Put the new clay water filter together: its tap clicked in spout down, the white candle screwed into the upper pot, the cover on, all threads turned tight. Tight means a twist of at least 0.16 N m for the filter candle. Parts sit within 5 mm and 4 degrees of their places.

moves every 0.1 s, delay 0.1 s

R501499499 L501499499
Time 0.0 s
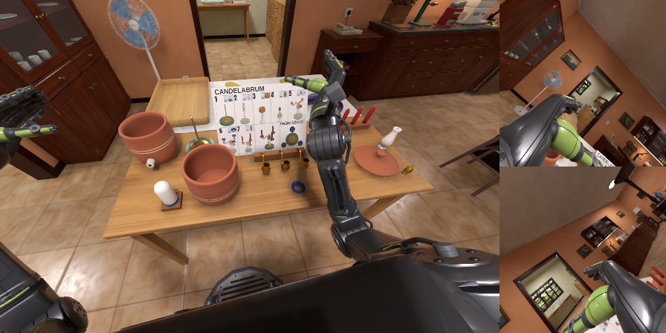C551 R532546369453491588585469542096t515488623i521606624m504606625r487607622l472604602e564621286 L387551330577494563562527427096t515512623i521394624m504394625r487393622l472396602e395618241 E488551

B500498499
B501494498
B502488496
B504481494
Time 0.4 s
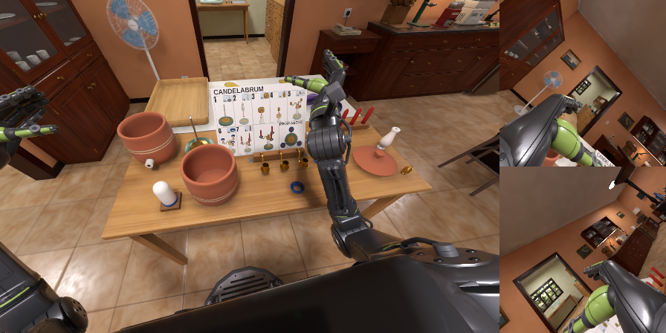C551 R533545369453491588585469542096t515488623i521606624m504606625r487607622l472604602e565621286 L387551330577494563562527427096t515512623i521394624m504394625r487393622l472396602e395618241 E488551

B505475492
B506469490
B506463487
B507458486
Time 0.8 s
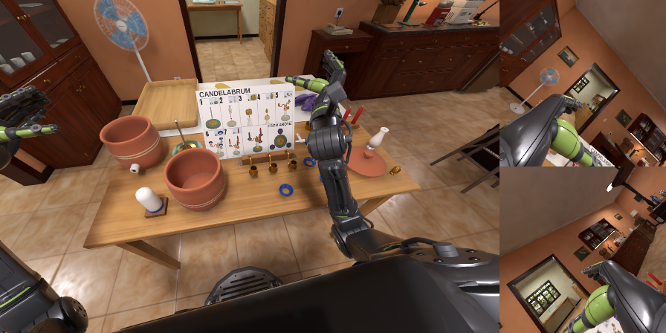C551 R533546369453491588585469542096t515488623i521606624m504606625r487607622l472604602e563621286 L387551330577494563562527427096t515512623i521394624m504394625r487393622l472396602e394618240 E488551

B508454484
B509448483
B509444481
B510440480
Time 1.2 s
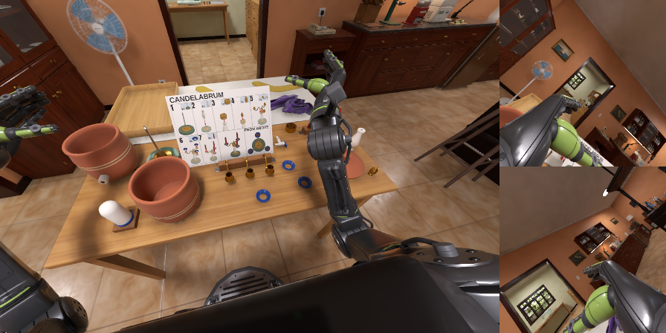C551 R533546369453491588585469542096t515488623i521606624m504606625r487607622l472604602e562621285 L387551330577494563562527427096t515512623i521394624m504394625r487393622l472396602e393618239 E488551

B511437479
B511433478
B511431477
B511429476
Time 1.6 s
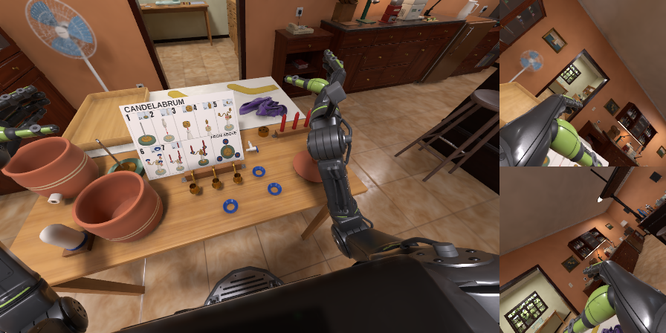C551 R533546369453491588585469542096t515488623i521606624m504606625r487607622l472604602e561621285 L387551330577494563562527427096t515512623i521394624m504394625r487393622l472396602e392618239 E488551

B512429476
B512427475
B512426475
B512427476
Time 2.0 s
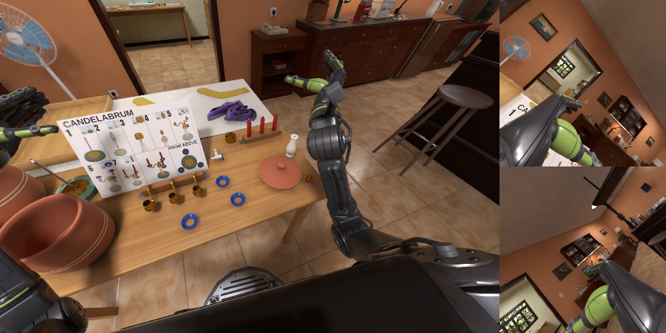C551 R532546369453491588585469542096t515488623i521606624m504606625r487607622l472604602e560621285 L387551330577494563562527427096t515512623i521394624m504394625r487393622l472396602e391618238 E488551

B512428476
B512429476
B511431477
B511433478
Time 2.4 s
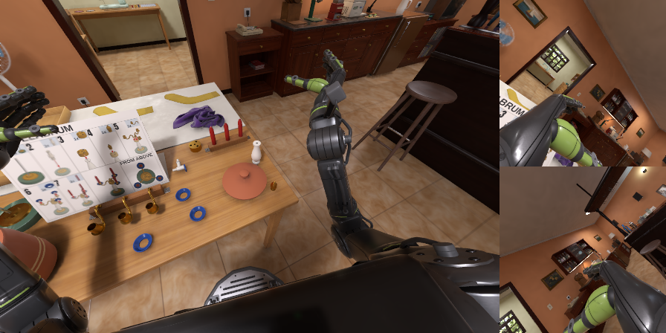C551 R532546369453491588585469542096t515488623i521606624m504606625r487607622l472604602e564621286 L387551330577494563562527427096t515512623i521394624m504394625r487393622l472396602e395618241 E488551

B510437479
B510440479
B509444481
B509447482
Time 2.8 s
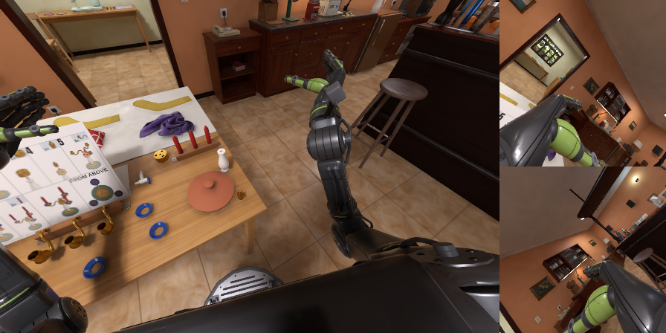C551 R532546369453491588585469542096t515488623i521606624m504606625r487607622l472604602e561621285 L387551330577495563562527427096t515512623i521394624m504394625r487393622l472396602e391618239 E488551

B508453485
B508457486
B507463488
B506469489
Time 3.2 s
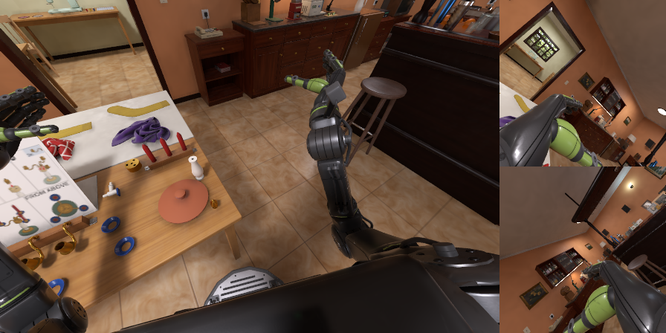C551 R532546369453491588585469542096t515488623i521606624m504606625r487607622l472604602e562621285 L387551330577495563562527427096t515512623i521394624m504394625r487393622l472396602e392618239 E488551

B504475491
B503480493
B502486496
B502493498
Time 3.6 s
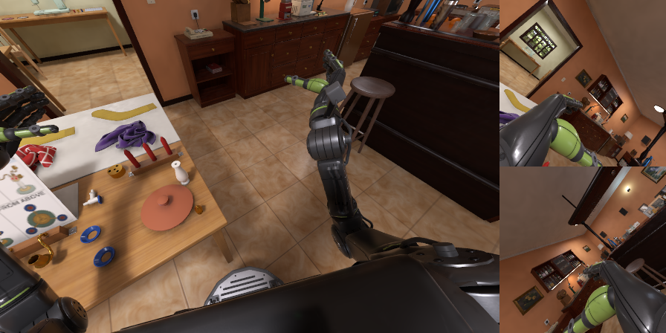C551 R532546369453491588585469542096t515488623i521606624m504606625r487607622l472604602e563621286 L386551330577495563562527427096t515512623i521394624m504394625r487393622l472396602e394618240 E488551

hold
hold
hold
hold
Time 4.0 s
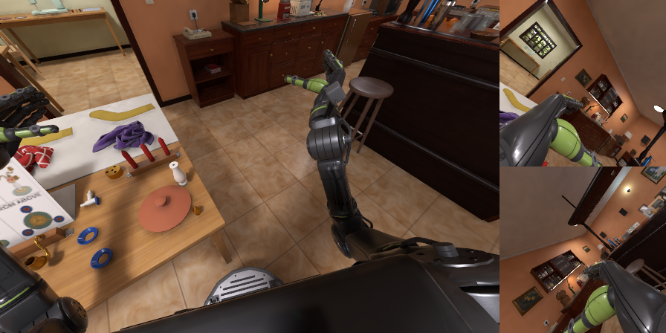C551 R532546369453491588585469542096t515488623i521606624m504606625r487607622l472604602e565621286 L387551330577494563562527427096t515512623i521394624m504394625r487393622l472396602e395618241 E488551

hold
hold
hold
hold
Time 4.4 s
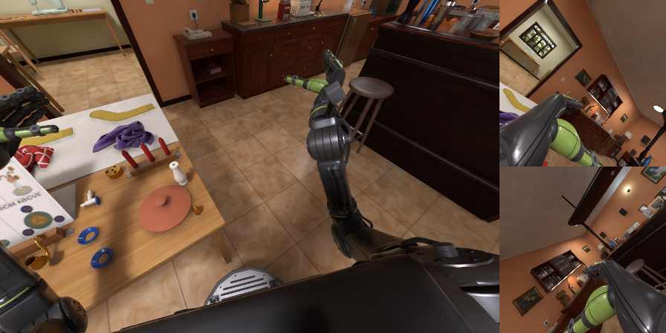C551 R532546369453491588585469542096t515488623i521606624m504606625r487607622l472604602e564621286 L387551330577494563562527427096t515512623i521394624m504394625r487393622l472396602e395618241 E488551

hold
E502500
E519497
E547491
E576486
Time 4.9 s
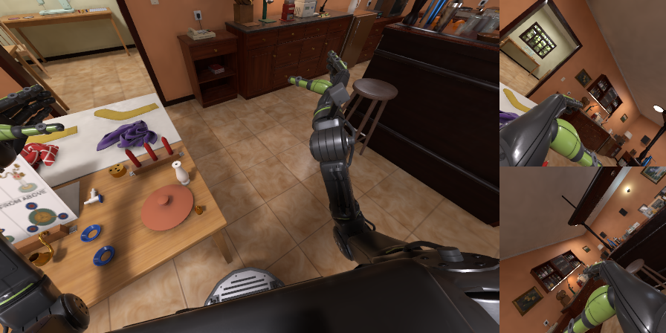C551 R538546367456491589587469539096t515488623i521606624m504606625r487607622l472604602e566621283 L390551334579494560559527424096t515512623i521394624m504394625r487393622l472396602e395618245 E490551

E591483
E584484
E557489
hold
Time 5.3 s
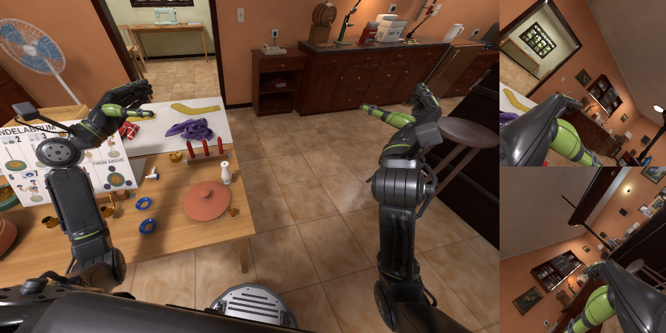C548 R577547346486491599595469510096t515488623i521606624m504606625r487607622l472604602e578622257 L427552361594494533533527410096t515512623i521394624m504394625r487393622l472396602e404619274 E508547

hold
hold
hold
hold
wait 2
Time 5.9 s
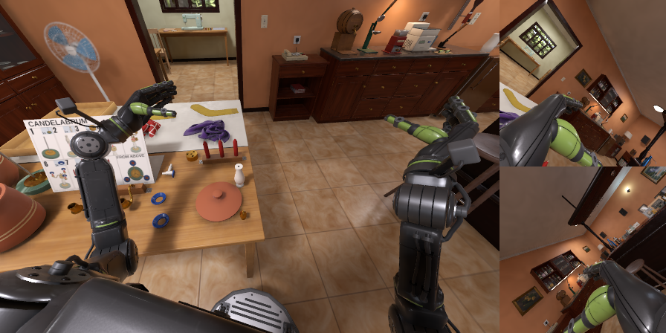C547 R589547337497491600595469500096t515488623i521606624m504606625r487607622l472604602e580623248 L441552367597494523523527407096t515512623i521394624m504394625r487393622l472396602e409619283 E514546

Li499500500m500505500r500501500
Li497500500m500529496r500518501l500505503
Li495500500m501553477r501547490l503533506
Li495500500m502553460r502563461l507560489
Lm502532455r502545450l507558460
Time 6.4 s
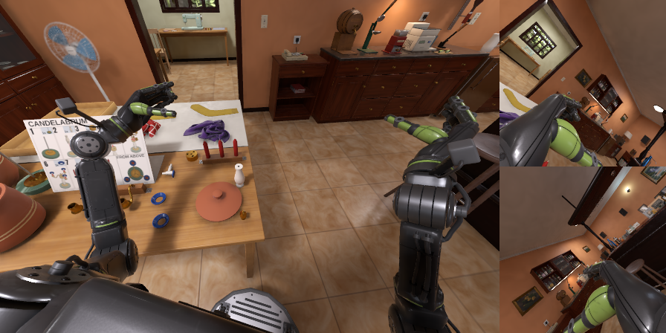C547 R589547337497491600595469500096t515488623i521606624m504606625r487607622l472604602e580623248 L441552367597494523523527407081t515512623i517395624m505436613r488428618l474417609e409619283 E514546

Lr501518457l502530454
Lm500501489l500506469
Lm500500497r501500493l501498489
Ll501500496
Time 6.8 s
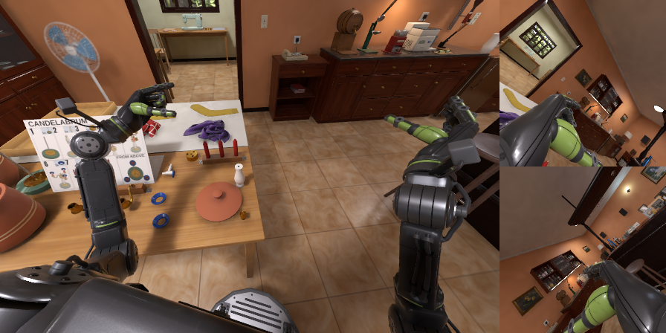C547 R589547337497491600595469500096t515488623i521606624m504606625r487607622l472604602e580623248 L441552367597494523523527407072t515512623i515395624m506456576r489459568l478461562e409619283 E514546

Lr500500499
Lr500500499l500500499
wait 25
L498503500497497502500t500496501i500508501
L496509501494493505500t500488501i500517498
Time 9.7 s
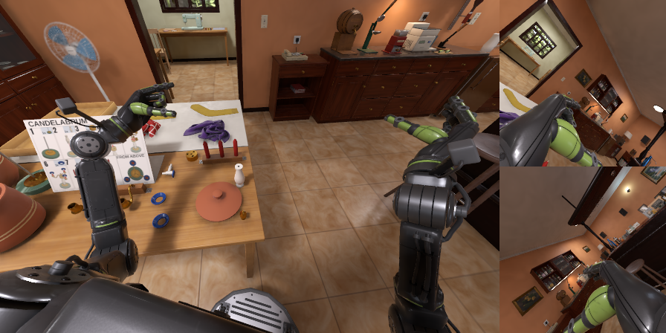C547 R589547337497491600595469500096t515488623i521606624m504606625r487607622l472604602e580623248 L441553367597495523524527407072t515512623i515395624m506456575r490460566l478461560e409619283 E514546

L493517501489488508500t500489501i500516496
L490523502485484510500t500488499i500515487
L489525504483482511500t500490494i501513485
L489526505483482512500t500488487i501511489
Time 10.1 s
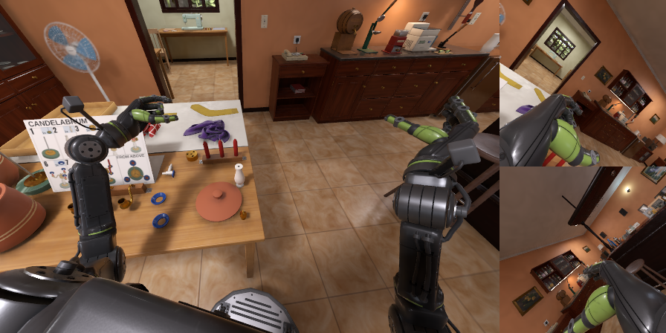C547 R589547337497491600595469500096t515488623i521606624m504606625r487607622l472604602e581623248 L436562369590512541539514409046t515498624i515418616m506456575r490460566l478461560e403619278 E514546

L489527506482482512500t500489484i501510495
L488527506482481512500t501489488i501508499
L489526506483481512500t501488494
L489526506483481513500t501493499i500501500
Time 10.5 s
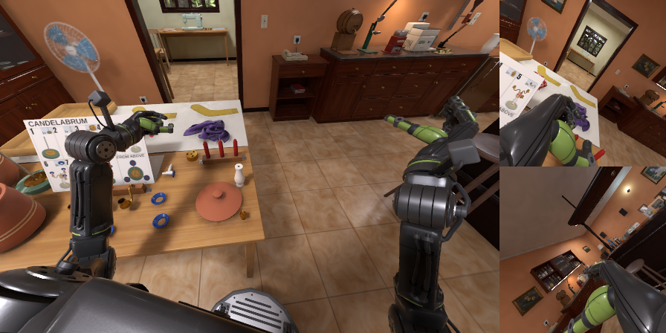C547 R589547337497491600595469500096t515488623i521606624m504606625r487607622l472604602e581623248 L430575373572540557562500422025t516483608i517430608m506456575r490460566l478461560e399616277 E514546

L489526507482481513500t500496498i501507497m500500498r500500499l500500499
L488526507482481512500t500501499i500501500m500500499r499500500l501500500
L488527507482481512500t500499499r499500500
L489528508482481512500t500496499i500502500r500500499
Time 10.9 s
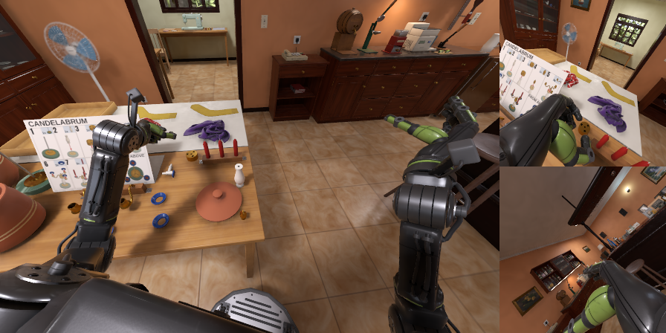C547 R589547337497491600595469500096t515488623i521606624m504606625r487607622l472604602e580623248 L424588376546566560582495443018t517478606i517434607m506456573r490460566l479461559e397611284 E514546

L489528509482481512500t501489497i502510496m500500497r500500497l500500498
L489528509482481512500t501498500i500499500m500500501r501500500l500499500
L489528508482481512500r500500501l500500501
L489528508482481512500t500504502m500500502
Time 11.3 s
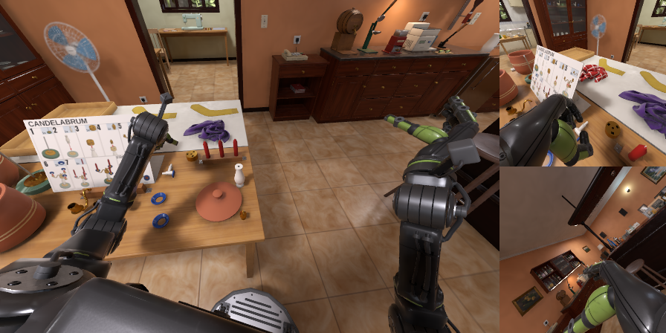C547 R589547337497491600595469500096t515488623i521606624m504606625r487607622l472604602e580623248 L418601380516586548595499469010t517471605i518436606m506456573r490460565l479461559e401606295 E514546

L488528510483481512500e536501524
L488529511483481512500e554509522
L490530510482482512500e553504522
L490530509483483512500e539491522
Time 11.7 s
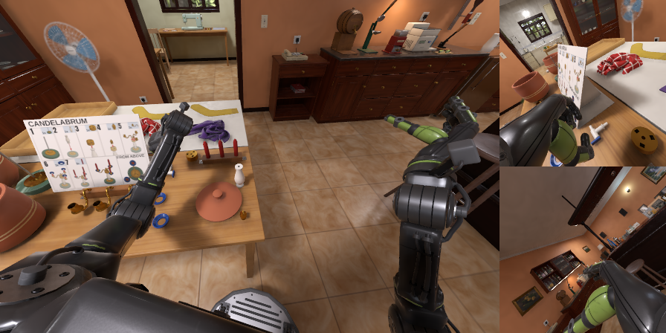C547 R589547336497491600595469500096t515488623i521606624m504606625r487607622l472604602e580623248 L412615384490596525599512496015t517474606i517432607m506456574r490460566l479461560e416606305 E514546

L489531508486486510500
L487531507491490507500
L487531506495495503500
L487531506499498501500
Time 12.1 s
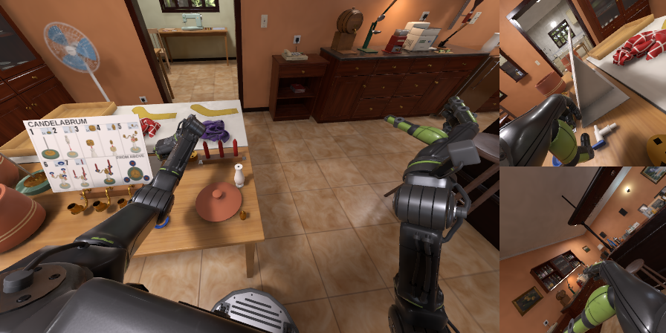C547 R588547336497491600595469500096t515488623i521606624m504606625r487607622l472604602e580623247 L406628387474597503596526511015t517474606i517432607m506456574r490460566l479461560e428602312 E514546

L488531506
L489528506
L492521504
L494514502
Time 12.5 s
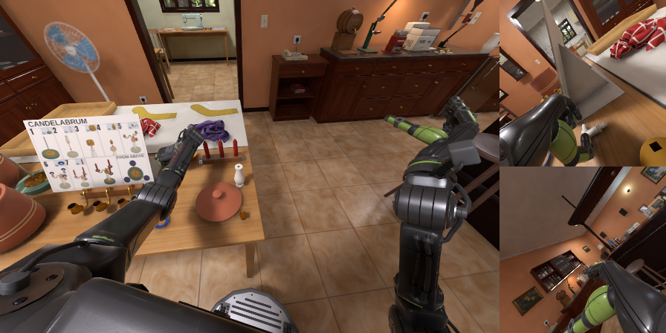C547 R588547336497491600595469500096t515488623i521606624m504606625r487607622l472604602e580623247 L401641390473596502596526511015t517474606i517432607m506456574r490460566l479461560e430600314 E514546

L497506500
hold
hold
hold
hold
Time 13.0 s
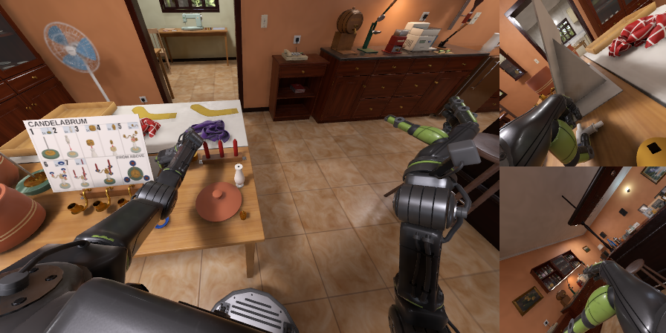C547 R588547336497491600595469500096t515488623i521606624m504606625r487607622l472604602e580623247 L400644390474596503596526511015t517474606i517432607m506456574r490460566l479461560e431599315 E514546

hold
L500498499
L500497498
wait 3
L498503498
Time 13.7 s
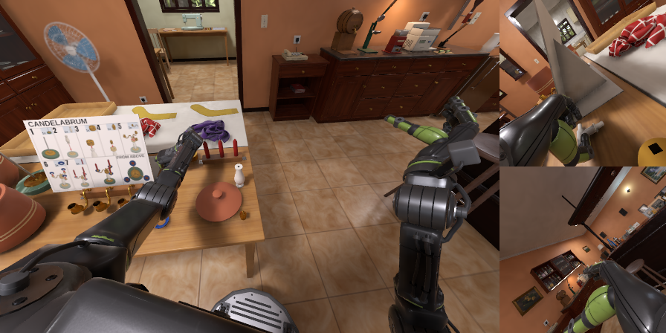C547 R588547336497491600595469500096t515488623i521606624m504606625r487607622l472604602e580623248 L400643390474596503596526511015t517474606i517432607m506456574r490460566l479461560e430600314 E514546

L497508497500499500500
L497513497
L498513498500499500500
L499510498
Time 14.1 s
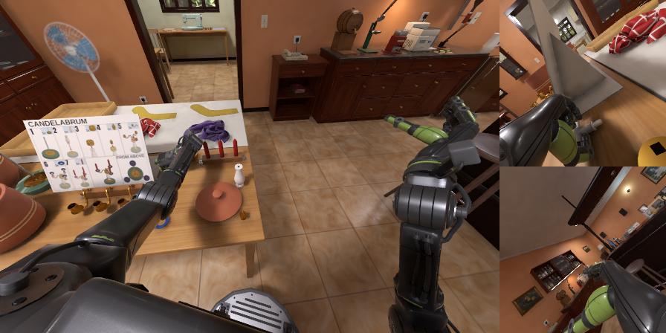C547 R588547336497491600595469500096t515488623i521606624m504606625r487607622l472604602e580623248 L399647390474596502596526512015t517474606i517432607m506456574r490460566l479461560e431600315 E514546

L500506499
hold
hold
L500500498
Lt500501500
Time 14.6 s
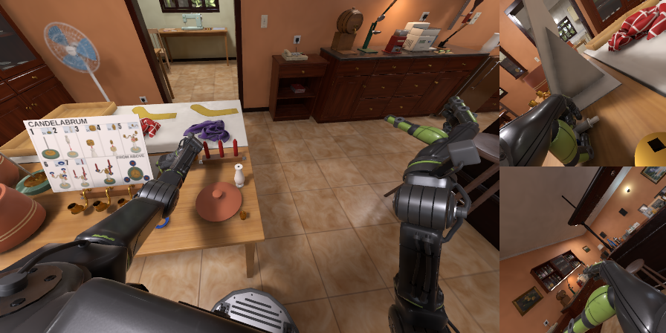C547 R588547336497491600595469500096t515488623i521606624m504606625r487607622l472604602e580623248 L399651390474596502596526512015t517474606i517432607m506456574r490460566l479461560e432599315 E514546

Lt500495500i500505500
hold
L500501498
Li500505500
Lt500498500
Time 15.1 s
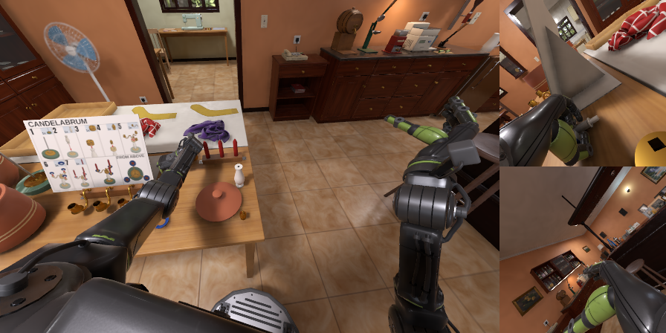C547 R588547336497491600595469500096t515488623i521606624m504606625r487607622l472604602e580623248 L399651390474596502596526513009t517470606i518436608m506456574r490460566l479461560e432599315 E514546

Lt500498500i500505500
Lt500497500i500505500
L499500499t500496500i500505500
R500499499 Lt500497500i500500499
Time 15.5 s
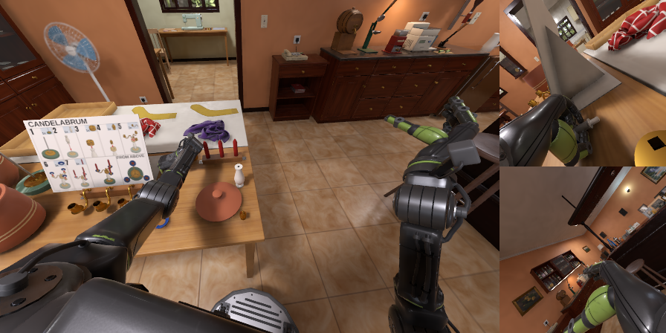C547 R588547336497491600595469500096t515488623i521606624m504606625r487607622l472604602e580623248 L399651390474596502596526512004t517468607i518441608m506456574r490460566l479461560e432599315 E514546

Lt501499499i501502499l500500499
Lt501497497i501504497m500500497r500500497l500500498
Lt501496497i501507497l501500497
Lm500500497r500500497
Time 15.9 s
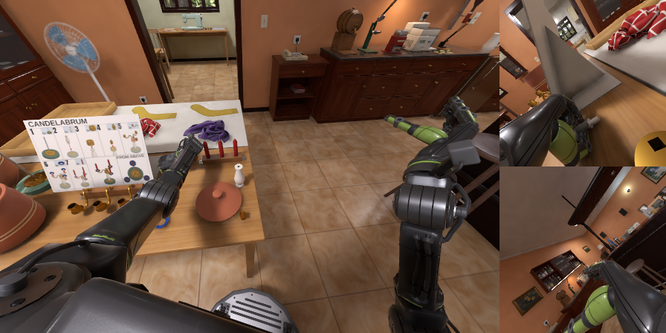C547 R589547336497491600595469500096t515488623i521606624m504606625r487607622l472604602e580623248 L399651390474596502596526512002t518467606i519442608m506456572r490460564l478461559e432599315 E514546

Rt500505501i500495501m500494500r500494500l500496502 Lt500495498i501507497m500500497r500500497l501499497
R497501500499499498500t500512501i500488501m500488500r500488500l500491505 L501495499m500500497r500500497
R492503501497498497500i500486501m500488500r500488500l500492504 L503489499m500500497l501500498
R486506502495496494500t500513500i500488500m500488500r500488500l500494503 L506479498m500500497r500500497l500500498
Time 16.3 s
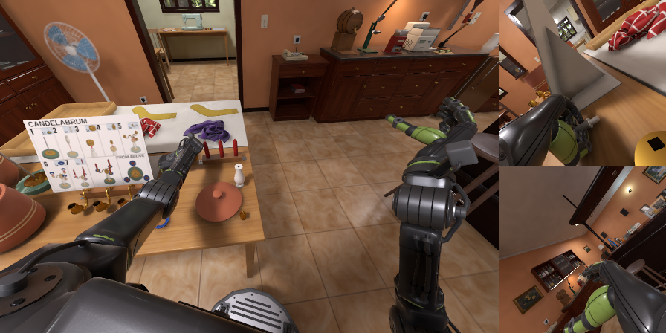C547 R588548337496492600595467502086t515496624i521596626m504598625r488598622l472598605e581623247 L399650390473596502596526512002t518466606i518442608m506456569r490460561l479460555e432599315 E514546

R480508503493494491500t500512500i500489500m500488500r500488500l501492503 L509469496
R476511504491493489500t500513500i500489500m500488500r500488500l501492502 L513461492m500500497r500499497l500500498
R472513506489492487500t500513500i500489500m500488500r500488500l500490502e517491499 L517458489501501500500
R470513507488492486500t500504500i500499500m500499500r500495500l500492500e519489502 L519461487505506499500m500500497l500499498
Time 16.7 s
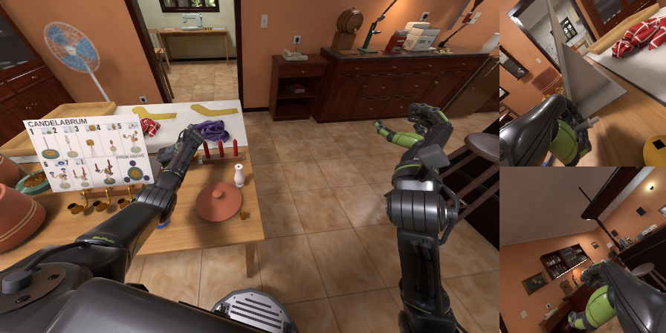C547 R578553339487505599589456514057t515511624i521582626m504583625r488583622l473588609e584622245 L404637388474596503596526512002t518466606i518442608m506456565r490460558l479460553e430601313 E514546

R469514507488492486500t501517498i500492499m500496499r500495500l500492500e516488505 L520468486510512499500
R470513507489491487500t500502500i500496500m500496500r500497500l500496500 L520477486515518498500m500499498r500499499e478526469
R471513507489491488500t500501500i500496500m500495500l500497500 L521485486518523498500
R470512507489492487500t500503500i500497500m500499500l500498500 L524487484516528497500r500499499l500499499
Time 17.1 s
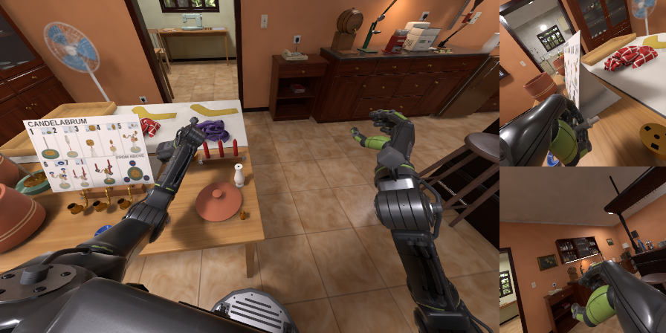C547 R565560343478526594576444533040t515522624i521575625m504577625r488577622l473580609e591617247 L412625383479595524597522497002t518466606i518442608m506456563r490459557l478459551e423610304 E514546

R469513507489492486500t500498500i500501500m500499500 L529485483512533497500
R469514508488491486500i500501500 L534481482506534496500e474508470
R468514508488491487500 L539478481501534494500t500496498r499499500e479501482
R468513508489491487500 L542476481495531490500e491498496
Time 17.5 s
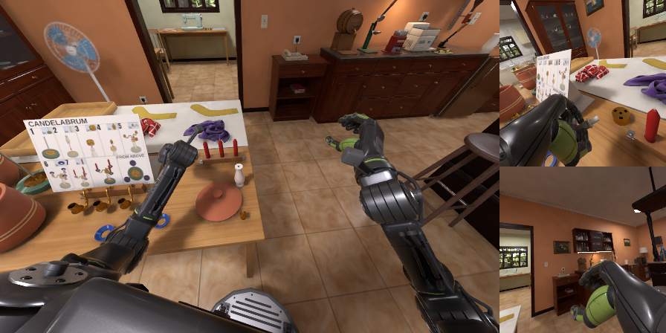C547 R553566346474544586561438550041t515520624i521575625m504576625r488576622l473578609e593612254 L424619377498590543590521461002t518466606i518442608m506455562r490458556l478458551e412618288 E514546

R468514508489491486500 L544476481490526486500e504497510
R469513508488492486500 L545475481487518481500e519495522
R469514508488492487500 L545476481483511476500e528494528
R472511506490492488500 L539479485483505476500e501479528
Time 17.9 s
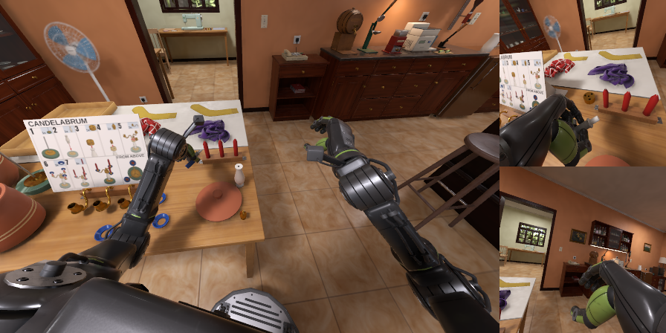C547 R538574350475565572538439569042t515518624i521575625m504576625r488576622l473578609e592606264 L446608367534591524569494428002t518466606i518442608m506455562r490457556l478458551e413617291 E514546

R476510505492493490500 L531483488484501478500e476469524
R479508504493495492500 L523487488485498481500e475471518
R477509505492494491500 L525486487482496479500e486476516
R473511506490493488500 L529484486478493476500e495479516
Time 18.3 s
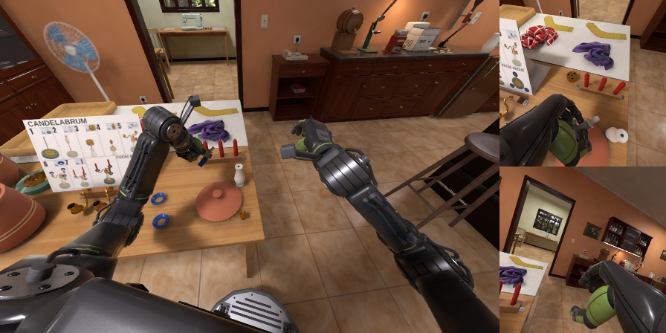C547 R527580352479577560523444580042t515518624i521575625m504576625r488576622l473578609e587602273 L460602360560580504560457433002t518466606i518442608m506455562r490457556l478458551e409607300 E514546

R469514508489492487500 L533483486475491475500e501484515
R467515509489492487500 L533484486473490476500e504489513
R470513508490492488500 L533484486472490477500e504490511
R474510505491493489500 L532485485471489478500e501491508
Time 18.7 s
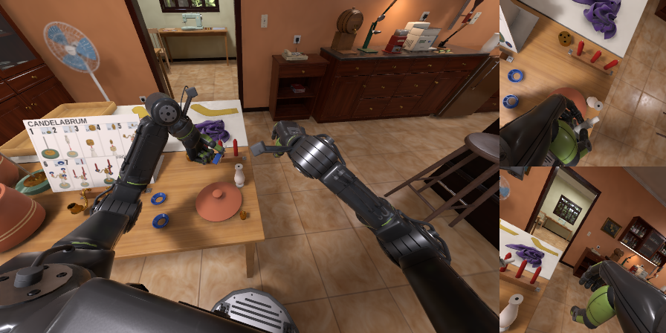C547 R514587356489589544503456590042t515518624i521575625m504576625r488576622l473578609e579595283 L474595353584553488546419463002t518466606i518442608m506455562r490457556l478458551e409600306 E514546

R480508503493494491500 L527486487474490482500e498492505
R486506502495496494500 L520490491481493488500e497493503
R493502501497498497500 L512493495488496493500e497495502
R498500500 L506496497e499498501
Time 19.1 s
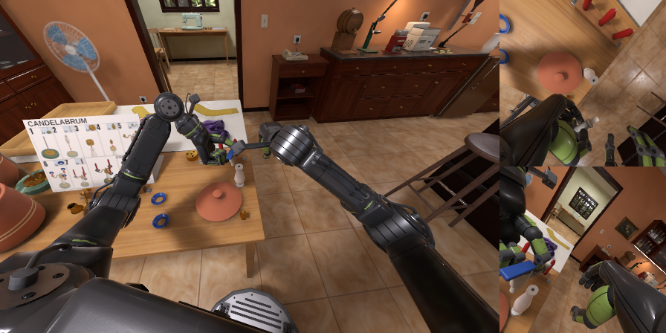C547 R507590357496594535492465593042t515518624i521575625m504576625r488576622l473578609e572590289 L484590349594530486530405494002t518466606i518442608m506455562r490457556l478458551e408597308 E514546

L502498499
L501498499500500499500
hold
hold
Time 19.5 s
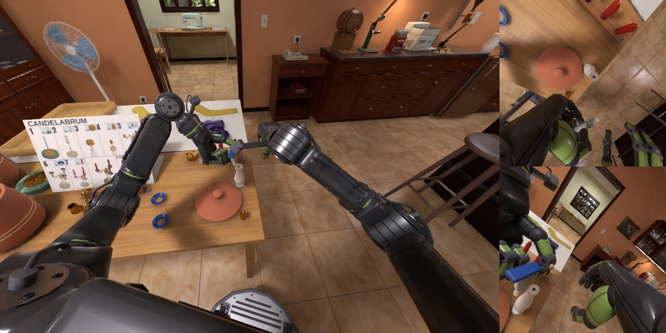C547 R506591358497594534491466594042t515518624i521575625m504576625r488576622l473578609e571590290 L486589348595526486527404499002t518466606i518442608m506455562r490457556l478458551e408597308 E514546

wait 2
R501498498 L501500499
Lt500496499i502508496
R501498498
hold
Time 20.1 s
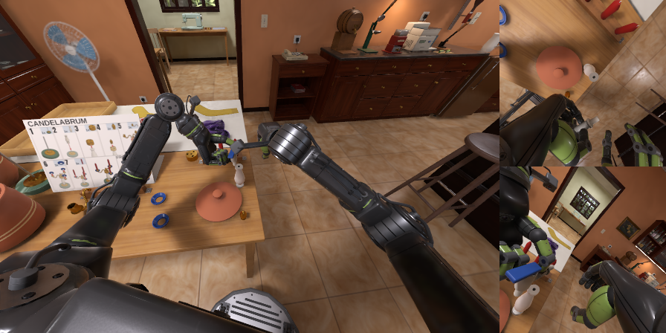C547 R506590357497594534491466594042t515518624i521575625m504576625r488576622l473578609e571590290 L486589348595526486527404499002t518466606i519442608m506455562r490457556l478458551e408597308 E514546

hold
hold
Le489489501
L501498499e478478501
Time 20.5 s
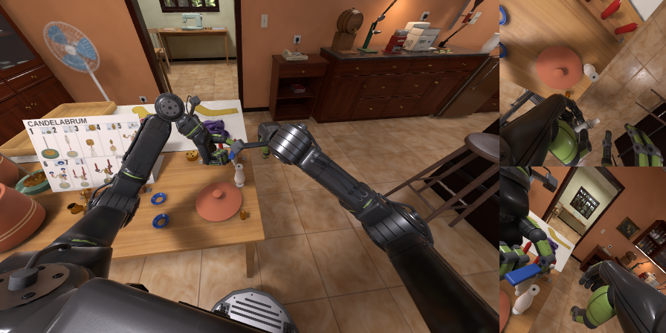C547 R506590357497594534491466594042t515518624i521575625m504576625r488576622l473578609e571590290 L486589348595526486527404499003t518467607i519443608m506455562r490457556l478458551e408597308 E514546

Le475473500
Le478473500
Le480473500
Le483474500
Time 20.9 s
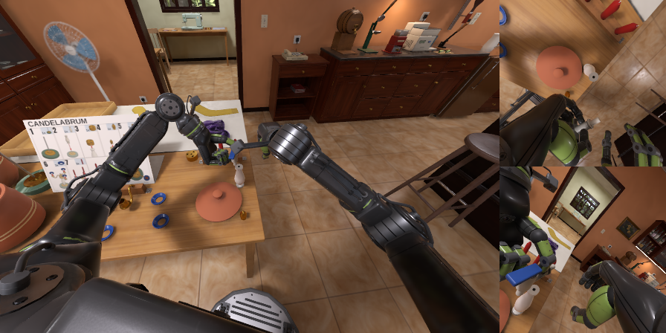C547 R506590357497594534491466594042t515518624i521575625m504576625r488576622l473578609e571590290 L486589348595527486527404499003t518467607i519443608m506455562r490457556l478458551e398587308 E514546

Le486474500
Le487474499
Le489476499
L500498499500499500500e492478500
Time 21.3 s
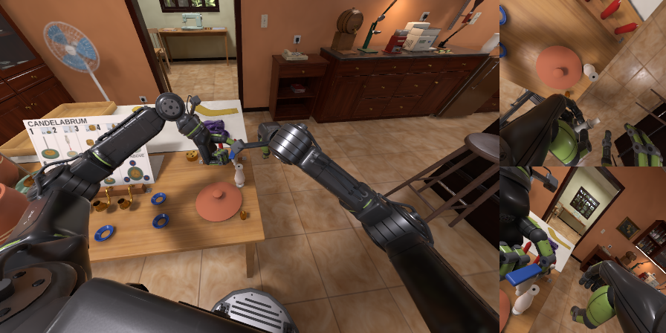C547 R507590357497594534491466594042t515518624i521575625m504576625r488576622l473578609e571590290 L486589348595527485527404499003t518467607i519443608m506455562r490457556l478458551e392576308 E514546

Le495485500
hold
hold
hold
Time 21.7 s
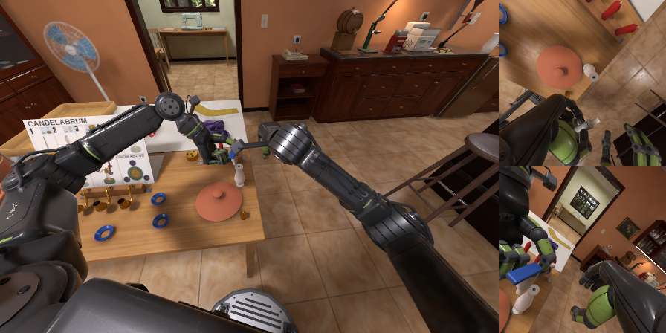C547 R507590357497594534491466594042t515518624i521575625m504576625r488576622l473578609e572590290 L486589348595526486527404500003t518467607i519443608m506455562r490457556l478458551e389569307 E514546

B500501500
B499504501
B499508502
B498513503
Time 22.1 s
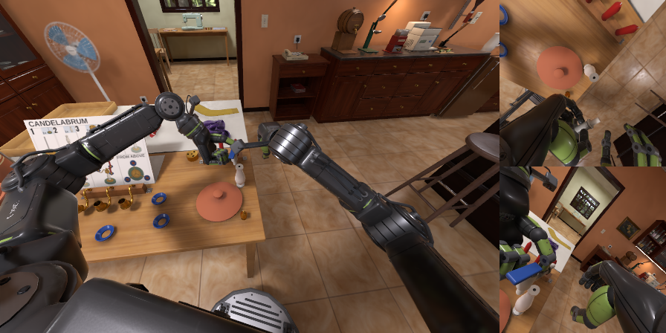C547 R506590357496594534491466594042t515518624i521575625m504576625r488576622l473578609e571590290 L486589348595527486527404500003t518467607i519443608m506455562r490457556l478458551e388569307 E514546

L499499499 B497517504
B496522505
B496525505
B495529506
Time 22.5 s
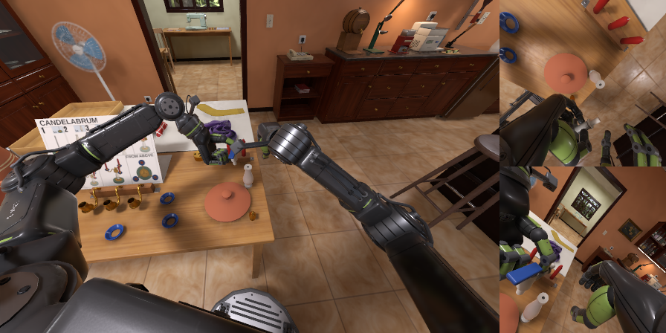C547 R506590357496594534491466594042t515518624i521575625m504576625r488576622l473578609e571590290 L485589348595527486527404500003t518467607i519443608m506455562r490457556l478458551e388569307 E514546

B495533507
B494537508
B493540509
B493543510
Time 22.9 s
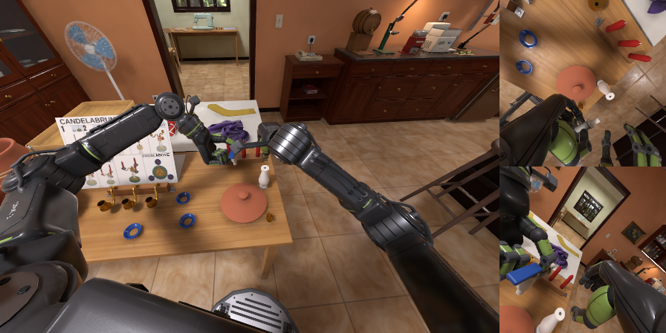C547 R506590357496594534491466594042t515518624i521575625m504576625r488576622l473578609e573590289 L486589348595527486527404500003t518467607i519443608m506455562r490457556l478458551e391569307 E514546

B492546511
B492549511
B491552512
B491555512
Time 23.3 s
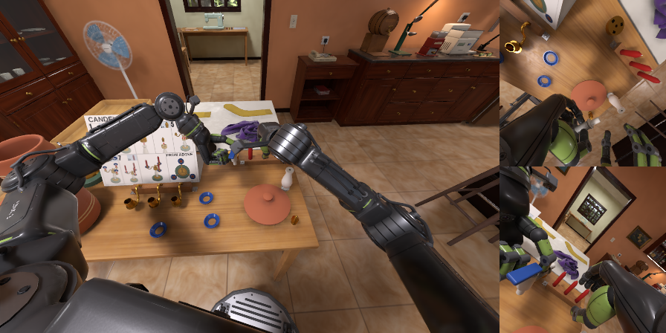C547 R506590357497594534491466594042t515518624i521575625m504576625r488576622l473578609e574590289 L486589348595527486527404500003t518467607i519443608m506455562r490457556l478458551e392569307 E514546

B490558513
B490559513
B490561514
B489562514
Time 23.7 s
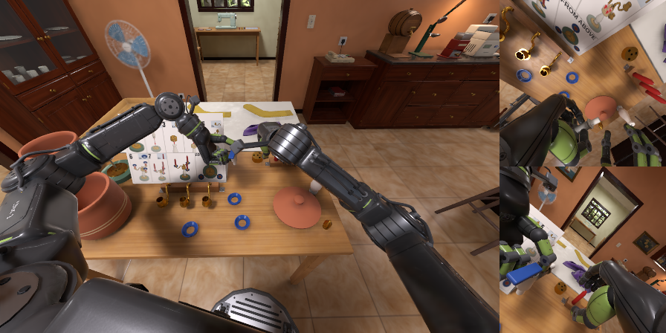C547 R506590357497594534491466594042t515518624i521575625m504576625r488576622l473578609e575590289 L486589348595526486527404500003t518467607i519443608m506455562r490457556l478458551e393569307 E514546

B489564514
B489564514
B489566515
Lt501495498 B488566515
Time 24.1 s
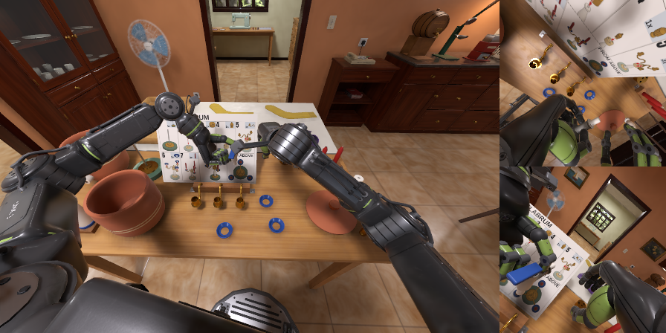C547 R506590357497594534491466594042t515518624i521575625m504576625r488576622l473578609e575590289 L486589348595527486527404500003t518467607i519443608m506455562r490457556l478458551e393569307 E514546

B488566515
B489565515
B489565515
B489565514
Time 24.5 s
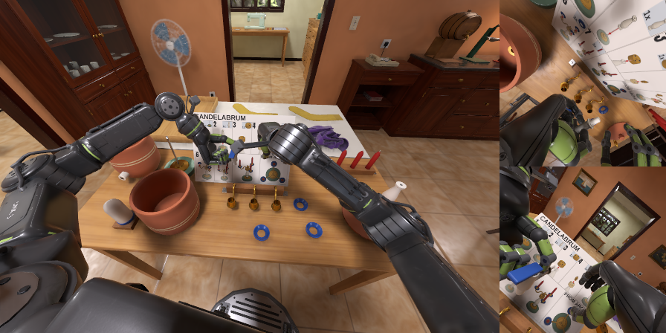C547 R507590357497594534491466594042t515518624i521575625m504576625r488576622l473578609e572590290 L486589348595526486527404500003t518467607i519443608m506455562r490457556l478458551e389569307 E514546

B489565514
B489563514
B489561514
B490560513
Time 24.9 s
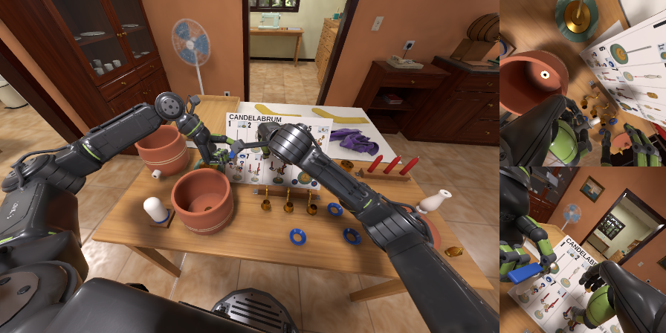C547 R507590357497594534491466594042t515518624i521575625m504576625r488576622l473578609e576590289 L486589348595526486527404500003t518467607i519443608m506455562r490457556l478458551e393569307 E514546

B490558513
B490556513
B491553512
B492551511
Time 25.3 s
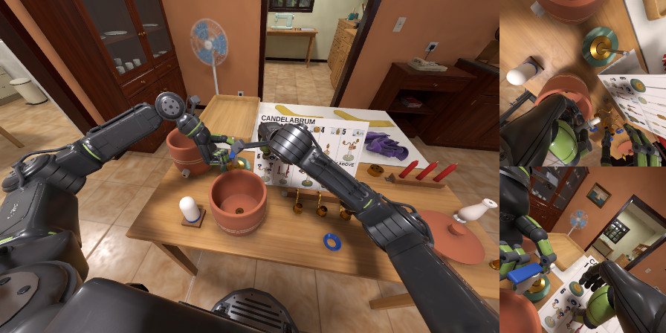C547 R507590357497594534491466594042t515518624i521575625m504576625r488576622l473578609e575590289 L486589348595526486527404500003t518467607i519443608m506455562r490457556l478458551e393569308 E514546

B492548511
B492544510
B493541509
B494538508
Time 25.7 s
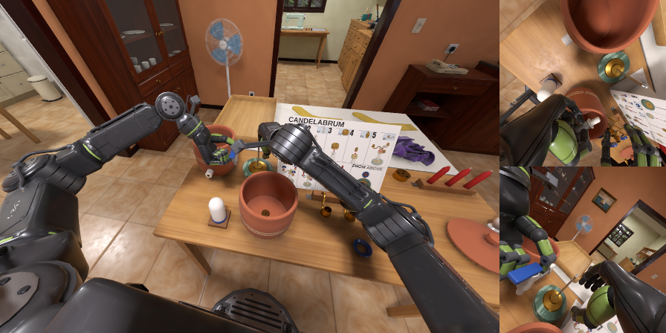C547 R507590357497594534491466594042t515518624i521575625m504576625r488576622l473578609e575590289 L486589348595526486527404500003t518467607i519443608m506455562r490457556l478458551e392569307 E514546

B494534508
B495530507
B496527506
B496523505
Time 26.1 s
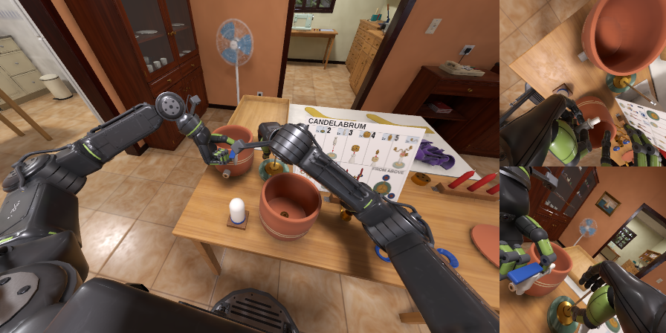C547 R507590357497594534491466594042t515518624i521575625m504576625r488576622l473578609e574590289 L486589348595526486527404500003t518467607i519443608m506455562r490457556l478458551e391569308 E514546

B497519504
B498515503
B498510502
B499506502
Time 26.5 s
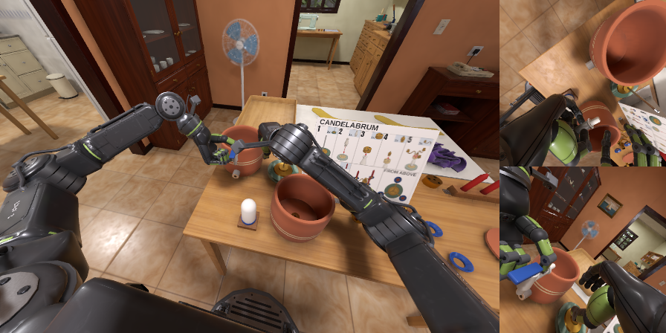C547 R507590357497594534491466594042t515518624i521575625m504576625r488576622l473578609e573590289 L486589348595526486527404500003t518467607i519443608m506455562r490457556l478458551e391569308 E514546

hold
hold
R493499503 L499509499
R483499508 L496522500500500501500
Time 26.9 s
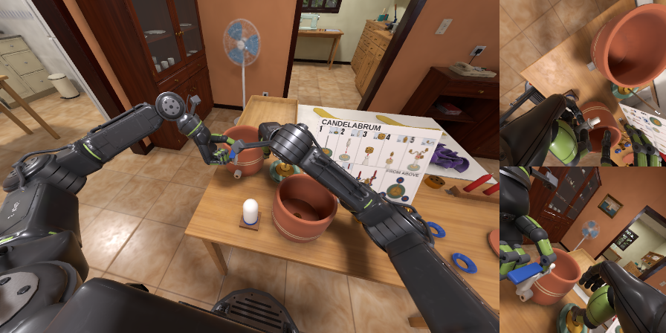C547 R507590357497594534491466594042t515518624i521575625m504576625r488576622l473578609e572590290 L486589348595527486527404500003t518467607i519443608m506455562r490457556l478458551e389569308 E514546

R470499515 L492538500499500502500
R461500521e469483515 L491549501499501502500
R460503524500499500500e474471517 L491556502
R467507524e480467515 L493556502500501502500
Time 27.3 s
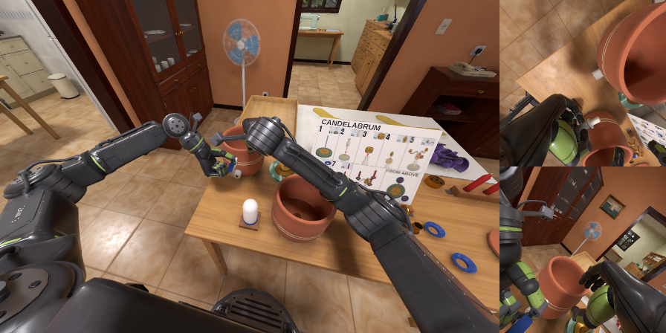C547 R493591365497594534491466594042t515518624i521575625m504576625r488576622l473578609e562586294 L483607349595528485529404501003t518467607i519443608m506455562r490457556l478458551e388574305 E514546

R480513522e488473510 L496551503
R493517519e497482505 L499544505
R501516513e500490503 L501539507500500501500
R503511508e501495501 L502534508
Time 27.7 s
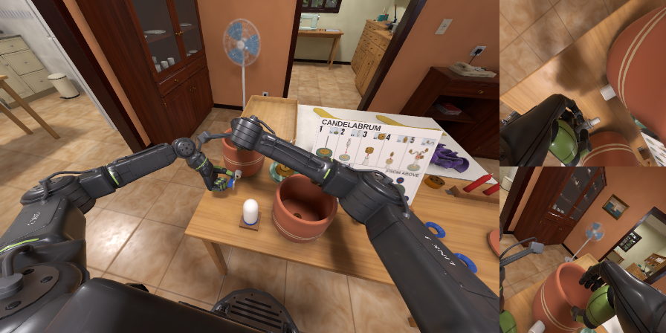C547 R486597375497594534490466594042t515518624i521575625m504576625r488576622l473578609e556575299 L481629351594529484530404500003t518467607i519443608m506455562r490457556l478458551e390581303 E514546

R502505503e499497501 L502526506
R501500500501500500500 L501516504
L500508501
hold
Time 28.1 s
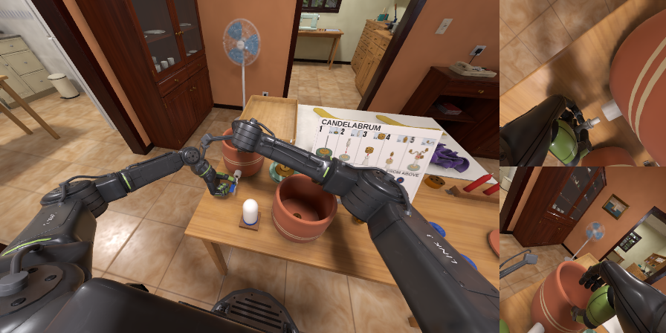C547 R486600376497594534490466593042t515518624i521575625m504576625r488576622l473578609e556573299 L482639354594529483530405501003t518467607i519443608m506455562r490457556l478458551e394586304 E514546

hold
Lt502495498
hold
R501499499
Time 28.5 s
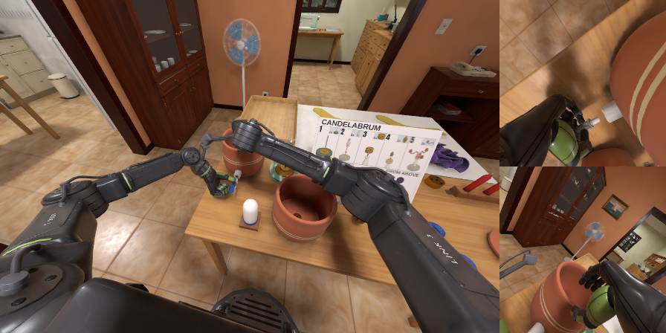C547 R486600376497594534490466593042t515518624i521575625m504576625r488576622l473578609e556573299 L482639354594530484530405501003t519467607i520443608m506455562r490457556l478458551e394587304 E514546

R501502499
R500508499500501500500e499496501
R500515499500502500500e499492502 L500498500
R501519499500502500500e499495501 L499498500500501500500
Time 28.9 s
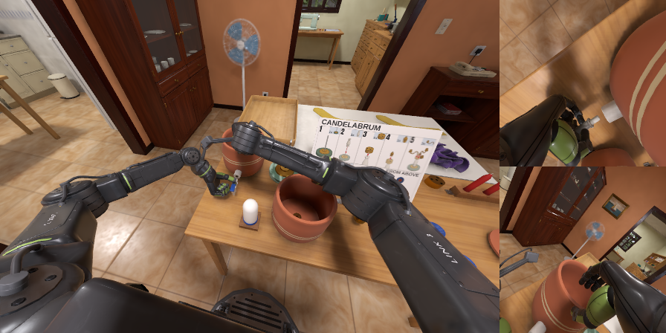C547 R486602377497594534491466594042t515518624i521575625m504576625r488576622l473578609e556573299 L482639354594530484530405501003t519467607i520443608m506455562r490457556l478458551e394586304 E514546

R501522499e498501500 L499498500
R501522499e497507499 L500498500501502500500
R501519499e498509498 L500498500
R501514499 L500498500
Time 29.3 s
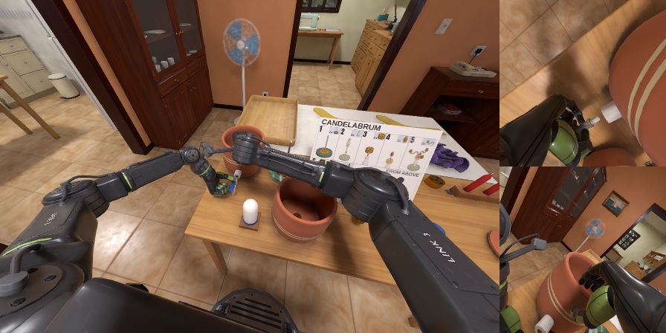C547 R486612377498594534493466594042t515518624i521575625m504576625r488576622l473578609e556573299 L481639355594530482530405499003t519467607i520443608m506455562r490457556l478458551e394586305 E514546

R501509498
hold
L500499499
hold
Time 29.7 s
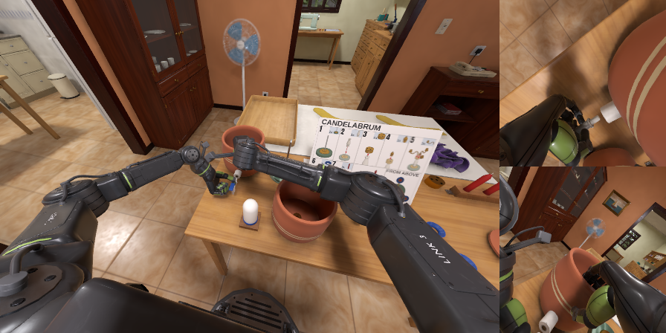C547 R486616377498594534492466594042t515518624i521575625m504576625r488576622l473578609e556575299 L481639355594530482530405499003t519467607i520443608m506455562r490457556l478458551e394586305 E514546

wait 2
Rt500504500i500495500m500495500r500495500l500495500
hold
Rt500504500i500495500m500495500r500495500l500495500
Rt500503500i500495500m500495500r500495500l500495500
Rt500503500i500495500m500495500r500495500l500495500
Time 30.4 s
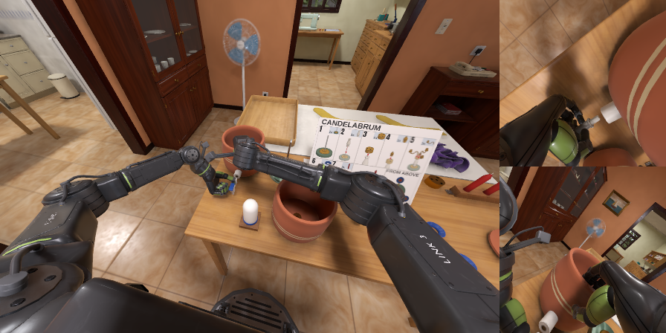C547 R486616377498594534493466594034t515522624i521571625m504571625r488571622l472573609e556575299 L481639355594530482530405499003t519467607i520443608m506455562r490457556l478458551e394586305 E514546

Rt500503500i500495500m500495500r500495500l500495500
Rt500503500i500495500m500495500r500495500l500495500
Rt500504500i500495500m500495500r500495500l500495500
Ri500495500m500495500r500495500l500495500
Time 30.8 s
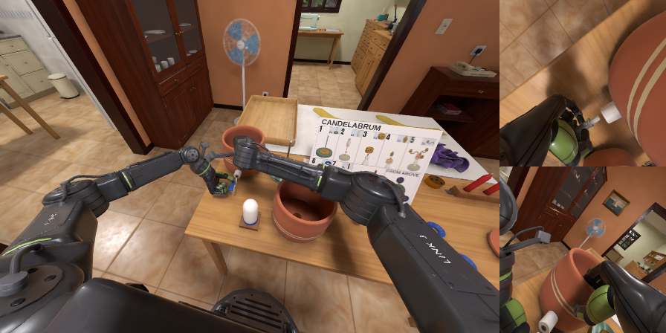C547 R486616377498594534493466594025t515525624i521565625m504565625r488565622l472567609e556575299 L481639355594530482530405499003t519467607i520443608m506455562r490457556l478458551e394586305 E514546

Rt500504500i500494500m500495500r500495500l500497500 Lt499495498
Rt500504500i500499500m500495500r500495500l500501500
R500499498t500504500m500495500r500494500l500501500
Rt499504500m500495500r500494500
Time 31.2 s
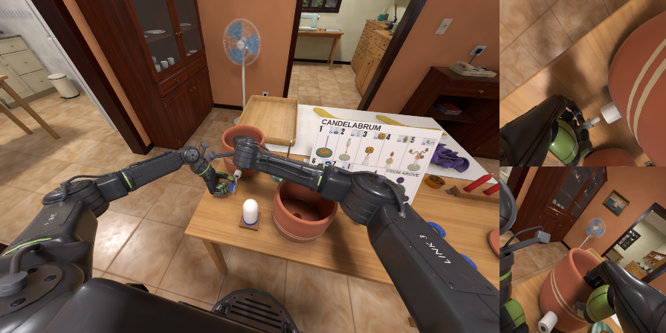C547 R486615377498594534492466594015t516529624i521561626m504559625r488559622l472564609e556575299 L481639355594530482530405499003t519467607i520443608m506455562r490457556l478458551e394586305 E514546

Rt499504500m500495500r500494500
Rt499500500m500495500r500499499
Rt501515495i500490497m500497498r501495498l500498500
Rt504530487i499482493m500494495r501493497
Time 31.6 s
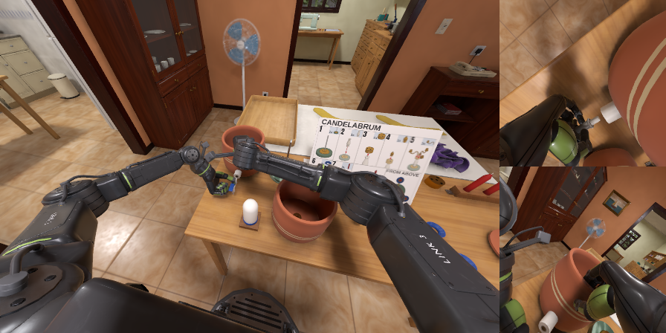C547 R486616377498594534492466594010t515532624i521561626m504553626r487556622l472565609e556575299 L481639355594530482530405499003t518467607i520443608m506455562r490457556l478458551e394586305 E514546

Rt506540479i499477490m501491494r501493497l501497499
R501499498r501493497l501497499
R501501498t505538480m501490495r501492496
R501502499i500478491
R501503499m500489494
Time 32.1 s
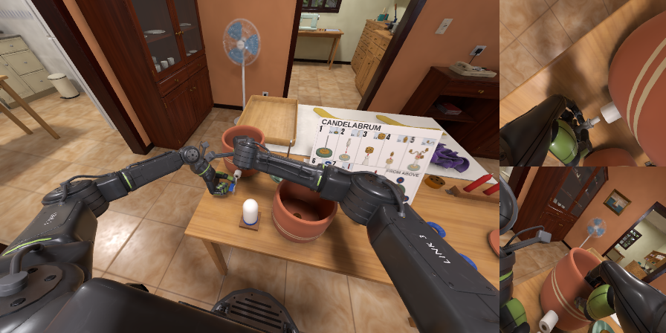C547 R486616377498594533492467594005t516536623i519558625m505553625r487555622l472564609e556575299 L481639355594530482530405499003t518467607i520443608m506455562r490457556l478458551e394586305 E514546

Rl500498500
Rm500492495l499498500
R498503498502500500500
Rt500538480m501492496l499497500
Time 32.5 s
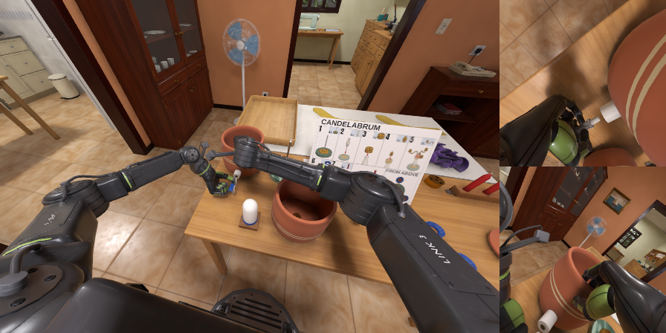C547 R486616377497595532493467594004t519535624i526558625m504551624r487555622l473564609e555575299 L481639355594530482530405499003t518467607i520443608m506455562r490457556l478458551e394586305 E514546

hold
hold
Ri493479490l500496499 L500498501501501499500
L500498502501502499500
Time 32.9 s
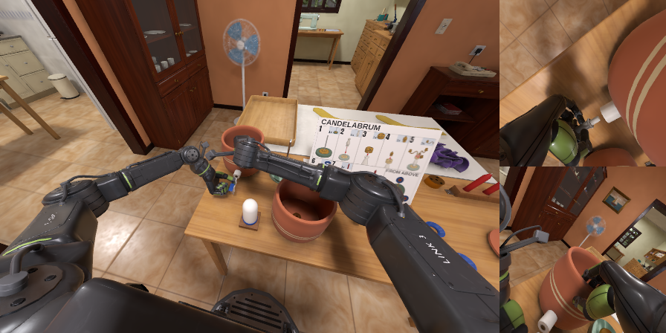C547 R486616377497595532494467594004t519535624i527558625m505551624r487555622l473564609e555575299 L481639355594530482530405499003t518467607i520443608m506455562r490457556l478458551e394586305 E514546

L500499503501503499500
Rt499538480i495478490 L500499504501502499500
L500499505501501499500
L501499504
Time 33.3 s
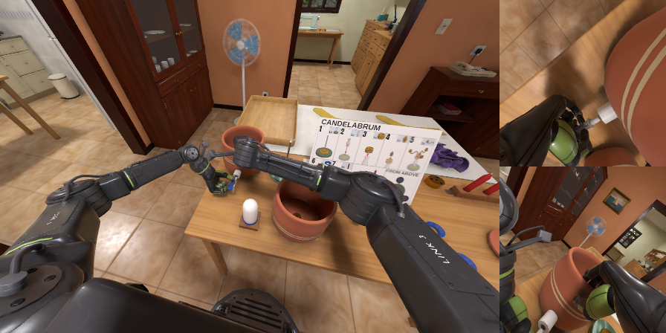C547 R486616377497595533493467594004t518535623i523558625m505551624r487554622l473563609e555575299 L480639357594528479528404497003t518467607i520443608m506455562r490457556l478458551e395587306 E514546

L502499504
L502499503
Rt500536480i500479490r502491496l503497499 L502499503
L501499502
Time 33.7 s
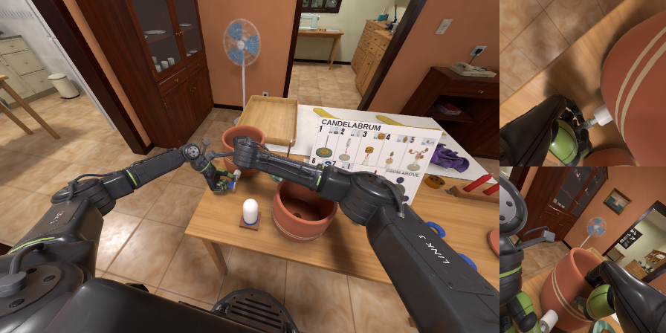C547 R486616377497594533493467594004t517536623i520558625m505552625r487554622l472563609e556575299 L481639359594528479528404497003t518467607i520443608m506455562r490457556l478458551e397587307 E514546

hold
Ri501479491r501492496l501498500
hold
hold
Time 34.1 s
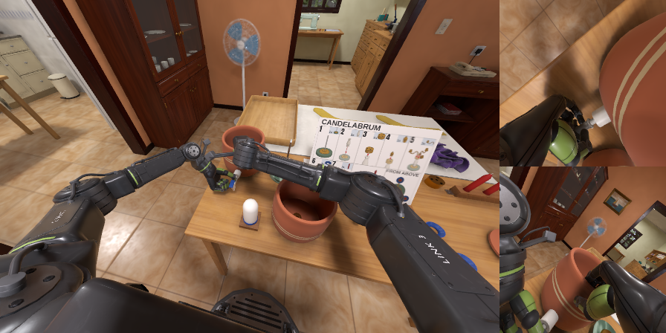C547 R486616377497594533493467594004t517536623i518558624m504552625r488554622l474563609e556575299 L481639359594528479528404497003t518467607i520443608m506455562r490457556l478458551e398587307 E514546

L502499502
Rt499535481l500497499 L502499504500500501500
L503498505
L503498506
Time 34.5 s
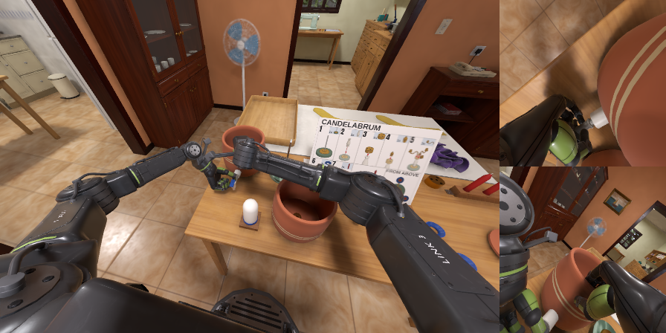C547 R486616377497594533493467594004t517537623i518558625m504552625r488555622l473563609e556575299 L482639361594528479528404497003t518467607i520443608m506455562r490457556l478458551e399587308 E514546

L503499506
L503499506
R501502498 L504498507
L504499508
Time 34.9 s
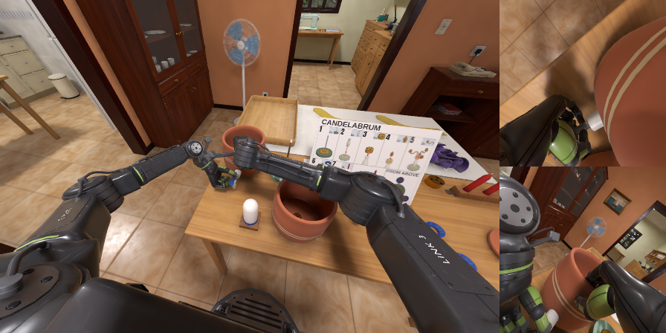C547 R486616377497594533493467594004t517537623i518558625m504552625r488555622l473563609e556575299 L482639363593529478529404497002t516467607i519443608m506455562r490457556l478458551e401588309 E514546

R500502497t498534481m500490494l500497499 L504499509
R500502496 L504499509t504495498
L505498510
L505498511t503495497i501506497
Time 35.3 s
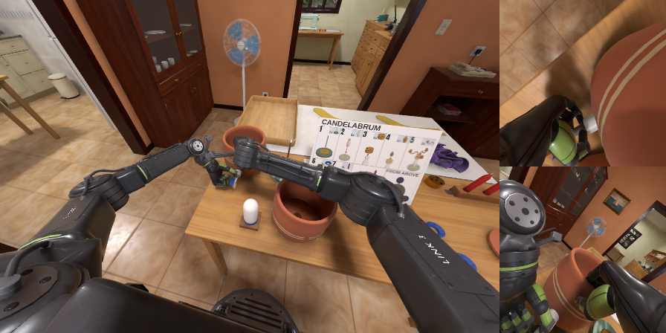C547 R486616377497594533493467594003t516537623i517559625m503553625r488555622l472563609e556576299 L483639366593529478529404497002t515467607i519443608m506455562r490457556l478458551e403588311 E514546

Rt498533483i502476490m502489494 L505498511
hold
L504498506
L503497503
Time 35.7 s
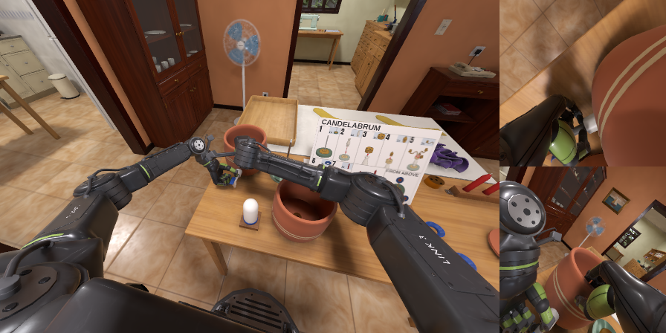C547 R487616378497594533494467594003t517538623i521560625m502552625r488555622l473563609e556576299 L483639367593529478529404497002t516466606i519443608m506455562r490457556l478458551e405588312 E514546

R497501496t496533482i498478490l498498500 L500497499
L499497494
R498501496 L499497490
R498501496l499497500 L499498488
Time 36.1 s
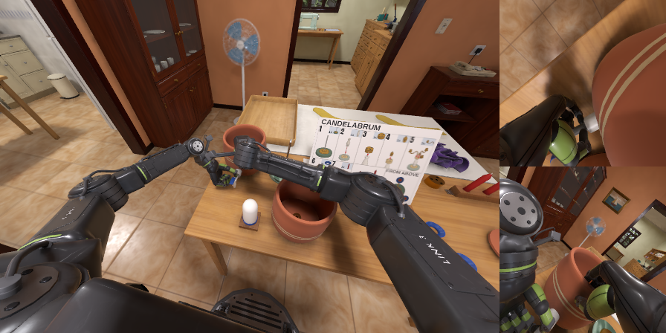C547 R486616377497594533494467594003t516537623i520559625m502552625r488555622l472563609e556576298 L483639365594529479529404497002t518466606i520443608m506455562r490457556l478458551e402588310 E514546

L499498490
hold
Rl500496499
hold
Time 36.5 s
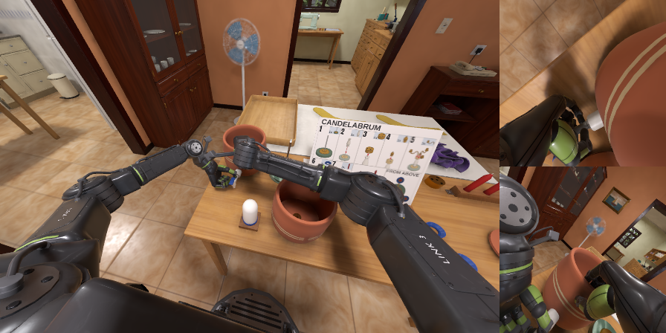C547 R486616376497595533494467594003t516537623i520559625m502552625r488555622l472563609e556575298 L482639363594529479529404496002t519466606i520442608m506455562r490457556l478458551e400588308 E514546

Rt498525489i500483493m502491495r501494497 Lt498496498i500505497
Rt498509497i500494498m501497499r500498499l500499500 Lt500499499i500502499
R499500497t500499500i500501500m500501500r500501500l500502500 Lt500501500i500499500
R498499497t500497500i500503500m499503500r500504500l500504500 L502499497t500504500i500497500
R498498496t499495500i500504500m499505500r500505500l500504500 Lt500506500i500495500
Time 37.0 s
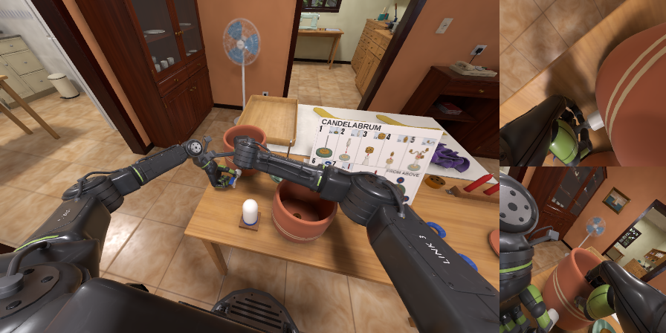C547 R486616377497594533494467594005t517537623i520560625m502552625r488555622l472563609e556575298 L482639363594529479528404496002t519466606i520442608m506455562r490457556l478458551e400588308 E514546

R498497496t499482501i501515500m498523501r499520499l500514500 L502499499t499509501i499490500m500501505r500501502l501501504
Rt499471501i501529498m501533499r499529499l499524500 L501499500t498505501i498492500m500501506r500502506l500501503
R500497499t499474501i501534497m501526499r499528499l499522499 L500499501t498501500i498496499m500500506r500501504l501502506
R502496500i501515499m501513499r501515500l501512498 L498498501m500500506l500501503
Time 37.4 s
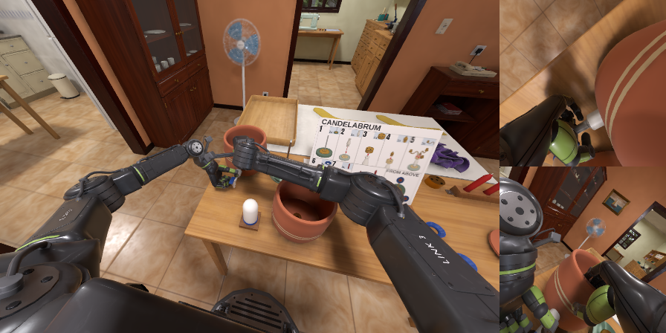C547 R486616376497594534493466594041t516520624i520578626m501574626r487574622l472579610e556576299 L483639363593528479528404497015t518475607i519433608m506456566r490459559l478459553e401588309 E514546

R502490499i500499500m502506500r501506500 L492495502m500500506r500500502
R501483498i500492501l501500500 L486490502l500500502
R501475497m502502500l500499501 L483480500r500500502
R502472493499501500500l500499501e502482504 L482469498r500500502e485483497
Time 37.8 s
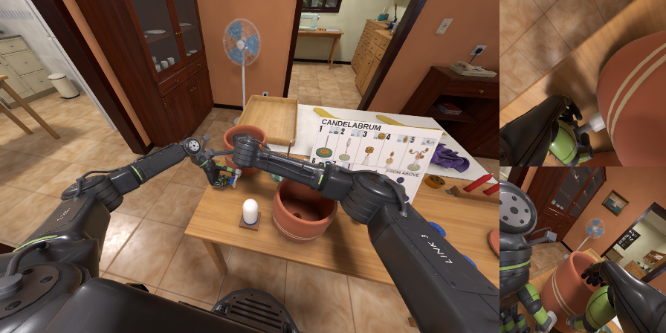C547 R486613376497594534493466594071t515505624i521592625m503588625r487590621l473591608e556574299 L480638364593529479528404497014t517474606i518433607m506456573r490459562l478460556e400587309 E514546

R504477480496502500500l500501500e508474504 L482460496501501500500r500500502l501500502
R506485466493502500500e513478502 L484456494504503501500r500500502
R509493454491503500500e513490500 L489460494510509503500
R510498446489505500500e513498498 L492467496515515505500r500501501
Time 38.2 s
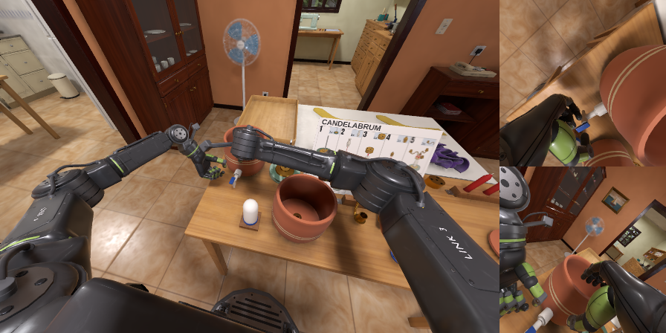C547 R487603369498596529495470595070t515504624i521589625m504590625r488590621l473591609e560565300 L471622363593530478529404494014t517473606i518433607m506456574r490459565l479461559e392579306 E514546

R511501442488505499500e510500498 L495473497520520507500
R510501441488504499500e509501498 L496477498523522507500r500501501
R510502442488504500500e507503498 L497479498524522507500
R509504446488505500500 L497478497524522508500
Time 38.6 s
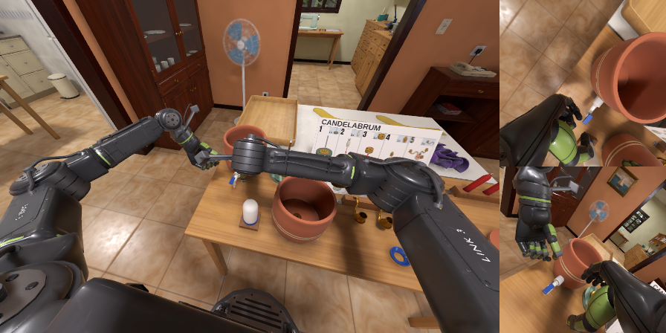C547 R491603345499599514501486599070t515504624i521589625m504590625r488590621l473591608e566565299 L468611362582545465531414460014t517473606i518433607m506456574r490460566l479461559e389573306 E514546

R507511458490504499500 L497477496524522508500
R505517472493502499500 L497478496524522508500
R503519485 L497478496524522508500
R501515494 L497478496524522508500
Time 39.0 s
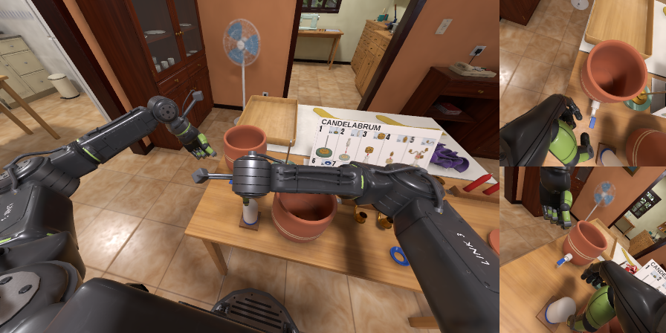C547 R493607327500600501506499600070t515504624i521589625m504590625r488590621l473591608e568569298 L465603361563567461519438424014t517473606i518433607m506456574r490460566l479461559e387569305 E514546

R500508498 L497478495524522507500
L496478494524522507500
L497479494524522507500
R501499499 L497479494524522508500
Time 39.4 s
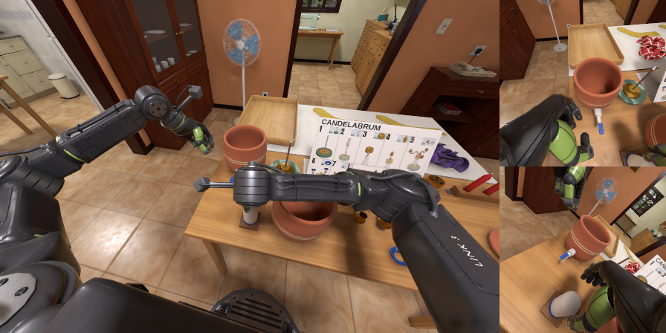C547 R493612325500600500507500600070t515504624i521589625m504590625r488590621l473591608e568571298 L462595360543586471495471405014t517473606i518433607m506456574r490460566l479461559e383565302 E514546

L496479494524522508500
L496480493524522507500
L496480493524523507500
L496480493525523508500
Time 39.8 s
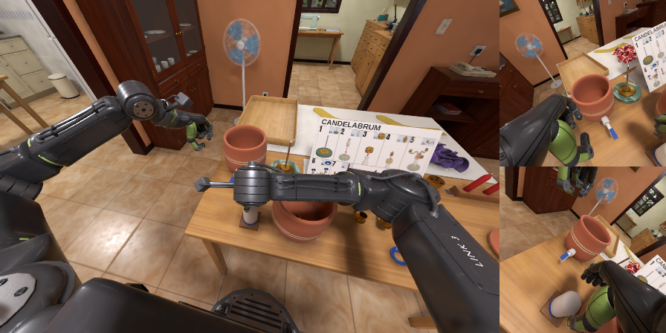C547 R494612325500600500507500600070t515504624i521589625m504590625r488590621l473591608e568571298 L460587359527596493464503407014t517473606i518433607m506456574r490460566l479461559e378563296 E514546

L496481493524522508500
L496482494522520507500
L496485495518516505500
L497490496512511504500
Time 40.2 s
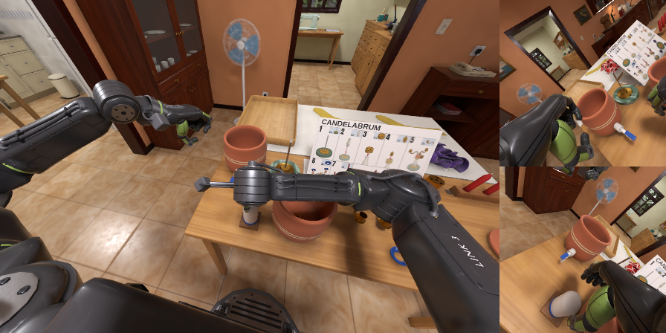C547 R494612325500600500507500600070t515504624i521589625m504590625r488590621l473591608e568571298 L458579358518596520435527429014t517473606i518433607m506456574r490460566l479461559e373560289 E514546

L499495497506506502500
hold
hold
R501505498
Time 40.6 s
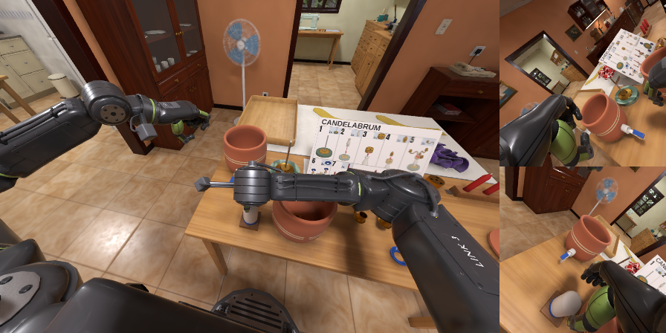C547 R494612326500600500507500600070t515504624i521589625m504590625r488590621l473591608e568571298 L457576358518594529427533440014t517473606i518433607m506456574r490460566l479461559e371559286 E514546

R502512498
R502519498
R502523498 L501498499
R501525498e501510497
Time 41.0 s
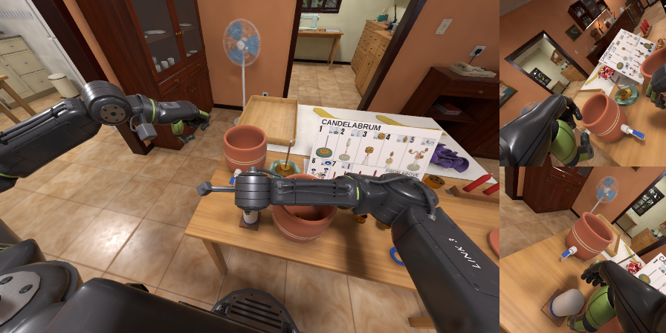C547 R494617325500600500507500600070t515504624i521589625m504590625r488590621l473591608e569574297 L457577358518594529427533440014t517473606i518433607m506456574r490460566l479461559e371559286 E514546

R501523499
R500518499
R500513499
R500506499
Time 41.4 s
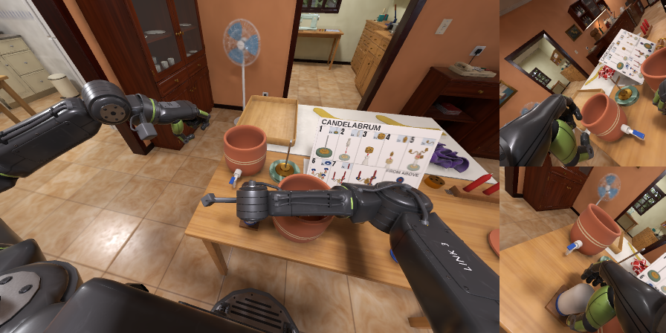C547 R494626325500600500507500600070t515504624i521589625m504590625r488590621l473591608e569579295 L457576358518594529427533440014t517473606i518433607m506456574r490460566l479461559e371559286 E514546

hold
R501499499
hold
Rt500506500i500493500m500495500r500495500l500495501
hold
Ri500493500m500495500r500495500l500495500
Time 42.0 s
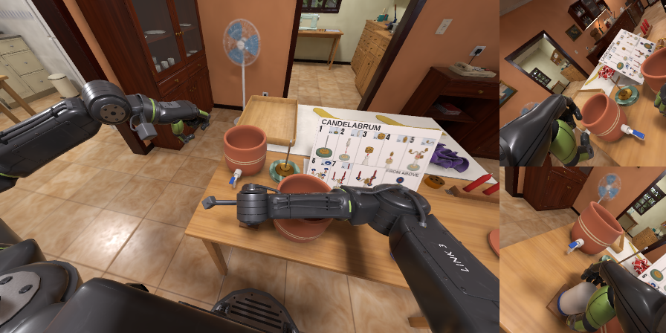C547 R494629325500600500507500600068t515505624i521588625m504589625r488589621l473590609e569580295 L457576358518594529427533440014t517473606i518433607m506456574r490460566l479461559e371559286 E514546

Rt500505500i500494500m500495500r500495500l500496500
Rt500505500i500495500m500495500r500495500l500496500
Ri500495500m500495500r500495500l500495500
Rt500504500i500496500m500495500r500495500l500496500
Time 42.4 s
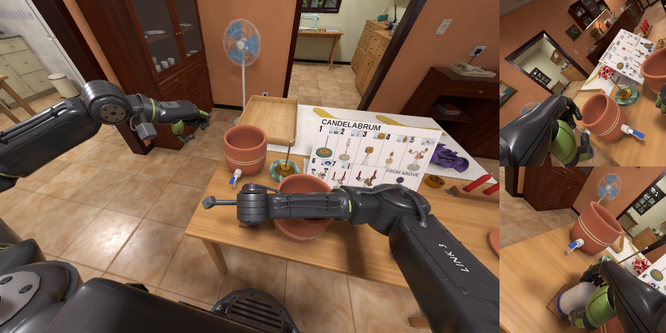C547 R494629325500600500507500600053t515512624i521579625m504582625r488582621l473583609e569580295 L457576358518594529427533440014t517473606i518433607m506456574r490460566l479461559e371559286 E514546

Rt500504500i500496500m500495500r500495500l500496500
Rt500504500i500496500m499500500r500495500l499496500
Rt500505500i500498500m500499500r500495500l500495500
Rt501518497i500492499m500495499
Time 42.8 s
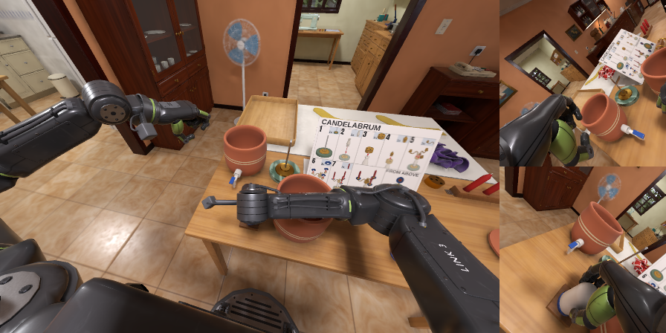C547 R494628325500600500507500600047t515515624i521575625m504578625r488576621l473578609e569580295 L457576358518594529427533440014t517473606i518433607m506456574r490460566l479461559e371559286 E514546

Rt502530492i500485497m500491498l500498500
Rt502533491i499483497m500490498
Rt502533491i499480496m500487497r500497500l500498500
Rm501486497r500495499l500497500
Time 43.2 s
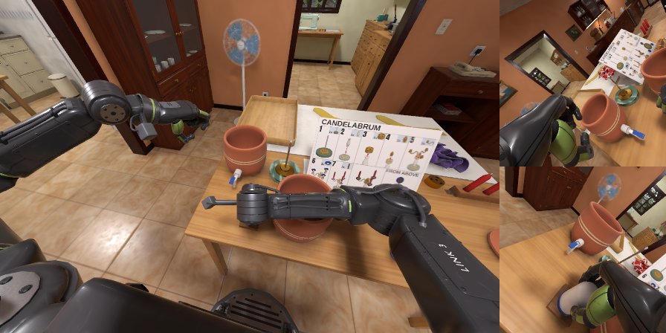C547 R494629325500600500507500600043t516519624i521575625m504579625r488573621l473575609e569580295 L457576358518594529427533440014t517473606i518433607m506456574r490460566l479461559e371559286 E514546

Rt502532490i499480495
Rt501529492i499482496m501487497
Rt500523495i499486497m500490498r500498500 Li500500501
Lt501502504i499496506m500500504r500500501
Rt500524494 Lt501512514i499485515m499495523r500502512l501502506
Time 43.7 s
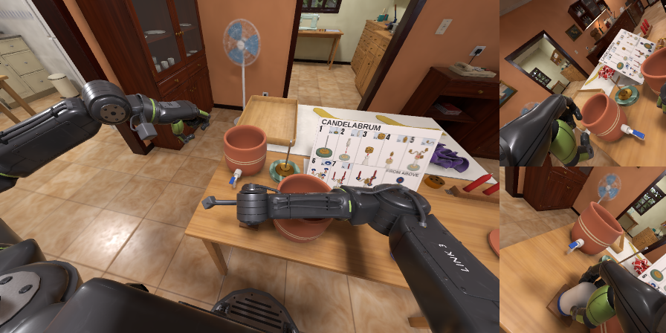C547 R494628325500600500507500600043t516518624i521574625m504578625r487572621l473572609e569580295 L457576358518594529427533440014t517473606i518432608m506456574r490460566l479461559e371559286 E514546

Rm501490498r501497500 Lt500526518i501471516m498472544r498487541l501500525
Lt500531513i503468509m497449544r496456553l497477546
Lt499527503i505479502m498449527r497432540l491442539
Lt497515498m501469508r500452516l492441518
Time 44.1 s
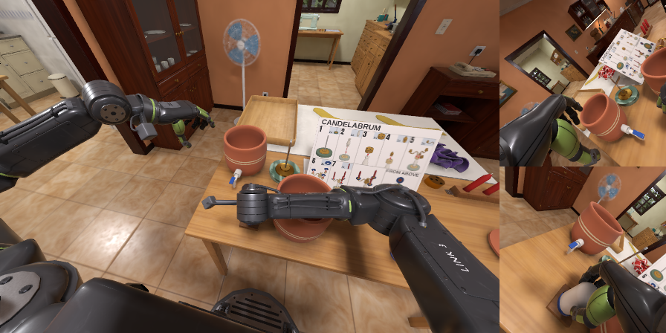C547 R494628325500600500507500600043t516518624i521574625m504578626r488572622l473572609e569580295 L457576358518594529427533440077t518502625i519399625m503421623r487436617l478452598e371559286 E514546

Li502498499m501482500r501474500l495458496
Lr501491498l501486495
Ll501494497
Rt500527493i499485496m501489497r500496499 Li500497499m500498500l501497498
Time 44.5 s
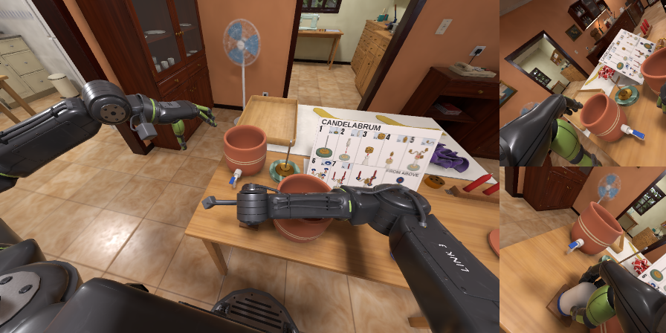C547 R494628325500600500507500600043t516518624i521574625m504578626r488572622l473572609e569580295 L457576358518594529427533440096t515512623i521398625m504395625r488395622l472398604e371559286 E514546

Rt501532491i499482496m501488497r500495499 L502500497500501500500t500489501i500503500m500507500r500506500l500503502
R501496498t501534490i499481496m501487497 L506505492501505500500t500483501i500510500m500513500r500512500l500511505
R501492498 L511511485501509499500t500484501m500513500r500512500
R501484499 L519519476501516498500t500487500i500507498m500513500r500511500l500510503
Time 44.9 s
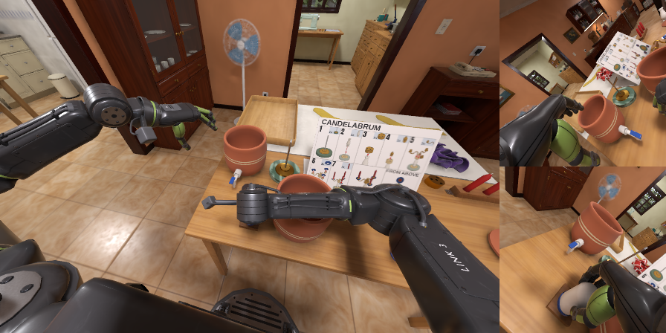C547 R494628325500600500507500600042t516518624i521574625m504577626r487571622l473572609e569580295 L458578356520594529424533444080t515499624i521406627m504403625r488403622l472405607e371559285 E514546

R500476499 L525525469501521498500t500486500i500507499m500512500r500512500l500511501
R500465499 L522523473501518498500t500487500i500511500m500512500r500512500l500512500
R501455499e498476507 L515516480500513499500t500488500i500513500m500512500r500512500l500511500
R503450499e500463508 L508507489500507499500t500491500i500512500m500512500r500512500l500505500
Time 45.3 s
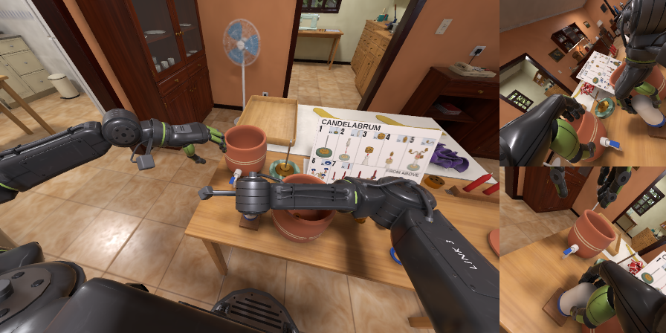C547 R494616325500600500507500600042t516518625i521574626m504577626r487571622l473572609e569575296 L467588345529593523413536465051t515484624i521417625m504418625r488417622l473420609e370560283 E514546

R506447500e503446507 Lt500498500i500511500m500506500r500510500l500505500
R512447502e511444502 Lt500499500i500505500m500505500r500505500e500498500
R518450503e517447495 Lt500502500i501500500m499500500r500503500
R522456505500495500500e524460490 Lt500496500i500501500m500502500
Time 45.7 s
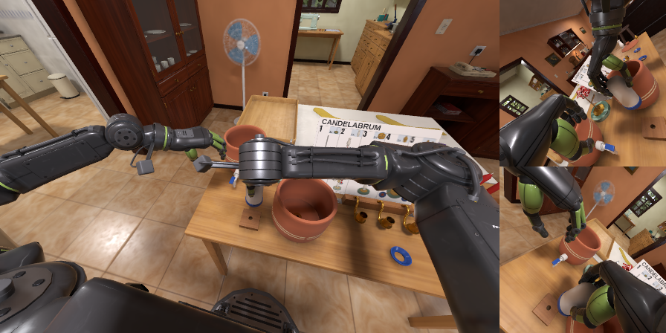C547 R498594326500600500507500600042t516518625i521573626m504577626r487571622l473572609e571556299 L468589343531593522412537469036t515479624i521428625m504428625r488428622l472427609e370561283 E514546

R525466505500488500500e531480486 L501500499t500498500i500502500m500502500
R527477506500479500500e537499483 Lt500497500m500501500
R528489507500471499500e541514480 Lt500501500i499500500
R528494507500467500500 Lt500499500i500501500m500501500
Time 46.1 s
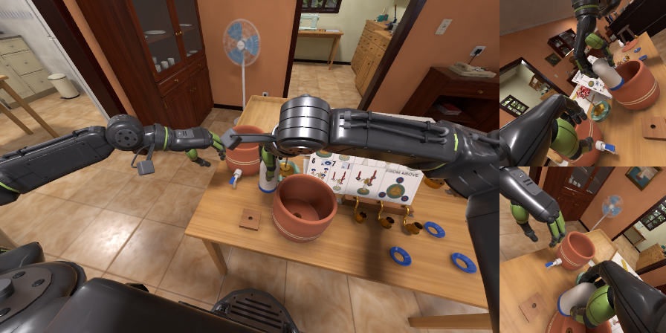C547 R508582329500600500484500599042t516518625i521573626m504577626r487571622l473572609e585546293 L468589343531593522412537469032t515477624i521429625m504429625r488429622l472427609e370560284 E514546

R528496507500466500500 Lt501500500m500501500
R528496507500466500500 Lt500499500
R528496507501466499500
R528495507501466499500
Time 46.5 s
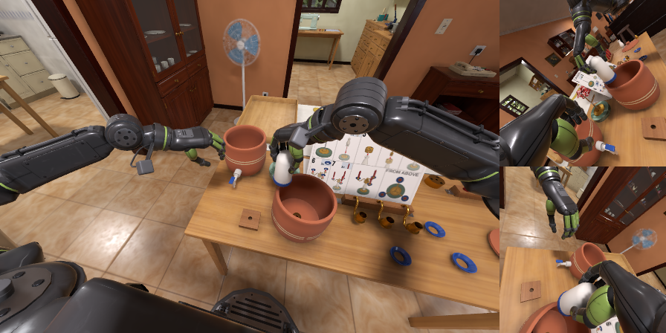C547 R519581332500600500438500578042t516518625i521573626m504577626r487571622l473572609e599553283 L468589343531593522412537469031t515477624i521430625m504430625r488429622l472427609e370560283 E514546

R528496507500466500500
R528496507500466500500
R527496506501468499500
R521497504501474499500t500534489i499482495
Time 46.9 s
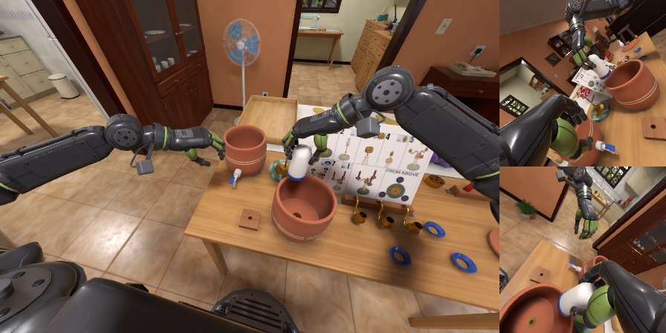C547 R531579335500600500408500539042t516518625i521573626m504577626r487571622l473572609e604557279 L468589343531593522412537469031t515476624i521430625m504430625r488429622l472427609e370560283 E514546

R514497502500482500500
R507498500500490500500
hold
hold
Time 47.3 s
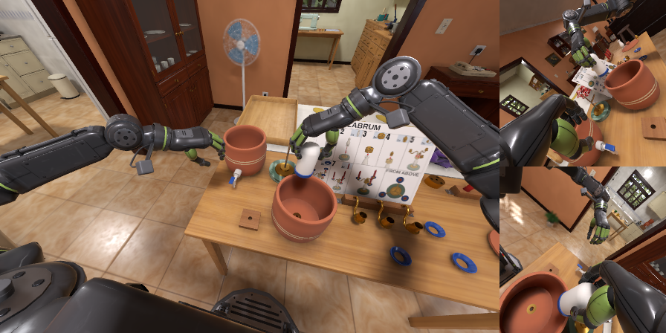C547 R536579336499600500401499517042t515518624i521573625m504577626r487571622l473572609e602558280 L468589343531593522412537469031t515476624i521430625m504430625r488429622l472427609e370560283 E514546

hold
B496498501
B486492502
Lt500501500 B475486503
B471483503
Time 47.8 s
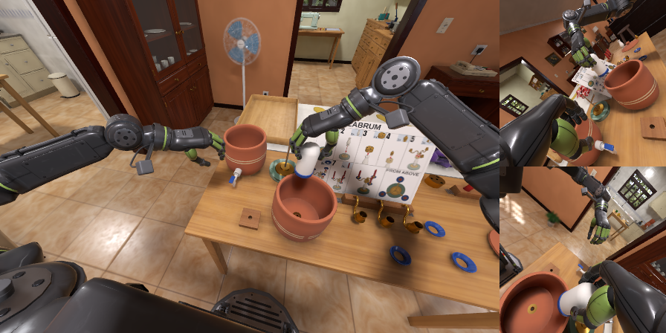C547 R536579336500600500401500517042t515518624i521573625m504577626r487571622l473572609e603558278 L468590342531593521412536469031t515476624i521430625m504430625r488429622l472427609e370560281 E514546

B476486503
hold
hold
hold
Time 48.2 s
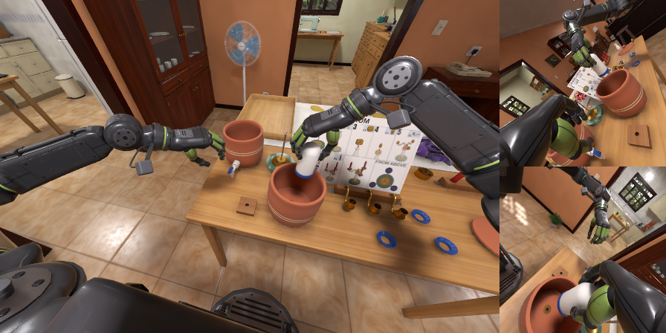C546 R536578337499600502402499517042t515518624i521573625m504577626r487571622l473572609e601559284 L467588344530592523412537469032t515477624i521430625m504430625r488429622l472427609e369560287 E514546

hold
hold
hold
hold
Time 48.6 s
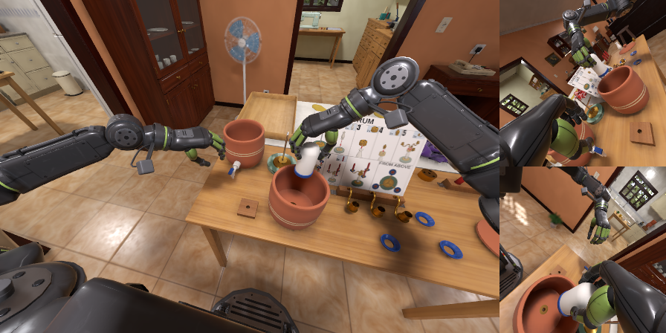C547 R536579336500600500402500517042t515518624i521573625m504577626r487571622l473572609e602558279 L468590343531593521412536469032t515477624i521430625m504430625r488429622l472427609e370560282 E514546

hold
hold
hold
R501500498500494500500
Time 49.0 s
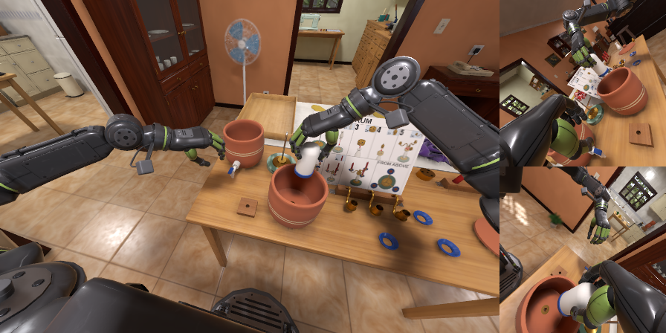C547 R536579337499600501402499517042t515518624i521573625m504577626r487571622l473572609e602558281 L468589343531593522412537469032t515477624i521430625m504430625r488429622l472427609e370560284 E514546

R501501496500488500500
R501503497500479500500
R502507498500471500500
R502515498499466499500
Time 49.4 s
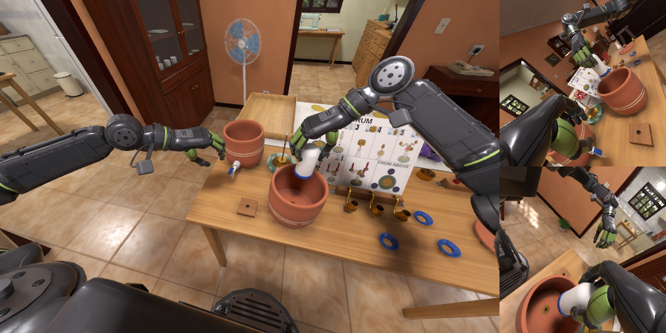C547 R536580336499600500400499500042t515518624i521573625m504577626r487571622l473572609e599559283 L468589343531593522412537469032t515477624i521430625m504430625r488429622l472427609e370560283 E514546

R502522499499465499500
R502529499500465500500
R502534499500465500500e477504513
R503535499500467499500e480493512 L501498498
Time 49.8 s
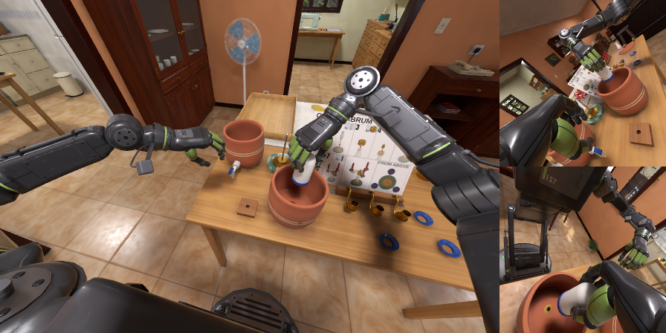C547 R537589336499600499413499451042t515518624i521573625m504577626r487571622l473572609e590563290 L468589343531593522412536469032t515477624i521430625m504430625r488429622l472427609e370560283 E514546

R503533500501469499500e481490511
R503532500501472500500e482492509
R502530500500476500500e480495510
R502528500500480500500e481500509
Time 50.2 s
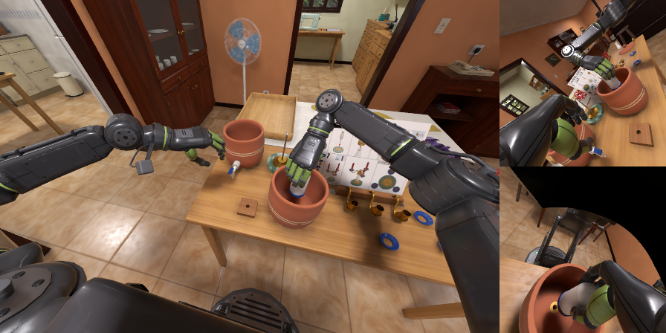C547 R538605336500600499444499417042t515518624i521573625m504577626r487571622l473572609e582560294 L468589343531593522412536469032t515477624i521430625m504430625r488429622l472427609e370560283 E514546

R502526500500482500500
R502520500500486500500
R501513499501490500500t502534490r501495499
R500506499
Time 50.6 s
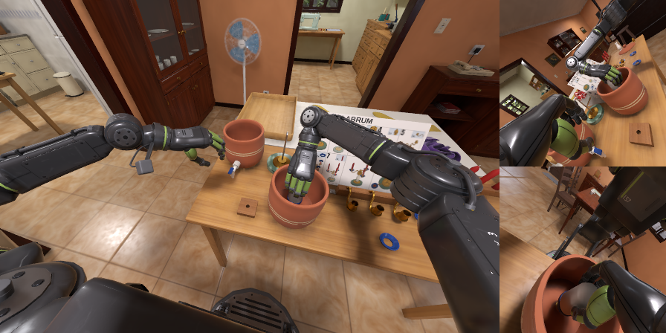C547 R538616337500600499468499405042t515518624i521573625m504577626r487571622l473572609e575562297 L468589343531593522412536469032t515477624i521430625m504430625r488429622l472427609e370560283 E514546

hold
R501498498500500500500
R501498498
hold
R501502499
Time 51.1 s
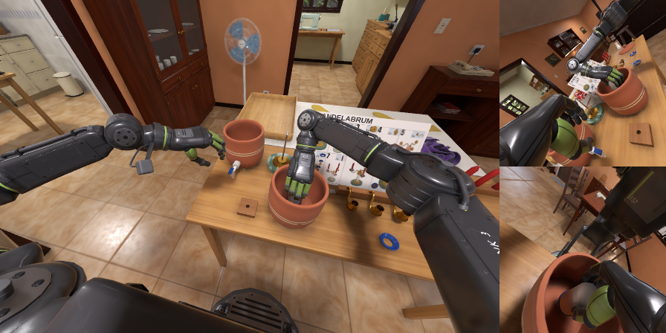C547 R538618337500600499472499404042t515518624i521573625m504577626r488571622l473572609e574563297 L468589343531593522412537469032t515477624i521430625m504430625r488429622l472427609e370560283 E514546

R501506499
R501509499499500501500
R501509499
R501508498
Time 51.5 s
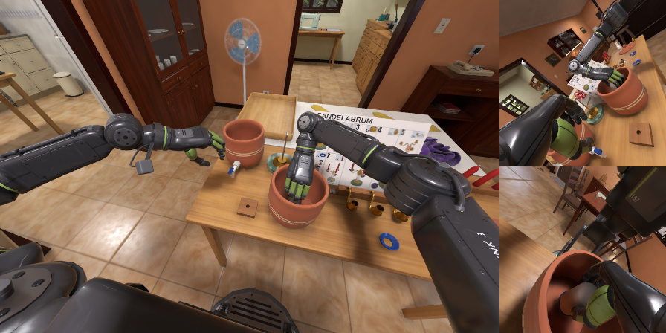C547 R538620337500600499472499404042t515518624i521573625m504577626r488571622l473572609e573564297 L468589343531593522412537469032t515477624i521430625m504430625r488429622l472427609e370560283 E514546

R501505498
R501504499
R501504499
R500503499
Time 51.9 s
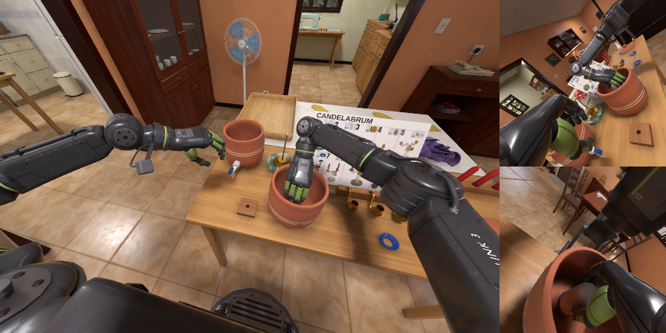C547 R539624337499600498472498404042t515518624i521573625m504577626r488571622l473572609e573566297 L468589343531593522412537469032t515477624i521430625m504430625r488429622l472427609e370560283 E514546

R501503499
hold
hold
R500502498500510500500
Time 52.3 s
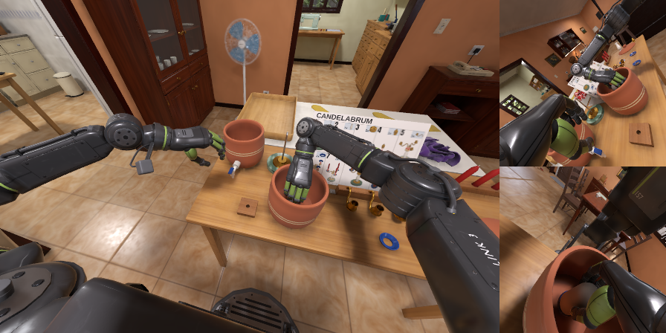C547 R539625337499600498472498404042t515518624i521573625m504577626r488571622l473572609e572567297 L468589343531593522412537469032t515477624i521430625m504430625r488429622l472427609e370560284 E514546

R500502497500521500500t502533491m500488497
R500502496501535501500e531505488
R499502496501547501500e543506479
R498502496500552501500e546509473
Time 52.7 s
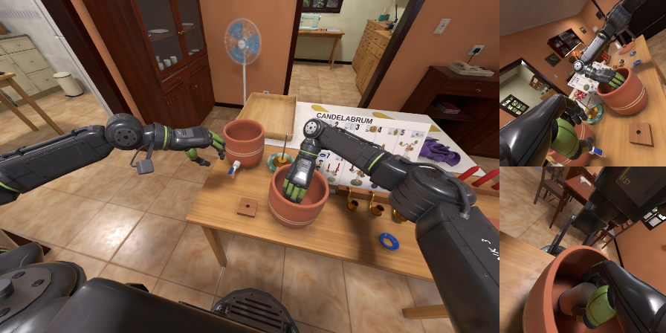C547 R538625336499600499446498416042t516518624i521573625m504577625r488571622l473572609e580568294 L468589343531593522412537469032t515477624i521430625m504430625r488429622l472427609e370560283 E514546

R498502497500554501500e546507469
R498502498500554501500t501532491i499484496m501489497
R498502498501553501500
R498502498501548501500e530493473
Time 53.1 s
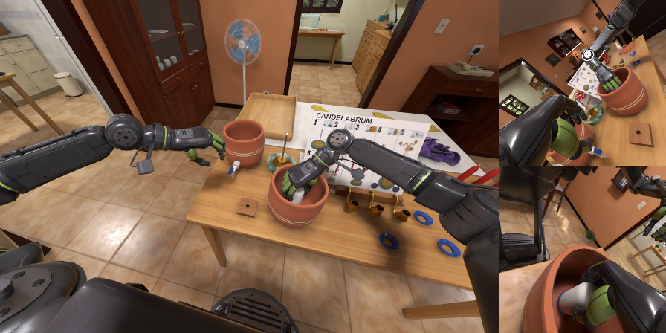C547 R537625336499600500402499478042t516518624i521573625m504577625r488570622l473572609e599570282 L468589343531593522412537469032t515477624i521430625m504430625r488429622l472427609e370560284 E514546

R498502499500544502500e523485479
R499502499500540501500
R499502499500536501500
R499502499500533501500e506483496
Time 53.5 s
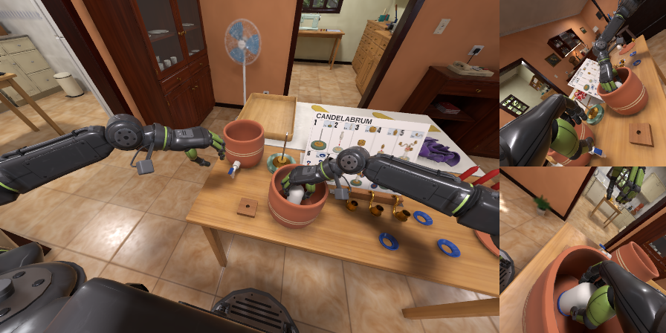C547 R536625336499600501409499542042t515518624i521573625m504577625r488571622l473572609e608565273 L468589343531593522412537469032t515477624i521430625m504430625r488429622l472427609e370560284 E514546

R499502499500532501500
R499502499500533501500
R499502499500535501500
R499502500501538501500
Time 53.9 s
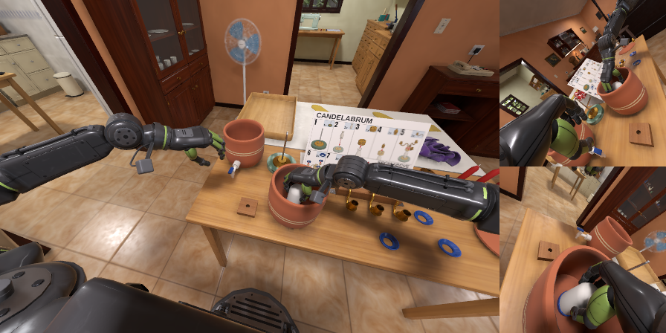C547 R535625337500600501439499579042t515518624i521573625m504577625r488571622l473572609e610560273 L468589343531593522412537469032t515477624i521430625m504430625r488429622l472427609e370560284 E514546

R500501501501544500500
R500501502500550501500e474516523
R500501502500553501500
R501501502501553500500
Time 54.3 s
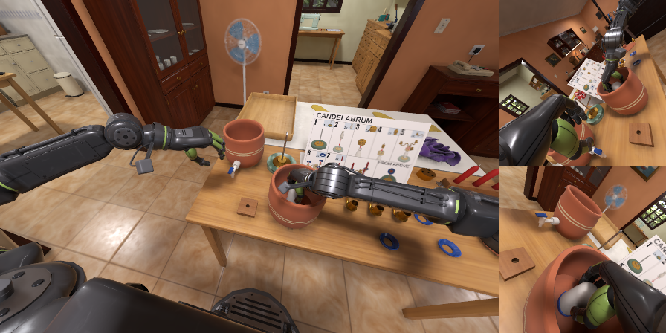C547 R535625338501600501498499600043t515518624i521573625m504577625r488571622l473572609e603567278 L468589343531593522412537469032t515477624i521430625m504430625r488429622l472427609e370560284 E514546

R502501502501553500500e458516527
R502501501501551500500e459511524
R502501500500542500500e465501520
R502501499500530500500e475492515
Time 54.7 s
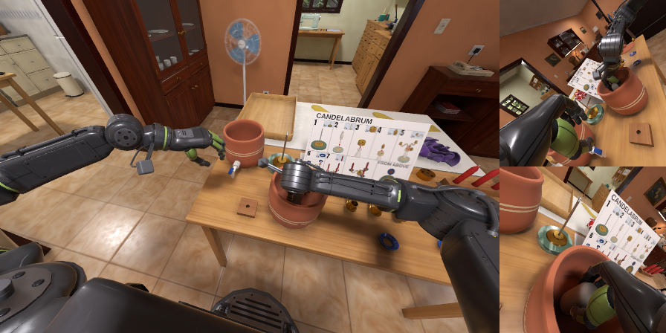C547 R535625339501600501561498579043t515518624i521573625m504577625r488571622l473572609e587573289 L468589343531593522412536469032t515477624i521430625m504430625r488429622l472427609e370560283 E514546

R501501499500516499500
R501501498
hold
hold
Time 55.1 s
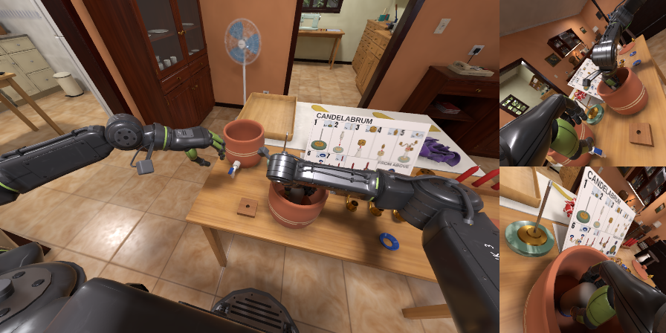C547 R536625339502600500585498552043t515518624i521574625m504577625r488571622l473572609e581570293 L468589343531593522412537469032t515477624i521430625m504430625r488429622l472427609e370560283 E514546

R500501498500499500500t502522495i499488497m500492498r501496499e499497501
R500501498500498500500t500507499i500496499m500498499r500499500e501493501
R500501498500497500500t500499500i500501500m500501500r500501500l500501500e501493501
R500501498500494500500t499497500i500503500m500503500r500504500l500504500e503492500
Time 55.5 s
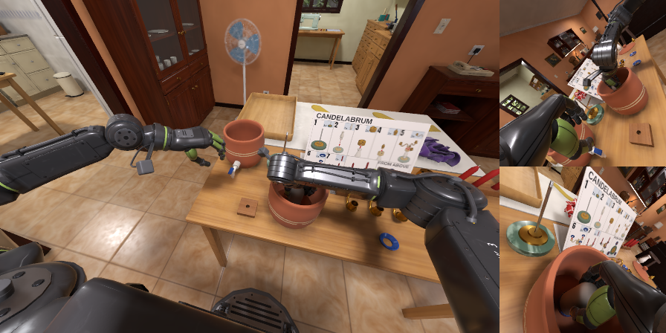C547 R536625339502600500584498554043t515517624i521574625m504578625r488571622l473572609e582569293 L468589343531593522412537469032t515477624i521430625m504430625r488429622l472427609e370560283 E514546

R499500497500485500500t499494500i500505500m500505500r500507500l500507500
R499500497500475500500t499489500i500511500m500511500r501512500l500513500
R500499496500463500500t500492500i500509500m500509500r500512499
R500499496500454500500t500496500i500505500m500502500r500508499
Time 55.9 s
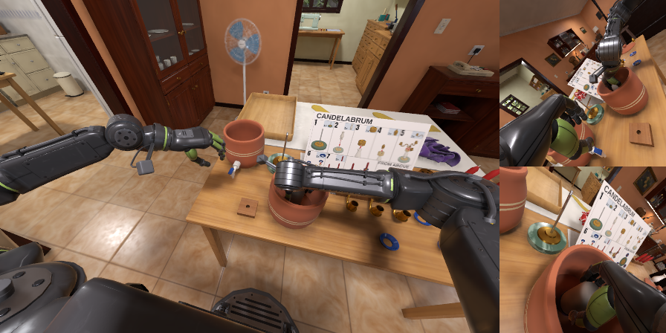C547 R535626339502600500566498575061t514509624i521583625m504587626r488581622l473582610e586566291 L468589343531593522412537469032t515477624i521430625m504430625r488429622l472427609e370560283 E514546

R500499495501449500500m500497500r500503500l500503500
R500499495501448500500t500501500l500502500
R501498495500449500500e532485473
R502498496500450500500
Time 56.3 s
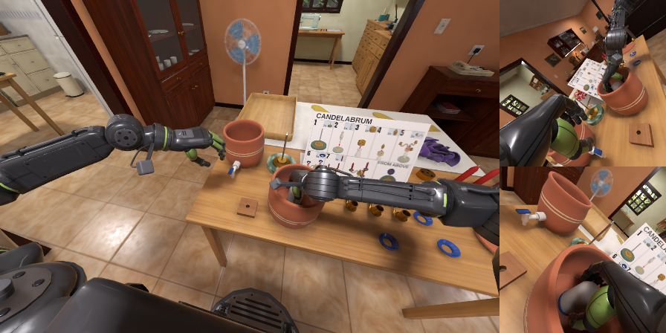C547 R534626337501600502498498600063t515507624i521586625m504586626r488587622l473587609e601562281 L468589343531593522412537469032t515477624i521430625m504430625r488429622l472427609e370560283 E514546

R502498497500457500500
R503498497500464501500
R503499498500467501500
R503499499500470501500
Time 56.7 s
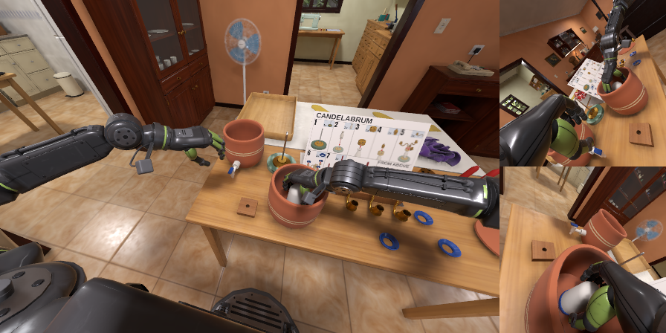C547 R535626336501600501445499584063t515508624i521586625m504585626r488586622l473588609e608555274 L468589343531593522412537469032t515477624i521430625m504430625r488429622l472427609e370560283 E514546

R503499499500472500500
R503498499500472500500e498504503 Le501500501
R502499498500470500500
R502499498501466500500
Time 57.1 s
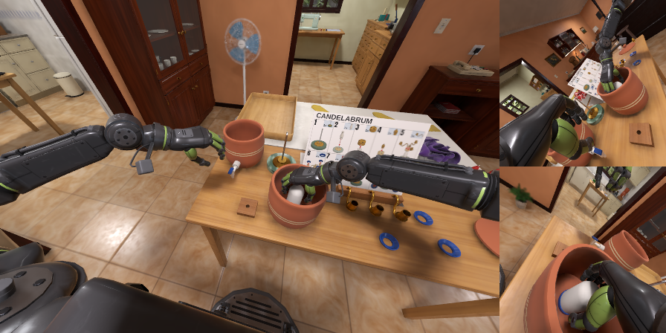C547 R536626336499600501412499548063t515508624i521586625m504585626r488586622l473588609e608554274 L468589343531593522412537469032t515477624i521430625m504430625r488429622l472427609e370560283 E514546

R502500498500462500500
R503499499500457500500e479517520
R503499499500452500500
R503499500500449499500
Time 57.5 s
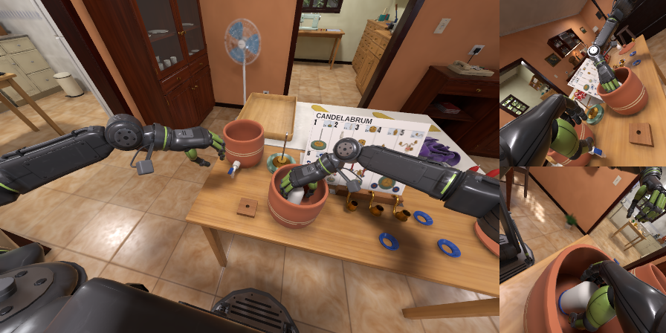C547 R537626336498600501400498491063t515508624i521586625m504585626r488586622l473588609e603562279 L468589343531593522412536469032t515477624i521430625m504430625r488429622l472427609e370560283 E514546

R503499501500449499500e456502532
R503499501500449499500
R504499502500449499500
R503499501500455498500
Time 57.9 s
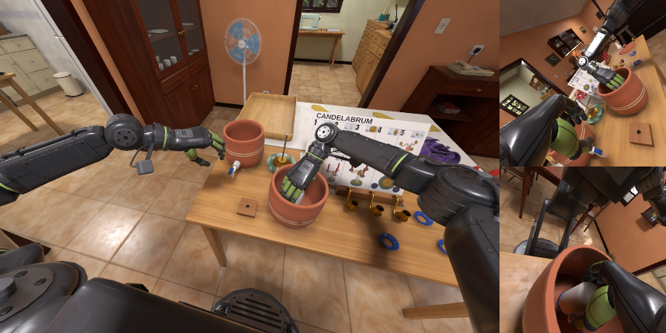C547 R538626336497600499433497425063t515508624i521586625m504585626r488586622l473588609e587564291 L468589343531593522412536469032t515477624i521430625m504430625r488429622l472427609e370560283 E514546

R502499501500465498500e464495515
R503499501500478498500
R502499500
R502500499501498499500
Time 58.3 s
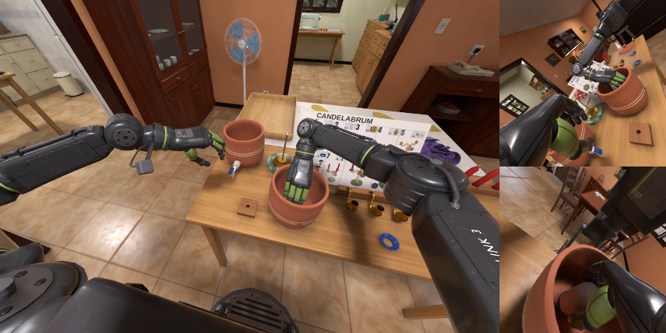C547 R539625337498600497471497404063t515508624i521586625m504585626r488586622l473588609e573563298 L468589343531593522412537469032t515477624i521430625m504430625r488429622l472427609e370560283 E514546

hold
R501499499t500501500i500499500m500499500l500499500
Rt500505500i500495500m500495500r500496500l500496500
R500499498500501500500i500495500l500496500
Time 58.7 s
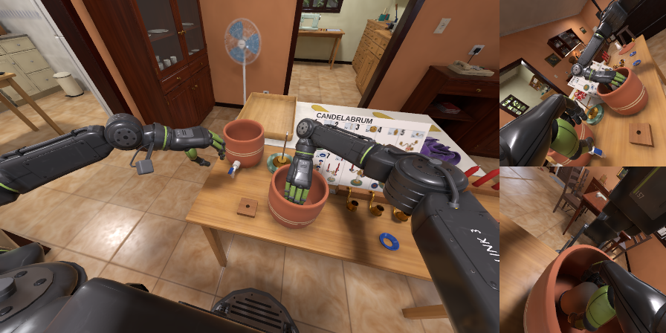C547 R539626337499600498472498404062t515508624i521585625m504585626r488586622l473587609e572563298 L468589343531593522412537469032t515477624i521430625m504430625r488429622l472427609e370560283 E514546

Rt500505500i500495500m500495500r500495500l500496500
R501500498500501500500t500504500i500495500m500495500r500495500l500496500
R501500499500501500500t500504500i500495500m500495500r500495500l500496500
R501499499500502500500t500504500i500495500m500495500r500495500l500496500
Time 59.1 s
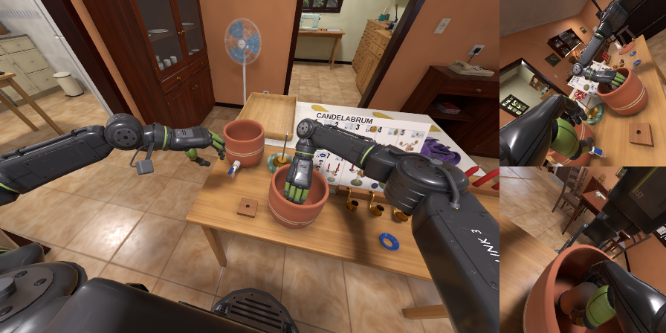C547 R539626337499600498471498404049t515514624i521578625m504579626r488580622l473581609e573563298 L468589343531593522412537469032t515477624i521430625m504430625r488429622l472427609e370560283 E514546

Rt500504500i500495500m500499500r500495500l499496500
Rt500499500i500495500r500495500l499496500
R500499498500507500500t500501500i500499500m500498499r500494500l500495500
R500499498500516500500t501514498i499494499m500494498
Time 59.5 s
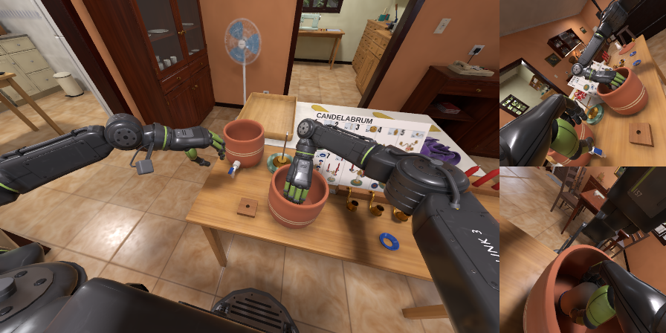C547 R539626337499600498468498405047t515515625i521574626m504579626r488574622l472576609e573563298 L468589343531593522412537469032t515477624i521430625m504430625r488429622l472427609e370560283 E514546

R500500497501529500500t502527495i499489498m500491498
R499500497501542501500t503532491i499485496m500490497r500495499e540501481
R499499496501550501500t502530492r500494498
R498499497501552501500t501531491i499483496m501487497l500497500e547499471
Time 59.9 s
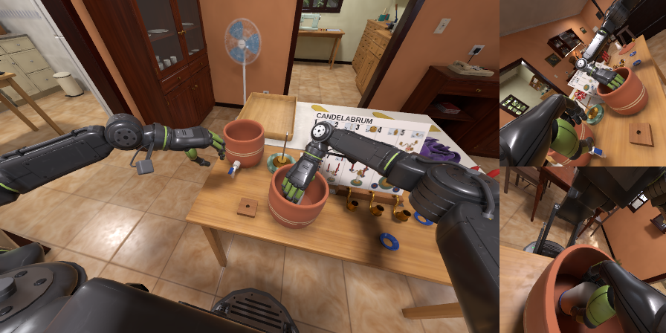C547 R538626336499600499427498431042t516518624i521574625m504578625r488572622l473573609e584564293 L468589343531593522412537469032t515477624i521430625m504430625r488429622l472427609e370560283 E514546

R498499497501552501500
R498499498500552501500e537492471
R498499499500549501500
R498499499501543501500e521480481
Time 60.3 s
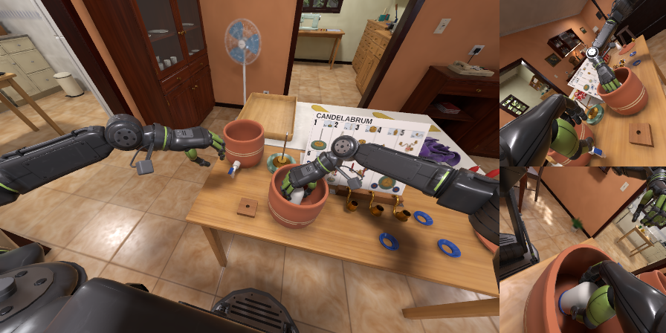C547 R537626336499600500400499492042t516518624i521573625m504577625r487571622l473570609e601562281 L468589343531593522412537469032t515477624i521430625m504430625r488429622l472427609e370560283 E514546

R499499500501538501500e512472489 Le500499501
R499499500501533501500
R500499500501527500500
R500499500501523500500e494471503
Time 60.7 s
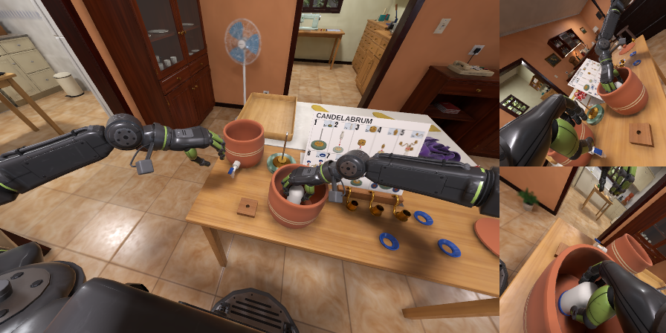C547 R535626336499600501415498552042t516519624i521574625m504578625r487571622l473570609e607552276 L468589343531593522412537469032t515477624i521430625m504430625r488429622l472427609e370560283 E514546

R501499499500522500500
R501499499500522500500t499530491r501495499
R500499499500525501500
R500499500500529501500
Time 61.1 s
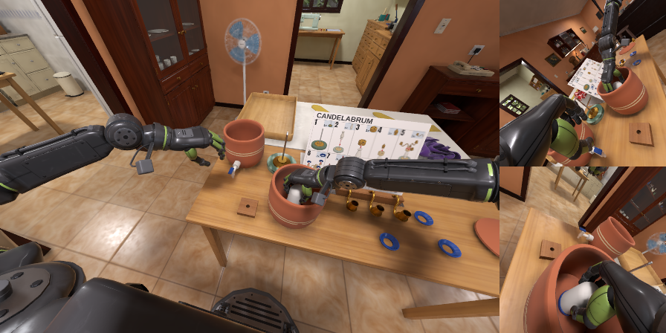C547 R535626336500600501436499577042t515519624i521574625m504578626r487572622l473570609e605543276 L468589343531593522412537469032t515477624i521430625m504430625r488429622l472427609e370560283 E514546

R500499500501531500500
R500499501501538500500e491517511
R501499502500546500500
R501499503500551500500
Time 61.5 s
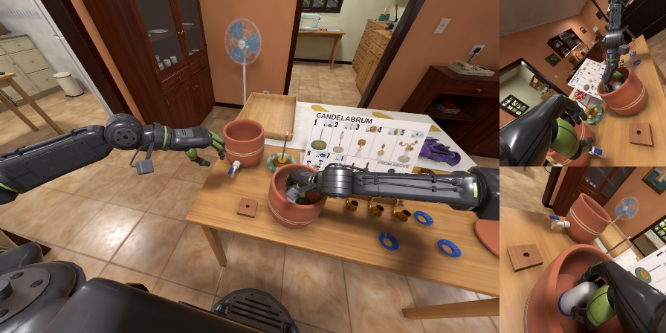C547 R534626337500600502481498598042t515519624i521574625m504578626r487572622l473570609e604550278 L468589343531593522412537469032t515477624i521430625m504430625r488429622l472427609e370560283 E514546

R502499503500553500500e465512529
R503499502501553500500
R503499502501552500500
R503499501500544500500e467513518
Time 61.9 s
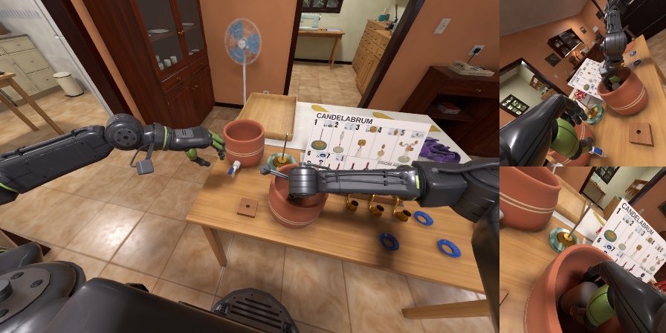C547 R535626339501600501555498584042t515518624i521573625m504578626r488572622l473570609e592556289 L468589343531593522412536469032t515477624i521430625m504430625r488429622l472427609e370560283 E514546

R503499500500534499500
R503498499500520499500
R502498498500508500500
hold
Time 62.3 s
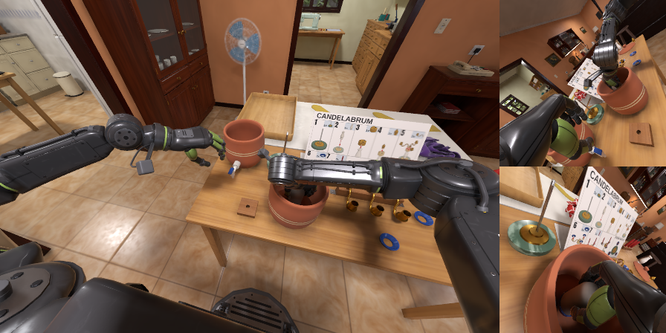C547 R536626339502600500585498553042t515518624i521573625m504577626r488572622l473570609e581561294 L468589343531593522412536469032t515477624i521430625m504430625r488429622l472427609e370560283 E514546

hold
R501498498500498499500t500521496i499489498m500492499r500496499
Rt500505500i500497500m500498500r500499500
R501498498500496500500t500498500i500501500m500502500r500502500l500502500
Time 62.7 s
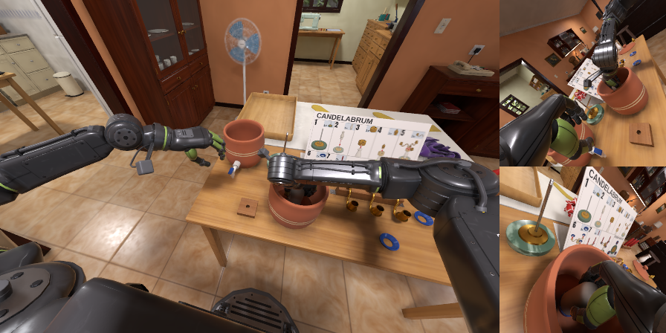C547 R536626339502600500585498553043t515518624i521573625m504578626r487572622l473570609e581561295 L468589343531593522412537469032t515477624i521430625m504430625r488429622l472427609e370560283 E514546

R501498497500492500500t499497500i500503500m500504500r500504500l500504500
R500498497500484500500t499493499i500507499m500506499r500507500l500510500
R499499497500475500500t499489499i499512499m500509499r500513500l500514500e515491493
R499499497500463500500t500492500m500504500
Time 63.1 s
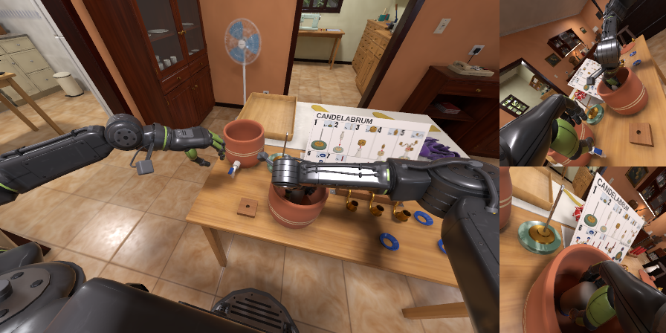C547 R536626339502600500575498567054t515512624i522579625m504583626r487577622l473577610e583560294 L468589343531593522412537469032t515477624i521430625m504430625r488429622l472427609e370560283 E514546

R499499497500453500500t500497500i500505500m500501500e535485480
R500499495500449500500i500500501l500503500
R500499495500449500500t500502501
R501499495500449500500t500501500i500499500e530487474
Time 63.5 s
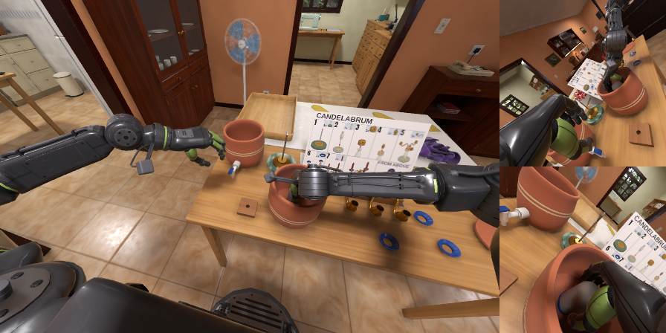C547 R535626338502600501516499599064t515507624i521586625m504586625r487586622l473588609e596554286 L468589343531593522412537469032t515477624i521430625m504430625r488429622l472427609e370560283 E514546

R502499495500450500500t500501500e524481477
R502498496500459501500
R501498497500468501500e503479494
R502498498500473501500
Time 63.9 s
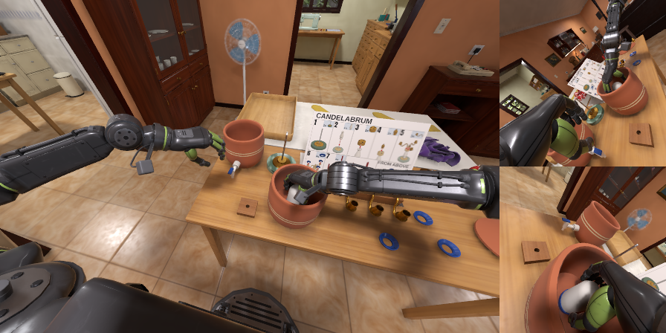C547 R535626336500600501452499588062t515508624i521585625m504586625r487586622l473588610e605548277 L468589343531593522412537469032t515477624i521430625m504430625r488429622l472427609e370560283 E514546

R502499498500475501500
R503499499501478500500e495489502
R502498500501480500500e504510498
R502499499500480500500e511530495
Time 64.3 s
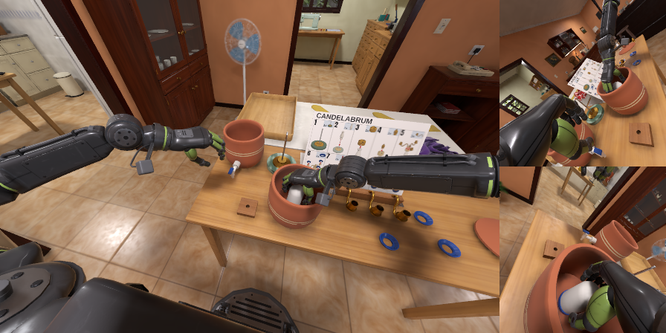C547 R536626336500600502425498566062t515508624i521585625m504586625r487586622l473588610e604539277 L468589343531593522412537469032t515477624i521430625m504430625r488429622l472427609e370560283 E514546

R502499498500480500500e510535495
R502499498500478500500e506536497
R502499498500470500500e501543499
R503499498500461500500
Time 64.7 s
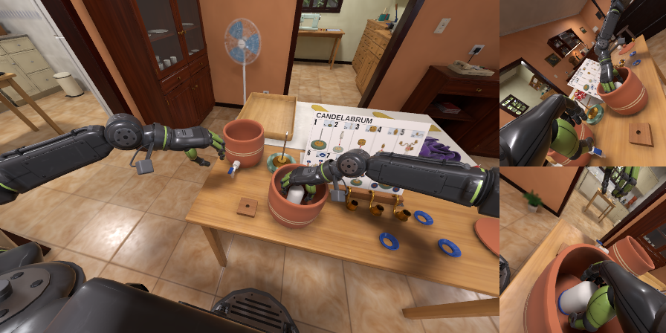C547 R536626336499600501410499544062t515508624i521585625m504586625r487586622l473588610e607553275 L468589343531593522412536469032t515477624i521430625m504430625r488429622l472427609e370560283 E514546

R503500499500455500500
R503499500500451500500
R503499500500449499500
R503500501500449499500e456501532
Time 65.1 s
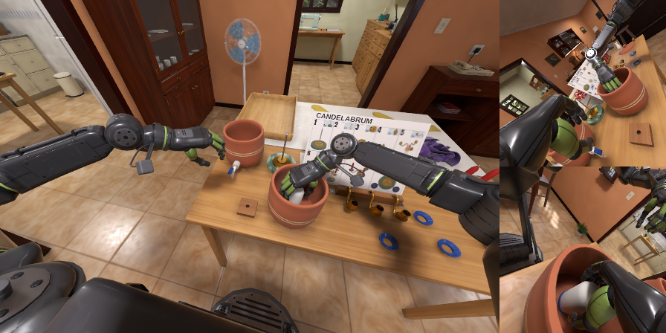C547 R537626336497600500404497473062t515508624i521585625m504586625r487586622l473588610e600565282 L468589343531593522412536469032t515477624i521430625m504430625r488429622l472427609e370560283 E514546

R503500501500449499500
R503499502501449498500e450492528
R503498502501455498500
R503498502500465498500
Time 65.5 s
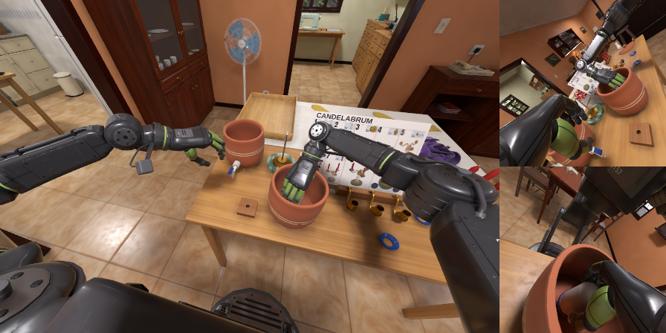C547 R538626336497600499448497415062t515508624i521585625m504586625r487586622l473588610e582565294 L468589343531593522412536469032t515477624i521430625m504430625r488429622l472427609e370560283 E514546

R502499500500478498500
hold
hold
hold
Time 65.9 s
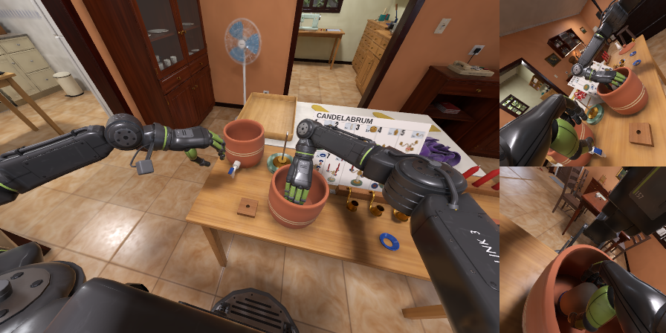C547 R539626337498600498472497404062t515508624i521585625m504586625r487586622l473588610e573564298 L468589343531593522412536469032t515477624i521430625m504430625r488429622l472427609e370560283 E514546

Rt500502500i500498500m500499500r500499500l500501500
Rt500506500i500494500m500495500r500495500l500497500
R501500499l500497500
R501500499500501500500t500505500i500495500m500495500r500495500l500498500
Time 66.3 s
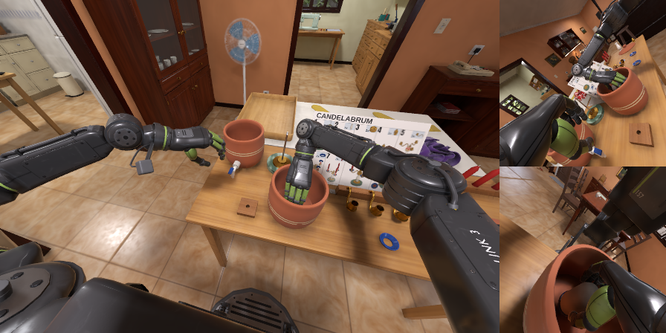C547 R539626337499600498472498404056t515511624i521582625m504583625r487584622l473586610e572563298 L468589343531593522412537469032t515477624i521430625m504430625r488429622l472427609e370560283 E514546

Rt500504500i500495500m500495500r500495500l499502499
R501499499500502500500t500504500i500495500m500495500r500495500l499504498
Rt500504500i500495500m500498500r500495500l499508498
Rt500499500i500495500m500500499r500494500
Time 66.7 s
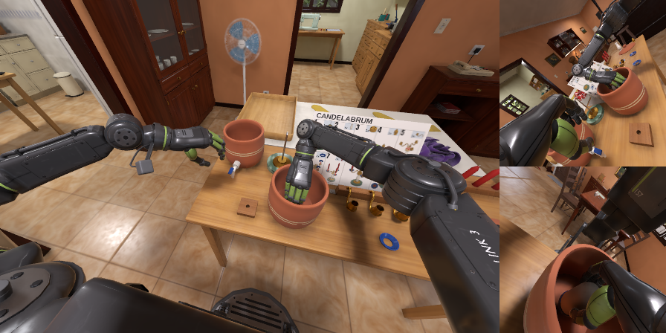C547 R539626337499600498470497405047t515516624i521576625m504579626r487577622l474582611e572564298 L468589343531593522412537469032t515477624i521430625m504430625r488429622l472427609e370560283 E514546

R501499498501503500500t500501500i500500501m500499499r500495500l499507498
R500499498501511500500t501512498i500495499m500495499l500502499
R500499498500521501500t502525495i499489498m500492499e517499493
R500499497500534501500t503532492i499484496m500490498r500495499l500499500
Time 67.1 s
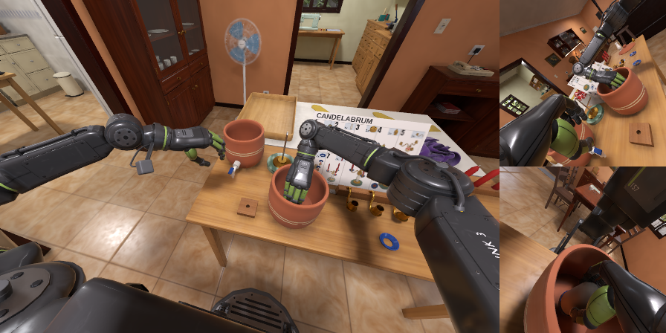C547 R539626337499600498459498409044t515517624i521574625m504578625r487573622l473589609e575564297 L468589343531593522412537469032t515477624i521430625m504430625r488429622l472427609e370560283 E514546

R499499496501545501500t502530492r500494498
R498499496501551501500t502530492i499483496m500488498e548501473
R498499497500552501500t501530492e545497471
R497499498500553501500
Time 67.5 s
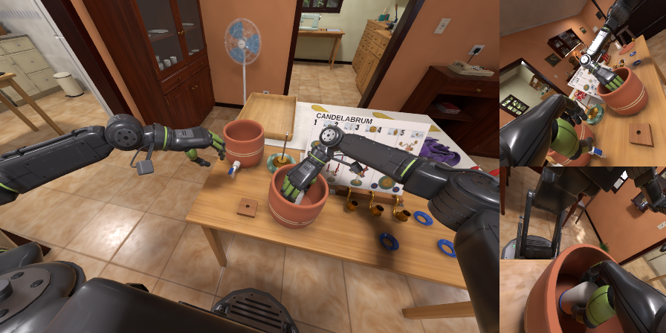C547 R538626336499600500417499445042t516519624i521574625m504578625r487572622l473585610e591564289 L468589343531593522412537469032t515477624i521430625m504430625r488429622l472427609e370560283 E514546

R497499499501552501500m501488497
R498499499501546501500e527485476
R499499500501541501500e516475486
R499499500501536501500t500530491r501496499
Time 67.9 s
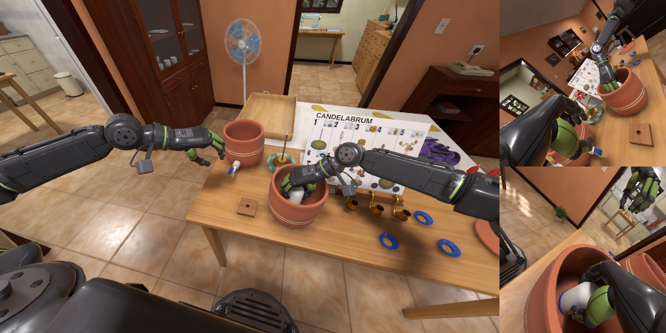C547 R536626336499600500403499523042t516519624i521574625m504578626r487572621l473585610e605560278 L468589343531593522412537469032t515477624i521430625m504430625r488429622l472427609e370560284 E514546

R500499500501530501500
R500499500501525501500e497472501
R501499500501523500500
R501499500500523500500
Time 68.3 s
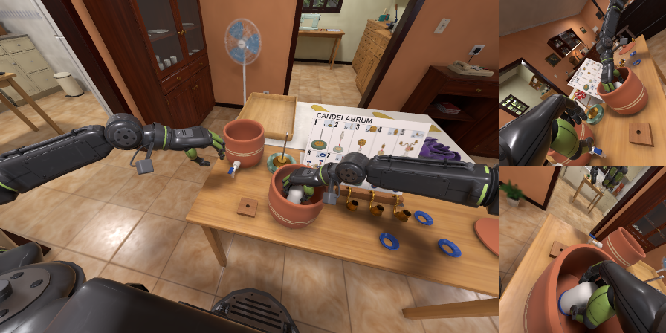C547 R535626336499600502421498562042t516519624i521574625m504578626r487572622l473585610e607548276 L468589343531593522412536469032t515477624i521430625m504430625r488429622l472427609e370560284 E514546

R500499500500526500500t499529491
R500499500500528500500t498528492
R501499501501530501500
R501499501501534501500t500529492e495517507
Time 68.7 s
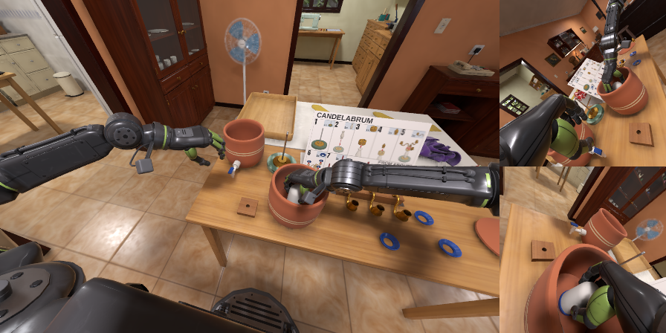C547 R535626336500600501450499587042t515519624i521574625m504578626r487573622l473585610e606546276 L468588343531593522412536469032t515477624i521430625m504430625r488429622l472427609e370560283 E514546

R501499502501542500500
R501499503500549500500e477516523
R502498503501552500500
R503498503501553500500e463510528
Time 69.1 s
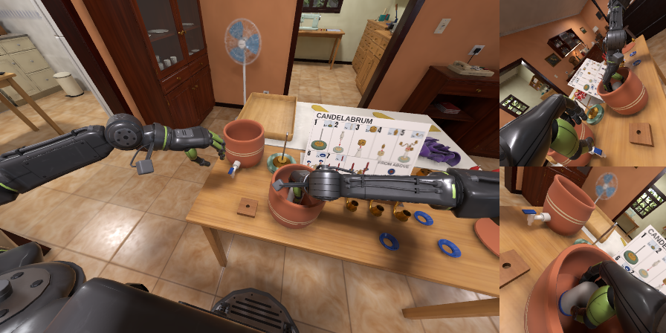C547 R535627338500600501512499599042t515519624i521574625m504578626r487573622l473585610e601554282 L468589343531593522412537469032t515477624i521430625m504430625r488429622l472427609e370560283 E514546

R504498503501553500500
R504498502500548499500
R504498500500538499500
R503498499500526499500e480507509
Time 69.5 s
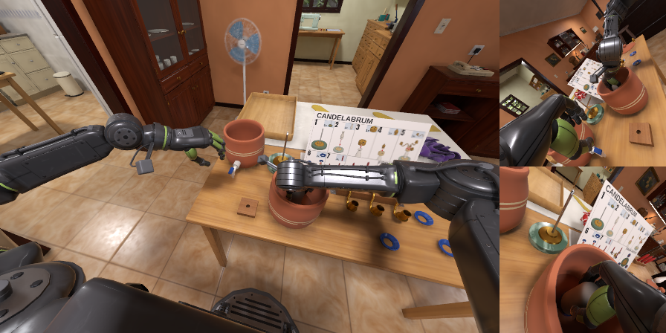C547 R536626339501600500575499566042t515519624i521573625m504578626r487572622l473585610e586560292 L468589343531593522412536469032t515477624i521430625m504430625r488429622l472427609e370560283 E514546

R502498498501512499500t499530491
hold
R502498498500500500500
hold
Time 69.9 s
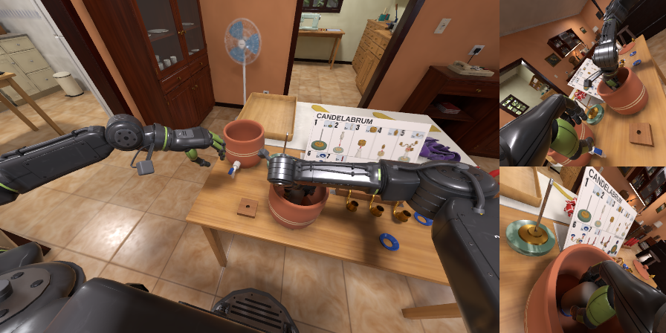C547 R536627339502600501585498553042t515519624i521573625m504578626r487572622l473586610e581562294 L468589343531593522412537469032t515477624i521430625m504430625r488429622l472427609e370560283 E514546

hold
R502498498500498499500t499519496i500490498m500493499r501497500l500502500
R502498498500497499500t500503500i500498500m500499500r500499500l500501500
R501498498500496499500t500498500i500502500m500502500r500502500l500501500
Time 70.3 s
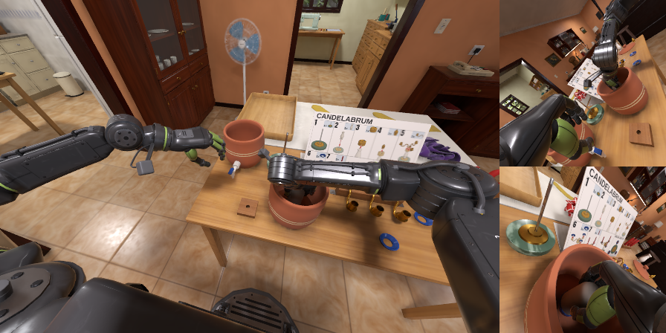C547 R536627339502600500585498553043t516518624i522574625m504578626r488572622l473587610e581562294 L468589343531593522412537469032t515477624i521430625m504430625r488429622l472427609e370560283 E514546

R501498497500493500500t499497500i499504500m500504500r500504500l500503499
R500498497500484500500t499492500i499509500m500508500r500511500l500507498
R500498497500474500500t498489500i500511500m500509500r500512500l500508497e518490492
R499499497500463500500t499492500i500508500m500503500l500505498
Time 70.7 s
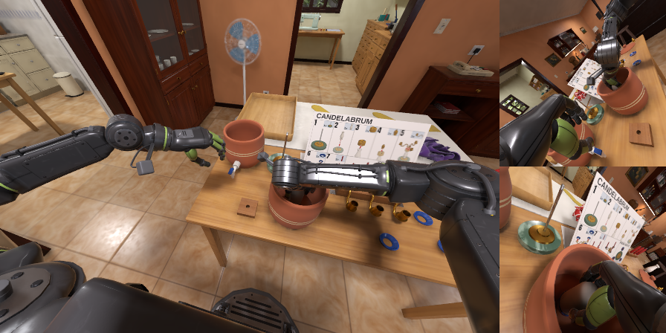C547 R536626339502600500574498567055t515512625i521580626m504584626r487580622l473591609e583561293 L468589343531593522412537469032t515477624i521430625m504430625r488429622l472427609e370560283 E514546

R499500496500454500500t500498500i500503500l499500500e534488480
R500499495500449500500l500496502e537486475
R500499494500448500500l500494502e534488473
R501499494500448500500e531487473
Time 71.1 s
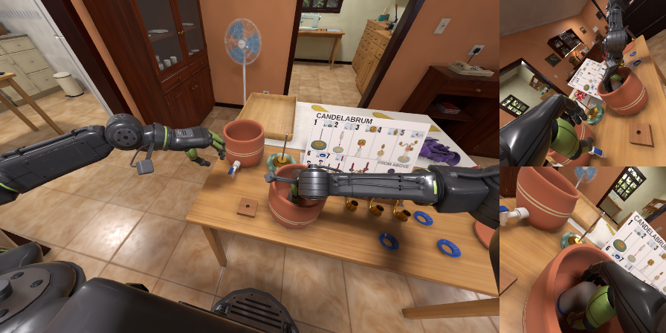C547 R535626338502600501516499599063t515508625i521586626m504586626r487586622l472592608e596556286 L468589343531593522412537469032t515477624i521430625m504430625r488429622l472427609e370560283 E514546

R501499495500450500500l499500500e524485477
R502498497500459501500l499502499e514483485
R501500497500468501500l499504499e502478495
R502499498500473501500
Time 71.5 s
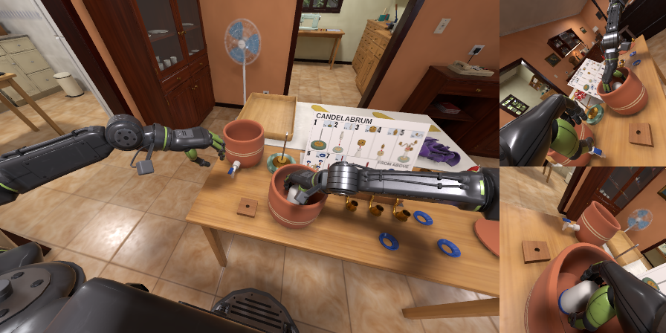C547 R535627336500600501452499588063t515508625i521586626m504586626r487586622l473586610e606549277 L468589343531593522412537469032t515477624i521430625m504430625r488429622l472427609e370560283 E514546

R502499498500475500500l500503499
R503497499501477500500l500502499
R502498499501479500500e504510498
R501499499500480500500l500499500e511531495
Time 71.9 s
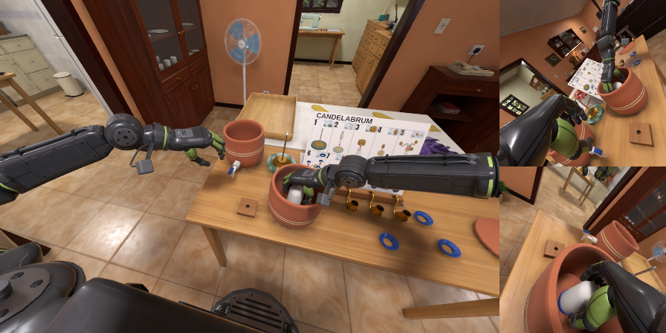C547 R536626336500600502424498565063t515508625i521586626m504586626r487586622l472589609e604540277 L468589343531593522412537469032t515477624i521430625m504430625r488429622l472427609e370560283 E514546

R502500498499479500500
R503499498500476500500
R503500498500469500500
R503499498500462500500
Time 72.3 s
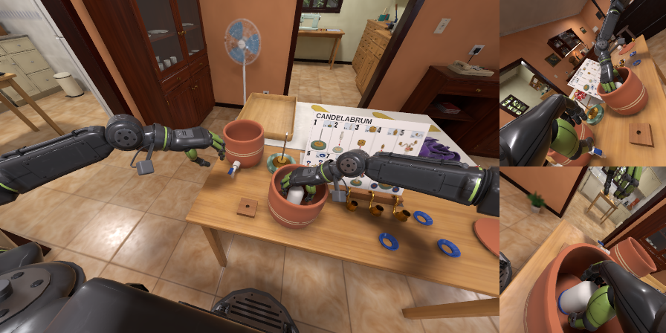C547 R536626336499600501407499536063t515508625i521586626m504586626r487586622l472588609e607552276 L468589343531593522412536469032t515477624i521430625m504430625r488429622l472427609e370560283 E514546

R502499499500456500500
R503499500500452500500
R503500500500449500500e463508529
R503500501500449499500
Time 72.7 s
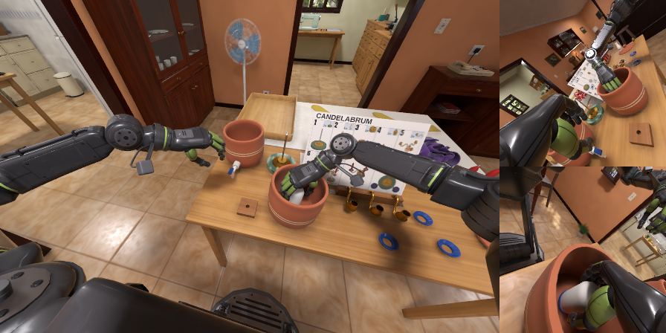C547 R537626336497600500404497471063t515508625i521586626m504586626r487586622l472588609e599562283 L468589343531593522412536469032t515477624i521430625m504430625r488429622l472427609e370560283 E514546

R503499502500448498500
R503499501500449498500e450498526
R503499501500456499500
R503498502500466498500
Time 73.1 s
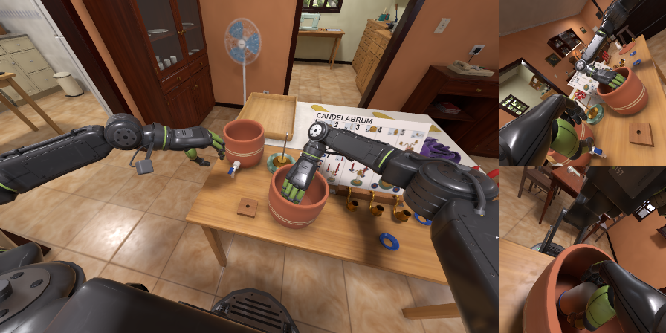C547 R538626336497600498449497414063t515508625i521586626m504586626r487586622l472588609e581563294 L468589343531593522412537469032t515477624i521430625m504430625r488429622l472427609e370560283 E514546

R502499500500480498500
hold
hold
Rt500502500i500499500m500497500r500498500l500498500
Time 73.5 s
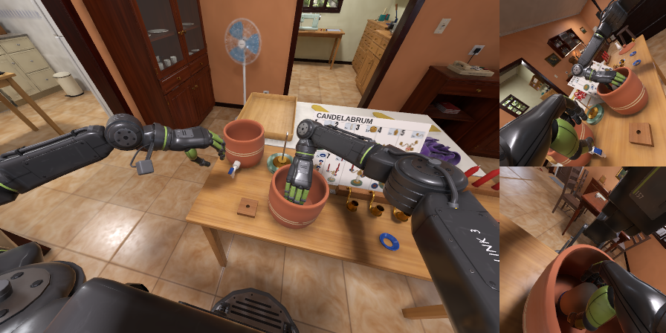C547 R539626337498600497472497404063t515508625i521586626m504586626r487586622l472588609e572563298 L468589343531593522412536469032t515477624i521430625m504430625r488429622l472427609e370560283 E514546

R501500499t500504500i500496500m500495500r500495500l500495500
R501500499501501500500t500504500m500495500
Rt500504500i500496500m500494500r500495500l500496500
R501499499500502500500t500504500i500496500m500494500r500495500l500496500
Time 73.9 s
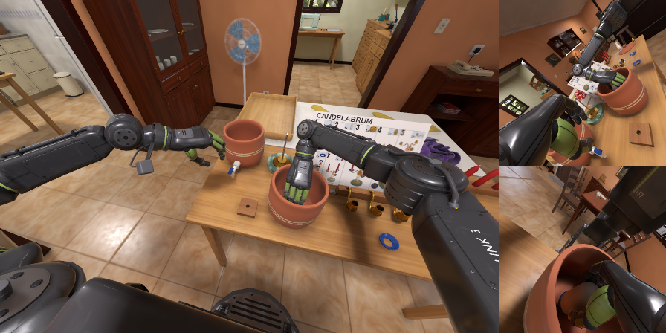C547 R539626337499600498471498404055t515511625i521582626m504581626r487581622l472583609e572563298 L468589343531593522412537469032t515477624i521430625m504430625r488429622l472427609e370560283 E514546

Rt500504500i500495500m500494500r500495500l500495500
Rt500504500i500495500m500499499r500495500l500496500
R500499499501503500500t500504500i500495500r500495500l500495500
R500499498501511500500t500499500i500494500r500495500l500495500
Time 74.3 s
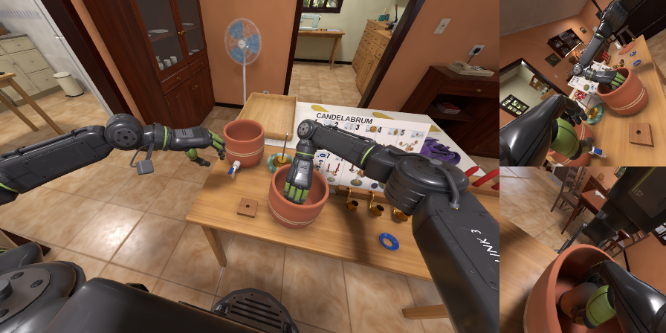C547 R539626337499600498470497405048t515515625i521577626m504578626r487576622l472578609e573563298 L468589343531593522412537469032t515477624i521430625m504430625r488429622l472427609e370560283 E514546

R500499497500521500500i500494500r500495500l500495500e516499495
R500500497500534501500t500511498i500494499m500496499r500498500l500498500
R499500497501546501500t501524495i500489497m500494499r500496499
R499499497501551501500t502533491i499484495m500491498r500496499e548500473
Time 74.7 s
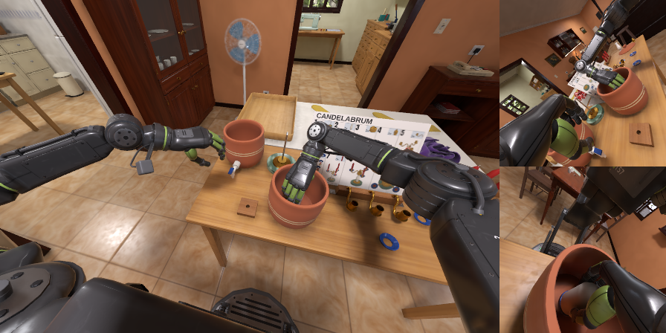C547 R538627336499600499435498424044t515517624i521573626m504578625r487572622l472573609e581563295 L468589343531593522412537469032t515477624i521430625m504430625r488429622l472427609e370560283 E514546

R499499498501552501500t502531492r501495499
R498499498500552501500t502531492i499482496m500489498r501494499l500499500e541492470
R498499499501552501500
R498499499501547501500
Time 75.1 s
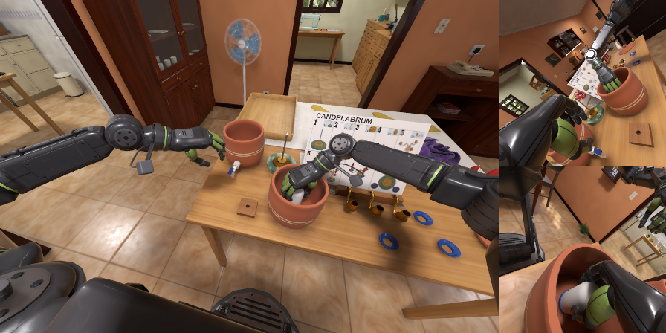C547 R537627336499600500401499490042t516519624i522573625m504578625r487572622l472572609e599562283 L468589343531593522412537469032t515477624i521430625m504430625r488429622l472427609e370560283 E514546

R499499500501542501500e517477485
R500499500501536501500e507467492
R500499500501528501500
R501499500500521500500
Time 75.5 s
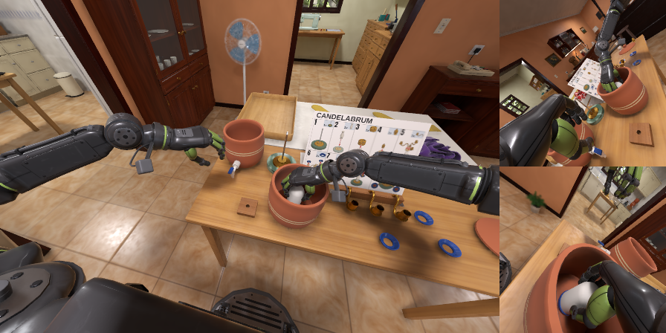C547 R536626336499600501409499542042t517519624i522573626m504578625r487571622l472572609e606551276 L468588343531593522412537469032t515477624i521430625m504430625r488429622l472427609e370560284 E514546

R501499500500519500500e491470505
R501499500501518500500t500530491m501489497r501493498e487467507
R502499499501518500500
R501499498500521500500
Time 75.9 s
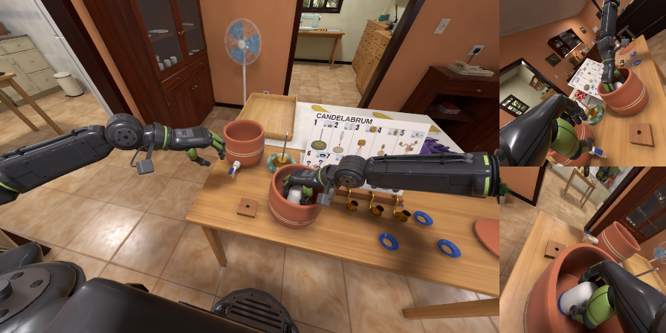C547 R535627336499600501427498569042t517519624i522573626m504578625r487571622l472572609e603540278 L468589343531593522412537469032t515477624i521430625m504430625r488429622l472427609e370560283 E514546

R501499499500525500500
R501499500501529500500e505522500
R501499501501532500500
R501499502501540500500
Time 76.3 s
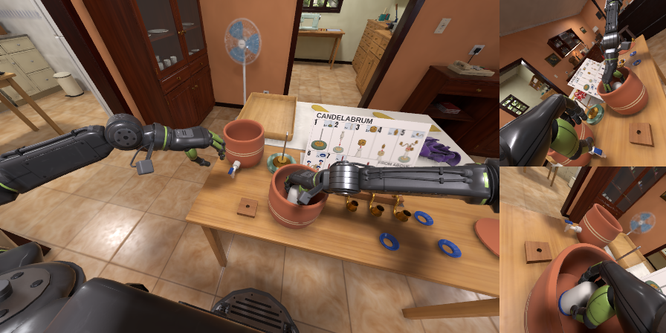C547 R535626336499600501458499591041t516519624i522573626m504578626r487572622l472572609e604543277 L468589343531593522412536469032t515477624i521430625m504430625r488429622l472427609e370560283 E514546

R501499503501549500500e479518521
R502499503501552500500
R502499503500552499500t499529492m500488497r501494498e463511528
R503498502500553499500
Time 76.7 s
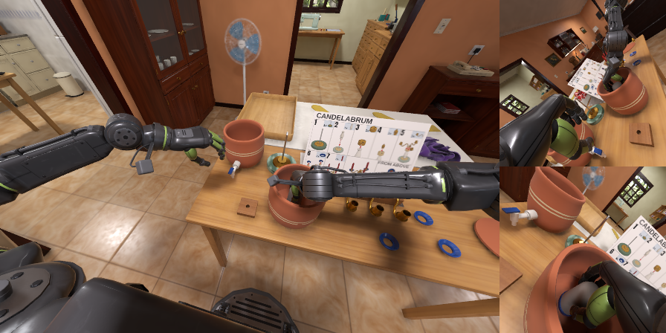C547 R535627338500600501527499596042t517519624i522573626m504578625r488571622l472572609e597551285 L468589343531593522412536469032t515477624i521430625m504430625r488429622l472427609e370560283 E514546

R504498502501550500500
R504498501501540500500e471511515
R503498499500528499500e479505510
R502498498500515499500
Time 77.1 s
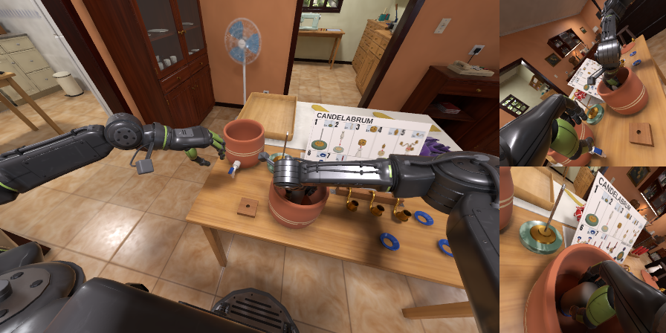C547 R536627339501600500580499560042t516518624i522572626m504577625r488571621l472572609e583557294 L468589343531593522412537469032t515477624i521430625m504430625r488429622l472427609e370560283 E514546

hold
R501498498
hold
Rt499522495i498488497m501492498r500497499
R501498498500498499500t499507499i499496499m500498499r500499500
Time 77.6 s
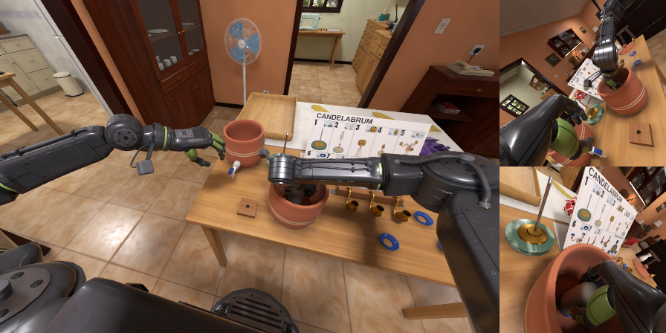C547 R536627339501600500585499552042t516518624i522572626m504577625r488571621l472572609e580558295 L468589343531593522412537469032t515477624i521430625m504430625r488429622l472427609e370560283 E514546

R501498498500497499500t500499500i500501500m500501500r500501500l500501500
R501498498500495500500t500497500i501503500m500503500r500504500l500504500
R501498498500492500500t499494500i500506500m500505500r500507500l500507500
R500498498500483499500t498489500i499513500m500512500r500514500l501512500
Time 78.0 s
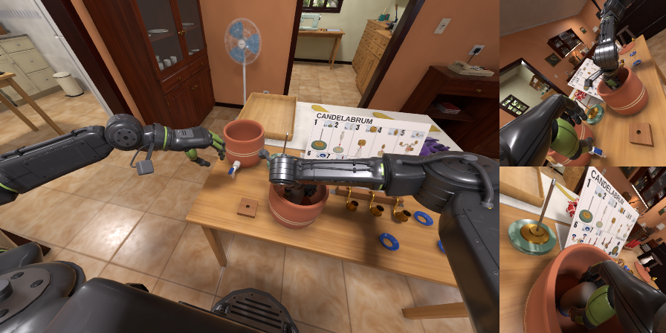C547 R536627339502600500583499556047t517515625i522576626m504580625r487574622l472574609e581557295 L468589343531593522412537469032t515477624i521430625m504430625r488429622l472427609e370560283 E514546

R500499498500473499500i499511500m500507500r500511500
R499499497500462500500t499496500i499505500m500502500e526489486
R499499495500453501500m500497500l500503500
R500499494500450500500t500502500l499503500e535487476
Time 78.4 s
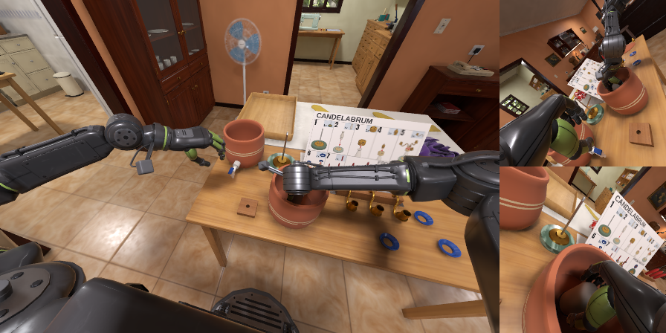C547 R535626339502600501550498587065t515506625i521586626m504587625r487586622l473585609e588554291 L468589343531593522412536469032t515477624i521430625m504430625r488429622l472427609e370560283 E514546

R500499495500449500500e534487474
R500499495500448500500l500501500e530488474
R502499495500451501500e522484478
R502499496500461501500
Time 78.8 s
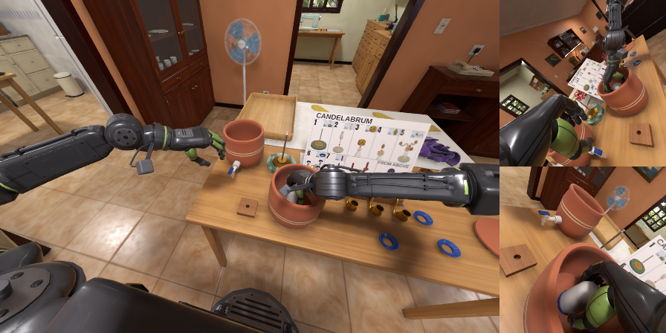C547 R535627337501600501486499599063t515508625i521586626m504585626r487586622l472588609e602549281 L468589343531593522412537469032t515477624i521430625m504430625r488429622l472427609e370560283 E514546

R502498498500470501500
R502499498500475500500
R502499498500476500500
R502498499500479500500e491482504
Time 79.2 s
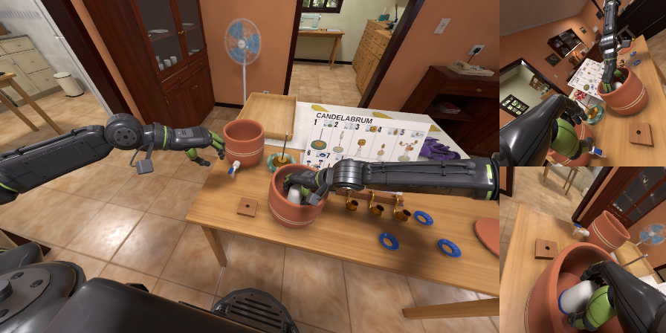C547 R535627336500600501437499577062t515508625i521586626m504585626r487586622l473588609e603540278 L468589343531593522412536469032t515477624i521430625m504430625r488429622l472427609e370560283 E514546

R502498500501482500500
R501499498500483500500e512524495
R502500498500483500500
R502499498500483501500e513536493
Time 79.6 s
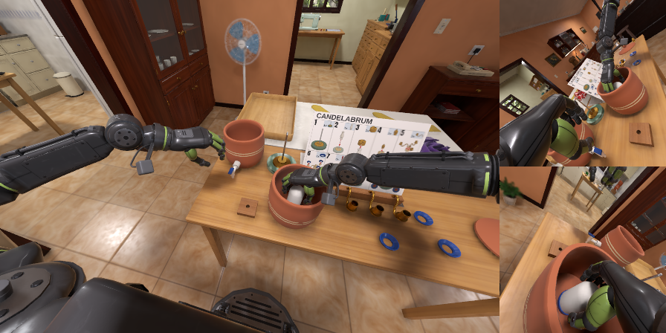C547 R536626336499600501418499558062t515508625i521586626m504585626r487586622l473588609e604540278 L468589343531593522412536469032t515477624i521430625m504430625r488429622l472427609e370560283 E514546

R502499498500482500500
R503499498500474500500
R502499499500465500500
R503500499500458500500
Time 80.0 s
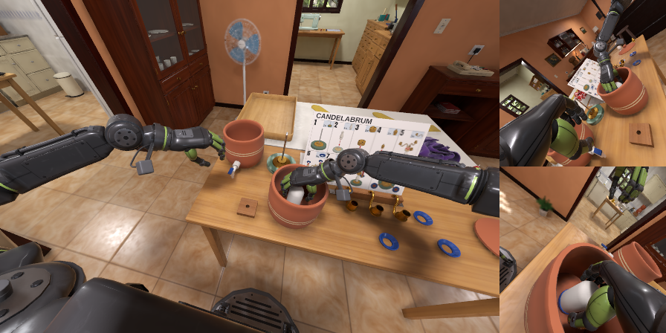C547 R537626336498600501404498527062t515508625i521586626m504585626r487586622l473588609e606554276 L468589343531593522412537469032t515477624i521430625m504430625r488429622l472427609e370560283 E514546

R503500500500453500500e473515524
R503499500500449499500
R503498500500449499500
R503499501500449499500e454502528
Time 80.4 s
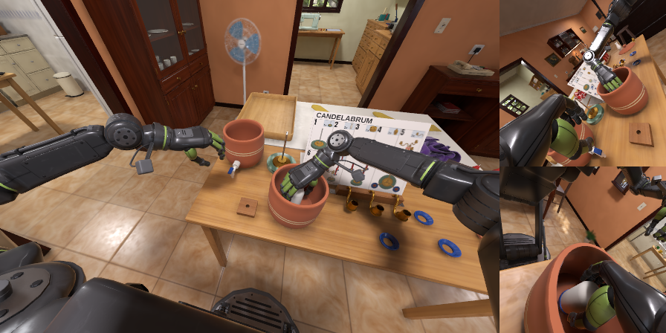C547 R538626336498600500405498468062t515508625i521586626m504585626r487586622l473588609e596561285 L468589343531593522412536469032t515477624i521430625m504430625r488429622l472427609e370560283 E514546

R503500502500448499500
R503499502500453499500
R502499501500463498500
R503499500501476498500
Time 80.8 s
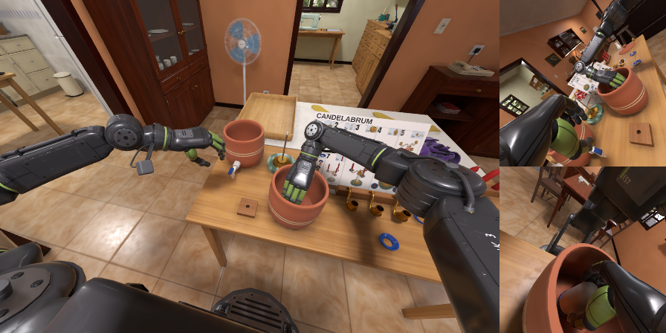C547 R539627336497600498457497410062t515508625i521586626m504585626r487586622l473588609e578563296 L468589343531593522412537469032t515477624i521430625m504430625r488429622l472427609e370560283 E514546

R502499500501489498500
R502499499500497499500
hold
hold
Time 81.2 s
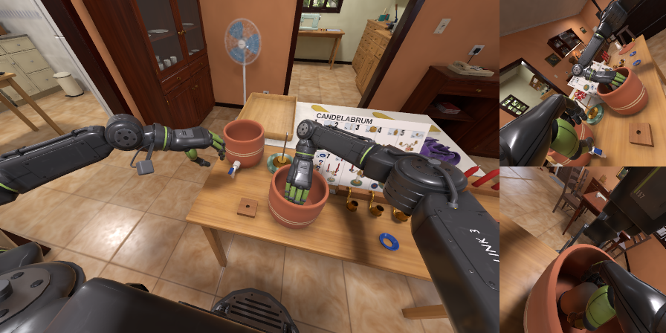C547 R539626337498600498472497404062t515508625i521586626m504585626r487586622l473588609e572563298 L468589343531593522412536469032t515477624i521430625m504430625r488429622l472427609e370560283 E514546

Rt500504500i500497500m500495500r500495500l500496500
R501500499501501500500e500497500
Rt500504500m500495500r500495500l500496500
R501499499500502500500t499504500i500497500m500495500r500495500l500497500
Rt499504500i500496500m500494500r500495500l500496500
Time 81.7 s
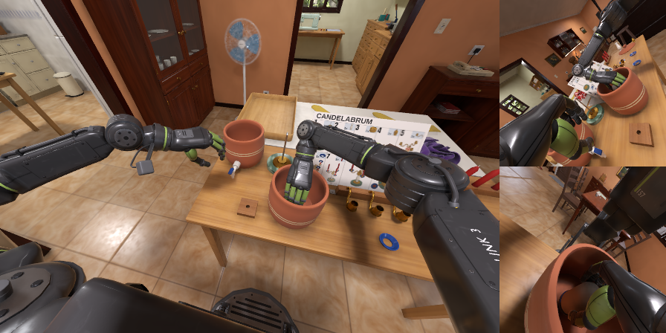C547 R539627337498600498471498404055t516511625i521583626m504581626r487581622l473584609e572562298 L468589343531593522412537469032t515477624i521430625m504430625r488429622l472427609e370560283 E514546

R500499498500501500500t500504500i500496500m500499500r500495500
Rt500504500i500495500r500495500l500497500
R501499499501503500500t500504500i500494500r500495500l500496500
R501499499500511500500t500499500i500494500r500495500
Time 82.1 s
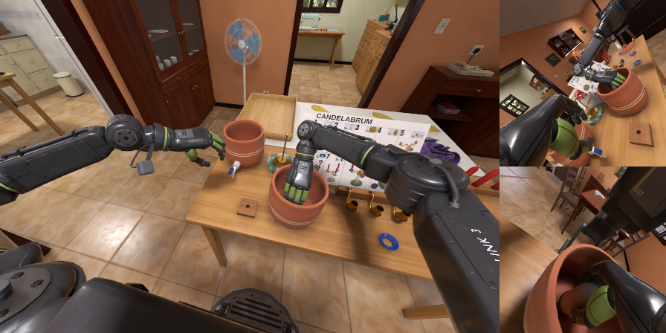C547 R539627337499600498469498405049t515515625i521578626m504579626r487575622l473580609e573562298 L468589343531593522412537469032t515477624i521430625m504430625r488429622l472427609e370560283 E514546

R500499497500521500500i500493500r500499500l500496500
R500500496501534500500t501507499i500495499m500497499r500499500l500496500e531500488
R499500497501546501500t502520496i499490497m500494498r500497499e542499481
R499499497501551501500t503531492i499485496m500491498r500495499
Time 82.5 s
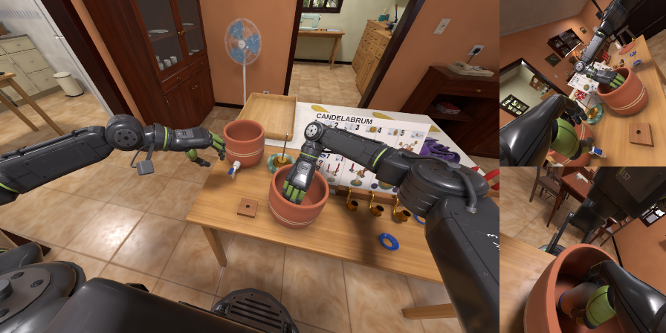C547 R539627336499600499443498418046t515515625i521573626m504579626r487573622l473575609e581562295 L468589343531593522412537469032t515477624i521430625m504430625r488429622l472427609e370560283 E514546

R498499498501552501500t502531492i499483496m500491498e546497470
R497499499501553501500t501530492i499481496m500489498r501495499l500498500
R498498499501552502500i499481495r501494499e535488472
R498498500501547502500
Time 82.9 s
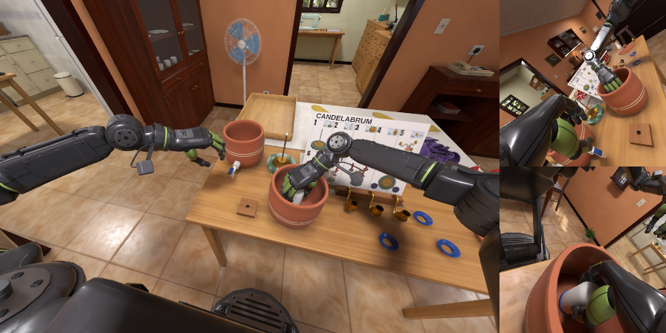C547 R537627335499600500402499480041t517520624i522573625m504578625r487572622l473573610e599561283 L468589343531593522412537469032t515477624i521430625m504430625r488429622l472427609e370560283 E514546

R499499501501543501500t500530491
R499499501501537501500e507470492
R500499501501529501500
R501499501501523501500e493466503
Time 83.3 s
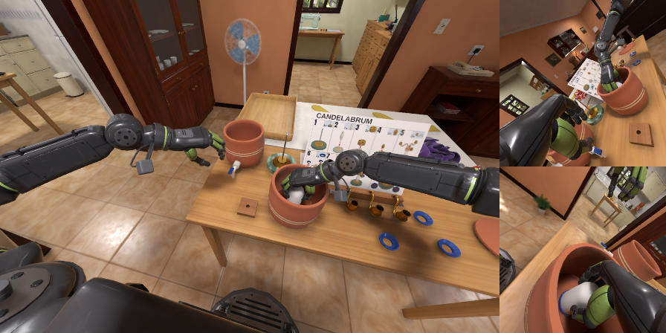C547 R536627336499600501409499542041t517519624i522573625m504578625r487572622l472571610e606551277 L468589343531593522412537469032t515477624i521430625m504430625r488429622l472427609e370560284 E514546

R502499501501521500500e491471504
R502499500500520500500e494482502
R502499500500521500500t498530491m501489497
R501499500501524500500
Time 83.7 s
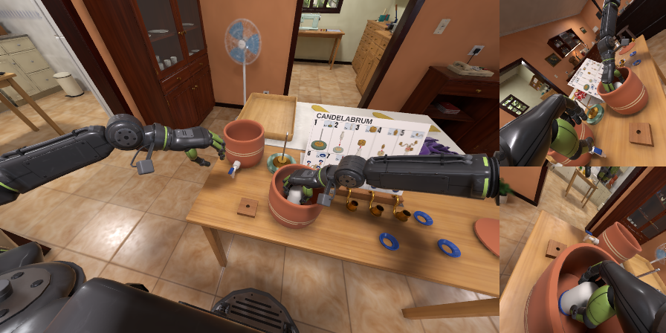C547 R535627336499600501427499568041t517520624i522573625m504578626r487572622l472571610e604540278 L468589343531593522412537469032t515477624i521430625m504430625r488429622l472427609e370560284 E514546

R501499501501528500500
R502498501501531501500
R502498502501536500500e496520507
R502498503501545500500
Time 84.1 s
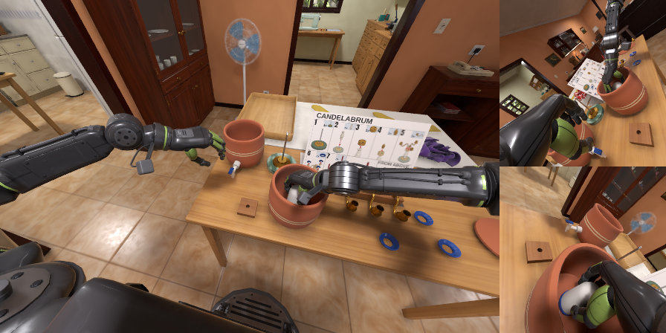C547 R535627336500600501458499591041t515520624i522573625m504579626r487573622l472571610e605547277 L468589343531593522412536469032t515477624i521430625m504430625r488429622l472427609e370560283 E514546

R501498503501551500500e474515524
R502498504501552500500
R503498503501552500500e462510527
R504498502501552499500
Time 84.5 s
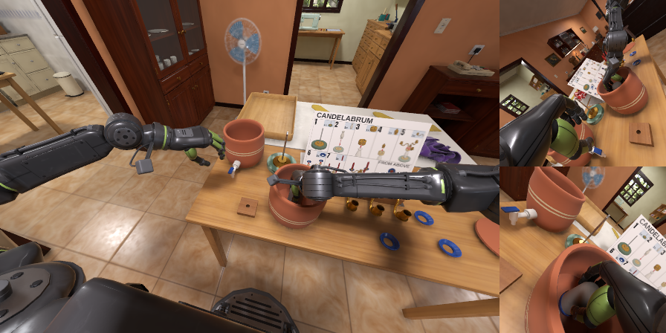C547 R535627338500600501527499596041t515519624i522573625m504578625r487573622l472571610e596553286 L468588343531593522412536469032t515477624i521430625m504430625r488429622l472427609e370560283 E514546

R504498501501545499500
R503498500500535499500e474508513
R503498499500522499500
hold
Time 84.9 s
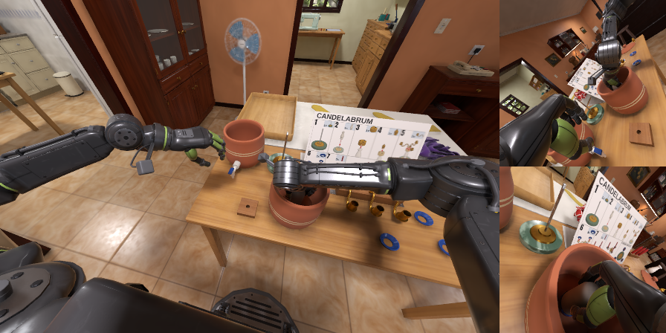C547 R536627339501600500580499559041t515519624i522572625m504578625r487573622l472571610e582559294 L468589343531593522412536469032t515477624i521430625m504430625r488429622l472427609e370560283 E514546

hold
hold
Rt499522495i499487497m500492498r501495499
R501497498501498500500t500506499i500496499m500498499r500499500
R501497498501496500500t500499500i500501500m500501500r500501500l500501500
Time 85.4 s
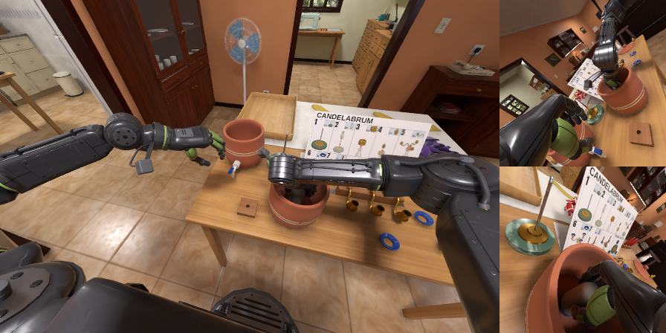C547 R536627339502600500585499553041t515519624i522573625m504578625r487573622l472571610e580559295 L468589343531593522412537469032t515477624i521430625m504430625r488429622l472427609e370560283 E514546

R501497497500492499500t500497500i500503500m500503500r500504500l500504500
R500498497500484499500t499494500i500506500m500505500r500507500l500507500
R499499497500475500500t498488500i499513500m500511500r500513500l501513500
R499499497500463500500t499491500i499510500m500506500r500510500
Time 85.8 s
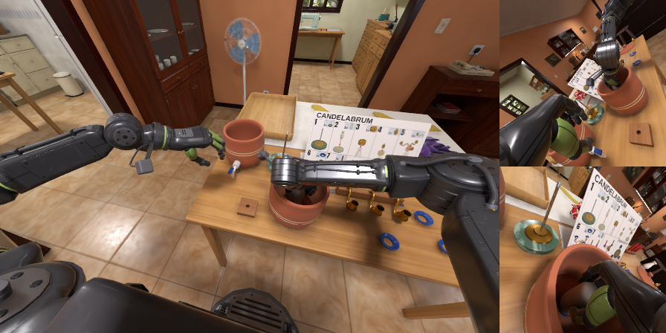C547 R536626339502600500580498560047t516516625i522576626m504580625r487575622l472574610e583558294 L468588343531593522412537469032t515477624i521430625m504430625r488429622l472427609e370560283 E514546

R500499496500454500500t500496500i499506500m500501500e534487480
R500499495500449500500i499500500l500504500e535486476
R500499495500448500500e535487473
R501500495500449500500t500501500e530488474
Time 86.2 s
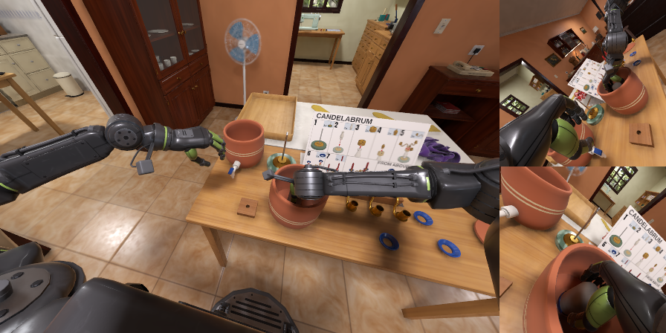C547 R535627338502600501525498597064t515507625i521586626m504586626r487586622l473586610e596553286 L468589343531593522412537469032t515477624i521430625m504430625r488429622l472427609e370560283 E514546

R501499495500451500500l499501500e523484478
R502498496500460501500l499502499e512483486
R502499497500470501500e503481494
R501499498500475501500e494474501
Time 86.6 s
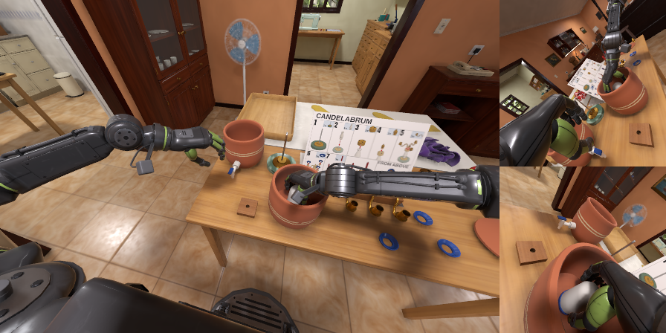C547 R535627336501600502457499590062t515508625i521585626m504586626r487586622l472589609e605547277 L468589343531593522412536469032t515477624i521430625m504430625r488429622l472427609e370560283 E514546

R501499498500476500500
R503499499500478500500l500502499e490480504
R503498500501482500500
R502498499501483500500e512525495
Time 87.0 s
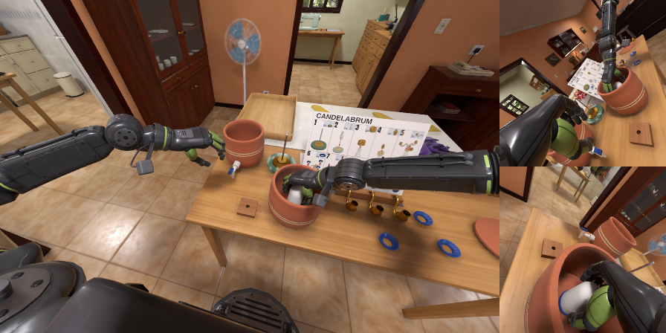C547 R535627336500600501431499572062t515508625i521585626m504586626r487586622l473587610e601537278 L468589343531593522412537469032t515477624i521430625m504430625r488429622l472427609e370560283 E514546

R501499497500483500500
R502500498500482500500e511537495
R501499499500481500500e508536495
R502499499500473500500e501543499
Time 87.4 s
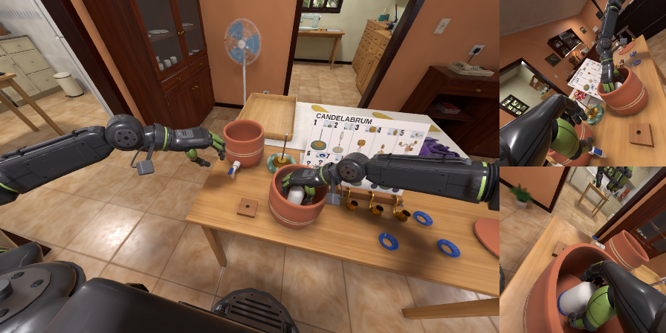C547 R536627336499600502413498550062t515508625i521585626m504586626r487586622l473585610e606549276 L468589343531593522412536469032t515477624i521430625m504430625r488429622l472427609e370560283 E514546

R503500498500462500500
R504499499500455500500
R504500499500451499500
R503499500500449499500
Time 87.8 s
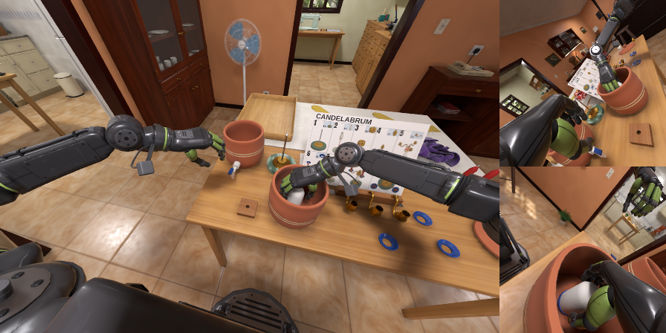C547 R537628336498600501400498501062t515508625i521585626m504586626r487586622l473585610e603563279 L468590343531593522412536469032t515477624i521430625m504430625r488429622l472427609e369560283 E514546

R503499501500449499500e457503531
R503499501500448499500e452496531
R503498502500449498500
R502497502500456498500e455493521
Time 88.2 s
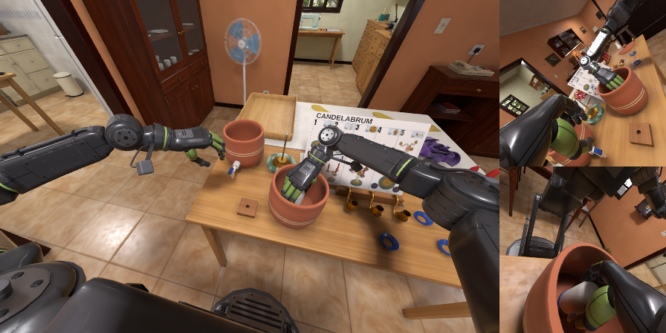C547 R538627336497600499427497432062t515508625i521585626m504586626r487586622l473585610e586565291 L468589343531593522412536469032t515477624i521430625m504430625r488429622l472427609e370560283 E514546

R502499501500465498500
R503499501501478498500
R502499500501491499500
hold
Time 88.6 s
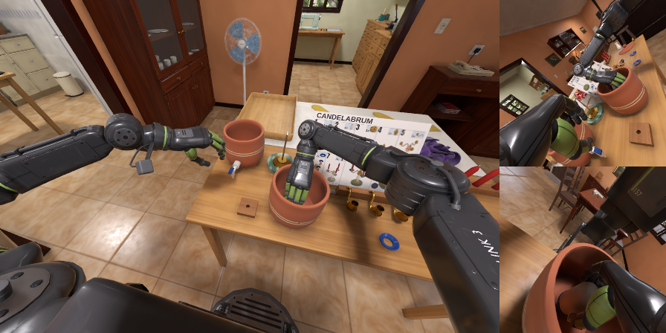C547 R539627337498600498470497405062t515508625i521585626m504586626r487586622l473585610e573563297 L468589343531593522412537469032t515477624i521430625m504430625r488429622l472427609e370560283 E514546

hold
Rt500501500m500499500r500499500l499502499
Rt500505500i500496500m500495500r500495500l499501499
R500500499500501500500l499501499
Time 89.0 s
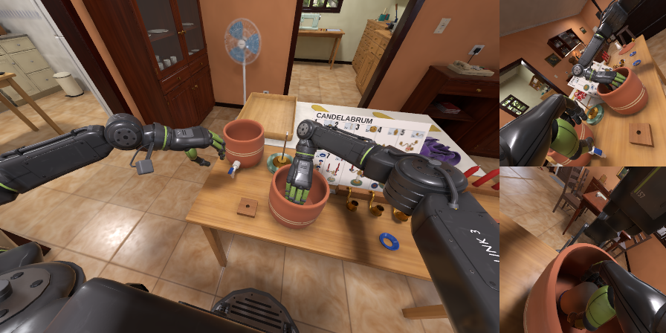C547 R539627337498600498472498404062t515508625i521585626m504585626r487586622l473585610e572563298 L468589343531593522412537469032t515477624i521430625m504430625r488429622l472427609e370560283 E514546

Rt500504500i500496500m500495500r500495499l499502499
R501499498500501500500t500504500i500495500m500495500r500495499l499503498
R501499498500501500500t500504500i500495500m500494500r500495500l499503498
R501499499500502500500t500504500i500495500m500494500r500495500l499508498
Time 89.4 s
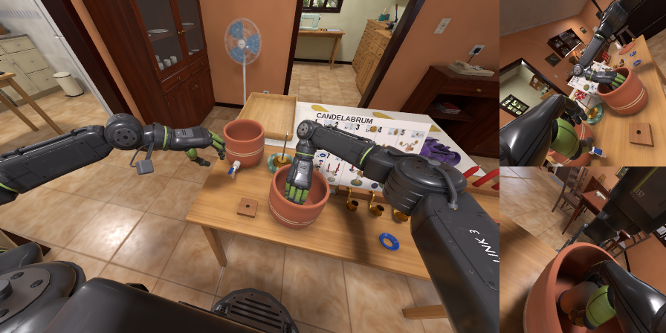C547 R539627337499600498471498404052t515513625i521580626m504580626r487580621l473582611e572563298 L468589343531593522412537469032t515477624i521430625m504430625r488429622l472427609e370560283 E514546

R501499499t500504500i500494500m500500499r500495500
R501499499501503500500t500499500i500494500r500495500
R501499498501510500500t500505499i500497499m500497499r500495500
R500499498500521500500t501517497i500492498m500492499r500497500e516499494
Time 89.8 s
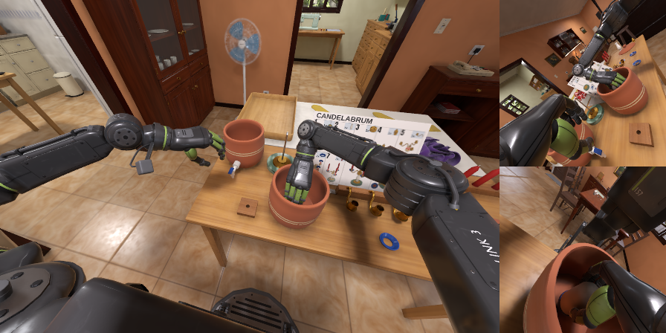C547 R539627337499600498468498405047t515515625i521575626m504579625r487573621l472590609e573563297 L468589343531593522412537469032t515477624i521430625m504430625r488429622l472427609e370560283 E514546

R500499497500535501500t502529493i500486497m500489498l500499500
R499499497501546501500t502531492i499484497m500489498r501496499
R498499497501551501500i499483496m500488497r501495499l500499500e547500474
R497499497501552501500t501530492m500487497l500498501
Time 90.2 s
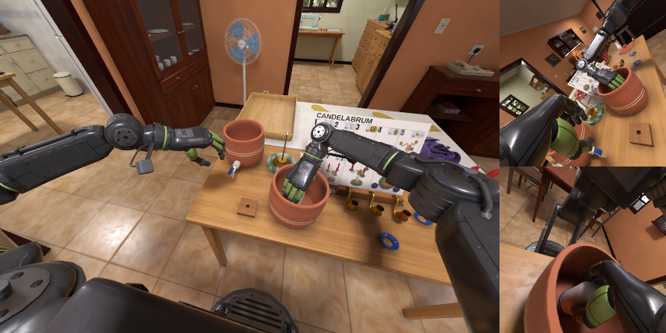C547 R539627336499600499428498430042t516519624i522574625m504578625r487572622l472589609e586564292 L468589343531593522412537469032t515477624i521430625m504430625r488429622l472427609e370560283 E514546

R497499498500553501500e541493470
R497499499500552501500
R498499499501547501500l500501500
R498499500501541501500e518476484
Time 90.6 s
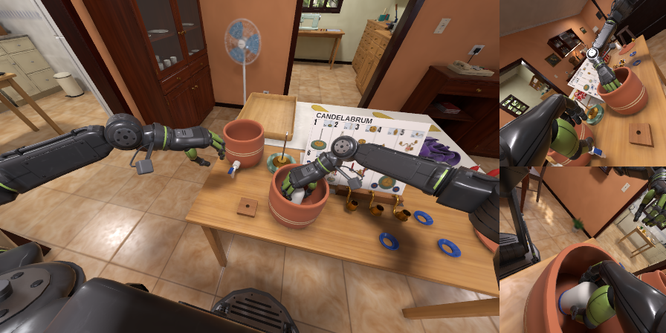C547 R537627336499600500400499500042t517518624i521574625m504577625r488571621l472587610e602561280 L468589343531593522412537469032t515477624i521430625m504430625r488429622l472427609e370560283 E514546

R499499500501536501500
R500499500501529501500
R500499500501523501500e497474501
R500499500500520501500e491468505
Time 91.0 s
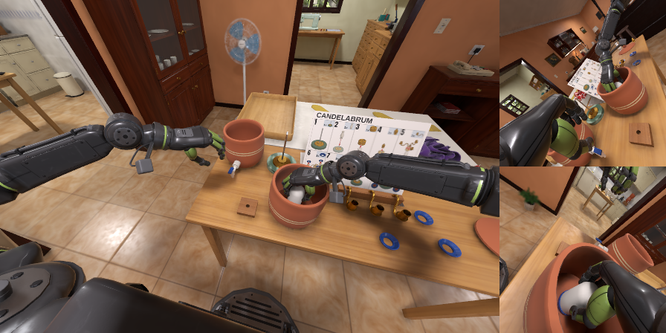C547 R536627336499600501414499551042t517518624i521574625m504577625r488571622l472588610e607550276 L468588343531593522412537469032t515477624i521430625m504430625r488429622l472427609e370560284 E514546

R500499499500520501500t499530491m501488497r500495499
R500499499500521500500
R500499499500525500500
R500499500500529501500
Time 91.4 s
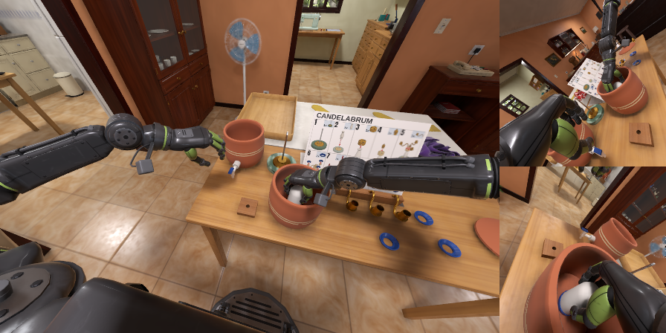C547 R536627336500600501433499574042t516519624i521574625m504577626r487571622l472588610e604540277 L468589343531593522412537469032t515477624i521430625m504430625r488429622l472427609e370560283 E514546

R500499501501531501500
R500499501501537500500
R500499502501545500500e483517518
R501499503501551501500
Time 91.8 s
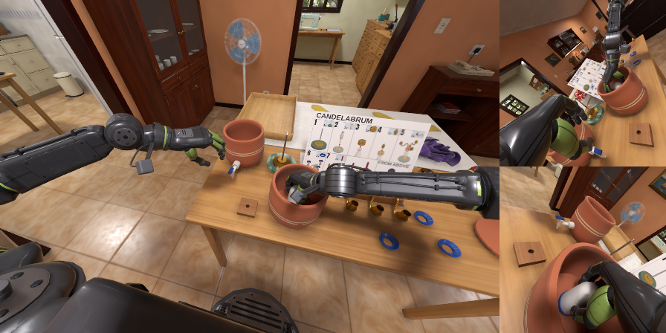C547 R535627337500600502473499596042t516519624i521574625m504578626r487571622l472588610e604550278 L468589343531593522412536469032t515477624i521430625m504430625r488429622l472427609e370560283 E514546

R501499503500553501500e466512528
R502498503500553500500
R503498502500552499500
R503498501501545500500e465511519
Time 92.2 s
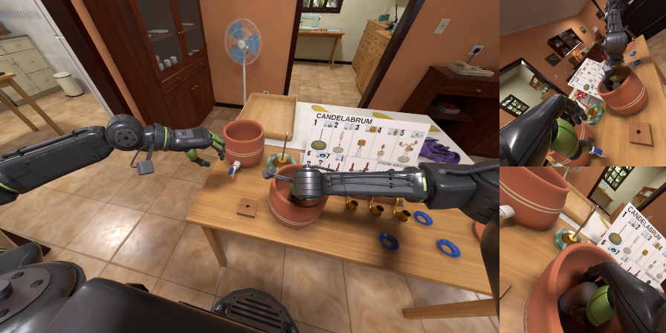C547 R535627338501600501547499588042t516518624i521573625m504577626r487571622l472588610e591556289 L468589343531593522412536469032t515477624i521430625m504430625r488429622l472427609e370560283 E514546

R503498500501534500500
R502498499500520500500t500529492
Rt499521495i499489498m501491498l500502499
hold
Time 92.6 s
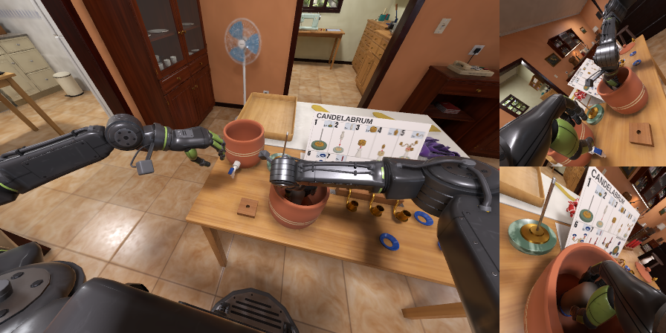C547 R536627339501600500584499554042t516518624i521573625m504577626r487571622l472588610e581560294 L468589343531593522412536469032t515477624i521430625m504430625r488429622l472427609e370560283 E514546

Rt499524495i499488498m500490498
Rt500524495l500502499
Rt500511498i499495499m500496499r500498499l500501500
R500498498500498500500t500499500i500501500m501501500r500501500
R500498498500496500500t500497500i500503500m501503500r500503500l500504499
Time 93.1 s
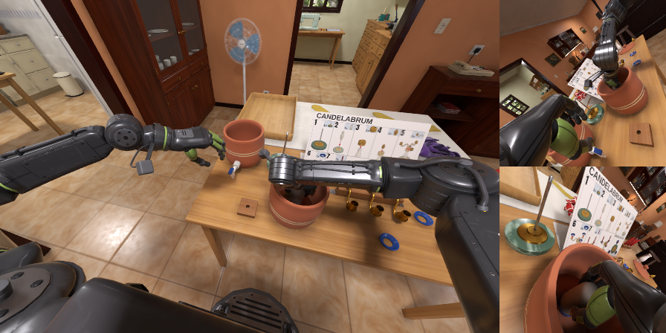C547 R536627339502600500585499553043t516518624i521573626m504577626r487571622l473586610e581560295 L468589343531593522412537469032t515477624i521430625m504430625r488429622l472427609e370560283 E514546

R500498498500495500500t500495500i500504500m500504500r500505500l500505498
R500498498501488499500t499490500i500511500m500510500r500513500l500508497
R500499498501478499500t499492500m499507500r500512500
R500499497500466500500t499495500i500506500m500503500l500503499
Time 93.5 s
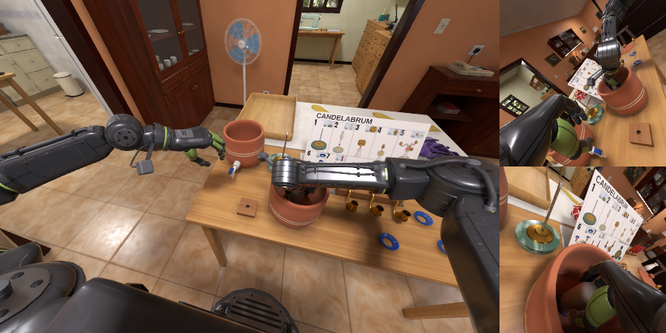C547 R536627339502600501579498561054t516512624i521580626m505583626r487577622l473590609e583559294 L468589343531593522412537469032t515477624i521430625m504430625r488429622l472427609e370560283 E514546

R500499497499456500500t500499500l500499501e532487482
R500499495500451500500t500501500l500495502
R500499495500450500500m500499499l499497501e535488474
R500499495500449500500l500497501e531486474
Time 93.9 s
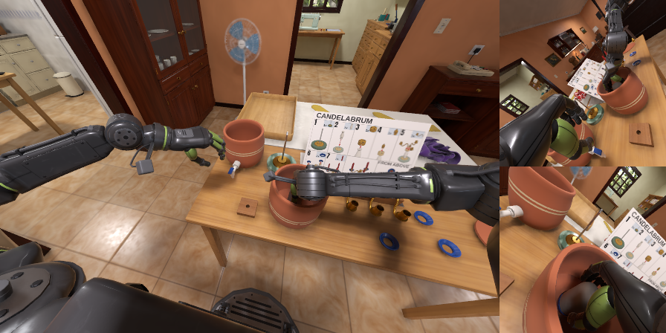C547 R536627338502600501530498595064t515507624i521586626m504586626r487586622l473591608e595555287 L468589343531593522412536469032t515477624i521430625m504430625r488429622l472427609e370560283 E514546

R501499495500449500500l499500500e524485477
R502499496500456501500e516482483
R502499497500467501500l499503499
R502499498500474501500e497476499
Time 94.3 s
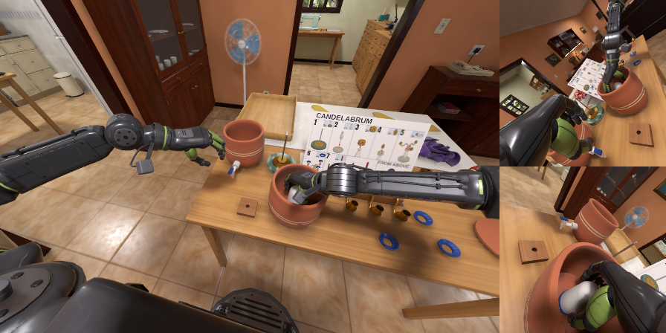C547 R535627337500600502455499589062t515508624i521586626m504586625r487586622l472588610e605548278 L468589343531593522412537469032t515477624i521430625m504430625r488429622l472427609e370560283 E514546

R502499497499475500500l500502499
R502498498500478500500e489477505
R502498500501481500500e499497500
R502499500501482500500l500502499
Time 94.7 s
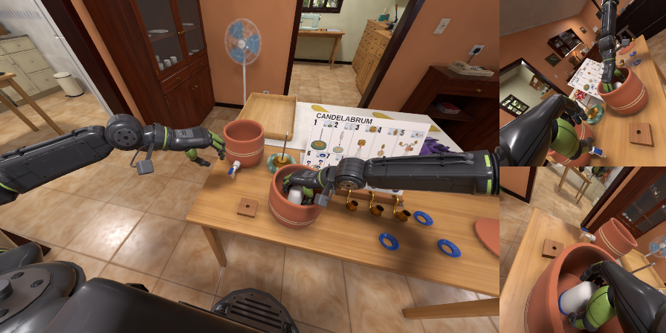C547 R536627336500600502427499569062t515508624i521586626m504586625r487586622l473587610e602537278 L468589343531593522412537469032t515477624i521430625m504430625r488429622l472427609e370560283 E514546

R502499499500482500500e514532493
R502499498500482500500e513536493
R502500497500482500500e508536496
R501499498500474500500e502540499
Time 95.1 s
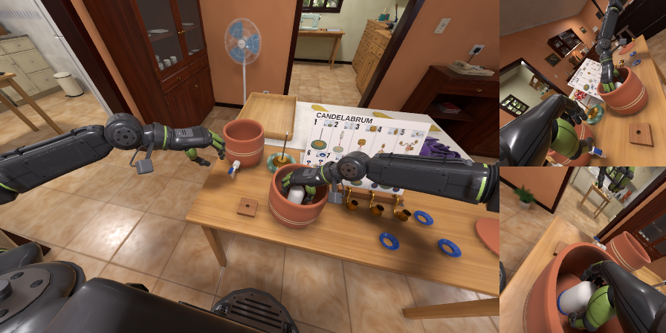C547 R536627336499600502414498550062t515508624i521586626m504586625r487586622l473585610e606548276 L468589343531593522412536469032t515477624i521430625m504430625r488429622l472427609e370560283 E514546

R503500499500463500500
R504500499500455500500
R503498500500451500500
R503499500500449499500
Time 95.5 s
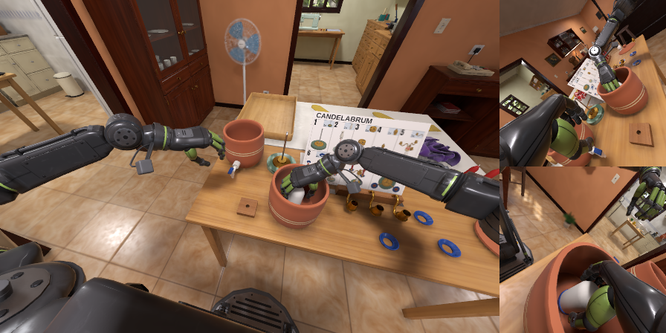C547 R537627336498600501400498493062t515508624i521586626m504586625r487586622l473585610e604562279 L468589343531593522412536469032t515477624i521430625m504430625r488429622l472427609e370560283 E514546

R503499500500449499500
R503499501500448499500e451498532
R503499502500448498500e448491529
R502498502500455498500
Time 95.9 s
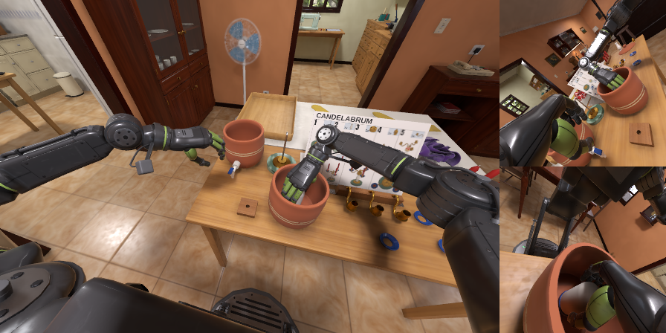C547 R538627336497600499426497433062t515508624i521586626m504586625r487586622l473585610e587565291 L468589343531593522412536469032t515477624i521430625m504430625r488429622l472427609e370560283 E514546

R502499501500465498500
R503499501501477498500
R502498500501489499500
hold
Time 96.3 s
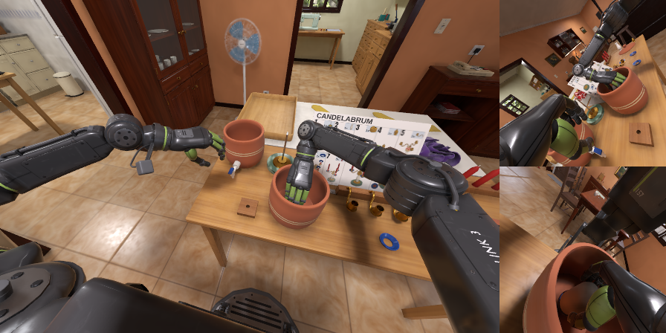C547 R539627337498600498471498404062t515508624i521586626m504586625r487586622l473585610e573564297 L468589343531593522412536469032t515477624i521430625m504430625r488429622l472427609e370560283 E514546

R501499499
hold
Rt500505500i500496500m500495500r501495500l499501499
R500500499500501499500l499501499
Rt500505500i500496500m500495500r500495500l499501499
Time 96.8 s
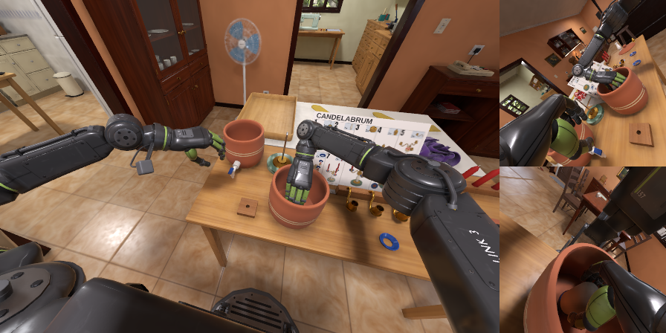C547 R539627337498600498472498404061t515509624i521585626m504585625r487585622l473585610e572564298 L468589343531593522412537469032t515477624i521430625m504430625r488429622l472427609e370560283 E514546

R501500498500501500500t500504500i500495500m500495500r500495500l499503498
Rt500504500i500495500m500495500r500495500l499503498
R501499498501502500500t500504500i500495500m500499500r500495500l499506498
R501499499t500504500i500494500m500501500r500495500l499508498
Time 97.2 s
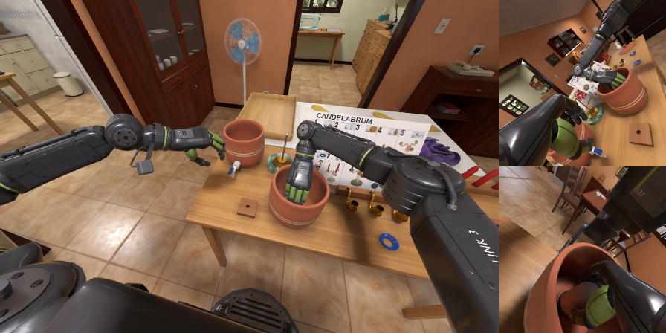C547 R539627337499600498471498404050t515514624i521580626m504579625r488579622l473583611e572564298 L468589343531593522412537469032t515477624i521430625m504430625r488429622l472427609e370560283 E514546

R501499499500501500500t500499500i500494500r500495500
R500499499500506501500i500497500r500495500
R500499498500515501500t501511498i499494498m500496499r500498500e512499495
R500499497500527501500t501524495i499488497m500493499r500497499l500499500
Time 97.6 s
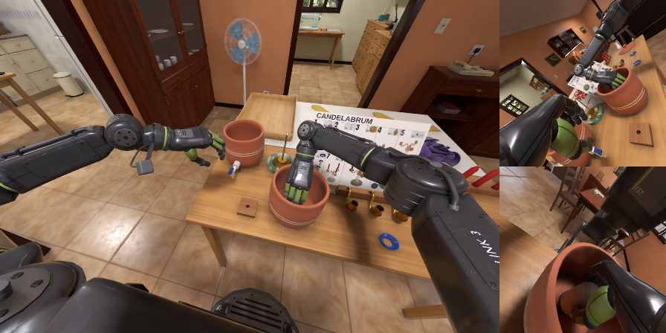C547 R539627337499600498466498406048t515515625i522575626m504580625r488573622l472590609e574564297 L468589343531593522412537469032t515477624i521430625m504430625r488429622l472427609e370560283 E514546

R500499497501540500500t502533491i499483495m500491498r500496499
R499499497501548501500t502530492i499483496r500495499e544500479 L506501499501502500500
R498499497501550501500t502530492i499482496m500490498l500498501 L514503499501505501500
R497499497500551501500r501494499 L525507500502510501500
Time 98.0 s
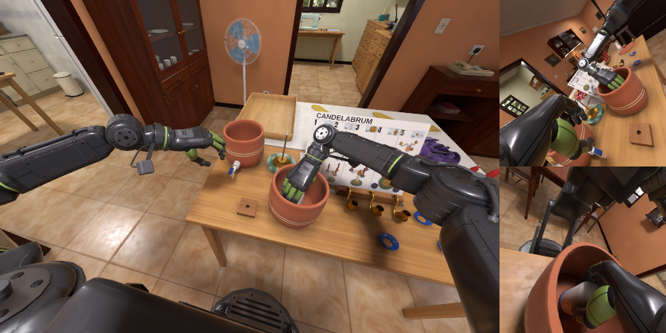C547 R539627336498600499423498436042t516519624i522574625m504579625r487572622l472589609e588564291 L469589343531592522412537470032t515477624i521430625m504430625r488429622l472427609e370560284 E514546

R497499498500550501500t501530492e538495470 L538512501504516502500
R498499499501549501500l500501500 L545515501505519502500
R498499500501546501500e523481480 L545514501505518502500
R498499500501542501500e514472488 L544514501504518502500
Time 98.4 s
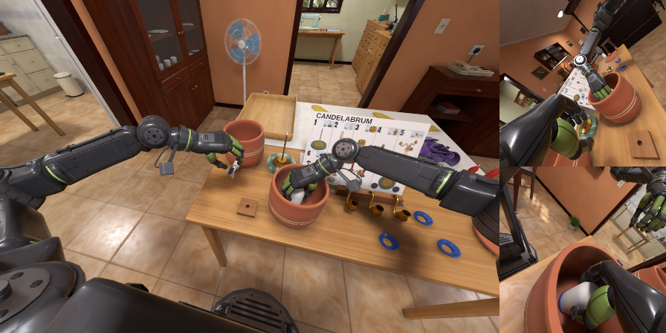C547 R537627335499600500400499505042t516518624i522573625m504578625r487571622l472587610e604562279 L483594343533592519407536491032t515477624i521430625m504430625r488429622l472427609e379569297 E514546

R499499500501535501500 L545514501504518502500
R499499500501525501500e500474499 L544512501505517501500
R500499499501513501500 L534511500504514501500
L522506500502509501500
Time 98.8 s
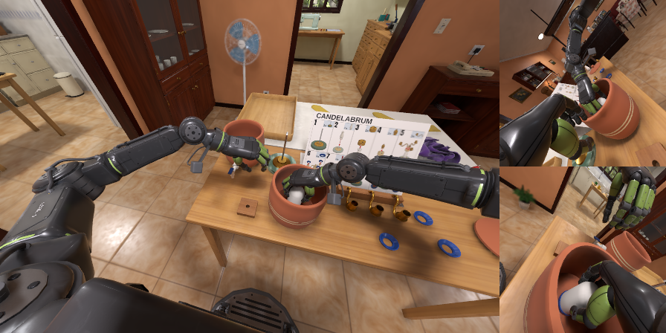C547 R536627336499600502416498554042t516519624i522573625m504578625r487571622l472588610e607550275 L502601344536592516407533518032t515477624i521430625m504430625r488429622l472427609e396578311 E514546

L510502499501504500500
hold
hold
R501499499500500500500 L500499499
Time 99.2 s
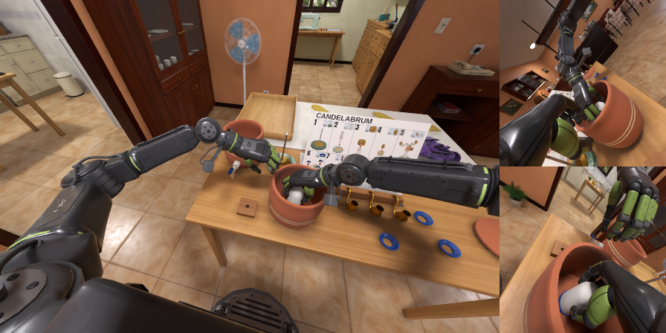C547 R536627336499600502418498557042t516519624i522573625m504578625r487571622l472588610e607549275 L508602344536592514409532527032t515477624i521430625m504430625r488429622l472427609e402580314 E514546

Rt499530492
hold
L502499498
L507501497
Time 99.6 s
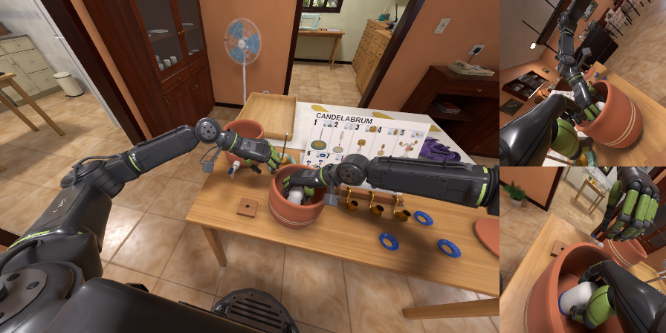C547 R536627336499600501418498557042t516519624i522574625m504578625r487572622l472588610e607549275 L508602344537592514409532527032t515477624i521430625m504430625r488429622l472427609e402580314 E514546

L513505495
L516509493
L515514493
L510518496
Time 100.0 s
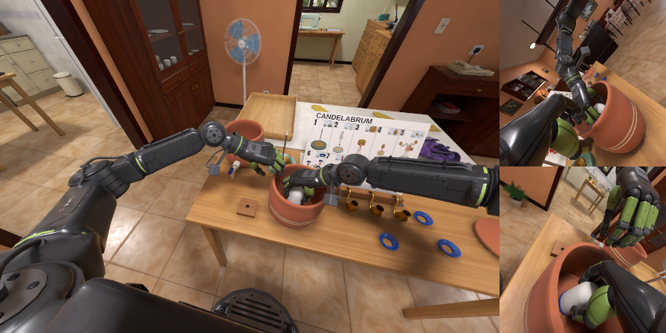C547 R536627336499600501418498557042t516519624i522574625m504578625r487572622l472588610e607549275 L512605342537592514409532527032t515477624i521430625m504430625r488429622l472427609e405581315 E514546

L504520498
L501517499
L500512498
L500505499
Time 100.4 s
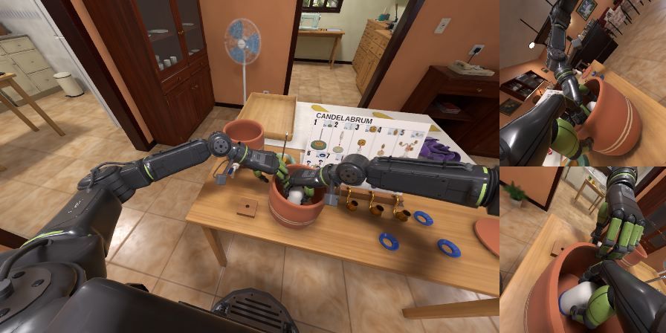C547 R536627336499600501418498557042t516519624i522574625m504578625r487572622l472588610e607549275 L515613341537592514409532527032t515477624i521430625m504430625r488429622l472427609e407585315 E514546

L500501499
hold
hold
Rt498530492r501494498 Lt500495500i500505500m500505500r500505500l500505500
hold
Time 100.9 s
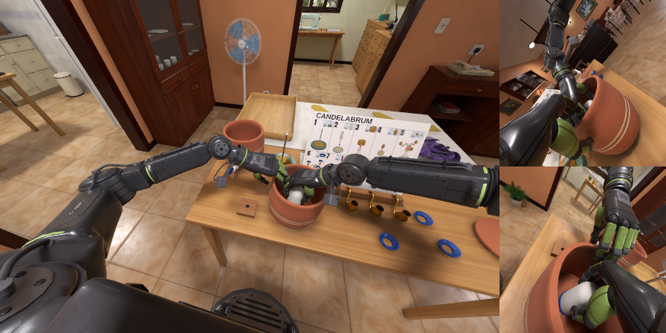C547 R536627336499600501418498557042t516519624i522574625m504578625r487572622l472588610e607549275 L515615341537592514409532527032t515477624i521430625m504430625r488429622l472427609e407586314 E514546

Lt500495500i500505500r500506500l500505500
Lt500496500i500505500m500505500r500506500l500505500
Lt500496500i500505500r500506500l500505500
Lt500496500i500505500m500505500r500501500l500505500
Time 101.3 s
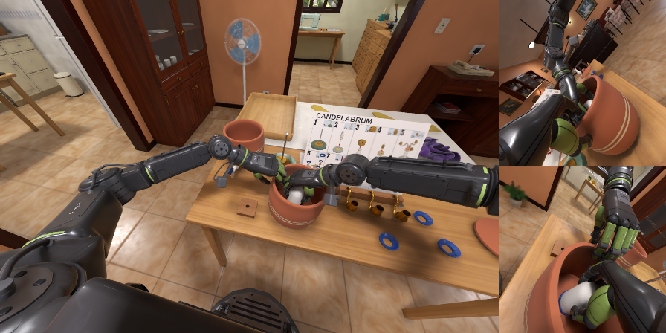C547 R536627336499600501418498557042t515519624i522574625m504578625r487572622l472588610e607549275 L515615341537592514409532527019t515471624i521437625m504437625r488436622l472434609e407586314 E514546

Lt500496500i500505500m500505500l500505500
Lt500496500i500505500m500505500l500505500
Lt500496500i500505500m500505500l500505500
Lt500495500i500506500m500501500l500505500
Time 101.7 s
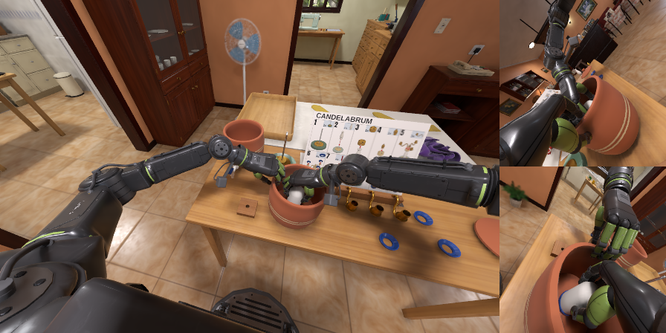C547 R536627336499600501418498557042t515519624i522574625m504578625r487572622l472588610e607549275 L515615341537592514409532527010t515467624i521442626m504441625r488436622l472440609e407586314 E514546

Lt500498499i500503499m500501499r500502499l500506500
Lt502482493i499510495m500505497r500504499
Lt504467484i498518491m501510495r500505498
Lt506460478i498522489m501513494r500506498
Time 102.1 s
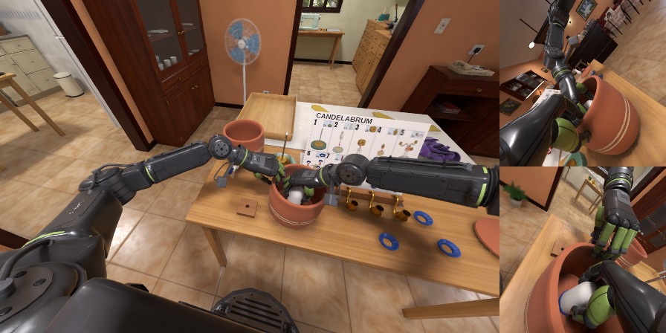C547 R536627336499600501418498557042t515519624i522574625m504578625r487572622l472588610e607549275 L515615341536592514409532527006t515464624i521445625m504442625r488437622l472446609e407586314 E514546

L500499499500500500500r500506498l501501500
Lt506462479
Ll501502499
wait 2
R501500500500509500500
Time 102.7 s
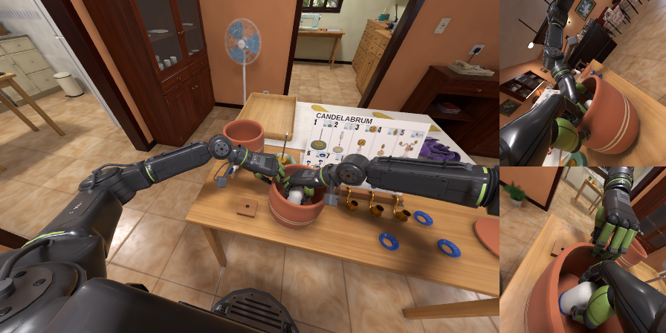C547 R536627336499600501418498557042t515519624i522574625m504578625r487572622l472588610e607549275 L515615341536592515409531527003t515463623i522445625m504443625r487437622l472447609e407586314 E514546

R500501500500519500500e497493502
R500501500501524500500
R500501500501525500500
R500501501500526500500
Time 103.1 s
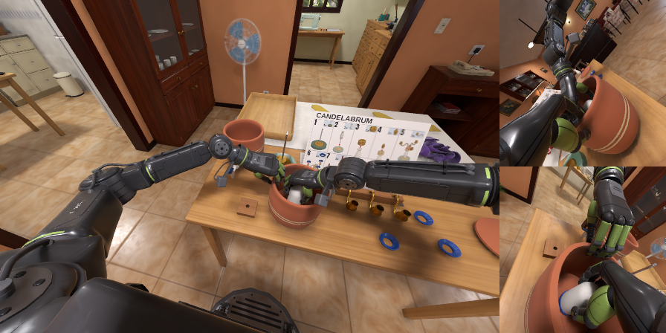C547 R535627336499600502432499573042t514519624i522573625m504578625r487572622l472588610e606546276 L515614341536592515409531527003t515463623i522445625m504443625r487437622l473448609e407586315 E514546

R500500501500527500500
R501500502501527501500t503530491i498484496m501490497r501494499
R501500502501527501500
R502500502501523500500t507531491i498486496
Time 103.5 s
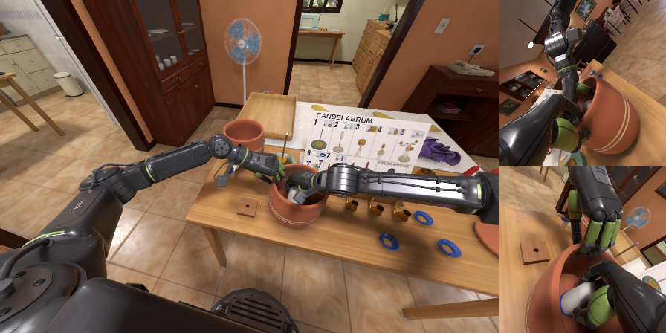C547 R535627336500600501463499593042t510518624i522572625m505578625r488573622l472588610e606553276 L515614341536592515409531527003t515463623i522445625m504443625r487437622l473448609e407586315 E514546

R502500501501517499500
R503499500501511499500t510531492m499490498r500493498
R504499500500506500500
Rt514532492i498488497 Lt506464480i498522489r501507498l500499501
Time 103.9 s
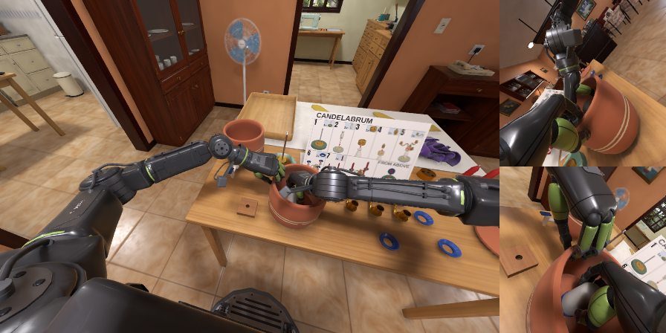C547 R534627337500600502486498599042t507518623i522571625m506578625r488575622l472588610e604556279 L515614341536592515409531527003t515462623i522445625m504443625r487437622l473448609e407586314 E514546

R504499500
Rt513527494i498489498m499491498r500494499
R504499500501501499500t504511498i499496499m499496499r500498500
R504499500501500499500t498499500i500501500m500501500r500501500
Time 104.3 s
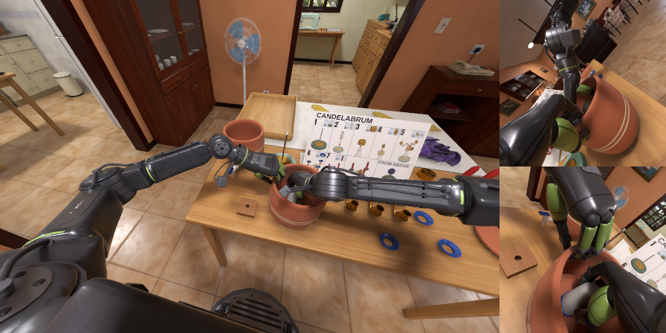C547 R534627337500600502486498599041t509518624i522571625m506578625r488575622l472588610e604557279 L515614341536592515409531527003t515462623i520445625m504443625r488437622l472447610e407586314 E514546

R504499500500498500500t498497500i500503500m500503500r500503500l500503499
R504498499500496500500t498496500i500505500m500505500r500505500l500505498
R503498499500495500500t501491500i499512500m500510500r500509500l500508497
R501498498500494500500t505492500i498512500m499505500l500505498e503493498
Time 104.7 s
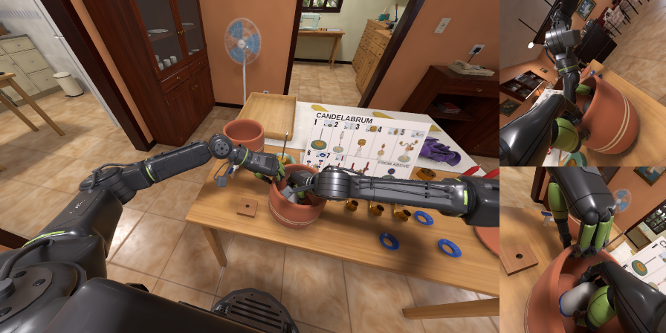C547 R535627337500600502482498598049t508514624i523575625m506581625r488578622l473589609e605556278 L515614341536592515409531527003t515462623i520445625m504443625r488437622l472447610e407586314 E514546

R500495498500492500500t506496500i499508500m499500500l500502499
R499491498500489500500i499502500m499497500l500497501
R500483497500485500500t502502500i500499500m499498500l500494502
R501474497500482500500
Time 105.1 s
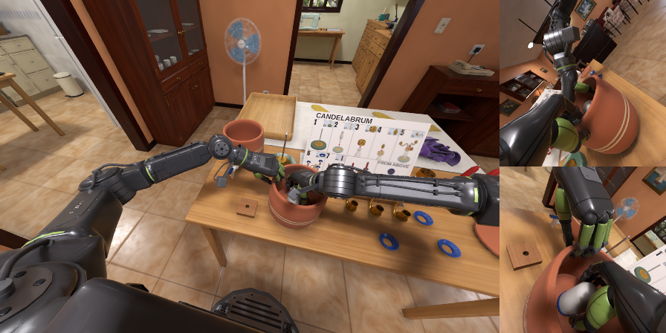C547 R535626337500600502470498595062t513508624i521585625m505585625r488585622l473593608e606553276 L515615341536592515409531527003t515462623i520445625m504443625r488437622l472447610e407586314 E514546

R503468497500480499500t501501500
R505465497500480499500l500498500
R510465496502480501500
R516468494504480502500
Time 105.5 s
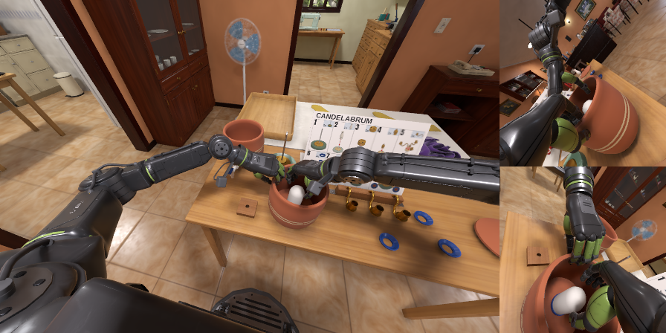C547 R536613336500600502444498583060t514509624i521585625m504585625r488585622l473587609e608542272 L515615341536592515409531527003t515462623i520445625m504443625r488437622l472447610e407586314 E514546

R522477492508479503500
R526487491512477505500e525529466
R530494491514475506500e523546466
R531497491515475506500e518548467 Le500501499
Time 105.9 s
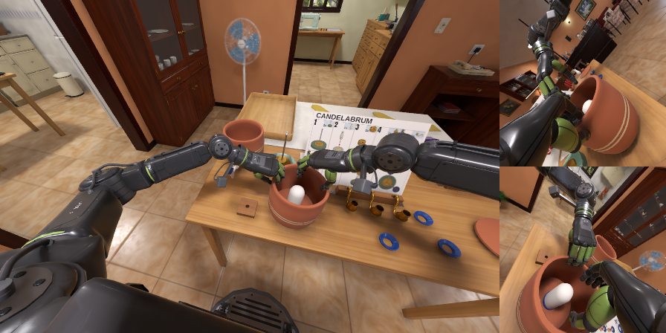C547 R544603334493599513422487561060t515509624i521585625m504585625r488585622l473587609e617545259 L515615341536592515409531527003t515462623i520445625m504443625r488437622l472447610e407586314 E514546

R529497492514476505500e510542474
R524498493512480504500e504530484
R516499495508486503500
R508499497504493502500
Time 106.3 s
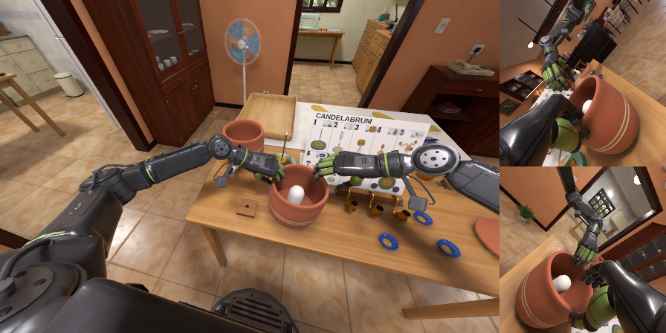C547 R556602331478594528408471527060t515509624i521585625m504585625r488585622l473587609e622562247 L514615341536592515409531527003t515463623i520445625m504443625r488438622l472447610e407586314 E514546

hold
hold
hold
hold
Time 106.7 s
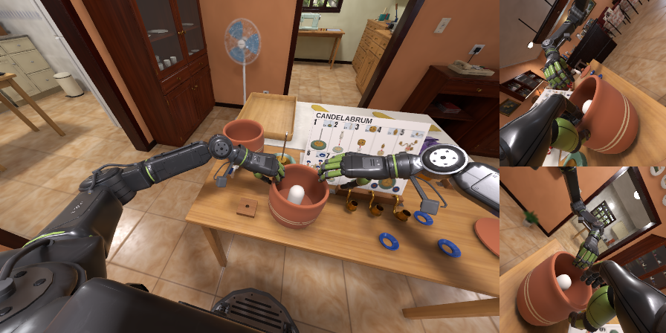C547 R558602330475592530407468520060t515509624i521585625m504585625r488585622l473587609e623564246 L515615341536592515409531527003t515463623i520445625m504443625r488438622l472447610e407586314 E514546

R498499499
hold
R498499499
hold
Lt508464480m500513493r500507497l499500500
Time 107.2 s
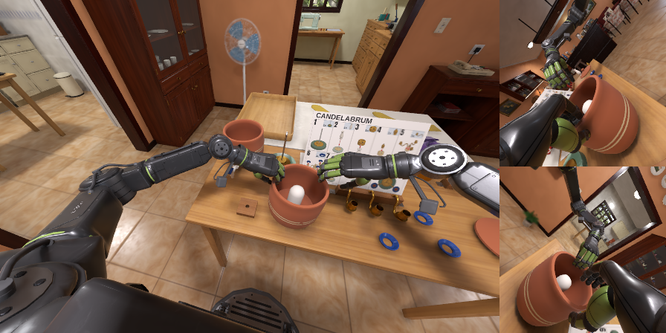C547 R558602331475592530407468520060t515509624i521585625m504585625r488585622l473587609e623564246 L515615341536592515409531527003t515463623i520445625m504443625r488438622l472447610e407586314 E514546

hold
R499501499t500509500i500491500m500492500r500492500l500492500
R499508500t500513500i500488500m500488500r500488500l500488500
R499516501t500512500i500488500m500488500r500488500l500489500
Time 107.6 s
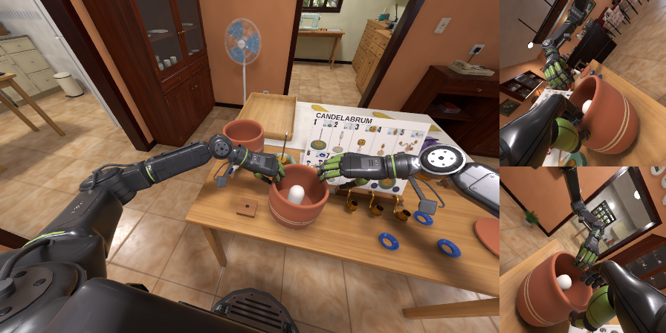C547 R558603331475592530407468520052t515513624i521580625m504581625r488581622l473582609e623564246 L515615341536592515409531527003t515463623i520445625m503443625r487438621l471447610e407586314 E514546

R499522500t501504500i500498500m500499500r500495500l500496500
R499524499t500498500i500499500m500499500r500498500l500499500
R500520499t500502500i500498500m500497500r500498500l500498500
R500514499t501508499i500493499m500496499
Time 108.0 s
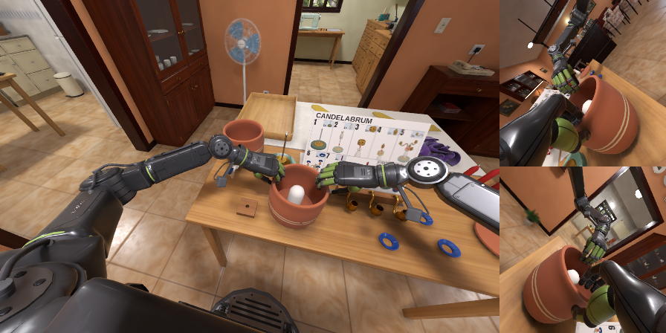C547 R558612331475592530407468520039t515520624i521573625m504574625r488572622l472575609e622568247 L515615341536592514409531527003t515463623i520445625m503443625r487438621l471447610e407586314 E514546

R499507499t500500501i500499500m500499500l500499500
Rt500505500i500497500m500498500
Rt500498501i500501501m500500501
Rm500499500
Rt500504500i500495500m500495500r500495500l500495500
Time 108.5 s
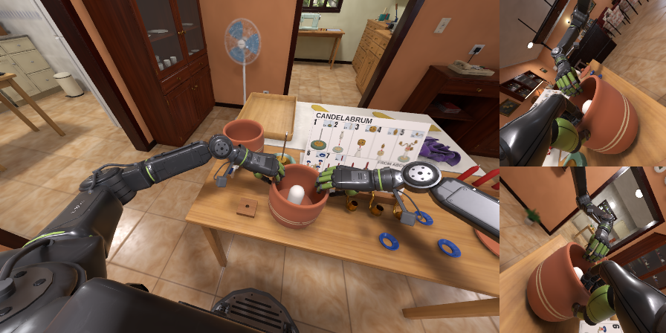C547 R558615331475592530407468520030t515524624i521569626m504570625r488571622l472573609e621570247 L515615341536592514409531527003t515463623i520445625m503443625r487438621l471447610e407586314 E514546

Rt500506500i500493500
Ri500493500m500495500r500494500l500495500
Rt500505500i500494500m500495500r500494500l500495500
Rt500504500i500493500m500495500r500494500l500495500
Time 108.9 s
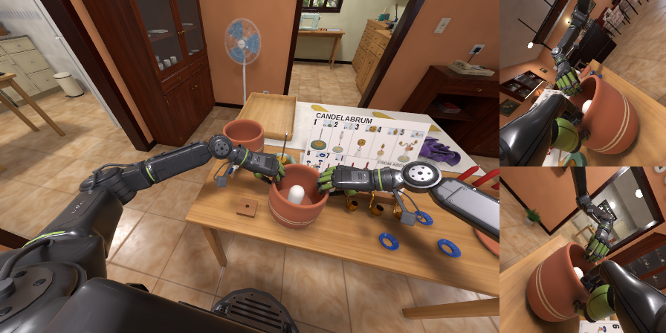C547 R558615331475592530407468520019t515529625i521563626m504565625r488565622l472568609e621570247 L515615341536592514409531527003t515463623i520445625m503443625r487438621l471447610e407586314 E514546

Rt500505500i500493500m500495500r500494500l500495500
Rt500503500i500493500m500495500r500494500l500494500
Rt500500499i500493499m500495500r500499499l500495500
Rm500495500l500494500 Lt507464481r501506498l501500500
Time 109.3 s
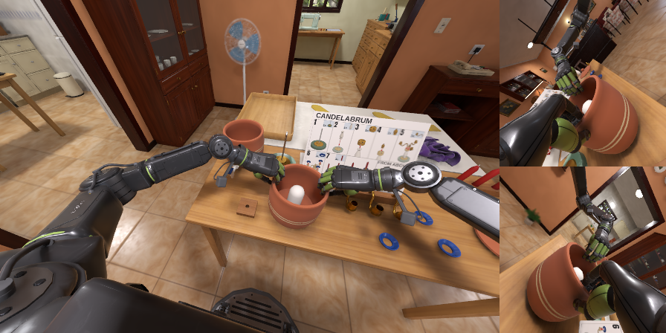C547 R558615331475592530407468520011t515532625i521556626m504560625r487560623l472562609e621570247 L515615341536592515409531527003t515463623i520445625m503443625r487438621l471447610e407586314 E514546

Ri500498499m500495500l500494500
Rt500501500m500495500l500494500
Rt500504500i499496499m500500499l501493500
Rt502520493i499488495m500496497r500498499
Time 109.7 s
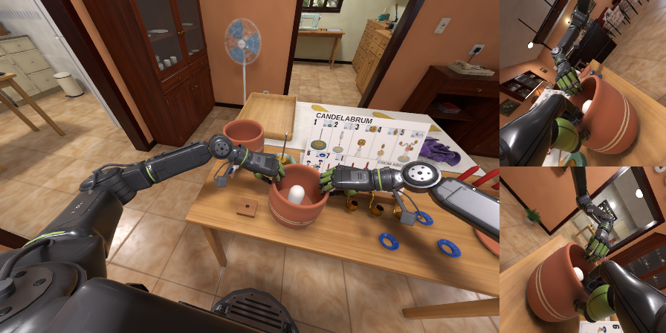C547 R558615331475592530407468520009t515530624i521554626m504554626r488560621l472555609e621570247 L515615341536592514409531527003t514463623i520445625m503443625r488438621l472447610e407586314 E514546

Rt504535484i498480491m501492495r500496499l501497500
Rt505541478i498476488m501489494r501495498l501498499
Rt505539479r501495498
Rt505539479i497475488m500488494r501494498l501496499
Rr500495498 Lr500506498l499500500
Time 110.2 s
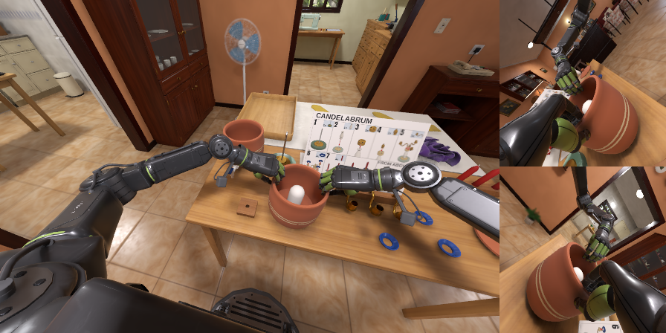C547 R558615331476592530407469520004t515534624i521552625m505554625r488560621l472553610e622569247 L515615341536592515409531527003t514463623i520445625m503443625r488438622l472447610e407586314 E514546

Ll501500500
R500499499 L500498500
R501497499 L500496500
R501492499 L500491500e499494502
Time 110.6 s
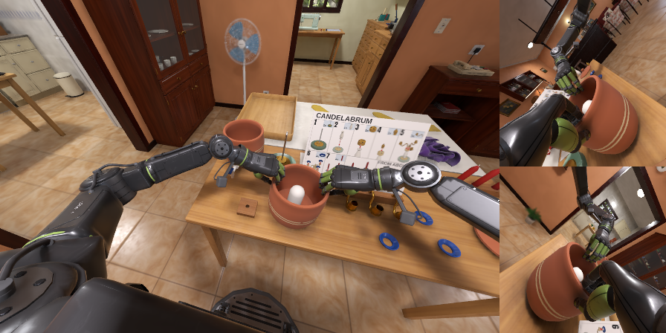C547 R558615331476592530407470520004t515534624i522552626m503553625r488559621l471551610e622569247 L515615341536592514409531527003t515463623i520445625m503443625r487438622l472447609e407586315 E514546

R501484499 L500483500t507465481l499500500
R500472498 L499472500
R499460497e502485501 L498461499
R498452497e502481502 L497453499
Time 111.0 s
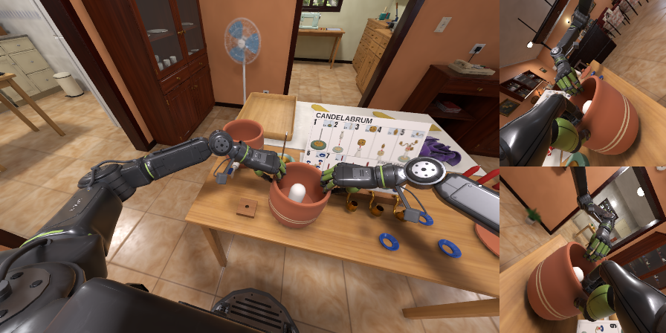C547 R558611331476593529407470521004t515534624i522552626m503553625r488559621l472549610e621568246 L515610341535593514409531527004t515463623i520445625m503443625r487438622l472448609e407583315 E514546

R499445498 L498448499
R499444498 L498447500
R499445499 L498447500
R499447498 L498448500e504475508
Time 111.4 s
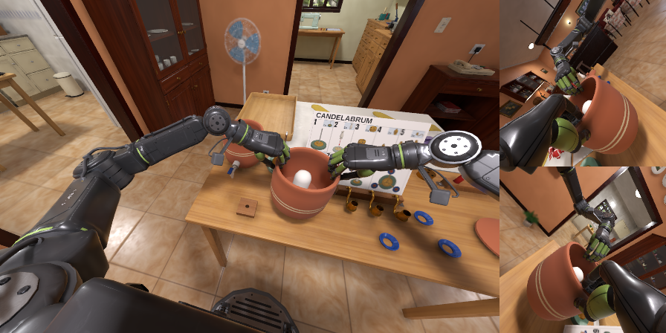C547 R558592331476593529407470521004t515533624i522552626m503553625r488559621l472549610e622560247 L515592341535592514409531527004t515463623i520445625m503443625r487438622l471448609e408575319 E514546

R499446498 L498448500
R499447498 L498448500
R499448498e496482509 L498449500500500498500
R499453498e496482508 L498453499
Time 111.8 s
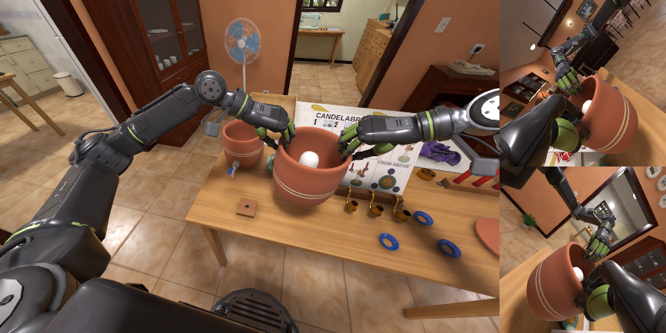C547 R558575331476593529407470521004t515533624i522552626m503553625r488559621l472549610e622554249 L515575341535593514409530527003t515463623i520445625m503443625r487438622l471448609e410565322 E514546

R499463498e497486505 L497461499
R499476497e498495504 L497474499
R499486497e499498502 L498485499
hold
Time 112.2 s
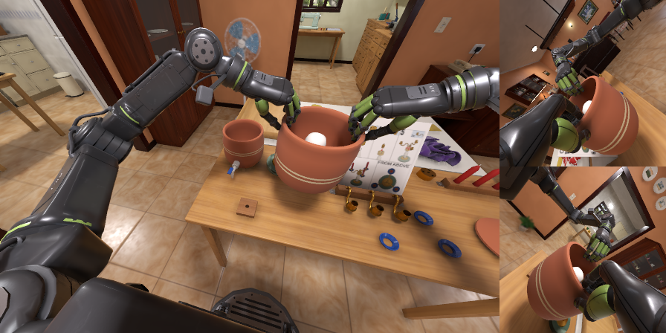C547 R558558331476593529407469521004t515533624i522552626m503553625r488559621l472549609e620548252 L515558341535592514409531528004t515463623i520445625m503443625r487438622l471448609e414558324 E514546

hold
hold
B501501500
B509505500
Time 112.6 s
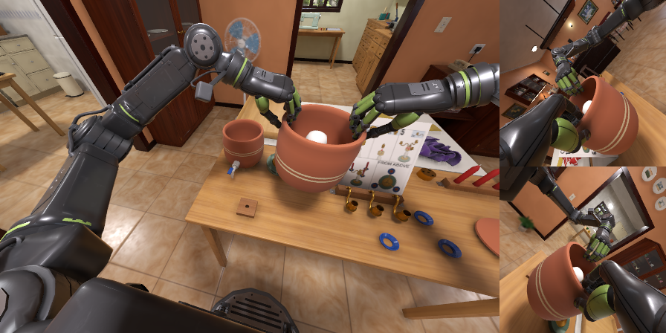C547 R558557331476593529407469521004t515533624i522552626m503553625r488559621l472549609e620547252 L515557341535592514409531528004t515463623i520445625m503443625r487438622l471448609e414557324 E514546

B522511499
B535516499
B542520499
B544521499
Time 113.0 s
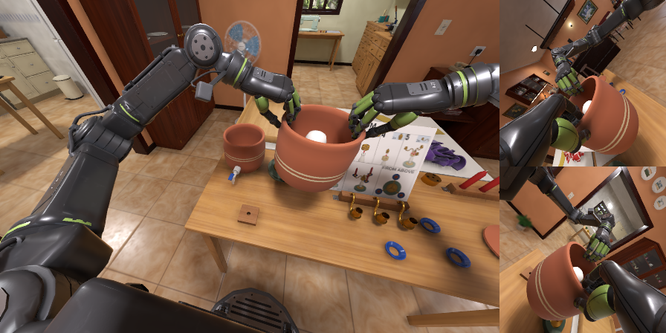C546 R557557332476592530407469520004t515533624i522551626m503553625r488559621l472549609e620547255 L514557342535592515409530528004t515463623i520445625m503443625r487438622l472448609e413558327 E514546

L498496501 B540520498
Lt506465482m502514493l501500500 B530515499
B516508499
hold
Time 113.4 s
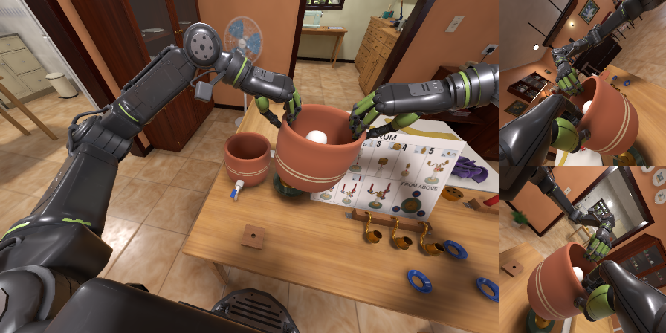C547 R558558330476593529407469521004t515533624i522551626m503553625r488559621l472549609e621547248 L515558340536593513409531527004t515463623i520445625m503443625r487438622l472448609e414557321 E514546

hold
R502495495501500501500
hold
hold
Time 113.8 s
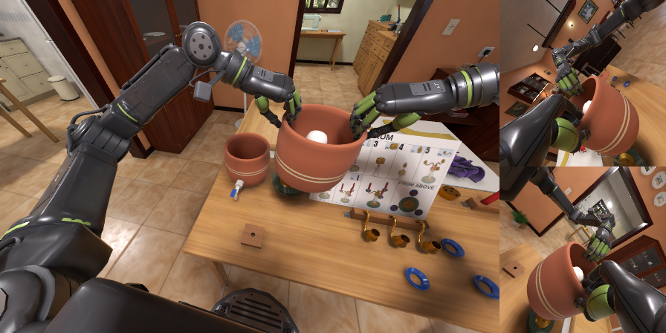C546 R557557331476592530407469520004t515533624i522551626m503553625r488559621l472549609e620547253 L514556340535592515409530528004t515463623i520445625m503443625r487438622l472448609e413557325 E514546

hold
Rm502490495r500497499
hold
hold
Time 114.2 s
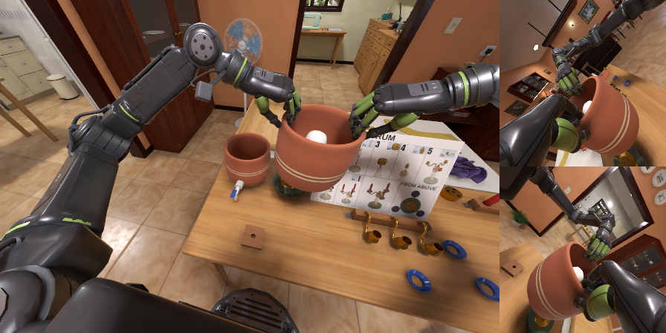C547 R558558331476592530407469521004t515533624i522552626m505553625r488559621l473549609e620547251 L515557341536592514409531528004t515463623i520445625m503443625r487438622l472448609e414557323 E514546

hold
R492497504500500500500 L491498504500500500500
R483497510 L482499511
R471497517501500499500 L470499519500499498500
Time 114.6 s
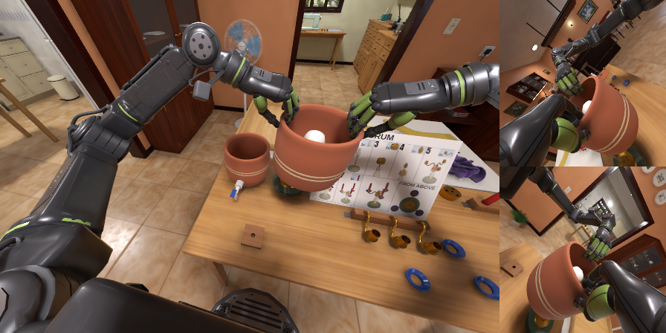C547 R556558332477593529407470521004t515533624i522551626m506553625r487559621l473549609e620547253 L513557342535593514409530528004t515463623i520445625m503443625r487438622l472448609e413557324 E514546

R463496523 L462499523
R458496525e478493535 L457499526501500498500
R459496525501500500500e475492535 L458499527501500498500
R462498527e473495534 L461500528501499498500
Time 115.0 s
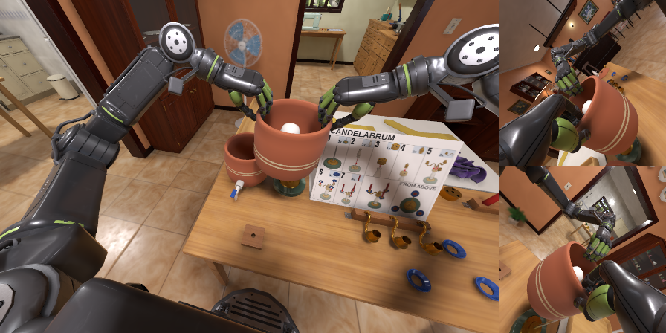C547 R541558343479593529406472521004t515534624i522552626m506553625r487559621l473549609e613544265 L498558352537592515409531529004t515463623i520445625m503443625r487438622l472448609e407560320 E514546

R466500530e470496534 L465502531
R469502534e468499532 L468504534
R472503536502500501500e465502532 L470505536
R473505535e463503530 L472506536
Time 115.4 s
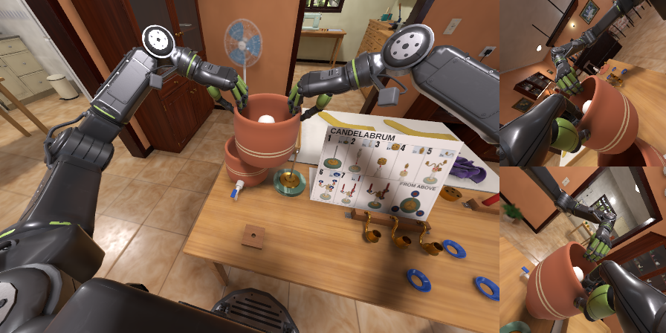C547 R527560357479593530406473521004t515534624i522552626m506553625r487559621l473549609e601542279 L484561367538591515410533528004t515463623i520445625m503443625r487438622l472448609e404561319 E514546

R474504534e462503526 L473505535t505466482m502514492
R478504528e464504523 L476506528
R482505521e469505518 L480506521
R489504512e479505511 L487506512
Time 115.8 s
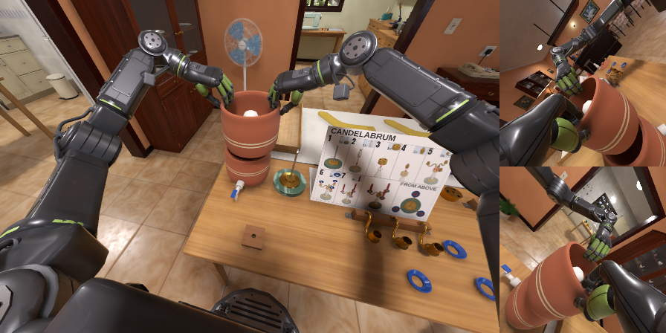C547 R516565372480593530406473521004t515534624i522552626m506553625r487559621l473549609e586543290 L473565382538591514410533529004t515463623i520445625m504443625r487438622l472448609e409559321 E514546

R495502505e488505506 L493503505
R500498500e493503505 L498499500
Re497502502
hold
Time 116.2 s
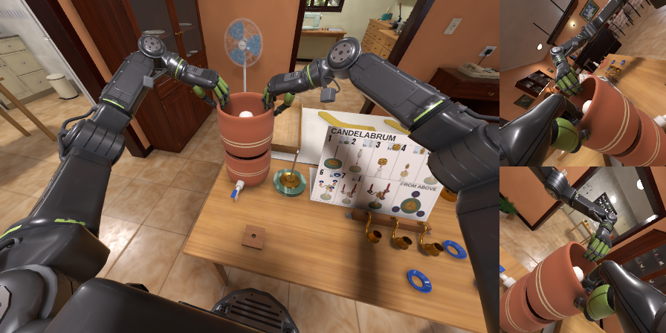C547 R513567375480593530406473521004t515534624i522552626m506553625r487559621l473549609e580544293 L470568385538591515410533529004t515463623i520445625m504443625r487438622l472448609e411558322 E514546

L500496498
hold
hold
R504497498 L502498498
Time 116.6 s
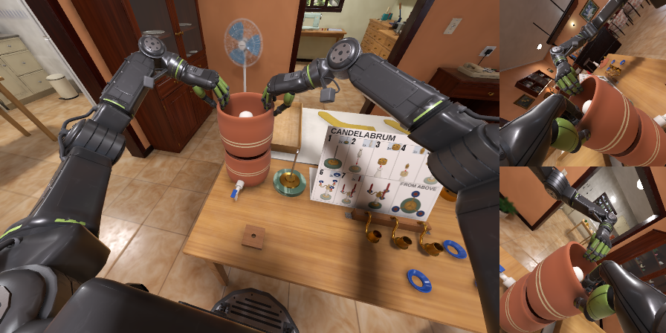C547 R513567375480593530406473521004t515534624i522552626m506553625r487559621l473549609e580544293 L470568385538591515410532529004t515463623i520445625m504443625r487438622l472448609e411558322 E514546

R505500499 L503501499501499500500
R505503499501499502500 L504503500
R505504499 L503505500
R504505498501500502500 L502506498500500500500
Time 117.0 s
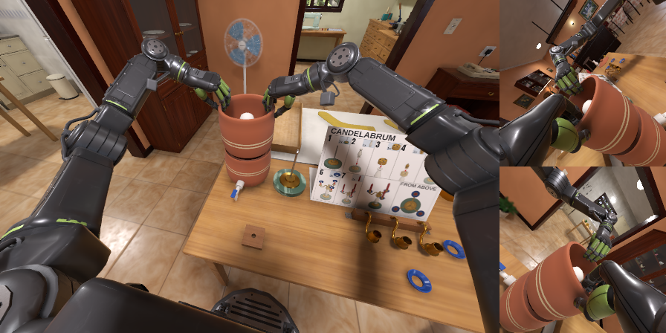C547 R514570376479593530406472520004t515534624i522552626m506553625r487559621l473549609e580546294 L471570386537592516410532529004t515463623i520445625m504443625r487438622l472448609e411559322 E514546

R503505497 L501505497
R502503496 L500504497
R502501496 L500503497
R502499497
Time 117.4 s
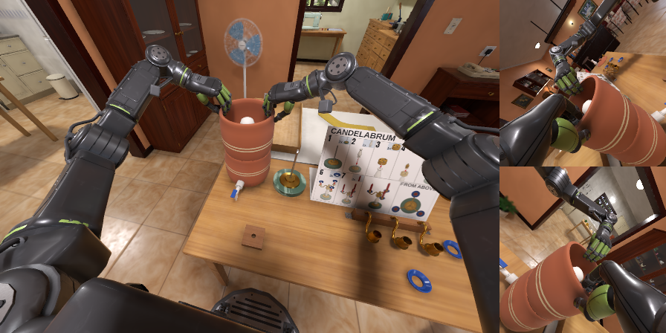C547 R514574376479593531406472521004t515534624i522552626m506553625r487559621l473549609e581549293 L471574386537592515410531529003t515463623i520445625m504443625r487438622l472448609e411561322 E514546

hold
hold
R502499498t503522492i498487494m499495497r500498499 L501501498t502482493i500512495m501508496r500503499
Rt499500500i500499500m500499500r500499500 L501500498t499500500i500501500m500501500r500501500
R502498498t500498500i500502500m500502500r500502500l500502500 L500499498t500502500i500498500m500498500r500498500l500498500
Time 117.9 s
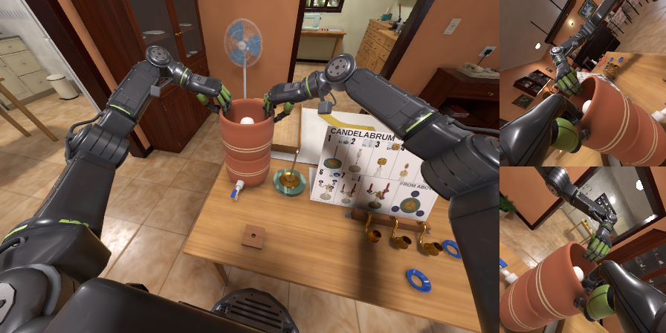C547 R514574377479593531406472521004t516533624i522552626m506553625r487559621l473549609e581549294 L471574387537592516410531529004t515463623i520445625m504443625r487438622l472448609e411561322 E514546

R502497498t500496500i500504500m501504500r500504500l499504500 L500498498t500504500i500496500m500496500r500496500l500495500
R502497498t500492499i500513499m501509499r500509500l500513500 Lt500510500i500490499m500490499r500491499l500484500
Rt500481499i501529499m500521499r500523500l499525501 L501497498t501522500i500476499m500479499r500477499l500477500
R500498498t500481500i500526499m499524500r500520501l500528501 L502496498t501521501i501476500m500483500r500481500l499479501
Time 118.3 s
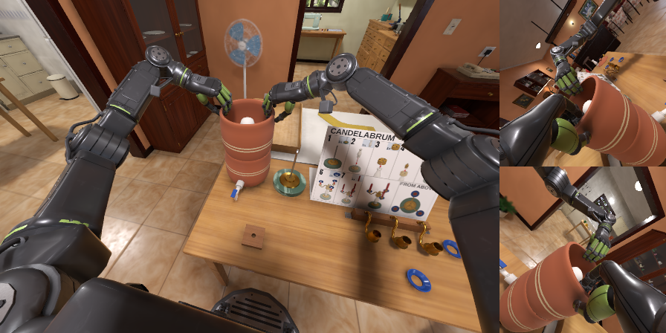C547 R514573377478592531407471520014t515529624i522557626m506558625r487564621l472554609e581549294 L471574387537592516410532529014t514468624i520440625m504438625r487433622l472442610e411561323 E514546

R500496498t500488500i499516499m498519500r500513500l500519500 L502493498i501485500m500486500r500490500l500484500
R501488498l501512498 L501483498t500506500l501490499
R501480497m499503500e497487499 L500474496500499500500r500502500l501494499
R501474493500501500500 L497471489500496500500
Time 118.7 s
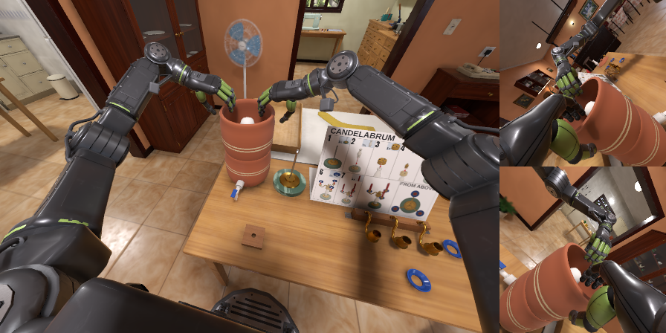C547 R514571377478592531407471520056t515511624i521582625m505582625r487583622l472581610e580548294 L471570387537592515410532528055t515488625i521418625m504419625r487416622l472418610e412559323 E514546

R502472488500504500500l500501500 L491475481500493500500e476497489
R501479476501508500500 L484483471500489500500e458503477
R501489465501512500500 L479491462500485500500e448511466
R503494455500515500500 L476496455500482500500e445510458
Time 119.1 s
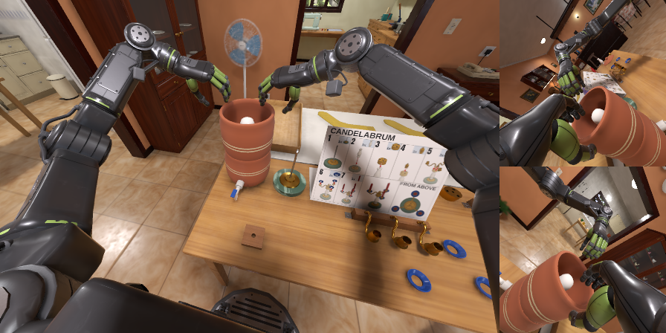C547 R514561372480592533408471526056t515511624i521583625m504582625r487583622l472585609e585541291 L467561380535592519407531519056t515489624i521418625m504418625r487417622l472415609e402558318 E514546

R503497448500518500500 L475497451500480499500e446502450
R506501446500519501500 L479495455498478499500
R510504449499519502500 L485493464496475498500
R522512460498517502500 L494492477493472497500
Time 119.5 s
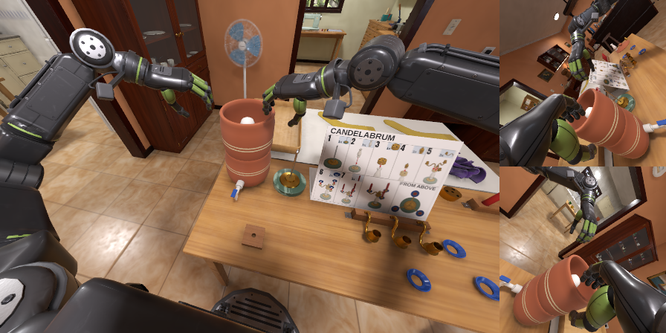C547 R516560353489592538417471548056t515511624i521583625m504582625r487583622l472585609e600529277 L456559362528592529406532490056t515489624i521418625m504418625r487417622l472415609e379559298 E514546

R535521473498515503500 L501490487492470496500
R544527481498514503500 L505490493493473496500
R549530484497514503500e528519468 L505492496494480496500
R549529484498513503500e526520465 L502494496496488498500
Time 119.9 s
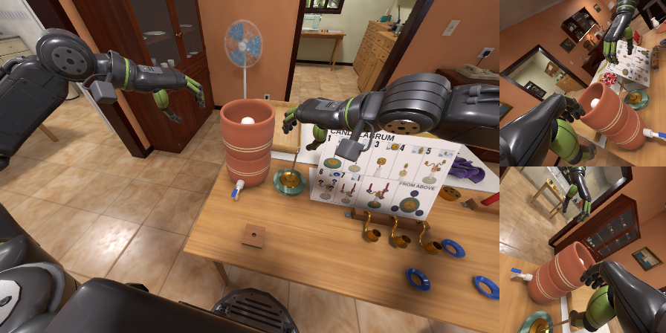C547 R529568340495592538432469567056t515511624i521583625m504582625r487583622l472585609e612529263 L455556356520593530420533449056t515489624i521418625m504418625r487417622l472415609e373555290 E514546

R548530484498513503500e524524464
R548530484498513503500e521525462 L500498498500499500500
R549530485498513503500
R550530485498513503500
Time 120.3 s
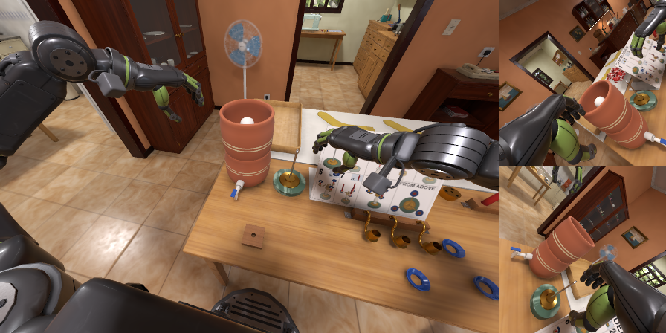C547 R550582333498593536448468579056t515511624i521583625m504582625r487583622l472585609e622539247 L455555355518594529427533440056t515489624i521418625m504418625r487417622l472415609e373555290 E514546

R549530485498513502500
R549530485498513502500
R548529485498513503500
R548529485499513503500
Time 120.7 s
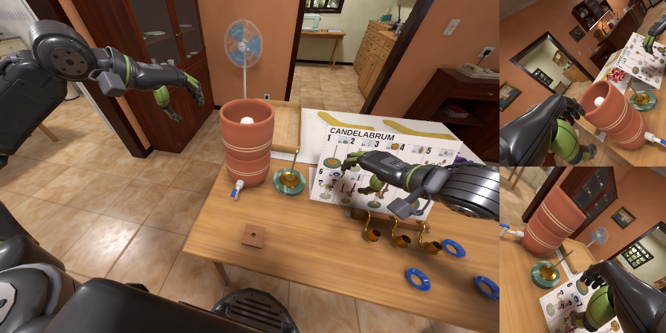C547 R571595326501594534466468589056t515511624i521583625m504582625r487583622l472585609e627549229 L455555356518594529427533440056t515489624i521418625m504418625r487417622l472415609e373555291 E514546

R548529486499513503500
R540524488499511502500
R529517491499507501500
R517510495499504501500
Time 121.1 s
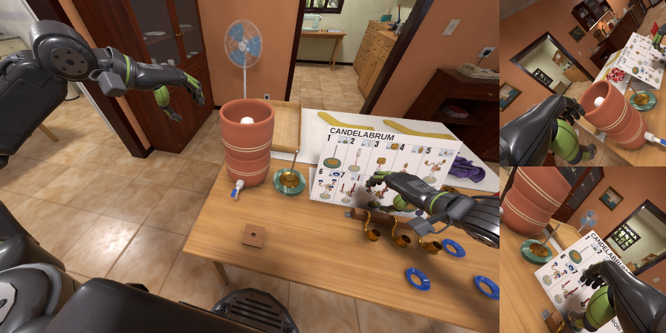C547 R591607320502595532484469594056t515511624i521583625m504582625r487583622l472585609e626555216 L455555356518594529427533440056t515489624i521418625m504418625r487417622l472415609e373555291 E514546

hold
hold
R499499499
hold
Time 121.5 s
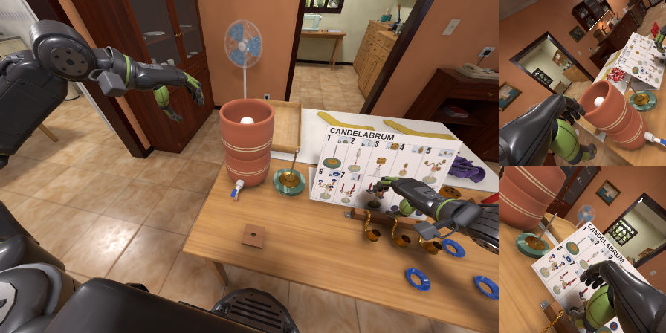C547 R595610319502595531488469594056t515511624i521583625m504582625r487583622l472585609e626555213 L455555356518594529427533440056t515489624i521418625m504418625r487417622l472415609e373555291 E514546

hold
L499499499
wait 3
B500497498
B499490493
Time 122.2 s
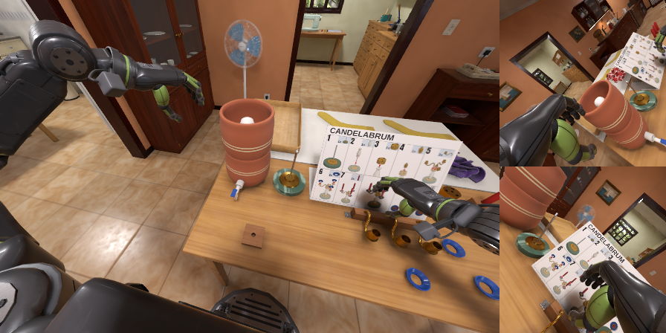C547 R595610319503595531488470595056t515511624i521583625m504582625r487583622l472585609e626555213 L455555356518594529427533440056t515489624i521418625m504418625r487417622l472415609e373555291 E514546

R501499499 L501499498 B498480486
B497470480
B497460474
B496452468
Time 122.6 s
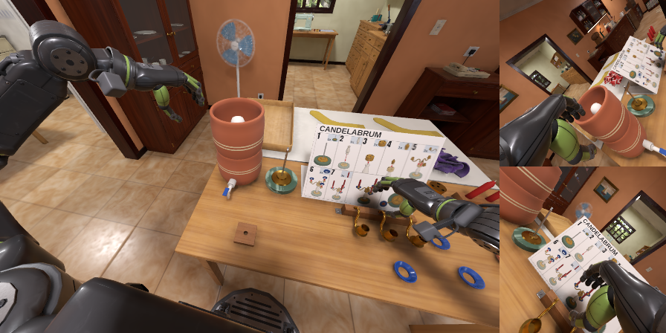C547 R596610319503595531488470595056t515511624i521583625m504582625r487583622l472585609e628555212 L455555355519594529427533440056t515489624i521418625m504418625r487417622l472415609e375555290 E514546

B494446463
B493442460
B493439458
B493437457
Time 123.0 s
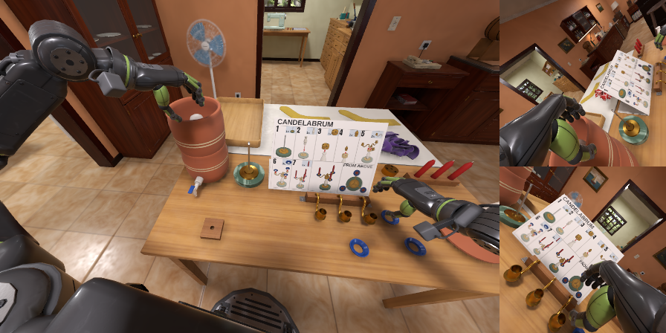C547 R595610319503595531488470595056t515511624i521583625m504582625r487583622l472585609e626555212 L455555355518594529427533440056t515489624i521418625m504418625r487417622l472415609e373555290 E514546

B493437457
B493440458
B493443461
B494448465
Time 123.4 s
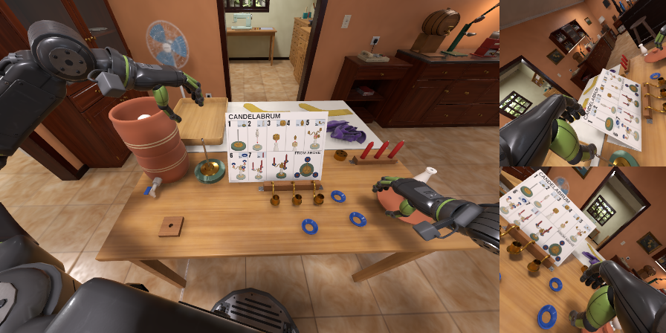C547 R595610319502595531488469594056t515511624i521583625m504582625r487583622l472585609e626555213 L454555355518594529427533440056t515489624i521418625m504418625r487417622l472415609e372555290 E514546

B495455470
B496463474
B498472481
B499483488
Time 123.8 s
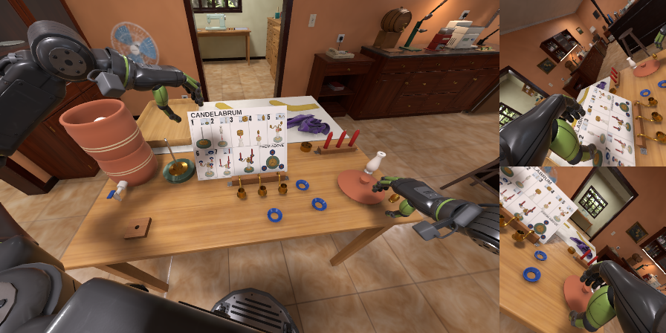C546 R595610319502595531488469594056t515511624i521583625m504582625r487583622l472585609e625555214 L454555356518594529427533440056t515489624i521418625m504418625r487417622l472415609e372555291 E514546

B500492495
hold
hold
hold
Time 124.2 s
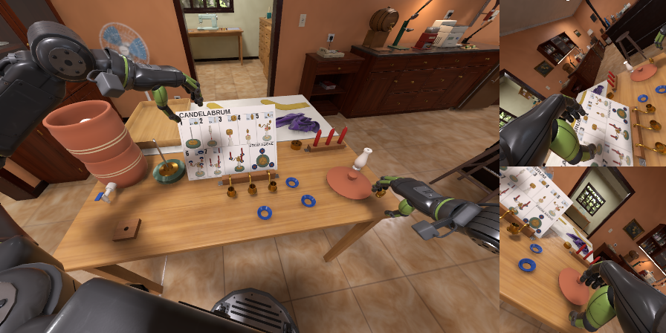C546 R594610319502595531488469594056t515511624i521583625m504582625r487583622l472585609e626555214 L454555356518594529427533440056t515489624i521418625m504418625r487417622l472415609e372555290 E514546

hold
hold
hold
hold
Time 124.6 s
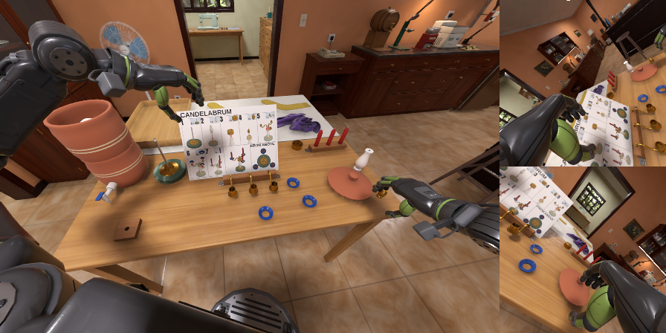C547 R595610319503595531488470594056t515511624i521583625m504582625r487583622l472585609e626555213 L455555355518594529427533440056t515489624i521418625m504418625r487417622l472415609e373555291 E514546

hold
R502499510
R507499522
R511499538
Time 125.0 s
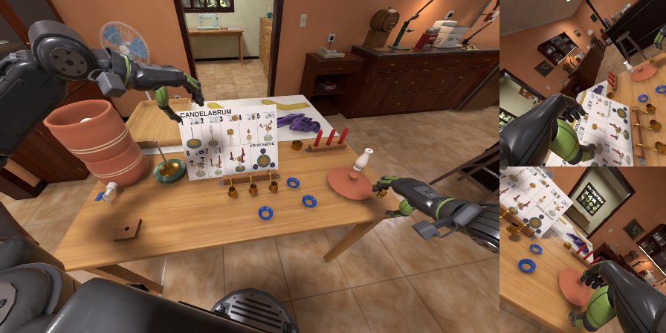C546 R596610321503595531488470594056t515511624i521583625m504582625r487583622l472585609e627555215 L455555356518594529427533440056t515489624i521418625m504418625r487417622l472415609e373555291 E514546

R515499551
R516499558
R516500558e492492554 Le500500501
R512507551e489494549
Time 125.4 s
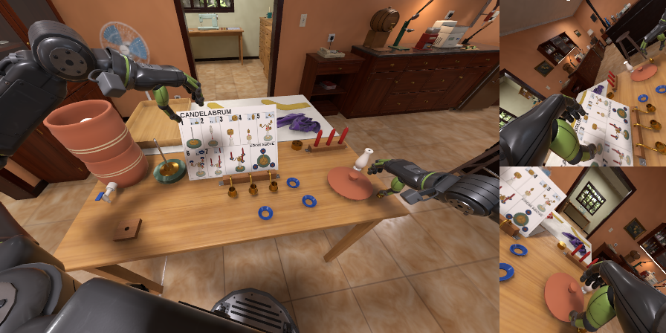C547 R602610341502595530488470595056t515511624i521583625m504582625r487583622l472585609e626553233 L454555355518594529427533440056t515489624i521418625m504418625r487417622l472415609e373555291 E514546

R508515542
R503525533
R499529527
R498526519
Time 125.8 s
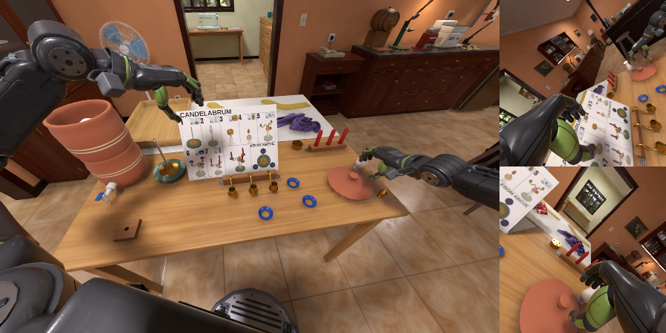C547 R606617360502595531488470595056t515511624i521583625m504582625r487583622l472585609e621553252 L454555355518594529427533440056t515489624i521418625m504418625r487417622l472415609e373555290 E514546

R499517512
R500508505
hold
hold
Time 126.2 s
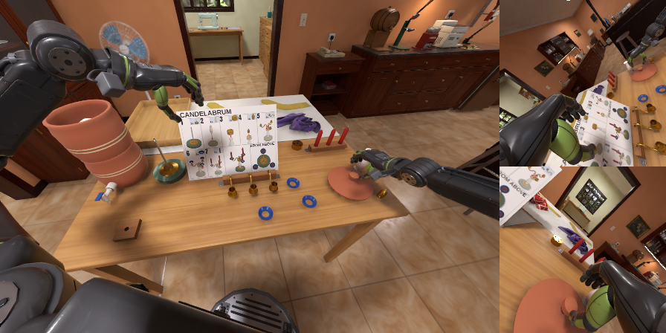C547 R605626366502595531488470595056t515511624i521583625m504582625r487583622l472585609e618557259 L454555355518594529427533440056t515489624i521418625m504418625r487417622l472415609e373555290 E514546

hold
hold
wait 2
R501499499
hold
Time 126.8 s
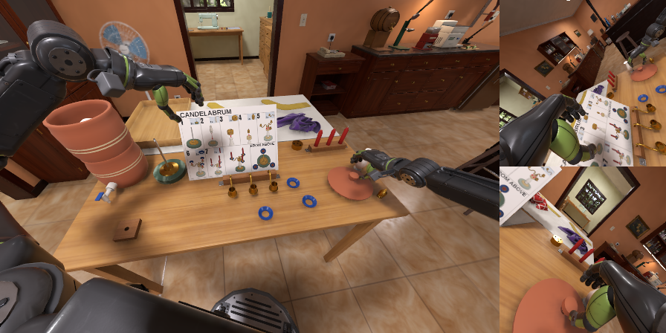C547 R605626366503595531488469594056t515511624i521583625m504582625r487583622l472585609e618558259 L454555355518594529427533440056t515489624i521418625m504418625r487417622l472415609e373555290 E514546

hold
hold
R501506501
R503515502
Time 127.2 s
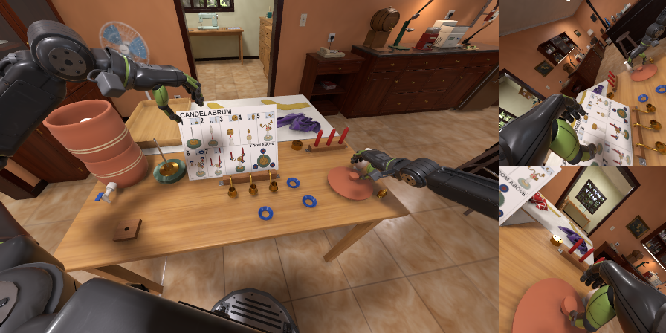C547 R605626366503595531488469594056t515511624i521583625m504582625r487583622l472585609e618558260 L454555355518594529427533440056t515489624i521418625m504418625r487417622l472415609e373555290 E514546

R503521501
R501522500
R500519499
R500514499
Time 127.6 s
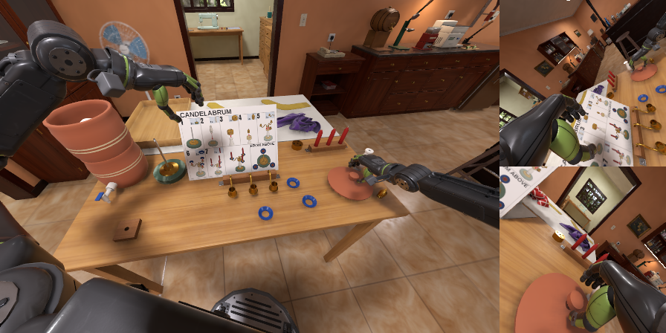C547 R606634367503595531488470595056t515511624i521583625m504582625r487583622l472585609e616562262 L454555355518594529427533440056t515489624i521418625m504418625r487417622l472415609e373555290 E514546

R500507499
hold
hold
Rt500506500i500495500m500495500r500495500l500494500
hold
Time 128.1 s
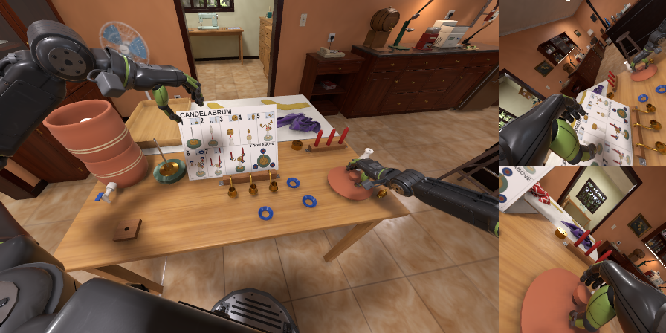C547 R607638367503595531488470594056t515511624i521583625m504582625r487583622l472585609e615564263 L454555355518594529427533440056t515489624i521418625m504418625r487417622l472415609e373555290 E514546

Ri500495500m500495500r500495500l500495500
Rt500504500i500495500m500495500r500495500l500495500
Ri500495500m500495500r500495500l500495500
Rt500503500m500495500r500495500l500495500
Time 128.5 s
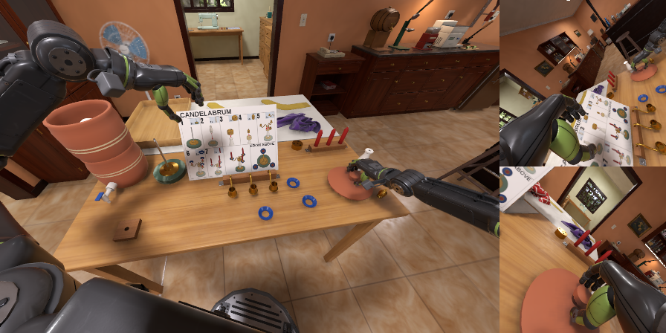C547 R607638367503595531488470594044t515517624i521577625m504576625r487577622l472578609e615565263 L454555355518594529427533440056t515489624i521418625m504418625r487417622l472415609e373555290 E514546

Rt500503500i500496500m500495500r500495500l500495500
Rt500503500i500496500m500495500r500495500l500495500
Rt500503501m499500500r500495500l500495500
Rt499503501i500496501r500494500l500495500
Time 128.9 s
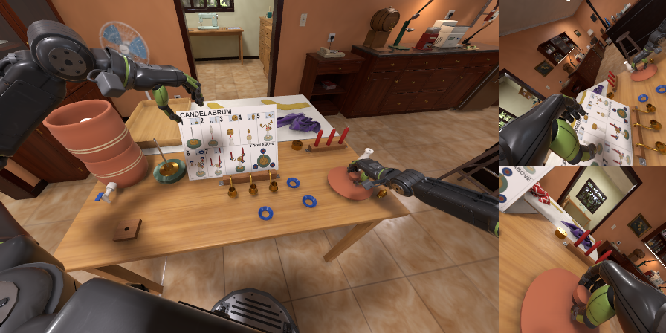C547 R607638367503595531488469594036t516520624i521571625m504572626r487571622l472571609e615564263 L454555355518594529427533440056t515489624i521418625m504418625r487417622l472415609e373555290 E514546

Rt500507499i500497500m500497499r500497500l500498500
Rt502522494i499489497m500492498
Rt503529490i499485495m501490497
hold
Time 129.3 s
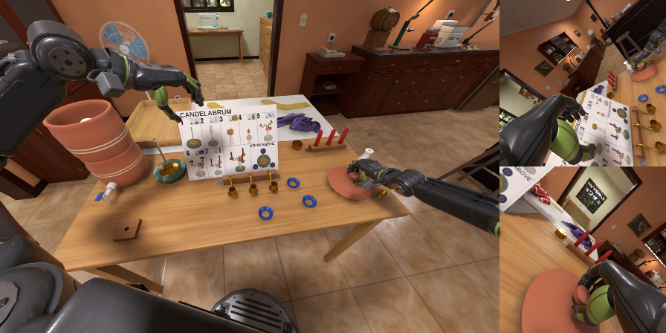C547 R607638367503595531488470595032t515523624i521570626m504572625r487566622l472567609e615564263 L454555355518594529427533440056t515489624i521418625m504418625r487417622l472415609e373555290 E514546

Rt503530489i499483495m501489497
Rt504533487i499481494m500488496
Rt503529489i499483495m500489497
Rt502525492i499485496m501490497
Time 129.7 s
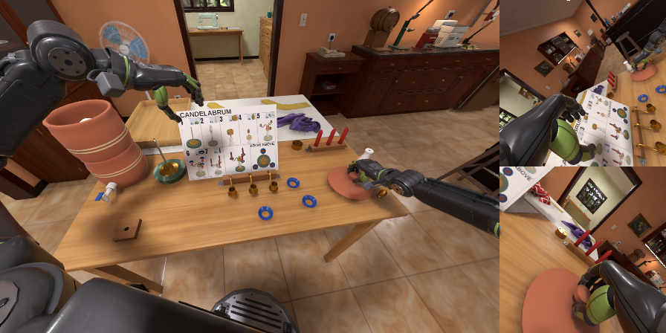C547 R607638367503595531488469594030t516525624i521570625m504571625r487566622l472568609e615565263 L454555355518594529427533440056t515489624i521418625m504418625r487417622l472415609e373555290 E514546

hold
R499496499
hold
R498496499
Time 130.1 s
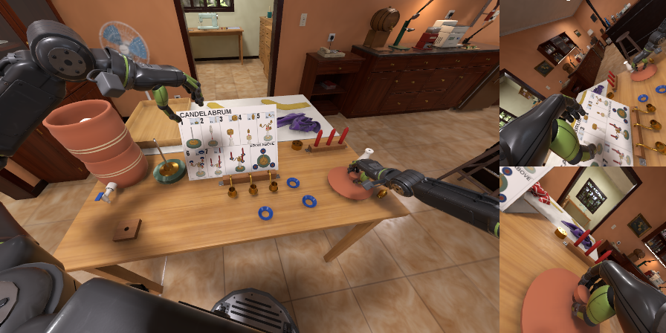C547 R607638367503595531488469594030t516525624i521570625m504571625r487566622l472568609e615565262 L454555355518594529427533440056t515489624i521418625m504418625r487417622l472415609e373555290 E514546

hold
hold
hold
R499494498
R498490498
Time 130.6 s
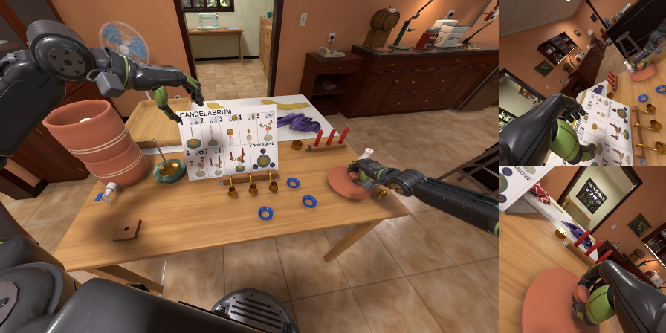C547 R606638367503595531488470595030t516525624i521570625m504571625r487566622l472568609e615565262 L454555355518594529427533440056t515489624i521418625m504418625r487417622l472415609e373555290 E514546

R496481497
R494472495e506487492
R490459492t502529489i500483495e508481489 Le500499501
R487452489t503533487i499481494m500488496e509479485
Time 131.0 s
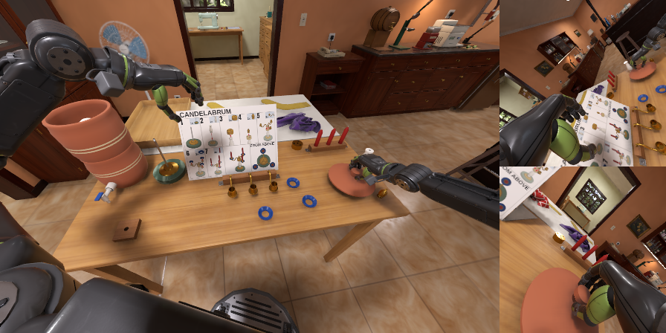C547 R605629365503595531488470595030t516525624i521570625m504571625r487566622l472568609e617561260 L454555355518594529427533440056t515489624i521418625m504418625r487417622l472415609e373555290 E514546

R483449488t503537484i499479493m500487496e508480486
R478452486500499499500e506482487
R469454486500497499500t503538483i499475491m501483495r500496500l500497500e504483490
R461458485500495500500e501484496
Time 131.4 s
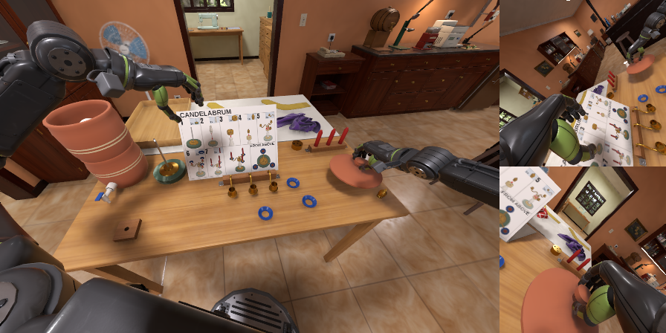C547 R597609361503595531487469594029t516527623i521570625m503572626r487566622l472567609e621554253 L454555355518594529427533440056t515489624i521418625m504418625r487417622l472415609e372555290 E514546

R455462483499494501500
R453462483499494500500
R453462483500494500500
R453463483500494500500
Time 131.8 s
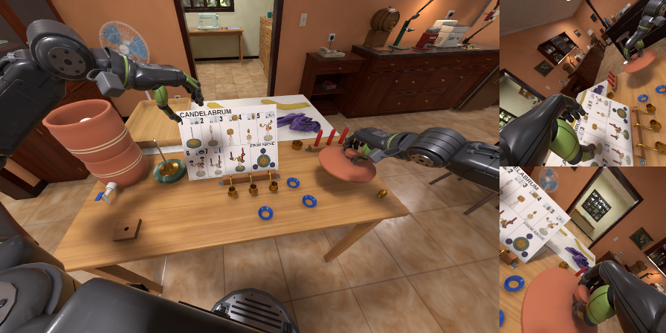C547 R577593355501595531479470593029t516527623i521570625m502571626r487562622l472565609e621547252 L454555355518594529427533440056t515489624i521418625m504418625r487417622l472415609e373555290 E514546

R454463482500494500500
R454463483500494500500e492481511
R454463483500494500500e490477512
R454462483500494500500e487476514
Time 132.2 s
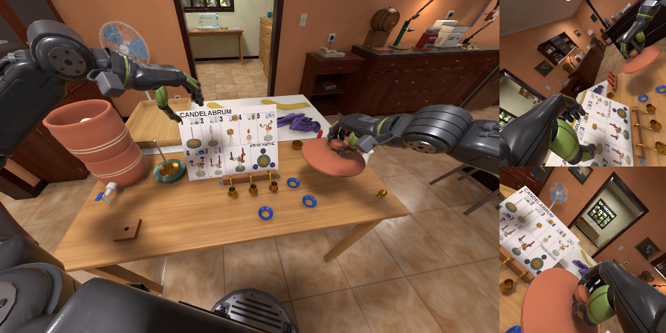C547 R557579348498595531471470591029t516527623i521570625m502571626r487562622l472565609e619541255 L454555355518594529427533440056t515489624i521418625m504418625r487417622l472415609e373555290 E514546

R454463482500494500500e485477515
R454463482500494500500e483476516
R455463483500494500500e481475516
R455463483500494500500e478474516
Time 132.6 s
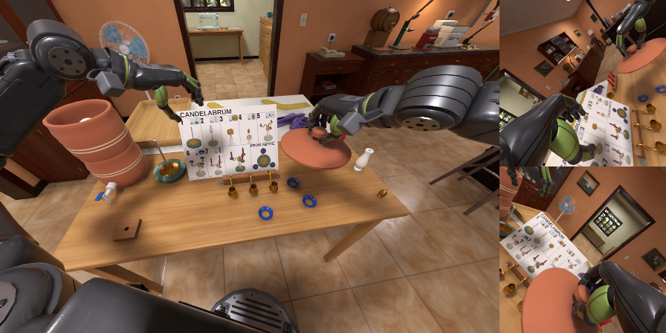C547 R537563341495595531463470588029t516527623i521570625m502571626r487562622l472565609e613531261 L454555355518594529427533440056t515489624i521418625m504418625r487417622l472415609e373555290 E514546

R455463483500495501500e476473515
R458465484500495501500e476475513
R467472487500496500500e480481510
R478481490500497500500e485487506
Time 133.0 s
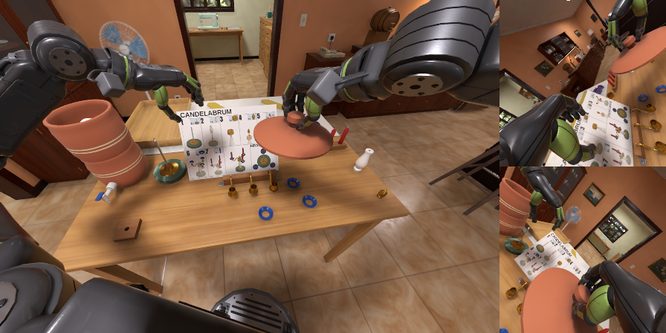C547 R520550336492595530457470585029t516527623i521570625m502571626r487562622l472565609e603520267 L454555355518594529427533440056t515489624i521418625m504418625r487417622l472415609e373555290 E514546

R490489494t502537484m502483494
hold
hold
hold
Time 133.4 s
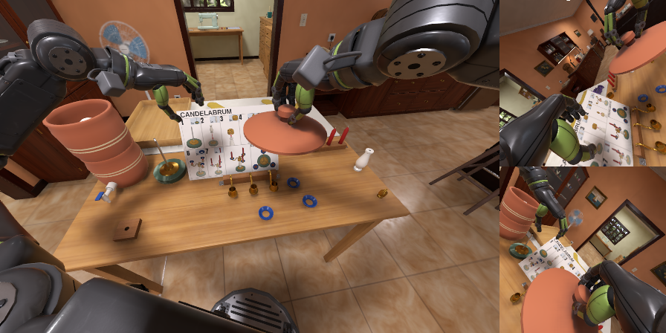C547 R514545334492595530455470584029t516526623i521570625m503571626r487562622l472565609e600516269 L455555355518594529427533440056t515489624i521418625m504418625r487417622l472415609e373555290 E514546

hold
hold
R501498498
R502499498
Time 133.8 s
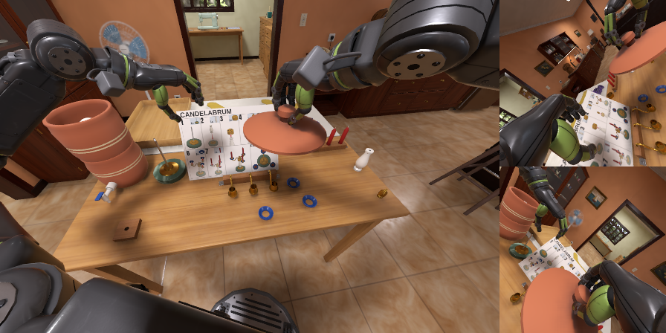C547 R514546334492595530455470584029t515526623i521570625m503571626r487562622l472565609e599516269 L455555355518594529427533440056t515489624i521418625m504418625r487417622l472415609e373555290 E514546

hold
hold
hold
hold
Rt502537484m502482493 B500505503
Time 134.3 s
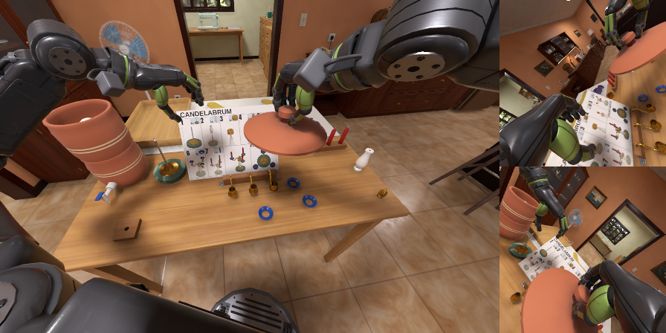C547 R514546334492595530455470584029t515526623i521570625m503571626r487562622l472565609e600516269 L455555355518594529427533440056t515489624i521418625m504418625r487417622l472415609e373555290 E514546

B500512508
B500521514
B500530519
B500538525
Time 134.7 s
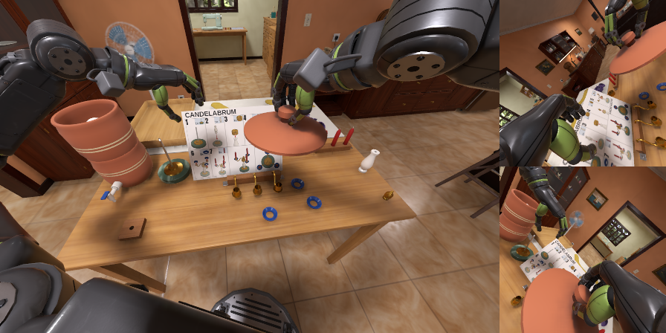C547 R514546334491595530455469584029t515526623i521569625m503571626r487562622l472565609e598516269 L454554355518594529427533440056t515489624i521418625m504418625r487417622l472415609e371555291 E514546

B499545529
B499550533
B499555535
B499558538
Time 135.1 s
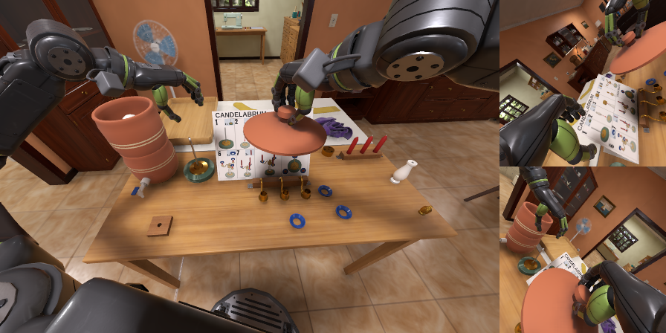C547 R514546334492595530455470584029t515526623i521569625m503571626r487562622l472565609e599516269 L454555355518594529427533440056t515489624i521418625m504418625r487417622l472415609e373555290 E514546

B498560539
B498560540
B499559539
B499557537
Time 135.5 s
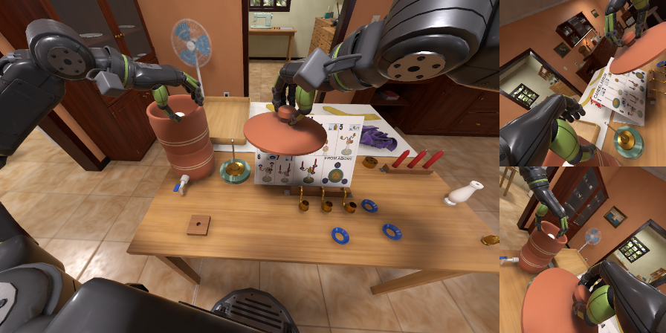C547 R514546334492595530455470584029t515526623i521569625m503571626r487562622l472565609e600516269 L454555355518594529427533440056t515489624i521418625m504418625r487417622l472415609e373555290 E514546

B499553534
B499549532
B499543528
B500536523
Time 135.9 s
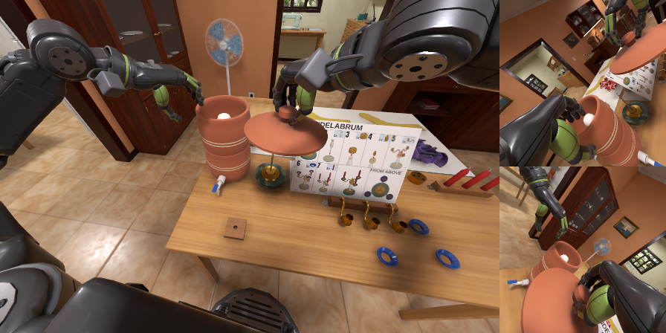C547 R515546334492595530455470584029t515526623i521569625m503571626r487562622l472565609e601516268 L455555355519594529427533440056t515489624i521418625m504418625r487417622l472415609e374555290 E514546

B500527518
B500519513
B500510507
hold
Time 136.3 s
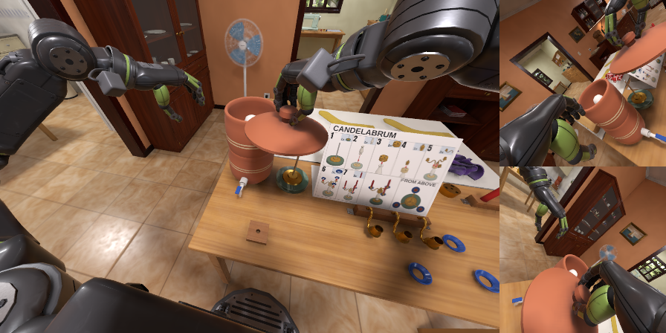C547 R515546334492595530455470584029t515526623i521569625m503571626r487562622l472565609e602516268 L455555355519594529427533440056t515489624i521418625m504418625r487417622l472415609e375555290 E514546

hold
hold
hold
hold
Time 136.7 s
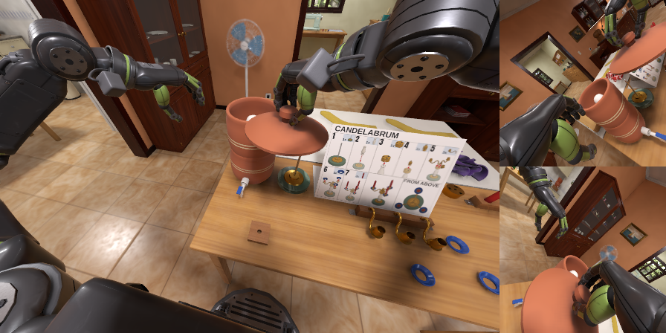C547 R515546334491595530455470584029t515526623i521569625m503571626r487562622l472565609e600516269 L455555355518594529427533440056t515489624i521418625m504418625r487417622l472415609e373555291 E514546

hold
hold
hold
hold
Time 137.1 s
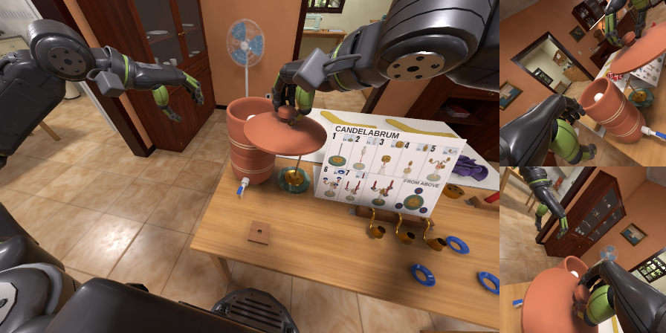C547 R514546334492595530455470584029t515526623i521569625m503571626r487562622l472565609e600516269 L454555355519594529427533440056t515489624i521418625m504418625r487417622l472415609e373555290 E514546

hold
R497497507501500500500
R493497517503499499500
R489498531503499499500
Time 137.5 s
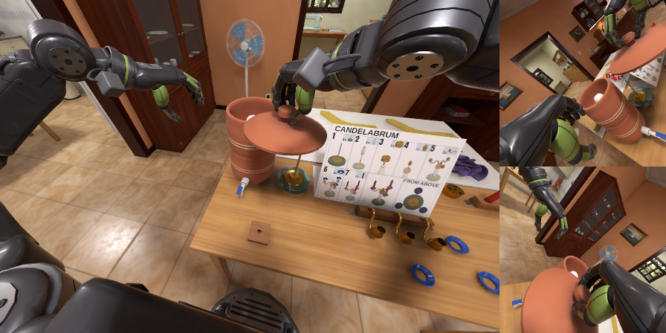C547 R514546335492595530455469584029t515526623i521569625m503571626r487562622l472565609e599516270 L455555355518594529427533440056t515489624i521418625m504418625r487417622l472415609e373555290 E514546

R486499541502500500500
R485500546
R485500546e471505524
R485500546501500500500e468506523
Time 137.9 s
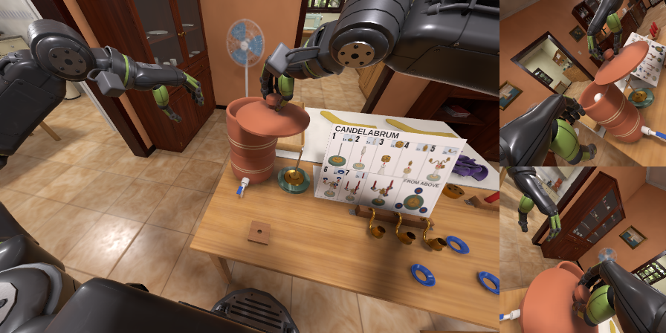C547 R508546352492594532454468583029t515526623i521569625m503571626r487562622l472565609e590518279 L455555355518594529427533440056t515489624i521418625m504418625r487417622l472415609e373555290 E514546

R485499546e465508523
R485500545t503537485m501481492e463511523
R486501543e463512521
R489504534e469512516
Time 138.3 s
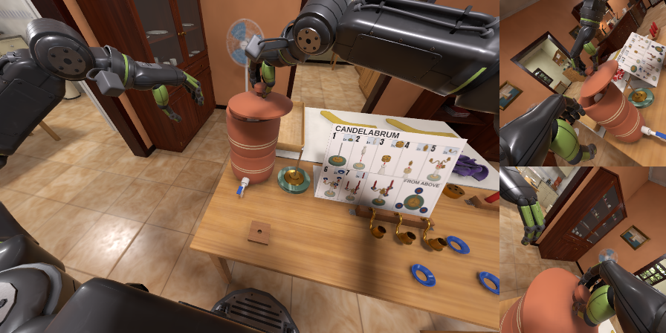C547 R503547370493594532454468583029t515526623i521569625m503571626r487562622l472565609e576522289 L455555355518594529427533440056t515489624i521418625m504418625r487417622l472415609e373555290 E514546

R493506524e477511511
R496505513e485509507
R498503506t504538484i499476492e491506504
Re495503502
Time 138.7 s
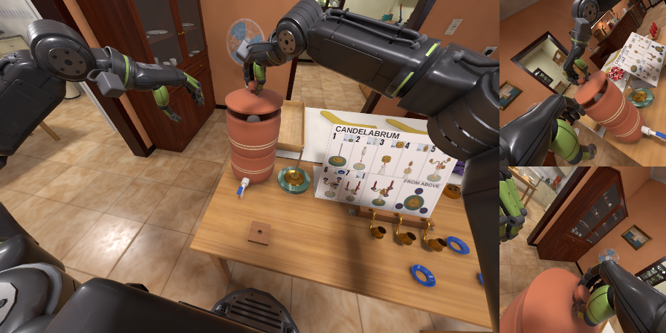C547 R498552385492594532454468583029t515526624i521569625m503570626r487562622l472565609e566527294 L455555355518594529427533440056t515489624i521418625m504418625r487417622l472415609e374555290 E514546

R501498499
hold
hold
R502501497501500500500
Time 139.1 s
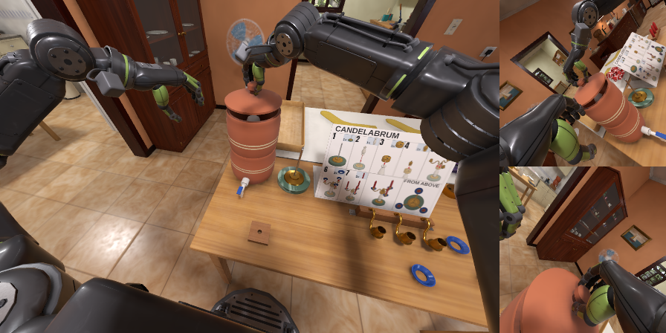C547 R498552386492594533454467583029t515525624i521569625m503570626r487562622l472565609e565527295 L455555355518594529427533440056t515489624i521418625m504418625r487417622l472415609e373555290 E514546

R502504497
R503506497
R502507498
R502508498
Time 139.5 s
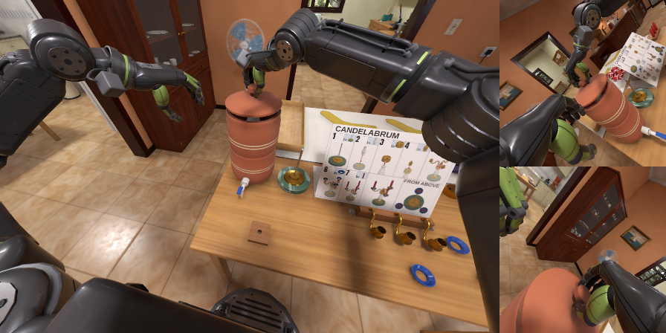C547 R498554386492594534454467582029t516525624i521569625m503570626r487562622l472565609e566528295 L455555355518594529427533440056t515489624i521418625m504418625r487417622l472415609e374555290 E514546

R501507498501500500500
R501505498
R500503497
R501500497
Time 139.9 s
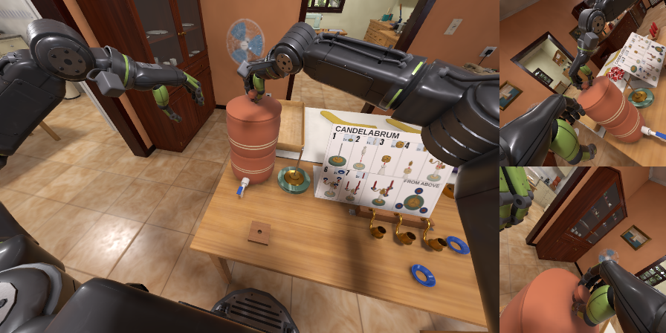C547 R499559386492594534454466582029t516525624i521569625m503570626r487562622l472565609e567530295 L455555355518594529427533440056t515489624i521418625m504418625r487417622l472415609e373555290 E514546

R501500498
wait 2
R501501499t501520494i500488497m501491497
R501500499t500499500i500499500m500499500
R501499498t500498500i500502500m500502500r500502500l500502500
R501498498t500496500i499504500m500504500r500505500l500505500
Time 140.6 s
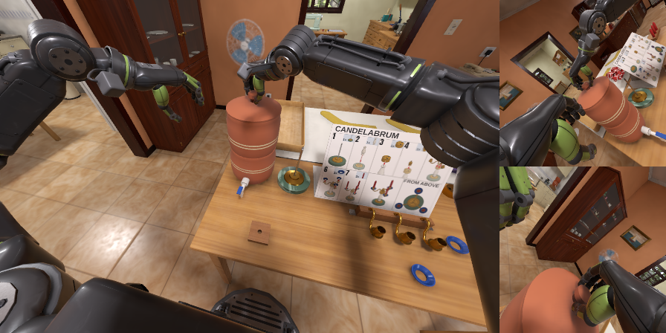C547 R499559386492594535454466582030t516525624i521569625m503571626r487562622l472565609e567530296 L455555355518594529427533440056t515489624i521418625m504418625r487417622l472415609e373555290 E514546

Rt500489500i500510500m500510500r500514500l500514500
Rt500483500i500518499m501517499r500520500l500517500
Rt500486500i500512500m501510499l501513500
R501498498t500488500i500505500r500510500
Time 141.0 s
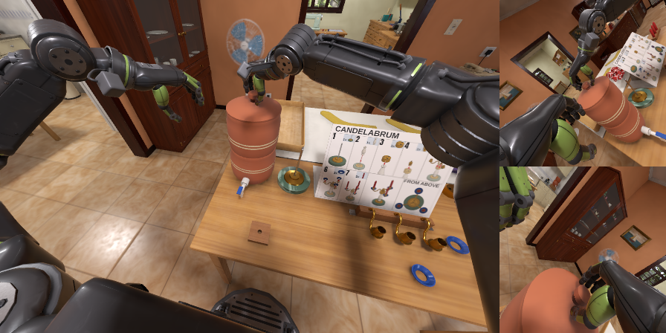C547 R499558386492594534454466582049t515516624i521580625m503581626r487575622l472577609e567530295 L455555355518594529427533440056t515489624i521418625m504418625r487417622l472415609e374555290 E514546

R501494498t500491500m500498500l501504500
R502487495i500498500l500504500e498492498
R504480488t500499500e505487494
R508477478t500504500e514485490
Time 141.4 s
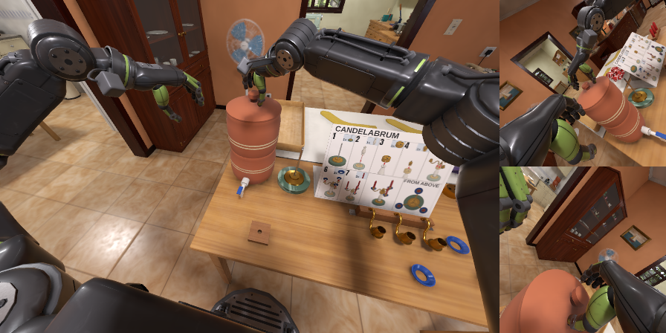C547 R499557385492594534454466582065t515505624i521585625m504585625r487585622l473585609e567528295 L455555355518594529427533440056t515489624i521418625m504418625r487417622l472415609e374555290 E514546

R513483464e526485485
R516490453t500504500e534486480
R517495448e536488478
R516496449e532490478
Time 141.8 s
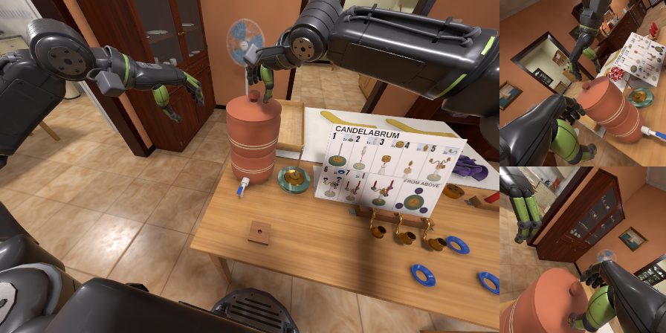C547 R503549371492593535454466582061t515508624i521584625m504584625r487585622l473587609e578522288 L455555355518594529427533440056t515489624i521418625m504418625r487417622l472415609e374555290 E514546

R513497459e524493482
R509498472e515496487
R505498486
R502499494
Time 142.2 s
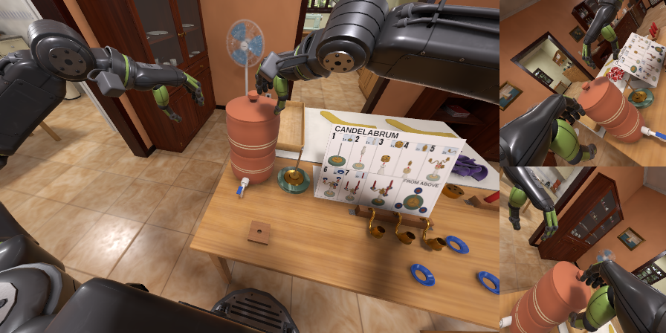C547 R508548355492593535454465582060t515509624i521584625m504584625r487585622l473587609e589518280 L455555355518594529427533440056t515489624i521418625m504418625r487417622l472415609e373555290 E514546

hold
hold
hold
hold
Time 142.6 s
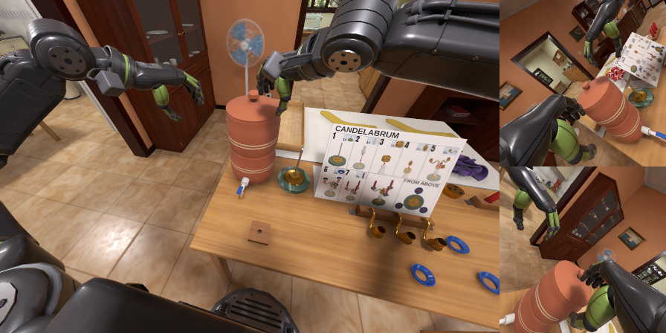C547 R508548353493594534454466582060t515509624i521584625m504584625r487585622l473587609e590518279 L455555355518594529427533440056t515489624i521418625m504418625r487417622l472415609e373555290 E514546

hold
hold
hold
hold
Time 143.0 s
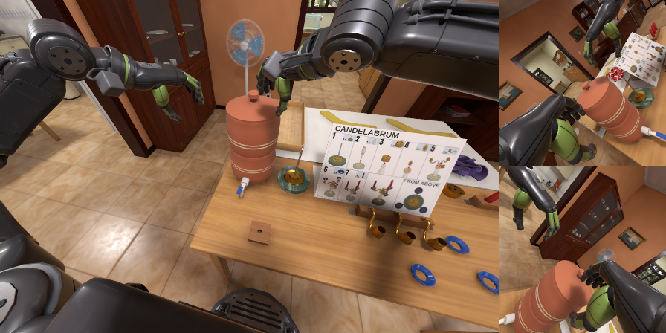C547 R508548353492594534454466582060t515509624i521584625m504584625r487585622l473587609e590518279 L455555355518594529427533440056t515489624i521418625m504418625r487417622l472415609e373555290 E514546

hold
hold
hold
hold
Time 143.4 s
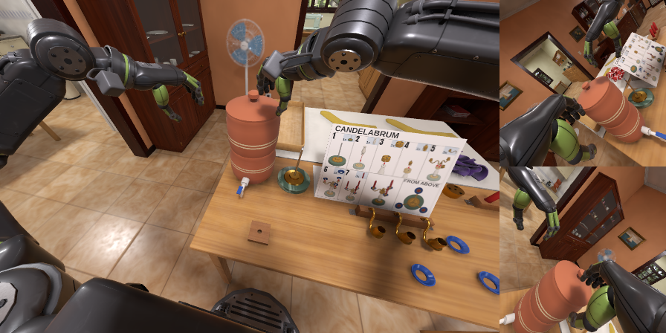C547 R508548353492594534454466582060t515509624i521584625m504584625r487585622l473587609e590518279 L455555355518594529427533440056t515489624i521418625m504418625r487417622l472415609e373555290 E514546

done
